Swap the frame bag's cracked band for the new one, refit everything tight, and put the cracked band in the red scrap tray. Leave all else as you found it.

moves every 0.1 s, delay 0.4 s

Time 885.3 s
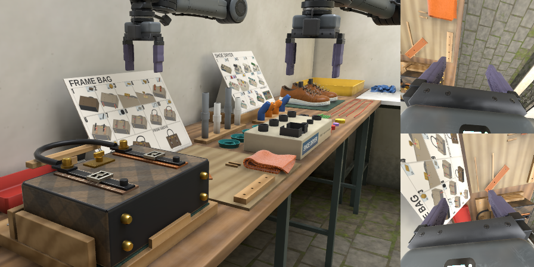C514 R459521523500600500585500447094e524474587 L564519471500600500585500447094e633476528

hold
B501501499
B504504496
B509509492
B513514488
B518518484
B522522481
B526526477
B529530474
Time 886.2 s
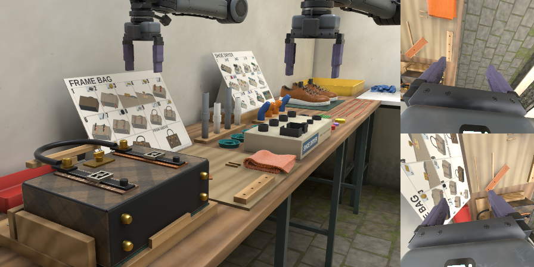C514 R459522523500600500584500446094e524474585 L563519469500600500584500446094e633476525

B532533471
B536536467
B540539464
B542541463
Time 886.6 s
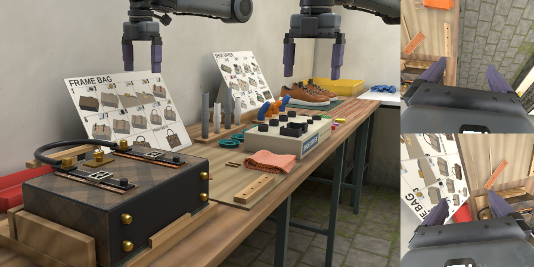C514 R459521518500600500581500441094e528474576 L559519458500600500581500441094e632476510

B544543461
B546546459
B548547457
B550548456
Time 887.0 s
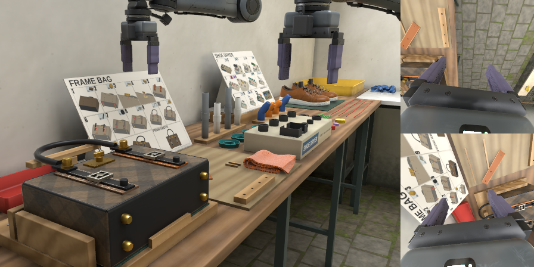C514 R458522511500600500575500434094e532474561 L552519441500600500575500434094e630476485

B551549455
B551550455
B551550455
B551549455
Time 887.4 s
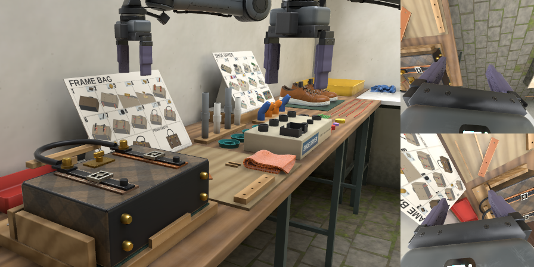C514 R456522501500600500566500425094e536474542 L540519420500600500566500425094e623476454

B551549455
B549548456
B547546458
B546545460
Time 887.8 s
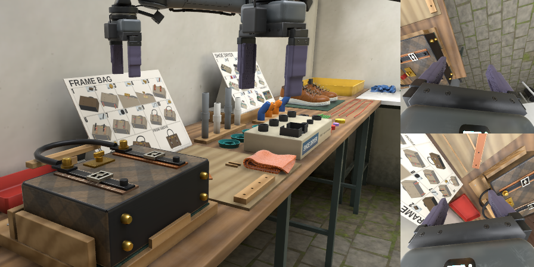C514 R452522490500600500555500416094e537474520 L524519398500600500555500416094e611476421

B544543461
B541540463
B538538466
B535535469
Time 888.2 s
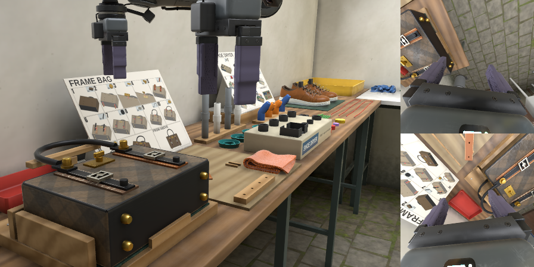C514 R447522481500600500543500410094e535474499 L506519380500600500543500410094e595476391

B531531472
B528528475
B524524478
B520520482
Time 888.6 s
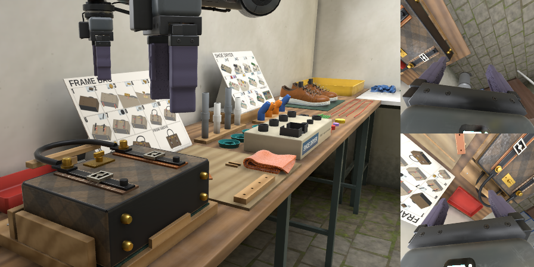C514 R441521474500600500532500405094e531474481 L488519367500600500532500405094e578476367

B516516486
B511512489
B507508493
hold
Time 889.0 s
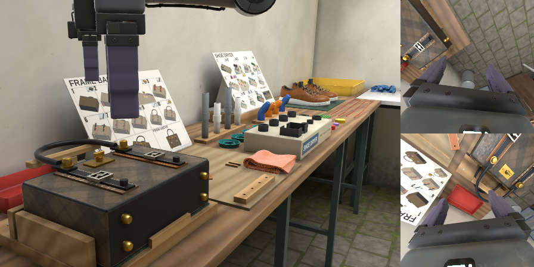C514 R437521469500600500524500403094e527474470 L475519359500600500524500403094e565476352

hold
hold
hold
hold
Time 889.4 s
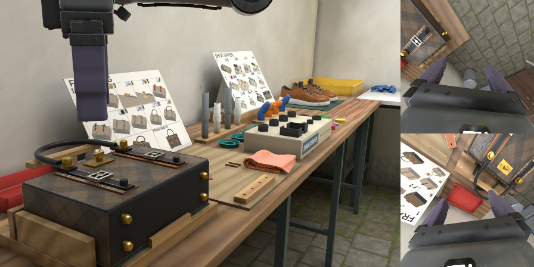C514 R435521468500600500521500402094e525474465 L470519356500600500521500402094e559476346

R500502500 L500502500
R500508500e500508500 L500508500e500508500
R500514500e500515500 L500514500e500515500
R501516500e500518500 L501516500e500518500
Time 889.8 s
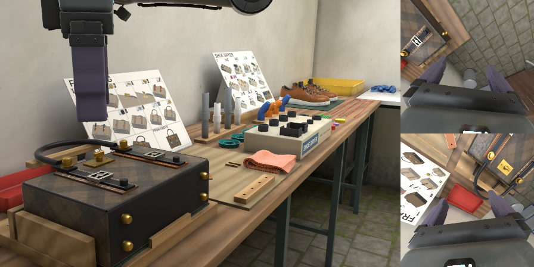C514 R435521468500600500521500402094e525474465 L470519356500600500521500402094e559476346

R500511500e500513500 L500511500e500513500
hold
hold
hold
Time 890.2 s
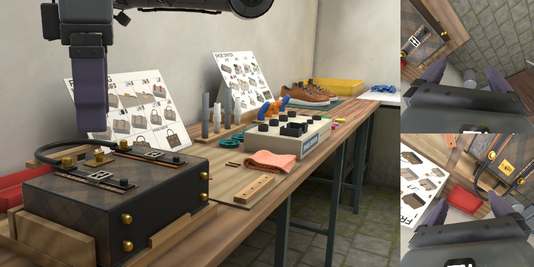C514 R435525468500600500521500402094e525477465 L470523356500600500521500402094e559479345

R500501500 L500501500
hold
hold
R501500498500501500500
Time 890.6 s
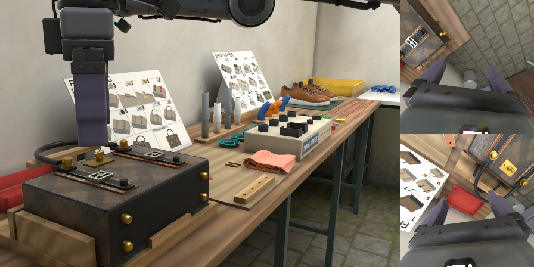C514 R435528468500600500521500402094e525480465 L470525356500600500521500402094e559482345

R502501493500502500500
R503502487500503499500
R505503482500505499500
R507503476501507499500
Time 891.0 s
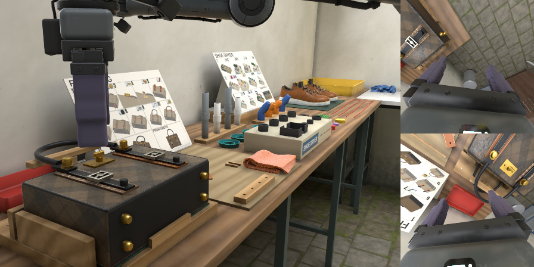C514 R435528467500600500521500402094e525480465 L470525356500600500521500402094e559482345

R509503471501509499500e506502491
R511503467501510499500e507502488
R513504464500511499500e508502489
R515503461500512499500e509501490
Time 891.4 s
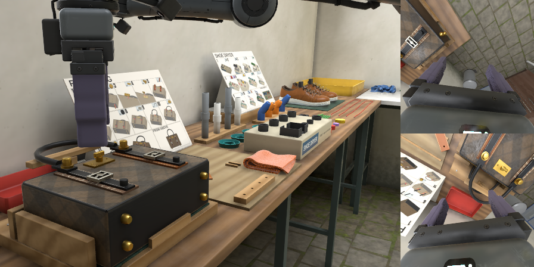C514 R437529461501600500514500401094e526480464 L470525356500600500521500402094e559482345

R517502458500513500500e509501489
R519501457501513500500e510501488
R521501458501513500500e509501488
R521499458500513500500e510501487
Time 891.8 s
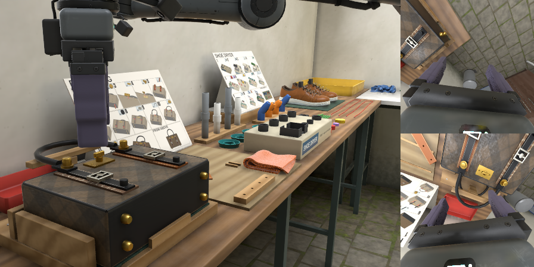C514 R442530446503600501498501400094e529481460 L470525356500600500521500402094e559482345

R521499459499513500500e510501488
R522498462499513501500e510500489
R522497465500512501500e509500489
R520497469499511501500e508500490
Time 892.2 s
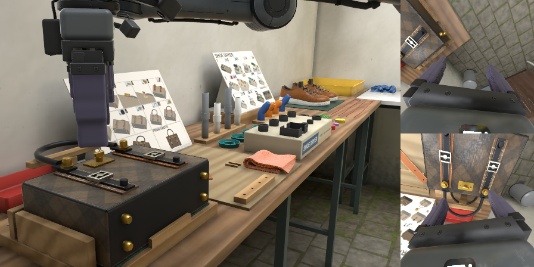C514 R451531427502600503478503402094e533482455 L470525356500600500521500402094e559482345

R517497472499510501500e507500491
R516497477499509500500e506499493
R513497482499507500500e505500494
R509497486499505501500e504500495
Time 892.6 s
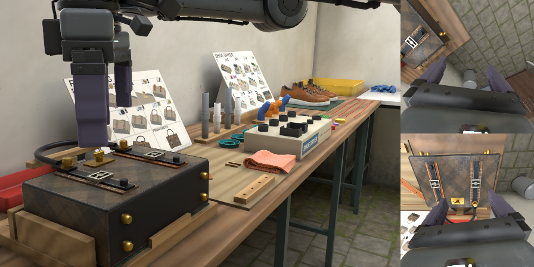C514 R460530410501600502460502408094e537482450 L470526356500600500521500402094e559482345

R506498492499503500500
R503499496
R501500499500501500500
hold
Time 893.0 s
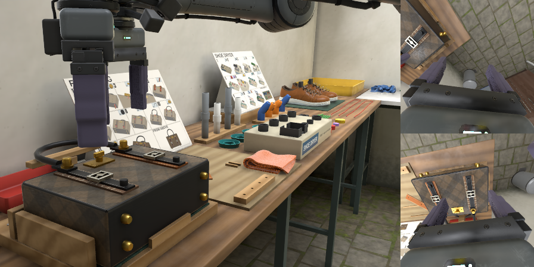C514 R467528401500600500449500414094e540482447 L470526356500600500521500402094e559482345

hold
hold
L501502501
L503507503501502502500
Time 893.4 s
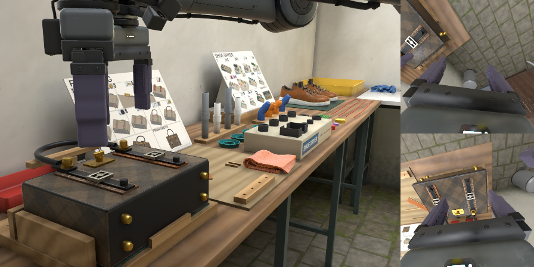C514 R468528399500600500447500415094e541482447 L470525356500600500521500402094e559482345

L506513506501504504500
L509519509501505506500
L512523512502507509500
L516526516503509511500
L521528519503510512500e541502501
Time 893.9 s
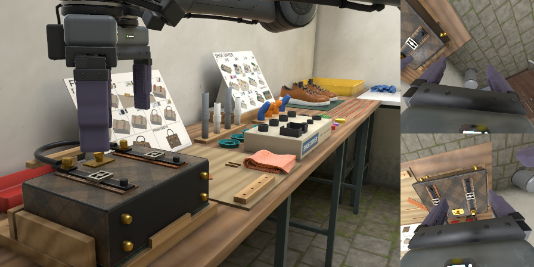C514 R468528399500600500447500415094e541482447 L470528357498600501519501402094e560483346

L525527522503510513500e546499502
L529524525503511515500e550496502
L532520527502511516500e552493501
L536515528502511517500e553489501
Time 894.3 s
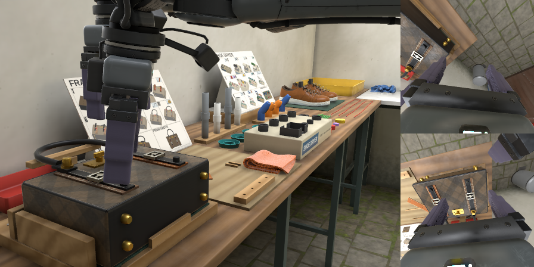C514 R468528399500600500447500415094e541482447 L477538363484599505506506400094e572484346

L538508529502510517500e553484502
L539501528502509517500e551481501
L538495527502508517500e548479501
L537490524501507516500e544477500
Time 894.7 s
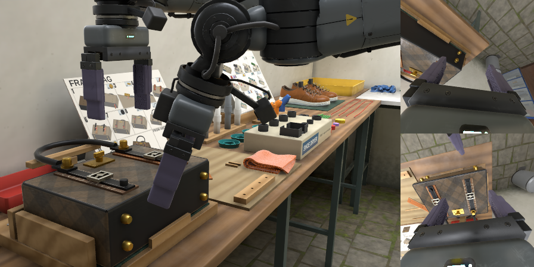C514 R468528399500600500447500415094e541482447 L490548374464592513488509401094e594483346

L535486522501505514500e538477500
R499500500 L532485519501504513500e533478499
L527484515501503511500e527480499
L521485511500502509500e521482500
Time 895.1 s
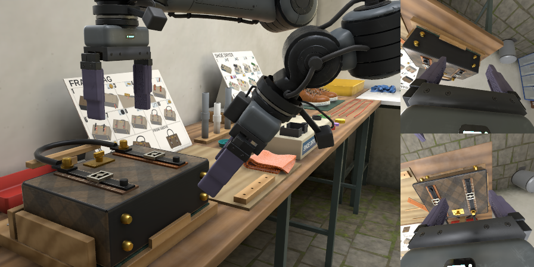C514 R468528399500600500447500415094e541482447 L507548386444580522472507404094e616475347

L516488508500501507500e515486500
L511493505500500504500
L505497502500500502500
hold
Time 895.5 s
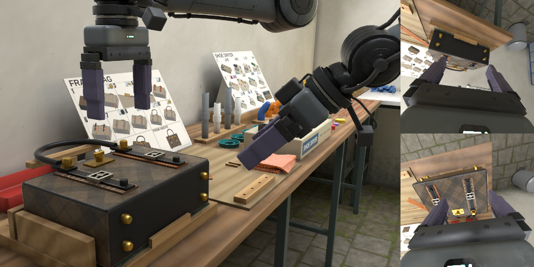C514 R468528399500600500447500415094e541482447 L521541394432568526466502406094e631465347

hold
hold
R500513500500499500460 L489502507500504500460
R500526500500499500460 L477504515500508500460
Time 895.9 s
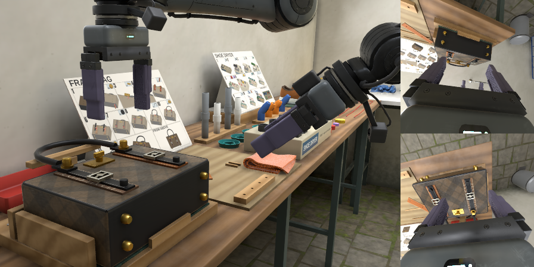C514 R468528399500600500447500415094e541482447 L525538396428564526465500406094e636460347

R499532501500500500460 L467506521500509500460
R500533500 L464508524500508500500
R501528500 L462508524500508499460
R500520501500500501460 L461508525500509499460
R500510500500500501460 L461507525500509500460
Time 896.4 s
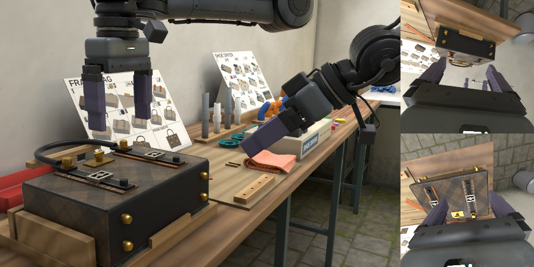C514 R468534399500600500448500415094e540482449 L520539399430564531460500408094e632464346

R500503500500500500472 L462507524501509500460
L465507522501509500469
L468506520500509500500
L476505516500509499500
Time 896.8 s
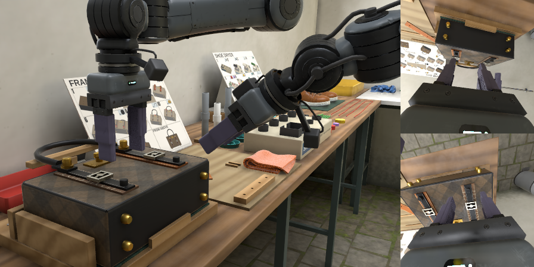C514 R468546399500600500448500415052e536482455 L503543410435565539448500414045e615475351

L484504511500508499500
L492502505500505500500
hold
hold
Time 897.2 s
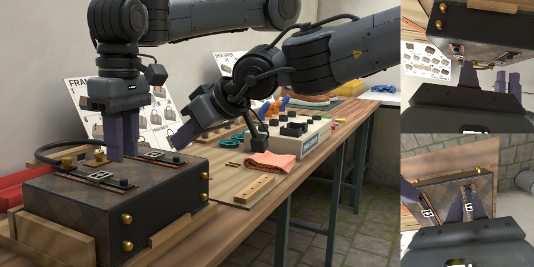C514 R468547399500600501448500415024e536482455 L487546420440564548437500422000e596481354

hold
R500509498 L500509499
R501518497 L501518498
R501520498 L501521497
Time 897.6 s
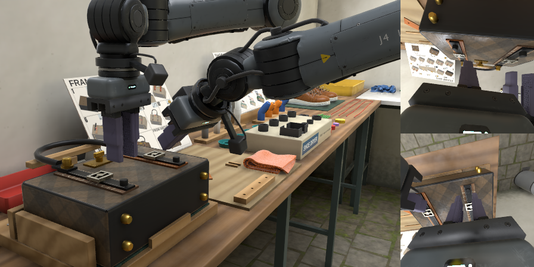C514 R468547399500600500448500415024e536482455 L482547423445564553431500427000e589483354

R501518499 L501521497
R500514499499500500500 L501516498
R500509499 L500511500
R500504500 L500508500
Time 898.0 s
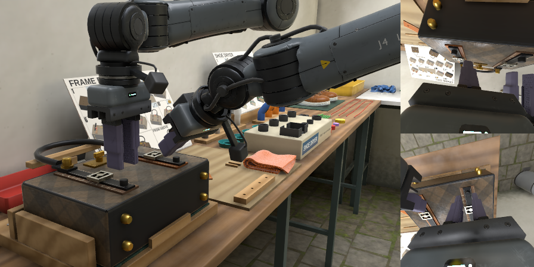C514 R468551398500600501448501415024e534482455 L483551423445564553431500427000e587483354

R500501500 L502511499
L504512498
R501500500500500500476
R501500500
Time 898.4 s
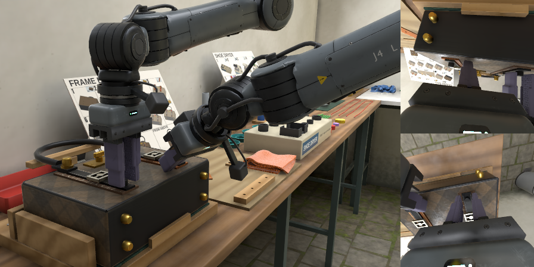C514 R468557398500600500447500415024e532482456 L482557422444564553431500427000e585483354

hold
hold
hold
hold
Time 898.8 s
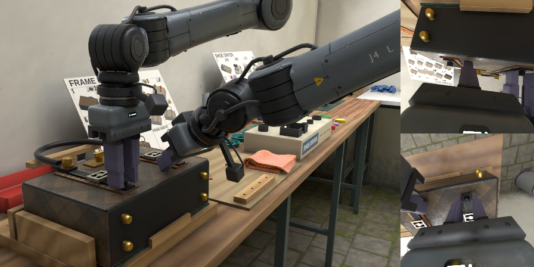C514 R468557398500600500447500415024e532481456 L481557422443562554431500427000e584483354

hold
hold
hold
R502500499
hold
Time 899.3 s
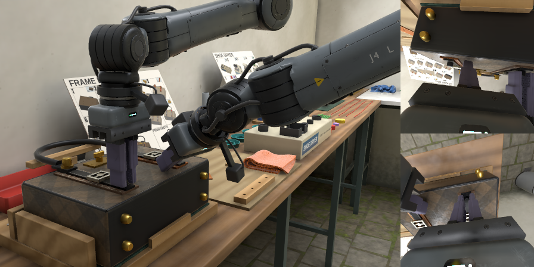C514 R468557398500600500447500415013e532482456 L481557423443562554431500427000e584483354

hold
R503497499
R503494499
R502493499
R501494499
R501496500
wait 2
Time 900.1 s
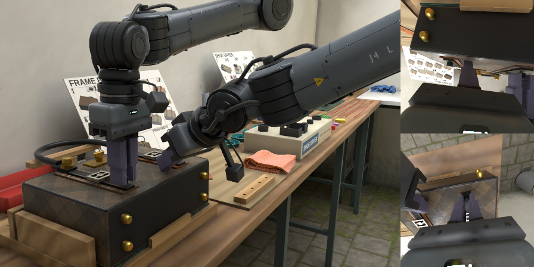C514 R468556398500600500447500415013e533482456 L481557422443562554431500427000e584483354

hold
R497492495
R493486489
R487494479
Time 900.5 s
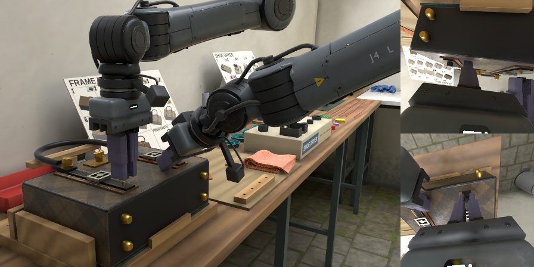C514 R468554398500600500447500415013e533482456 L481557422443562554431500427000e584483354

R484507473
R489515480
R496519492e484494496
R501517499
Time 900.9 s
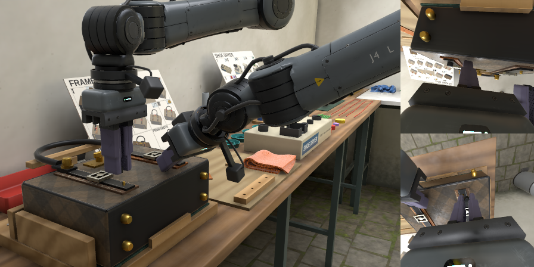C514 R466551394500600500447500415013e532481454 L481557422443562554431500427000e584483354

R501511501500500500511
hold
hold
hold
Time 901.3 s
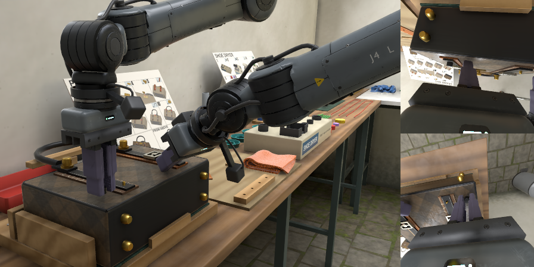C514 R461557388500600500447500415013e522478448 L482557422443562554431500427000e584483354

hold
hold
hold
hold
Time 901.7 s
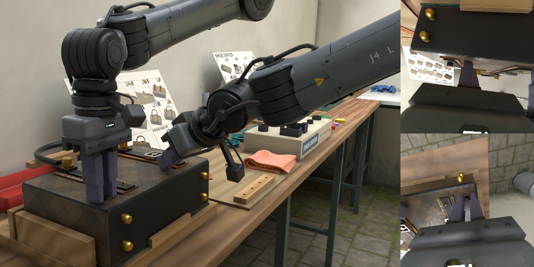C514 R461559388500600500447500415023e521477448 L481557422443562554431500427000e584483354

hold
hold
R501501500
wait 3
R502491500
R501482502
R497481514
R493484527500500500522
R491493535
R491503534
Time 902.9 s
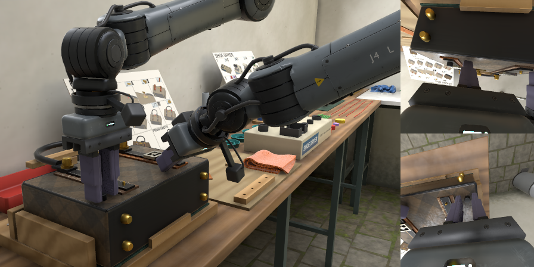C514 R462558388500600500447500415024e522478448 L481557422443562554431500427000e584483354

R494512524
R498516513
R500514505
R500509500
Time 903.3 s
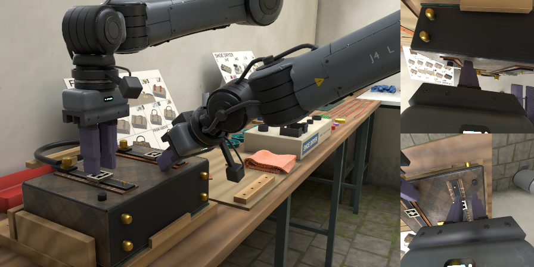C514 R459551398500600500447500415024e526480453 L482557423443562554431500427000e584483354

R501505500
hold
hold
R501500499500500500460
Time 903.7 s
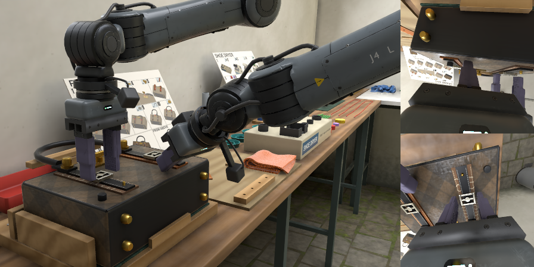C514 R457556405500600500447500415046e526480456 L481557422443562554431500427000e584483354

R501500499500500500460
R501500499499500500460
hold
hold
R501501500500500500463
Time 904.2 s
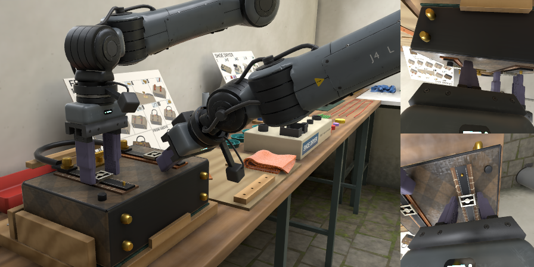C514 R457558405500600500447500415046e525480457 L481557422443562554431500427000e584483354

hold
hold
hold
hold
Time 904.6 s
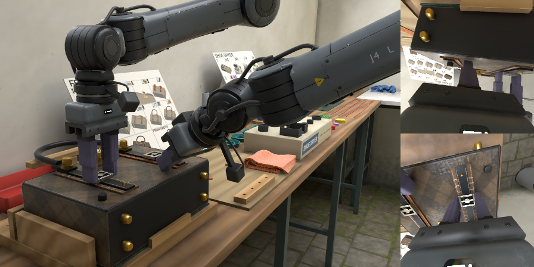C514 R457557405500600499447499415035e525480457 L481557422443562554431500427000e584483354

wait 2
R501498500
R501495500
R501492500
R502494500
R502497500
hold
R501500499
hold
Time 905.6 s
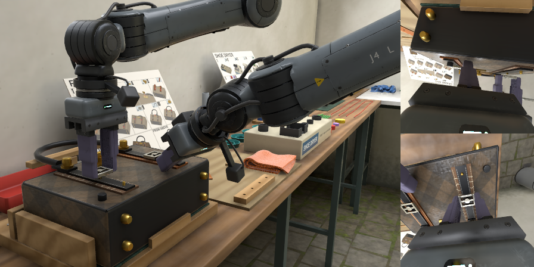C514 R457555405499600499447499415035e526480457 L481557422443562554431500427000e584483354

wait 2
R503494503 L506500497
R506487508 L507488494
R514490518501500499500 L508474486e521498493
R517496527 L512468473500500500540
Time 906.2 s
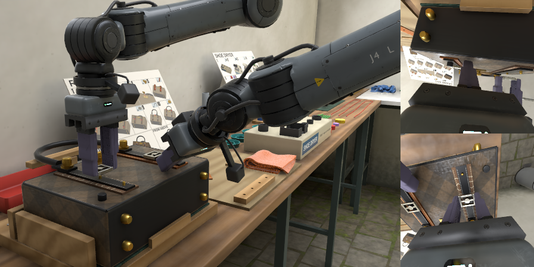C514 R457554405500600499447499415035e527480456 L481557422443562554431500427000e584483354

R518508526 L519474460500500500540
R514517520 L521481451500500500540
R506519511e500500515 L521484448500500500540
R502516504e493498510 L522485449500500500540
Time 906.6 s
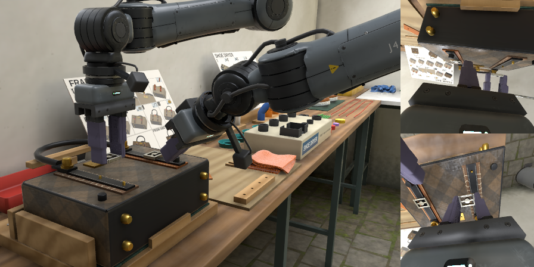C514 R460550411500600500447500415035e532482458 L485549417444564553431500427000e590483352

R500511501e494498505 L522485448500500500537
R500508499499500500511 L523485449
L522485451
L520486455
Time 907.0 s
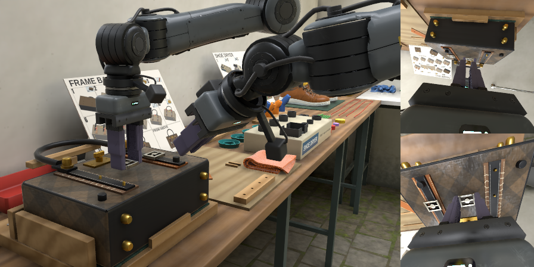C514 R465557418500600500447500415035e538483464 L494541396444564552431500427021e603480338

L516489463
L511492473
L506496486
hold
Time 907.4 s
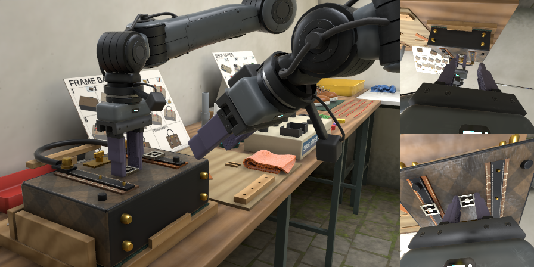C514 R466560418500600500447500415040e536483466 L504534374444565552432500427050e614473322

hold
hold
hold
hold
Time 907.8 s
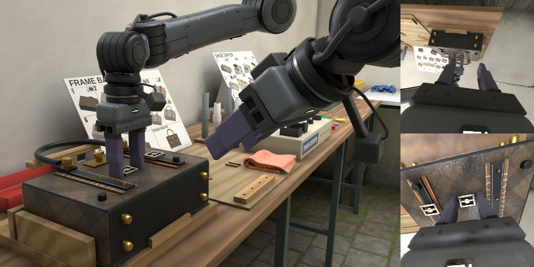C514 R466560418500600500447500415046e536483466 L508531364444564553431500427050e619467313

hold
R499500500
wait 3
R500491500500504500478
R498482500500511500500
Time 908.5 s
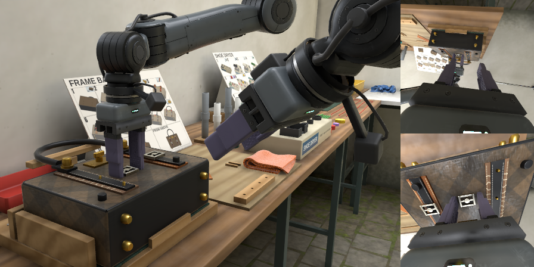C514 R465560418500600500447500415046e536483466 L508531364444564553431500427050e619467313

R493481499501528500500
R487484499501545500500
R480487499500552500500
R475490499500553500500
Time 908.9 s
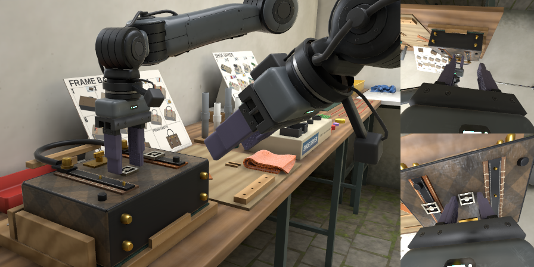C514 R465557418500600499443500418046e537483465 L508531364444564553431500427050e619467313

R473493498501552500500
R472495497501552501500
R472496498501552501500
R474498498500552501500
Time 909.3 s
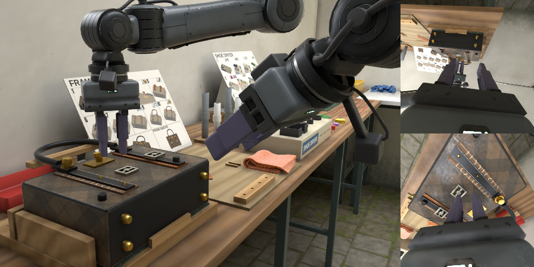C514 R458550418501600499404500472024e538483459 L508531364444564552431500427050e619467313

R476502498500553501500
R480505498500552500500
R487508499501548500500e484489475
R494510500501542500500e488488472
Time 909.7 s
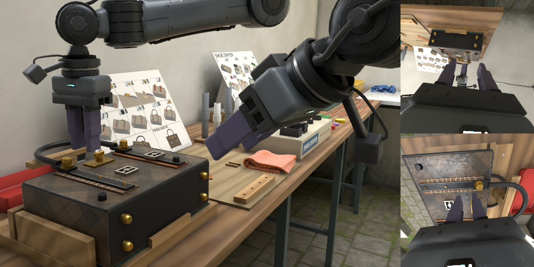C514 R446548417500600500414500550024e529481453 L508531364444564552431500427050e619467313

R499511500501525500500e493491481
R500509500501508501476e497496492 L500500500
R500505501
R501502500500499500500
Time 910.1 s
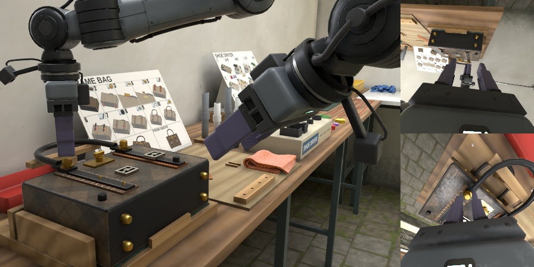C514 R438551416500600499473501596024e521476444 L508531364444564552431500427050e619467313

R500500500
hold
hold
hold
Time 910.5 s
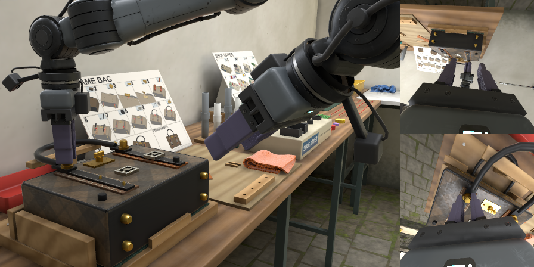C514 R438554416500600500488500599015e519473438 L508531364444564553431500427050e619467313

hold
R500500500500475500500
R500500500500450500500
R500500500500442500500
R500500500500441500500
R500500500500441500500
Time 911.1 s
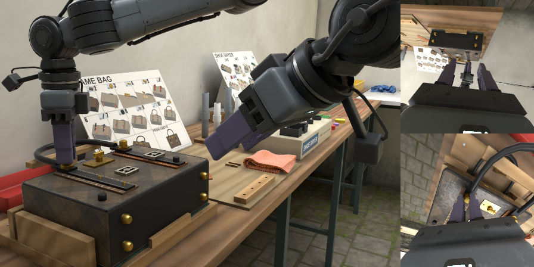C514 R438554416500600500483500598015e519473438 L508531364444564553431500427050e619467313

R500500500500441500500
R500500500500441500500
R500500500500441500500e494500516
R500500501500441500500
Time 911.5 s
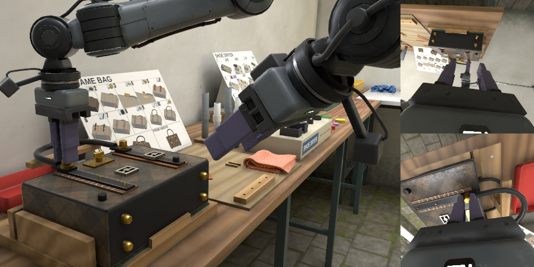C514 R438554416500600500413500549015e520476445 L508531364444564553431500427050e619467313

R500500501500442500500
R500500501500442500500
R500500501500441500500
R500500500500441500500
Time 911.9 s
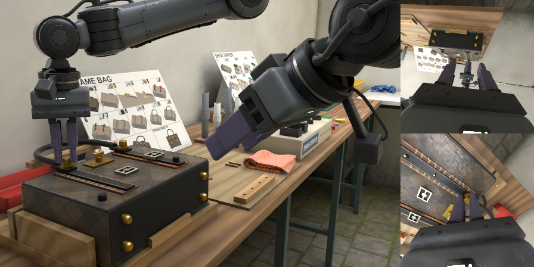C514 R438554416500600500408500462015e519477451 L508531364444564553431500427050e619467313

R500500500500442500500e480490512
R500500500500441500500
R500500501500441500500
R500500501500441500500
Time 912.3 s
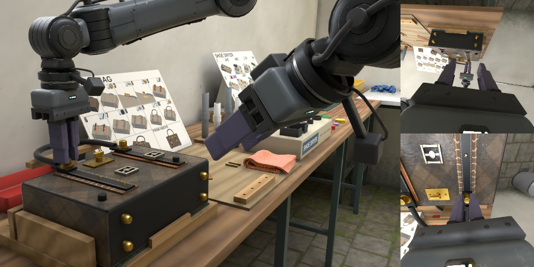C514 R438554416500600500472500404015e514475456 L508531364444564553431500427050e619467313

R500500501500442500500
R500500500500442500500
R500500500500441500500
R500500500500441500500
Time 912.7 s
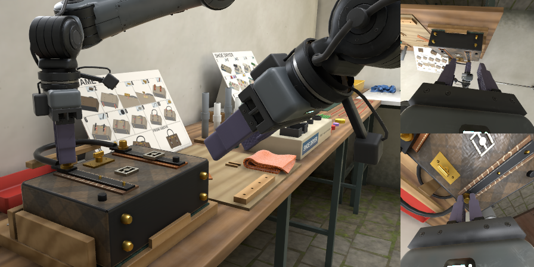C514 R438554416500600500558500419015e505470460 L508531364444564552431500427050e619467313

R500500500500442500500
R500499500500442500500
R500499501500442501500
R500499500500442501500
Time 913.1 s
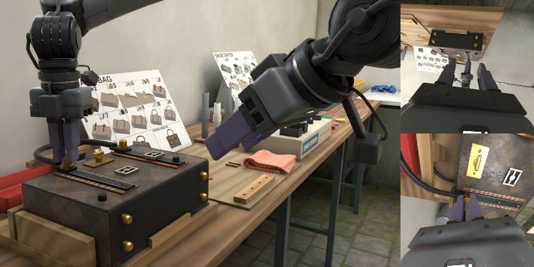C514 R438554416500600500600500496015e496464463 L508531364444564553431500427050e619467313

R500499500500442500500
R500499500500442500500
R500499500500442500500
R500499500500442500500
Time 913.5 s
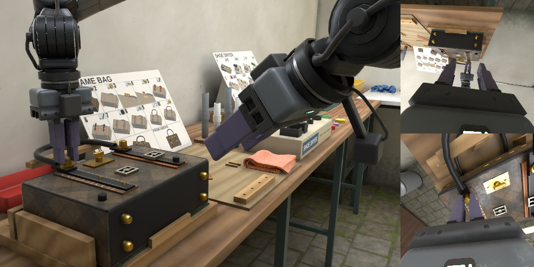C514 R438554416500600500566500575015e490458464 L508531364444564552431500427050e619467313

R500499501500446500510
R500499501500467500507
R500499501500489500500
hold
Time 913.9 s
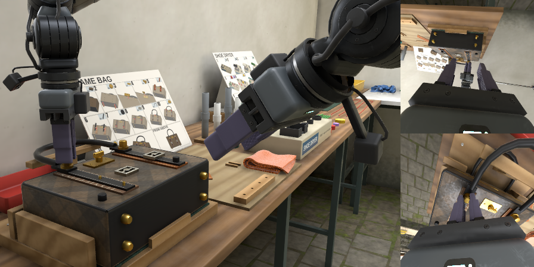C514 R438554416500600500482500598015e485453464 L508531364444564552431500427050e619467313

hold
R500500499
hold
hold
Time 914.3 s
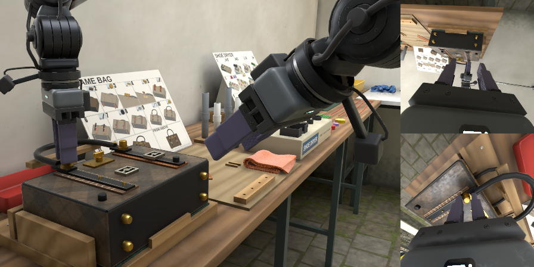C514 R438553417500600500444500583022e483450464 L508531364444564553431500427050e619467313

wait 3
R500500500500525500500
R500500500500550500500
R501501500500558500500
R500501500500558500500
R500500500501558500500
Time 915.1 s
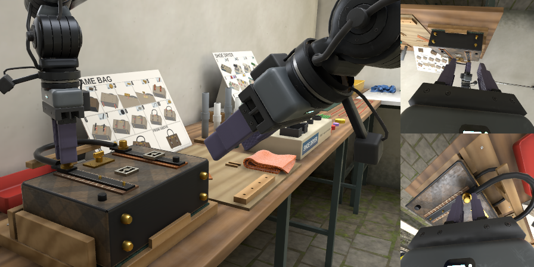C514 R438553416500600500449500586022e483450464 L508531364444564553431500427050e619467313

R500500500501558500500
R500500499500558500500
R500501500500558500500
R500501500500558500500e515515499
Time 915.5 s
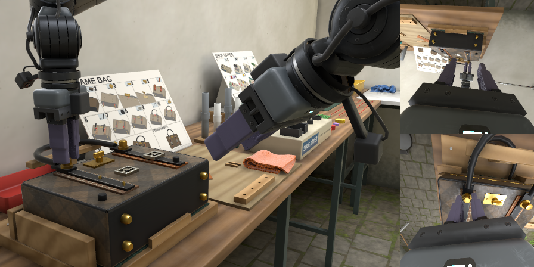C514 R438553416500600500534500594022e487454465 L508531364444564553431500427050e619467313

R500500500500558501500
R501500500500558500500
R500500500500558500500
R500501499500558500500
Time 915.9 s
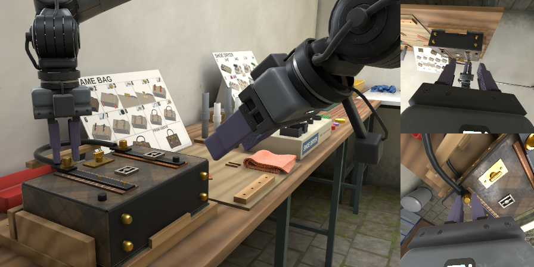C514 R438553416500600500595500532022e491459464 L508531364444564553431500427050e619467313

R500501500500558500500
R500500500500558500500
R500500500501558500500
R500500499501557500500
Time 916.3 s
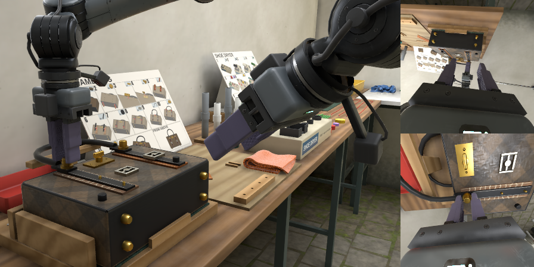C514 R438553416500600500584500445022e498466463 L508531364444564553431500427050e619467313

R500500499500557501500
R500500500500558501500
R500501500501558501500
R500500499501557501500
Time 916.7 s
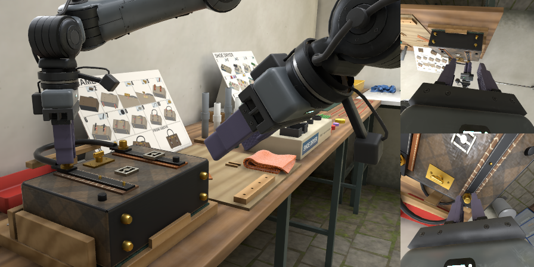C514 R438554416501600500509500400022e507472459 L508531364444564553431500427050e619467313

R500500499500557501500
R500500500500557500500
R499500500500558500500
R499500500501558501500
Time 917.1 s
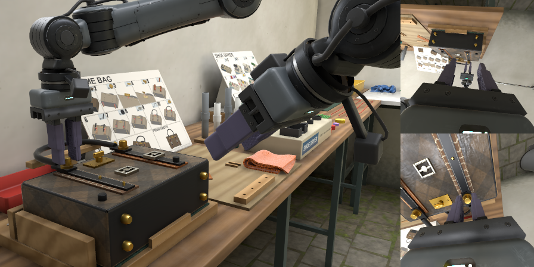C514 R438554416500600500427500431022e516476455 L508531364444564552431500427050e619467313

R500500499501557501500
R500500499501557501500e500496488
R499500500501558500500
R499500500500558500500
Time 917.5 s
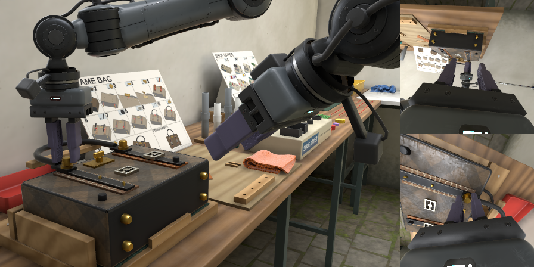C514 R438554416501600499401501514022e520477449 L508531364444564552431500427050e619467313

R499500499500554500478e496494484
R501500500501533500500
hold
hold
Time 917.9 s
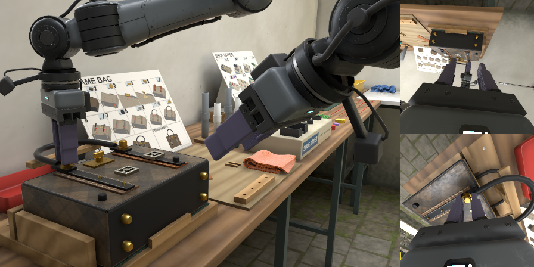C514 R438554416500600500449500586022e520475443 L508531364444564553431500427050e619467313

R499500500500500500500
hold
hold
hold
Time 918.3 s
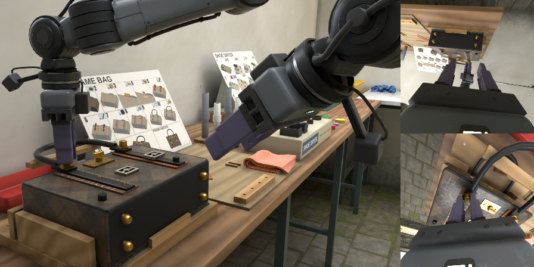C514 R439554416500600500488500599015e519474439 L508531364444564553431500427050e619467313

R499500500500475500500
R499500500500450500500
R500500500500442500500
R500500499500441500500
R500500499500441500500
R500500499500441500500
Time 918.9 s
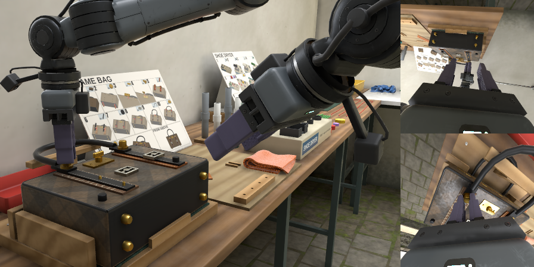C514 R438554416500600500473500596015e519474440 L508531364444564553431500427050e619467313

R500500499500441500500
R500500499500442500500e494500515
R501500499500442500500
R501500499500442500500
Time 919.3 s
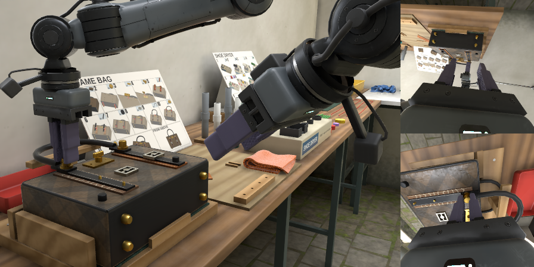C514 R438554416500600500408500539015e520476447 L508531364444564553431500427050e619467313

R501500499500442500500
R501501499500442500500
R501501500500442500500e481491510
R501501500500442499500
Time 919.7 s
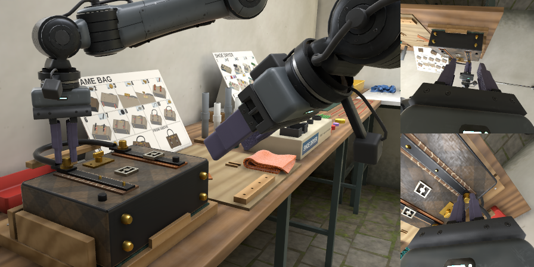C514 R438554416500600500413500451015e518477453 L508531364444564553431500427050e619467313

R501501500501442500500
R501501500501443500500
R501501500500443500500
R501501501500442500500
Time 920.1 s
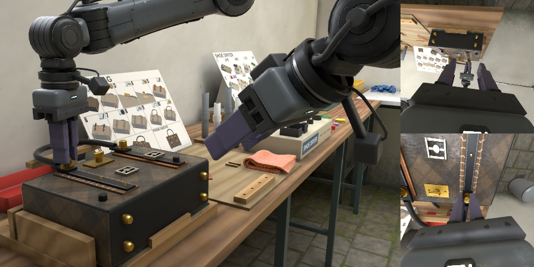C514 R438554416500600500484500401015e511474457 L508531364444564553431500427050e619467313

R500501501501442500500
R500501501501442500500
R500501501501442500500
R500501501500443500500
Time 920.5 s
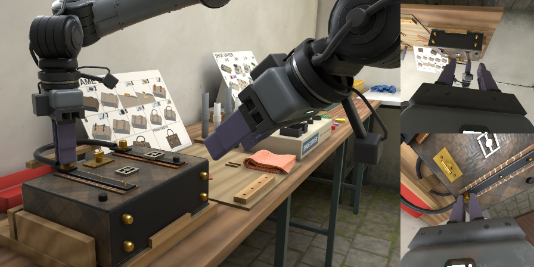C514 R438554416500600500567500426015e502468461 L508531364444564553431500427050e619467313

R500501501500443500500
R500501501500442500500
R499501501500442501500
R499501501500442501500
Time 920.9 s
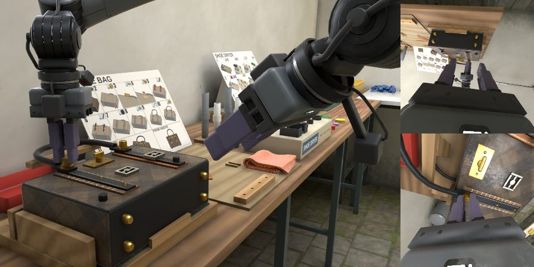C514 R439554416500600500600500507015e494462463 L508531364444564552431500427050e619467313

R499501501500442501500
R499501501500442501500
R499501500500442501500
R499501500500446501510
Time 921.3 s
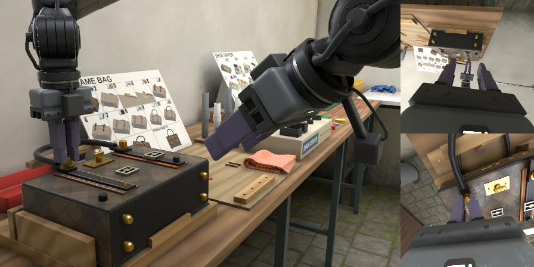C514 R439553416501600500557500582015e489456464 L508531364444564552431500427050e619467313

R499501500500467501507
R499501500500489501500
hold
hold
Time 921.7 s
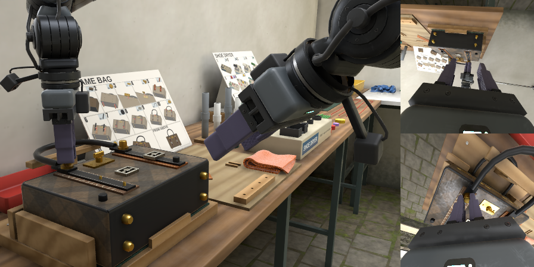C514 R439553416501600500471500596015e484451464 L508531364444564552431500427050e619467313

hold
hold
hold
hold
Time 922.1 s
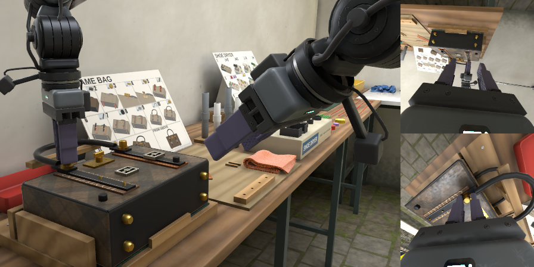C514 R439554416500600500444500583022e483449464 L508531364444564553431500427050e619467313

R500500499500525500500
R500500499500550500500
R500500500500558500500
R500500500500558500500
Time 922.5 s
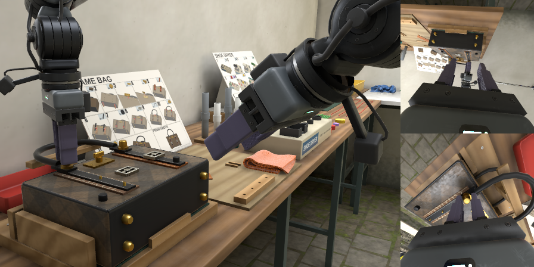C514 R438554416500600500444500583022e483449464 L508531364444564553431500427050e619467313

R500500500500558500500
R500501500500558500500
R500501500500558500500
R500500500500558500500
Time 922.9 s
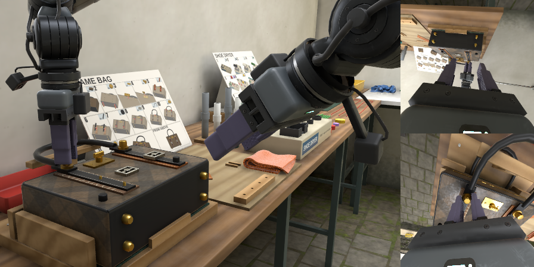C514 R438554416500600500512500599022e486453464 L508531364444564553431500427050e619467313

R500500499500558500500e515515499
R500500499500558500500
R501501500500558500500
R500500500500558501500
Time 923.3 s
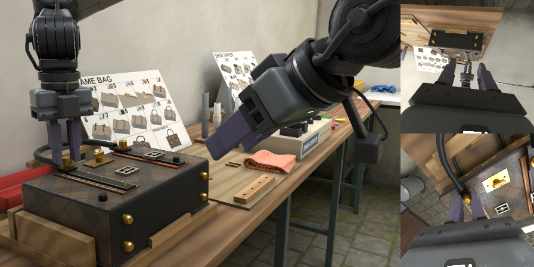C514 R438554416500600500585500552022e490457464 L508531364444564553431500427050e619467313

R500500500500558500500
R500501500500558500500
R500501499501558500500
R501501500500558500500
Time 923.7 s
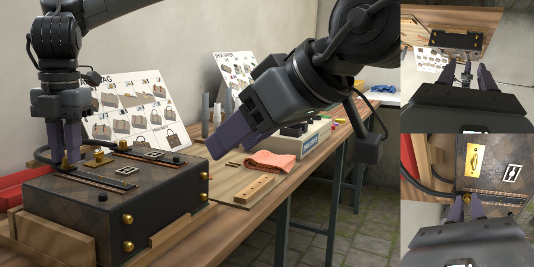C514 R438554416500600500594500466022e496464463 L508531364444564553431500427050e619467313

R500500500500558501500
R500500500500558500500
R500500499500557500500
R500500500501557501500
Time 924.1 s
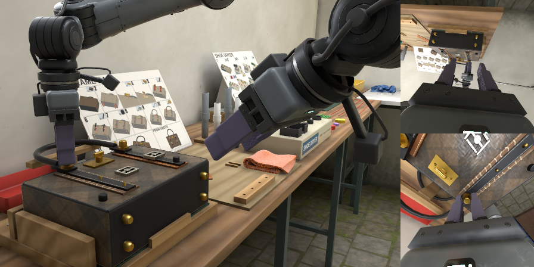C514 R439554416500600500531500405022e505470460 L508531364444564553431500427050e619467313

R500500500501558501500
R499500499500558501500
R499500499500557500500
R500500500500557500500
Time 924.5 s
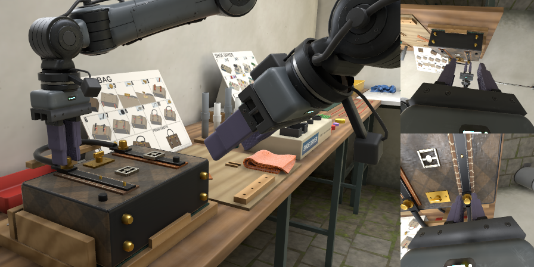C514 R439554416501600500445500417022e514475456 L508531364444564552431500427050e619467313

R500500500501558501500e504500491
R500500499501558501500
R499500500501557500500
R499500499500557500500
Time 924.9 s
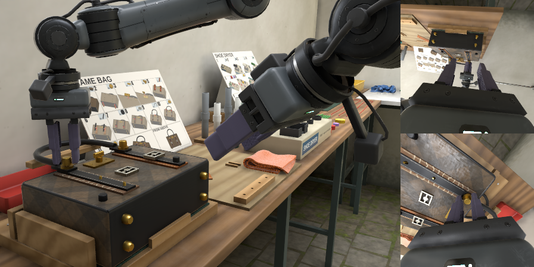C514 R439554416501600499400501491022e519477450 L508531364444564552431500427050e619467313

R499500499501558500500e497495484
R500500500501554500478
R500500501501533500500
hold
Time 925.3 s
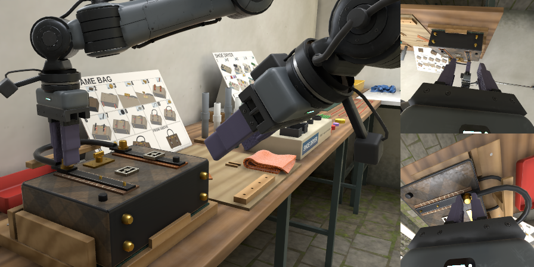C514 R439554416500600500431501573022e520476445 L508531364444564552431500427050e619467313

hold
hold
R500500499
hold
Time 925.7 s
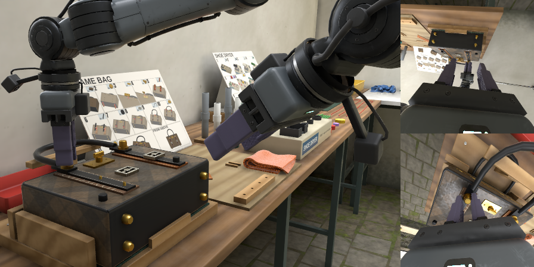C514 R439554416500600500488500599018e519474438 L508531364444564552431500427050e619467313

hold
R500500499500475501500
R500500499500450501500
R500500499500442500500
R500500499500441500500
R500500499500441500500
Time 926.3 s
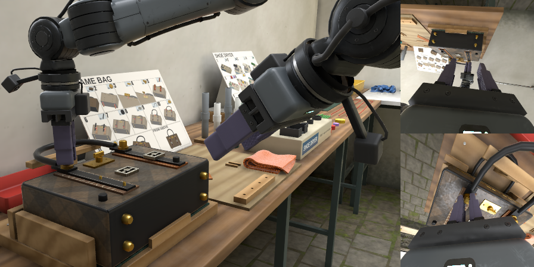C514 R439554416500600500487500599014e519474438 L508531364444564553431500427050e619467313

R500500499500442500500
R500500499500443500500e495500516
R500499499500442500500
R500499499500442500500
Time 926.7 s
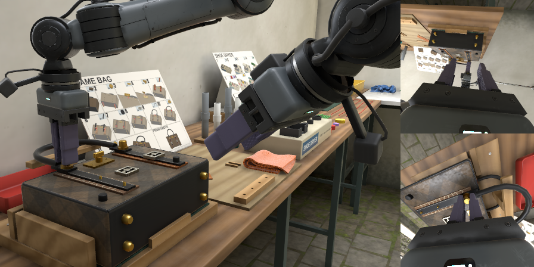C514 R439554416500600500418500558014e520476445 L508531364444564553431500427050e619467313

R500500499500442500500
R500499499500442500500
R500499499500442500500
R500499499500442500500e481492511
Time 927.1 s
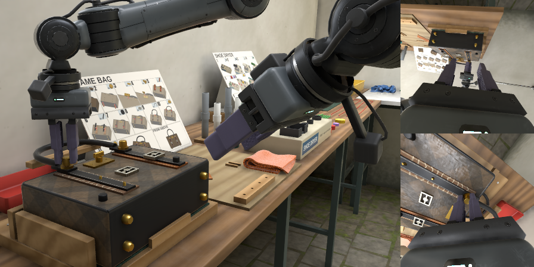C514 R438554416500600500404500472014e519477452 L508531364444564553431500427050e619467313

R500499499500443500500
R500499499500443500500
R500499499500442500500
R500499499500442500500
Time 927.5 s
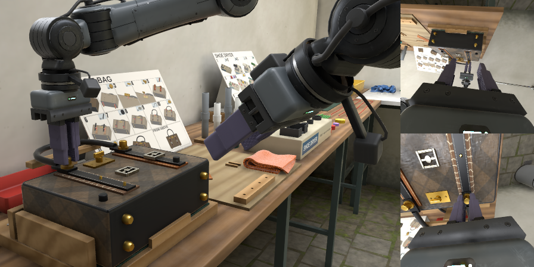C514 R439554416500600500463500407014e513475456 L508531364444564553431500427050e619467313

R500499499500442500500
R500499499500442500500
R500499499500442500500
R500499499500442500500
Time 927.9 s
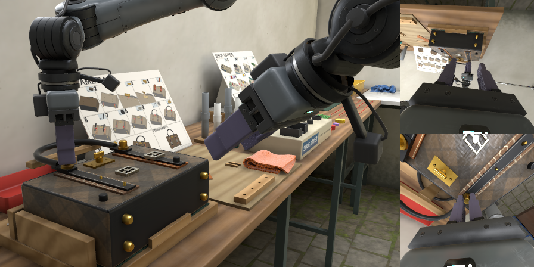C514 R439554416500600500549500413014e504470460 L508531364444564553431500427050e619467313

R500499499500442500500
R500499499500443500500
R500499499500442500500
R500499499500442500500
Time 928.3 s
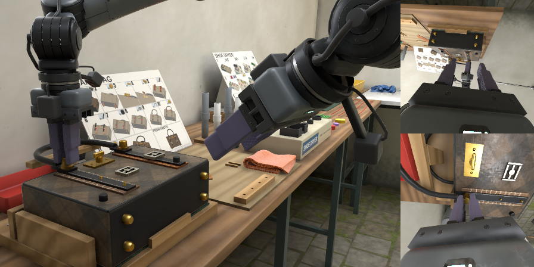C514 R439554416500600500599500485014e496464463 L508531364444564553431500427050e619467313

R500499499500442500500
R500499499500442500500
R499499499500442500500
R499499499500442500500
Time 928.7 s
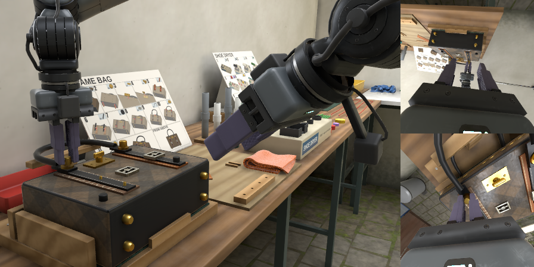C514 R439554416500600500573500568014e490458464 L508531364444564553431500427050e619467313

R500499499500446500510
R500499499500467500508
R500499499500489500500
hold
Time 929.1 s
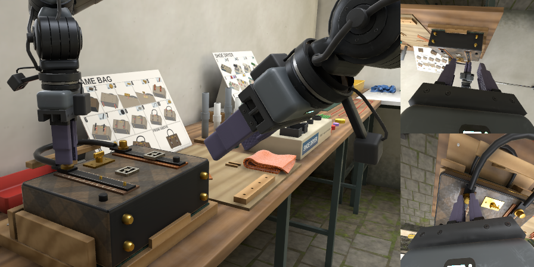C514 R439554416500600500493500600014e485453464 L508531364444564553431500427050e619467313

hold
hold
hold
hold
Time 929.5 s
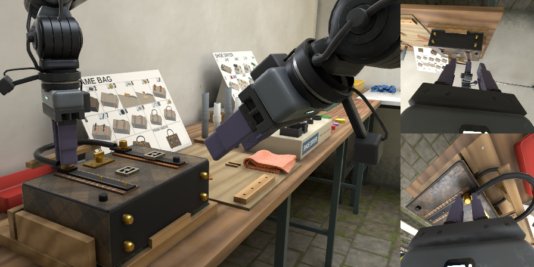C514 R439554415500600500444500583024e483450464 L508531364444564552431500427050e619467313

R500500500500525500500
R500500500500550500500
R500501500500558500500
R500501500500558500500
R500500500500558500500
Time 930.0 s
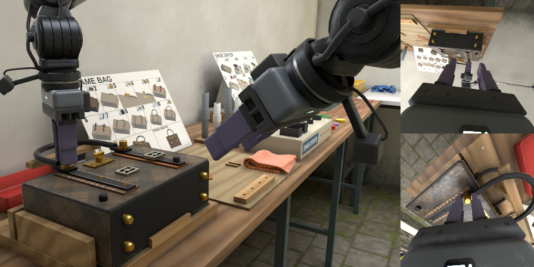C514 R439554415500600500444500583022e483450464 L508531364444564553431500427050e619467313

R500500500500558500500
R500500500500558500500
R500500500500558500500
R500500500500558500500
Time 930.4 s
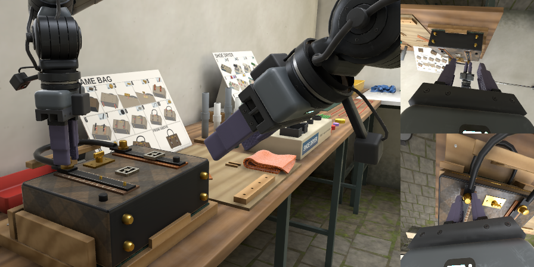C514 R439554415500600500523500597022e486454464 L508531364444564552431500427050e619467313

R500501500500558500500
R500501500500558500500
R500500500500558500500e519516496
R500500500500558500500
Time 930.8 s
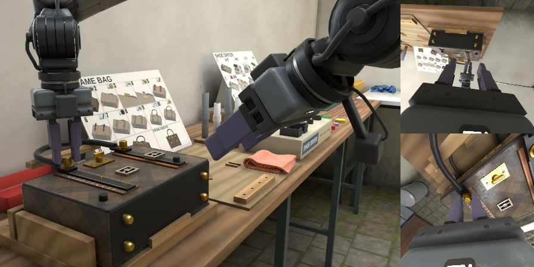C514 R439554416500600500591500542022e491459464 L508531364444564553431500427050e619467313

R500501500501558500500
R499500500501558500500
R500500500500558501500
R501500500500558501500
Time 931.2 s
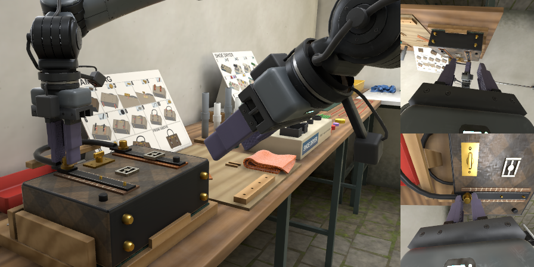C514 R438554416500600499589500455022e498465463 L508531364444564553431500427050e619467313

R500500499500558500500
R499500500500557500500
R500500500500557501500
R501501500501558501500
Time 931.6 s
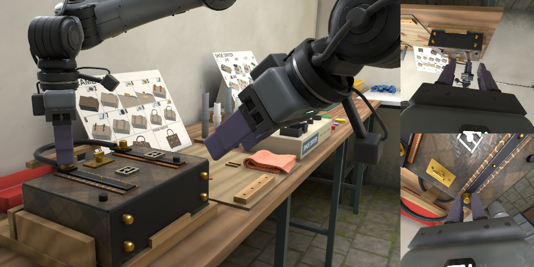C514 R438554416500600500520500402022e507471459 L508531364444564552431500427050e619467313

R500500499501558501500
R499500499500557501500
R499500500500557500500
R499500500500557500500e503499491
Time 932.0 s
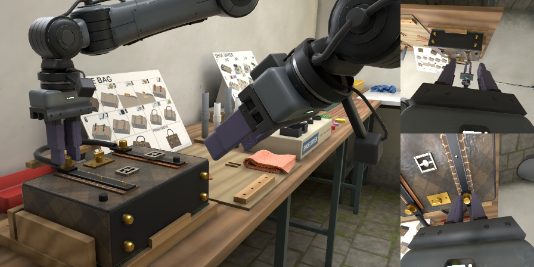C514 R439554416500600500436500423022e516476455 L508531364444564553431500427050e619467313

R499500499501558501500
R500500501501558500500
R500500499500557500500
R499500499501558501500
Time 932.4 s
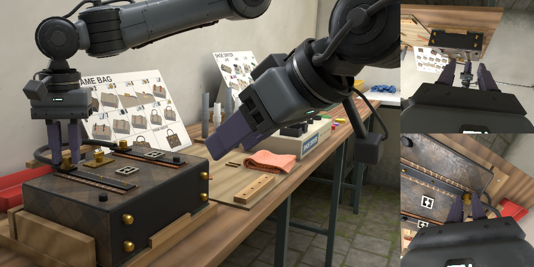C514 R439554416501600499400501503022e520477449 L508531364444564553431500427050e619467313

R499499500501554500478
R500500500500532500500e497496491
R500500500501510500500
R501500501501501500500
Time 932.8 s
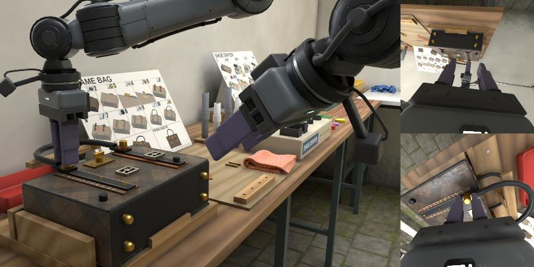C514 R439554416500600499440501580022e520475443 L508531364444564552431500427050e619467313

hold
hold
hold
hold
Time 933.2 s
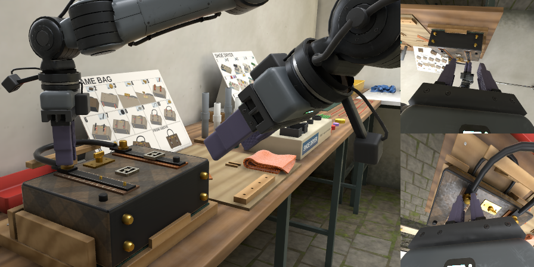C514 R439554416500600500488500599015e519474439 L508531364444564553431500427050e619467313

R500500499500475500500
R500500499500450500500
R500499499500442500500
R500499500500441500500
R500499500500442500500
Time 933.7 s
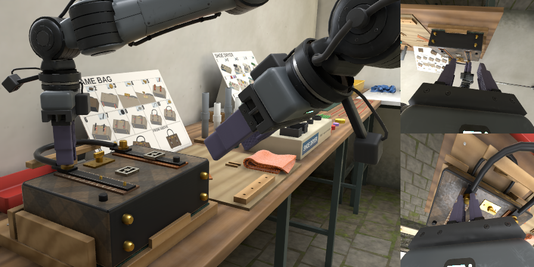C514 R439554416500600500482500598015e519474439 L508531364444564553431500427050e619467313

R500499499500442500500
R500499499500442500500e495501516
R500499499500442500500
R500499499500442500500
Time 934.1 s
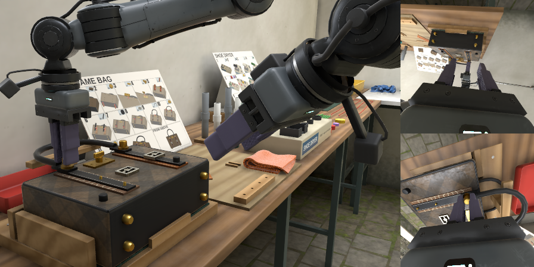C514 R439554416500600500412500548015e520476445 L508531364444564553431500427050e619467313

R499499499500442500500
R499499499500442500500
R499499499500442500500
R499499499500442500500e481492511
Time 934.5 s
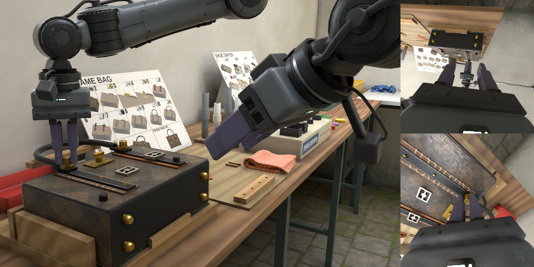C514 R439554416500600500408500461015e518477452 L508531364444564553431500427050e619467313

R499499499500443500500
R499499499500443500500
R499499499500442500500
R499499499500442500500
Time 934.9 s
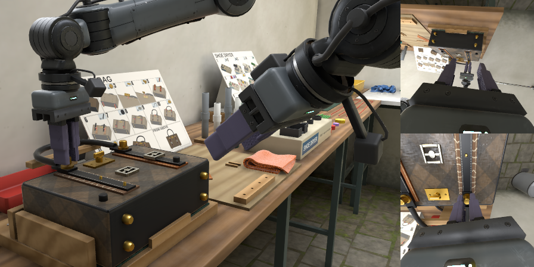C514 R439554416500600500473500404015e513475456 L508531364444564553431500427050e619467313

R499499499500442500500
R499499499500442500500
R500499499500442500500
R500499499500443500500
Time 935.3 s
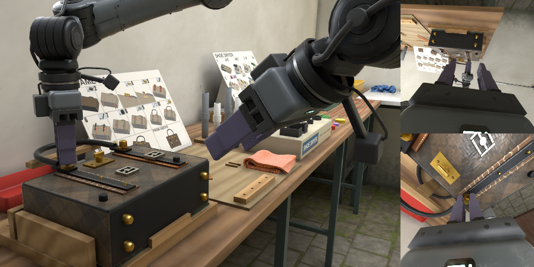C514 R439554416500600500559500419015e504470460 L508531364444564553431500427050e619467313

R500499499500443500500
R500499499500442500500
R500499499500441500500
R500499499500442500500
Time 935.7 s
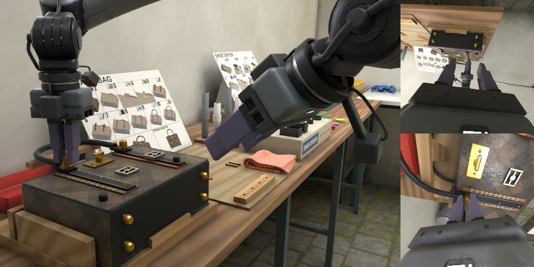C514 R439554416500600500600500496015e496463463 L508531364444564553431500427050e619467313

R500500499500442500500
R500500499500442500500
R500499500500442500500
R500499500500442500500
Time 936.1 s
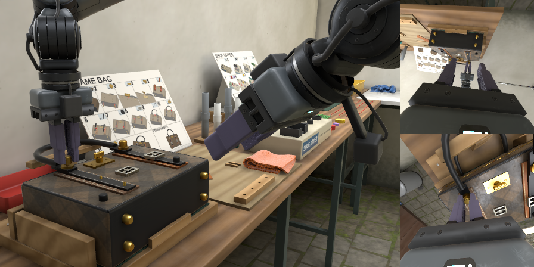C514 R439554416500600500565500576015e490458464 L508531364444564553431500427050e619467313

R500500500500447499500
R500498500500467499500
R500496500500489500500
R500497500
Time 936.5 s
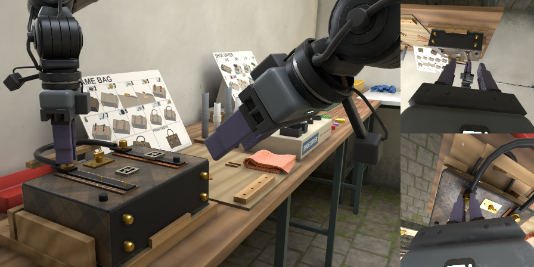C514 R439554416499600500481500598015e485453464 L508531364444564553431500427050e619467313

hold
hold
R500493500500513500500
R502486500500527500500
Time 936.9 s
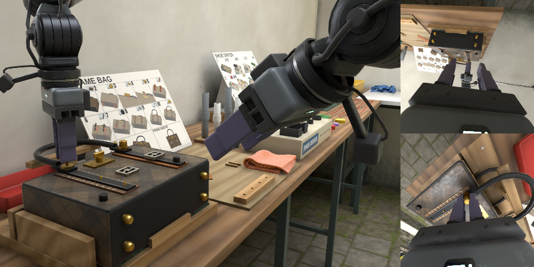C514 R439553416500600500444500583015e483449464 L508531364444564553431500427050e619467313

R508486499500540500500
R514488497500550500500
R520493496500554500500
R524497496500555500500
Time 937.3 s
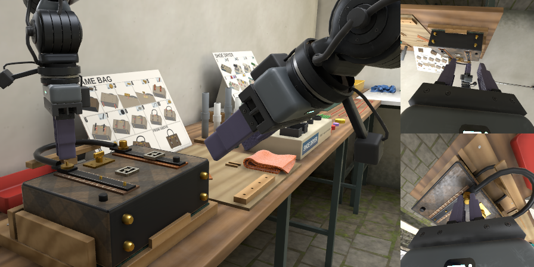C514 R439550415500600500457500590015e483449465 L508531364444564552431500427050e619467313

R527500496500555500500
R527502496500555500500
R527503495500555499500
R527504495500555499500
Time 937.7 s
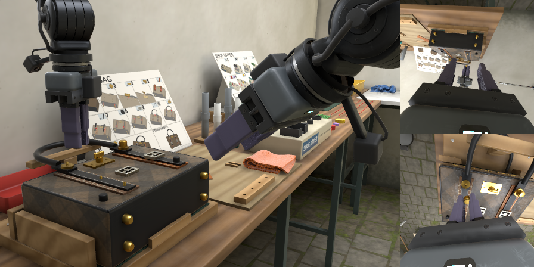C514 R446546414500600500530500595015e487454471 L508531364444564553431500427050e619467313

R527504495500555500500e529522498
R527505495500555500500
R526507495500555500500
R523509496500555500500
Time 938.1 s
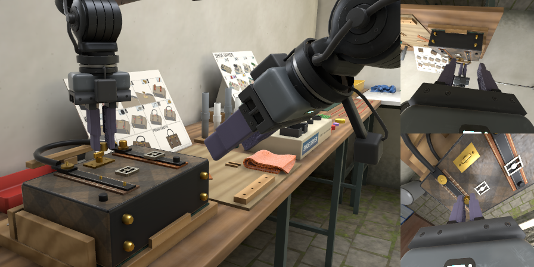C514 R458547412500600500592500540015e496463473 L508531364444564553431500427050e619467313

R518512497500555500500
R513514497500552500500
R507516499500541500500
R503516500500527500500
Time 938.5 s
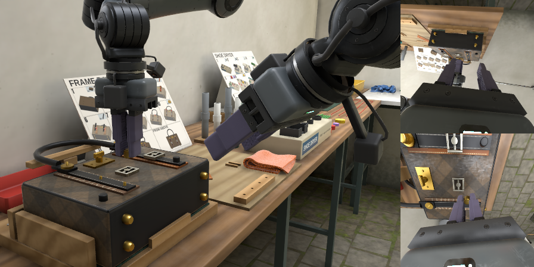C514 R469549410500600500591500458015e509472472 L508531364444564553431500427050e619467313

R500512501500514501500
R500508500500504501510
R500504500500500500509
hold
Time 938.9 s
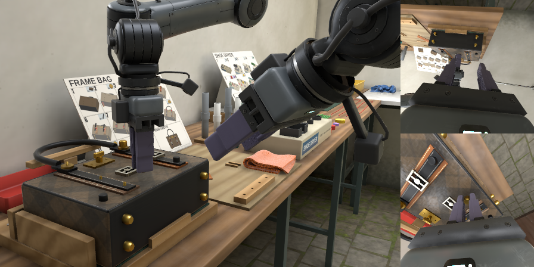C514 R474556409501600500542500409015e521478470 L508531364444564552431500427050e619467313

hold
hold
hold
hold
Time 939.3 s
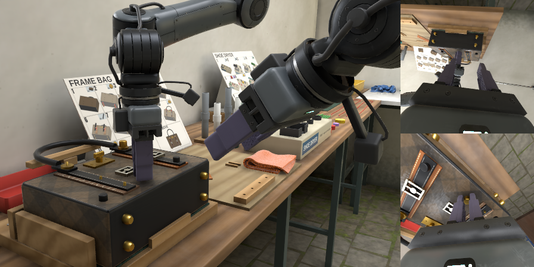C514 R474559410500600500535500406019e522479471 L508531364444564553431500427050e619467313

hold
R500490500500506500500
R500481501500514500500
R497478505500531500500
R495480511500548500500
R493485519500556500500
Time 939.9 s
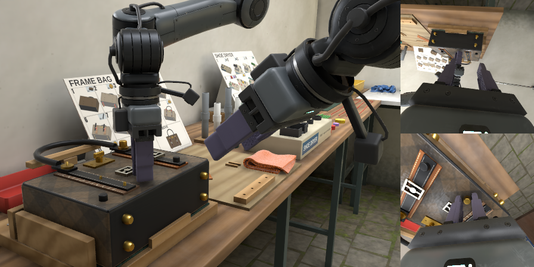C514 R474558410500600500534500406024e522479471 L508531364444564553431500427050e619467313

R490490525500557500500
R488494528501557500500
R487496528501557500500
R487497528500557501500
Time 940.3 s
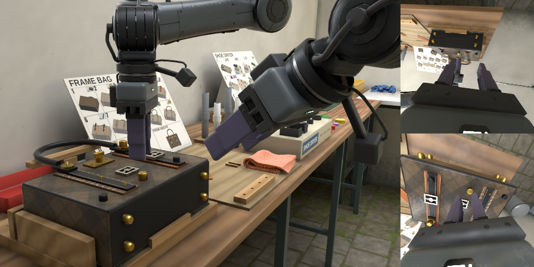C514 R473549413500600499479499402024e533482464 L508531364444564553431500427050e619467313

R487497528500556501500
R487497529501556500500
R487498528501556500500
R488499527500556501500
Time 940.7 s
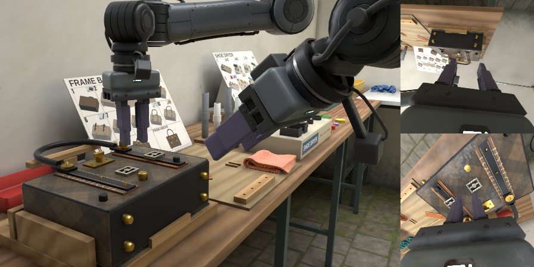C514 R468546425501600500411500454024e544484461 L508531364444564553431500427050e619467313

R488502526500556501500
R490506522501555500500
R491510517501554500500
R494512511501552501500
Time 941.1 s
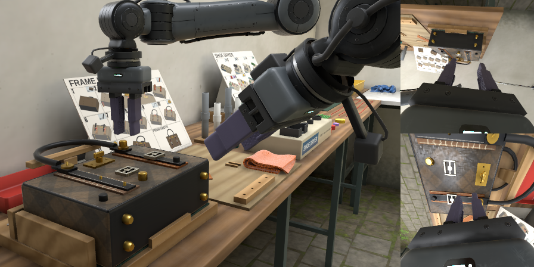C514 R462546438501600500408501539024e547484461 L508531364444564553431500427050e619467313

R498513505501549501500e493499489
R500512501500531500500
R501511499501514500476
R500507500
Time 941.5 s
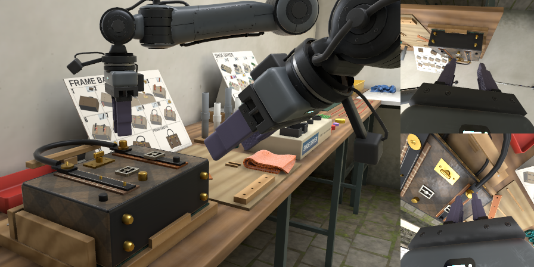C514 R458549447500600499468501595024e547484462 L508531364444564553431500427050e619467313

hold
hold
R499500499500500500500
hold
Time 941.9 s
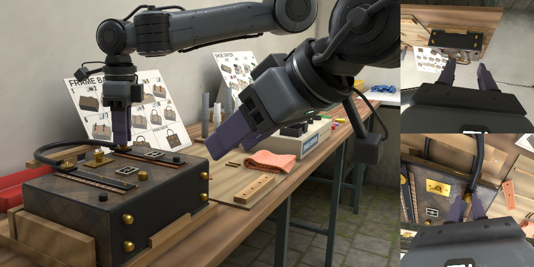C514 R458554447500600500506500600024e545484458 L508531364444564552431500427050e619467313

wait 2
R500500499500475500500e499500496
R499500499500450500500
R499500499500441500500
R499499499500441501500
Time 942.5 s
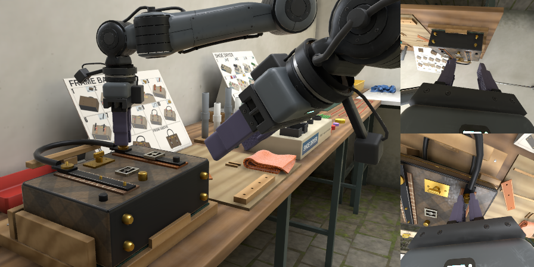C514 R458554448500600500506500600014e544484458 L508531364444564553431500427050e619467313

R500499499500441500500
R500499499500441500500
R499499499500442500500
R499499499500442500500
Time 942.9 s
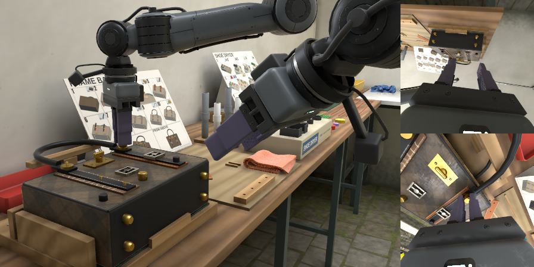C514 R458554448500600500439500579014e545484459 L508531364444564553431500427050e619467313

R499499499500442500500
R499499499500442500500
R499499499500442500500
R499499499500442500500
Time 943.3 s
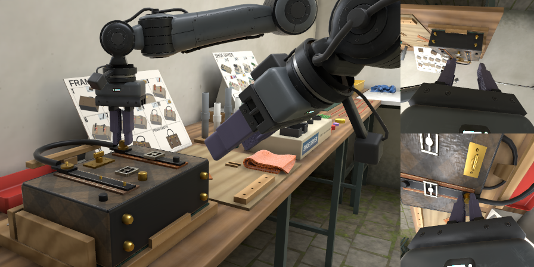C514 R458554448500600500400500501014e546484463 L508531364444564553431500427050e619467313

R499499499500442500500e487499510
R499499499500442500500
R499499499500442500500
R499499499500442500500
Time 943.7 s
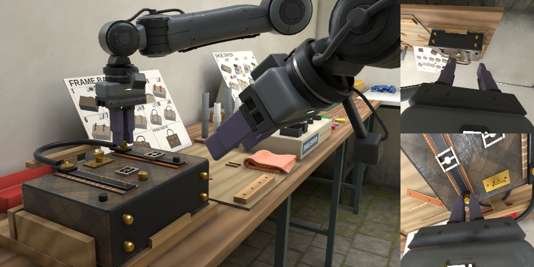C514 R458554448500600500437500422014e545484465 L508531364444564553431500427050e619467313

R499499499500442501500
R499499499500442501500
R499499499500443500500e475490525
R499499499501443500500
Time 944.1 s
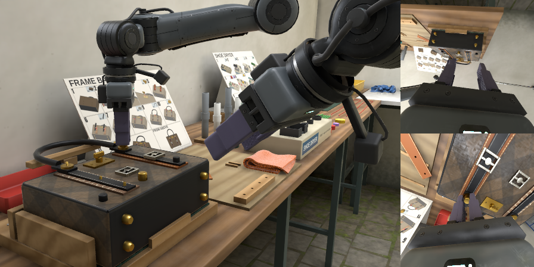C514 R458554448500600500522500402014e539483470 L508531364444564553431500427050e619467313

R499499499500442500500
R499499499500442500500
R499499499500442501500
R499499499500442500500
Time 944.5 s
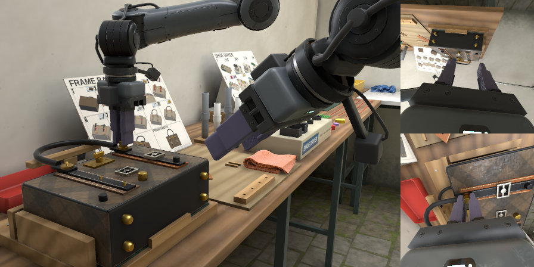C514 R458554448500600500590500456014e530480479 L508531364444564553431500427050e619467313

R499499499500443500500
R499499499500442501500
R499499499500442500500
R499499499500442500500
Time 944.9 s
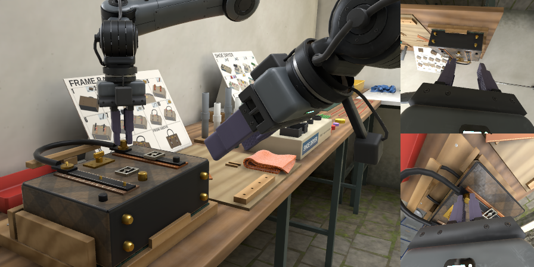C514 R458554448500600500590500544014e520474490 L508531364444564553431500427050e619467313

R499499499500442500500e488488509
R499499499500446500510
R499499499500467500508
R499499499500489500500
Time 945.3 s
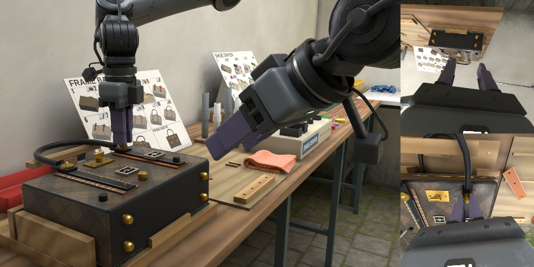C514 R458554448500600500522500598014e512467496 L508531364444564553431500427050e619467313

R500499500
hold
hold
hold
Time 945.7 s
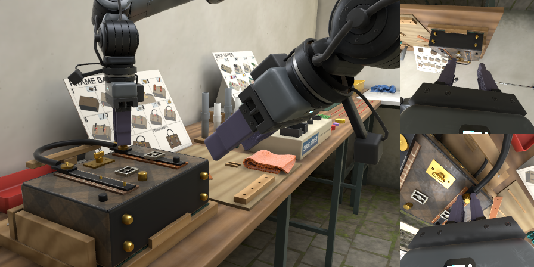C514 R458554447500600500460500592024e507462499 L508531364444564553431500427050e619467313

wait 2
R500500500499525500500
R500500500499550500500
R501501500500558500500e515514491
R500500499500558500500
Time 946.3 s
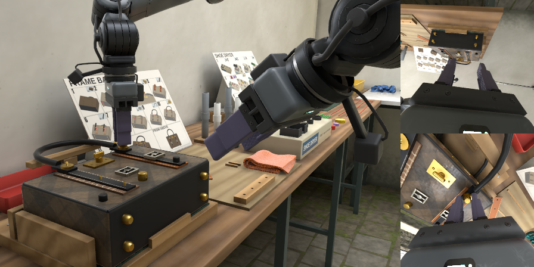C514 R458553448500600500460500592022e507462499 L508531364444564553431500427050e619467313

R500500500500558500500
R500500501501558500500e516514486
R500501500500558500500
R500501499500558500500
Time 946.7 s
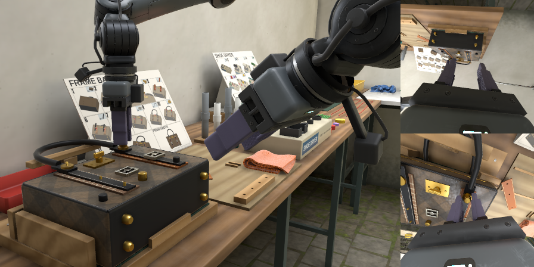C514 R458553448500600500519500598022e511466497 L508531364444564553431500427050e619467313

R499500500500558500500
R500500499500558500500e519514478
R501500500500558500500
R500501500500558500500
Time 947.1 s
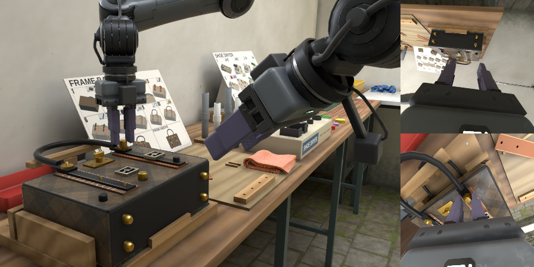C514 R458553448500600499589501546022e518472492 L508531364444564552431500427050e619467313

R499500500500558500500
R500500500500558500500
R501500500500558500500
R500500500501558500500
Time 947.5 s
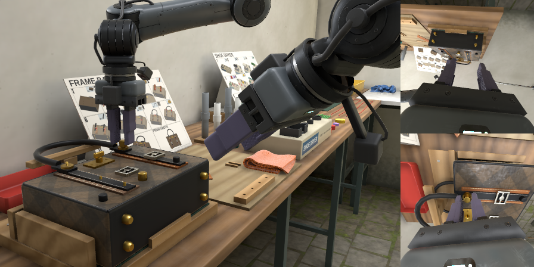C514 R458553448500600499591500459022e526478483 L508531364444564552431500427050e619467313

R499500500501558500500
R499500500500557501500
R500500500500557501500
R500500499500558500500
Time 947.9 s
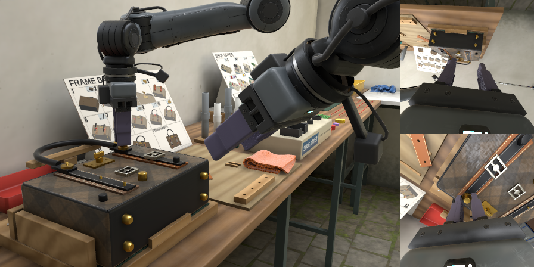C514 R458554448500600499524499403022e536482472 L508531364444564552431500427050e619467313

R500499499500558500500
R500500500501557500500
R500500501501558500500
R499500500500558501500
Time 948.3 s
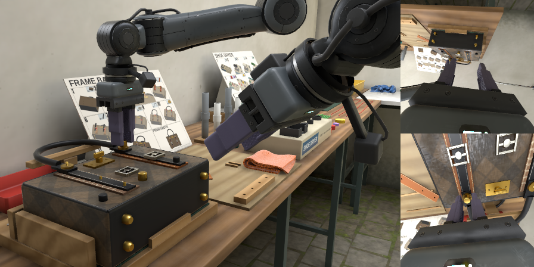C514 R458554448500600500439500421022e543484467 L508531364444564553431500427050e619467313

R500500499500557501500
R500500500501557500500
R499500501501558500500e497500496
R499500500500558500500
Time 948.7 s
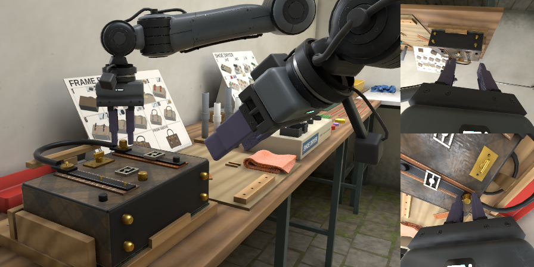C514 R458554448500600500400500499022e546484463 L508531364444564553431500427050e619467313

R500500500500558500500
R500500499500554500478
R500500500500533500500
hold
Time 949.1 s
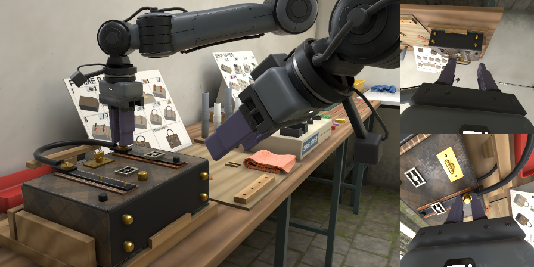C514 R458554448500600500436500577022e546484460 L508531364444564552431500427050e619467313

R500500501501501500500
hold
hold
hold
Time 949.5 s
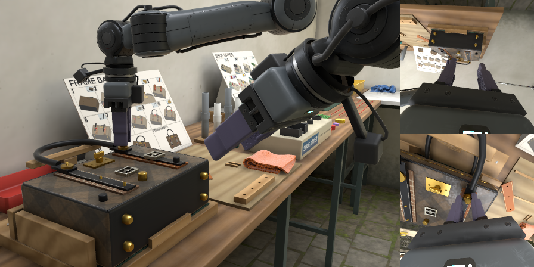C514 R458554447499600499505501600022e543483455 L508531364444564552431500427050e619467313

hold
R500500499500475500500
R500500499500450500500
R500500499500442500500
R500500500500441500500
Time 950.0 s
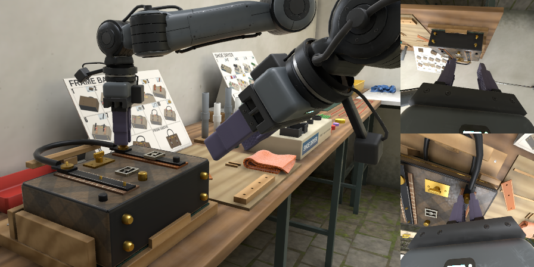C514 R458554448499600500506500600015e543483455 L508531364444564553431500427050e619467313

R500500500500442500500
R500500500500442500500
R500500500500442500500
R499500500501442500500
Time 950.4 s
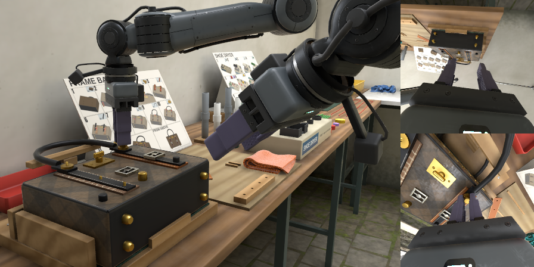C514 R458554448500600500448500586015e545484459 L508531364444564553431500427050e619467313

R499500500501442500500
R499500500500442500500
R499500500500442500500
R499500500500442500500
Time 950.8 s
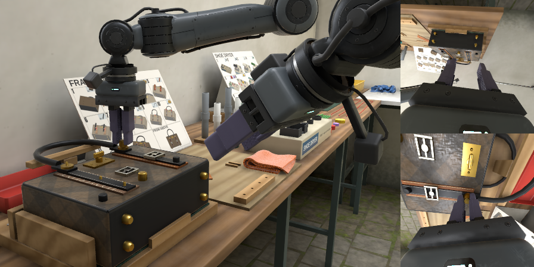C514 R458554448500600499401500512015e546484462 L508531364444564553431500427050e619467313

R499500500500442500500
R499500499500442500500e485498511
R498500499500442500500
R498500499500443500500
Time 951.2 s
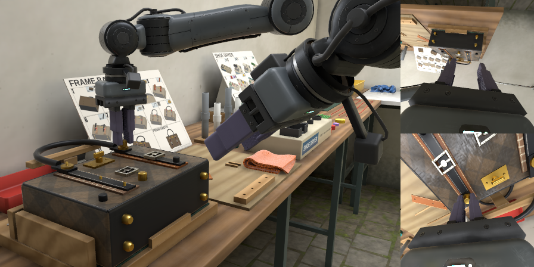C514 R458554448500600500429500430015e545484465 L508531364444564553431500427050e619467313

R498500499500443501500
R498500499500442501500
R498500499500442501500
R498500499500442500500
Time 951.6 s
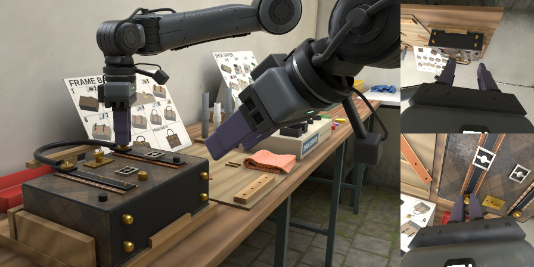C514 R458554448501600500511500401015e539483469 L508531364444564553431500427050e619467313

R498500499500442500500
R499500498500442500500
R499500498499442500500
R499500498499442500500
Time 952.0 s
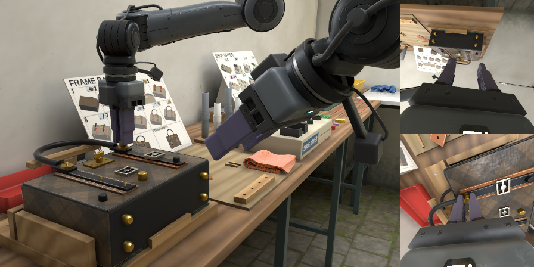C514 R458554448500600500584500446015e531481477 L508531364444564553431500427050e619467313

R499500499500442500500
R499500499500442500500
R500500499500442500500
R500500499500443500500
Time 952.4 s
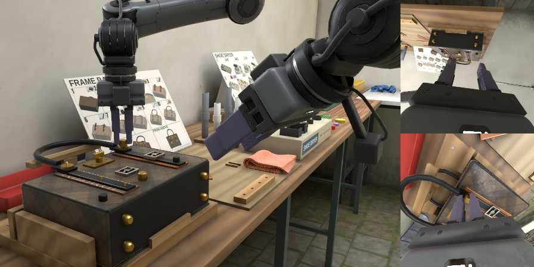C514 R458554448500600500594500533015e521475488 L508531364444564553431500427050e619467313

R500499499500442500500
R500499499500446500510
R500499499500467500507
R500499500499489500500
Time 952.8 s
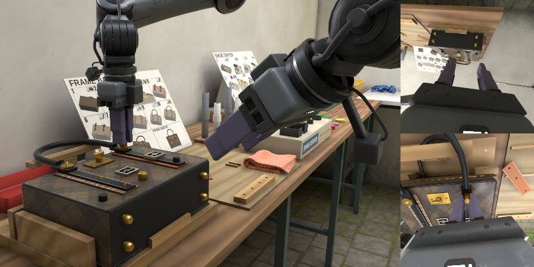C514 R458554448500600500533500595015e513468495 L508531364444564553431500427050e619467313

hold
R500500500
hold
hold
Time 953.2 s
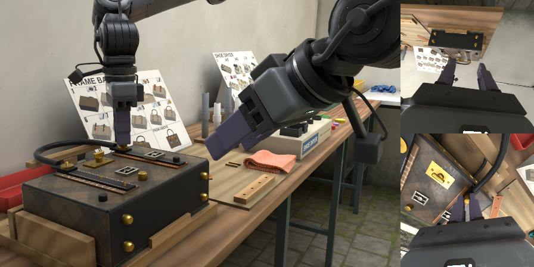C514 R458554448500600500461500592015e507463499 L508531364444564553431500427050e619467313

hold
R500500500501525500500e508508495
R500500500500550500500
R501501500500558500500
R499500501500558500500
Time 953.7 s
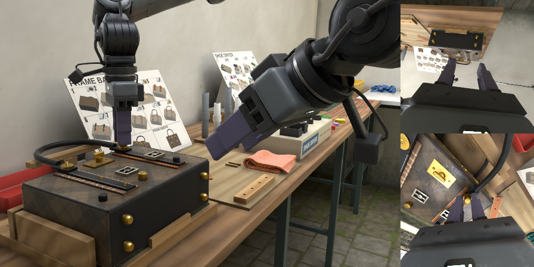C514 R458553448500600499460501592022e507463499 L508531364444564553431500427050e619467313

R499500499500558500500e515514487
R500500500500558500500
R501501500500558500500
R500500501500558500500
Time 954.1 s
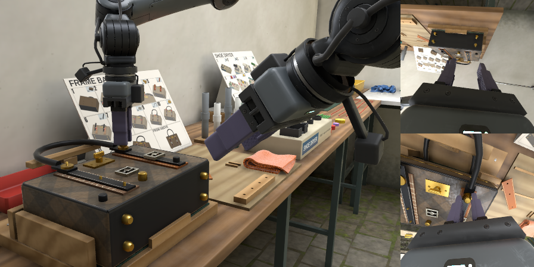C514 R458553448500600500519500598022e512467497 L508531364444564553431500427050e619467313

R500500500500558500500e518514479
R500500499500558500500
R501501499500558500500
R500500500500558500500
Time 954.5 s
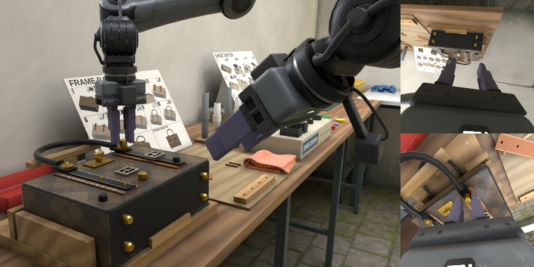C514 R458553448500600499589501546022e519473491 L508531364444564553431500427050e619467313

R500500500500558500500
R499500500500558500500
R500500500501558500500
R500500500501558500500
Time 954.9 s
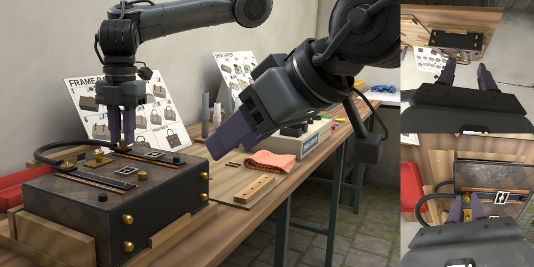C514 R458553448500600499591500459022e527479482 L508531364444564552431500427050e619467313

R500500500500558500500
R499500500500557501500
R499500500500557501500
R500500499500558500500
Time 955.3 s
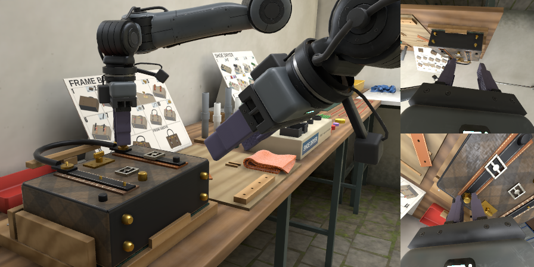C514 R458554448500600500524500403022e536483472 L508531364444564553431500427050e619467313

R500500500500558500500
R499500500501557500500
R500500500501557500500
R500500500501558501500
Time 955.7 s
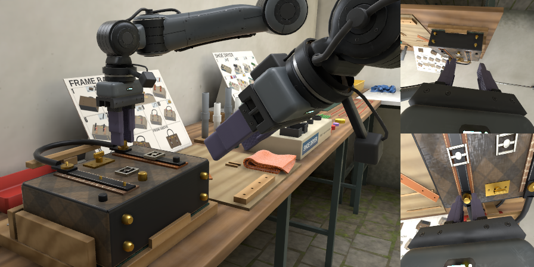C514 R458554448500600499439500421022e543484466 L508531364444564553431500427050e619467313

R500500500500558500500
R500500500500558500500
R499500500501558500500e498500496
R500500500501558500500
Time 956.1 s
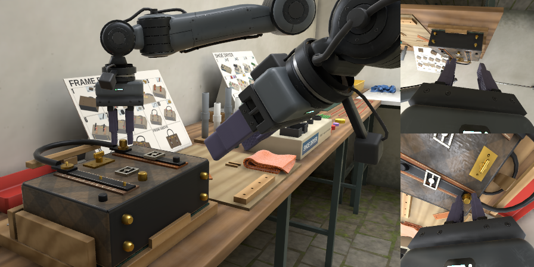C514 R458554448500600500400500498022e546484463 L508531364444564553431500427050e619467313

R500500501500558500500
R500500499500553500478
R500500500501532500500
R499500500501511500500
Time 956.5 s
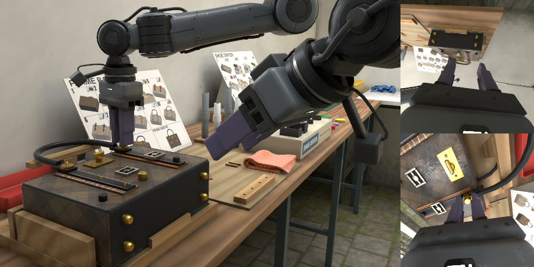C514 R458554447500600499437500577022e545484459 L508531364444564552431500427050e619467313

R500500501
hold
hold
hold
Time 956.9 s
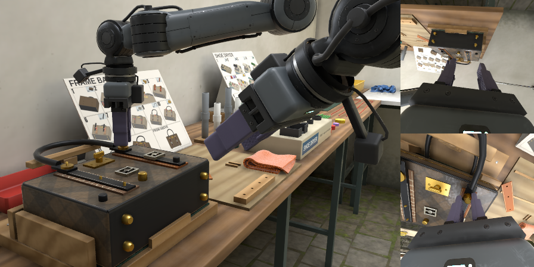C514 R458554447500600500504500600022e543484455 L508531364444564552431500427050e619467313

hold
R500500499500475500500e501500502
R500500499500450500500
R500500499500442500500
R500500500500441500500
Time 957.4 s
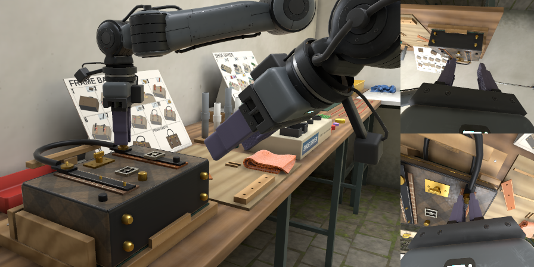C514 R458554448500600500506500600014e543484456 L508531364444564553431500427050e619467313

R500500500500442500500
R500500500500442500500
R500500500500442500500
R499500500500442500500
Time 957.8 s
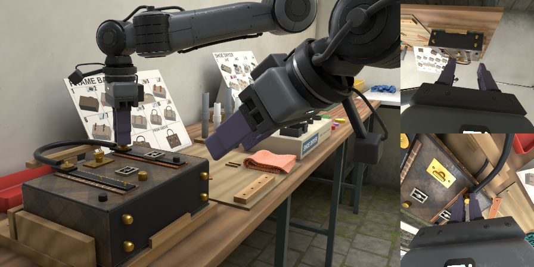C514 R458554448500600500448500586014e545484458 L508531364444564553431500427050e619467313

R499500500500442500500
R499500500500442500500
R499500500500442500500
R499500500500442500500
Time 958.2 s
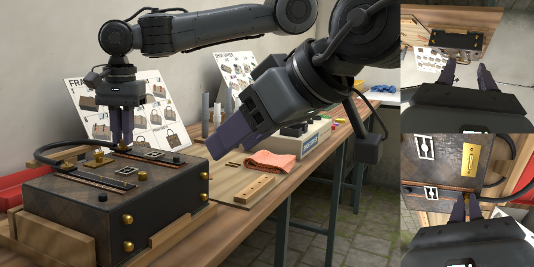C514 R458554448500600500401500512014e546484462 L508531364444564553431500427050e619467313

R499501500500442501500e488499511
R498501500500442501500
R498501500500442500500
R498501499500443500500
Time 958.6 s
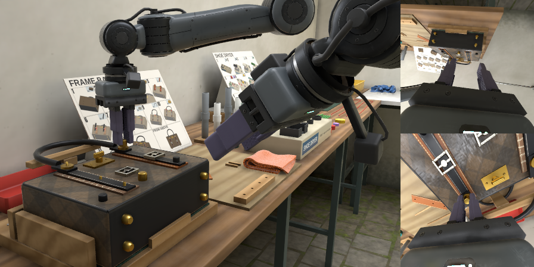C514 R458554448500600500429500430014e545484464 L508531364444564553431500427050e619467313

R498501499500443501500
R498501499500442501500
R498501499500442501500
R498501499500442500500
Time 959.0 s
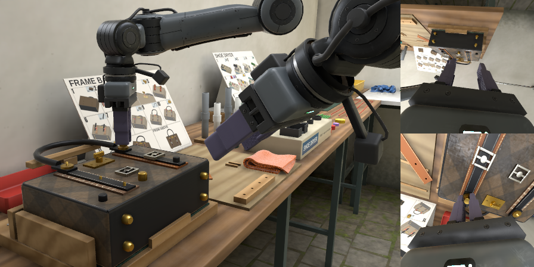C514 R458554448500600500511500401014e540483469 L508531364444564553431500427050e619467313

R498501499500442500500
R499501498500442501500
R499501498500442501500
R499501498499442500500
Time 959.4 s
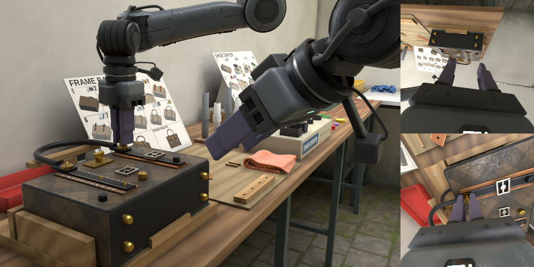C514 R458554448500600500585500447014e531481476 L508531364444564553431500427050e619467313

R499501498499442500500
R499501499500442500500
R500501499500442500500
R500501499500443500500
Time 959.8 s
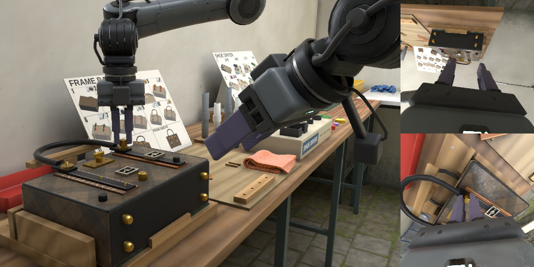C514 R458554448500600500594500533014e521475488 L508531364444564553431500427050e619467313

R500501499500442500500
R500501499500446500510
R500501500500467500508
R500501500500489500500
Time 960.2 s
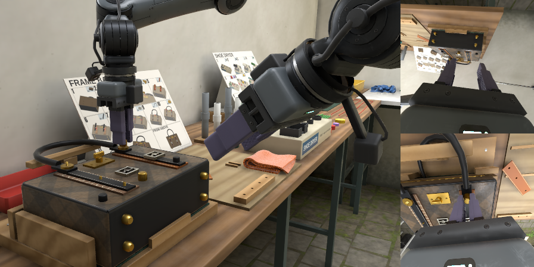C514 R458553448500600500533500595014e513468495 L508531364444564553431500427050e619467313

hold
hold
hold
hold
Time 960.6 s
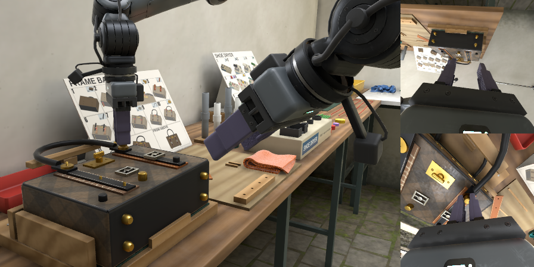C514 R458553448500600500461500592014e508463499 L508531364444564553431500427050e619467313

hold
R500500499500525500500e509507496
R500500499500550500500
R501501500500558500500
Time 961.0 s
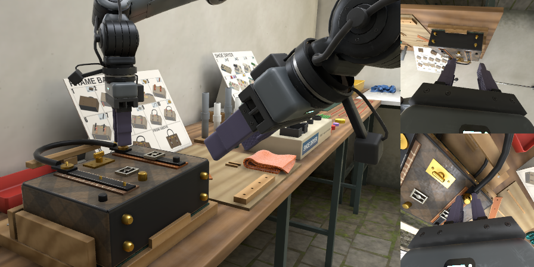C514 R458554448500600500460500592022e507463499 L508531364444564553431500427050e619467313

R499500501500558501500
R499500500500558500500e516515488
R500500499500558500500
R501501500500558500500
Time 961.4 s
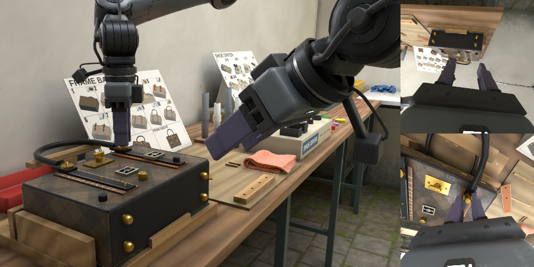C514 R458554447500600500508500600022e510466497 L508531364444564552431500427050e619467313

R500500500500558500500
R500500500500558500500e519514479
R500500499501558500500
R501501500501558500500
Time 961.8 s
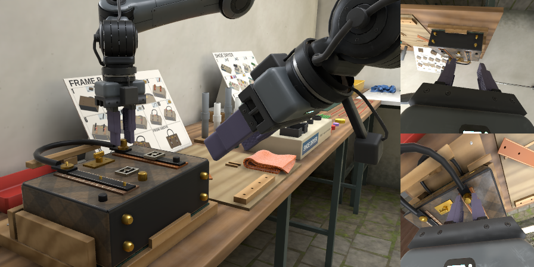C514 R458554447500600500583500556022e517472492 L508531364444564552431500427050e619467313

R499500500500558500500
R500500500500558500500
R500500500501558500500
R500500500501558500500
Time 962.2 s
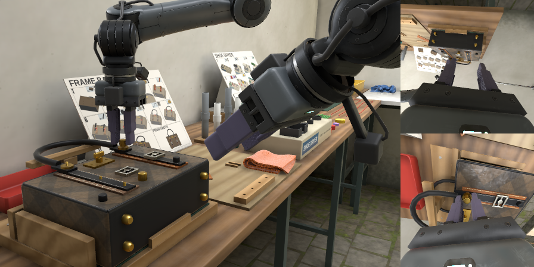C514 R458554447500600500595500470022e525478483 L508531364444564552431500427050e619467313

R500500500500558501500
R500500500500558501500
R499500500501557500500
R499500500501557500500
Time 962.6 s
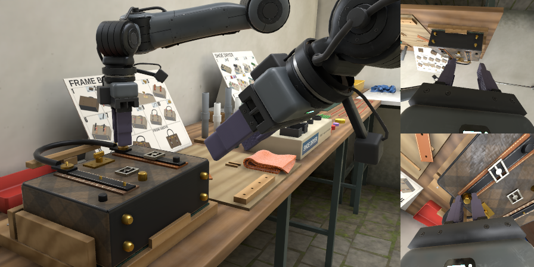C514 R458554448501600500535500406022e534482473 L508531364444564552431500427050e619467313

R499500499500558501500
R500500500500558501500
R500500500501557500500
R500500500501557500500
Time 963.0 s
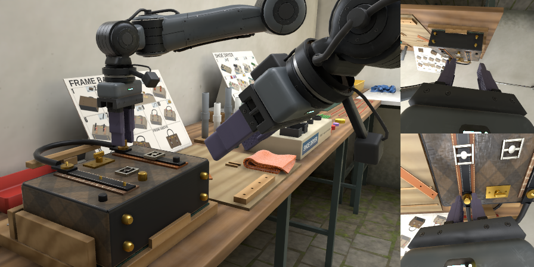C514 R458554448501600500448500414022e542484467 L508531364444564553431500427050e619467313

R500500500501558501500
R500500500500558501500
R500500500500558500500
R500500500500558500500
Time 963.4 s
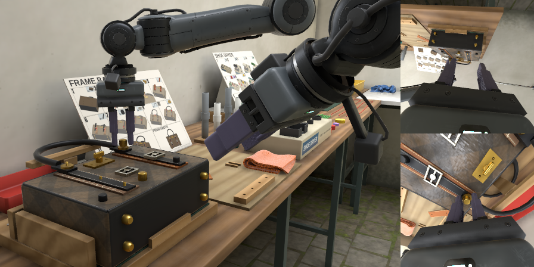C514 R458554448501600500401501487022e545484463 L508531364444564552431500427050e619467313

R499500500501557500500e495499494
R499500500501558500500
R500500501500554500478
R500500499500533500500
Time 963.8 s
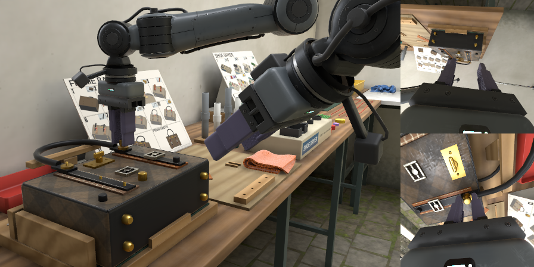C514 R458554448500600499428501570022e546484460 L508531364444564552431500427050e619467313

hold
R500500501
hold
hold
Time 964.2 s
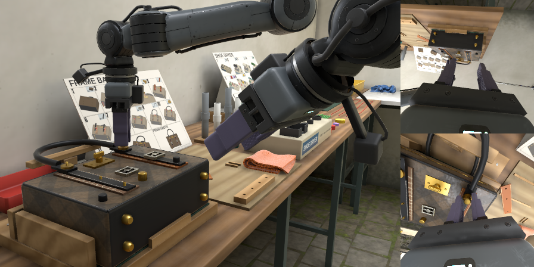C514 R458554448500600499502501600022e543483455 L508531364444564552431500427050e619467313

hold
hold
R500500499500475500500
R500500499500450500500
R500500500500442500500
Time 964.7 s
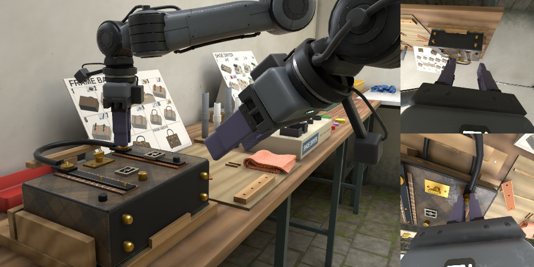C514 R458554448500600500506500600015e543483454 L508531364444564553431500427050e619467313

R500500500500441500500
R500500500500441500500
R500500500500441500500
R500500500500441500500
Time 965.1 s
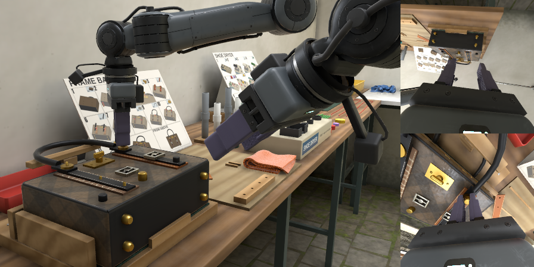C514 R458554448500600500458500591015e544484457 L508531364444564553431500427050e619467313

R500500500500441500500
R499500501500442500500
R499500501500442500500
R499500501500441500500
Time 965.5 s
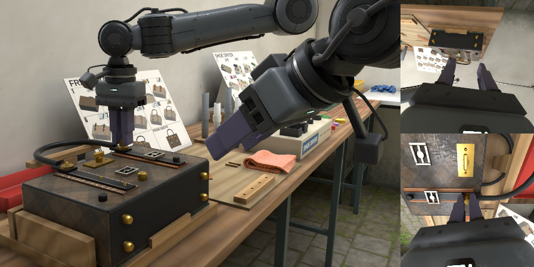C514 R458554448500600500403500524015e546484461 L508531364444564553431500427050e619467313

R499500500500441500500e490499511
R498500500500442501500
R498500500500441501500
R498500500500441501500
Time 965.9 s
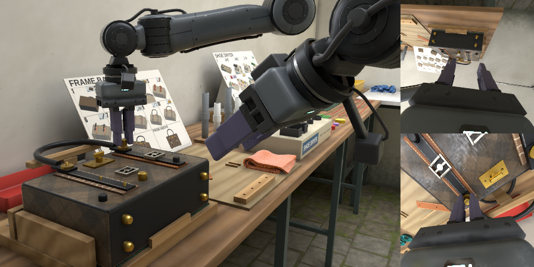C514 R458554448500600500421500439015e546484464 L508531364444564553431500427050e619467313

R498500500500442500500
R498500499500442500500
R498500499500441501500e477493522
R498500499499441501500
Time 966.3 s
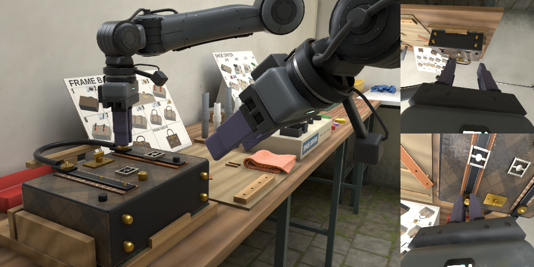C514 R458554448500600500499500400015e541484468 L508531364444564553431500427050e619467313

R498500499499441500500
R498500498500441500500
R498500498500442501500
R499499498499442500500
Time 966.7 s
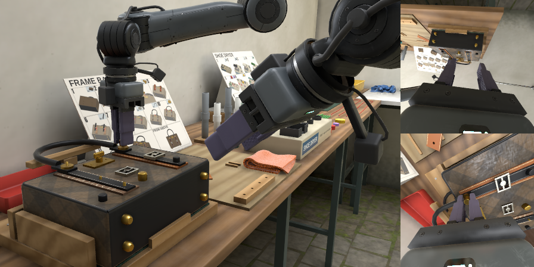C514 R458554448500600500578500437015e533482475 L508531364444564553431500427050e619467313

R499499498500441500500
R499500499500441500500e485487516
R500500499499442500500
R500499499499442500500
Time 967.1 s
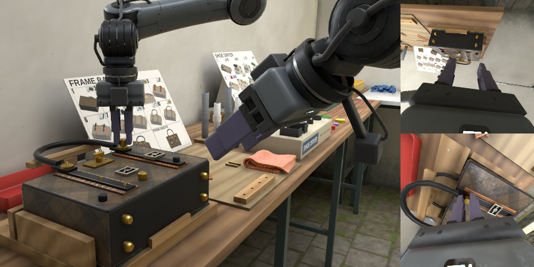C514 R458554448500600500598500521015e523476486 L508531364444564553431500427050e619467313

R500499499500442500500
R500500499500442500500
R500500500500446499500e489489507
R500498500500467499500
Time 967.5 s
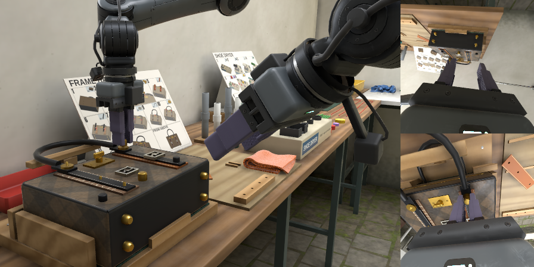C514 R458554448500600500543500590015e515470494 L508531364444564553431500427050e619467313

R500497500500489500500
hold
R500499501
R500499500
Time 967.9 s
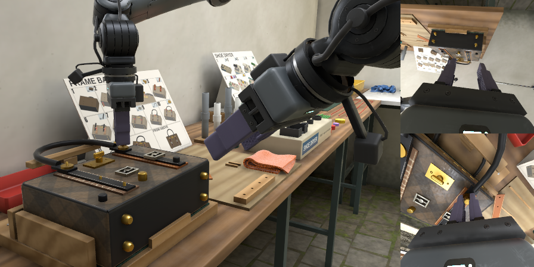C514 R458554448500600500464500593015e509464498 L508531364444564552431500427050e619467313

hold
R500499499500502500500
R501491498500513500500
R503483495500525500500e500500501
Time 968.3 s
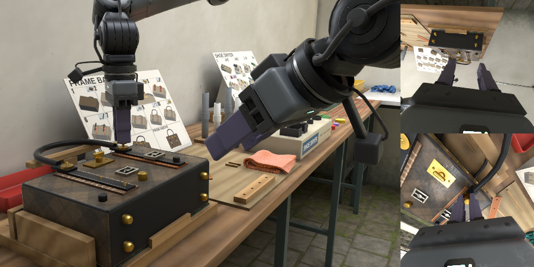C514 R458553448500600500460500592015e508463499 L508531364444564553431500427050e619467313

R510485487500535500500e501502498
R517490479500543500500
R523496471500549499500
R525501467500552499500
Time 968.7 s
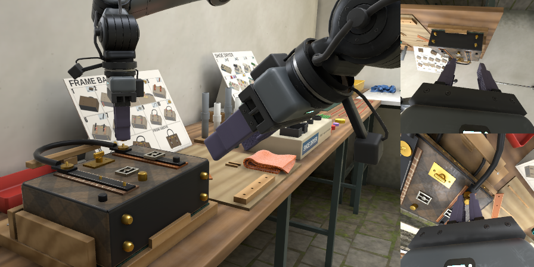C514 R458550447500600500473500596015e509464498 L508531364444564553431500427050e619467313

R526505465500553500500e509514479
R527507465500554500500e506510481
R524510469500554500500e502506485
R521516473500554500500e502505487
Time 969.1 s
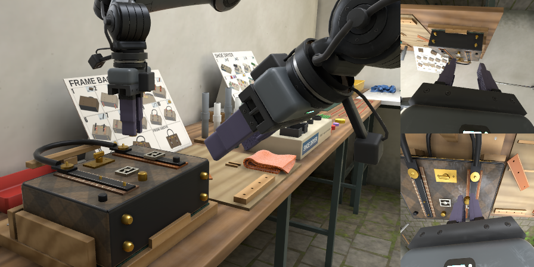C514 R466546437500600500540500592015e511467494 L508531364444564553431500427050e619467313

R513520483500544500500e507506490
R506520492500530500500
R501515499500517500500
R500510500499506500510
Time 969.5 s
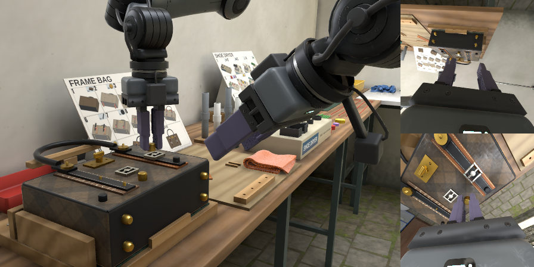C514 R477550422500600500594500533015e514472486 L508531364444564552431500427050e619467313

R500506500
hold
hold
hold
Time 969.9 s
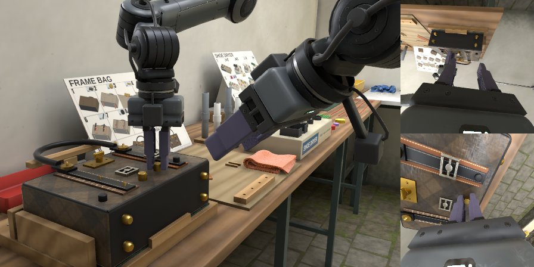C514 R480558419500600500600500493015e518475483 L508531364444564552431500427050e619467313

hold
R500489500500505500500
R499479502500512500500
R494480508500523500500
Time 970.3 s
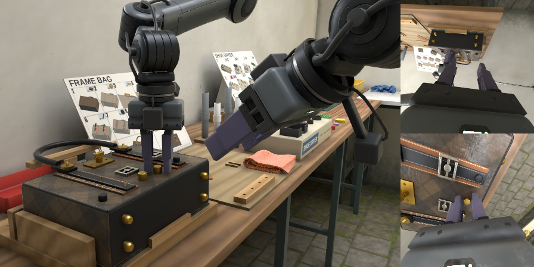C514 R480559419500600500600500493025e518475483 L508531364444564553431500427050e619467313

R489484514501534500500e503502498
R484486519501540500506e484489512
R479491527500547500500e470477527
R474495534500553500500e468472533
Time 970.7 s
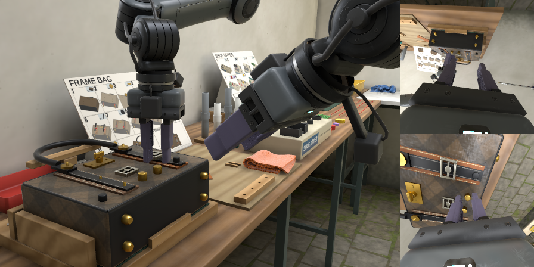C514 R479553419500600499598500480025e519475483 L508531364444564553431500427050e619467313

R474497536500554499500e471470531
R474499534499555499500e478472526
R475504533500555500500e492485517
R480510528500552500500e503499507
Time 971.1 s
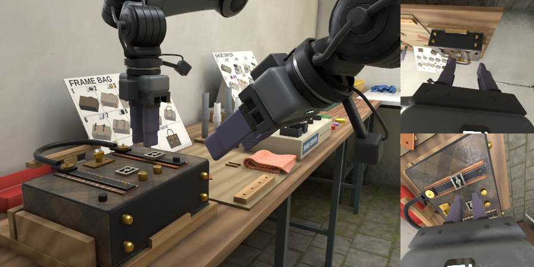C514 R472548430499600500565501424030e514471489 L508531364444564553431500427050e619467313

R489516516500545500500
R495518507500533500500e511511493
R498515501500517500500e509509494
R500510500500505501469
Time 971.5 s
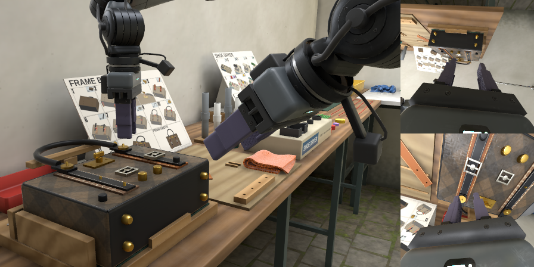C514 R460549445500600500486500401031e505461499 L508531364444564553431500427050e619467313

hold
R500501501
hold
hold
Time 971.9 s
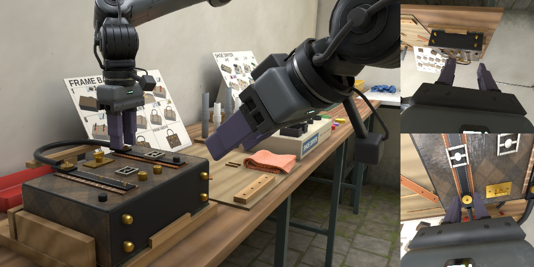C514 R458556447501600500448500415031e509464498 L508531364444564552431500427050e619467313

hold
hold
hold
R500490500
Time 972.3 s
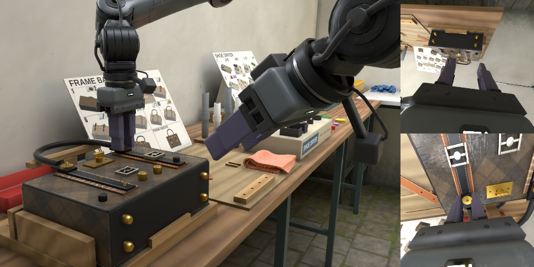C514 R458556448500600500448500415022e509465498 L508531364444564553431500427050e619467313

R501481497
R502484483
R504493467
R505505461
R504514467
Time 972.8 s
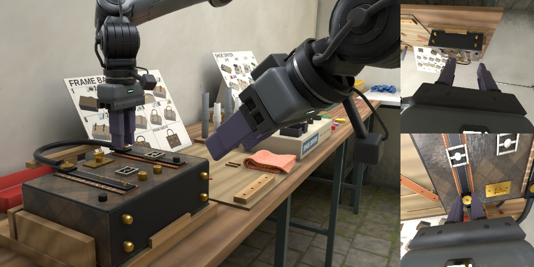C514 R458553448499600500448500415021e509464498 L508531364444564553431500427050e619467313

R503518480
R501517493
R500513500
R500509500500500500510
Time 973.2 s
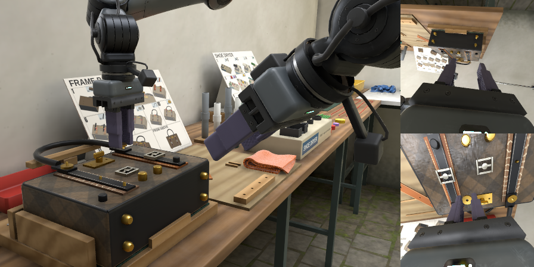C514 R460552434500600500448500415021e507466491 L508531364444564552431500427050e619467313

hold
hold
hold
hold
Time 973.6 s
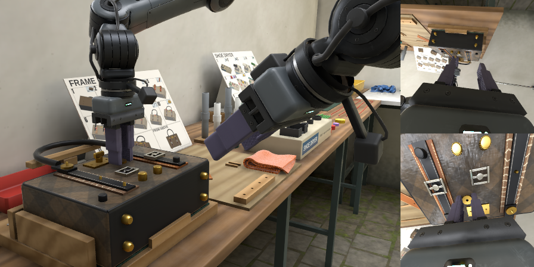C514 R460559431500600500448500415021e507468486 L508531364444564553431500427050e619467313

hold
hold
hold
R500491500
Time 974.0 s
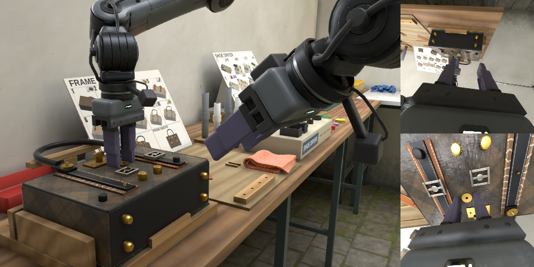C514 R460560431500600500448500415031e507468486 L508531364444564553431500427050e619467313

R498482499
R488479492
R478481484
R469486478
R465493476
R466499476
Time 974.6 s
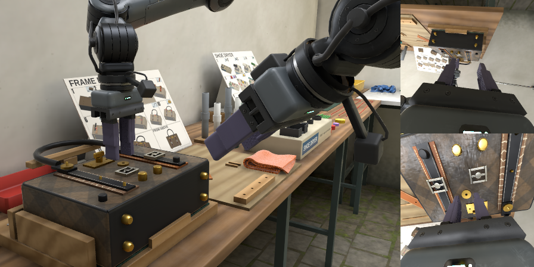C514 R459555430500600500448500415031e507468486 L508531364444564553431500427050e619467313

R471504479
R482511488
R492516495
R498514499
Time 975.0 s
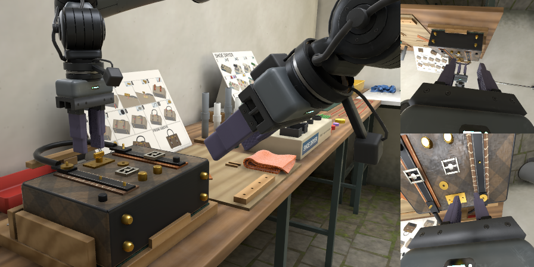C514 R445550420500600500448500415031e498464474 L508531364444564552431500427050e619467313

R500509500
hold
hold
R499500500
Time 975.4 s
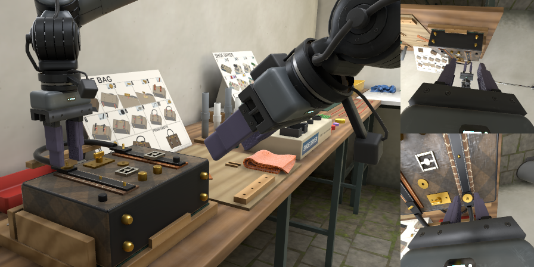C514 R439555416501600500448501415031e492460463 L508531364444564552431500427050e619467313

R500501500500500500469
R500500500
hold
hold
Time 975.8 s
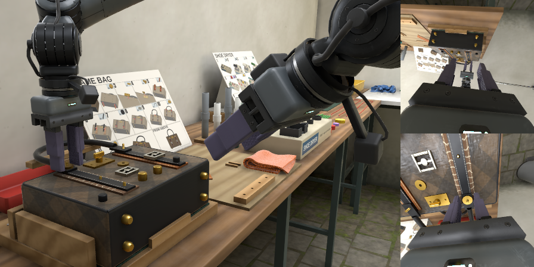C514 R439556416500600500448500415031e492460462 L508531364444564553431500427050e619467313

hold
hold
hold
hold
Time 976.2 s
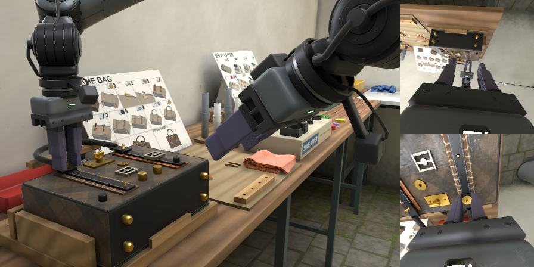C514 R439557416500600500448500415022e492460462 L508531364444564553431500427050e619467313

R500490500
R503481501e499498510
R516484506e506505521
R531494511
R537506513
R532514512
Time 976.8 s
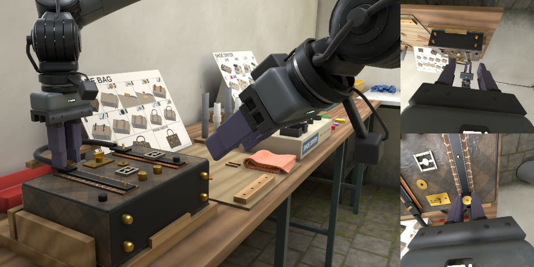C514 R439553416500600500448500415021e492460463 L508531364444564553431500427050e619467313

R519518507
R508519503
R502514500
R501509499499500500510
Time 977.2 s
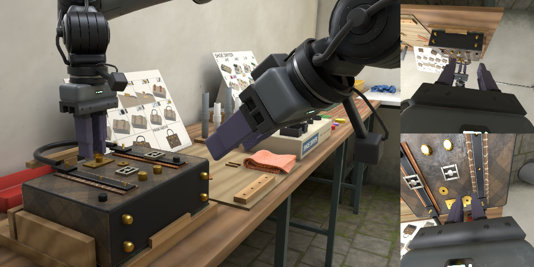C514 R451552420500600500448500415021e498465474 L508531364444564553431500427050e619467313

hold
hold
hold
hold
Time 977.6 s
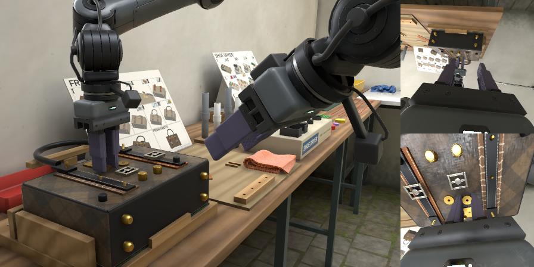C514 R455559421500600500448500415021e502467476 L508531364444564552431500427050e619467313

hold
R499491500500500500497
R497482500
R485479501
R472481501
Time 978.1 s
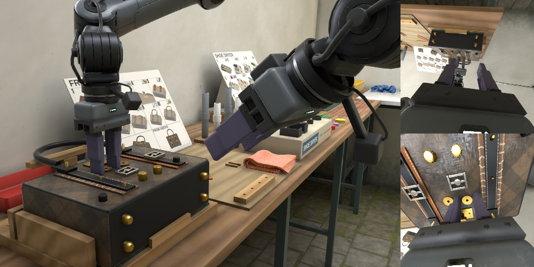C514 R455560421500600500448500415031e502468476 L508531364444564553431500427050e619467313

R462486499
R457493499
R459501500
R465507501
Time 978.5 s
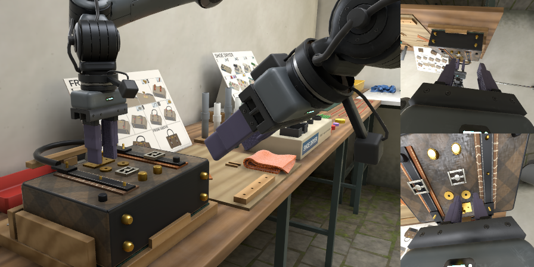C514 R452554422500600500448500415028e501466477 L508531364444564553431500427050e619467313

R479513501
R492517500501500501500
R499515500
R500509500
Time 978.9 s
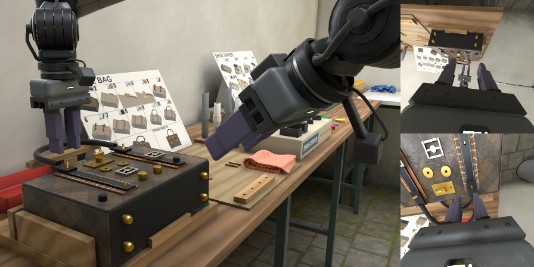C514 R434550421500600499448500415028e490458467 L508531364444564552431500427050e619467313

R499504501
hold
hold
R500500500500500500472
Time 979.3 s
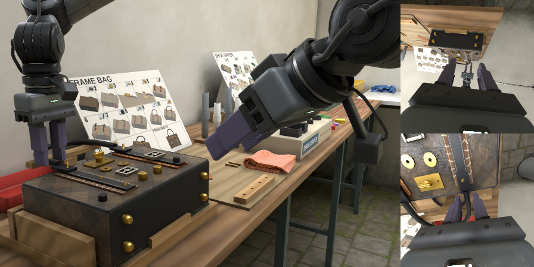C514 R429557422500600500448500415028e487454458 L508531364444564552431500427050e619467313

R500500500
hold
hold
hold
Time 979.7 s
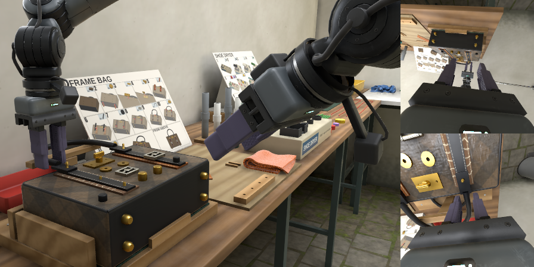C514 R429558422500600500448500415028e487454457 L508531364444564553431500427050e619467313

hold
hold
hold
R500489500
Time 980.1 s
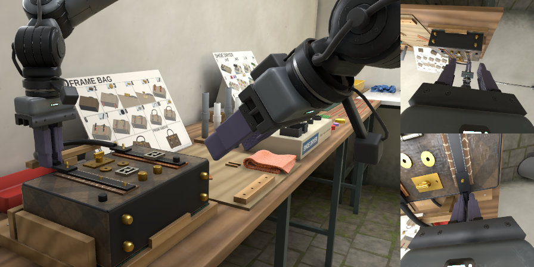C514 R429558422500600500448500415011e487454457 L508531364444564553431500427050e619467313

R501477501
R509472512e504504532
R519474523
R527486533
R532499539
R535504541
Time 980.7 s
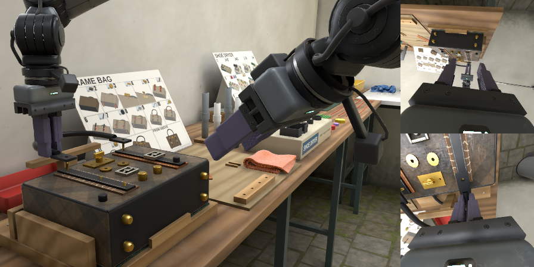C514 R429551422499600500448500415011e487455462 L508531364444564553431500427050e619467313

R535505541
R534505541
R534505541
R534505541
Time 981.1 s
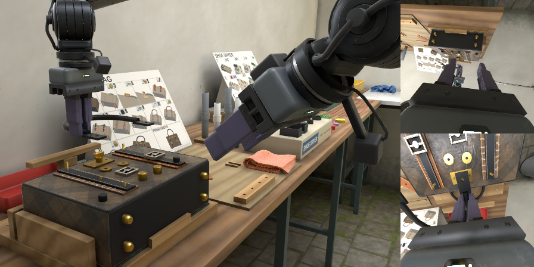C514 R442546437499600500448500415011e495460482 L508531364444564553431500427050e619467313

R533505540
R533505540e528486540
R533506540
R533507540
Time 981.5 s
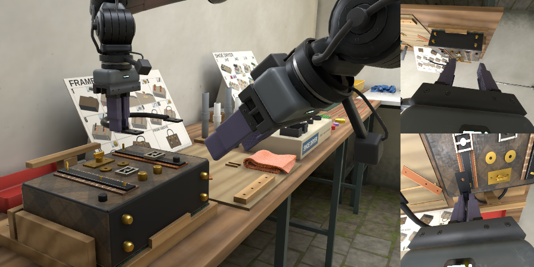C514 R457548455500600500448500415011e509462501 L508531364444564553431500427050e619467313

R533510540
R533514539
R532517538
R530521537
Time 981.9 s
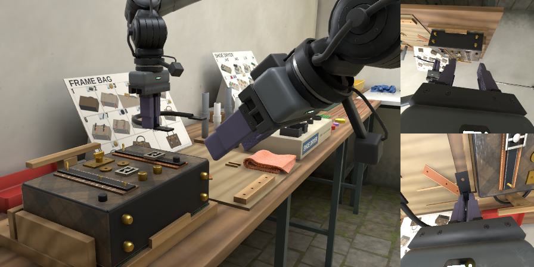C514 R472551473500600500448500415011e522457519 L508531364444564553431500427050e619467313

R530523536500501500500
R530525535
R529526536
R529527535
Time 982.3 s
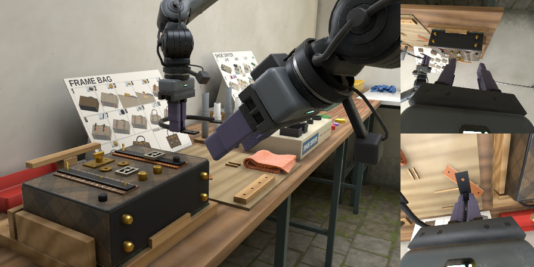C514 R486557491500600500448500415011e533448531 L508531364444564553431500427050e619467313

R528528533
R524533528
R518535522
R511531512e501519487
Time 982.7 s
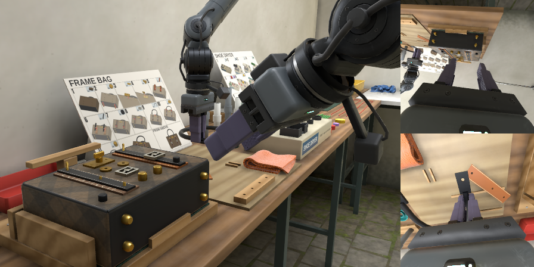C514 R500569506500600500447500415011e540443536 L508531364444564553431500427050e619467313

R504524504
R499516500
R500510499500500500517
R500505501
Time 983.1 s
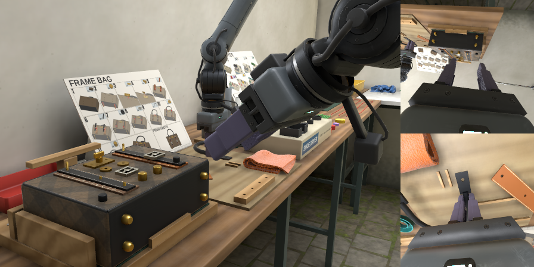C514 R509584518500600500447500415011e545448533 L508531364444564552431500427050e619467313

hold
hold
hold
hold
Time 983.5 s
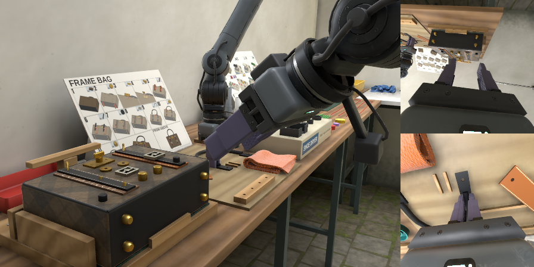C514 R510590518500600500447500415011e544454529 L508531364444564552431500427050e619467313

R500500500
hold
hold
hold
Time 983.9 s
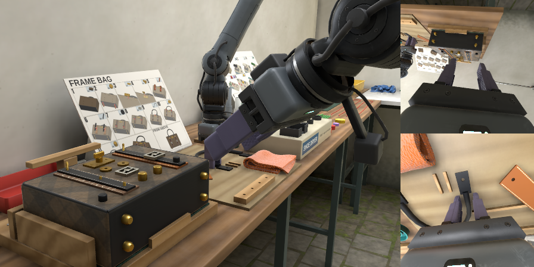C514 R510590518500600500447500415028e544454528 L508531364444564553431500427050e619467313

R500489499500500500503
R498477497
R494469490
R489466478
R485466469
R483469464
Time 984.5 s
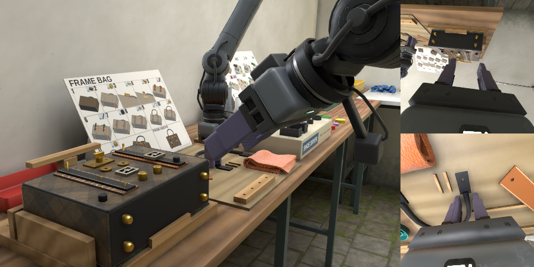C514 R510589518500600500447500415028e544452530 L508531364444564552431500427050e619467313

R481472461
R479473460
R479474459
R480475460e486511490
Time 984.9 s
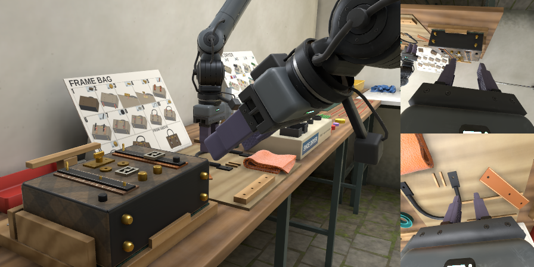C514 R505574509500600500447500415031e543444536 L508531364444564553431500427050e619467313

R479477458e484515486
R478480457
R478485456
R478489455
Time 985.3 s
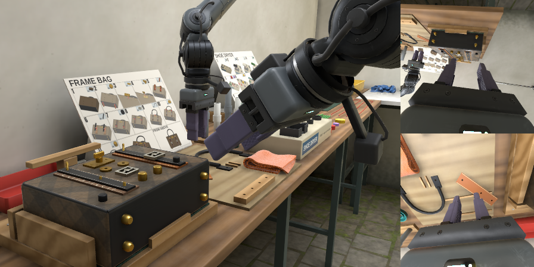C514 R496561492500600500447500415031e539445534 L508531364444564552431500427050e619467313

R478492454
R477495454
R477496454
R477496454
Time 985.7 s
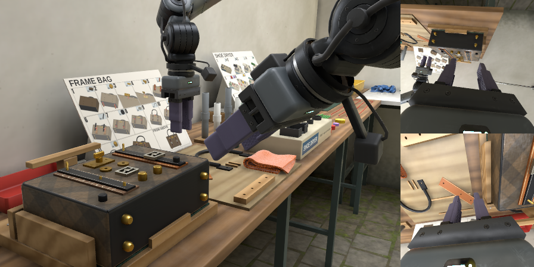C514 R487552473500600500447500415031e532453526 L508531364444564552431500427050e619467313

R477496454
R477496454
R477496454
R477496454
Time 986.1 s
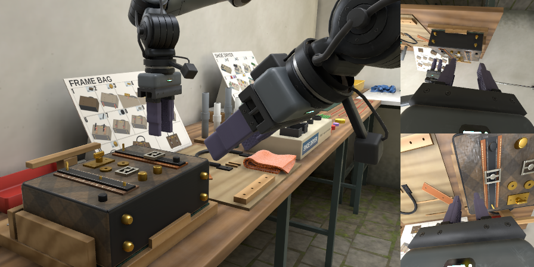C514 R476550453500600500447500415031e522464510 L508531364444564552431500427050e619467313

R478496454
R478498455
R479506458
R482516464
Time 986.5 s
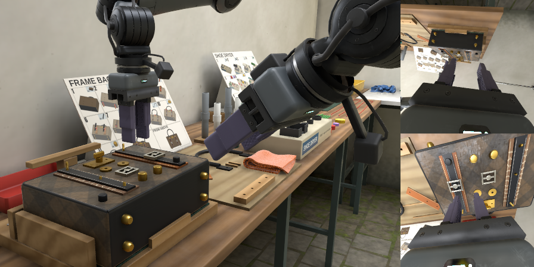C514 R466548432500600500447500415031e510469490 L508531364444564552431500427050e619467313

R490522479
R497524494
R500520501
R500512501
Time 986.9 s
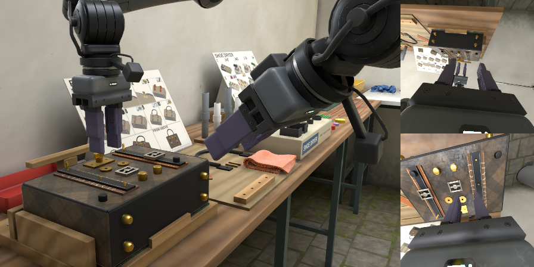C514 R456548412500600500447500415031e501467470 L508531364444564552431500427050e619467313

R500505500
hold
hold
R500500500500500500469
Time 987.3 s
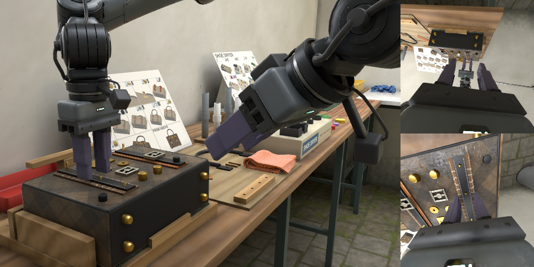C514 R453558407500600500447500415031e499466463 L508531364444564552431500427050e619467313

hold
R500500500
hold
hold
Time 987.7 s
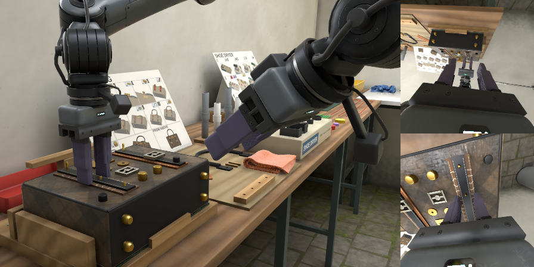C514 R453559407500600500447500415031e499466463 L508531364444564553431500427050e619467313

hold
hold
hold
R500490500
R498481499e495496503
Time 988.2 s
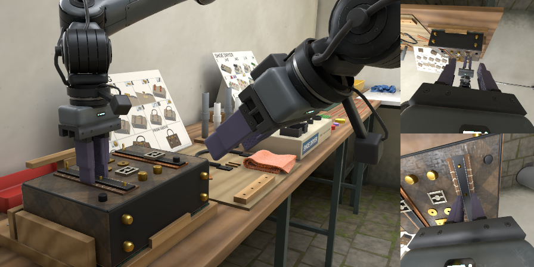C514 R453559406500600500447500415021e499466463 L508531364444564553431500427050e619467313

R488480495
R476485489
R468497484500499500500
R471512486
R482518492
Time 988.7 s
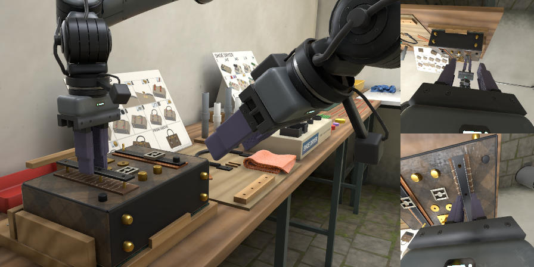C514 R453554406500600500447500415021e499466464 L508531364444564553431500427050e619467313

R493518498
R499514500500500501500
R500509500500500501510
R500505499
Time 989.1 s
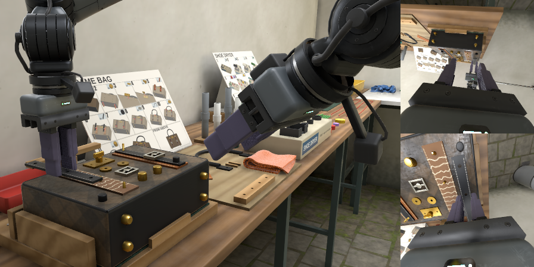C514 R441555400501600500448501415021e491458452 L508531364444564552431500427050e619467313

hold
hold
hold
hold
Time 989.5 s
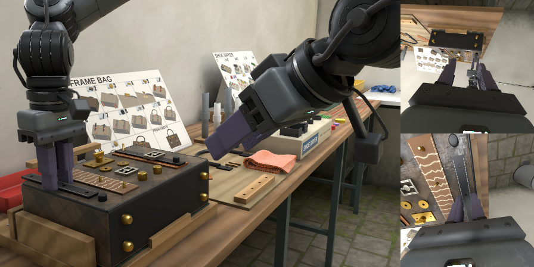C514 R440560400500600500448500415021e491456446 L508531364444564552431500427050e619467313

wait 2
R501491501500500500517
R503482502
R513480506
R525484512
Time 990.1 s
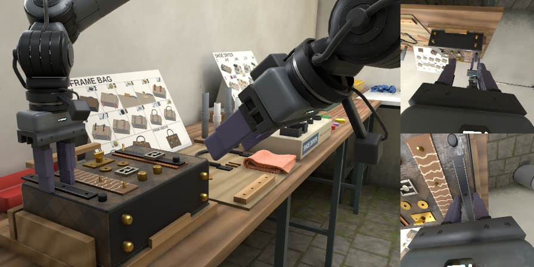C514 R440560400500600500448500415031e491456446 L508531364444564553431500427050e619467313

R531495516
R529506514e514514525
R518515508
R505519503
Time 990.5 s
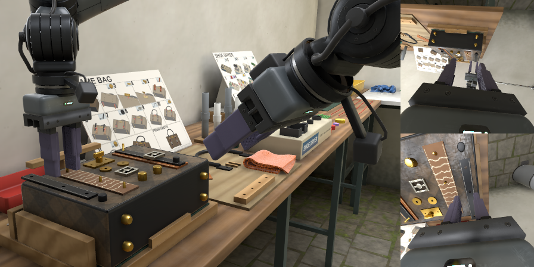C514 R444553402500600500448500415033e492459454 L508531364444564553431500427050e619467313

R500515500
R500510499
hold
hold
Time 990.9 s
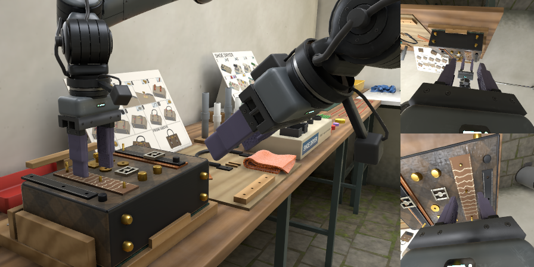C514 R453556407500600500448500415048e498465465 L508531364444564553431500427050e619467313

R500500500500500500460
R500500500500500500460
R500500500500500500460
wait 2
R500500500500500500461
hold
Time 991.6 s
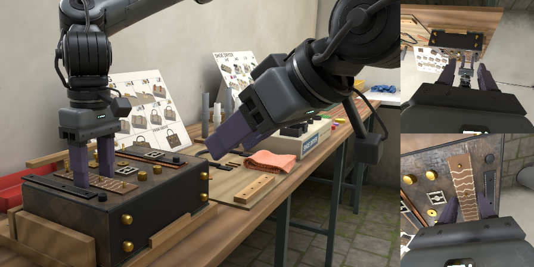C514 R453560407500600500448500415048e498466463 L508531364444564553431500427050e619467313

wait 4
R500490500
R501480501
R504471505
R508468512
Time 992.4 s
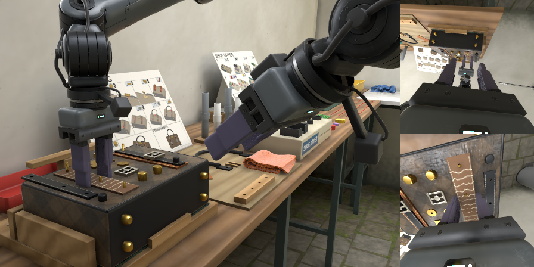C514 R453560407500600500448500415039e498466463 L508531364444564553431500427050e619467313

R514478525
R521491536
R525499541
R526503541
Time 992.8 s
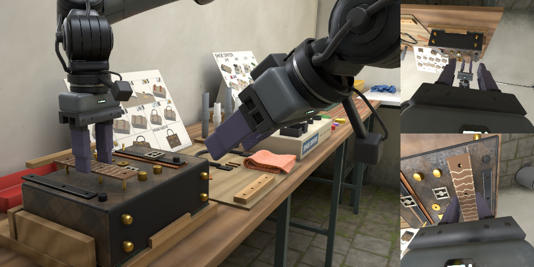C514 R454552407500600500448499415039e499466466 L508531364444564553431500427050e619467313

R525504541e521500541
R525505541e521496542
R524505541
R524508539
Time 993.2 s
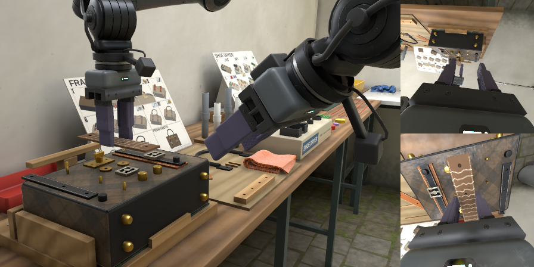C514 R462546422500600500448500415039e506469481 L508531364444564553431500427050e619467313

R520515533
R516521525
R509522513
R503519505
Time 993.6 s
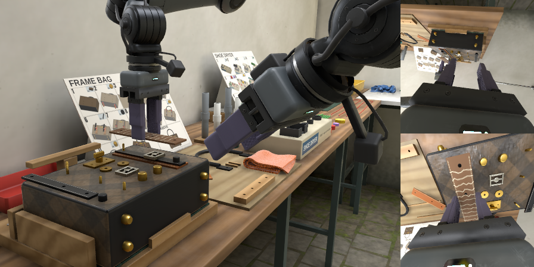C514 R474548440500600500448500415039e516468499 L508531364444564553431500427050e619467313

R500513500
R500508499500500500510
R500504500
hold
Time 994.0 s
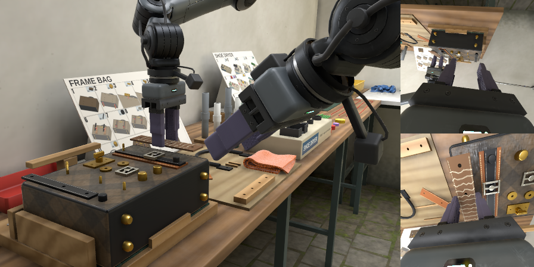C514 R481556451500600500448500415039e524466509 L508531364444564553431500427050e619467313

hold
hold
hold
R500490500
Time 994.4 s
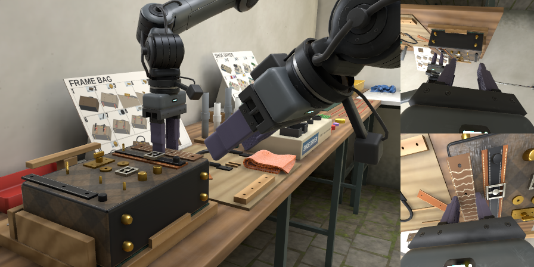C514 R481560451500600500448500415039e525467508 L508531364444564552431500427050e619467313

R500480502500504500500
R502476514500519501500
R505479526500534501500
R505489532500536501500e530501512
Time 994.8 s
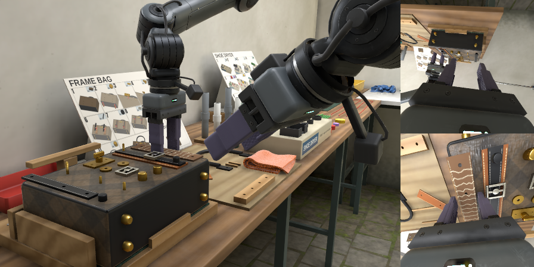C514 R481559451500600500448500415049e525467508 L508531364444564553431500427050e619467313

R504499531500532501500e546514497
R507506532500531501500e554520485
R508513538501535501500e554517483
R507520542501540502500e551512482
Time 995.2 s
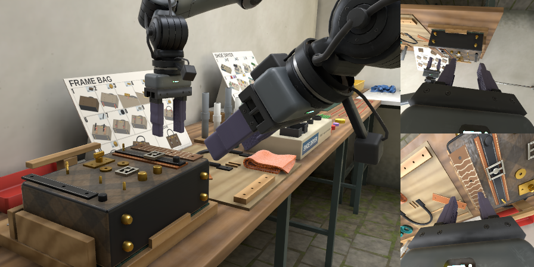C514 R482550459499600500422499438049e529464513 L508531364444564553431500427050e619467313

R506529538500543503500e547512475
R506538531499544503500e540514465
R505542524499544503500e530514459
R503541518500543503500e519513455
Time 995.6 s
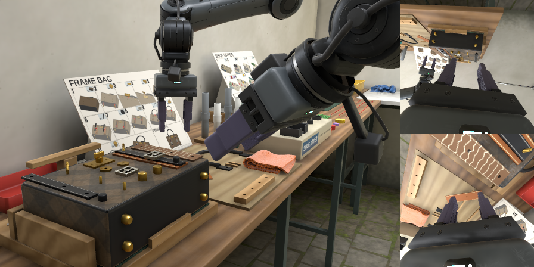C514 R484553475497600501401497485049e550471509 L508531364444564553431500427050e619467313

R501534512500543503500e511513450
R500526506499544503500e505512447
R500518502499544504500e499509444
R500511500499540503500e495505447
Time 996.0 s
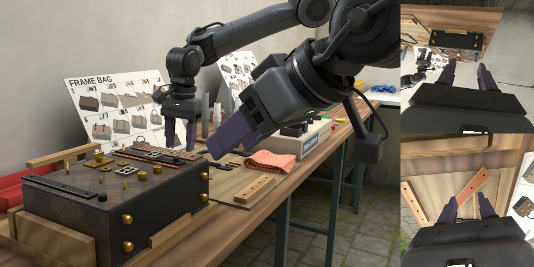C514 R487570488495600502414495550049e567477495 L508531364444564552431500427050e619467313

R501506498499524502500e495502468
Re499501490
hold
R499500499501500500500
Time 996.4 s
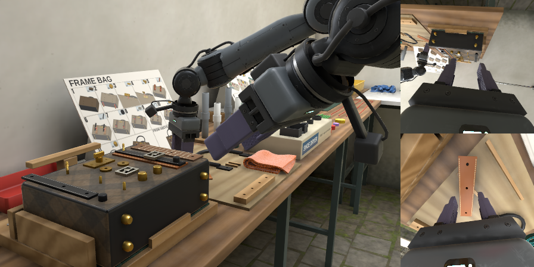C514 R487580490493600503464494593049e569482471 L508531364444564552431500427050e619467313

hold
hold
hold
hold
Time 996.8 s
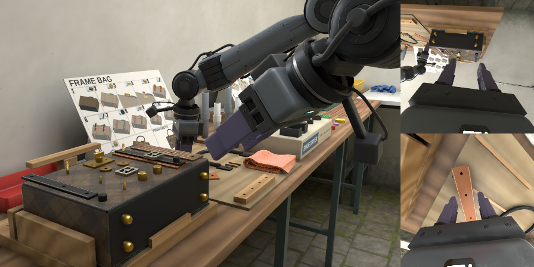C514 R487581490492600504477494597049e567483463 L508531364444564553431500427050e619467313

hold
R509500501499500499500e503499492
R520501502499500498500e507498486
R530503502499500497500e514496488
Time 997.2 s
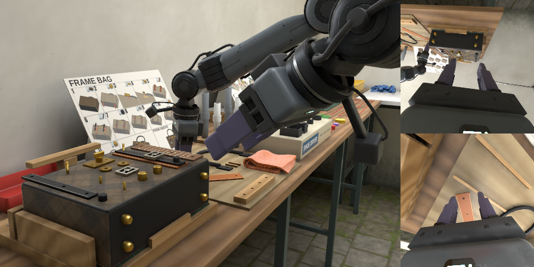C514 R487581490492600504477494597049e567483463 L508531364444564553431500427050e619467313

R534503504498500497500e518496492
R531503505498500497500e516496495
R524502502499500497500
R516501501499500497500
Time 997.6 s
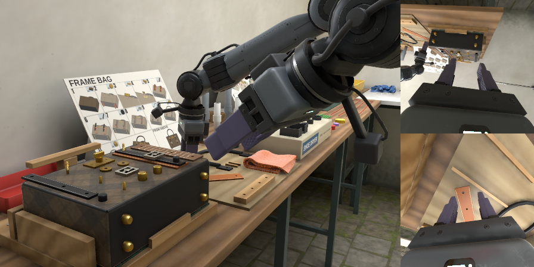C514 R493581490494600503477496597049e569482460 L508531364444564552431500427050e619467313

R511501501499500498500
R505500501499500499500
hold
hold
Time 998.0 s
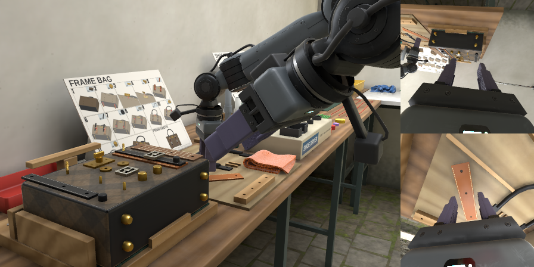C514 R505582492498600501477499597049e576481457 L508531364444564553431500427050e619467313

hold
R500507500
R500514500
R500515500
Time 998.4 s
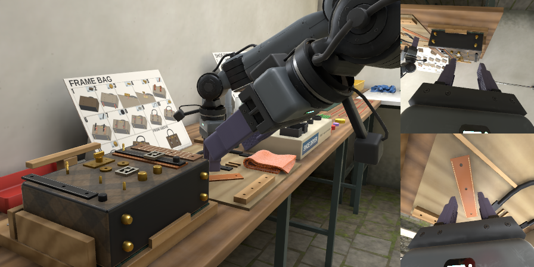C514 R507582492500600500477500597049e576480457 L508531364444564553431500427050e619467313

R500513499
R500509500
R500506500
R500504500
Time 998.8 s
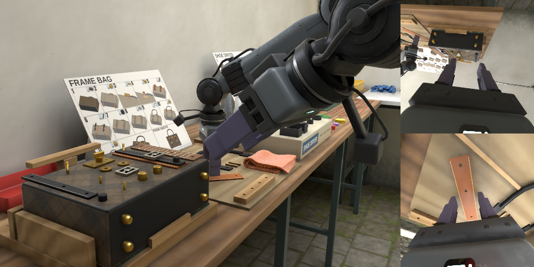C514 R508586492500600500477500597049e575481457 L508531364444564552431500427050e619467313

hold
hold
R500500500499500500460
R500500500499500500460
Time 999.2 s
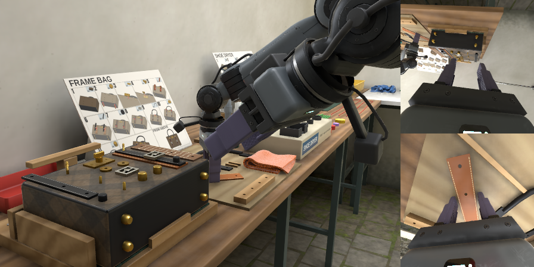C514 R508590492500600500477500597049e572482459 L508531364444564553431500427050e619467313

R500500500500500500460
hold
R500500500500500500460
R500500500500500500490
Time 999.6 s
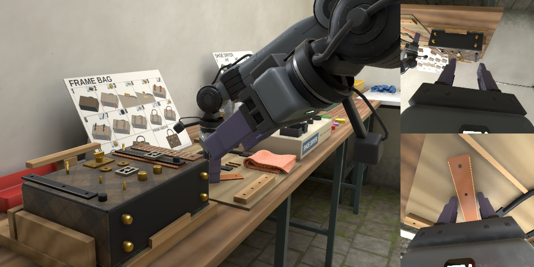C514 R508590492500600499477501597049e572482459 L508531364444564553431500427050e619467313

R500500500500500500490
R500500500500500500490
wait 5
R500489500
R499476500500497500500
R493465499500488500500e514495501
R485457497500479500500e512496506
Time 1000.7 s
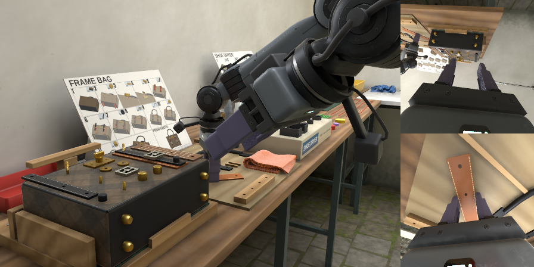C514 R508590492500600499477501597039e572482459 L508531364444564553431500427050e619467313

R477455495500476500500e504499506
R471457492500475500500
R467460489500474499500
R466463484500474499500
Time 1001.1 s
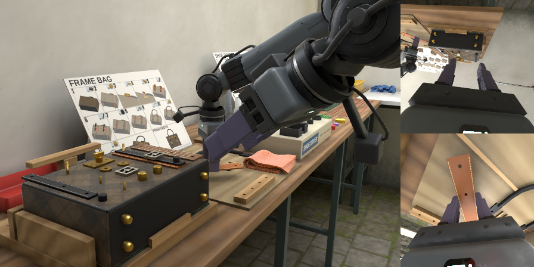C514 R506581492500600500469500595039e576480458 L508531364444565553431500427050e619467313

R467471473499475500500
R470480464499475500500
R474489457500475500500
R477496453500475500500
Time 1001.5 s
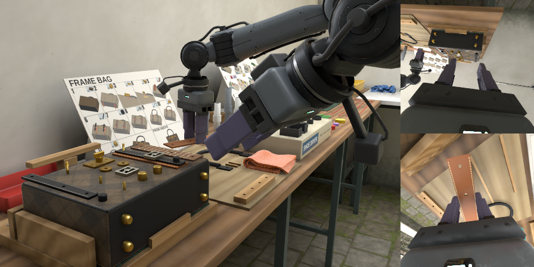C514 R494561489500600500435500576039e576481460 L508531364444564553431500427050e619467313

R480500451499475500500
R480500450499475500500
R479500450500475500500
R479500450500475500500
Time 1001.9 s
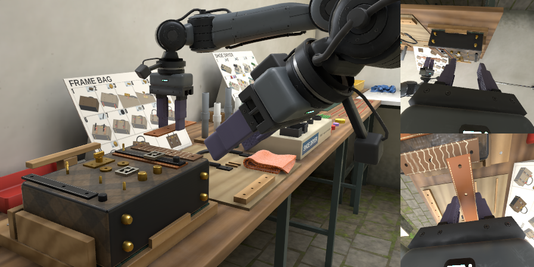C514 R481552473500600500411500546039e568483463 L508531364444564552431500427050e619467313

R480500450499475500500
R480500450499475500500
R480499451499475500500e461498491
R479499451499476501500
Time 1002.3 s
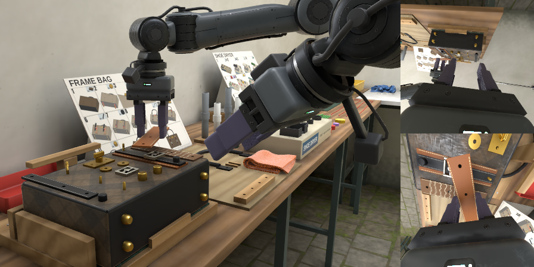C514 R472552451501600501400500508039e558484467 L508531364444564552431500427050e619467313

R480500453499475500500
R483500457500475500500
R487499467500475500500
R491499479499475500500
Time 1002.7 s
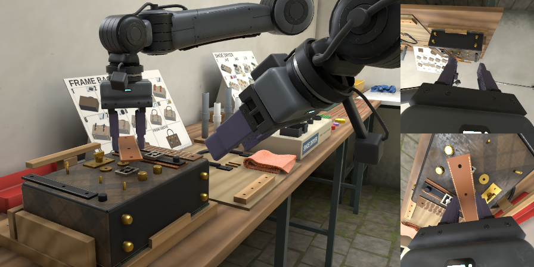C514 R463552429500600500405501470039e542484464 L508531364444564552431500427050e619467313

R495500487499475500500
R496500491500477500500
R498500496500486500500
hold
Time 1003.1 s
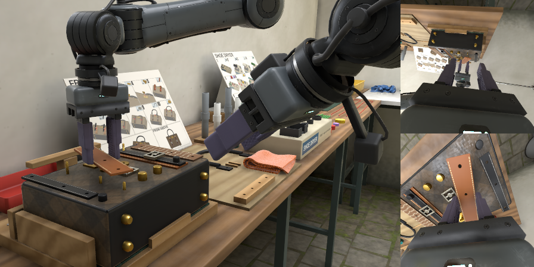C514 R455552411500600501423501436039e526480458 L508531364444564552431500427050e619467313

hold
hold
hold
R500501500
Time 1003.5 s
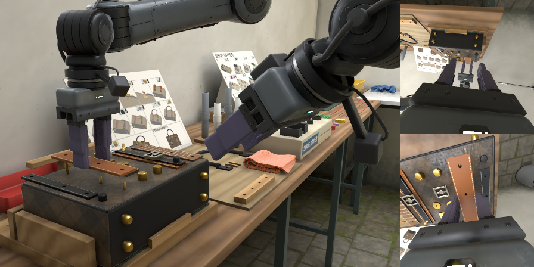C514 R453552407500600500447500415039e521478457 L508531364444564552431500427050e619467313

R500503500501500499500
R500505500
R500505499
R500505500
R500505500
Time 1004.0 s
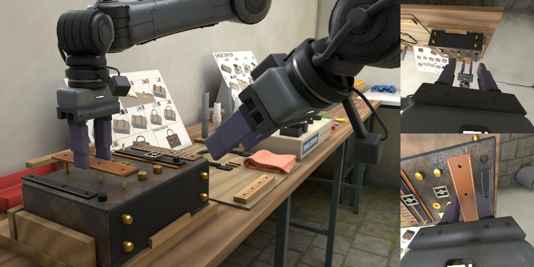C514 R453552407500600500447500415039e521478457 L508531364444564553431500427050e619467313

R500505500
R500505500
R500505500
R500505500
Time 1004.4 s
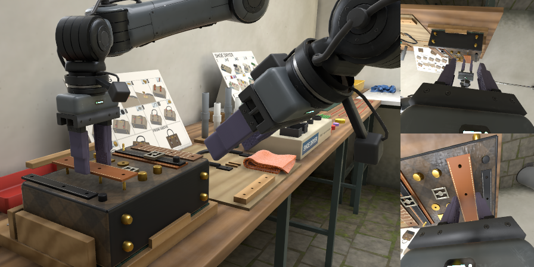C514 R453554407501600501448501415039e519478457 L508531364444564552431500427050e619467313

R500505500
R500505500
R500505500
R500505500
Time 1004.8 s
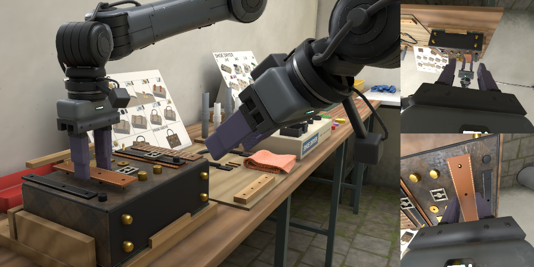C514 R453557407501600501448501415039e519477457 L508531364444564553431500427050e619467313

R500504500
hold
R500501500
hold
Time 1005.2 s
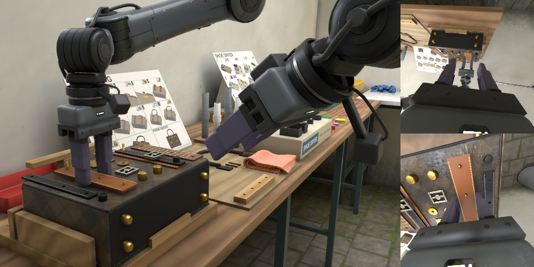C514 R453559407501600501448501415039e518477457 L508531364444564553431500427050e619467313

hold
R500501500500500500510
hold
hold
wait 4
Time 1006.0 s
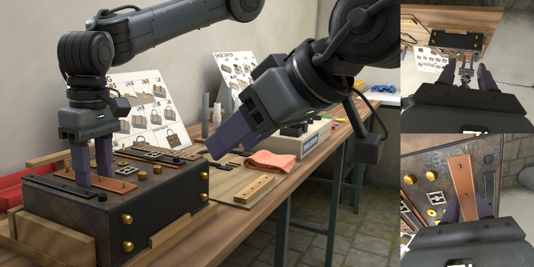C514 R453560407501600501448501415039e518477458 L508531364444564553431500427050e619467313

hold
R498490499500500500483
R495480497
R483481492
R471488487e471484485
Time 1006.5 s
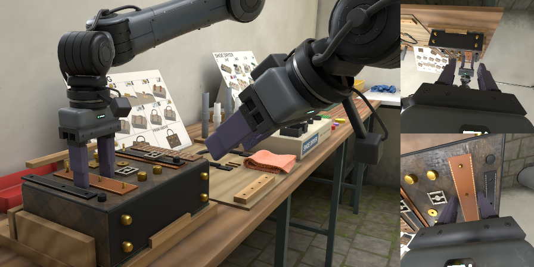C514 R454560407501600501448501415048e518477458 L508531364444564553431500427050e619467313

R469497486
R476506489500501501500
R488510494
R495508498
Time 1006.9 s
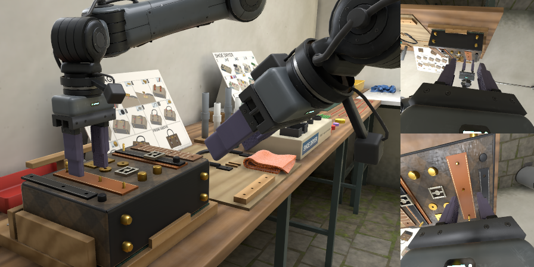C514 R450554405501600501448501415037e517476455 L508531364444564553431500427050e619467313

R499504500499500500500
hold
R500501500
hold
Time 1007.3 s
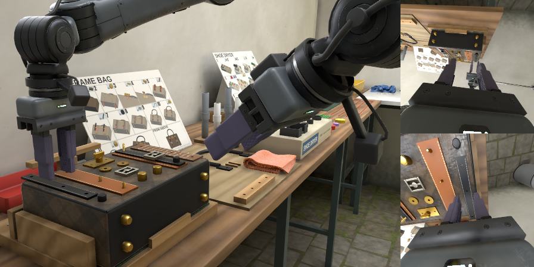C514 R440555400500600501447501415031e505469449 L508531364444564552431500427050e619467313

hold
R500504499
R501509499
R501509499
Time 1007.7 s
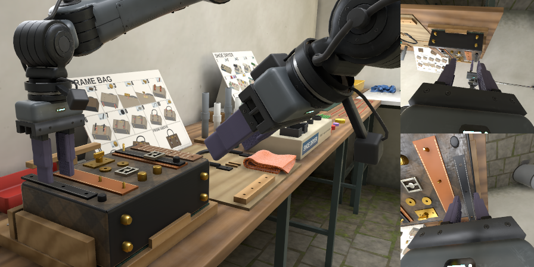C514 R439556400500600500447500415031e504468449 L508531364444564553431500427050e619467313

R500506500
hold
hold
R500500500500499500469
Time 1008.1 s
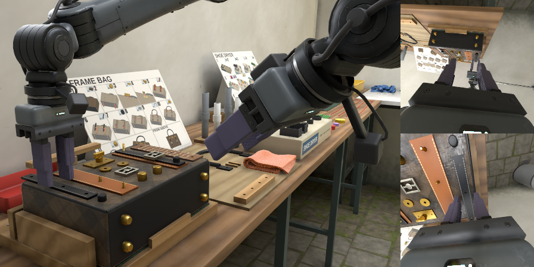C514 R439558400500600500447500415031e504468448 L508531364444564552431500427050e619467313

hold
hold
hold
hold
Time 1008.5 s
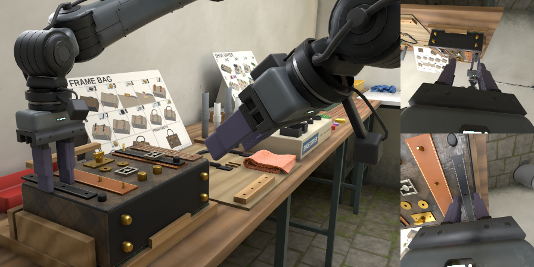C514 R439560400500600500447500415031e503467448 L508531364444564553431500427050e619467313

hold
hold
hold
R500490500
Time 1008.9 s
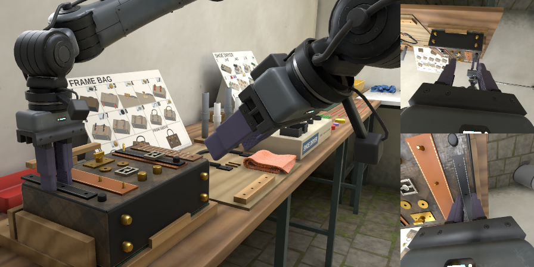C514 R439560400500600500448500415021e503467448 L508531364444564553431500427050e619467313

R502481500
R514481506
R526486512
R529493514
R523498512
R515500508
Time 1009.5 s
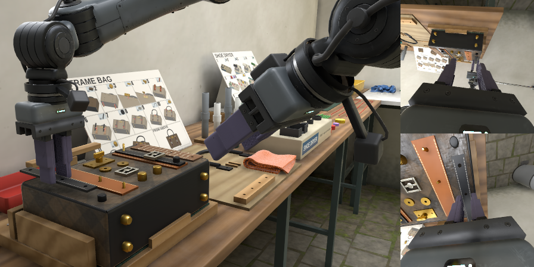C514 R440555400500600500448500415021e505469449 L508531364444564553431500427050e619467313

R510501505
hold
R501500500500501500500
hold
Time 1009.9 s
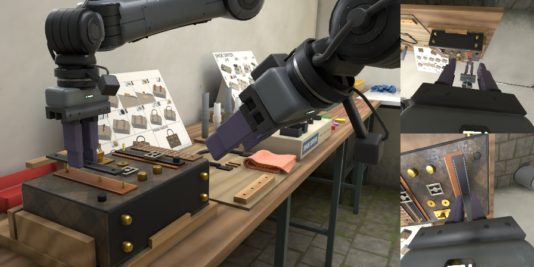C514 R450551405500600500448500415021e518477456 L508531364444564553431500427050e619467313

hold
hold
R500502500
R500504500
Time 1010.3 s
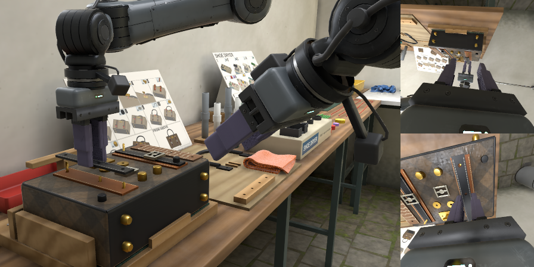C514 R453551407500600500447500415021e521478457 L508531364444564553431500427050e619467313

R500505501501499501500
R500505501
R500505500
R500505499
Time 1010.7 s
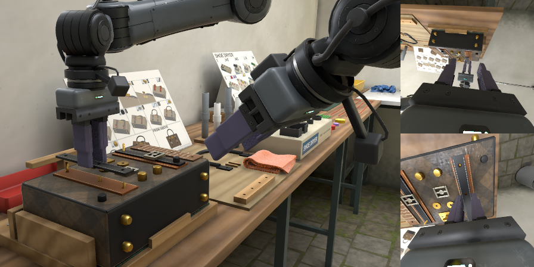C514 R453552406500600500447500415021e521478457 L508531364444564552431500427050e619467313

R500505500
R500505500e495498503
R500505500
R500505500
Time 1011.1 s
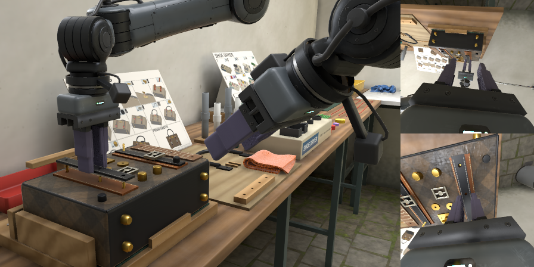C514 R453554407499600501448500415021e520478458 L508531364444564553431500427050e619467313

R500506500
R500506500
R500504500
R500502500
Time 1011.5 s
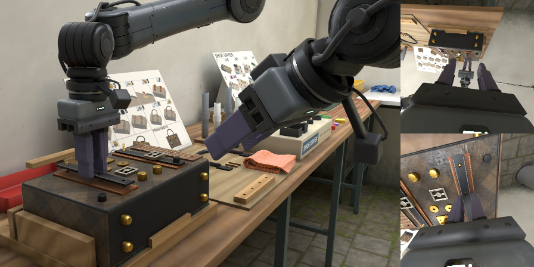C514 R453557407499600501448500415021e518477458 L508531364444564553431500427050e619467313

hold
hold
R500501500500501501510
hold
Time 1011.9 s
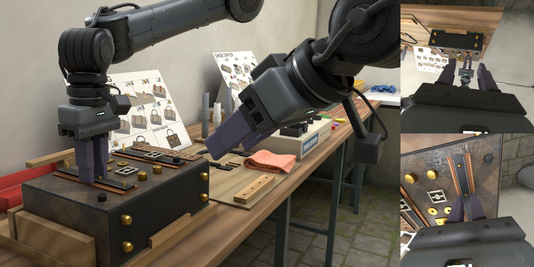C514 R453559407500600500448500415021e517477458 L508531364444564553431500427050e619467313

hold
hold
hold
hold
hold
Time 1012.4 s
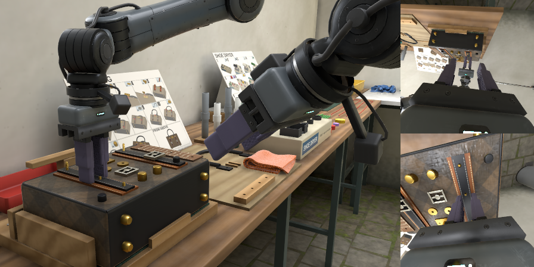C514 R453559407500600500447500415025e517477458 L508531364444564553431500427050e619467313

hold
R500491499500500500493
R502483496
R507483484
R513487472
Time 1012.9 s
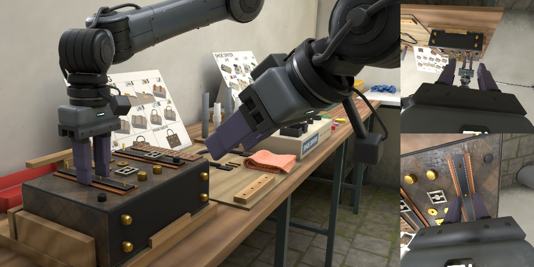C514 R453559407499600500447500415031e518477459 L508531364444564553431500427050e619467313

R515492465
R514498466
R511503474
R508506482
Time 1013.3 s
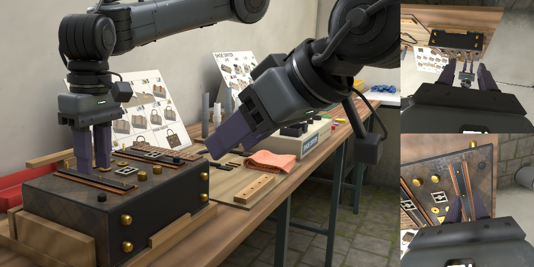C514 R455553402499600500447500415024e520478457 L508531364444564553431500427050e619467313

R505507490500500499500
R502506496
R500504499
R500502500
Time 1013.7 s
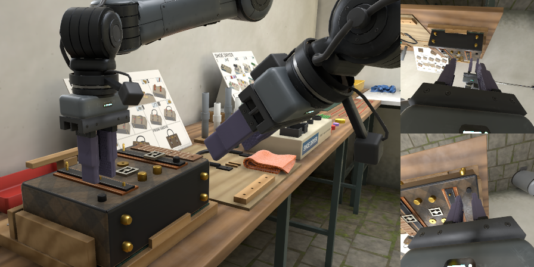C514 R461552389499600500447500415024e521477450 L508531364444564552431500427050e619467313

R500500500
hold
R500501500
R500506500
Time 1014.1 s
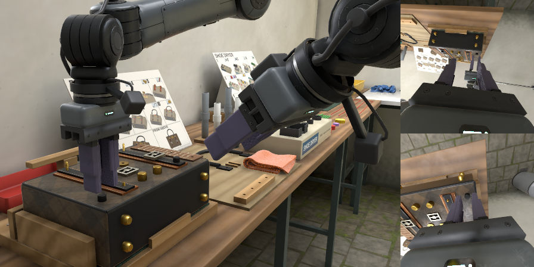C514 R462555387500600501447501415024e520476448 L508531364444564553431500427050e619467313

R500511500
R500511500
R500508500
R500505500
hold
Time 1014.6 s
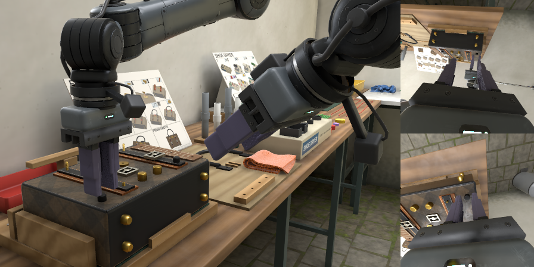C514 R462556387500600501447500415024e519476448 L508531364444564553431500427050e619467313

hold
R500499500499500500476
hold
hold
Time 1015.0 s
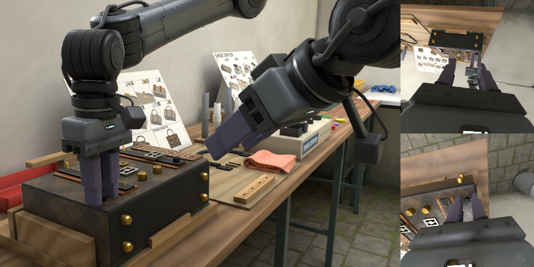C514 R462560387500600501447501415024e518476448 L508531364444564552431500427050e619467313

hold
hold
hold
hold
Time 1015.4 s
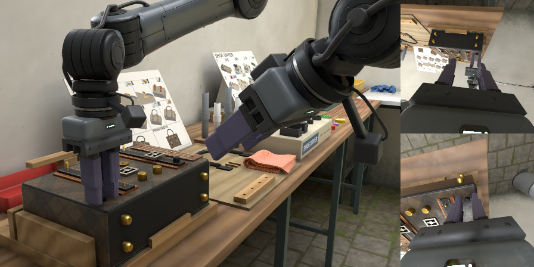C514 R462559387500600500447500415024e518476448 L508531364444564553431500427050e619467313

hold
R500491500
R501482502e505503503
R507481511
R513484521
R515493523
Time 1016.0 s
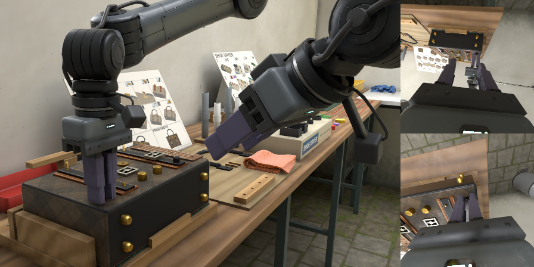C514 R462559387500600500447500415013e518476448 L508531364444564553431500427050e619467313

R511501519501500500500
R506505512
R503506506
R501504501
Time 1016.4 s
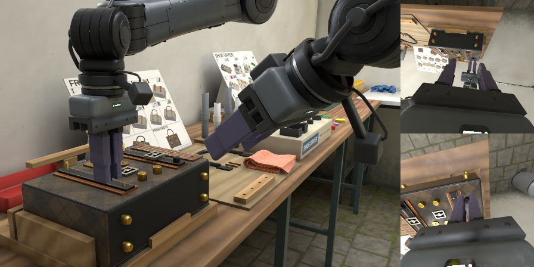C514 R465551391500600499447499415013e525479452 L508531364444564553431500427050e619467313

hold
R500500500
hold
hold
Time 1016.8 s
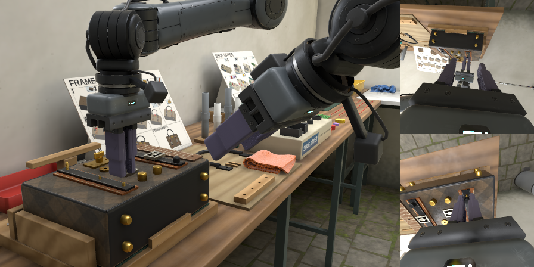C514 R468553397500600500447500415013e529481456 L508531364444564553431500427050e619467313

R500503500
R500505501
R500505501
R500504500
R500504500
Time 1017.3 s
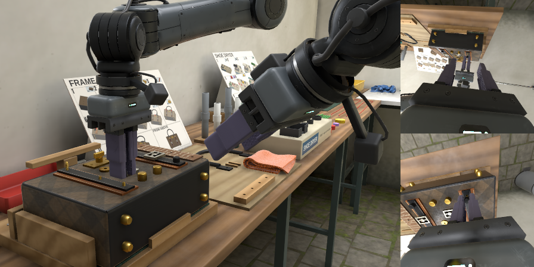C514 R468553397500600500447500415013e529481456 L508531364444564553431500427050e619467313

R500504500
R500504500
R500504500
R500503500
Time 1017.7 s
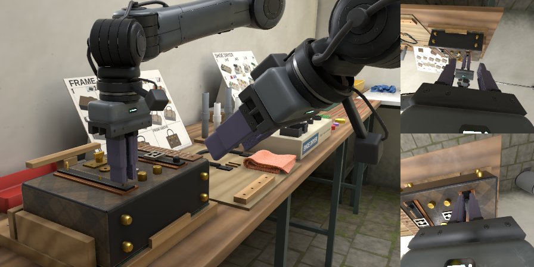C514 R468556397500600500447500415013e528481457 L508531364444564553431500427050e619467313

hold
hold
R500504500
R500505500
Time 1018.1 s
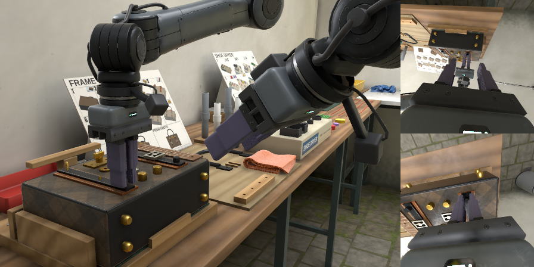C514 R468557397500600500447500415013e527481457 L508531364444564553431500427050e619467313

R500507500
R500509500
R500510500
R500511500
R500509500
R500505500
R500502500
R500499500
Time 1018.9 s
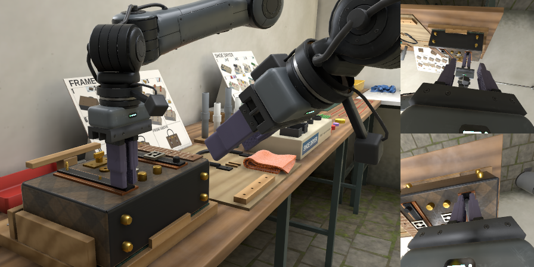C514 R468557397500600500447501415013e527480457 L508531364444564553431500427050e619467313

R500498500
hold
hold
hold
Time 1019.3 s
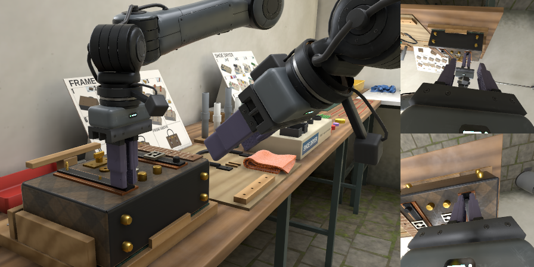C514 R468557397500600500447500415013e527481457 L508531364444564553431500427050e619467313

R500500500
hold
hold
hold
R500500500500500500511
R500499500
R500498500
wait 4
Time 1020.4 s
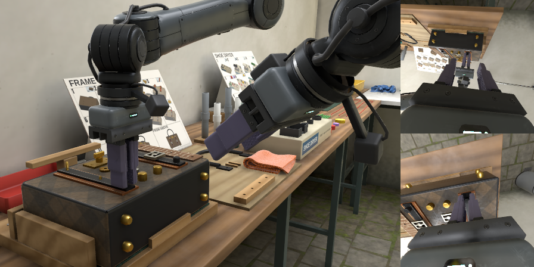C514 R468557397500600500447500415013e528481457 L508531364444564553431500427050e619467313

hold
R500491501
R499484505
R497486517
R496492531500500500522
R495498537
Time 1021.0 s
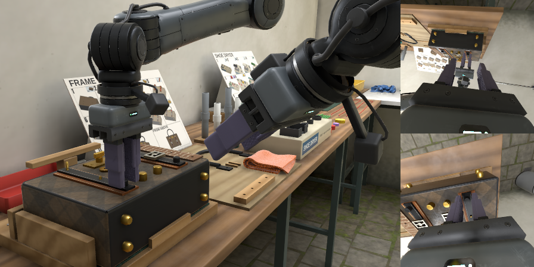C514 R468557397500600500447500415024e528481457 L508531364444564553431500427050e619467313

R496503535
R497506526
R497508517
R498508510500499499500
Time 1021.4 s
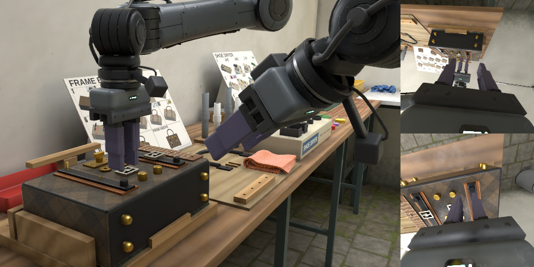C514 R467551405500600500447500415024e533482459 L508531364444564553431500427050e619467313

R499507504
R500504501
hold
hold
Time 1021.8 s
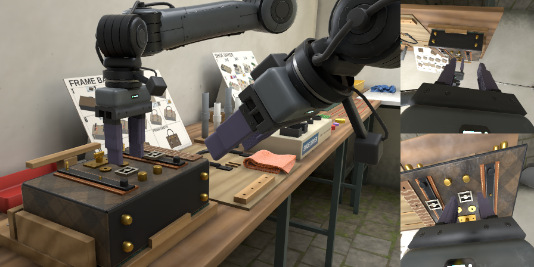C514 R466553417500600500447500415046e535483464 L508531364444564553431500427050e619467313

R500506500501502500500
R501511500501504501500
R501510500
R500508500
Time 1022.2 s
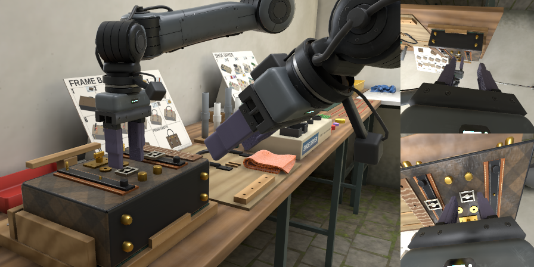C514 R466555418500600500448500415046e535483465 L508531364444564553431500427050e619467313

R499504500
hold
hold
R500500500500500500460
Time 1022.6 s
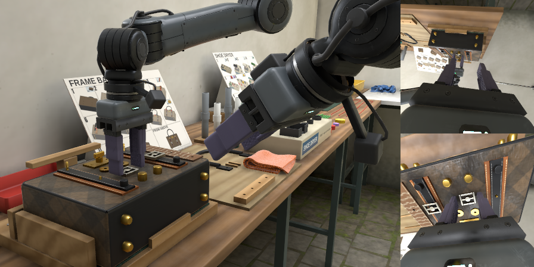C514 R466559418500600501445500417046e534482467 L508531364444564553431500427050e619467313

R500500500500500500460
R500500500500500500460
hold
R500500500500500500490
R500500500500500500490
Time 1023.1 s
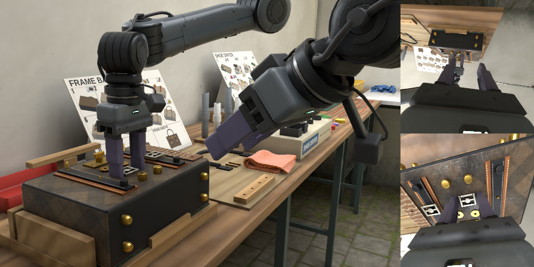C514 R466560418500600500445500417046e533482467 L508531364444564553431500427050e619467313

R500500500500500500490
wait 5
R500489499
R498479496
R489480485500499499500
R481487473e476495478
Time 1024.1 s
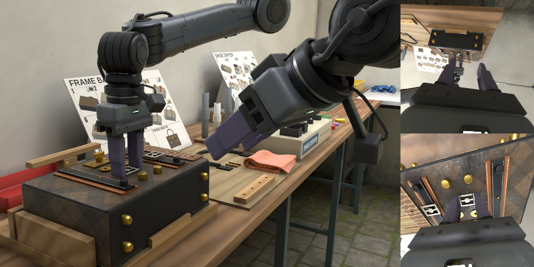C514 R466560418500600500445500417035e533482467 L508531364444564553431500427050e619467313

R479494471500499500500e471492483
R485502479
R492506487499499500500
R496507494
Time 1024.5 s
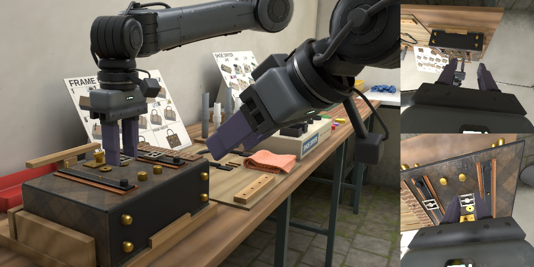C514 R463553413500600500446500416035e534482463 L508531364444564553431500427050e619467313

R498504498500499500500
R499501500
hold
hold
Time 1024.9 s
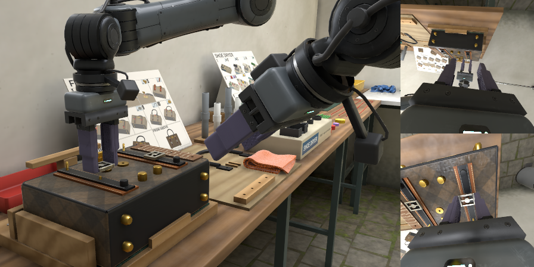C514 R457553405500600500447500415035e523479457 L508531364444564552431500427050e619467313

hold
R500502500
R500505500
R500506500
R500505500
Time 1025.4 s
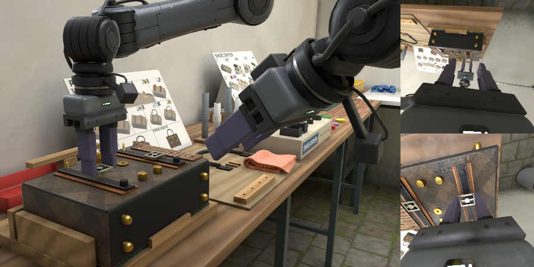C514 R456554405500600500447500415035e522479457 L508531364444564553431500427050e619467313

R500504500
R500504500
R500503500
R500502500
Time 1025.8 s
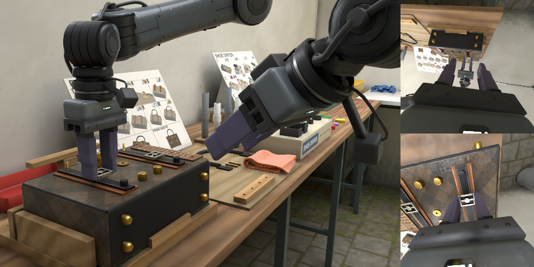C514 R456556405500600500447500415035e521479457 L508531364444564553431500427050e619467313

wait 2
R500504500
R500505500
R500507500
R500509500
R500510500
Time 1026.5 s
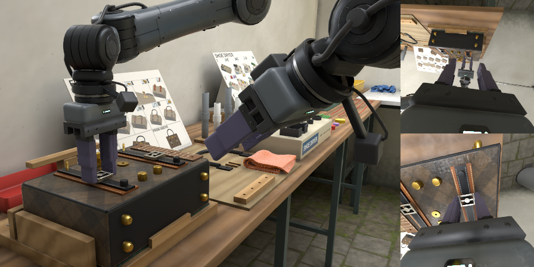C514 R456557405500600500447500415035e521478457 L508531364444564553431500427050e619467313

R500511500
R500509500
R500505500
R500502500
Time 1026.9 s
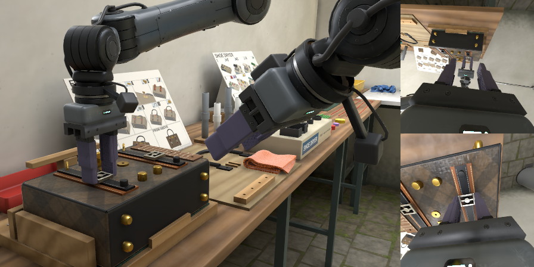C514 R456558405500600500448501415035e521478457 L508531364444564553431500427050e619467313

R500499500
R500498500
hold
hold
R500500500
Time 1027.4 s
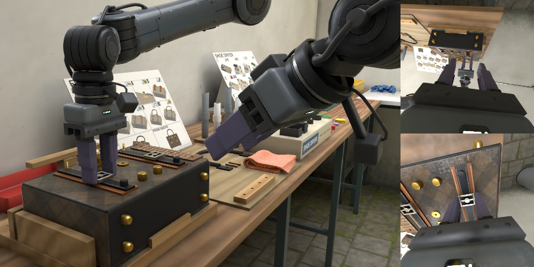C514 R456558405500600500447501415035e521479457 L508531364444564553431500427050e619467313

hold
hold
hold
R500500500500500500511
R500499500
R500498500
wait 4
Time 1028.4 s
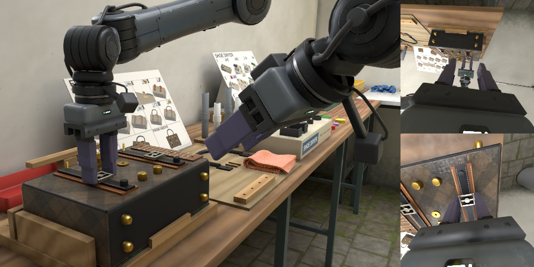C514 R456558405500600500448501415035e521478457 L508531364444564553431500427050e619467313

hold
R501489501500500500482
R503478505
R509478518
R515484534
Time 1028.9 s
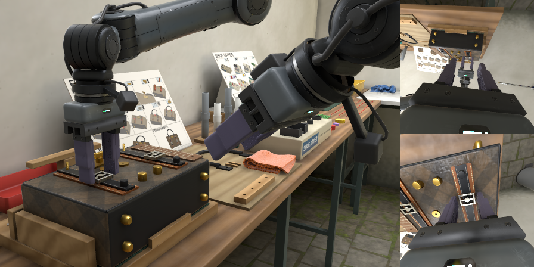C514 R456557405500600500448500415046e521478457 L508531364444564553431500427050e619467313

R520493545500500500500
R522500548
R523503549
R523504549
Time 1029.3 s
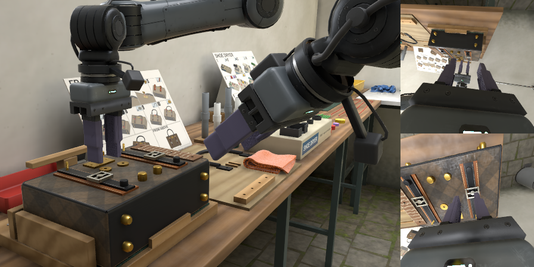C514 R459549410500600500448500415028e527481457 L508531364444564553431500427050e619467313

R522504548
R522504548
R522504548e525499509
R523504548e522499509
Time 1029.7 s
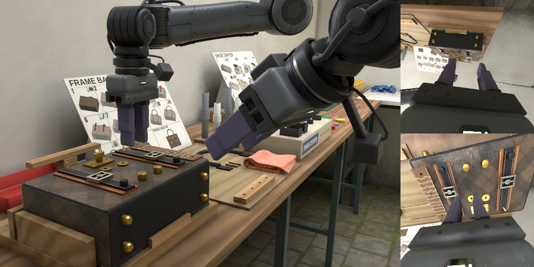C514 R469549431500600499448499415028e544484463 L508531364444564553431500427050e619467313

R522504548
R522505548
R522507547
R522511547
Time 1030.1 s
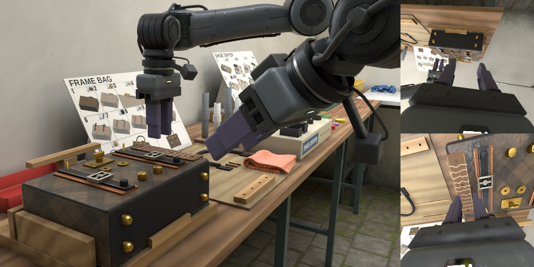C514 R479550453500600499448499415028e557484468 L508531364444564553431500427050e619467313

R521516546
R521520544
R520522543
R520524542
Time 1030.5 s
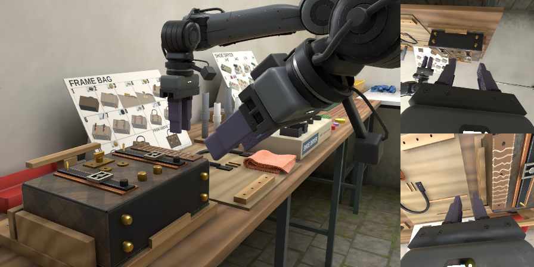C514 R489553474500600500448500415028e567483473 L508531364444564553431500427050e619467313

R520525542
R519526541
R518528539
R516529535
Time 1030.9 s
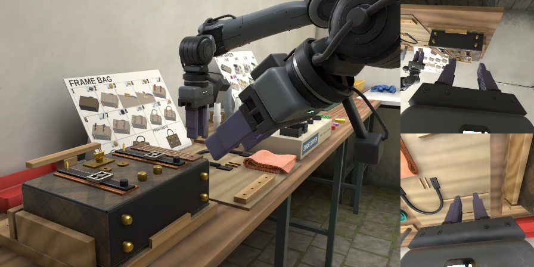C514 R498562493500600500448500415028e574478489 L508531364444564553431500427050e619467313

R513527526
R508523517
R504517508
R502510503
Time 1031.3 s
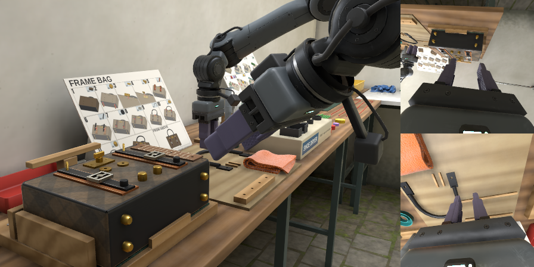C514 R506575511500600500448500415028e576473500 L508531364444564553431500427050e619467313

R500505500
hold
hold
hold
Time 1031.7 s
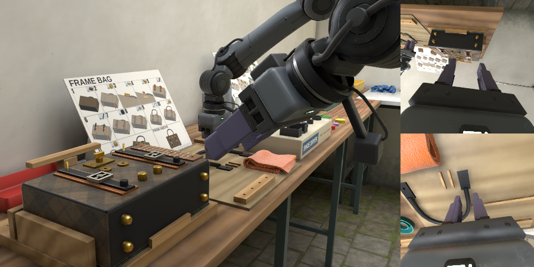C514 R510584518500600500448500415028e573472503 L508531364444564552431500427050e619467313

R500507500
R500514500
R500514500
R499509500
R500504500
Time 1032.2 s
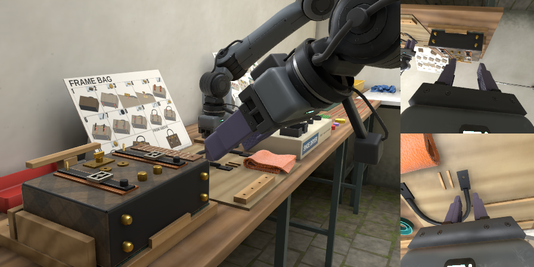C514 R510585518500600500448500415028e573472502 L508531364444564553431500427050e619467313

hold
hold
R500500500500500500472
hold
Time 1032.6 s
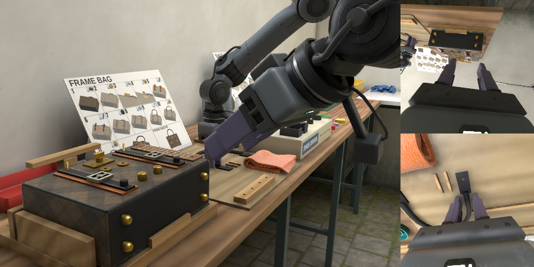C514 R510590518500600500448500415028e569473502 L508531364444564552431500427050e619467313

hold
hold
hold
hold
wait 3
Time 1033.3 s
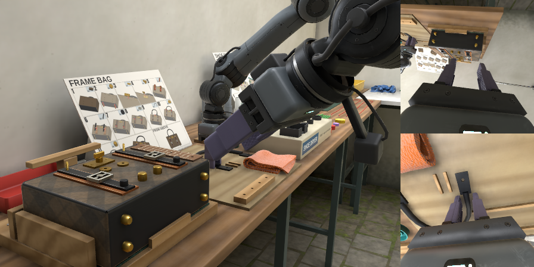C514 R510590518500600500448500415020e569473502 L508531364444564553431500427050e619467313

hold
R500489500
R499476499
R493467491e514495502
R485463481e509498498
R477465474
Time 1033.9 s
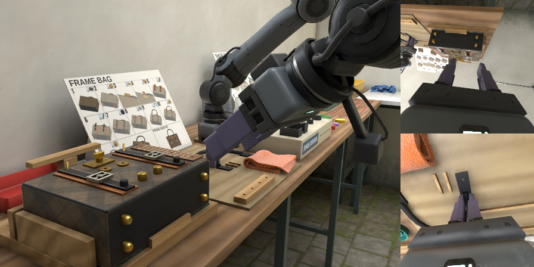C514 R510590518500600500448500415011e569473502 L508531364444564552431500427050e619467313

R473468469
R470471465
R470473464
R470475464
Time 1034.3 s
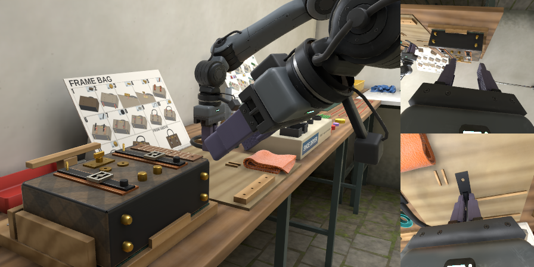C514 R505575512500600500448500415011e575472502 L508531364444564553431500427050e619467313

R469476464
R468478463
R467482461e470514456
R467488460e474510457
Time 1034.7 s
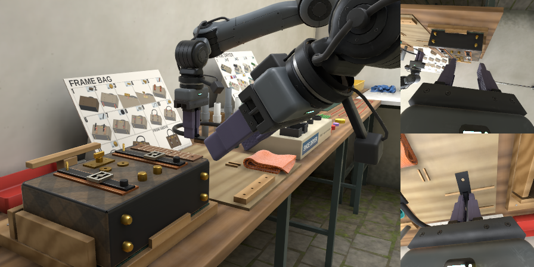C514 R492562497500600500448500415011e570477494 L508531364444564552431500427050e619467313

R467493459e475505473
R466496460
R465498460
R466499459
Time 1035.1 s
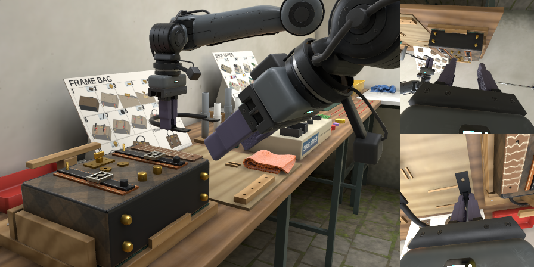C514 R478553480500600500448499415011e557483478 L508531364444564552431500427050e619467313

R466500459
R466500460
R465499459
R466499459
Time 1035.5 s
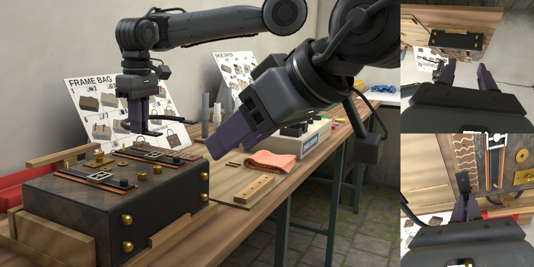C514 R462552462501600500448500415011e545484471 L508531364444564552431500427050e619467313

R466499459
R467499461
R470499464
R477499472
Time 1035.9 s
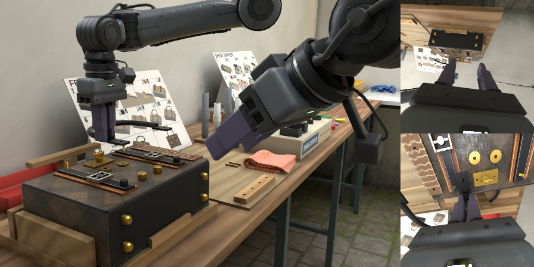C514 R447552444501600500448500415011e529481468 L508531364444564552431500427050e619467313

R484499480
R490500488
R493500492
R497500496
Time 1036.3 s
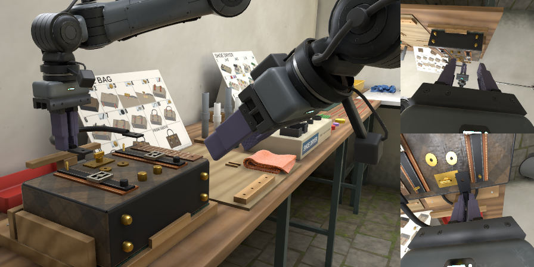C514 R433551427500600500448500415011e512475462 L508531364444564552431500427050e619467313

hold
hold
hold
hold
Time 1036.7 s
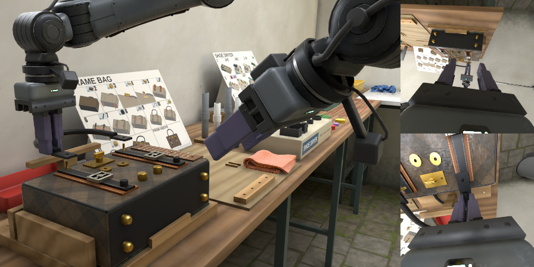C514 R429552422500600500448500415011e505470458 L508531364444564552431500427050e619467313

R500501500
R500503500
R500505499e495496501
R500505499
R500505500
R500505501
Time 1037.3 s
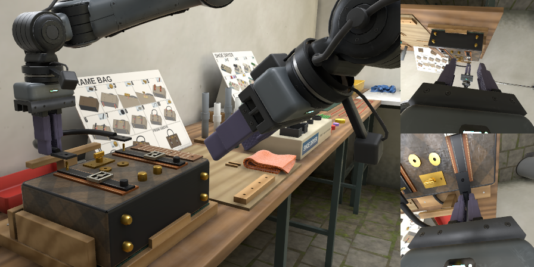C514 R429552422500600500448500415011e505470457 L508531364444564553431500427050e619467313

R500505501
R499505500
R500506500
R500505500
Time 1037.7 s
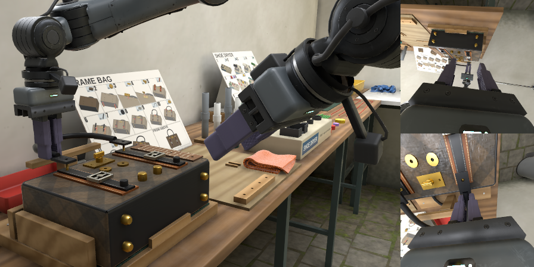C514 R429554422500600500448500415011e503469458 L508531364444564553431500427050e619467313

R500505500
hold
hold
R500500500500500500517
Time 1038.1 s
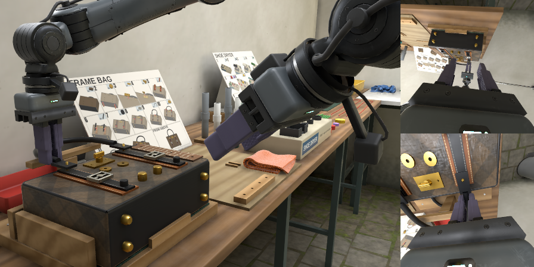C514 R429556422500600500448500415011e502468457 L508531364444564552431500427050e619467313

hold
hold
hold
hold
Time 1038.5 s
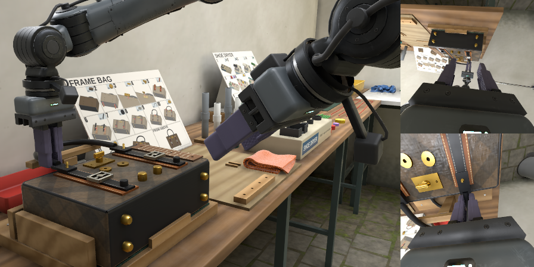C514 R429558422500600500448500415011e502468457 L508531364444564553431500427050e619467313

hold
R502490500500500500503
R507482499
R522484500
R537490500
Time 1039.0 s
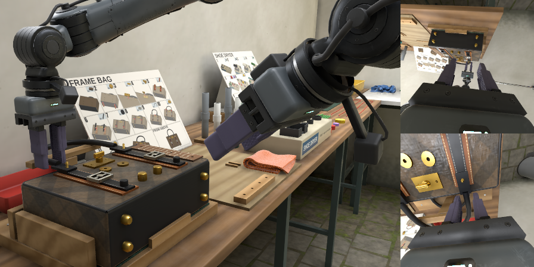C514 R429558422500600500448500415028e502468457 L508531364444564553431500427050e619467313

R545498500
R544503499
R535507499
R525510500
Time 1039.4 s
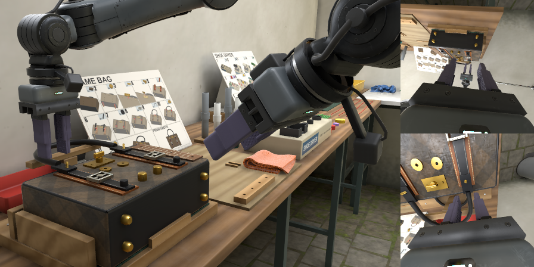C514 R433552422500600500448500415031e509473459 L508531364444564553431500427050e619467313

R513510500
R506509500
hold
hold
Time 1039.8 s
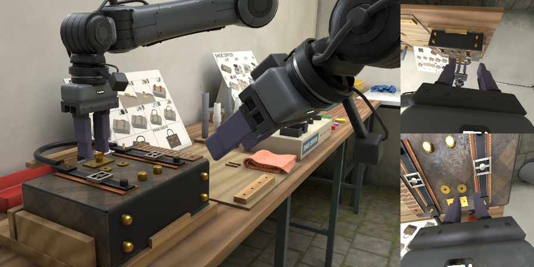C514 R451552421500600500448500415031e526480462 L508531364445564553431500427050e619467313

R500500500
hold
R500501500
R500505499
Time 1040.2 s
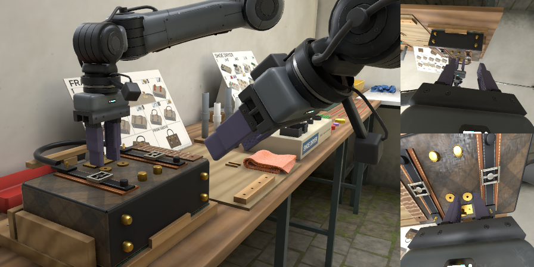C514 R455556421500600500448500415031e528481463 L508531364444564553431500427050e619467313

R500509499
R499508500
R500506501
R500504500
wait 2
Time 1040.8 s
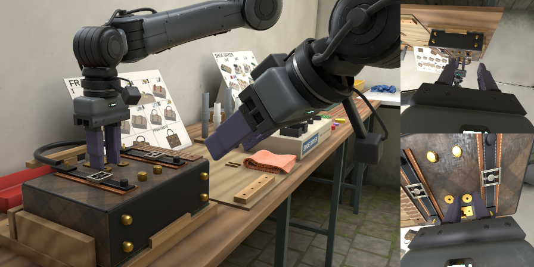C514 R455558421500600500448500415031e528481464 L508531364444564552431500427050e619467313

R500500500500501500469
hold
R500500500500500500500
hold
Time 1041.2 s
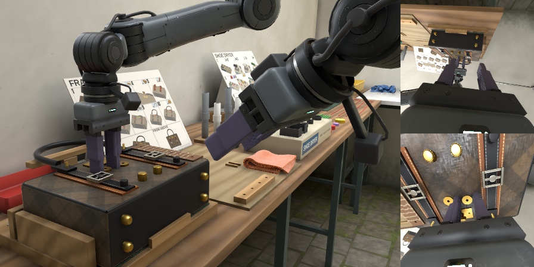C514 R455560421500600500448500415031e527481464 L508531364444564552431500427050e619467313

hold
hold
hold
hold
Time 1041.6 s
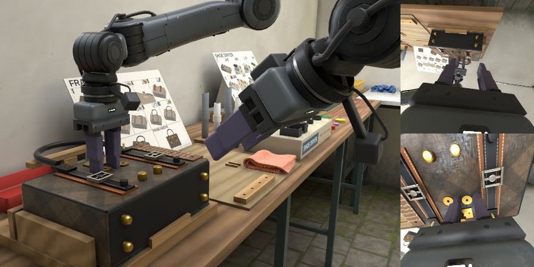C514 R455560421500600500447500415026e527481464 L508531364444564553431500427050e619467313

R499489499
R496480498
R483481494
R470486490e470490488
R467491489
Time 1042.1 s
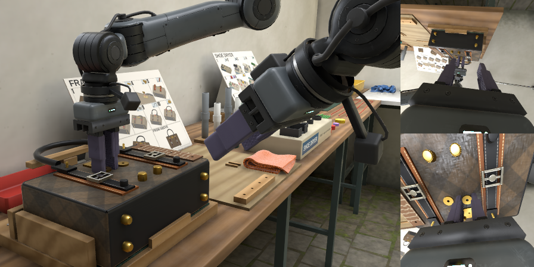C514 R455559421500600500447500415022e527481464 L508531364444564553431500427050e619467313

R473497492
R484500495
R490500497
R495500498
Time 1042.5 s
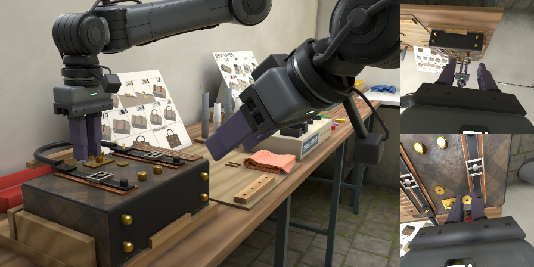C514 R445552418500600500447500415022e521479460 L508531364444564552431500427050e619467313

hold
hold
hold
R500501501
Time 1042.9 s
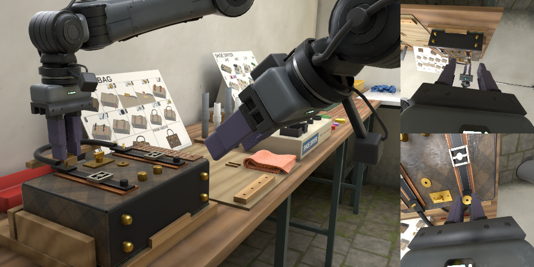C514 R439552416500600500447500415022e512475457 L508531364444564552431500427050e619467313

R500504500
R500506500
R500505500
R500505500
R500506500
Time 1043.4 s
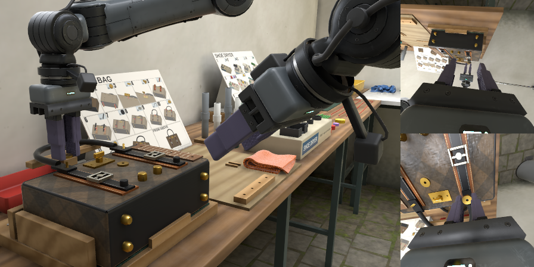C514 R438552416500600500447500415022e512475457 L508531364444564553431500427050e619467313

R500506500
R500505500
R500505500
hold
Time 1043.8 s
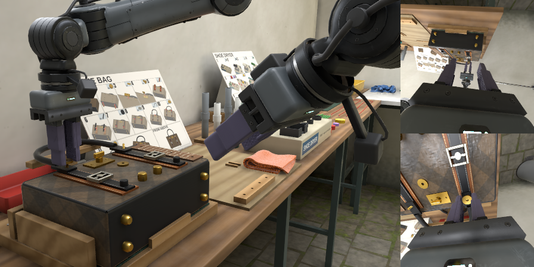C514 R438554416500600500447500415022e511474457 L508531364444564552431500427050e619467313

hold
R500501500500500500510
hold
hold
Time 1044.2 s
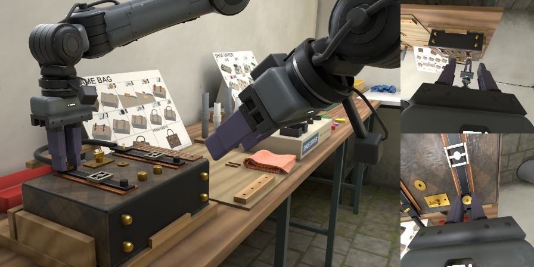C514 R438557416500600500447500415022e511474457 L508531364444564552431500427050e619467313

hold
hold
R500499500
hold
hold
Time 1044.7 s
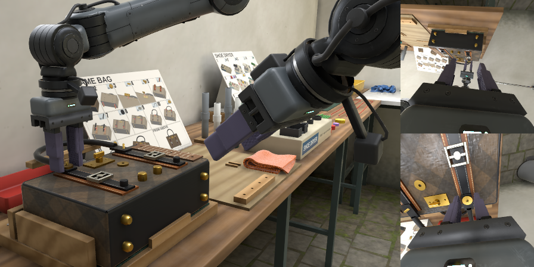C514 R439557416500600500447500415032e510474457 L508531364444564553431500427050e619467313

R500498500
R502490501
R506483503
R519485511
R532491520
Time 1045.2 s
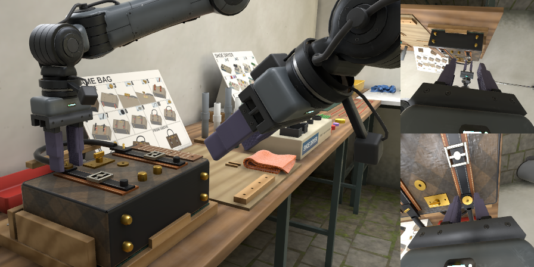C514 R438557416500600500447500415032e511474457 L508531364444564553431500427050e619467313

R540500524
R539505523
R531509519
R521512513
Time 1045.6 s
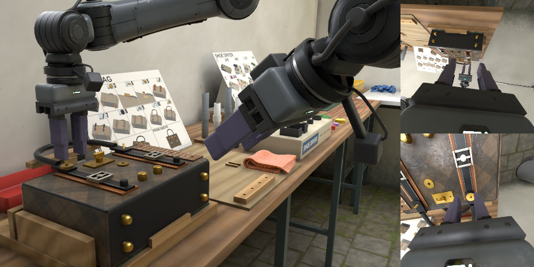C514 R442551418500600500447500415032e517477459 L508531364444564553431500427050e619467313

R511511507
R505508503e499499508
R501505501
hold
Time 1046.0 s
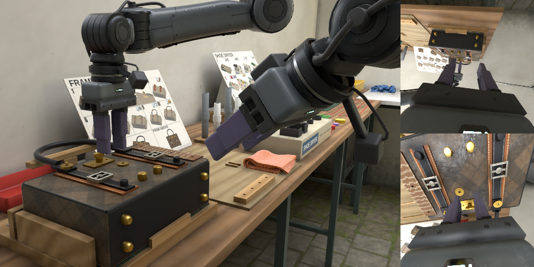C514 R458552428500600500447500415032e535483464 L508531364445564553431500427050e619467313

hold
hold
R500500500
R500501500
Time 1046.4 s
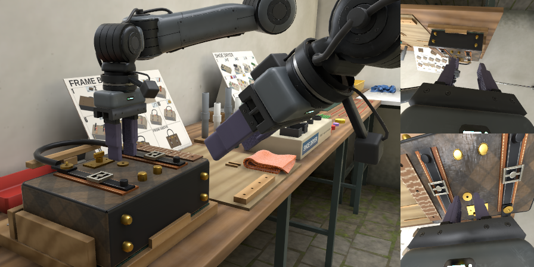C514 R461556430500600500447500415032e536483468 L508531364444564553431500427050e619467313

R500505500
R500508500
R500508500
R500507500
hold
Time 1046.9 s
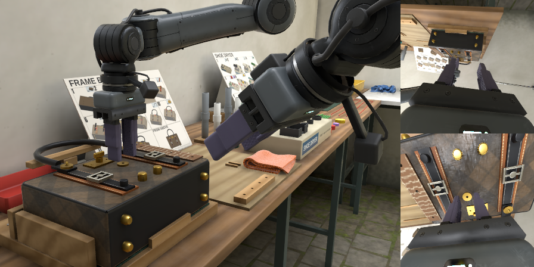C514 R461556430500600500447500415032e536483468 L508531364444564553431500427050e619467313

hold
R500500500500500500468
hold
hold
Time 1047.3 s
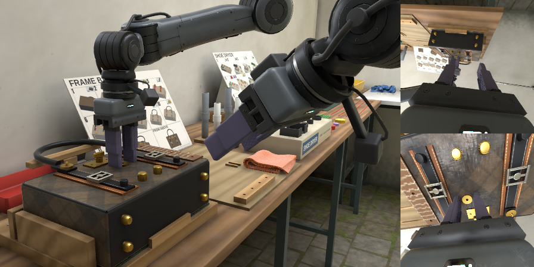C514 R461560430500600500447500415032e535483470 L508531364444564553431500427050e619467313

hold
hold
hold
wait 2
R500489501
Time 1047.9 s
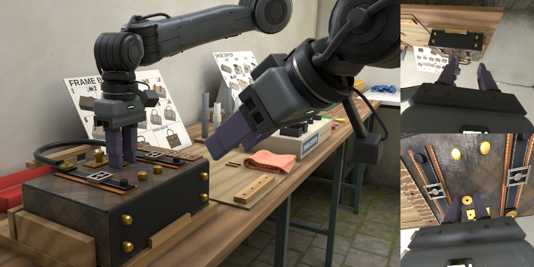C514 R461560430500600500447500415023e534482470 L508531364444564553431500427050e619467313

R499479506
R496481520
R494487534
R495493535
R495498528
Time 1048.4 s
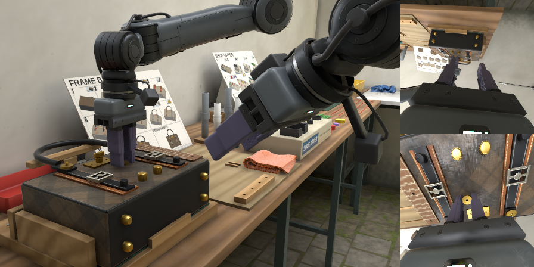C514 R461558430500600500447500415022e535483469 L508531364444564553431500427050e619467313

R496500519
R498500512
R499500506
hold
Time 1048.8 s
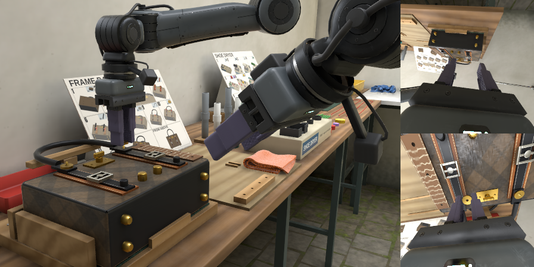C514 R459552442500600500447500415022e539483467 L508531364444564553431500427050e619467313

R500500500
hold
hold
R500502500
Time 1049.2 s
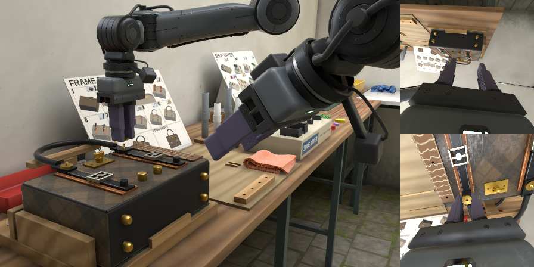C514 R458552448500600500447500415022e539483469 L508531364444564553431500427050e619467313

R500505500
R500506500
R500505500
R500505499
R500506499
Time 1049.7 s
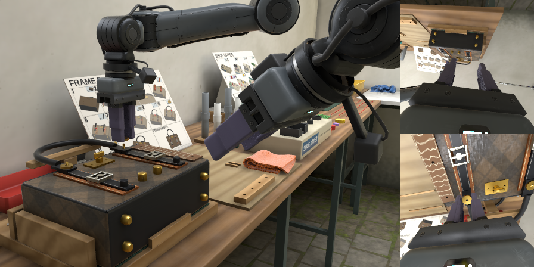C514 R458552448500600500447500415022e539483469 L508531364444564553431500427050e619467313

R500506500
R500505500
R500503500
hold
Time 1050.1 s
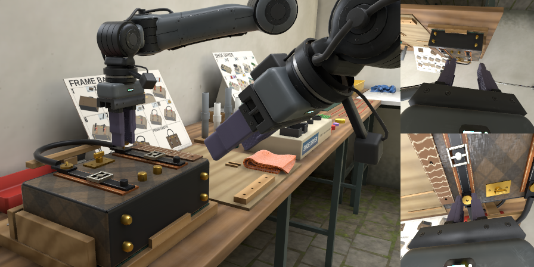C514 R458555448500600500447500415022e538483471 L508531364444564553431500427050e619467313

hold
R500501500500500500510
hold
hold
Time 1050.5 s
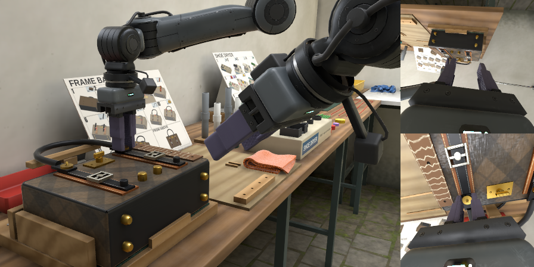C514 R458557448500600500447500415022e538483472 L508531364444564553431500427050e619467313

hold
hold
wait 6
R500498500500500500492
R500490500500498500500
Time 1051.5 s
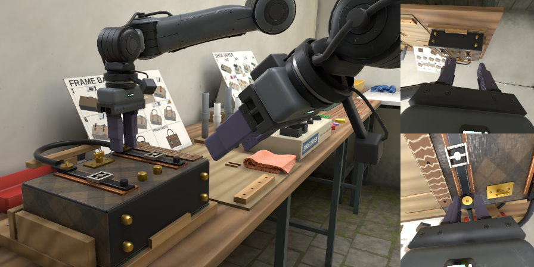C514 R458557448500600500447500415032e538483472 L508531364444564553431500427050e619467313

R501481497500493500500
R505476486500477500500
R511477475500462500500e498501476
R515486465500456500500e499500479
R516495458500454499500e503501485
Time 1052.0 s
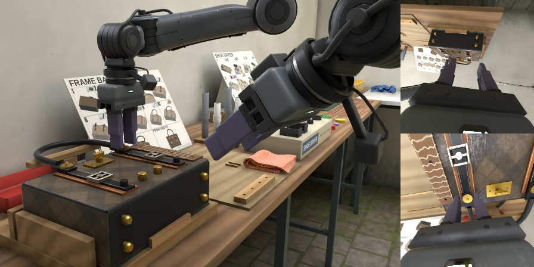C514 R458554448500600500450500414032e538483471 L508531364444564553431500427050e619467313

R519501455501454499500e503500491
R519502455500455500500e499500495
R517504458500455500500e494499498
R515507461500455500500e489498502
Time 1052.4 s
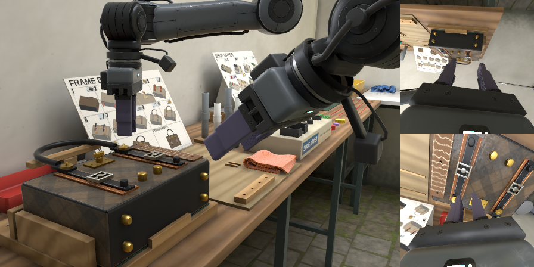C514 R463546435499600500504500400024e539484463 L508531364444564553431500427050e619467313

R512512472500455500500e482497509
R507514484500455500500e474494515
R503513493500455499500
R501509498499458499500
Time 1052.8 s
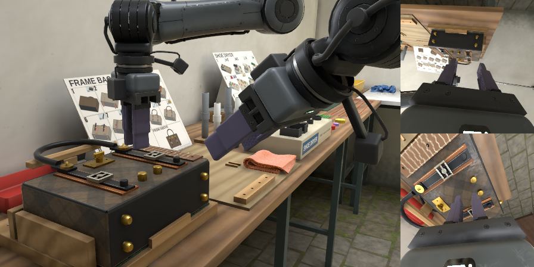C514 R471547416500600500568500427024e538484460 L508531364444564552431500427050e619468313

R500505500499475499500
R500502501500492500500
hold
hold
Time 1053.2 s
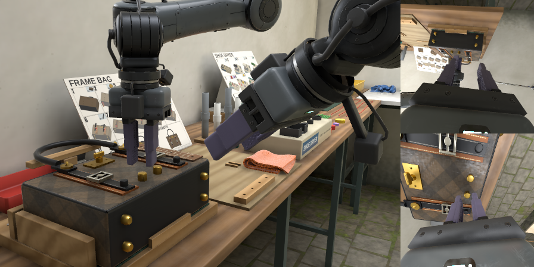C514 R474553409500600501599500487024e528481466 L508531364444564552431500427050e619467313

hold
hold
hold
R499499499
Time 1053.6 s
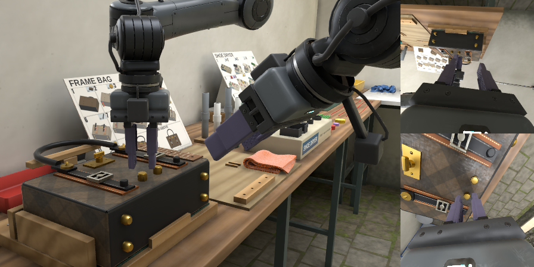C514 R474554409500600500600500502024e524480468 L508531364444564553431500427050e619467313

hold
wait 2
R500506501
R500512501
R500512501
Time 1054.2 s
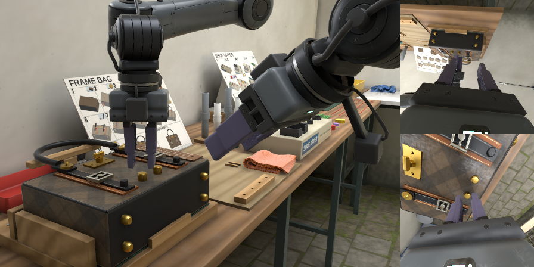C514 R474553409500600500600500502024e524480468 L508531364444564552431500427050e619467313

R500508500
R500504500
hold
hold
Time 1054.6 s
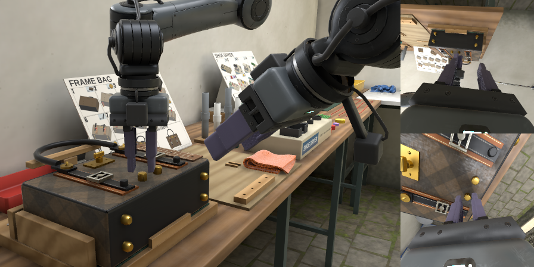C514 R474556409500600500600500502024e523479470 L508531364444564553431500427050e619467313

R501500500500500500476
hold
hold
hold
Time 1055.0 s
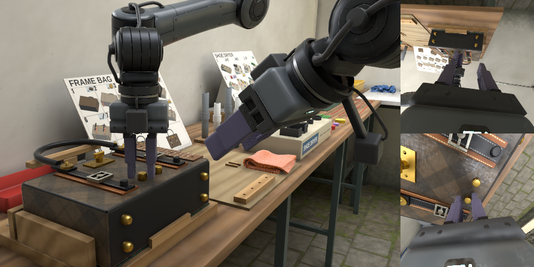C514 R474558409500600500600500502024e522479470 L508531364444564553431500427050e619467313

hold
hold
hold
hold
R499489500499494500500
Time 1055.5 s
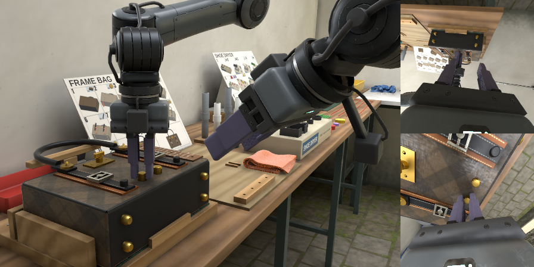C514 R474558409500600500600500502014e522479471 L508531364444564553431500427050e619467313

R496480500500485500500
R482479503500470500500
R467483505500455499500
R457490508501448499500
R453497508500447500500
R454501509500448500500
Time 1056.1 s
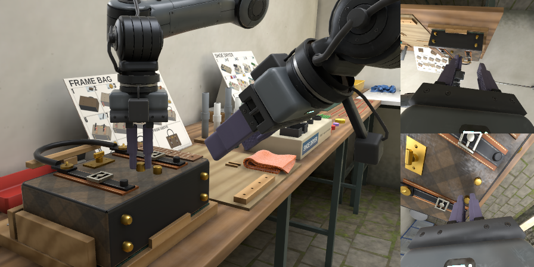C514 R473553409499600500598501519014e522479470 L508531364444564553431500427050e619467313

R457501508500448501500
R466500506499447501500
R476500505499447500500
R484501503500447500500
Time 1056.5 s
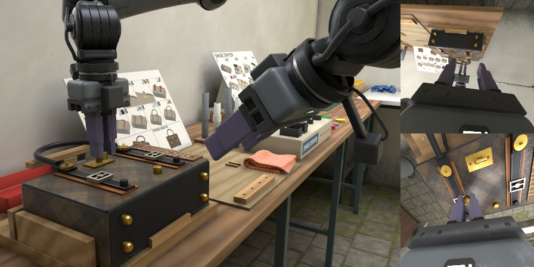C514 R454550413501600500556500583014e502469470 L508531364444564552431500427050e619467313

R490500501500450501500e490489496
R496500501500470500500
R499500501500490500500
hold
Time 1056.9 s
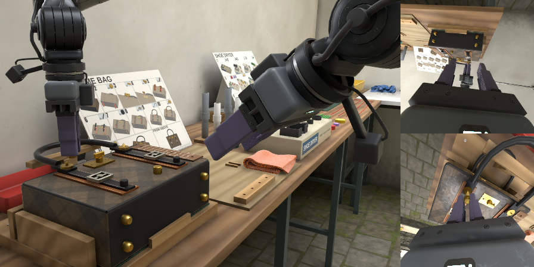C514 R440550415500600500478500598014e489457467 L508531364444564552431500427050e619467313

hold
hold
hold
R500501500
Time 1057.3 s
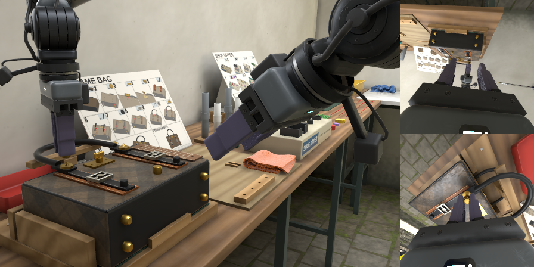C514 R438550416500600500443500583014e486454466 L508531364444564553431500427050e619467313

R501504500
R501505500
R500506500
R499506500
R500505500
R501504500
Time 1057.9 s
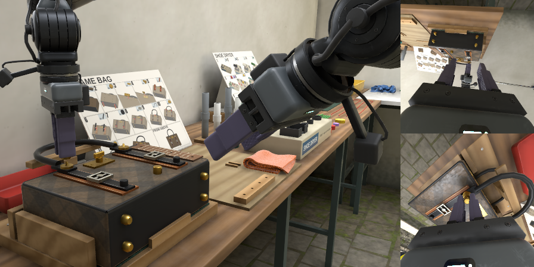C514 R438551416500600500444500583014e486454465 L508531364444564553431500427050e619467313

R500503500
hold
hold
R500502500500525500500
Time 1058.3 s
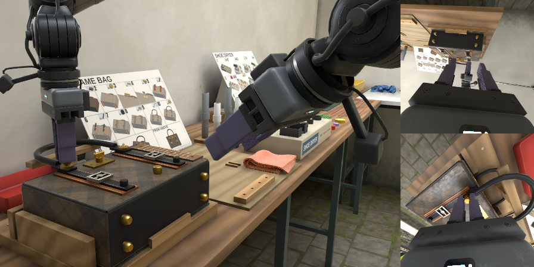C514 R438553416500600500444500583014e487454464 L508531364444564552431500427050e619467313

R500502499500550500500
R500502499500558500500
R500502499500559500500
R500502499500559500500
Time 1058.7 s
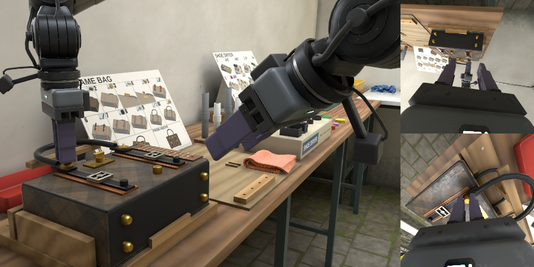C514 R438553416500600500448500585014e487454464 L508531364444564553431500427050e619467313

R500502499500560500500
R500502499500560500500e516515496
R500502499500559500500
R500502499500559500500
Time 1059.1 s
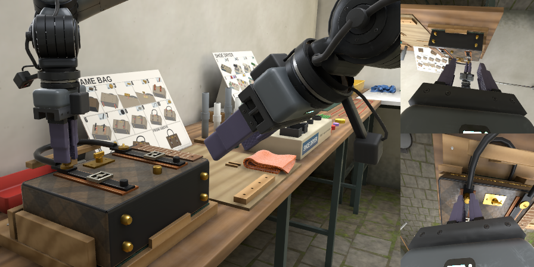C514 R438553416500600500533500595014e491459464 L508531364444564553431500427050e619467313

R500502498499559500500
R500502498499559500500
R499502498500559500500
R499502498499560500500
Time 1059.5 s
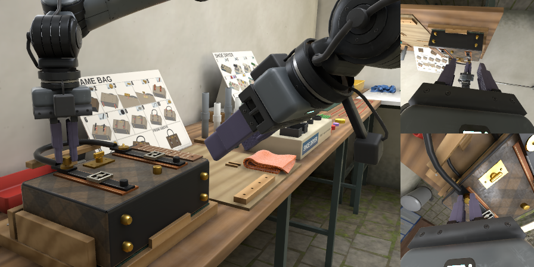C514 R438553416500600500594500533014e497465463 L508531364444564553431500427050e619467313

R499502499499560500500
R499502499499559500500
R499502499499559500500
R499502499500559500500
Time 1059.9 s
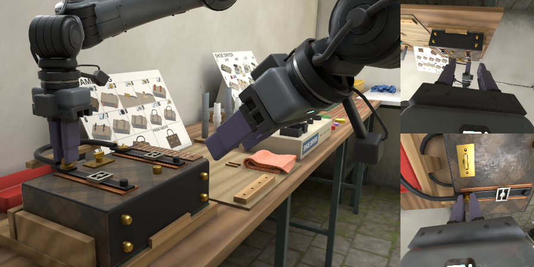C514 R439553416500600501585500447014e505471460 L508531364444564553431500427050e619467313

R499502499500559501500
R499502499500560501500
R499501499499560500500
R499501499499559500500
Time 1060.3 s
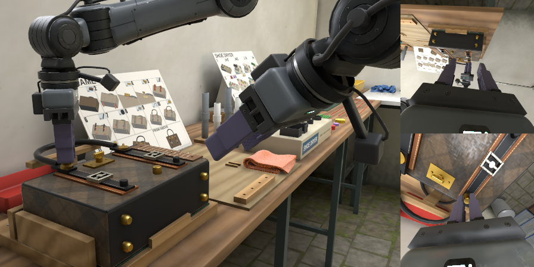C514 R439553416501600500511500401014e514475455 L508531364444564553431500427050e619467313

R499501499500559500500
R499501500500559501500
R499501500500559501500
R499501500499560500500
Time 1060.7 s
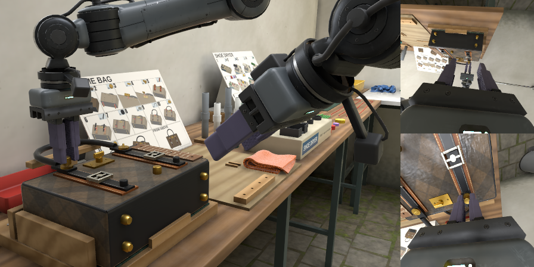C514 R439553416501600500429500430014e519477451 L508531364444564552431500427050e619467313

R500501499499560500500
R500501499500559500500e496494484
R500501499500559500500e498496492
R500501499500559500500e499498497
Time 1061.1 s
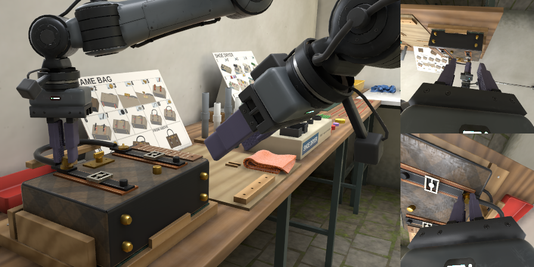C514 R438553416500600500401500512014e520476444 L508531364444564552431500427050e619467313

R500501499500554500510e500500499
R500501499500534500508
R500501499500512500500
hold
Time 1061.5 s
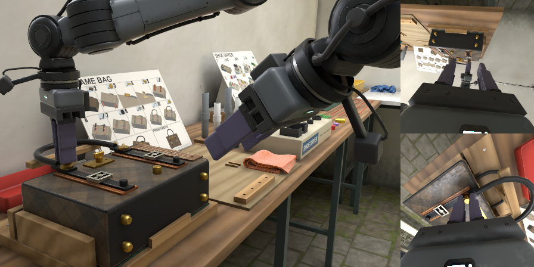C514 R438553416500600500448500586014e518474438 L508531364444564553431500427050e619467313

R500500500
hold
hold
hold
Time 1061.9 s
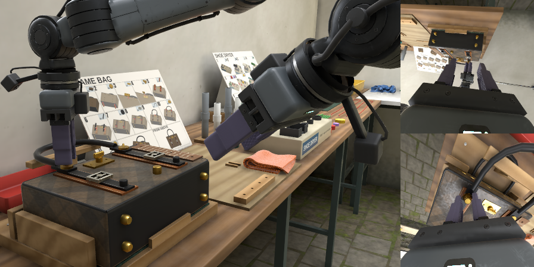C514 R438554415500600500487500599024e518473437 L508531364444564552431500427050e619468313

hold
R500500500500475500500e503505512
R500500500500450500500
R501501502500442500500
R500500500500441500500
R500500500500442500500
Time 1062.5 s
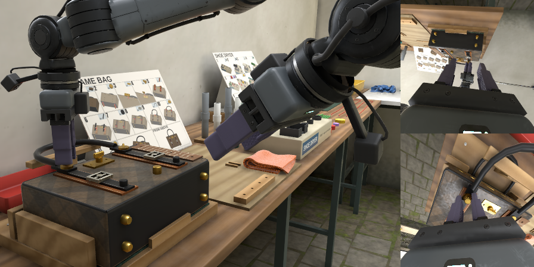C514 R438554415500600499482501598022e518473437 L508531364444564552431500427050e619468313

R500500500499442500500
R500500500499442500500
R500500500499442500500
R500500500499443500500e492499514
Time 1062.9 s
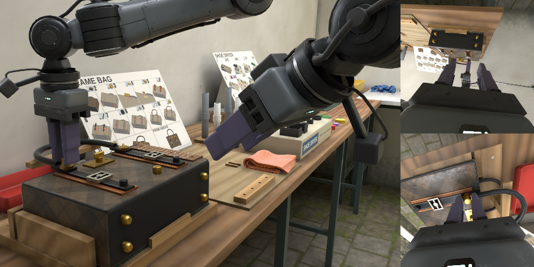C514 R438554415500600501412500548022e520476445 L508531364444564553431500427050e619467313

R499500500500443500500
R499500501500442500500
R500500500499442499500
R500500500499443499500
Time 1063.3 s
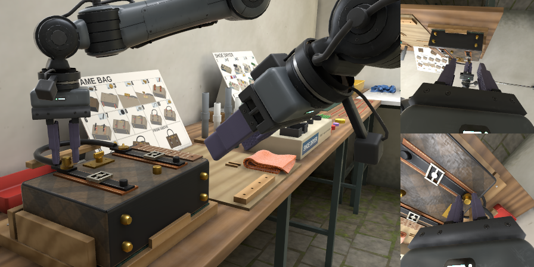C514 R439554415500600500408500461022e519477451 L508531364444564553431500427050e619467313

R500500500500442500500
R500500499500442500500
R500500500500442500500
R499499500500442500500
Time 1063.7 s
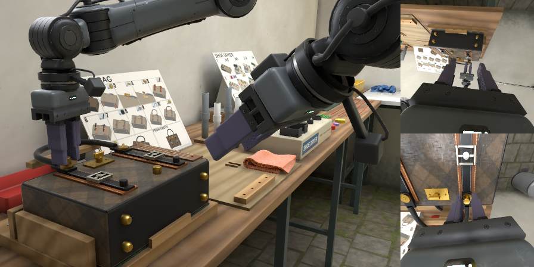C514 R438554416500600500473500404022e514475456 L508531364444564553431500427050e619467313

R500500500500443499500
R500500500500443499500
R500500500500442500500
R500500500500442500500
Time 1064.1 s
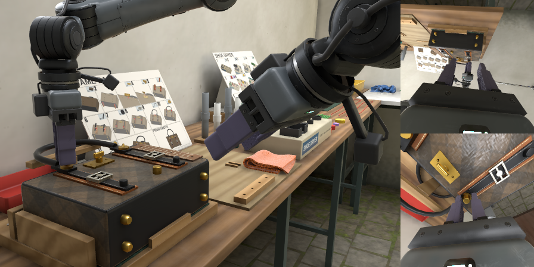C514 R438554415499600500559501420022e505471460 L508531364444564553431500427050e619467313

R500500501500442499500
R500500500500442499500
R500499500500443500500
R501500500500442500500
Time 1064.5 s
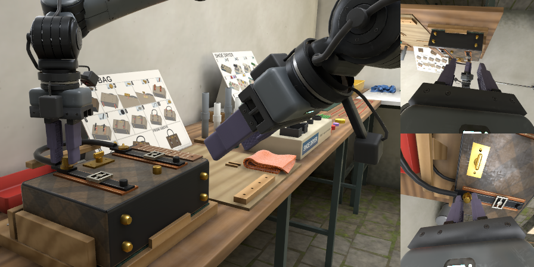C514 R438554415499600500600501496022e497465463 L508531364444564553431500427050e619467313

R500500499499442500500
R499500500499442500500
R500499500500442500500
R500499500500442500500
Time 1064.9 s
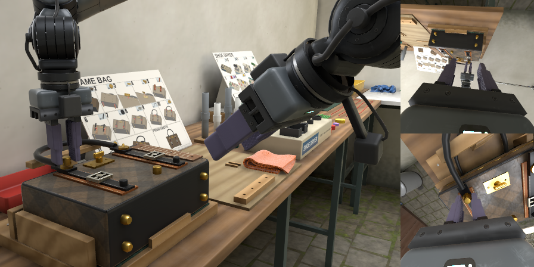C514 R438554416500600500565500576022e490459464 L508531364444564553431500427050e619467313

R500500499500446500478
R500500500500467500500
R500500500500489500500
R500500500
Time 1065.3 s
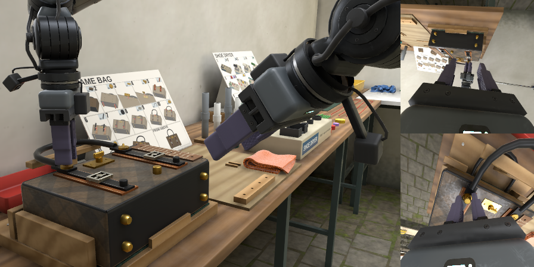C514 R438554416500600500481500598022e486453464 L508531364444564553431500427050e619467313

hold
hold
hold
hold
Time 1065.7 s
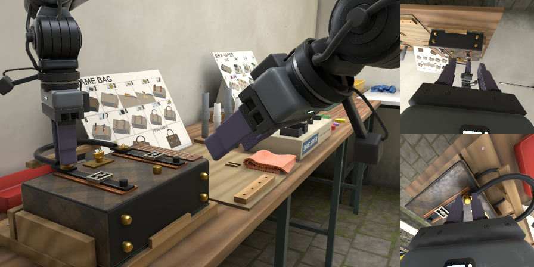C514 R438554416500600500444500583020e483450464 L508531364444564553431500427050e619467313

R501500498500525500500
R502500497500550500500
R503500498500558500500
R504500499499559500500
R503500501499559500500
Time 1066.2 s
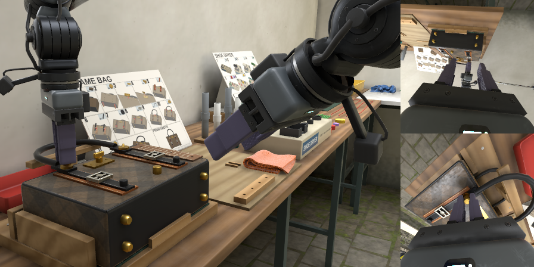C514 R438554416500600500449500586015e483450463 L508531364444564553431500427050e619467313

R502501502499559499500
R500500502499559499500
R498500501500559499500
R497500500500559499500
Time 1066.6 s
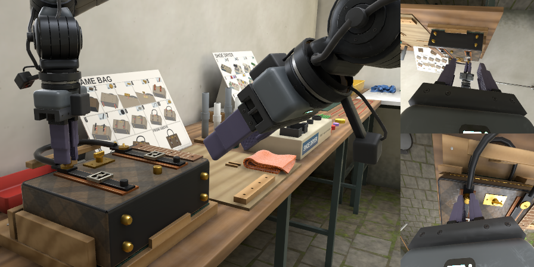C514 R439554416499600500533500594015e487455465 L508531364444564553431500427050e619467313

R496500498500559500500
R497500496500559500500e516514493
R499500495500559500500
R500500495500558501500
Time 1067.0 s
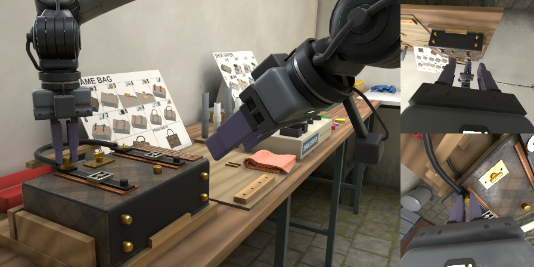C514 R438554416500600500595500533015e491460464 L508531364444564553431500427050e619467313

R502500496499558501500
R502500497499559501500
R502500498499559500500
R501500500499559500500
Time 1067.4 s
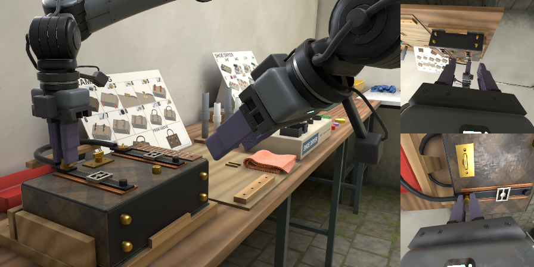C514 R438554416501600501584500446015e498465462 L508531365444564553431500427050e619467313

R500500501499559500500
R499500501500559500500
R498500500500558500500
R498500500500558500500
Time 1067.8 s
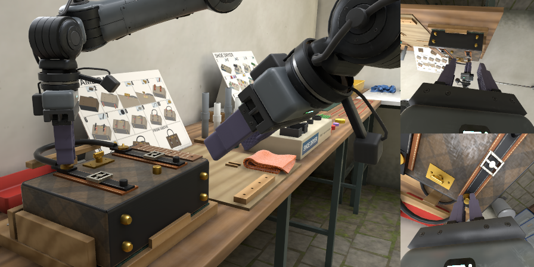C514 R439554416500600500510500401015e508472459 L508531364444564553431500427050e619467313

R498500499500559500500
R499500498500559500500
R499500497500559500500
R500500497500559500500e504500489
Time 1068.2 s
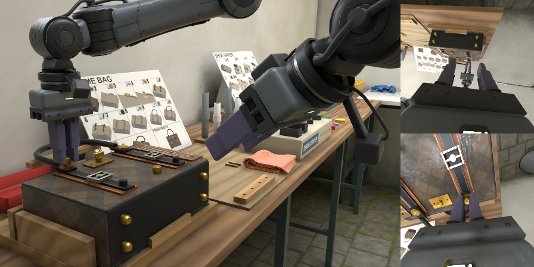C514 R438554416500600500429500430015e516476454 L508531364444564552431500427050e619467313

R501500498499559501500
R501501498500559501500
R501501499500558500500
R501501499500558500500
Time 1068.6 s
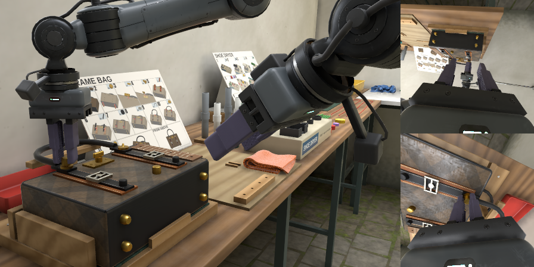C514 R438554416501600500401501513015e519477449 L508531364444564553431500427050e619467313

R501501499500555500510
R501501499500534500507
hold
hold
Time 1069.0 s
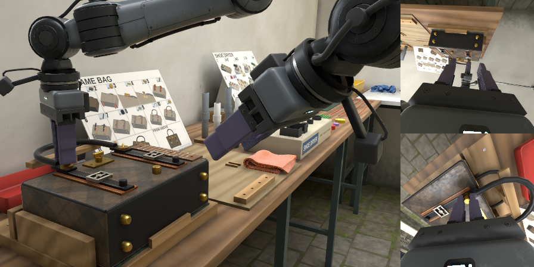C514 R438554416500600500448500586015e520476443 L508531364444564552431500427050e619468313

hold
R501500499
hold
hold
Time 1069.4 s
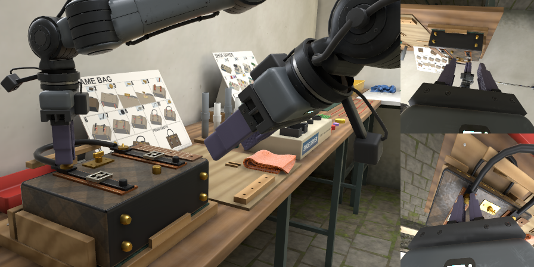C514 R438554416500600500487500599015e518473437 L508531364444564553431500427050e619468313

hold
R499500500500476500500e503504512
R499500500500450500500
R500500501500442500500
R500500500499442500500
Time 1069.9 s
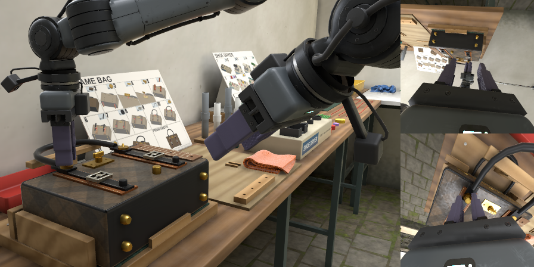C514 R438554416500600500487500599022e518473437 L508531364444564553431500427050e619468313

R501500500499442500500
R500500500500442500500
R499500501500442500500
R499499500499442500500
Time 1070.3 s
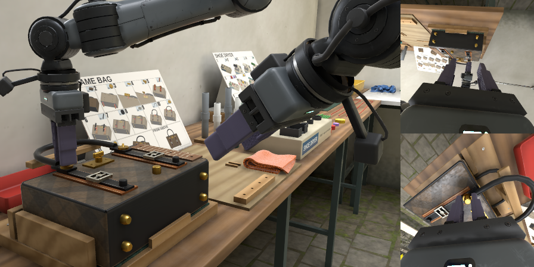C514 R438554416500600500433500574022e520476443 L508531364444564553431500427050e619467313

R500499500499442499500e491499513
R500500500500442499500
R499500501500443500500
R500500500499443500500
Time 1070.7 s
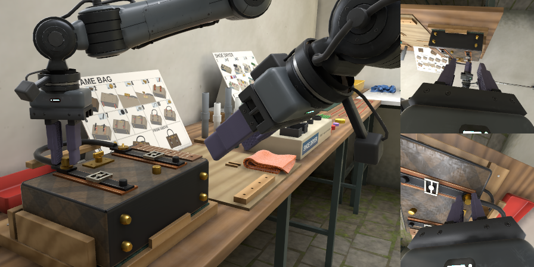C514 R438554416500600500400500493022e519477450 L508531364444564553431500427050e619467313

R500500500499442500500
R500500500500442499500
R500499500500443499500e477487509
R499499499499443500500
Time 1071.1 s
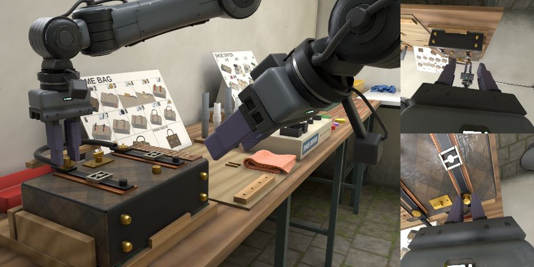C514 R438554416500600501443500418022e515476455 L508531364444564553431500427050e619468313

R499500501500442500500
R500500500500442499500
R500500500500443499500
R500500500500443500500
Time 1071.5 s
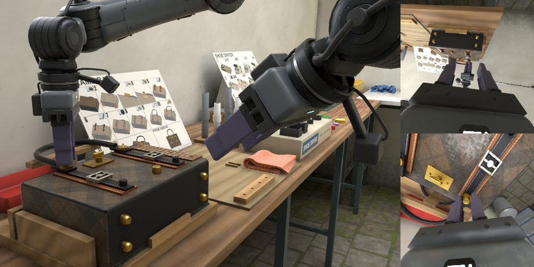C514 R438554415500600500529500404022e507472459 L508531364444564552431500427050e619468313

R500500500500442500500
R500499500500442500500
R500499500500442500500
R500500501500442500500
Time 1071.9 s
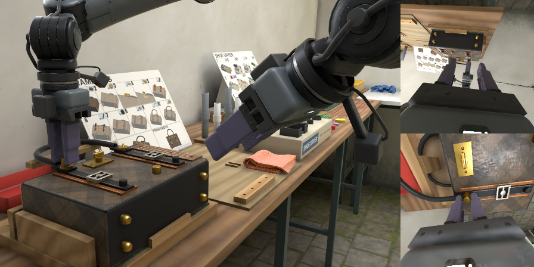C514 R438554416500600500593500463022e498465462 L508531364444564552431500427050e619468313

R500500500500442499500
R500500500500442500500
R499499500499442500500
R500500500500442500500
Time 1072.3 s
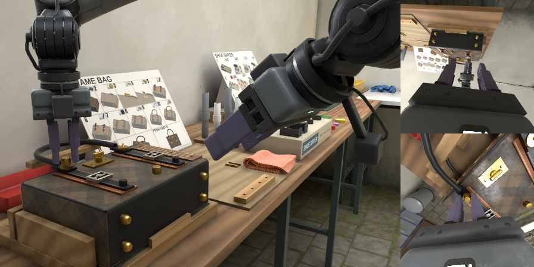C514 R438554416500600500587500550022e491460464 L508531364444564553431500427050e619468313

R500499499500442500500
R500499499500446500478
R500500500500467500500
hold
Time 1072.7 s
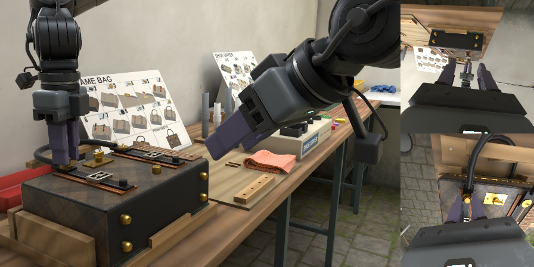C514 R438554416500600500515500599022e486454464 L508531364444564553431500427050e619468313

R500500500
R500500500500500500500
hold
hold
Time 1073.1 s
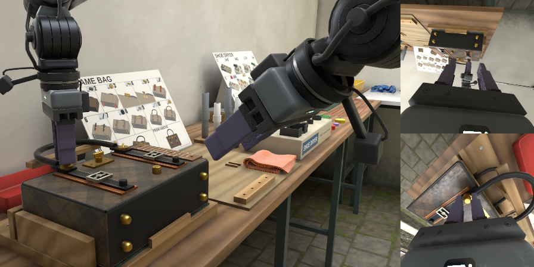C514 R438554416500600500445500583022e483450464 L508531364444564553431500427050e619468313

hold
R501500499500525500500
R501500498500550500500
R502500498500558500500
R503500499499559500500
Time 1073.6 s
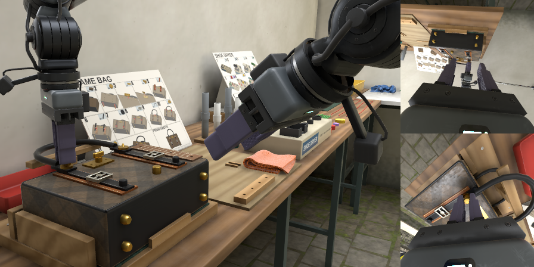C514 R438554416500600500444500583015e483450464 L508531364444564553431500427050e619468313

R502500501499559500500
R500500502500559499500
R499500502500559499500
R498500501500559500500e513513497
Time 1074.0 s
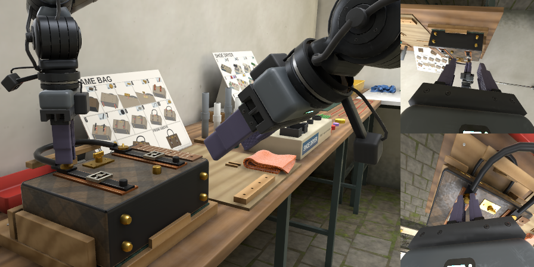C514 R438554416500600500500500600015e485453464 L508531364444564553431500427050e619468313

R497500500500558500500
R497500498500558500500
R497500497500558500500
R499500496500559500500
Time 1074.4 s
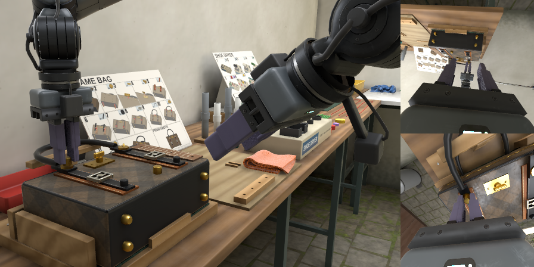C514 R439554416500600500579500562015e490458464 L508531364444564552431500427050e619468313

R500500496500559501500
R501500497499558501500
R502500498499558500500
R502500499499558500500
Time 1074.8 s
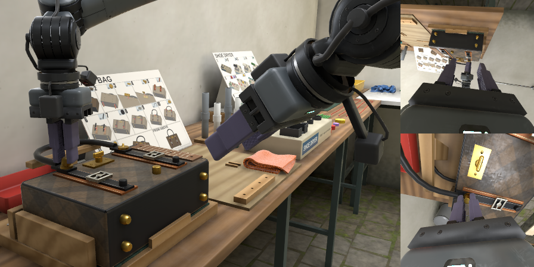C514 R438554416501600500597500477015e496464462 L508531364444564553431500427050e619467313

R501500500499558500500
R500500500500558500500
R499500500500558500500
R499500500500558500500
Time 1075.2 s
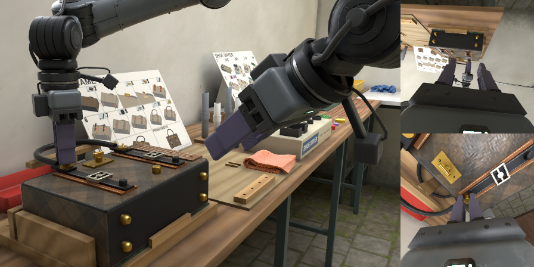C514 R438554416500600500542500409015e505470460 L508531364444564553431500427050e619467313

R498500500500558500500
R498500499500558500500
R499500498500558500500
R500500498500558500500
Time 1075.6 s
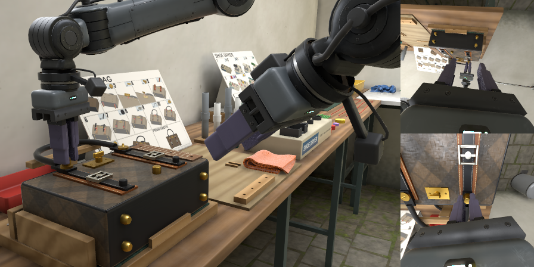C514 R438554416500600500455500411015e514475456 L508531364444564552431500427050e619467313

R500500498500558500500
R501500498500558500500e503499488
R501500498500558500500
R501500499500558500500
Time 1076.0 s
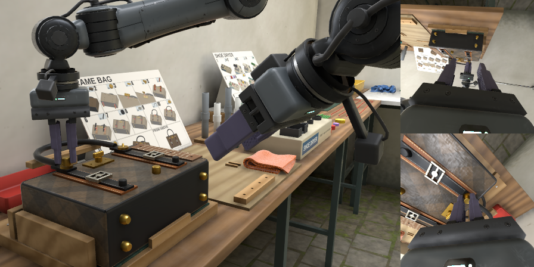C514 R438554416501600500402501480015e518477451 L508531364444564553431500427050e619467313

R501500499500558500500
R500500499500554500510e496493484
R501500499500533500507
R501500499500511500500
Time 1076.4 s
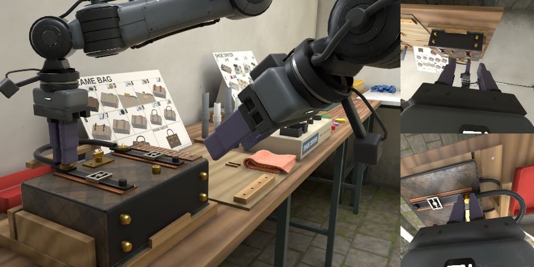C514 R438554416500600500423500564015e520476445 L508531364444564553431500427050e619467313

hold
R499500499
hold
hold
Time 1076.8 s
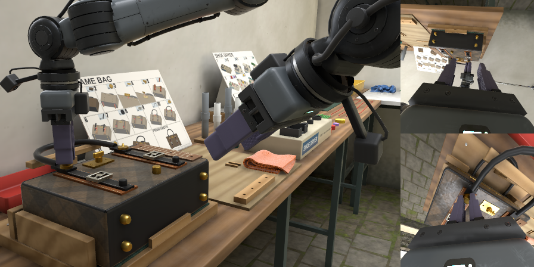C514 R438554416500600499486501599015e519474439 L508531364444564552431500427050e619467313

hold
hold
hold
R500500500500475500500
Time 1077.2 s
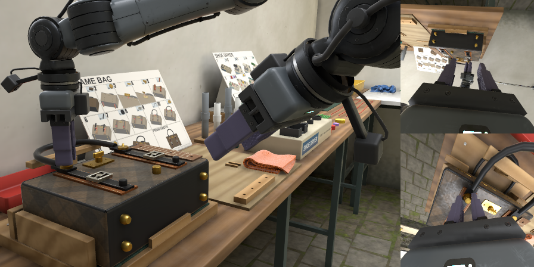C514 R438554416500600499487501599022e518474438 L508531364444564553431500427050e619467313

R500500500500450500500
R500500501500442500500
R500499500500442501500
R500500500499442500500
R500500500499442500500
R499500501499442500500
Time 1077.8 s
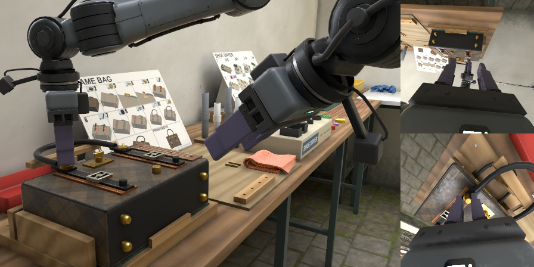C514 R438554416501600500451500587022e519475442 L508531364444564553431500427050e619467313

R500500500500442500500e494500515
R500500500500443500500
R500499500499443500500
R500500499499442499500
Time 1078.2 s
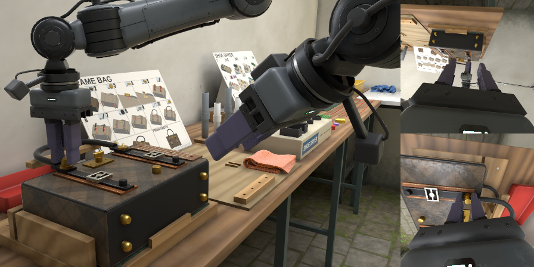C514 R438554416500600500401500516022e520477448 L508531364444564553431500427050e619467313

R500500500500442500500
R499499500500443500500e481491511
R500500501500443499500
R499500500499442499500
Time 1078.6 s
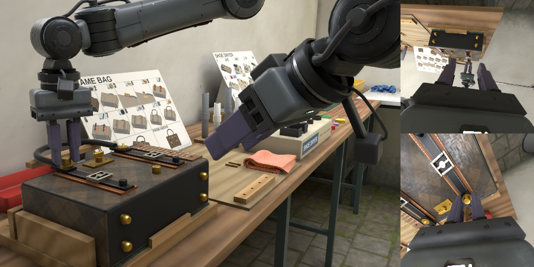C514 R438554416500600500426500433022e517476454 L508531364444564553431500427050e619467313

R500500499499442499500
R500499500500443500500
R500499500500443500500
R500500500500442500500
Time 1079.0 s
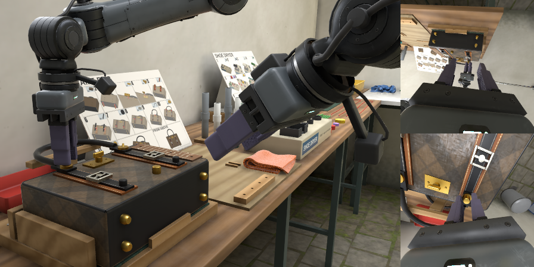C514 R438554416500600500507500400022e509473459 L508531364444564553431500427050e619467313

R499500500500442500500
R500500500500442500500
R500500500500443499500
R500499500500442499500
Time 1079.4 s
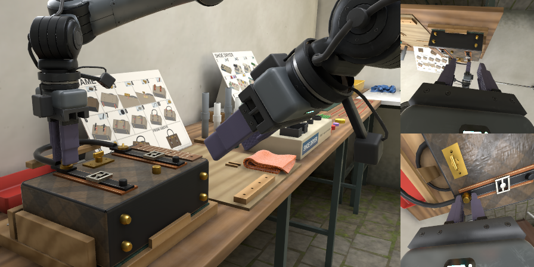C514 R438554416500600500582500443022e500467462 L508531364444564553431500427050e619467313

R499499500500442500500
R500500500500442500500
R500500500499442500500
R500499500499442500500
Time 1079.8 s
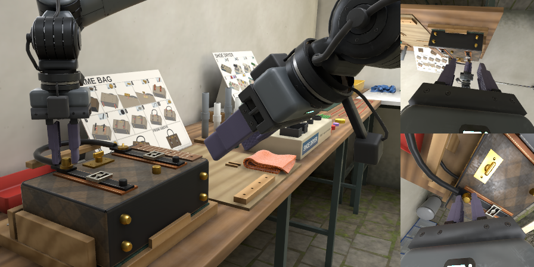C514 R438554416500600500596500529022e492461463 L508531364444564553431500427050e619467313

R500499500500442500500
R500500499500442500500
R500500499500446500478
R500499500500467500500
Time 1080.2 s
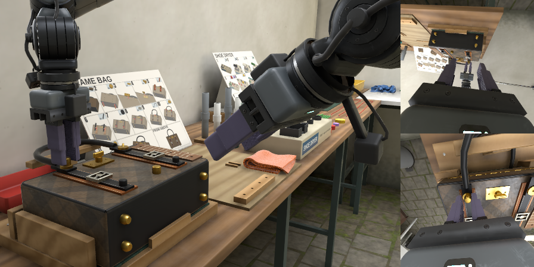C514 R438554416500600500537500593022e487455464 L508531364444564552431500427050e619467313

R500499500500489500500
hold
hold
hold
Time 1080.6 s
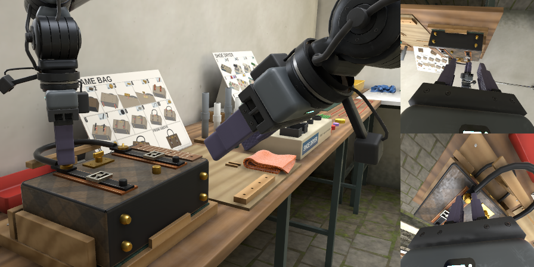C514 R438554416500600500452500588022e483450463 L508531364444564552431500427050e619467313

hold
hold
R501501500500525500500
R501501500500550500500
R501501500500558500500
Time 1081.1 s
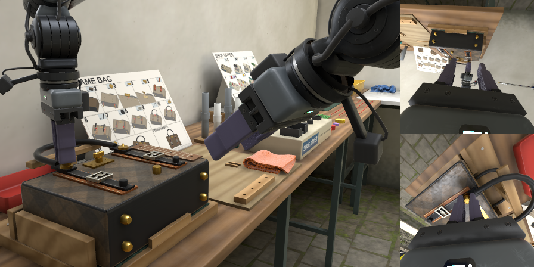C514 R438553416500600500444500583014e483449463 L508531364444564553431500427050e619467313

R501501499500559500500
R501501499500559500500
R501501499500559500500
R501501499499559500500
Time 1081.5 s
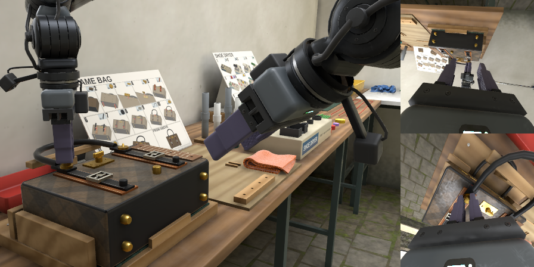C514 R438553416500600500489500599014e484452464 L508531364444564553431500427050e619467313

R501501499499559500500
R500501498499559500500
R500501498499559500500e516515496
R500501498499559500500
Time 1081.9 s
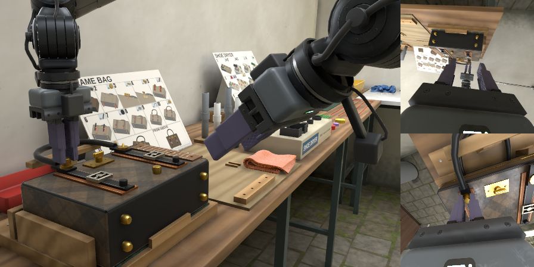C514 R438553416500600500571500571014e488456464 L508531364444564553431500427050e619467313

R500501498499559500500
R499501498499559500500
R499501498499560500500
R499501498500560500500
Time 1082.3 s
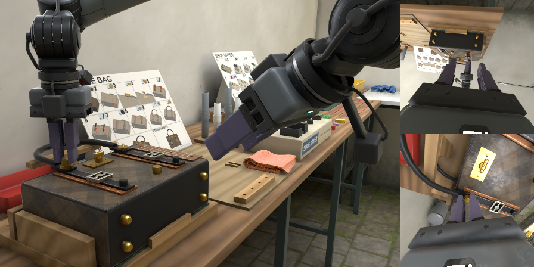C514 R438554416500600500599500489014e494462463 L508531364444564553431500427050e619467313

R499501498500559500500
R499501499499559501500
R499501499499559501500
R499501499499559500500
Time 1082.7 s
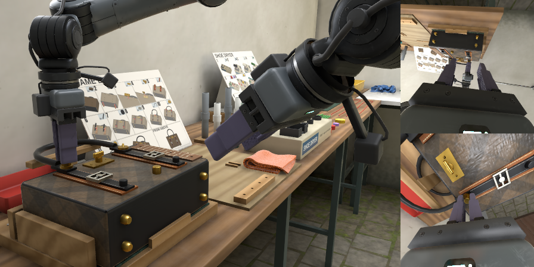C514 R438554416500600500553500415014e502468461 L508531364444564553431500427050e619467313

R499501499499560500500
R499501500500560500500
R499501500500559500500
R499501500500559500500
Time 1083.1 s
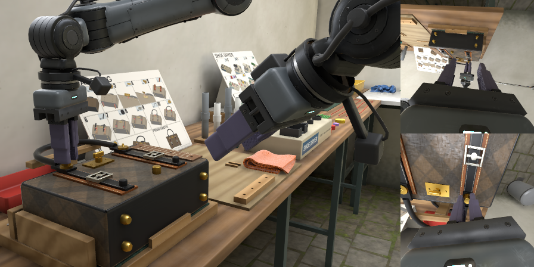C514 R438554416500600500467500406014e512474457 L508531364444564553431500427050e619467313

R500501500499560500500e506502490
R500501500499560500500
R500501500500560500500
R500501500501560500500
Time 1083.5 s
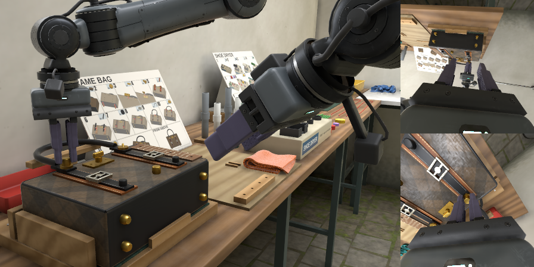C514 R438554416500600500406500467014e518476452 L508531364444564552431500427050e619467313

R501501500500560500500
R501501500500560500500e498495483
R501501500501556499510
R501501499500535499507
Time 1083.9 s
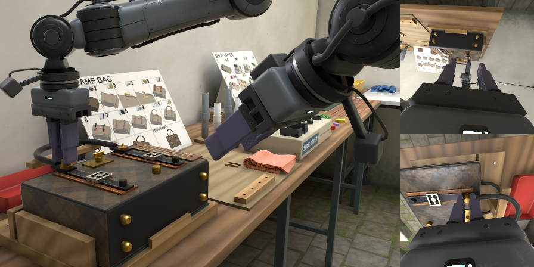C514 R438554416500600499416500554015e520477447 L508531364444564552431500427050e619467313

R502501499500513499500
hold
hold
hold
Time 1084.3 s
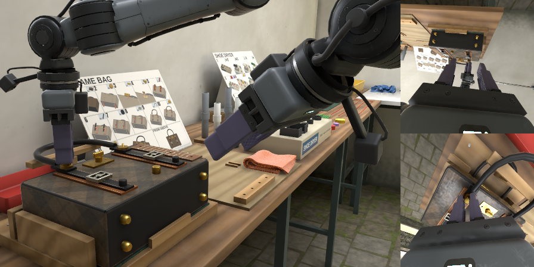C514 R438554416500600500482500598015e519474440 L508531364444564552431500427050e619467313

hold
hold
R500491501500493500500
R501482501500484500503
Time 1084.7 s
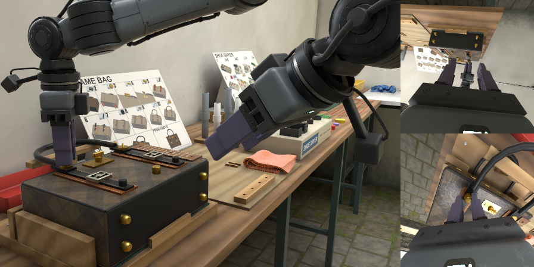C514 R438554416500600500487500599022e518474438 L508531364444564552431500427050e619467313

R509481501500469500500
R519483501500456500500
R529490502500450500500
R534496502500449500500
R536500502499448500500
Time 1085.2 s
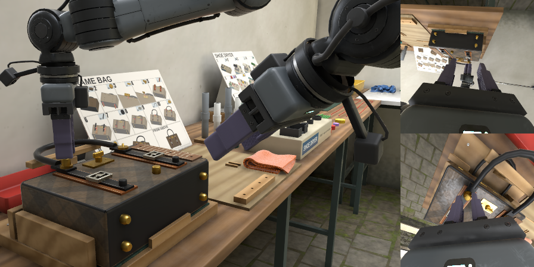C514 R438550416500600500475500597022e520475441 L508531364444564553431500427050e619467313

R537502503499448499500
R536503503500449499500
R535503502500450500500
R534505502500450500500
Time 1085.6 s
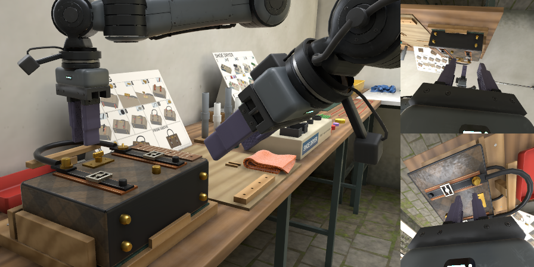C514 R450545416500600500417499556025e531481452 L508531364444564553431500427050e619467313

R533507502500449500500
R526509502500449499500
R519511501500450499500
R512511500499450500500
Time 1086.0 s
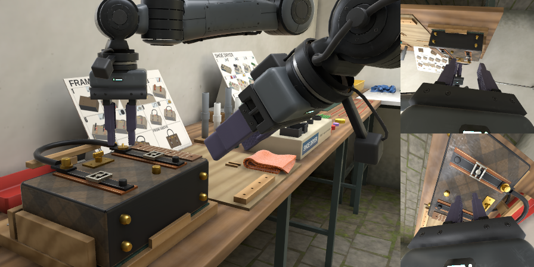C514 R466546418500600500402500480025e545484460 L508531364444564553431500427050e619467313

R507511501499449500500e495500504
R503509501500450500500
R499506501500454500500
R500503500500471499500
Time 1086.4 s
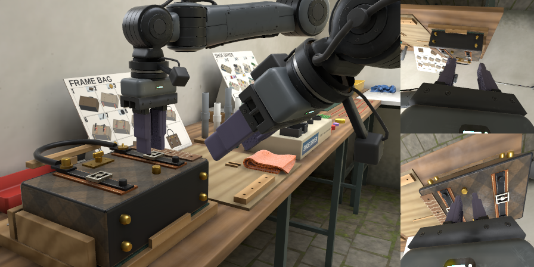C514 R478549418500600500445500416025e554484466 L508531364444564553431500427050e619467313

hold
R500500499
hold
R499501500
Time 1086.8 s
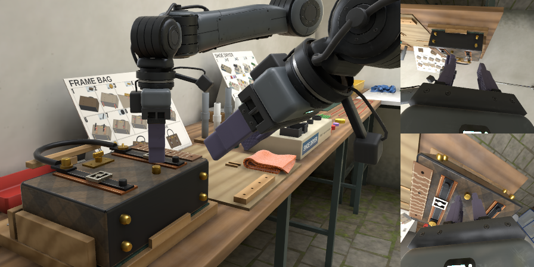C514 R480553418499600500519500402025e550484468 L508531364444564553431500427050e619467313

R499506499
R499511499
R499511500
R500508500
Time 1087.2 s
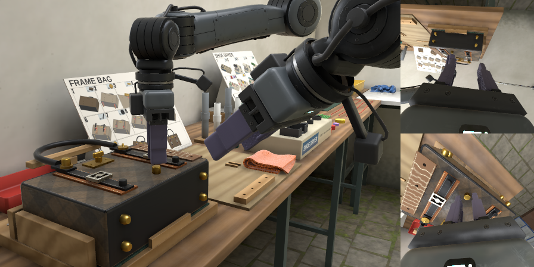C514 R480554418500600500527500404025e550484468 L508531364444564553431500427050e619467313

hold
R500501501
R500500500500500500475
R500500500
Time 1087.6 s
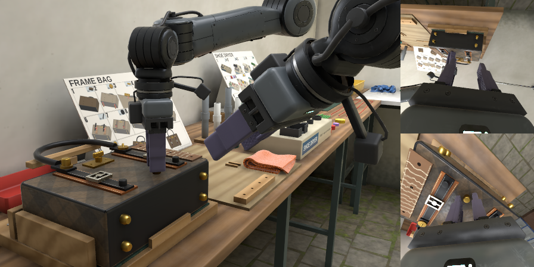C514 R479558418500600500526500404025e547484469 L508531364444564552431500427050e619467313

hold
hold
hold
hold
hold
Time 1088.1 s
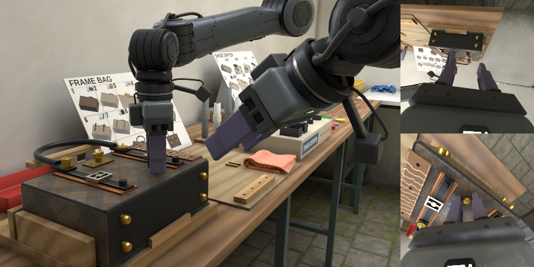C514 R479558418500600500526500404025e547484470 L508531364444564553431500427050e619467313

hold
R500491500500495500500
R499482501500487500500
R496480506500471500500
R491481512500456500500
R486485520500449500500
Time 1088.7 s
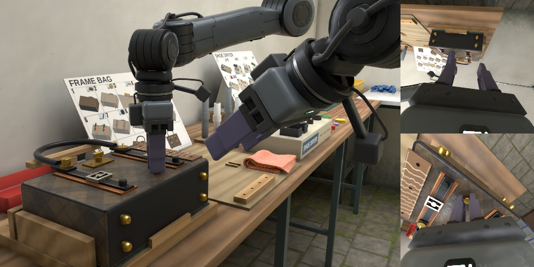C514 R479558418500600500526500404015e547484470 L508531364444564553431500427050e619467313

R483489523500448500500
R481493525501449500500e488499490
R480495526501449500500e492499494
R481495526500449500500e492499496
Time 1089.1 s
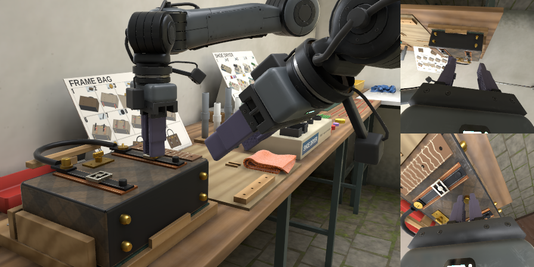C514 R477550421500600499564500423015e548484466 L508531364444564553431500427050e619467313

R481496527500448500500e491499499
R482498526501448501500e489499503
R484500523500448501500e489499507
R486503519500448500500e491498511
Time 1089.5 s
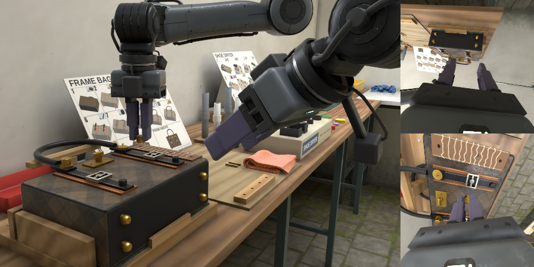C514 R469547432500600500600500492015e543484461 L508531364444564552431500427050e619467313

R489506514500448500500e491498516
R494508509500448501500e491499518
R497507506500448501500e493499516
R499506502500449500500e494498513
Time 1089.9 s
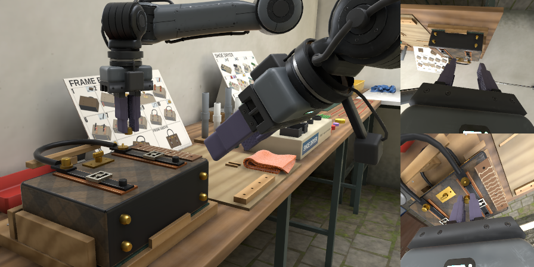C514 R461546443500600500575500566015e539484462 L508531364444564553431500427050e619468313

R499505500500453500500e494498511
R500503500500471500500e497499507
R500501500500490500500
hold
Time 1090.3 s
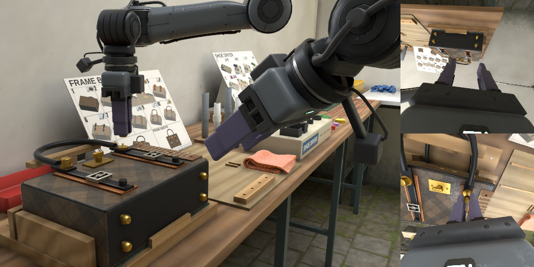C514 R458549448500600500505500600015e535483469 L508531364444564553431500427050e619468313

hold
hold
R500502500
R499505500
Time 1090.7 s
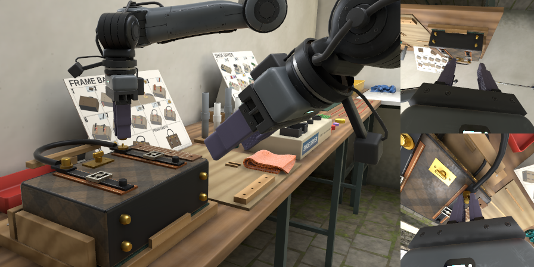C514 R458550448500600500460500592015e533482472 L508531364444564553431500427050e619467313

R499506500
R500505500
R500505500
R500505500
R500504499
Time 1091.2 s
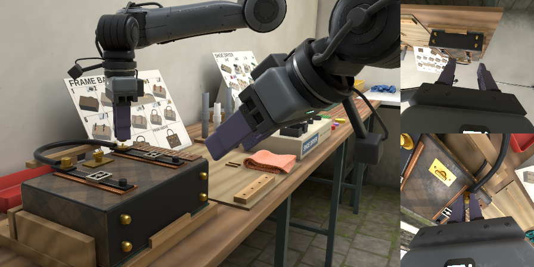C514 R458551448500600500460500592015e532482473 L508531364444564552431500427050e619467313

R500500500
hold
hold
hold
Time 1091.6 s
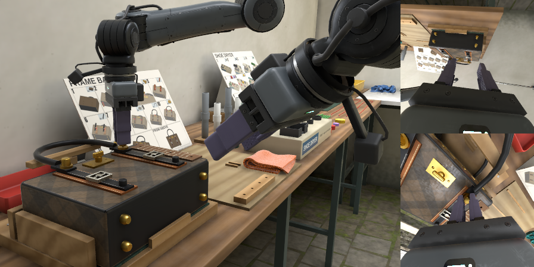C514 R458553448500600500460500592015e532481475 L508531364444564553431500427050e619467313

hold
hold
R499501499
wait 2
R499501499499525501500
R499501499499550501500
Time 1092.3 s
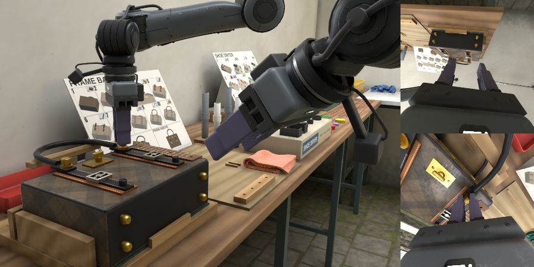C514 R458553448500600500460500592015e532481475 L508531364444564553431500427050e619467313

R500501499499558500500
R500501499499559500500
R500501499499559500500
R500501499499559500500
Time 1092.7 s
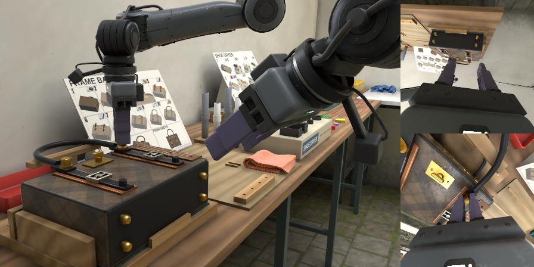C514 R458553448500600500475500597015e533482474 L508531364444564553431500427050e619467313

R500501499499559500500
R500501499499559500500
R500501499499559500500
R500501499499559500500
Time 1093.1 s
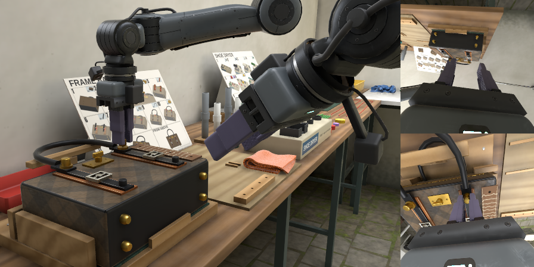C514 R458553448500600500560500580015e541484468 L508531364444564553431500427050e619467313

R500501499499559500500
R500501499499559500500
R500501499499559500500
R500501499499560500500
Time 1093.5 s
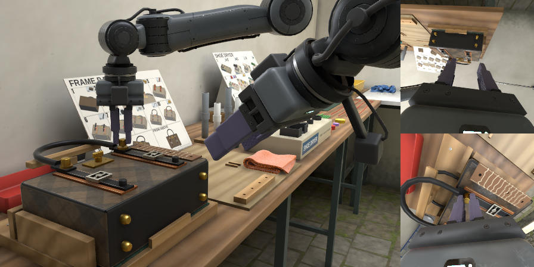C514 R458553448500600500600500504015e545484465 L508531364444564552431500427050e619467313

R500501499499559500500
R500501499499559500500e493499485
R500501499499559500500
R500501499499559500500
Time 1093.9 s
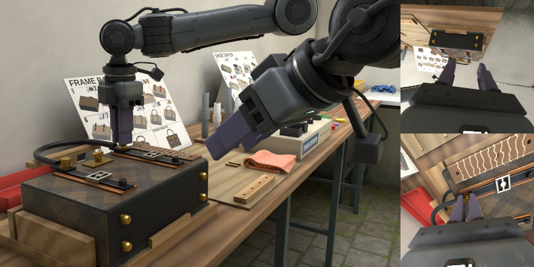C514 R458554448499600500565500424015e546484462 L508531364444564553431500427050e619467313

R500501499499559500500
R500501499499559500500
R500501499499559500500
R500501498499560500500
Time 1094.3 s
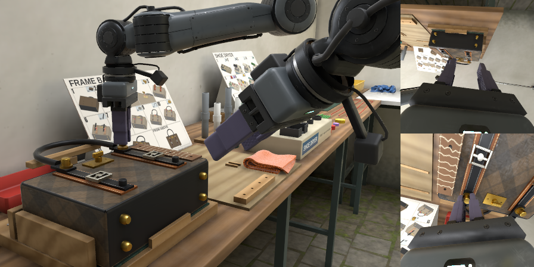C514 R458554448499600500481500402015e544484457 L508531364444564552431500427050e619468313

R500501498499559500500e492494479
R500501498499559500500e499497491
R500501499499559500500e501500497
R500501499499559500500e502501499
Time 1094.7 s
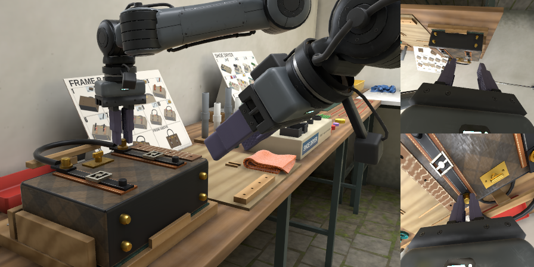C514 R458554448500600500411500454015e539482450 L508531364444564552431500427050e619467313

R500501499500559500500e501500498
R500501499500558500500e501499498
R500501499500558500500e501500500
R500501499500554500510e500500498
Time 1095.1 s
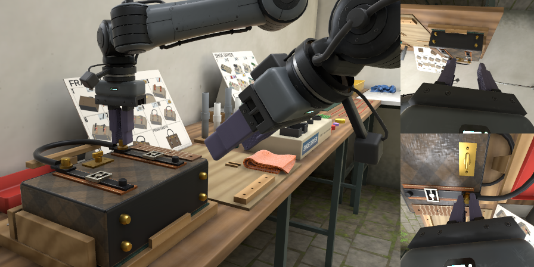C514 R458554448500600500409500541015e536481445 L508531364444564553431500427050e619467313

R500501499500534500507
R500501499500512500500
hold
hold
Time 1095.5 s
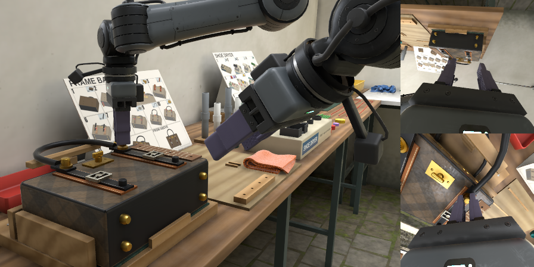C514 R458554448500600500476500597015e537481445 L508531364444564553431500427050e619467313

hold
hold
R500499500
hold
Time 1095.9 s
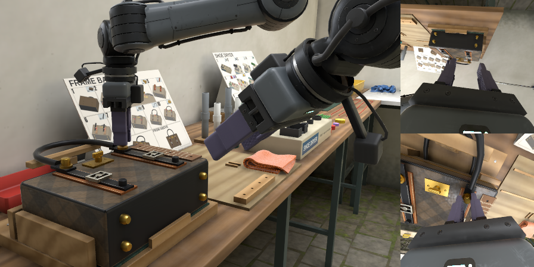C514 R458554448500600500506500600022e536481443 L508531364444564553431500427050e619467313

hold
hold
hold
hold
hold
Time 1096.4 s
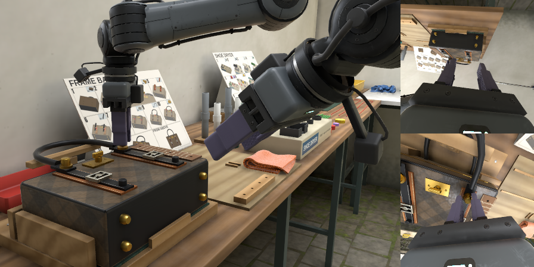C514 R458554448500600500506500600022e536481443 L508531364444564553431500427050e619467313

hold
R500501501500475500500e508504514
R500501501500450500500
R502501501500442500500
R500499499499442500500
R500499499499442500500
R500500500500442501500
R500500500500442501500
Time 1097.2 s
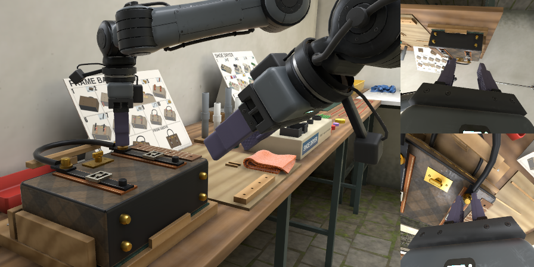C514 R458554448500600500469500595022e539482449 L508531364444564553431500427050e619467313

R500500500499442500500
R500500500499442500500
R500500500500442500500
R500500500500443501500
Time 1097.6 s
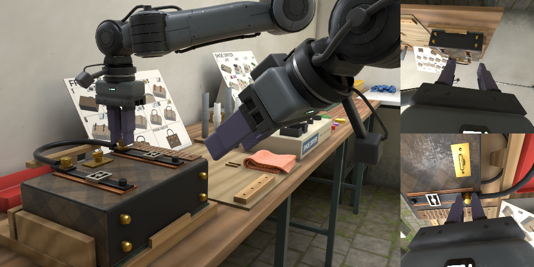C514 R458554448500600500406500534022e544484457 L508531364444564553431500427050e619467313

R499500500499443501500
R500500500500442500500
R500500500500442500500
R500500500500442500500
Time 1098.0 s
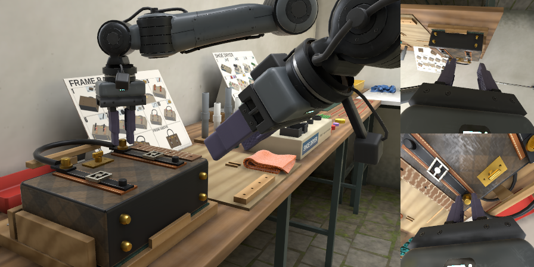C514 R458554448500600500415500447022e546484461 L508531364444564553431500427050e619467313

R500500500500442500500
R500500500500443500500
R499500499500442500500e486499509
R499500500500442500500
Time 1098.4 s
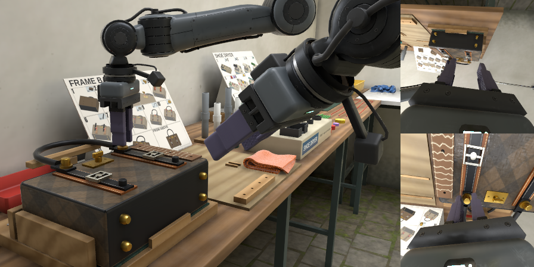C514 R458554448500600500488500401022e546484464 L508531364444564553431500427050e619467313

R500500501500443500500
R500500500500442500500
R500500499500442499500
R499500500500442499500
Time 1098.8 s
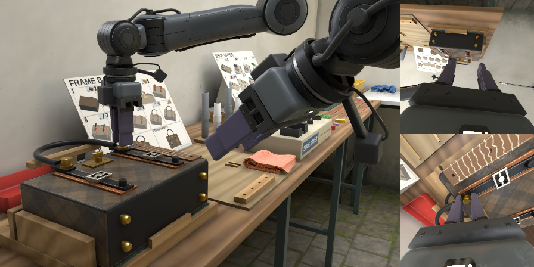C514 R458554448499600500571500429022e542484468 L508531364444564552431500427050e619467313

R500500500500443500500
R500500501500443500500
R500500500500442500500
R500500500500442500500
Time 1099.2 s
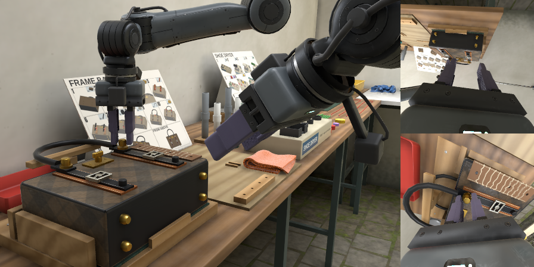C514 R458554448499600500599501511022e534482475 L508531364444564553431500427050e619467313

R501500500500442499500e482487518
R500500500500443499500
R499500499499446500478
R499500500499467500500
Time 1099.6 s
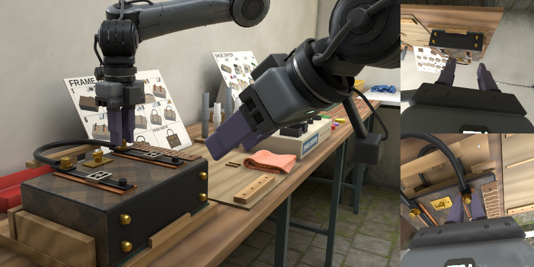C514 R458554448499600500553500585022e523477486 L508531364444564553431500427050e619467313

R500500500500489500500
hold
hold
hold
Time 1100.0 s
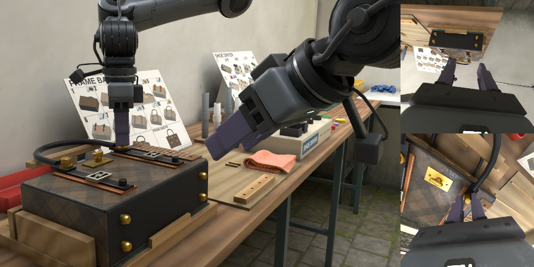C514 R458554448500600500469500595022e516470494 L508531364444564552431500427050e619467313

hold
hold
hold
R500500499499525500500e509507493
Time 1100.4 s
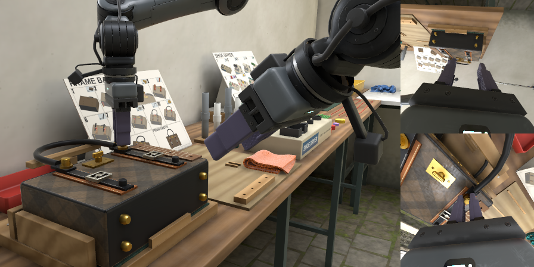C514 R458554448500600500460500592015e515470494 L508531364444564553431500427050e619467313

R500500499499550500500
R500500499499558500500
R500500499499559500500e518514481
R500500499499559500500
R500500499499558500500
R500500499499558499500e521513473
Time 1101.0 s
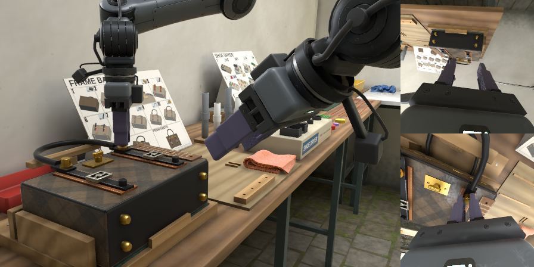C514 R458554448500600500508500600015e518472492 L508531364444564553431500427050e619467313

R500500499499559499500
R500500499500559500500
R500500499500559500500
R500500499499559500500
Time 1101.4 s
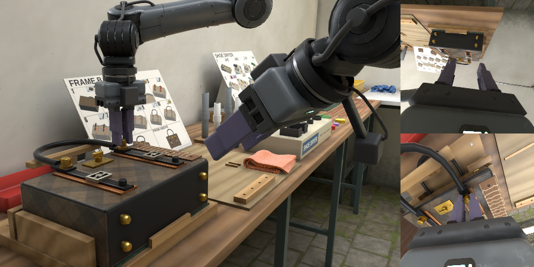C514 R458554448500600500583501556015e526478483 L508531364444564553431500427050e619467313

R500500499499559500500
R500500499499558499500
R500500499499558499500
R500500499500559500500
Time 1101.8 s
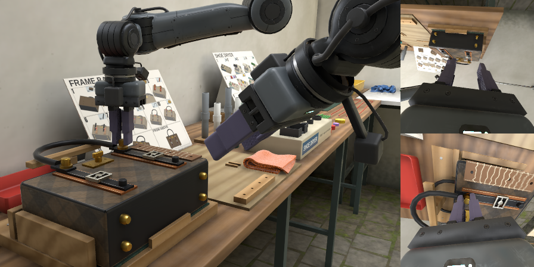C514 R458554448500600500595500469015e536483473 L508531364444564553431500427050e619467313

R500500499500559500500
R500500499499559500500
R500500499499558500500
R500500499499558500500
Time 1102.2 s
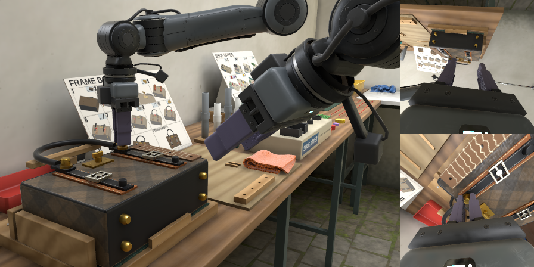C514 R458554448500600500536500407015e543484467 L508531364444564552431500427050e619467313

R500500499499559500500
R500500499499559500500
R500500499499559500500
R500500499499559500500
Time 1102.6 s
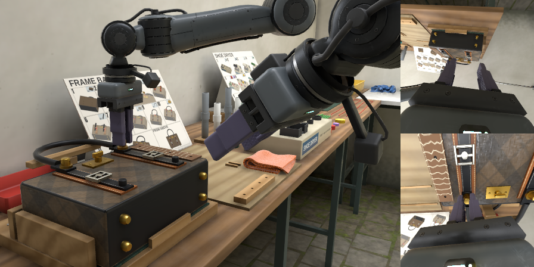C514 R458554448500600500449500414015e546484464 L508531364444564552431500427050e619467313

R500500499499558500500
R500500499499558500500
R500500499500559500500
R500500499500559500500e490497485
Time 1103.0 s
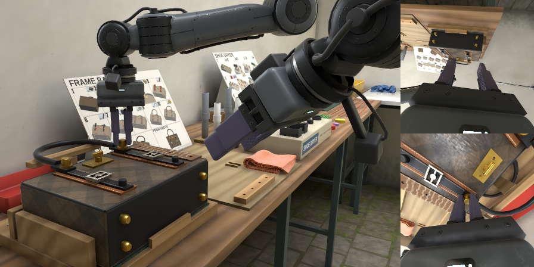C514 R458554448500600500401500487015e546484460 L508531364444564552431500427050e619467313

R500500499499558500500
R500500499499558500500
R500500498500555499510e487494478
R500500498500534499507
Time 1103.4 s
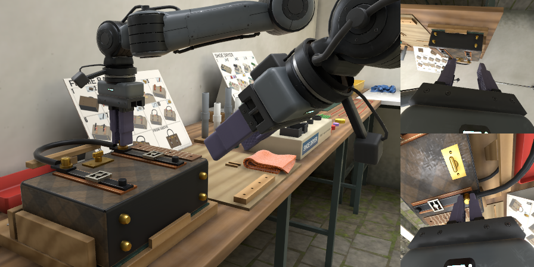C514 R458554448500600500428500570015e542484454 L508531364444564552431500427050e619467313

hold
R500500498499502500500
hold
hold
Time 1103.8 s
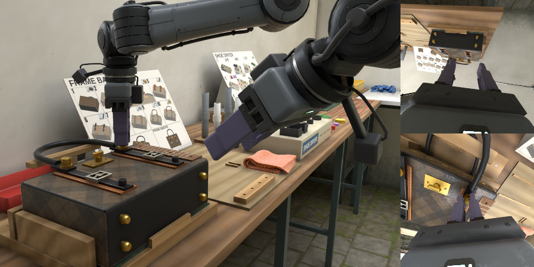C514 R458554448500600500502500600015e537481446 L508531364444564553431500427050e619467313

hold
hold
R500500501500475500500
R500500501500450500500
R501500501500442501500
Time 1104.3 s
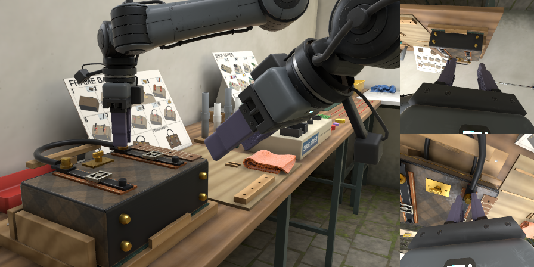C514 R458554448500600499506501600022e537481444 L508531364444564553431500427050e619467313

R500500499500441501500
R500500499500441500500
R500500500500442500500
R500499501499443501500
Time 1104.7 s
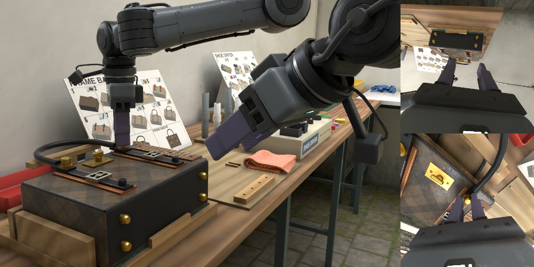C514 R458554448500600499459501591022e539482449 L508531364444564553431500427050e619467313

R500500500499443501500
R499500500500442500500
R500500500500442500500
R500499500499442500500
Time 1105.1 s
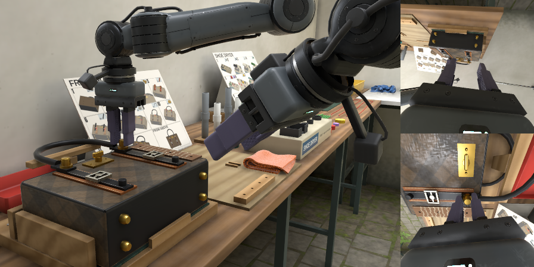C514 R458554448500600500403500523022e543484457 L508531364444564553431500427050e619467313

R500500500499442500500
R500500500500442501500
R500500500500442501500
R500500500500443500500
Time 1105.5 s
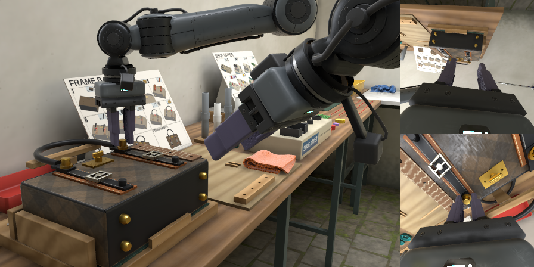C514 R458554448500600500421500438022e546484461 L508531364444564553431500427050e619467313

R500500500500443500500e490499508
R500500500500442500500
R500500500500442500500
R500500500500442500500
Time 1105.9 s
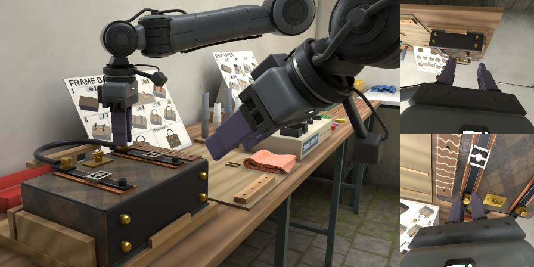C514 R458554448499600500499500400022e546484464 L508531364444564553431500427050e619467313

R500500500500442499500
R499499500500442499500
R499499500500442500500
R500500500499443500500
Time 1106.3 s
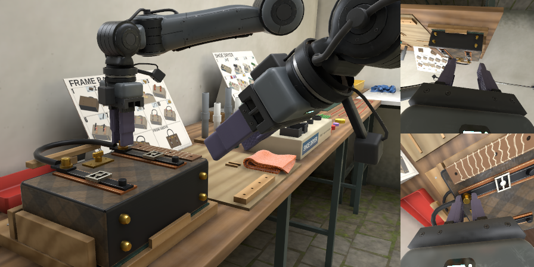C514 R458554448499600500578501437022e541484469 L508531364444564553431500427050e619467313

R500500500500443500500
R500500500500442500500
R500500501500442499500
R500500501500443500500e481487520
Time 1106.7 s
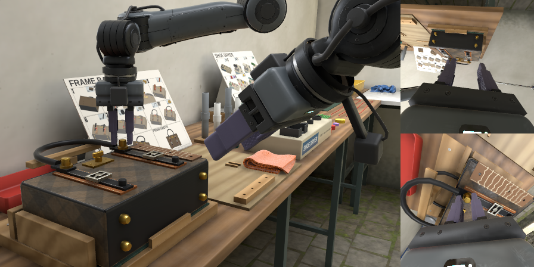C514 R458554448499600500597501522022e533482475 L508531364444564552431500427050e619467313

R500500500499442500500
R501500499500442500500
R499500500500447500478e486488513
R500500500499467500500
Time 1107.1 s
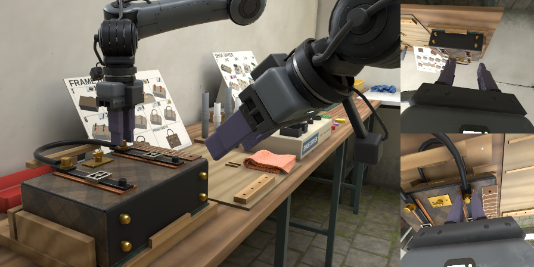C514 R458554448500600500543500590022e523476487 L508531364444564553431500427050e619467313

hold
R500500500500499500500
hold
hold
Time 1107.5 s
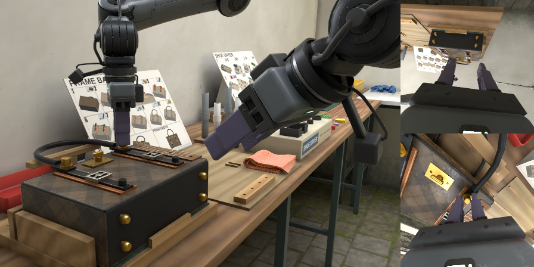C514 R458554448500600500464500593022e516470494 L508531364444564553431500427050e619467313

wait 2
R500500499500525500500
R499500499500550500500
R499500499500557499500e516514482
R499500500500558499500
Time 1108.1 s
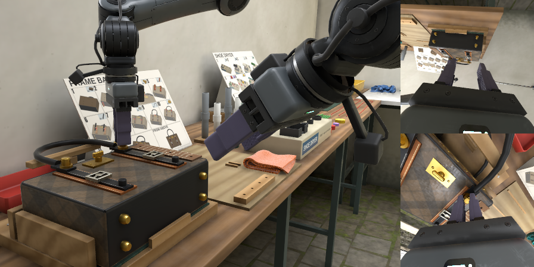C514 R458554448500600499461500592014e515470495 L508531364444564553431500427050e619467313

R500500500500559500500
R500500500500559500500e521514477
R500500500500559500500
R500500500500558500500
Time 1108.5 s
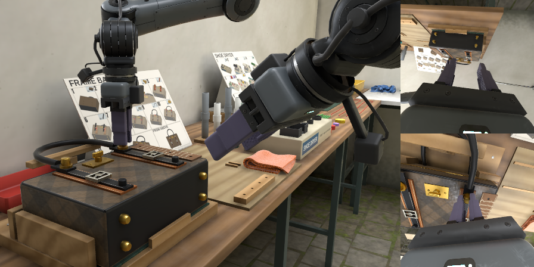C514 R458554448500600500530500596014e520474490 L508531364444564553431500427050e619467313

R500500500500558500500
R500500500500558499500
R501500500500558499500
R501500500500559500500
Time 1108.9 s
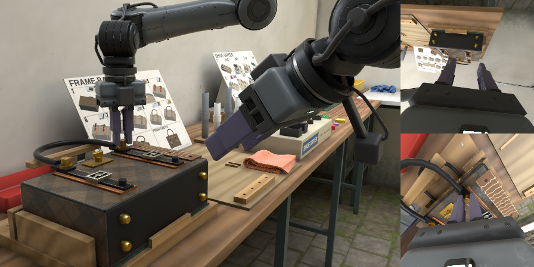C514 R458554448500600500593500536014e528480480 L508531364444564552431500427050e619467313

R501500500499559500500
R501500499499558500500
R501500499500558500500
R501500499500558500500
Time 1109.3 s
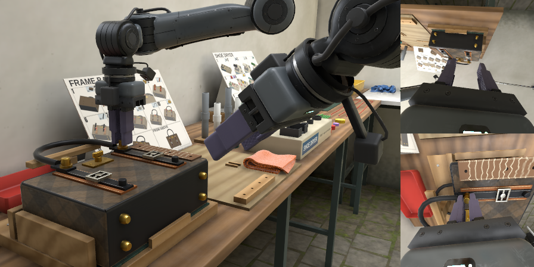C514 R458554448500600500586500449014e537483471 L508531364444564552431500427050e619467313

R501500499499558500500
R501500499499558500500
R501500499499558500500
R501500499499558500500
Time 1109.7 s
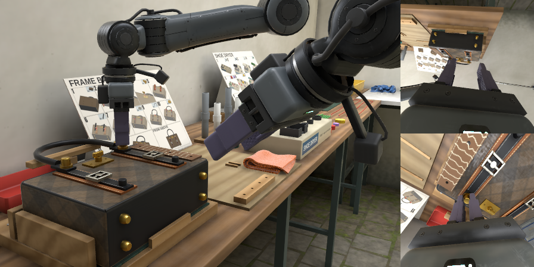C514 R458554448500600500513500401014e543484466 L508531364444564553431500427050e619467313

R501500499499558500500
R501500499499558500500
R500500498499558500500
R500500498499559500500
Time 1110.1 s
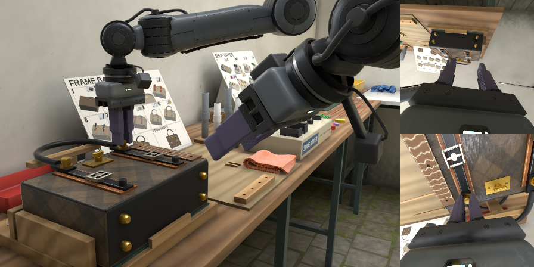C514 R458554448500600500431500428014e546484463 L508531364444564552431500427050e619467313

R500500498500559500500
R500500498500558500500
R500500499499558500500
R499500499499558500500e490496483
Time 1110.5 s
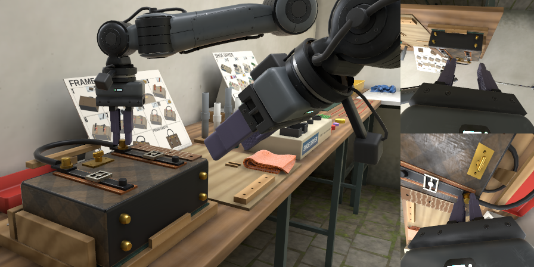C514 R458554449500600500400500509014e545484459 L508531364444564553431500427050e619467313

R499500499500558500500
R499500499500554500510
R499500499500533500507
R499500499500511500500
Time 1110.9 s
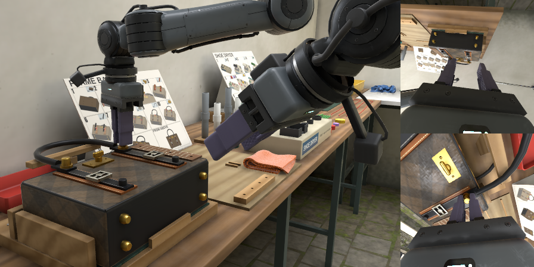C514 R458554448500600500446500584014e542483453 L508531364444564552431500427050e619467313

hold
hold
R500500500
hold
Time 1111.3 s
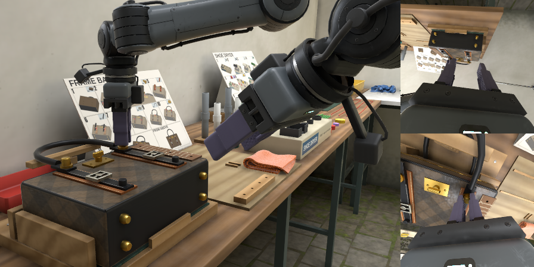C514 R458554448500600500506500600015e537481445 L508531364444564553431500427050e619467313

hold
R500500500500475500500
R500500500500450500500
R501500502500442500500
R500500500500442500500
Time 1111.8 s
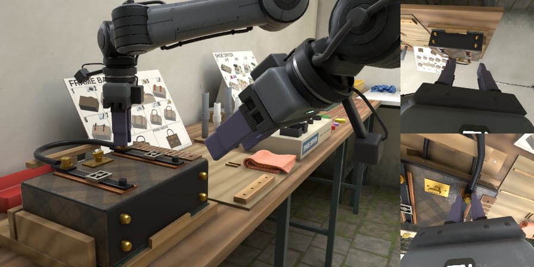C514 R458554448500600500506500600021e537481445 L508531364444564553431500427050e619467313

R500500500499442500500
R500499500499442500500
R500499501500442501500
R500500500499442501500
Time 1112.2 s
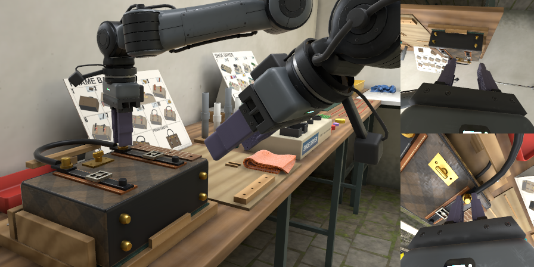C514 R458554448500600500439500579021e540483452 L508531364444564553431500427050e619467313

R500500500499443500500
R499500500500442500500
R499500500500442500500
R500500500500443500500
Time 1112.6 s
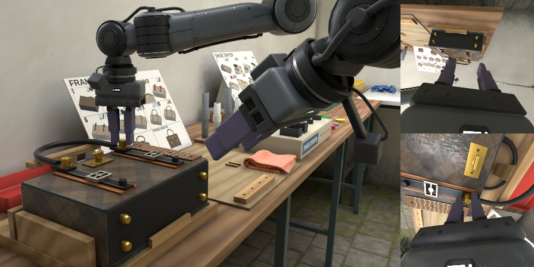C514 R458554448500600500400500501021e545484458 L508531364444564553431500427050e619467313

R500500500499443500500
R500500500499442500500
R500499500500442500500
R500499500500442500500e490499510
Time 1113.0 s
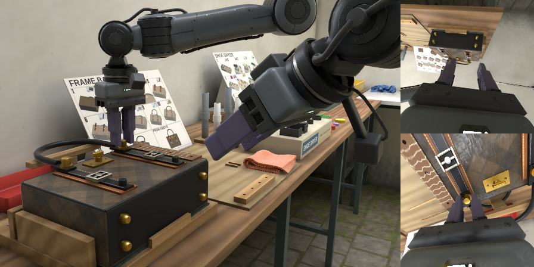C514 R458554448500600500437500422021e546484462 L508531364444564553431500427050e619467313

R500500500500442500500
R500500500500442500500
R500500499499442500500
R499500500499442500500
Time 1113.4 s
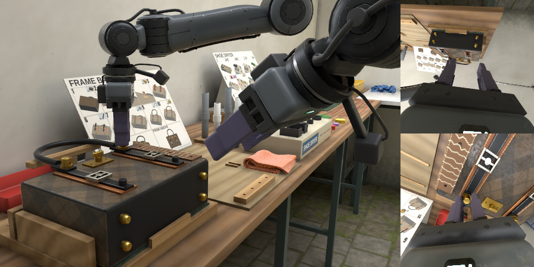C514 R458554448500600500521500402021e545484465 L508531364444564553431500427050e619467313

R499500500500443500500
R500500500500443500500
R500500500500442499500
R500500500500442500500
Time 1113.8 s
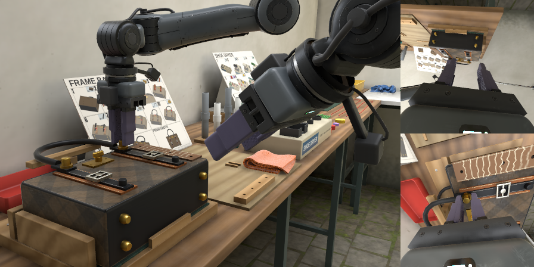C514 R458554448499600499590500457021e539483470 L508531364444564552431500427050e619467313

R500500500500443500500
R501500501500443500500e480488521
R500500500500442500500
R500500499500442500500
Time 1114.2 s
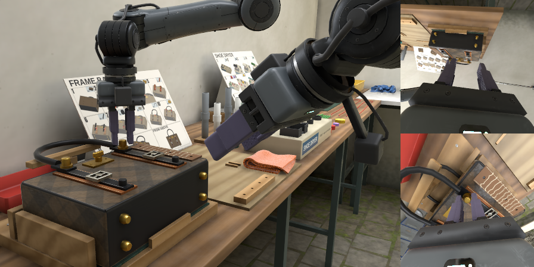C514 R458554448500600500590500543021e530480478 L508531364444564553431500427050e619467313

R499499500500442500500e483486515
R500500500500446500479
R501500500500467499500
hold
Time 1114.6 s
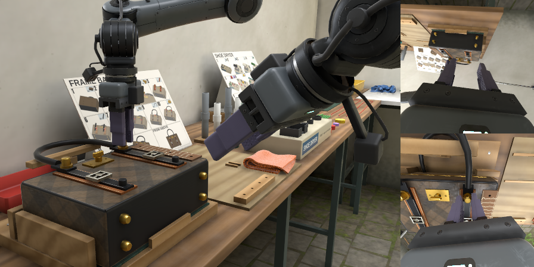C514 R458554448499600500522500598021e521475489 L508531364444564552431500427050e619467313

R499500499499499500500
hold
R500500500
hold
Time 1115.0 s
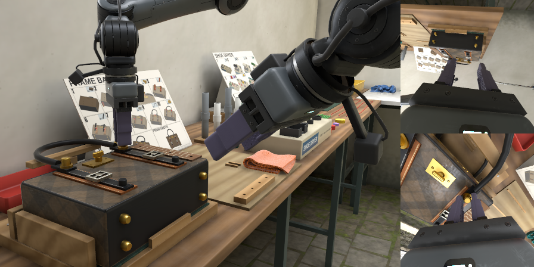C514 R458554448500600500460500592021e515469494 L508531364444564553431500427050e619467313

hold
hold
hold
hold
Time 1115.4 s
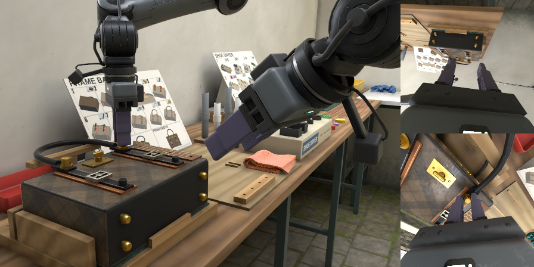C514 R458554448500600500460500592017e515469495 L508531364444564553431500427050e619467313

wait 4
R501500499
hold
hold
R501500499500525500500
R500500499500550500500e514513487
R500500499500558500500
R500500499500559500500
R500500498500559500500e519514478
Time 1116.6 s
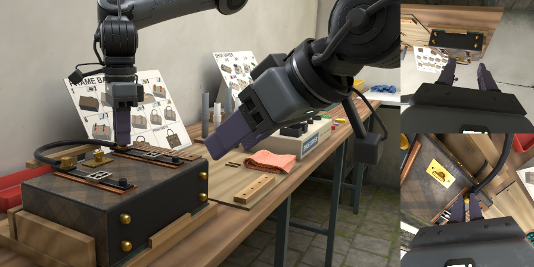C514 R458554448500600500465500594015e515469495 L508531364444564553431500427050e619467313

R500500498500559500500
R500500498500559500500
R500500499500558500500
R500500499499559500500
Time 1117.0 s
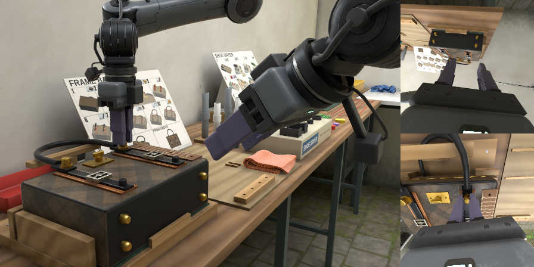C514 R458554448500600500550500586015e521475489 L508531364444564553431500427050e619467313

R500500499499559500500
R500500499499559500500
R500500499499559500500
R500500499499559500500
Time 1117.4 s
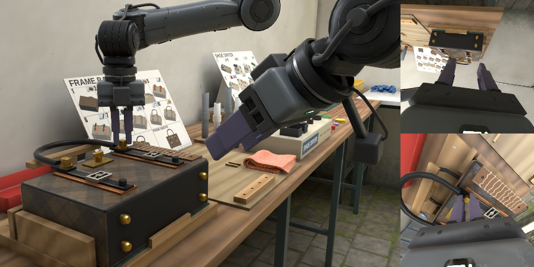C514 R458554448500600500599500515015e530480479 L508531364444564553431500427050e619467313

R500500499500559500500
R500500499499559500500
R500500499499559500500
R500500499499559500500
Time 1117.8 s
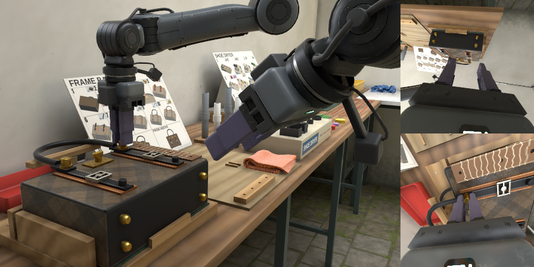C514 R458554448500600500573500432015e539483470 L508531364444564553431500427050e619467313

R500500499499559500500
R500500499499559500500
R500500499499559500500
R500500500499559500500
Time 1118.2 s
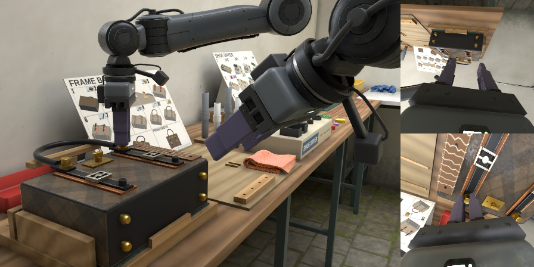C514 R458554448500600500492500400015e544484466 L508531364444564552431500427050e619467313

R500500500499559500500
R500500500499559500500
R500500499500559500500
R501500499500559500500
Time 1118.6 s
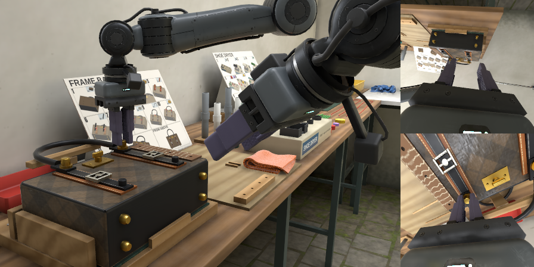C514 R458554448500600500417500445015e546484463 L508531364444564552431500427050e619467313

R501500499500559500500
R501501500500559500500
R500501499500559499500e489497485
R500501499500559499500
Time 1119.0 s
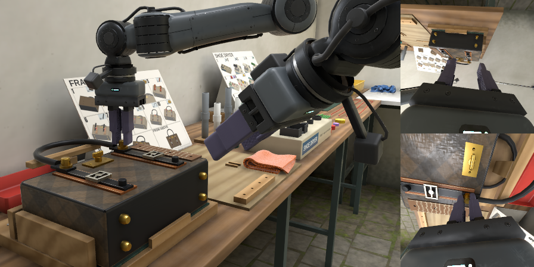C514 R458554448500600500405500531015e544484458 L508531364444564553431500427050e619467313

R501501500500555499510
R501500499500534500507
R501500499500512500500
hold
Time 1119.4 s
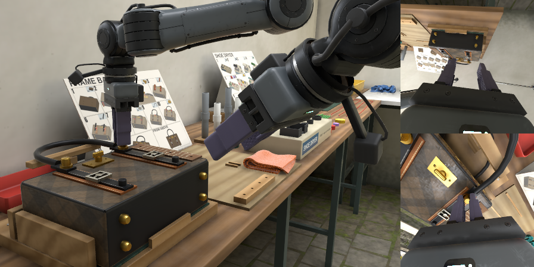C514 R458554448500600500465500594015e541483452 L508531364444564552431500427050e619467313

hold
hold
hold
hold
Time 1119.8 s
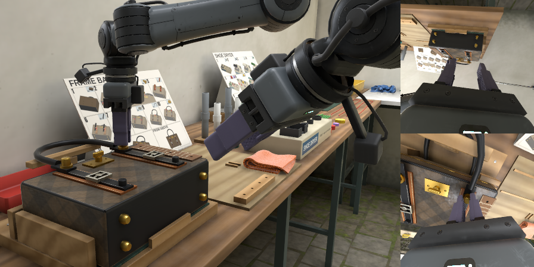C514 R458554448499600500506500600022e538481445 L508531364444564553431500427050e619467313

R500491500500492500500
R503483501500482500526
R512486503501467500500
R522493503500453499500
R529499504500446499500
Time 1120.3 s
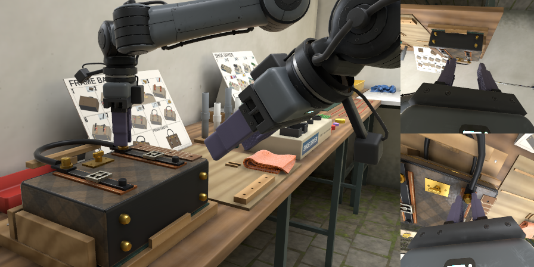C514 R458554448500600499504501600022e537481445 L508531364444564552431500427050e619467313

R530503505500445500500
R529507504499446500500
R526508503499447500500
R520509502500447500500
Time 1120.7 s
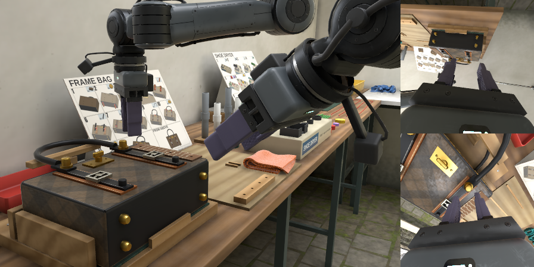C514 R464548449500600500449500586042e543484458 L508531364444564553431500427050e619467313

R514510502500446500500
R509509502499446500500
R505508501499447500500
R502507500500447500500
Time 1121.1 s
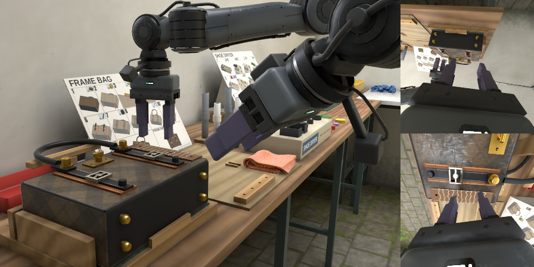C514 R477551450500600500402500520048e560484463 L508531364444564553431500427050e619467313

R501505500500451500500
R501503500500470500500
R500501500500490500500
hold
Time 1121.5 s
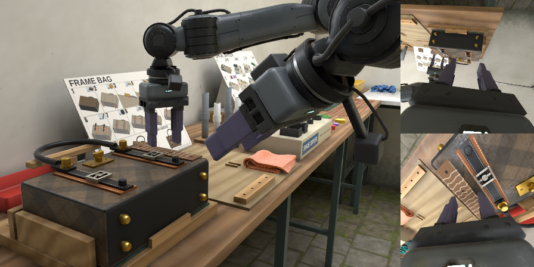C514 R480555451500600500420500440048e567483464 L508531364444564553431500427050e619467313

hold
hold
hold
R500505500
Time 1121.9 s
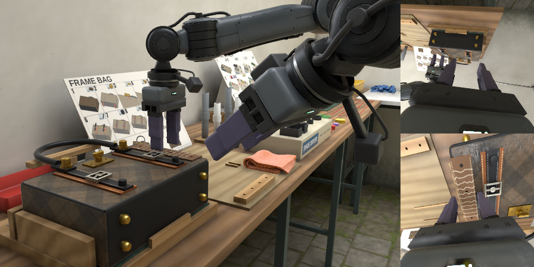C514 R480556451500600500448500415048e568483466 L508531364444564553431500427050e619467313

R500509499500501500500
R500508499
R500506499
R500504500
hold
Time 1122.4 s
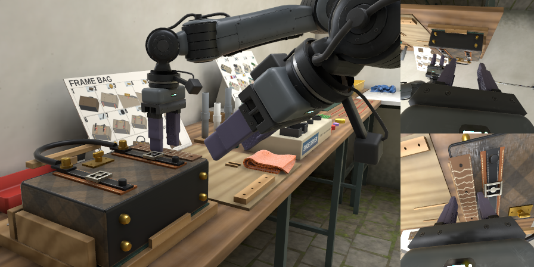C514 R480558451500600500447500415048e567483466 L508531364444564553431500427050e619467313

hold
R500500500500500500460
R500500500500500500460
R500500500500500500460
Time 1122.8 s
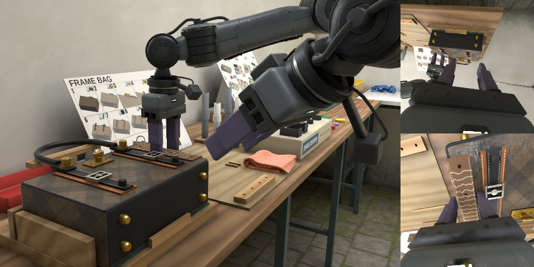C514 R480560451500600500447500415048e567483465 L508531364444564553431500427050e619467313

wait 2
R500500500500500500490
R500500500500500500490
R500500500500500500490
hold
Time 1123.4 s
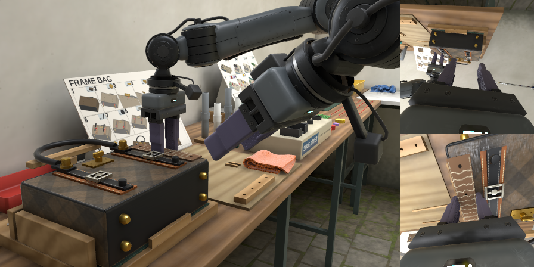C514 R480560451500600500447500415039e567483465 L508531364444564553431500427050e619467313

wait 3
R500489500
R500478500
R500474501
R500477501
R500486500
hold
hold
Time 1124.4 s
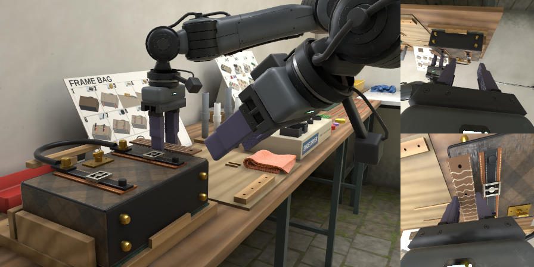C514 R480555451500600500447500415039e568483466 L508531364444564553431500427050e619467313

hold
hold
hold
B502498501
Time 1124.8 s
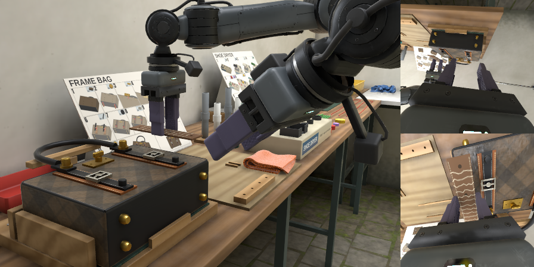C514 R480549451500600500447500415039e569483467 L508531364444564553431500427050e619467313

B507492506
B514483513
B522474519
B529467524
B534461528
B538457532
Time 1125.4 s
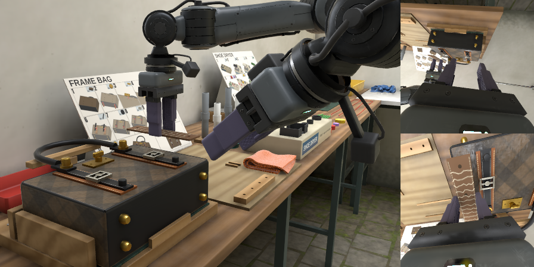C514 R478549451500600500448500415039e567483468 L507531365444565552432500426050e618467315

B541454535
B542452536
B542453535
B540455533
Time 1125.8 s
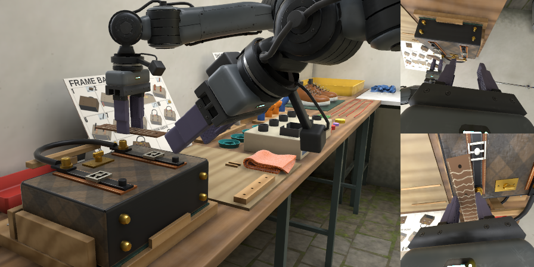C514 R458549456500600500455500411039e547483478 L493531372440564547438500421050e609467329

B537458531
B532463528
B527470523
B520477517
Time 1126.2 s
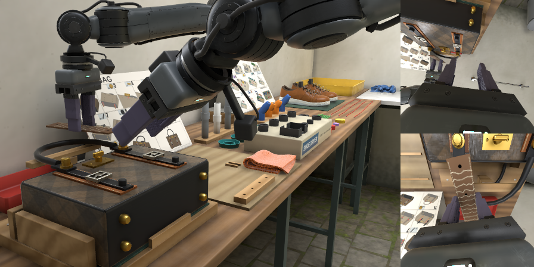C514 R429549459500600500465500406039e517483491 L474531380435564540447500415050e595467350

B513485511
hold
hold
hold
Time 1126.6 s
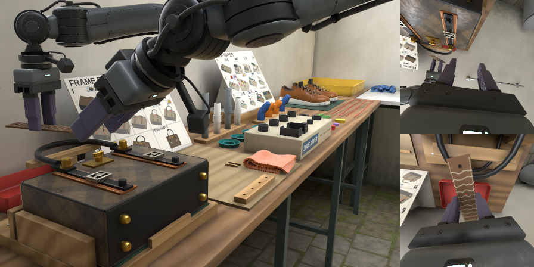C514 R409549459500600500472500404039e491483499 L460531384432564535454500411050e581467365

hold
hold
hold
hold
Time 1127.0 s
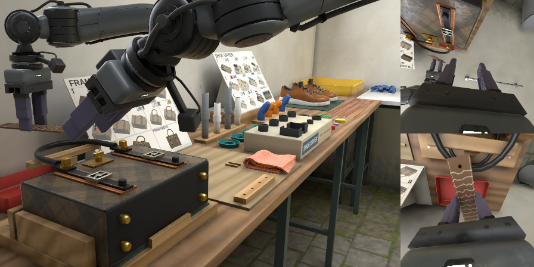C514 R406549459500600500474500404039e485483500 L458531384432565534455500410050e578467368

hold
R497500503500488500500
R494500507500476500500
R492500511500473500500
R490499513500473500500
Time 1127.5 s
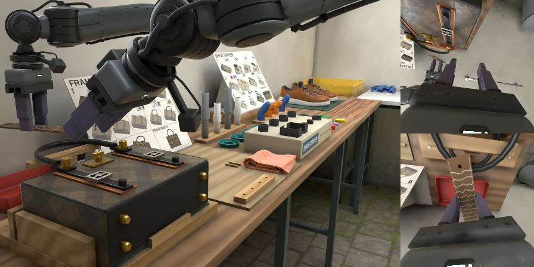C514 R406549459500600500474500404039e486483500 L458531384432564534455500410050e578467368

R489499513500472500500
R489500513500472500500
R491500512500473500500
R492500510500473500500
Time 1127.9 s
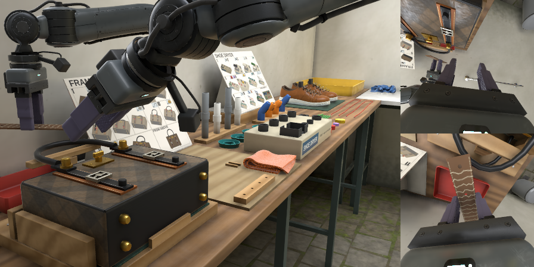C514 R404549462500600500502500400039e485483499 L457531384432564534455500410050e578467368

R494500507500473501500
R496500505500473501500
R497500504500473500500
R497500503500474500500
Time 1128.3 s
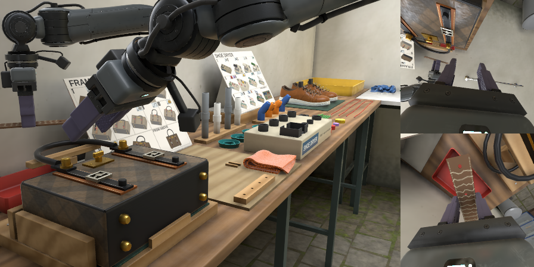C514 R399548468500600500544500410039e484483496 L458531384432564534455500410050e578467368

R498500501500484500500
R500500501
hold
hold
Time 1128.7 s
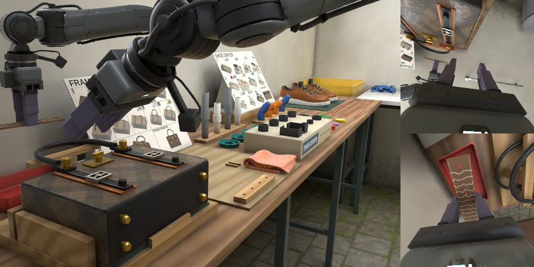C514 R397549470499600500577500436039e482484495 L458531384432564534455500410050e578467368

R500510499500501500500
R500522499
R499532499500501500500
R499538499
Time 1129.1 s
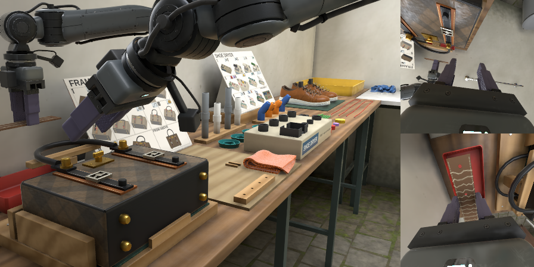C514 R396549471499600500585500448039e481484495 L458531384432564534455500410050e578467368

R499540499499501500500
R500541500
R500541500
R500540500
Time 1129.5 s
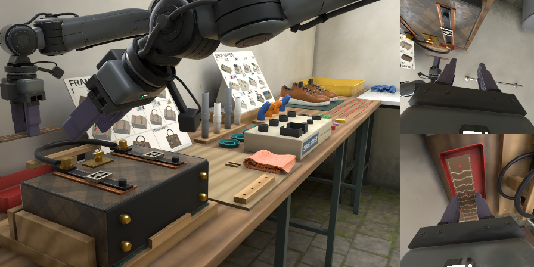C514 R396557470500600500585500447039e478484500 L458531384432564534455500410050e578467368

R500535500
R500528500
R500519500
R500511500
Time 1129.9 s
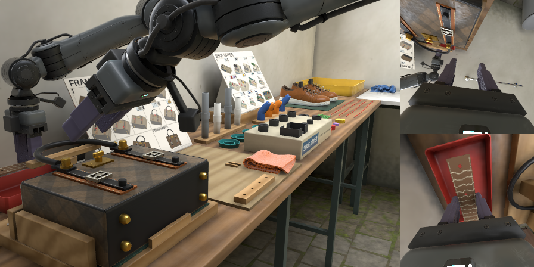C514 R396576470500600499584499446039e470484503 L458531384432564534456500410050e578467368

R500507500
R500505500501500500510
R500503500
R500501500
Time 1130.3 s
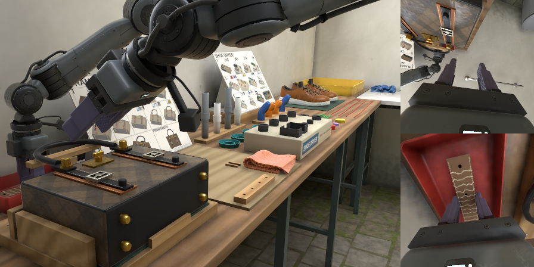C514 R396589470500600499584500446039e464484502 L458531384432564534456500410050e578467368

hold
hold
hold
hold
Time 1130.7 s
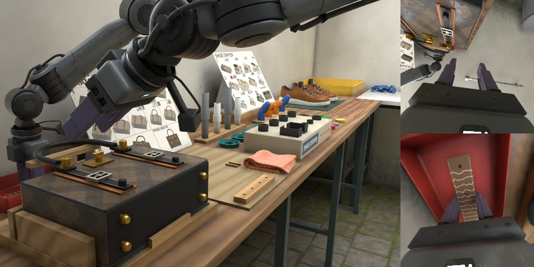C514 R396591470500600500584500446039e462484502 L457531384432564534456500410050e578467368

hold
R500490500
R501478500
R500467501
R500459501
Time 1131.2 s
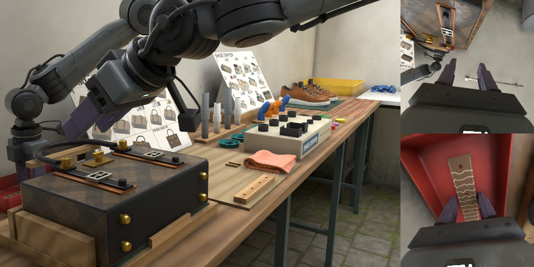C514 R396591470500600500584500446049e462484502 L457531384432564534455500410050e578467368

R500454500
R501452500
R500452501
R500452501500500500500
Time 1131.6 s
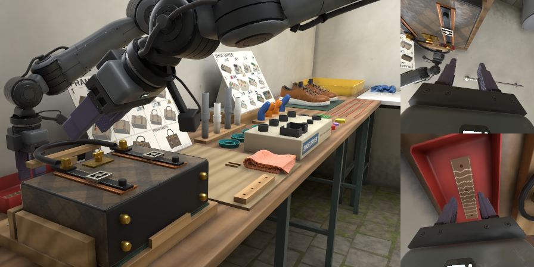C514 R396583470500600500584500446049e467484504 L458531384432564534455500410050e578467368

R500455500
R500460500
R500469500
R500478500
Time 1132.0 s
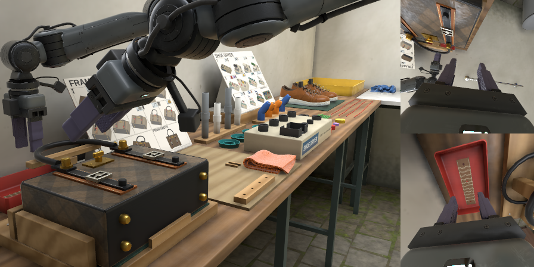C514 R396562470499600500584500446049e477484502 L458531384432564534455500410050e578467368

R500488500
R500496500
hold
hold
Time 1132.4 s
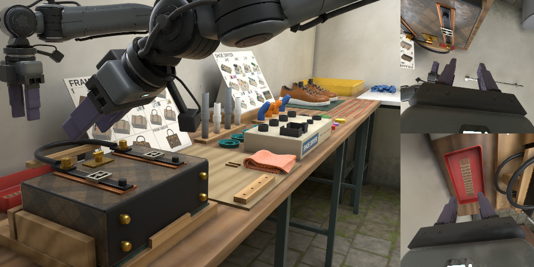C514 R397544471499600499584500446049e482484492 L457531384432564534455500410050e578467368

hold
hold
hold
hold
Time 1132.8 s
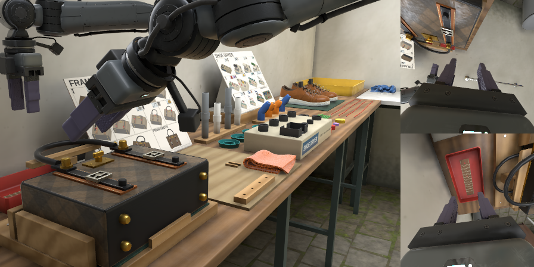C514 R397541471499600500584500446049e483484490 L458531384432564534455500410050e578467368

hold
hold
hold
hold
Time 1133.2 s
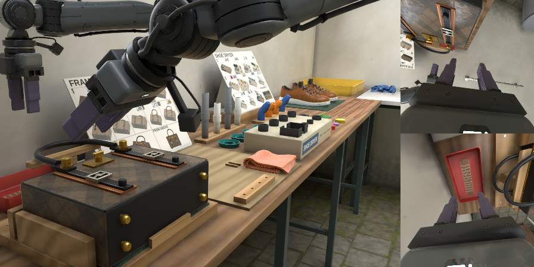C514 R397541471500600500584500446049e483484490 L458531384432564534455500410050e578467368

hold
hold
hold
hold
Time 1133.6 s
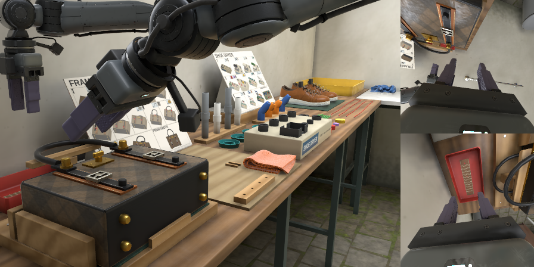C514 R397541471500600500584500446049e483484490 L458531384432564534455500410050e578467368

done
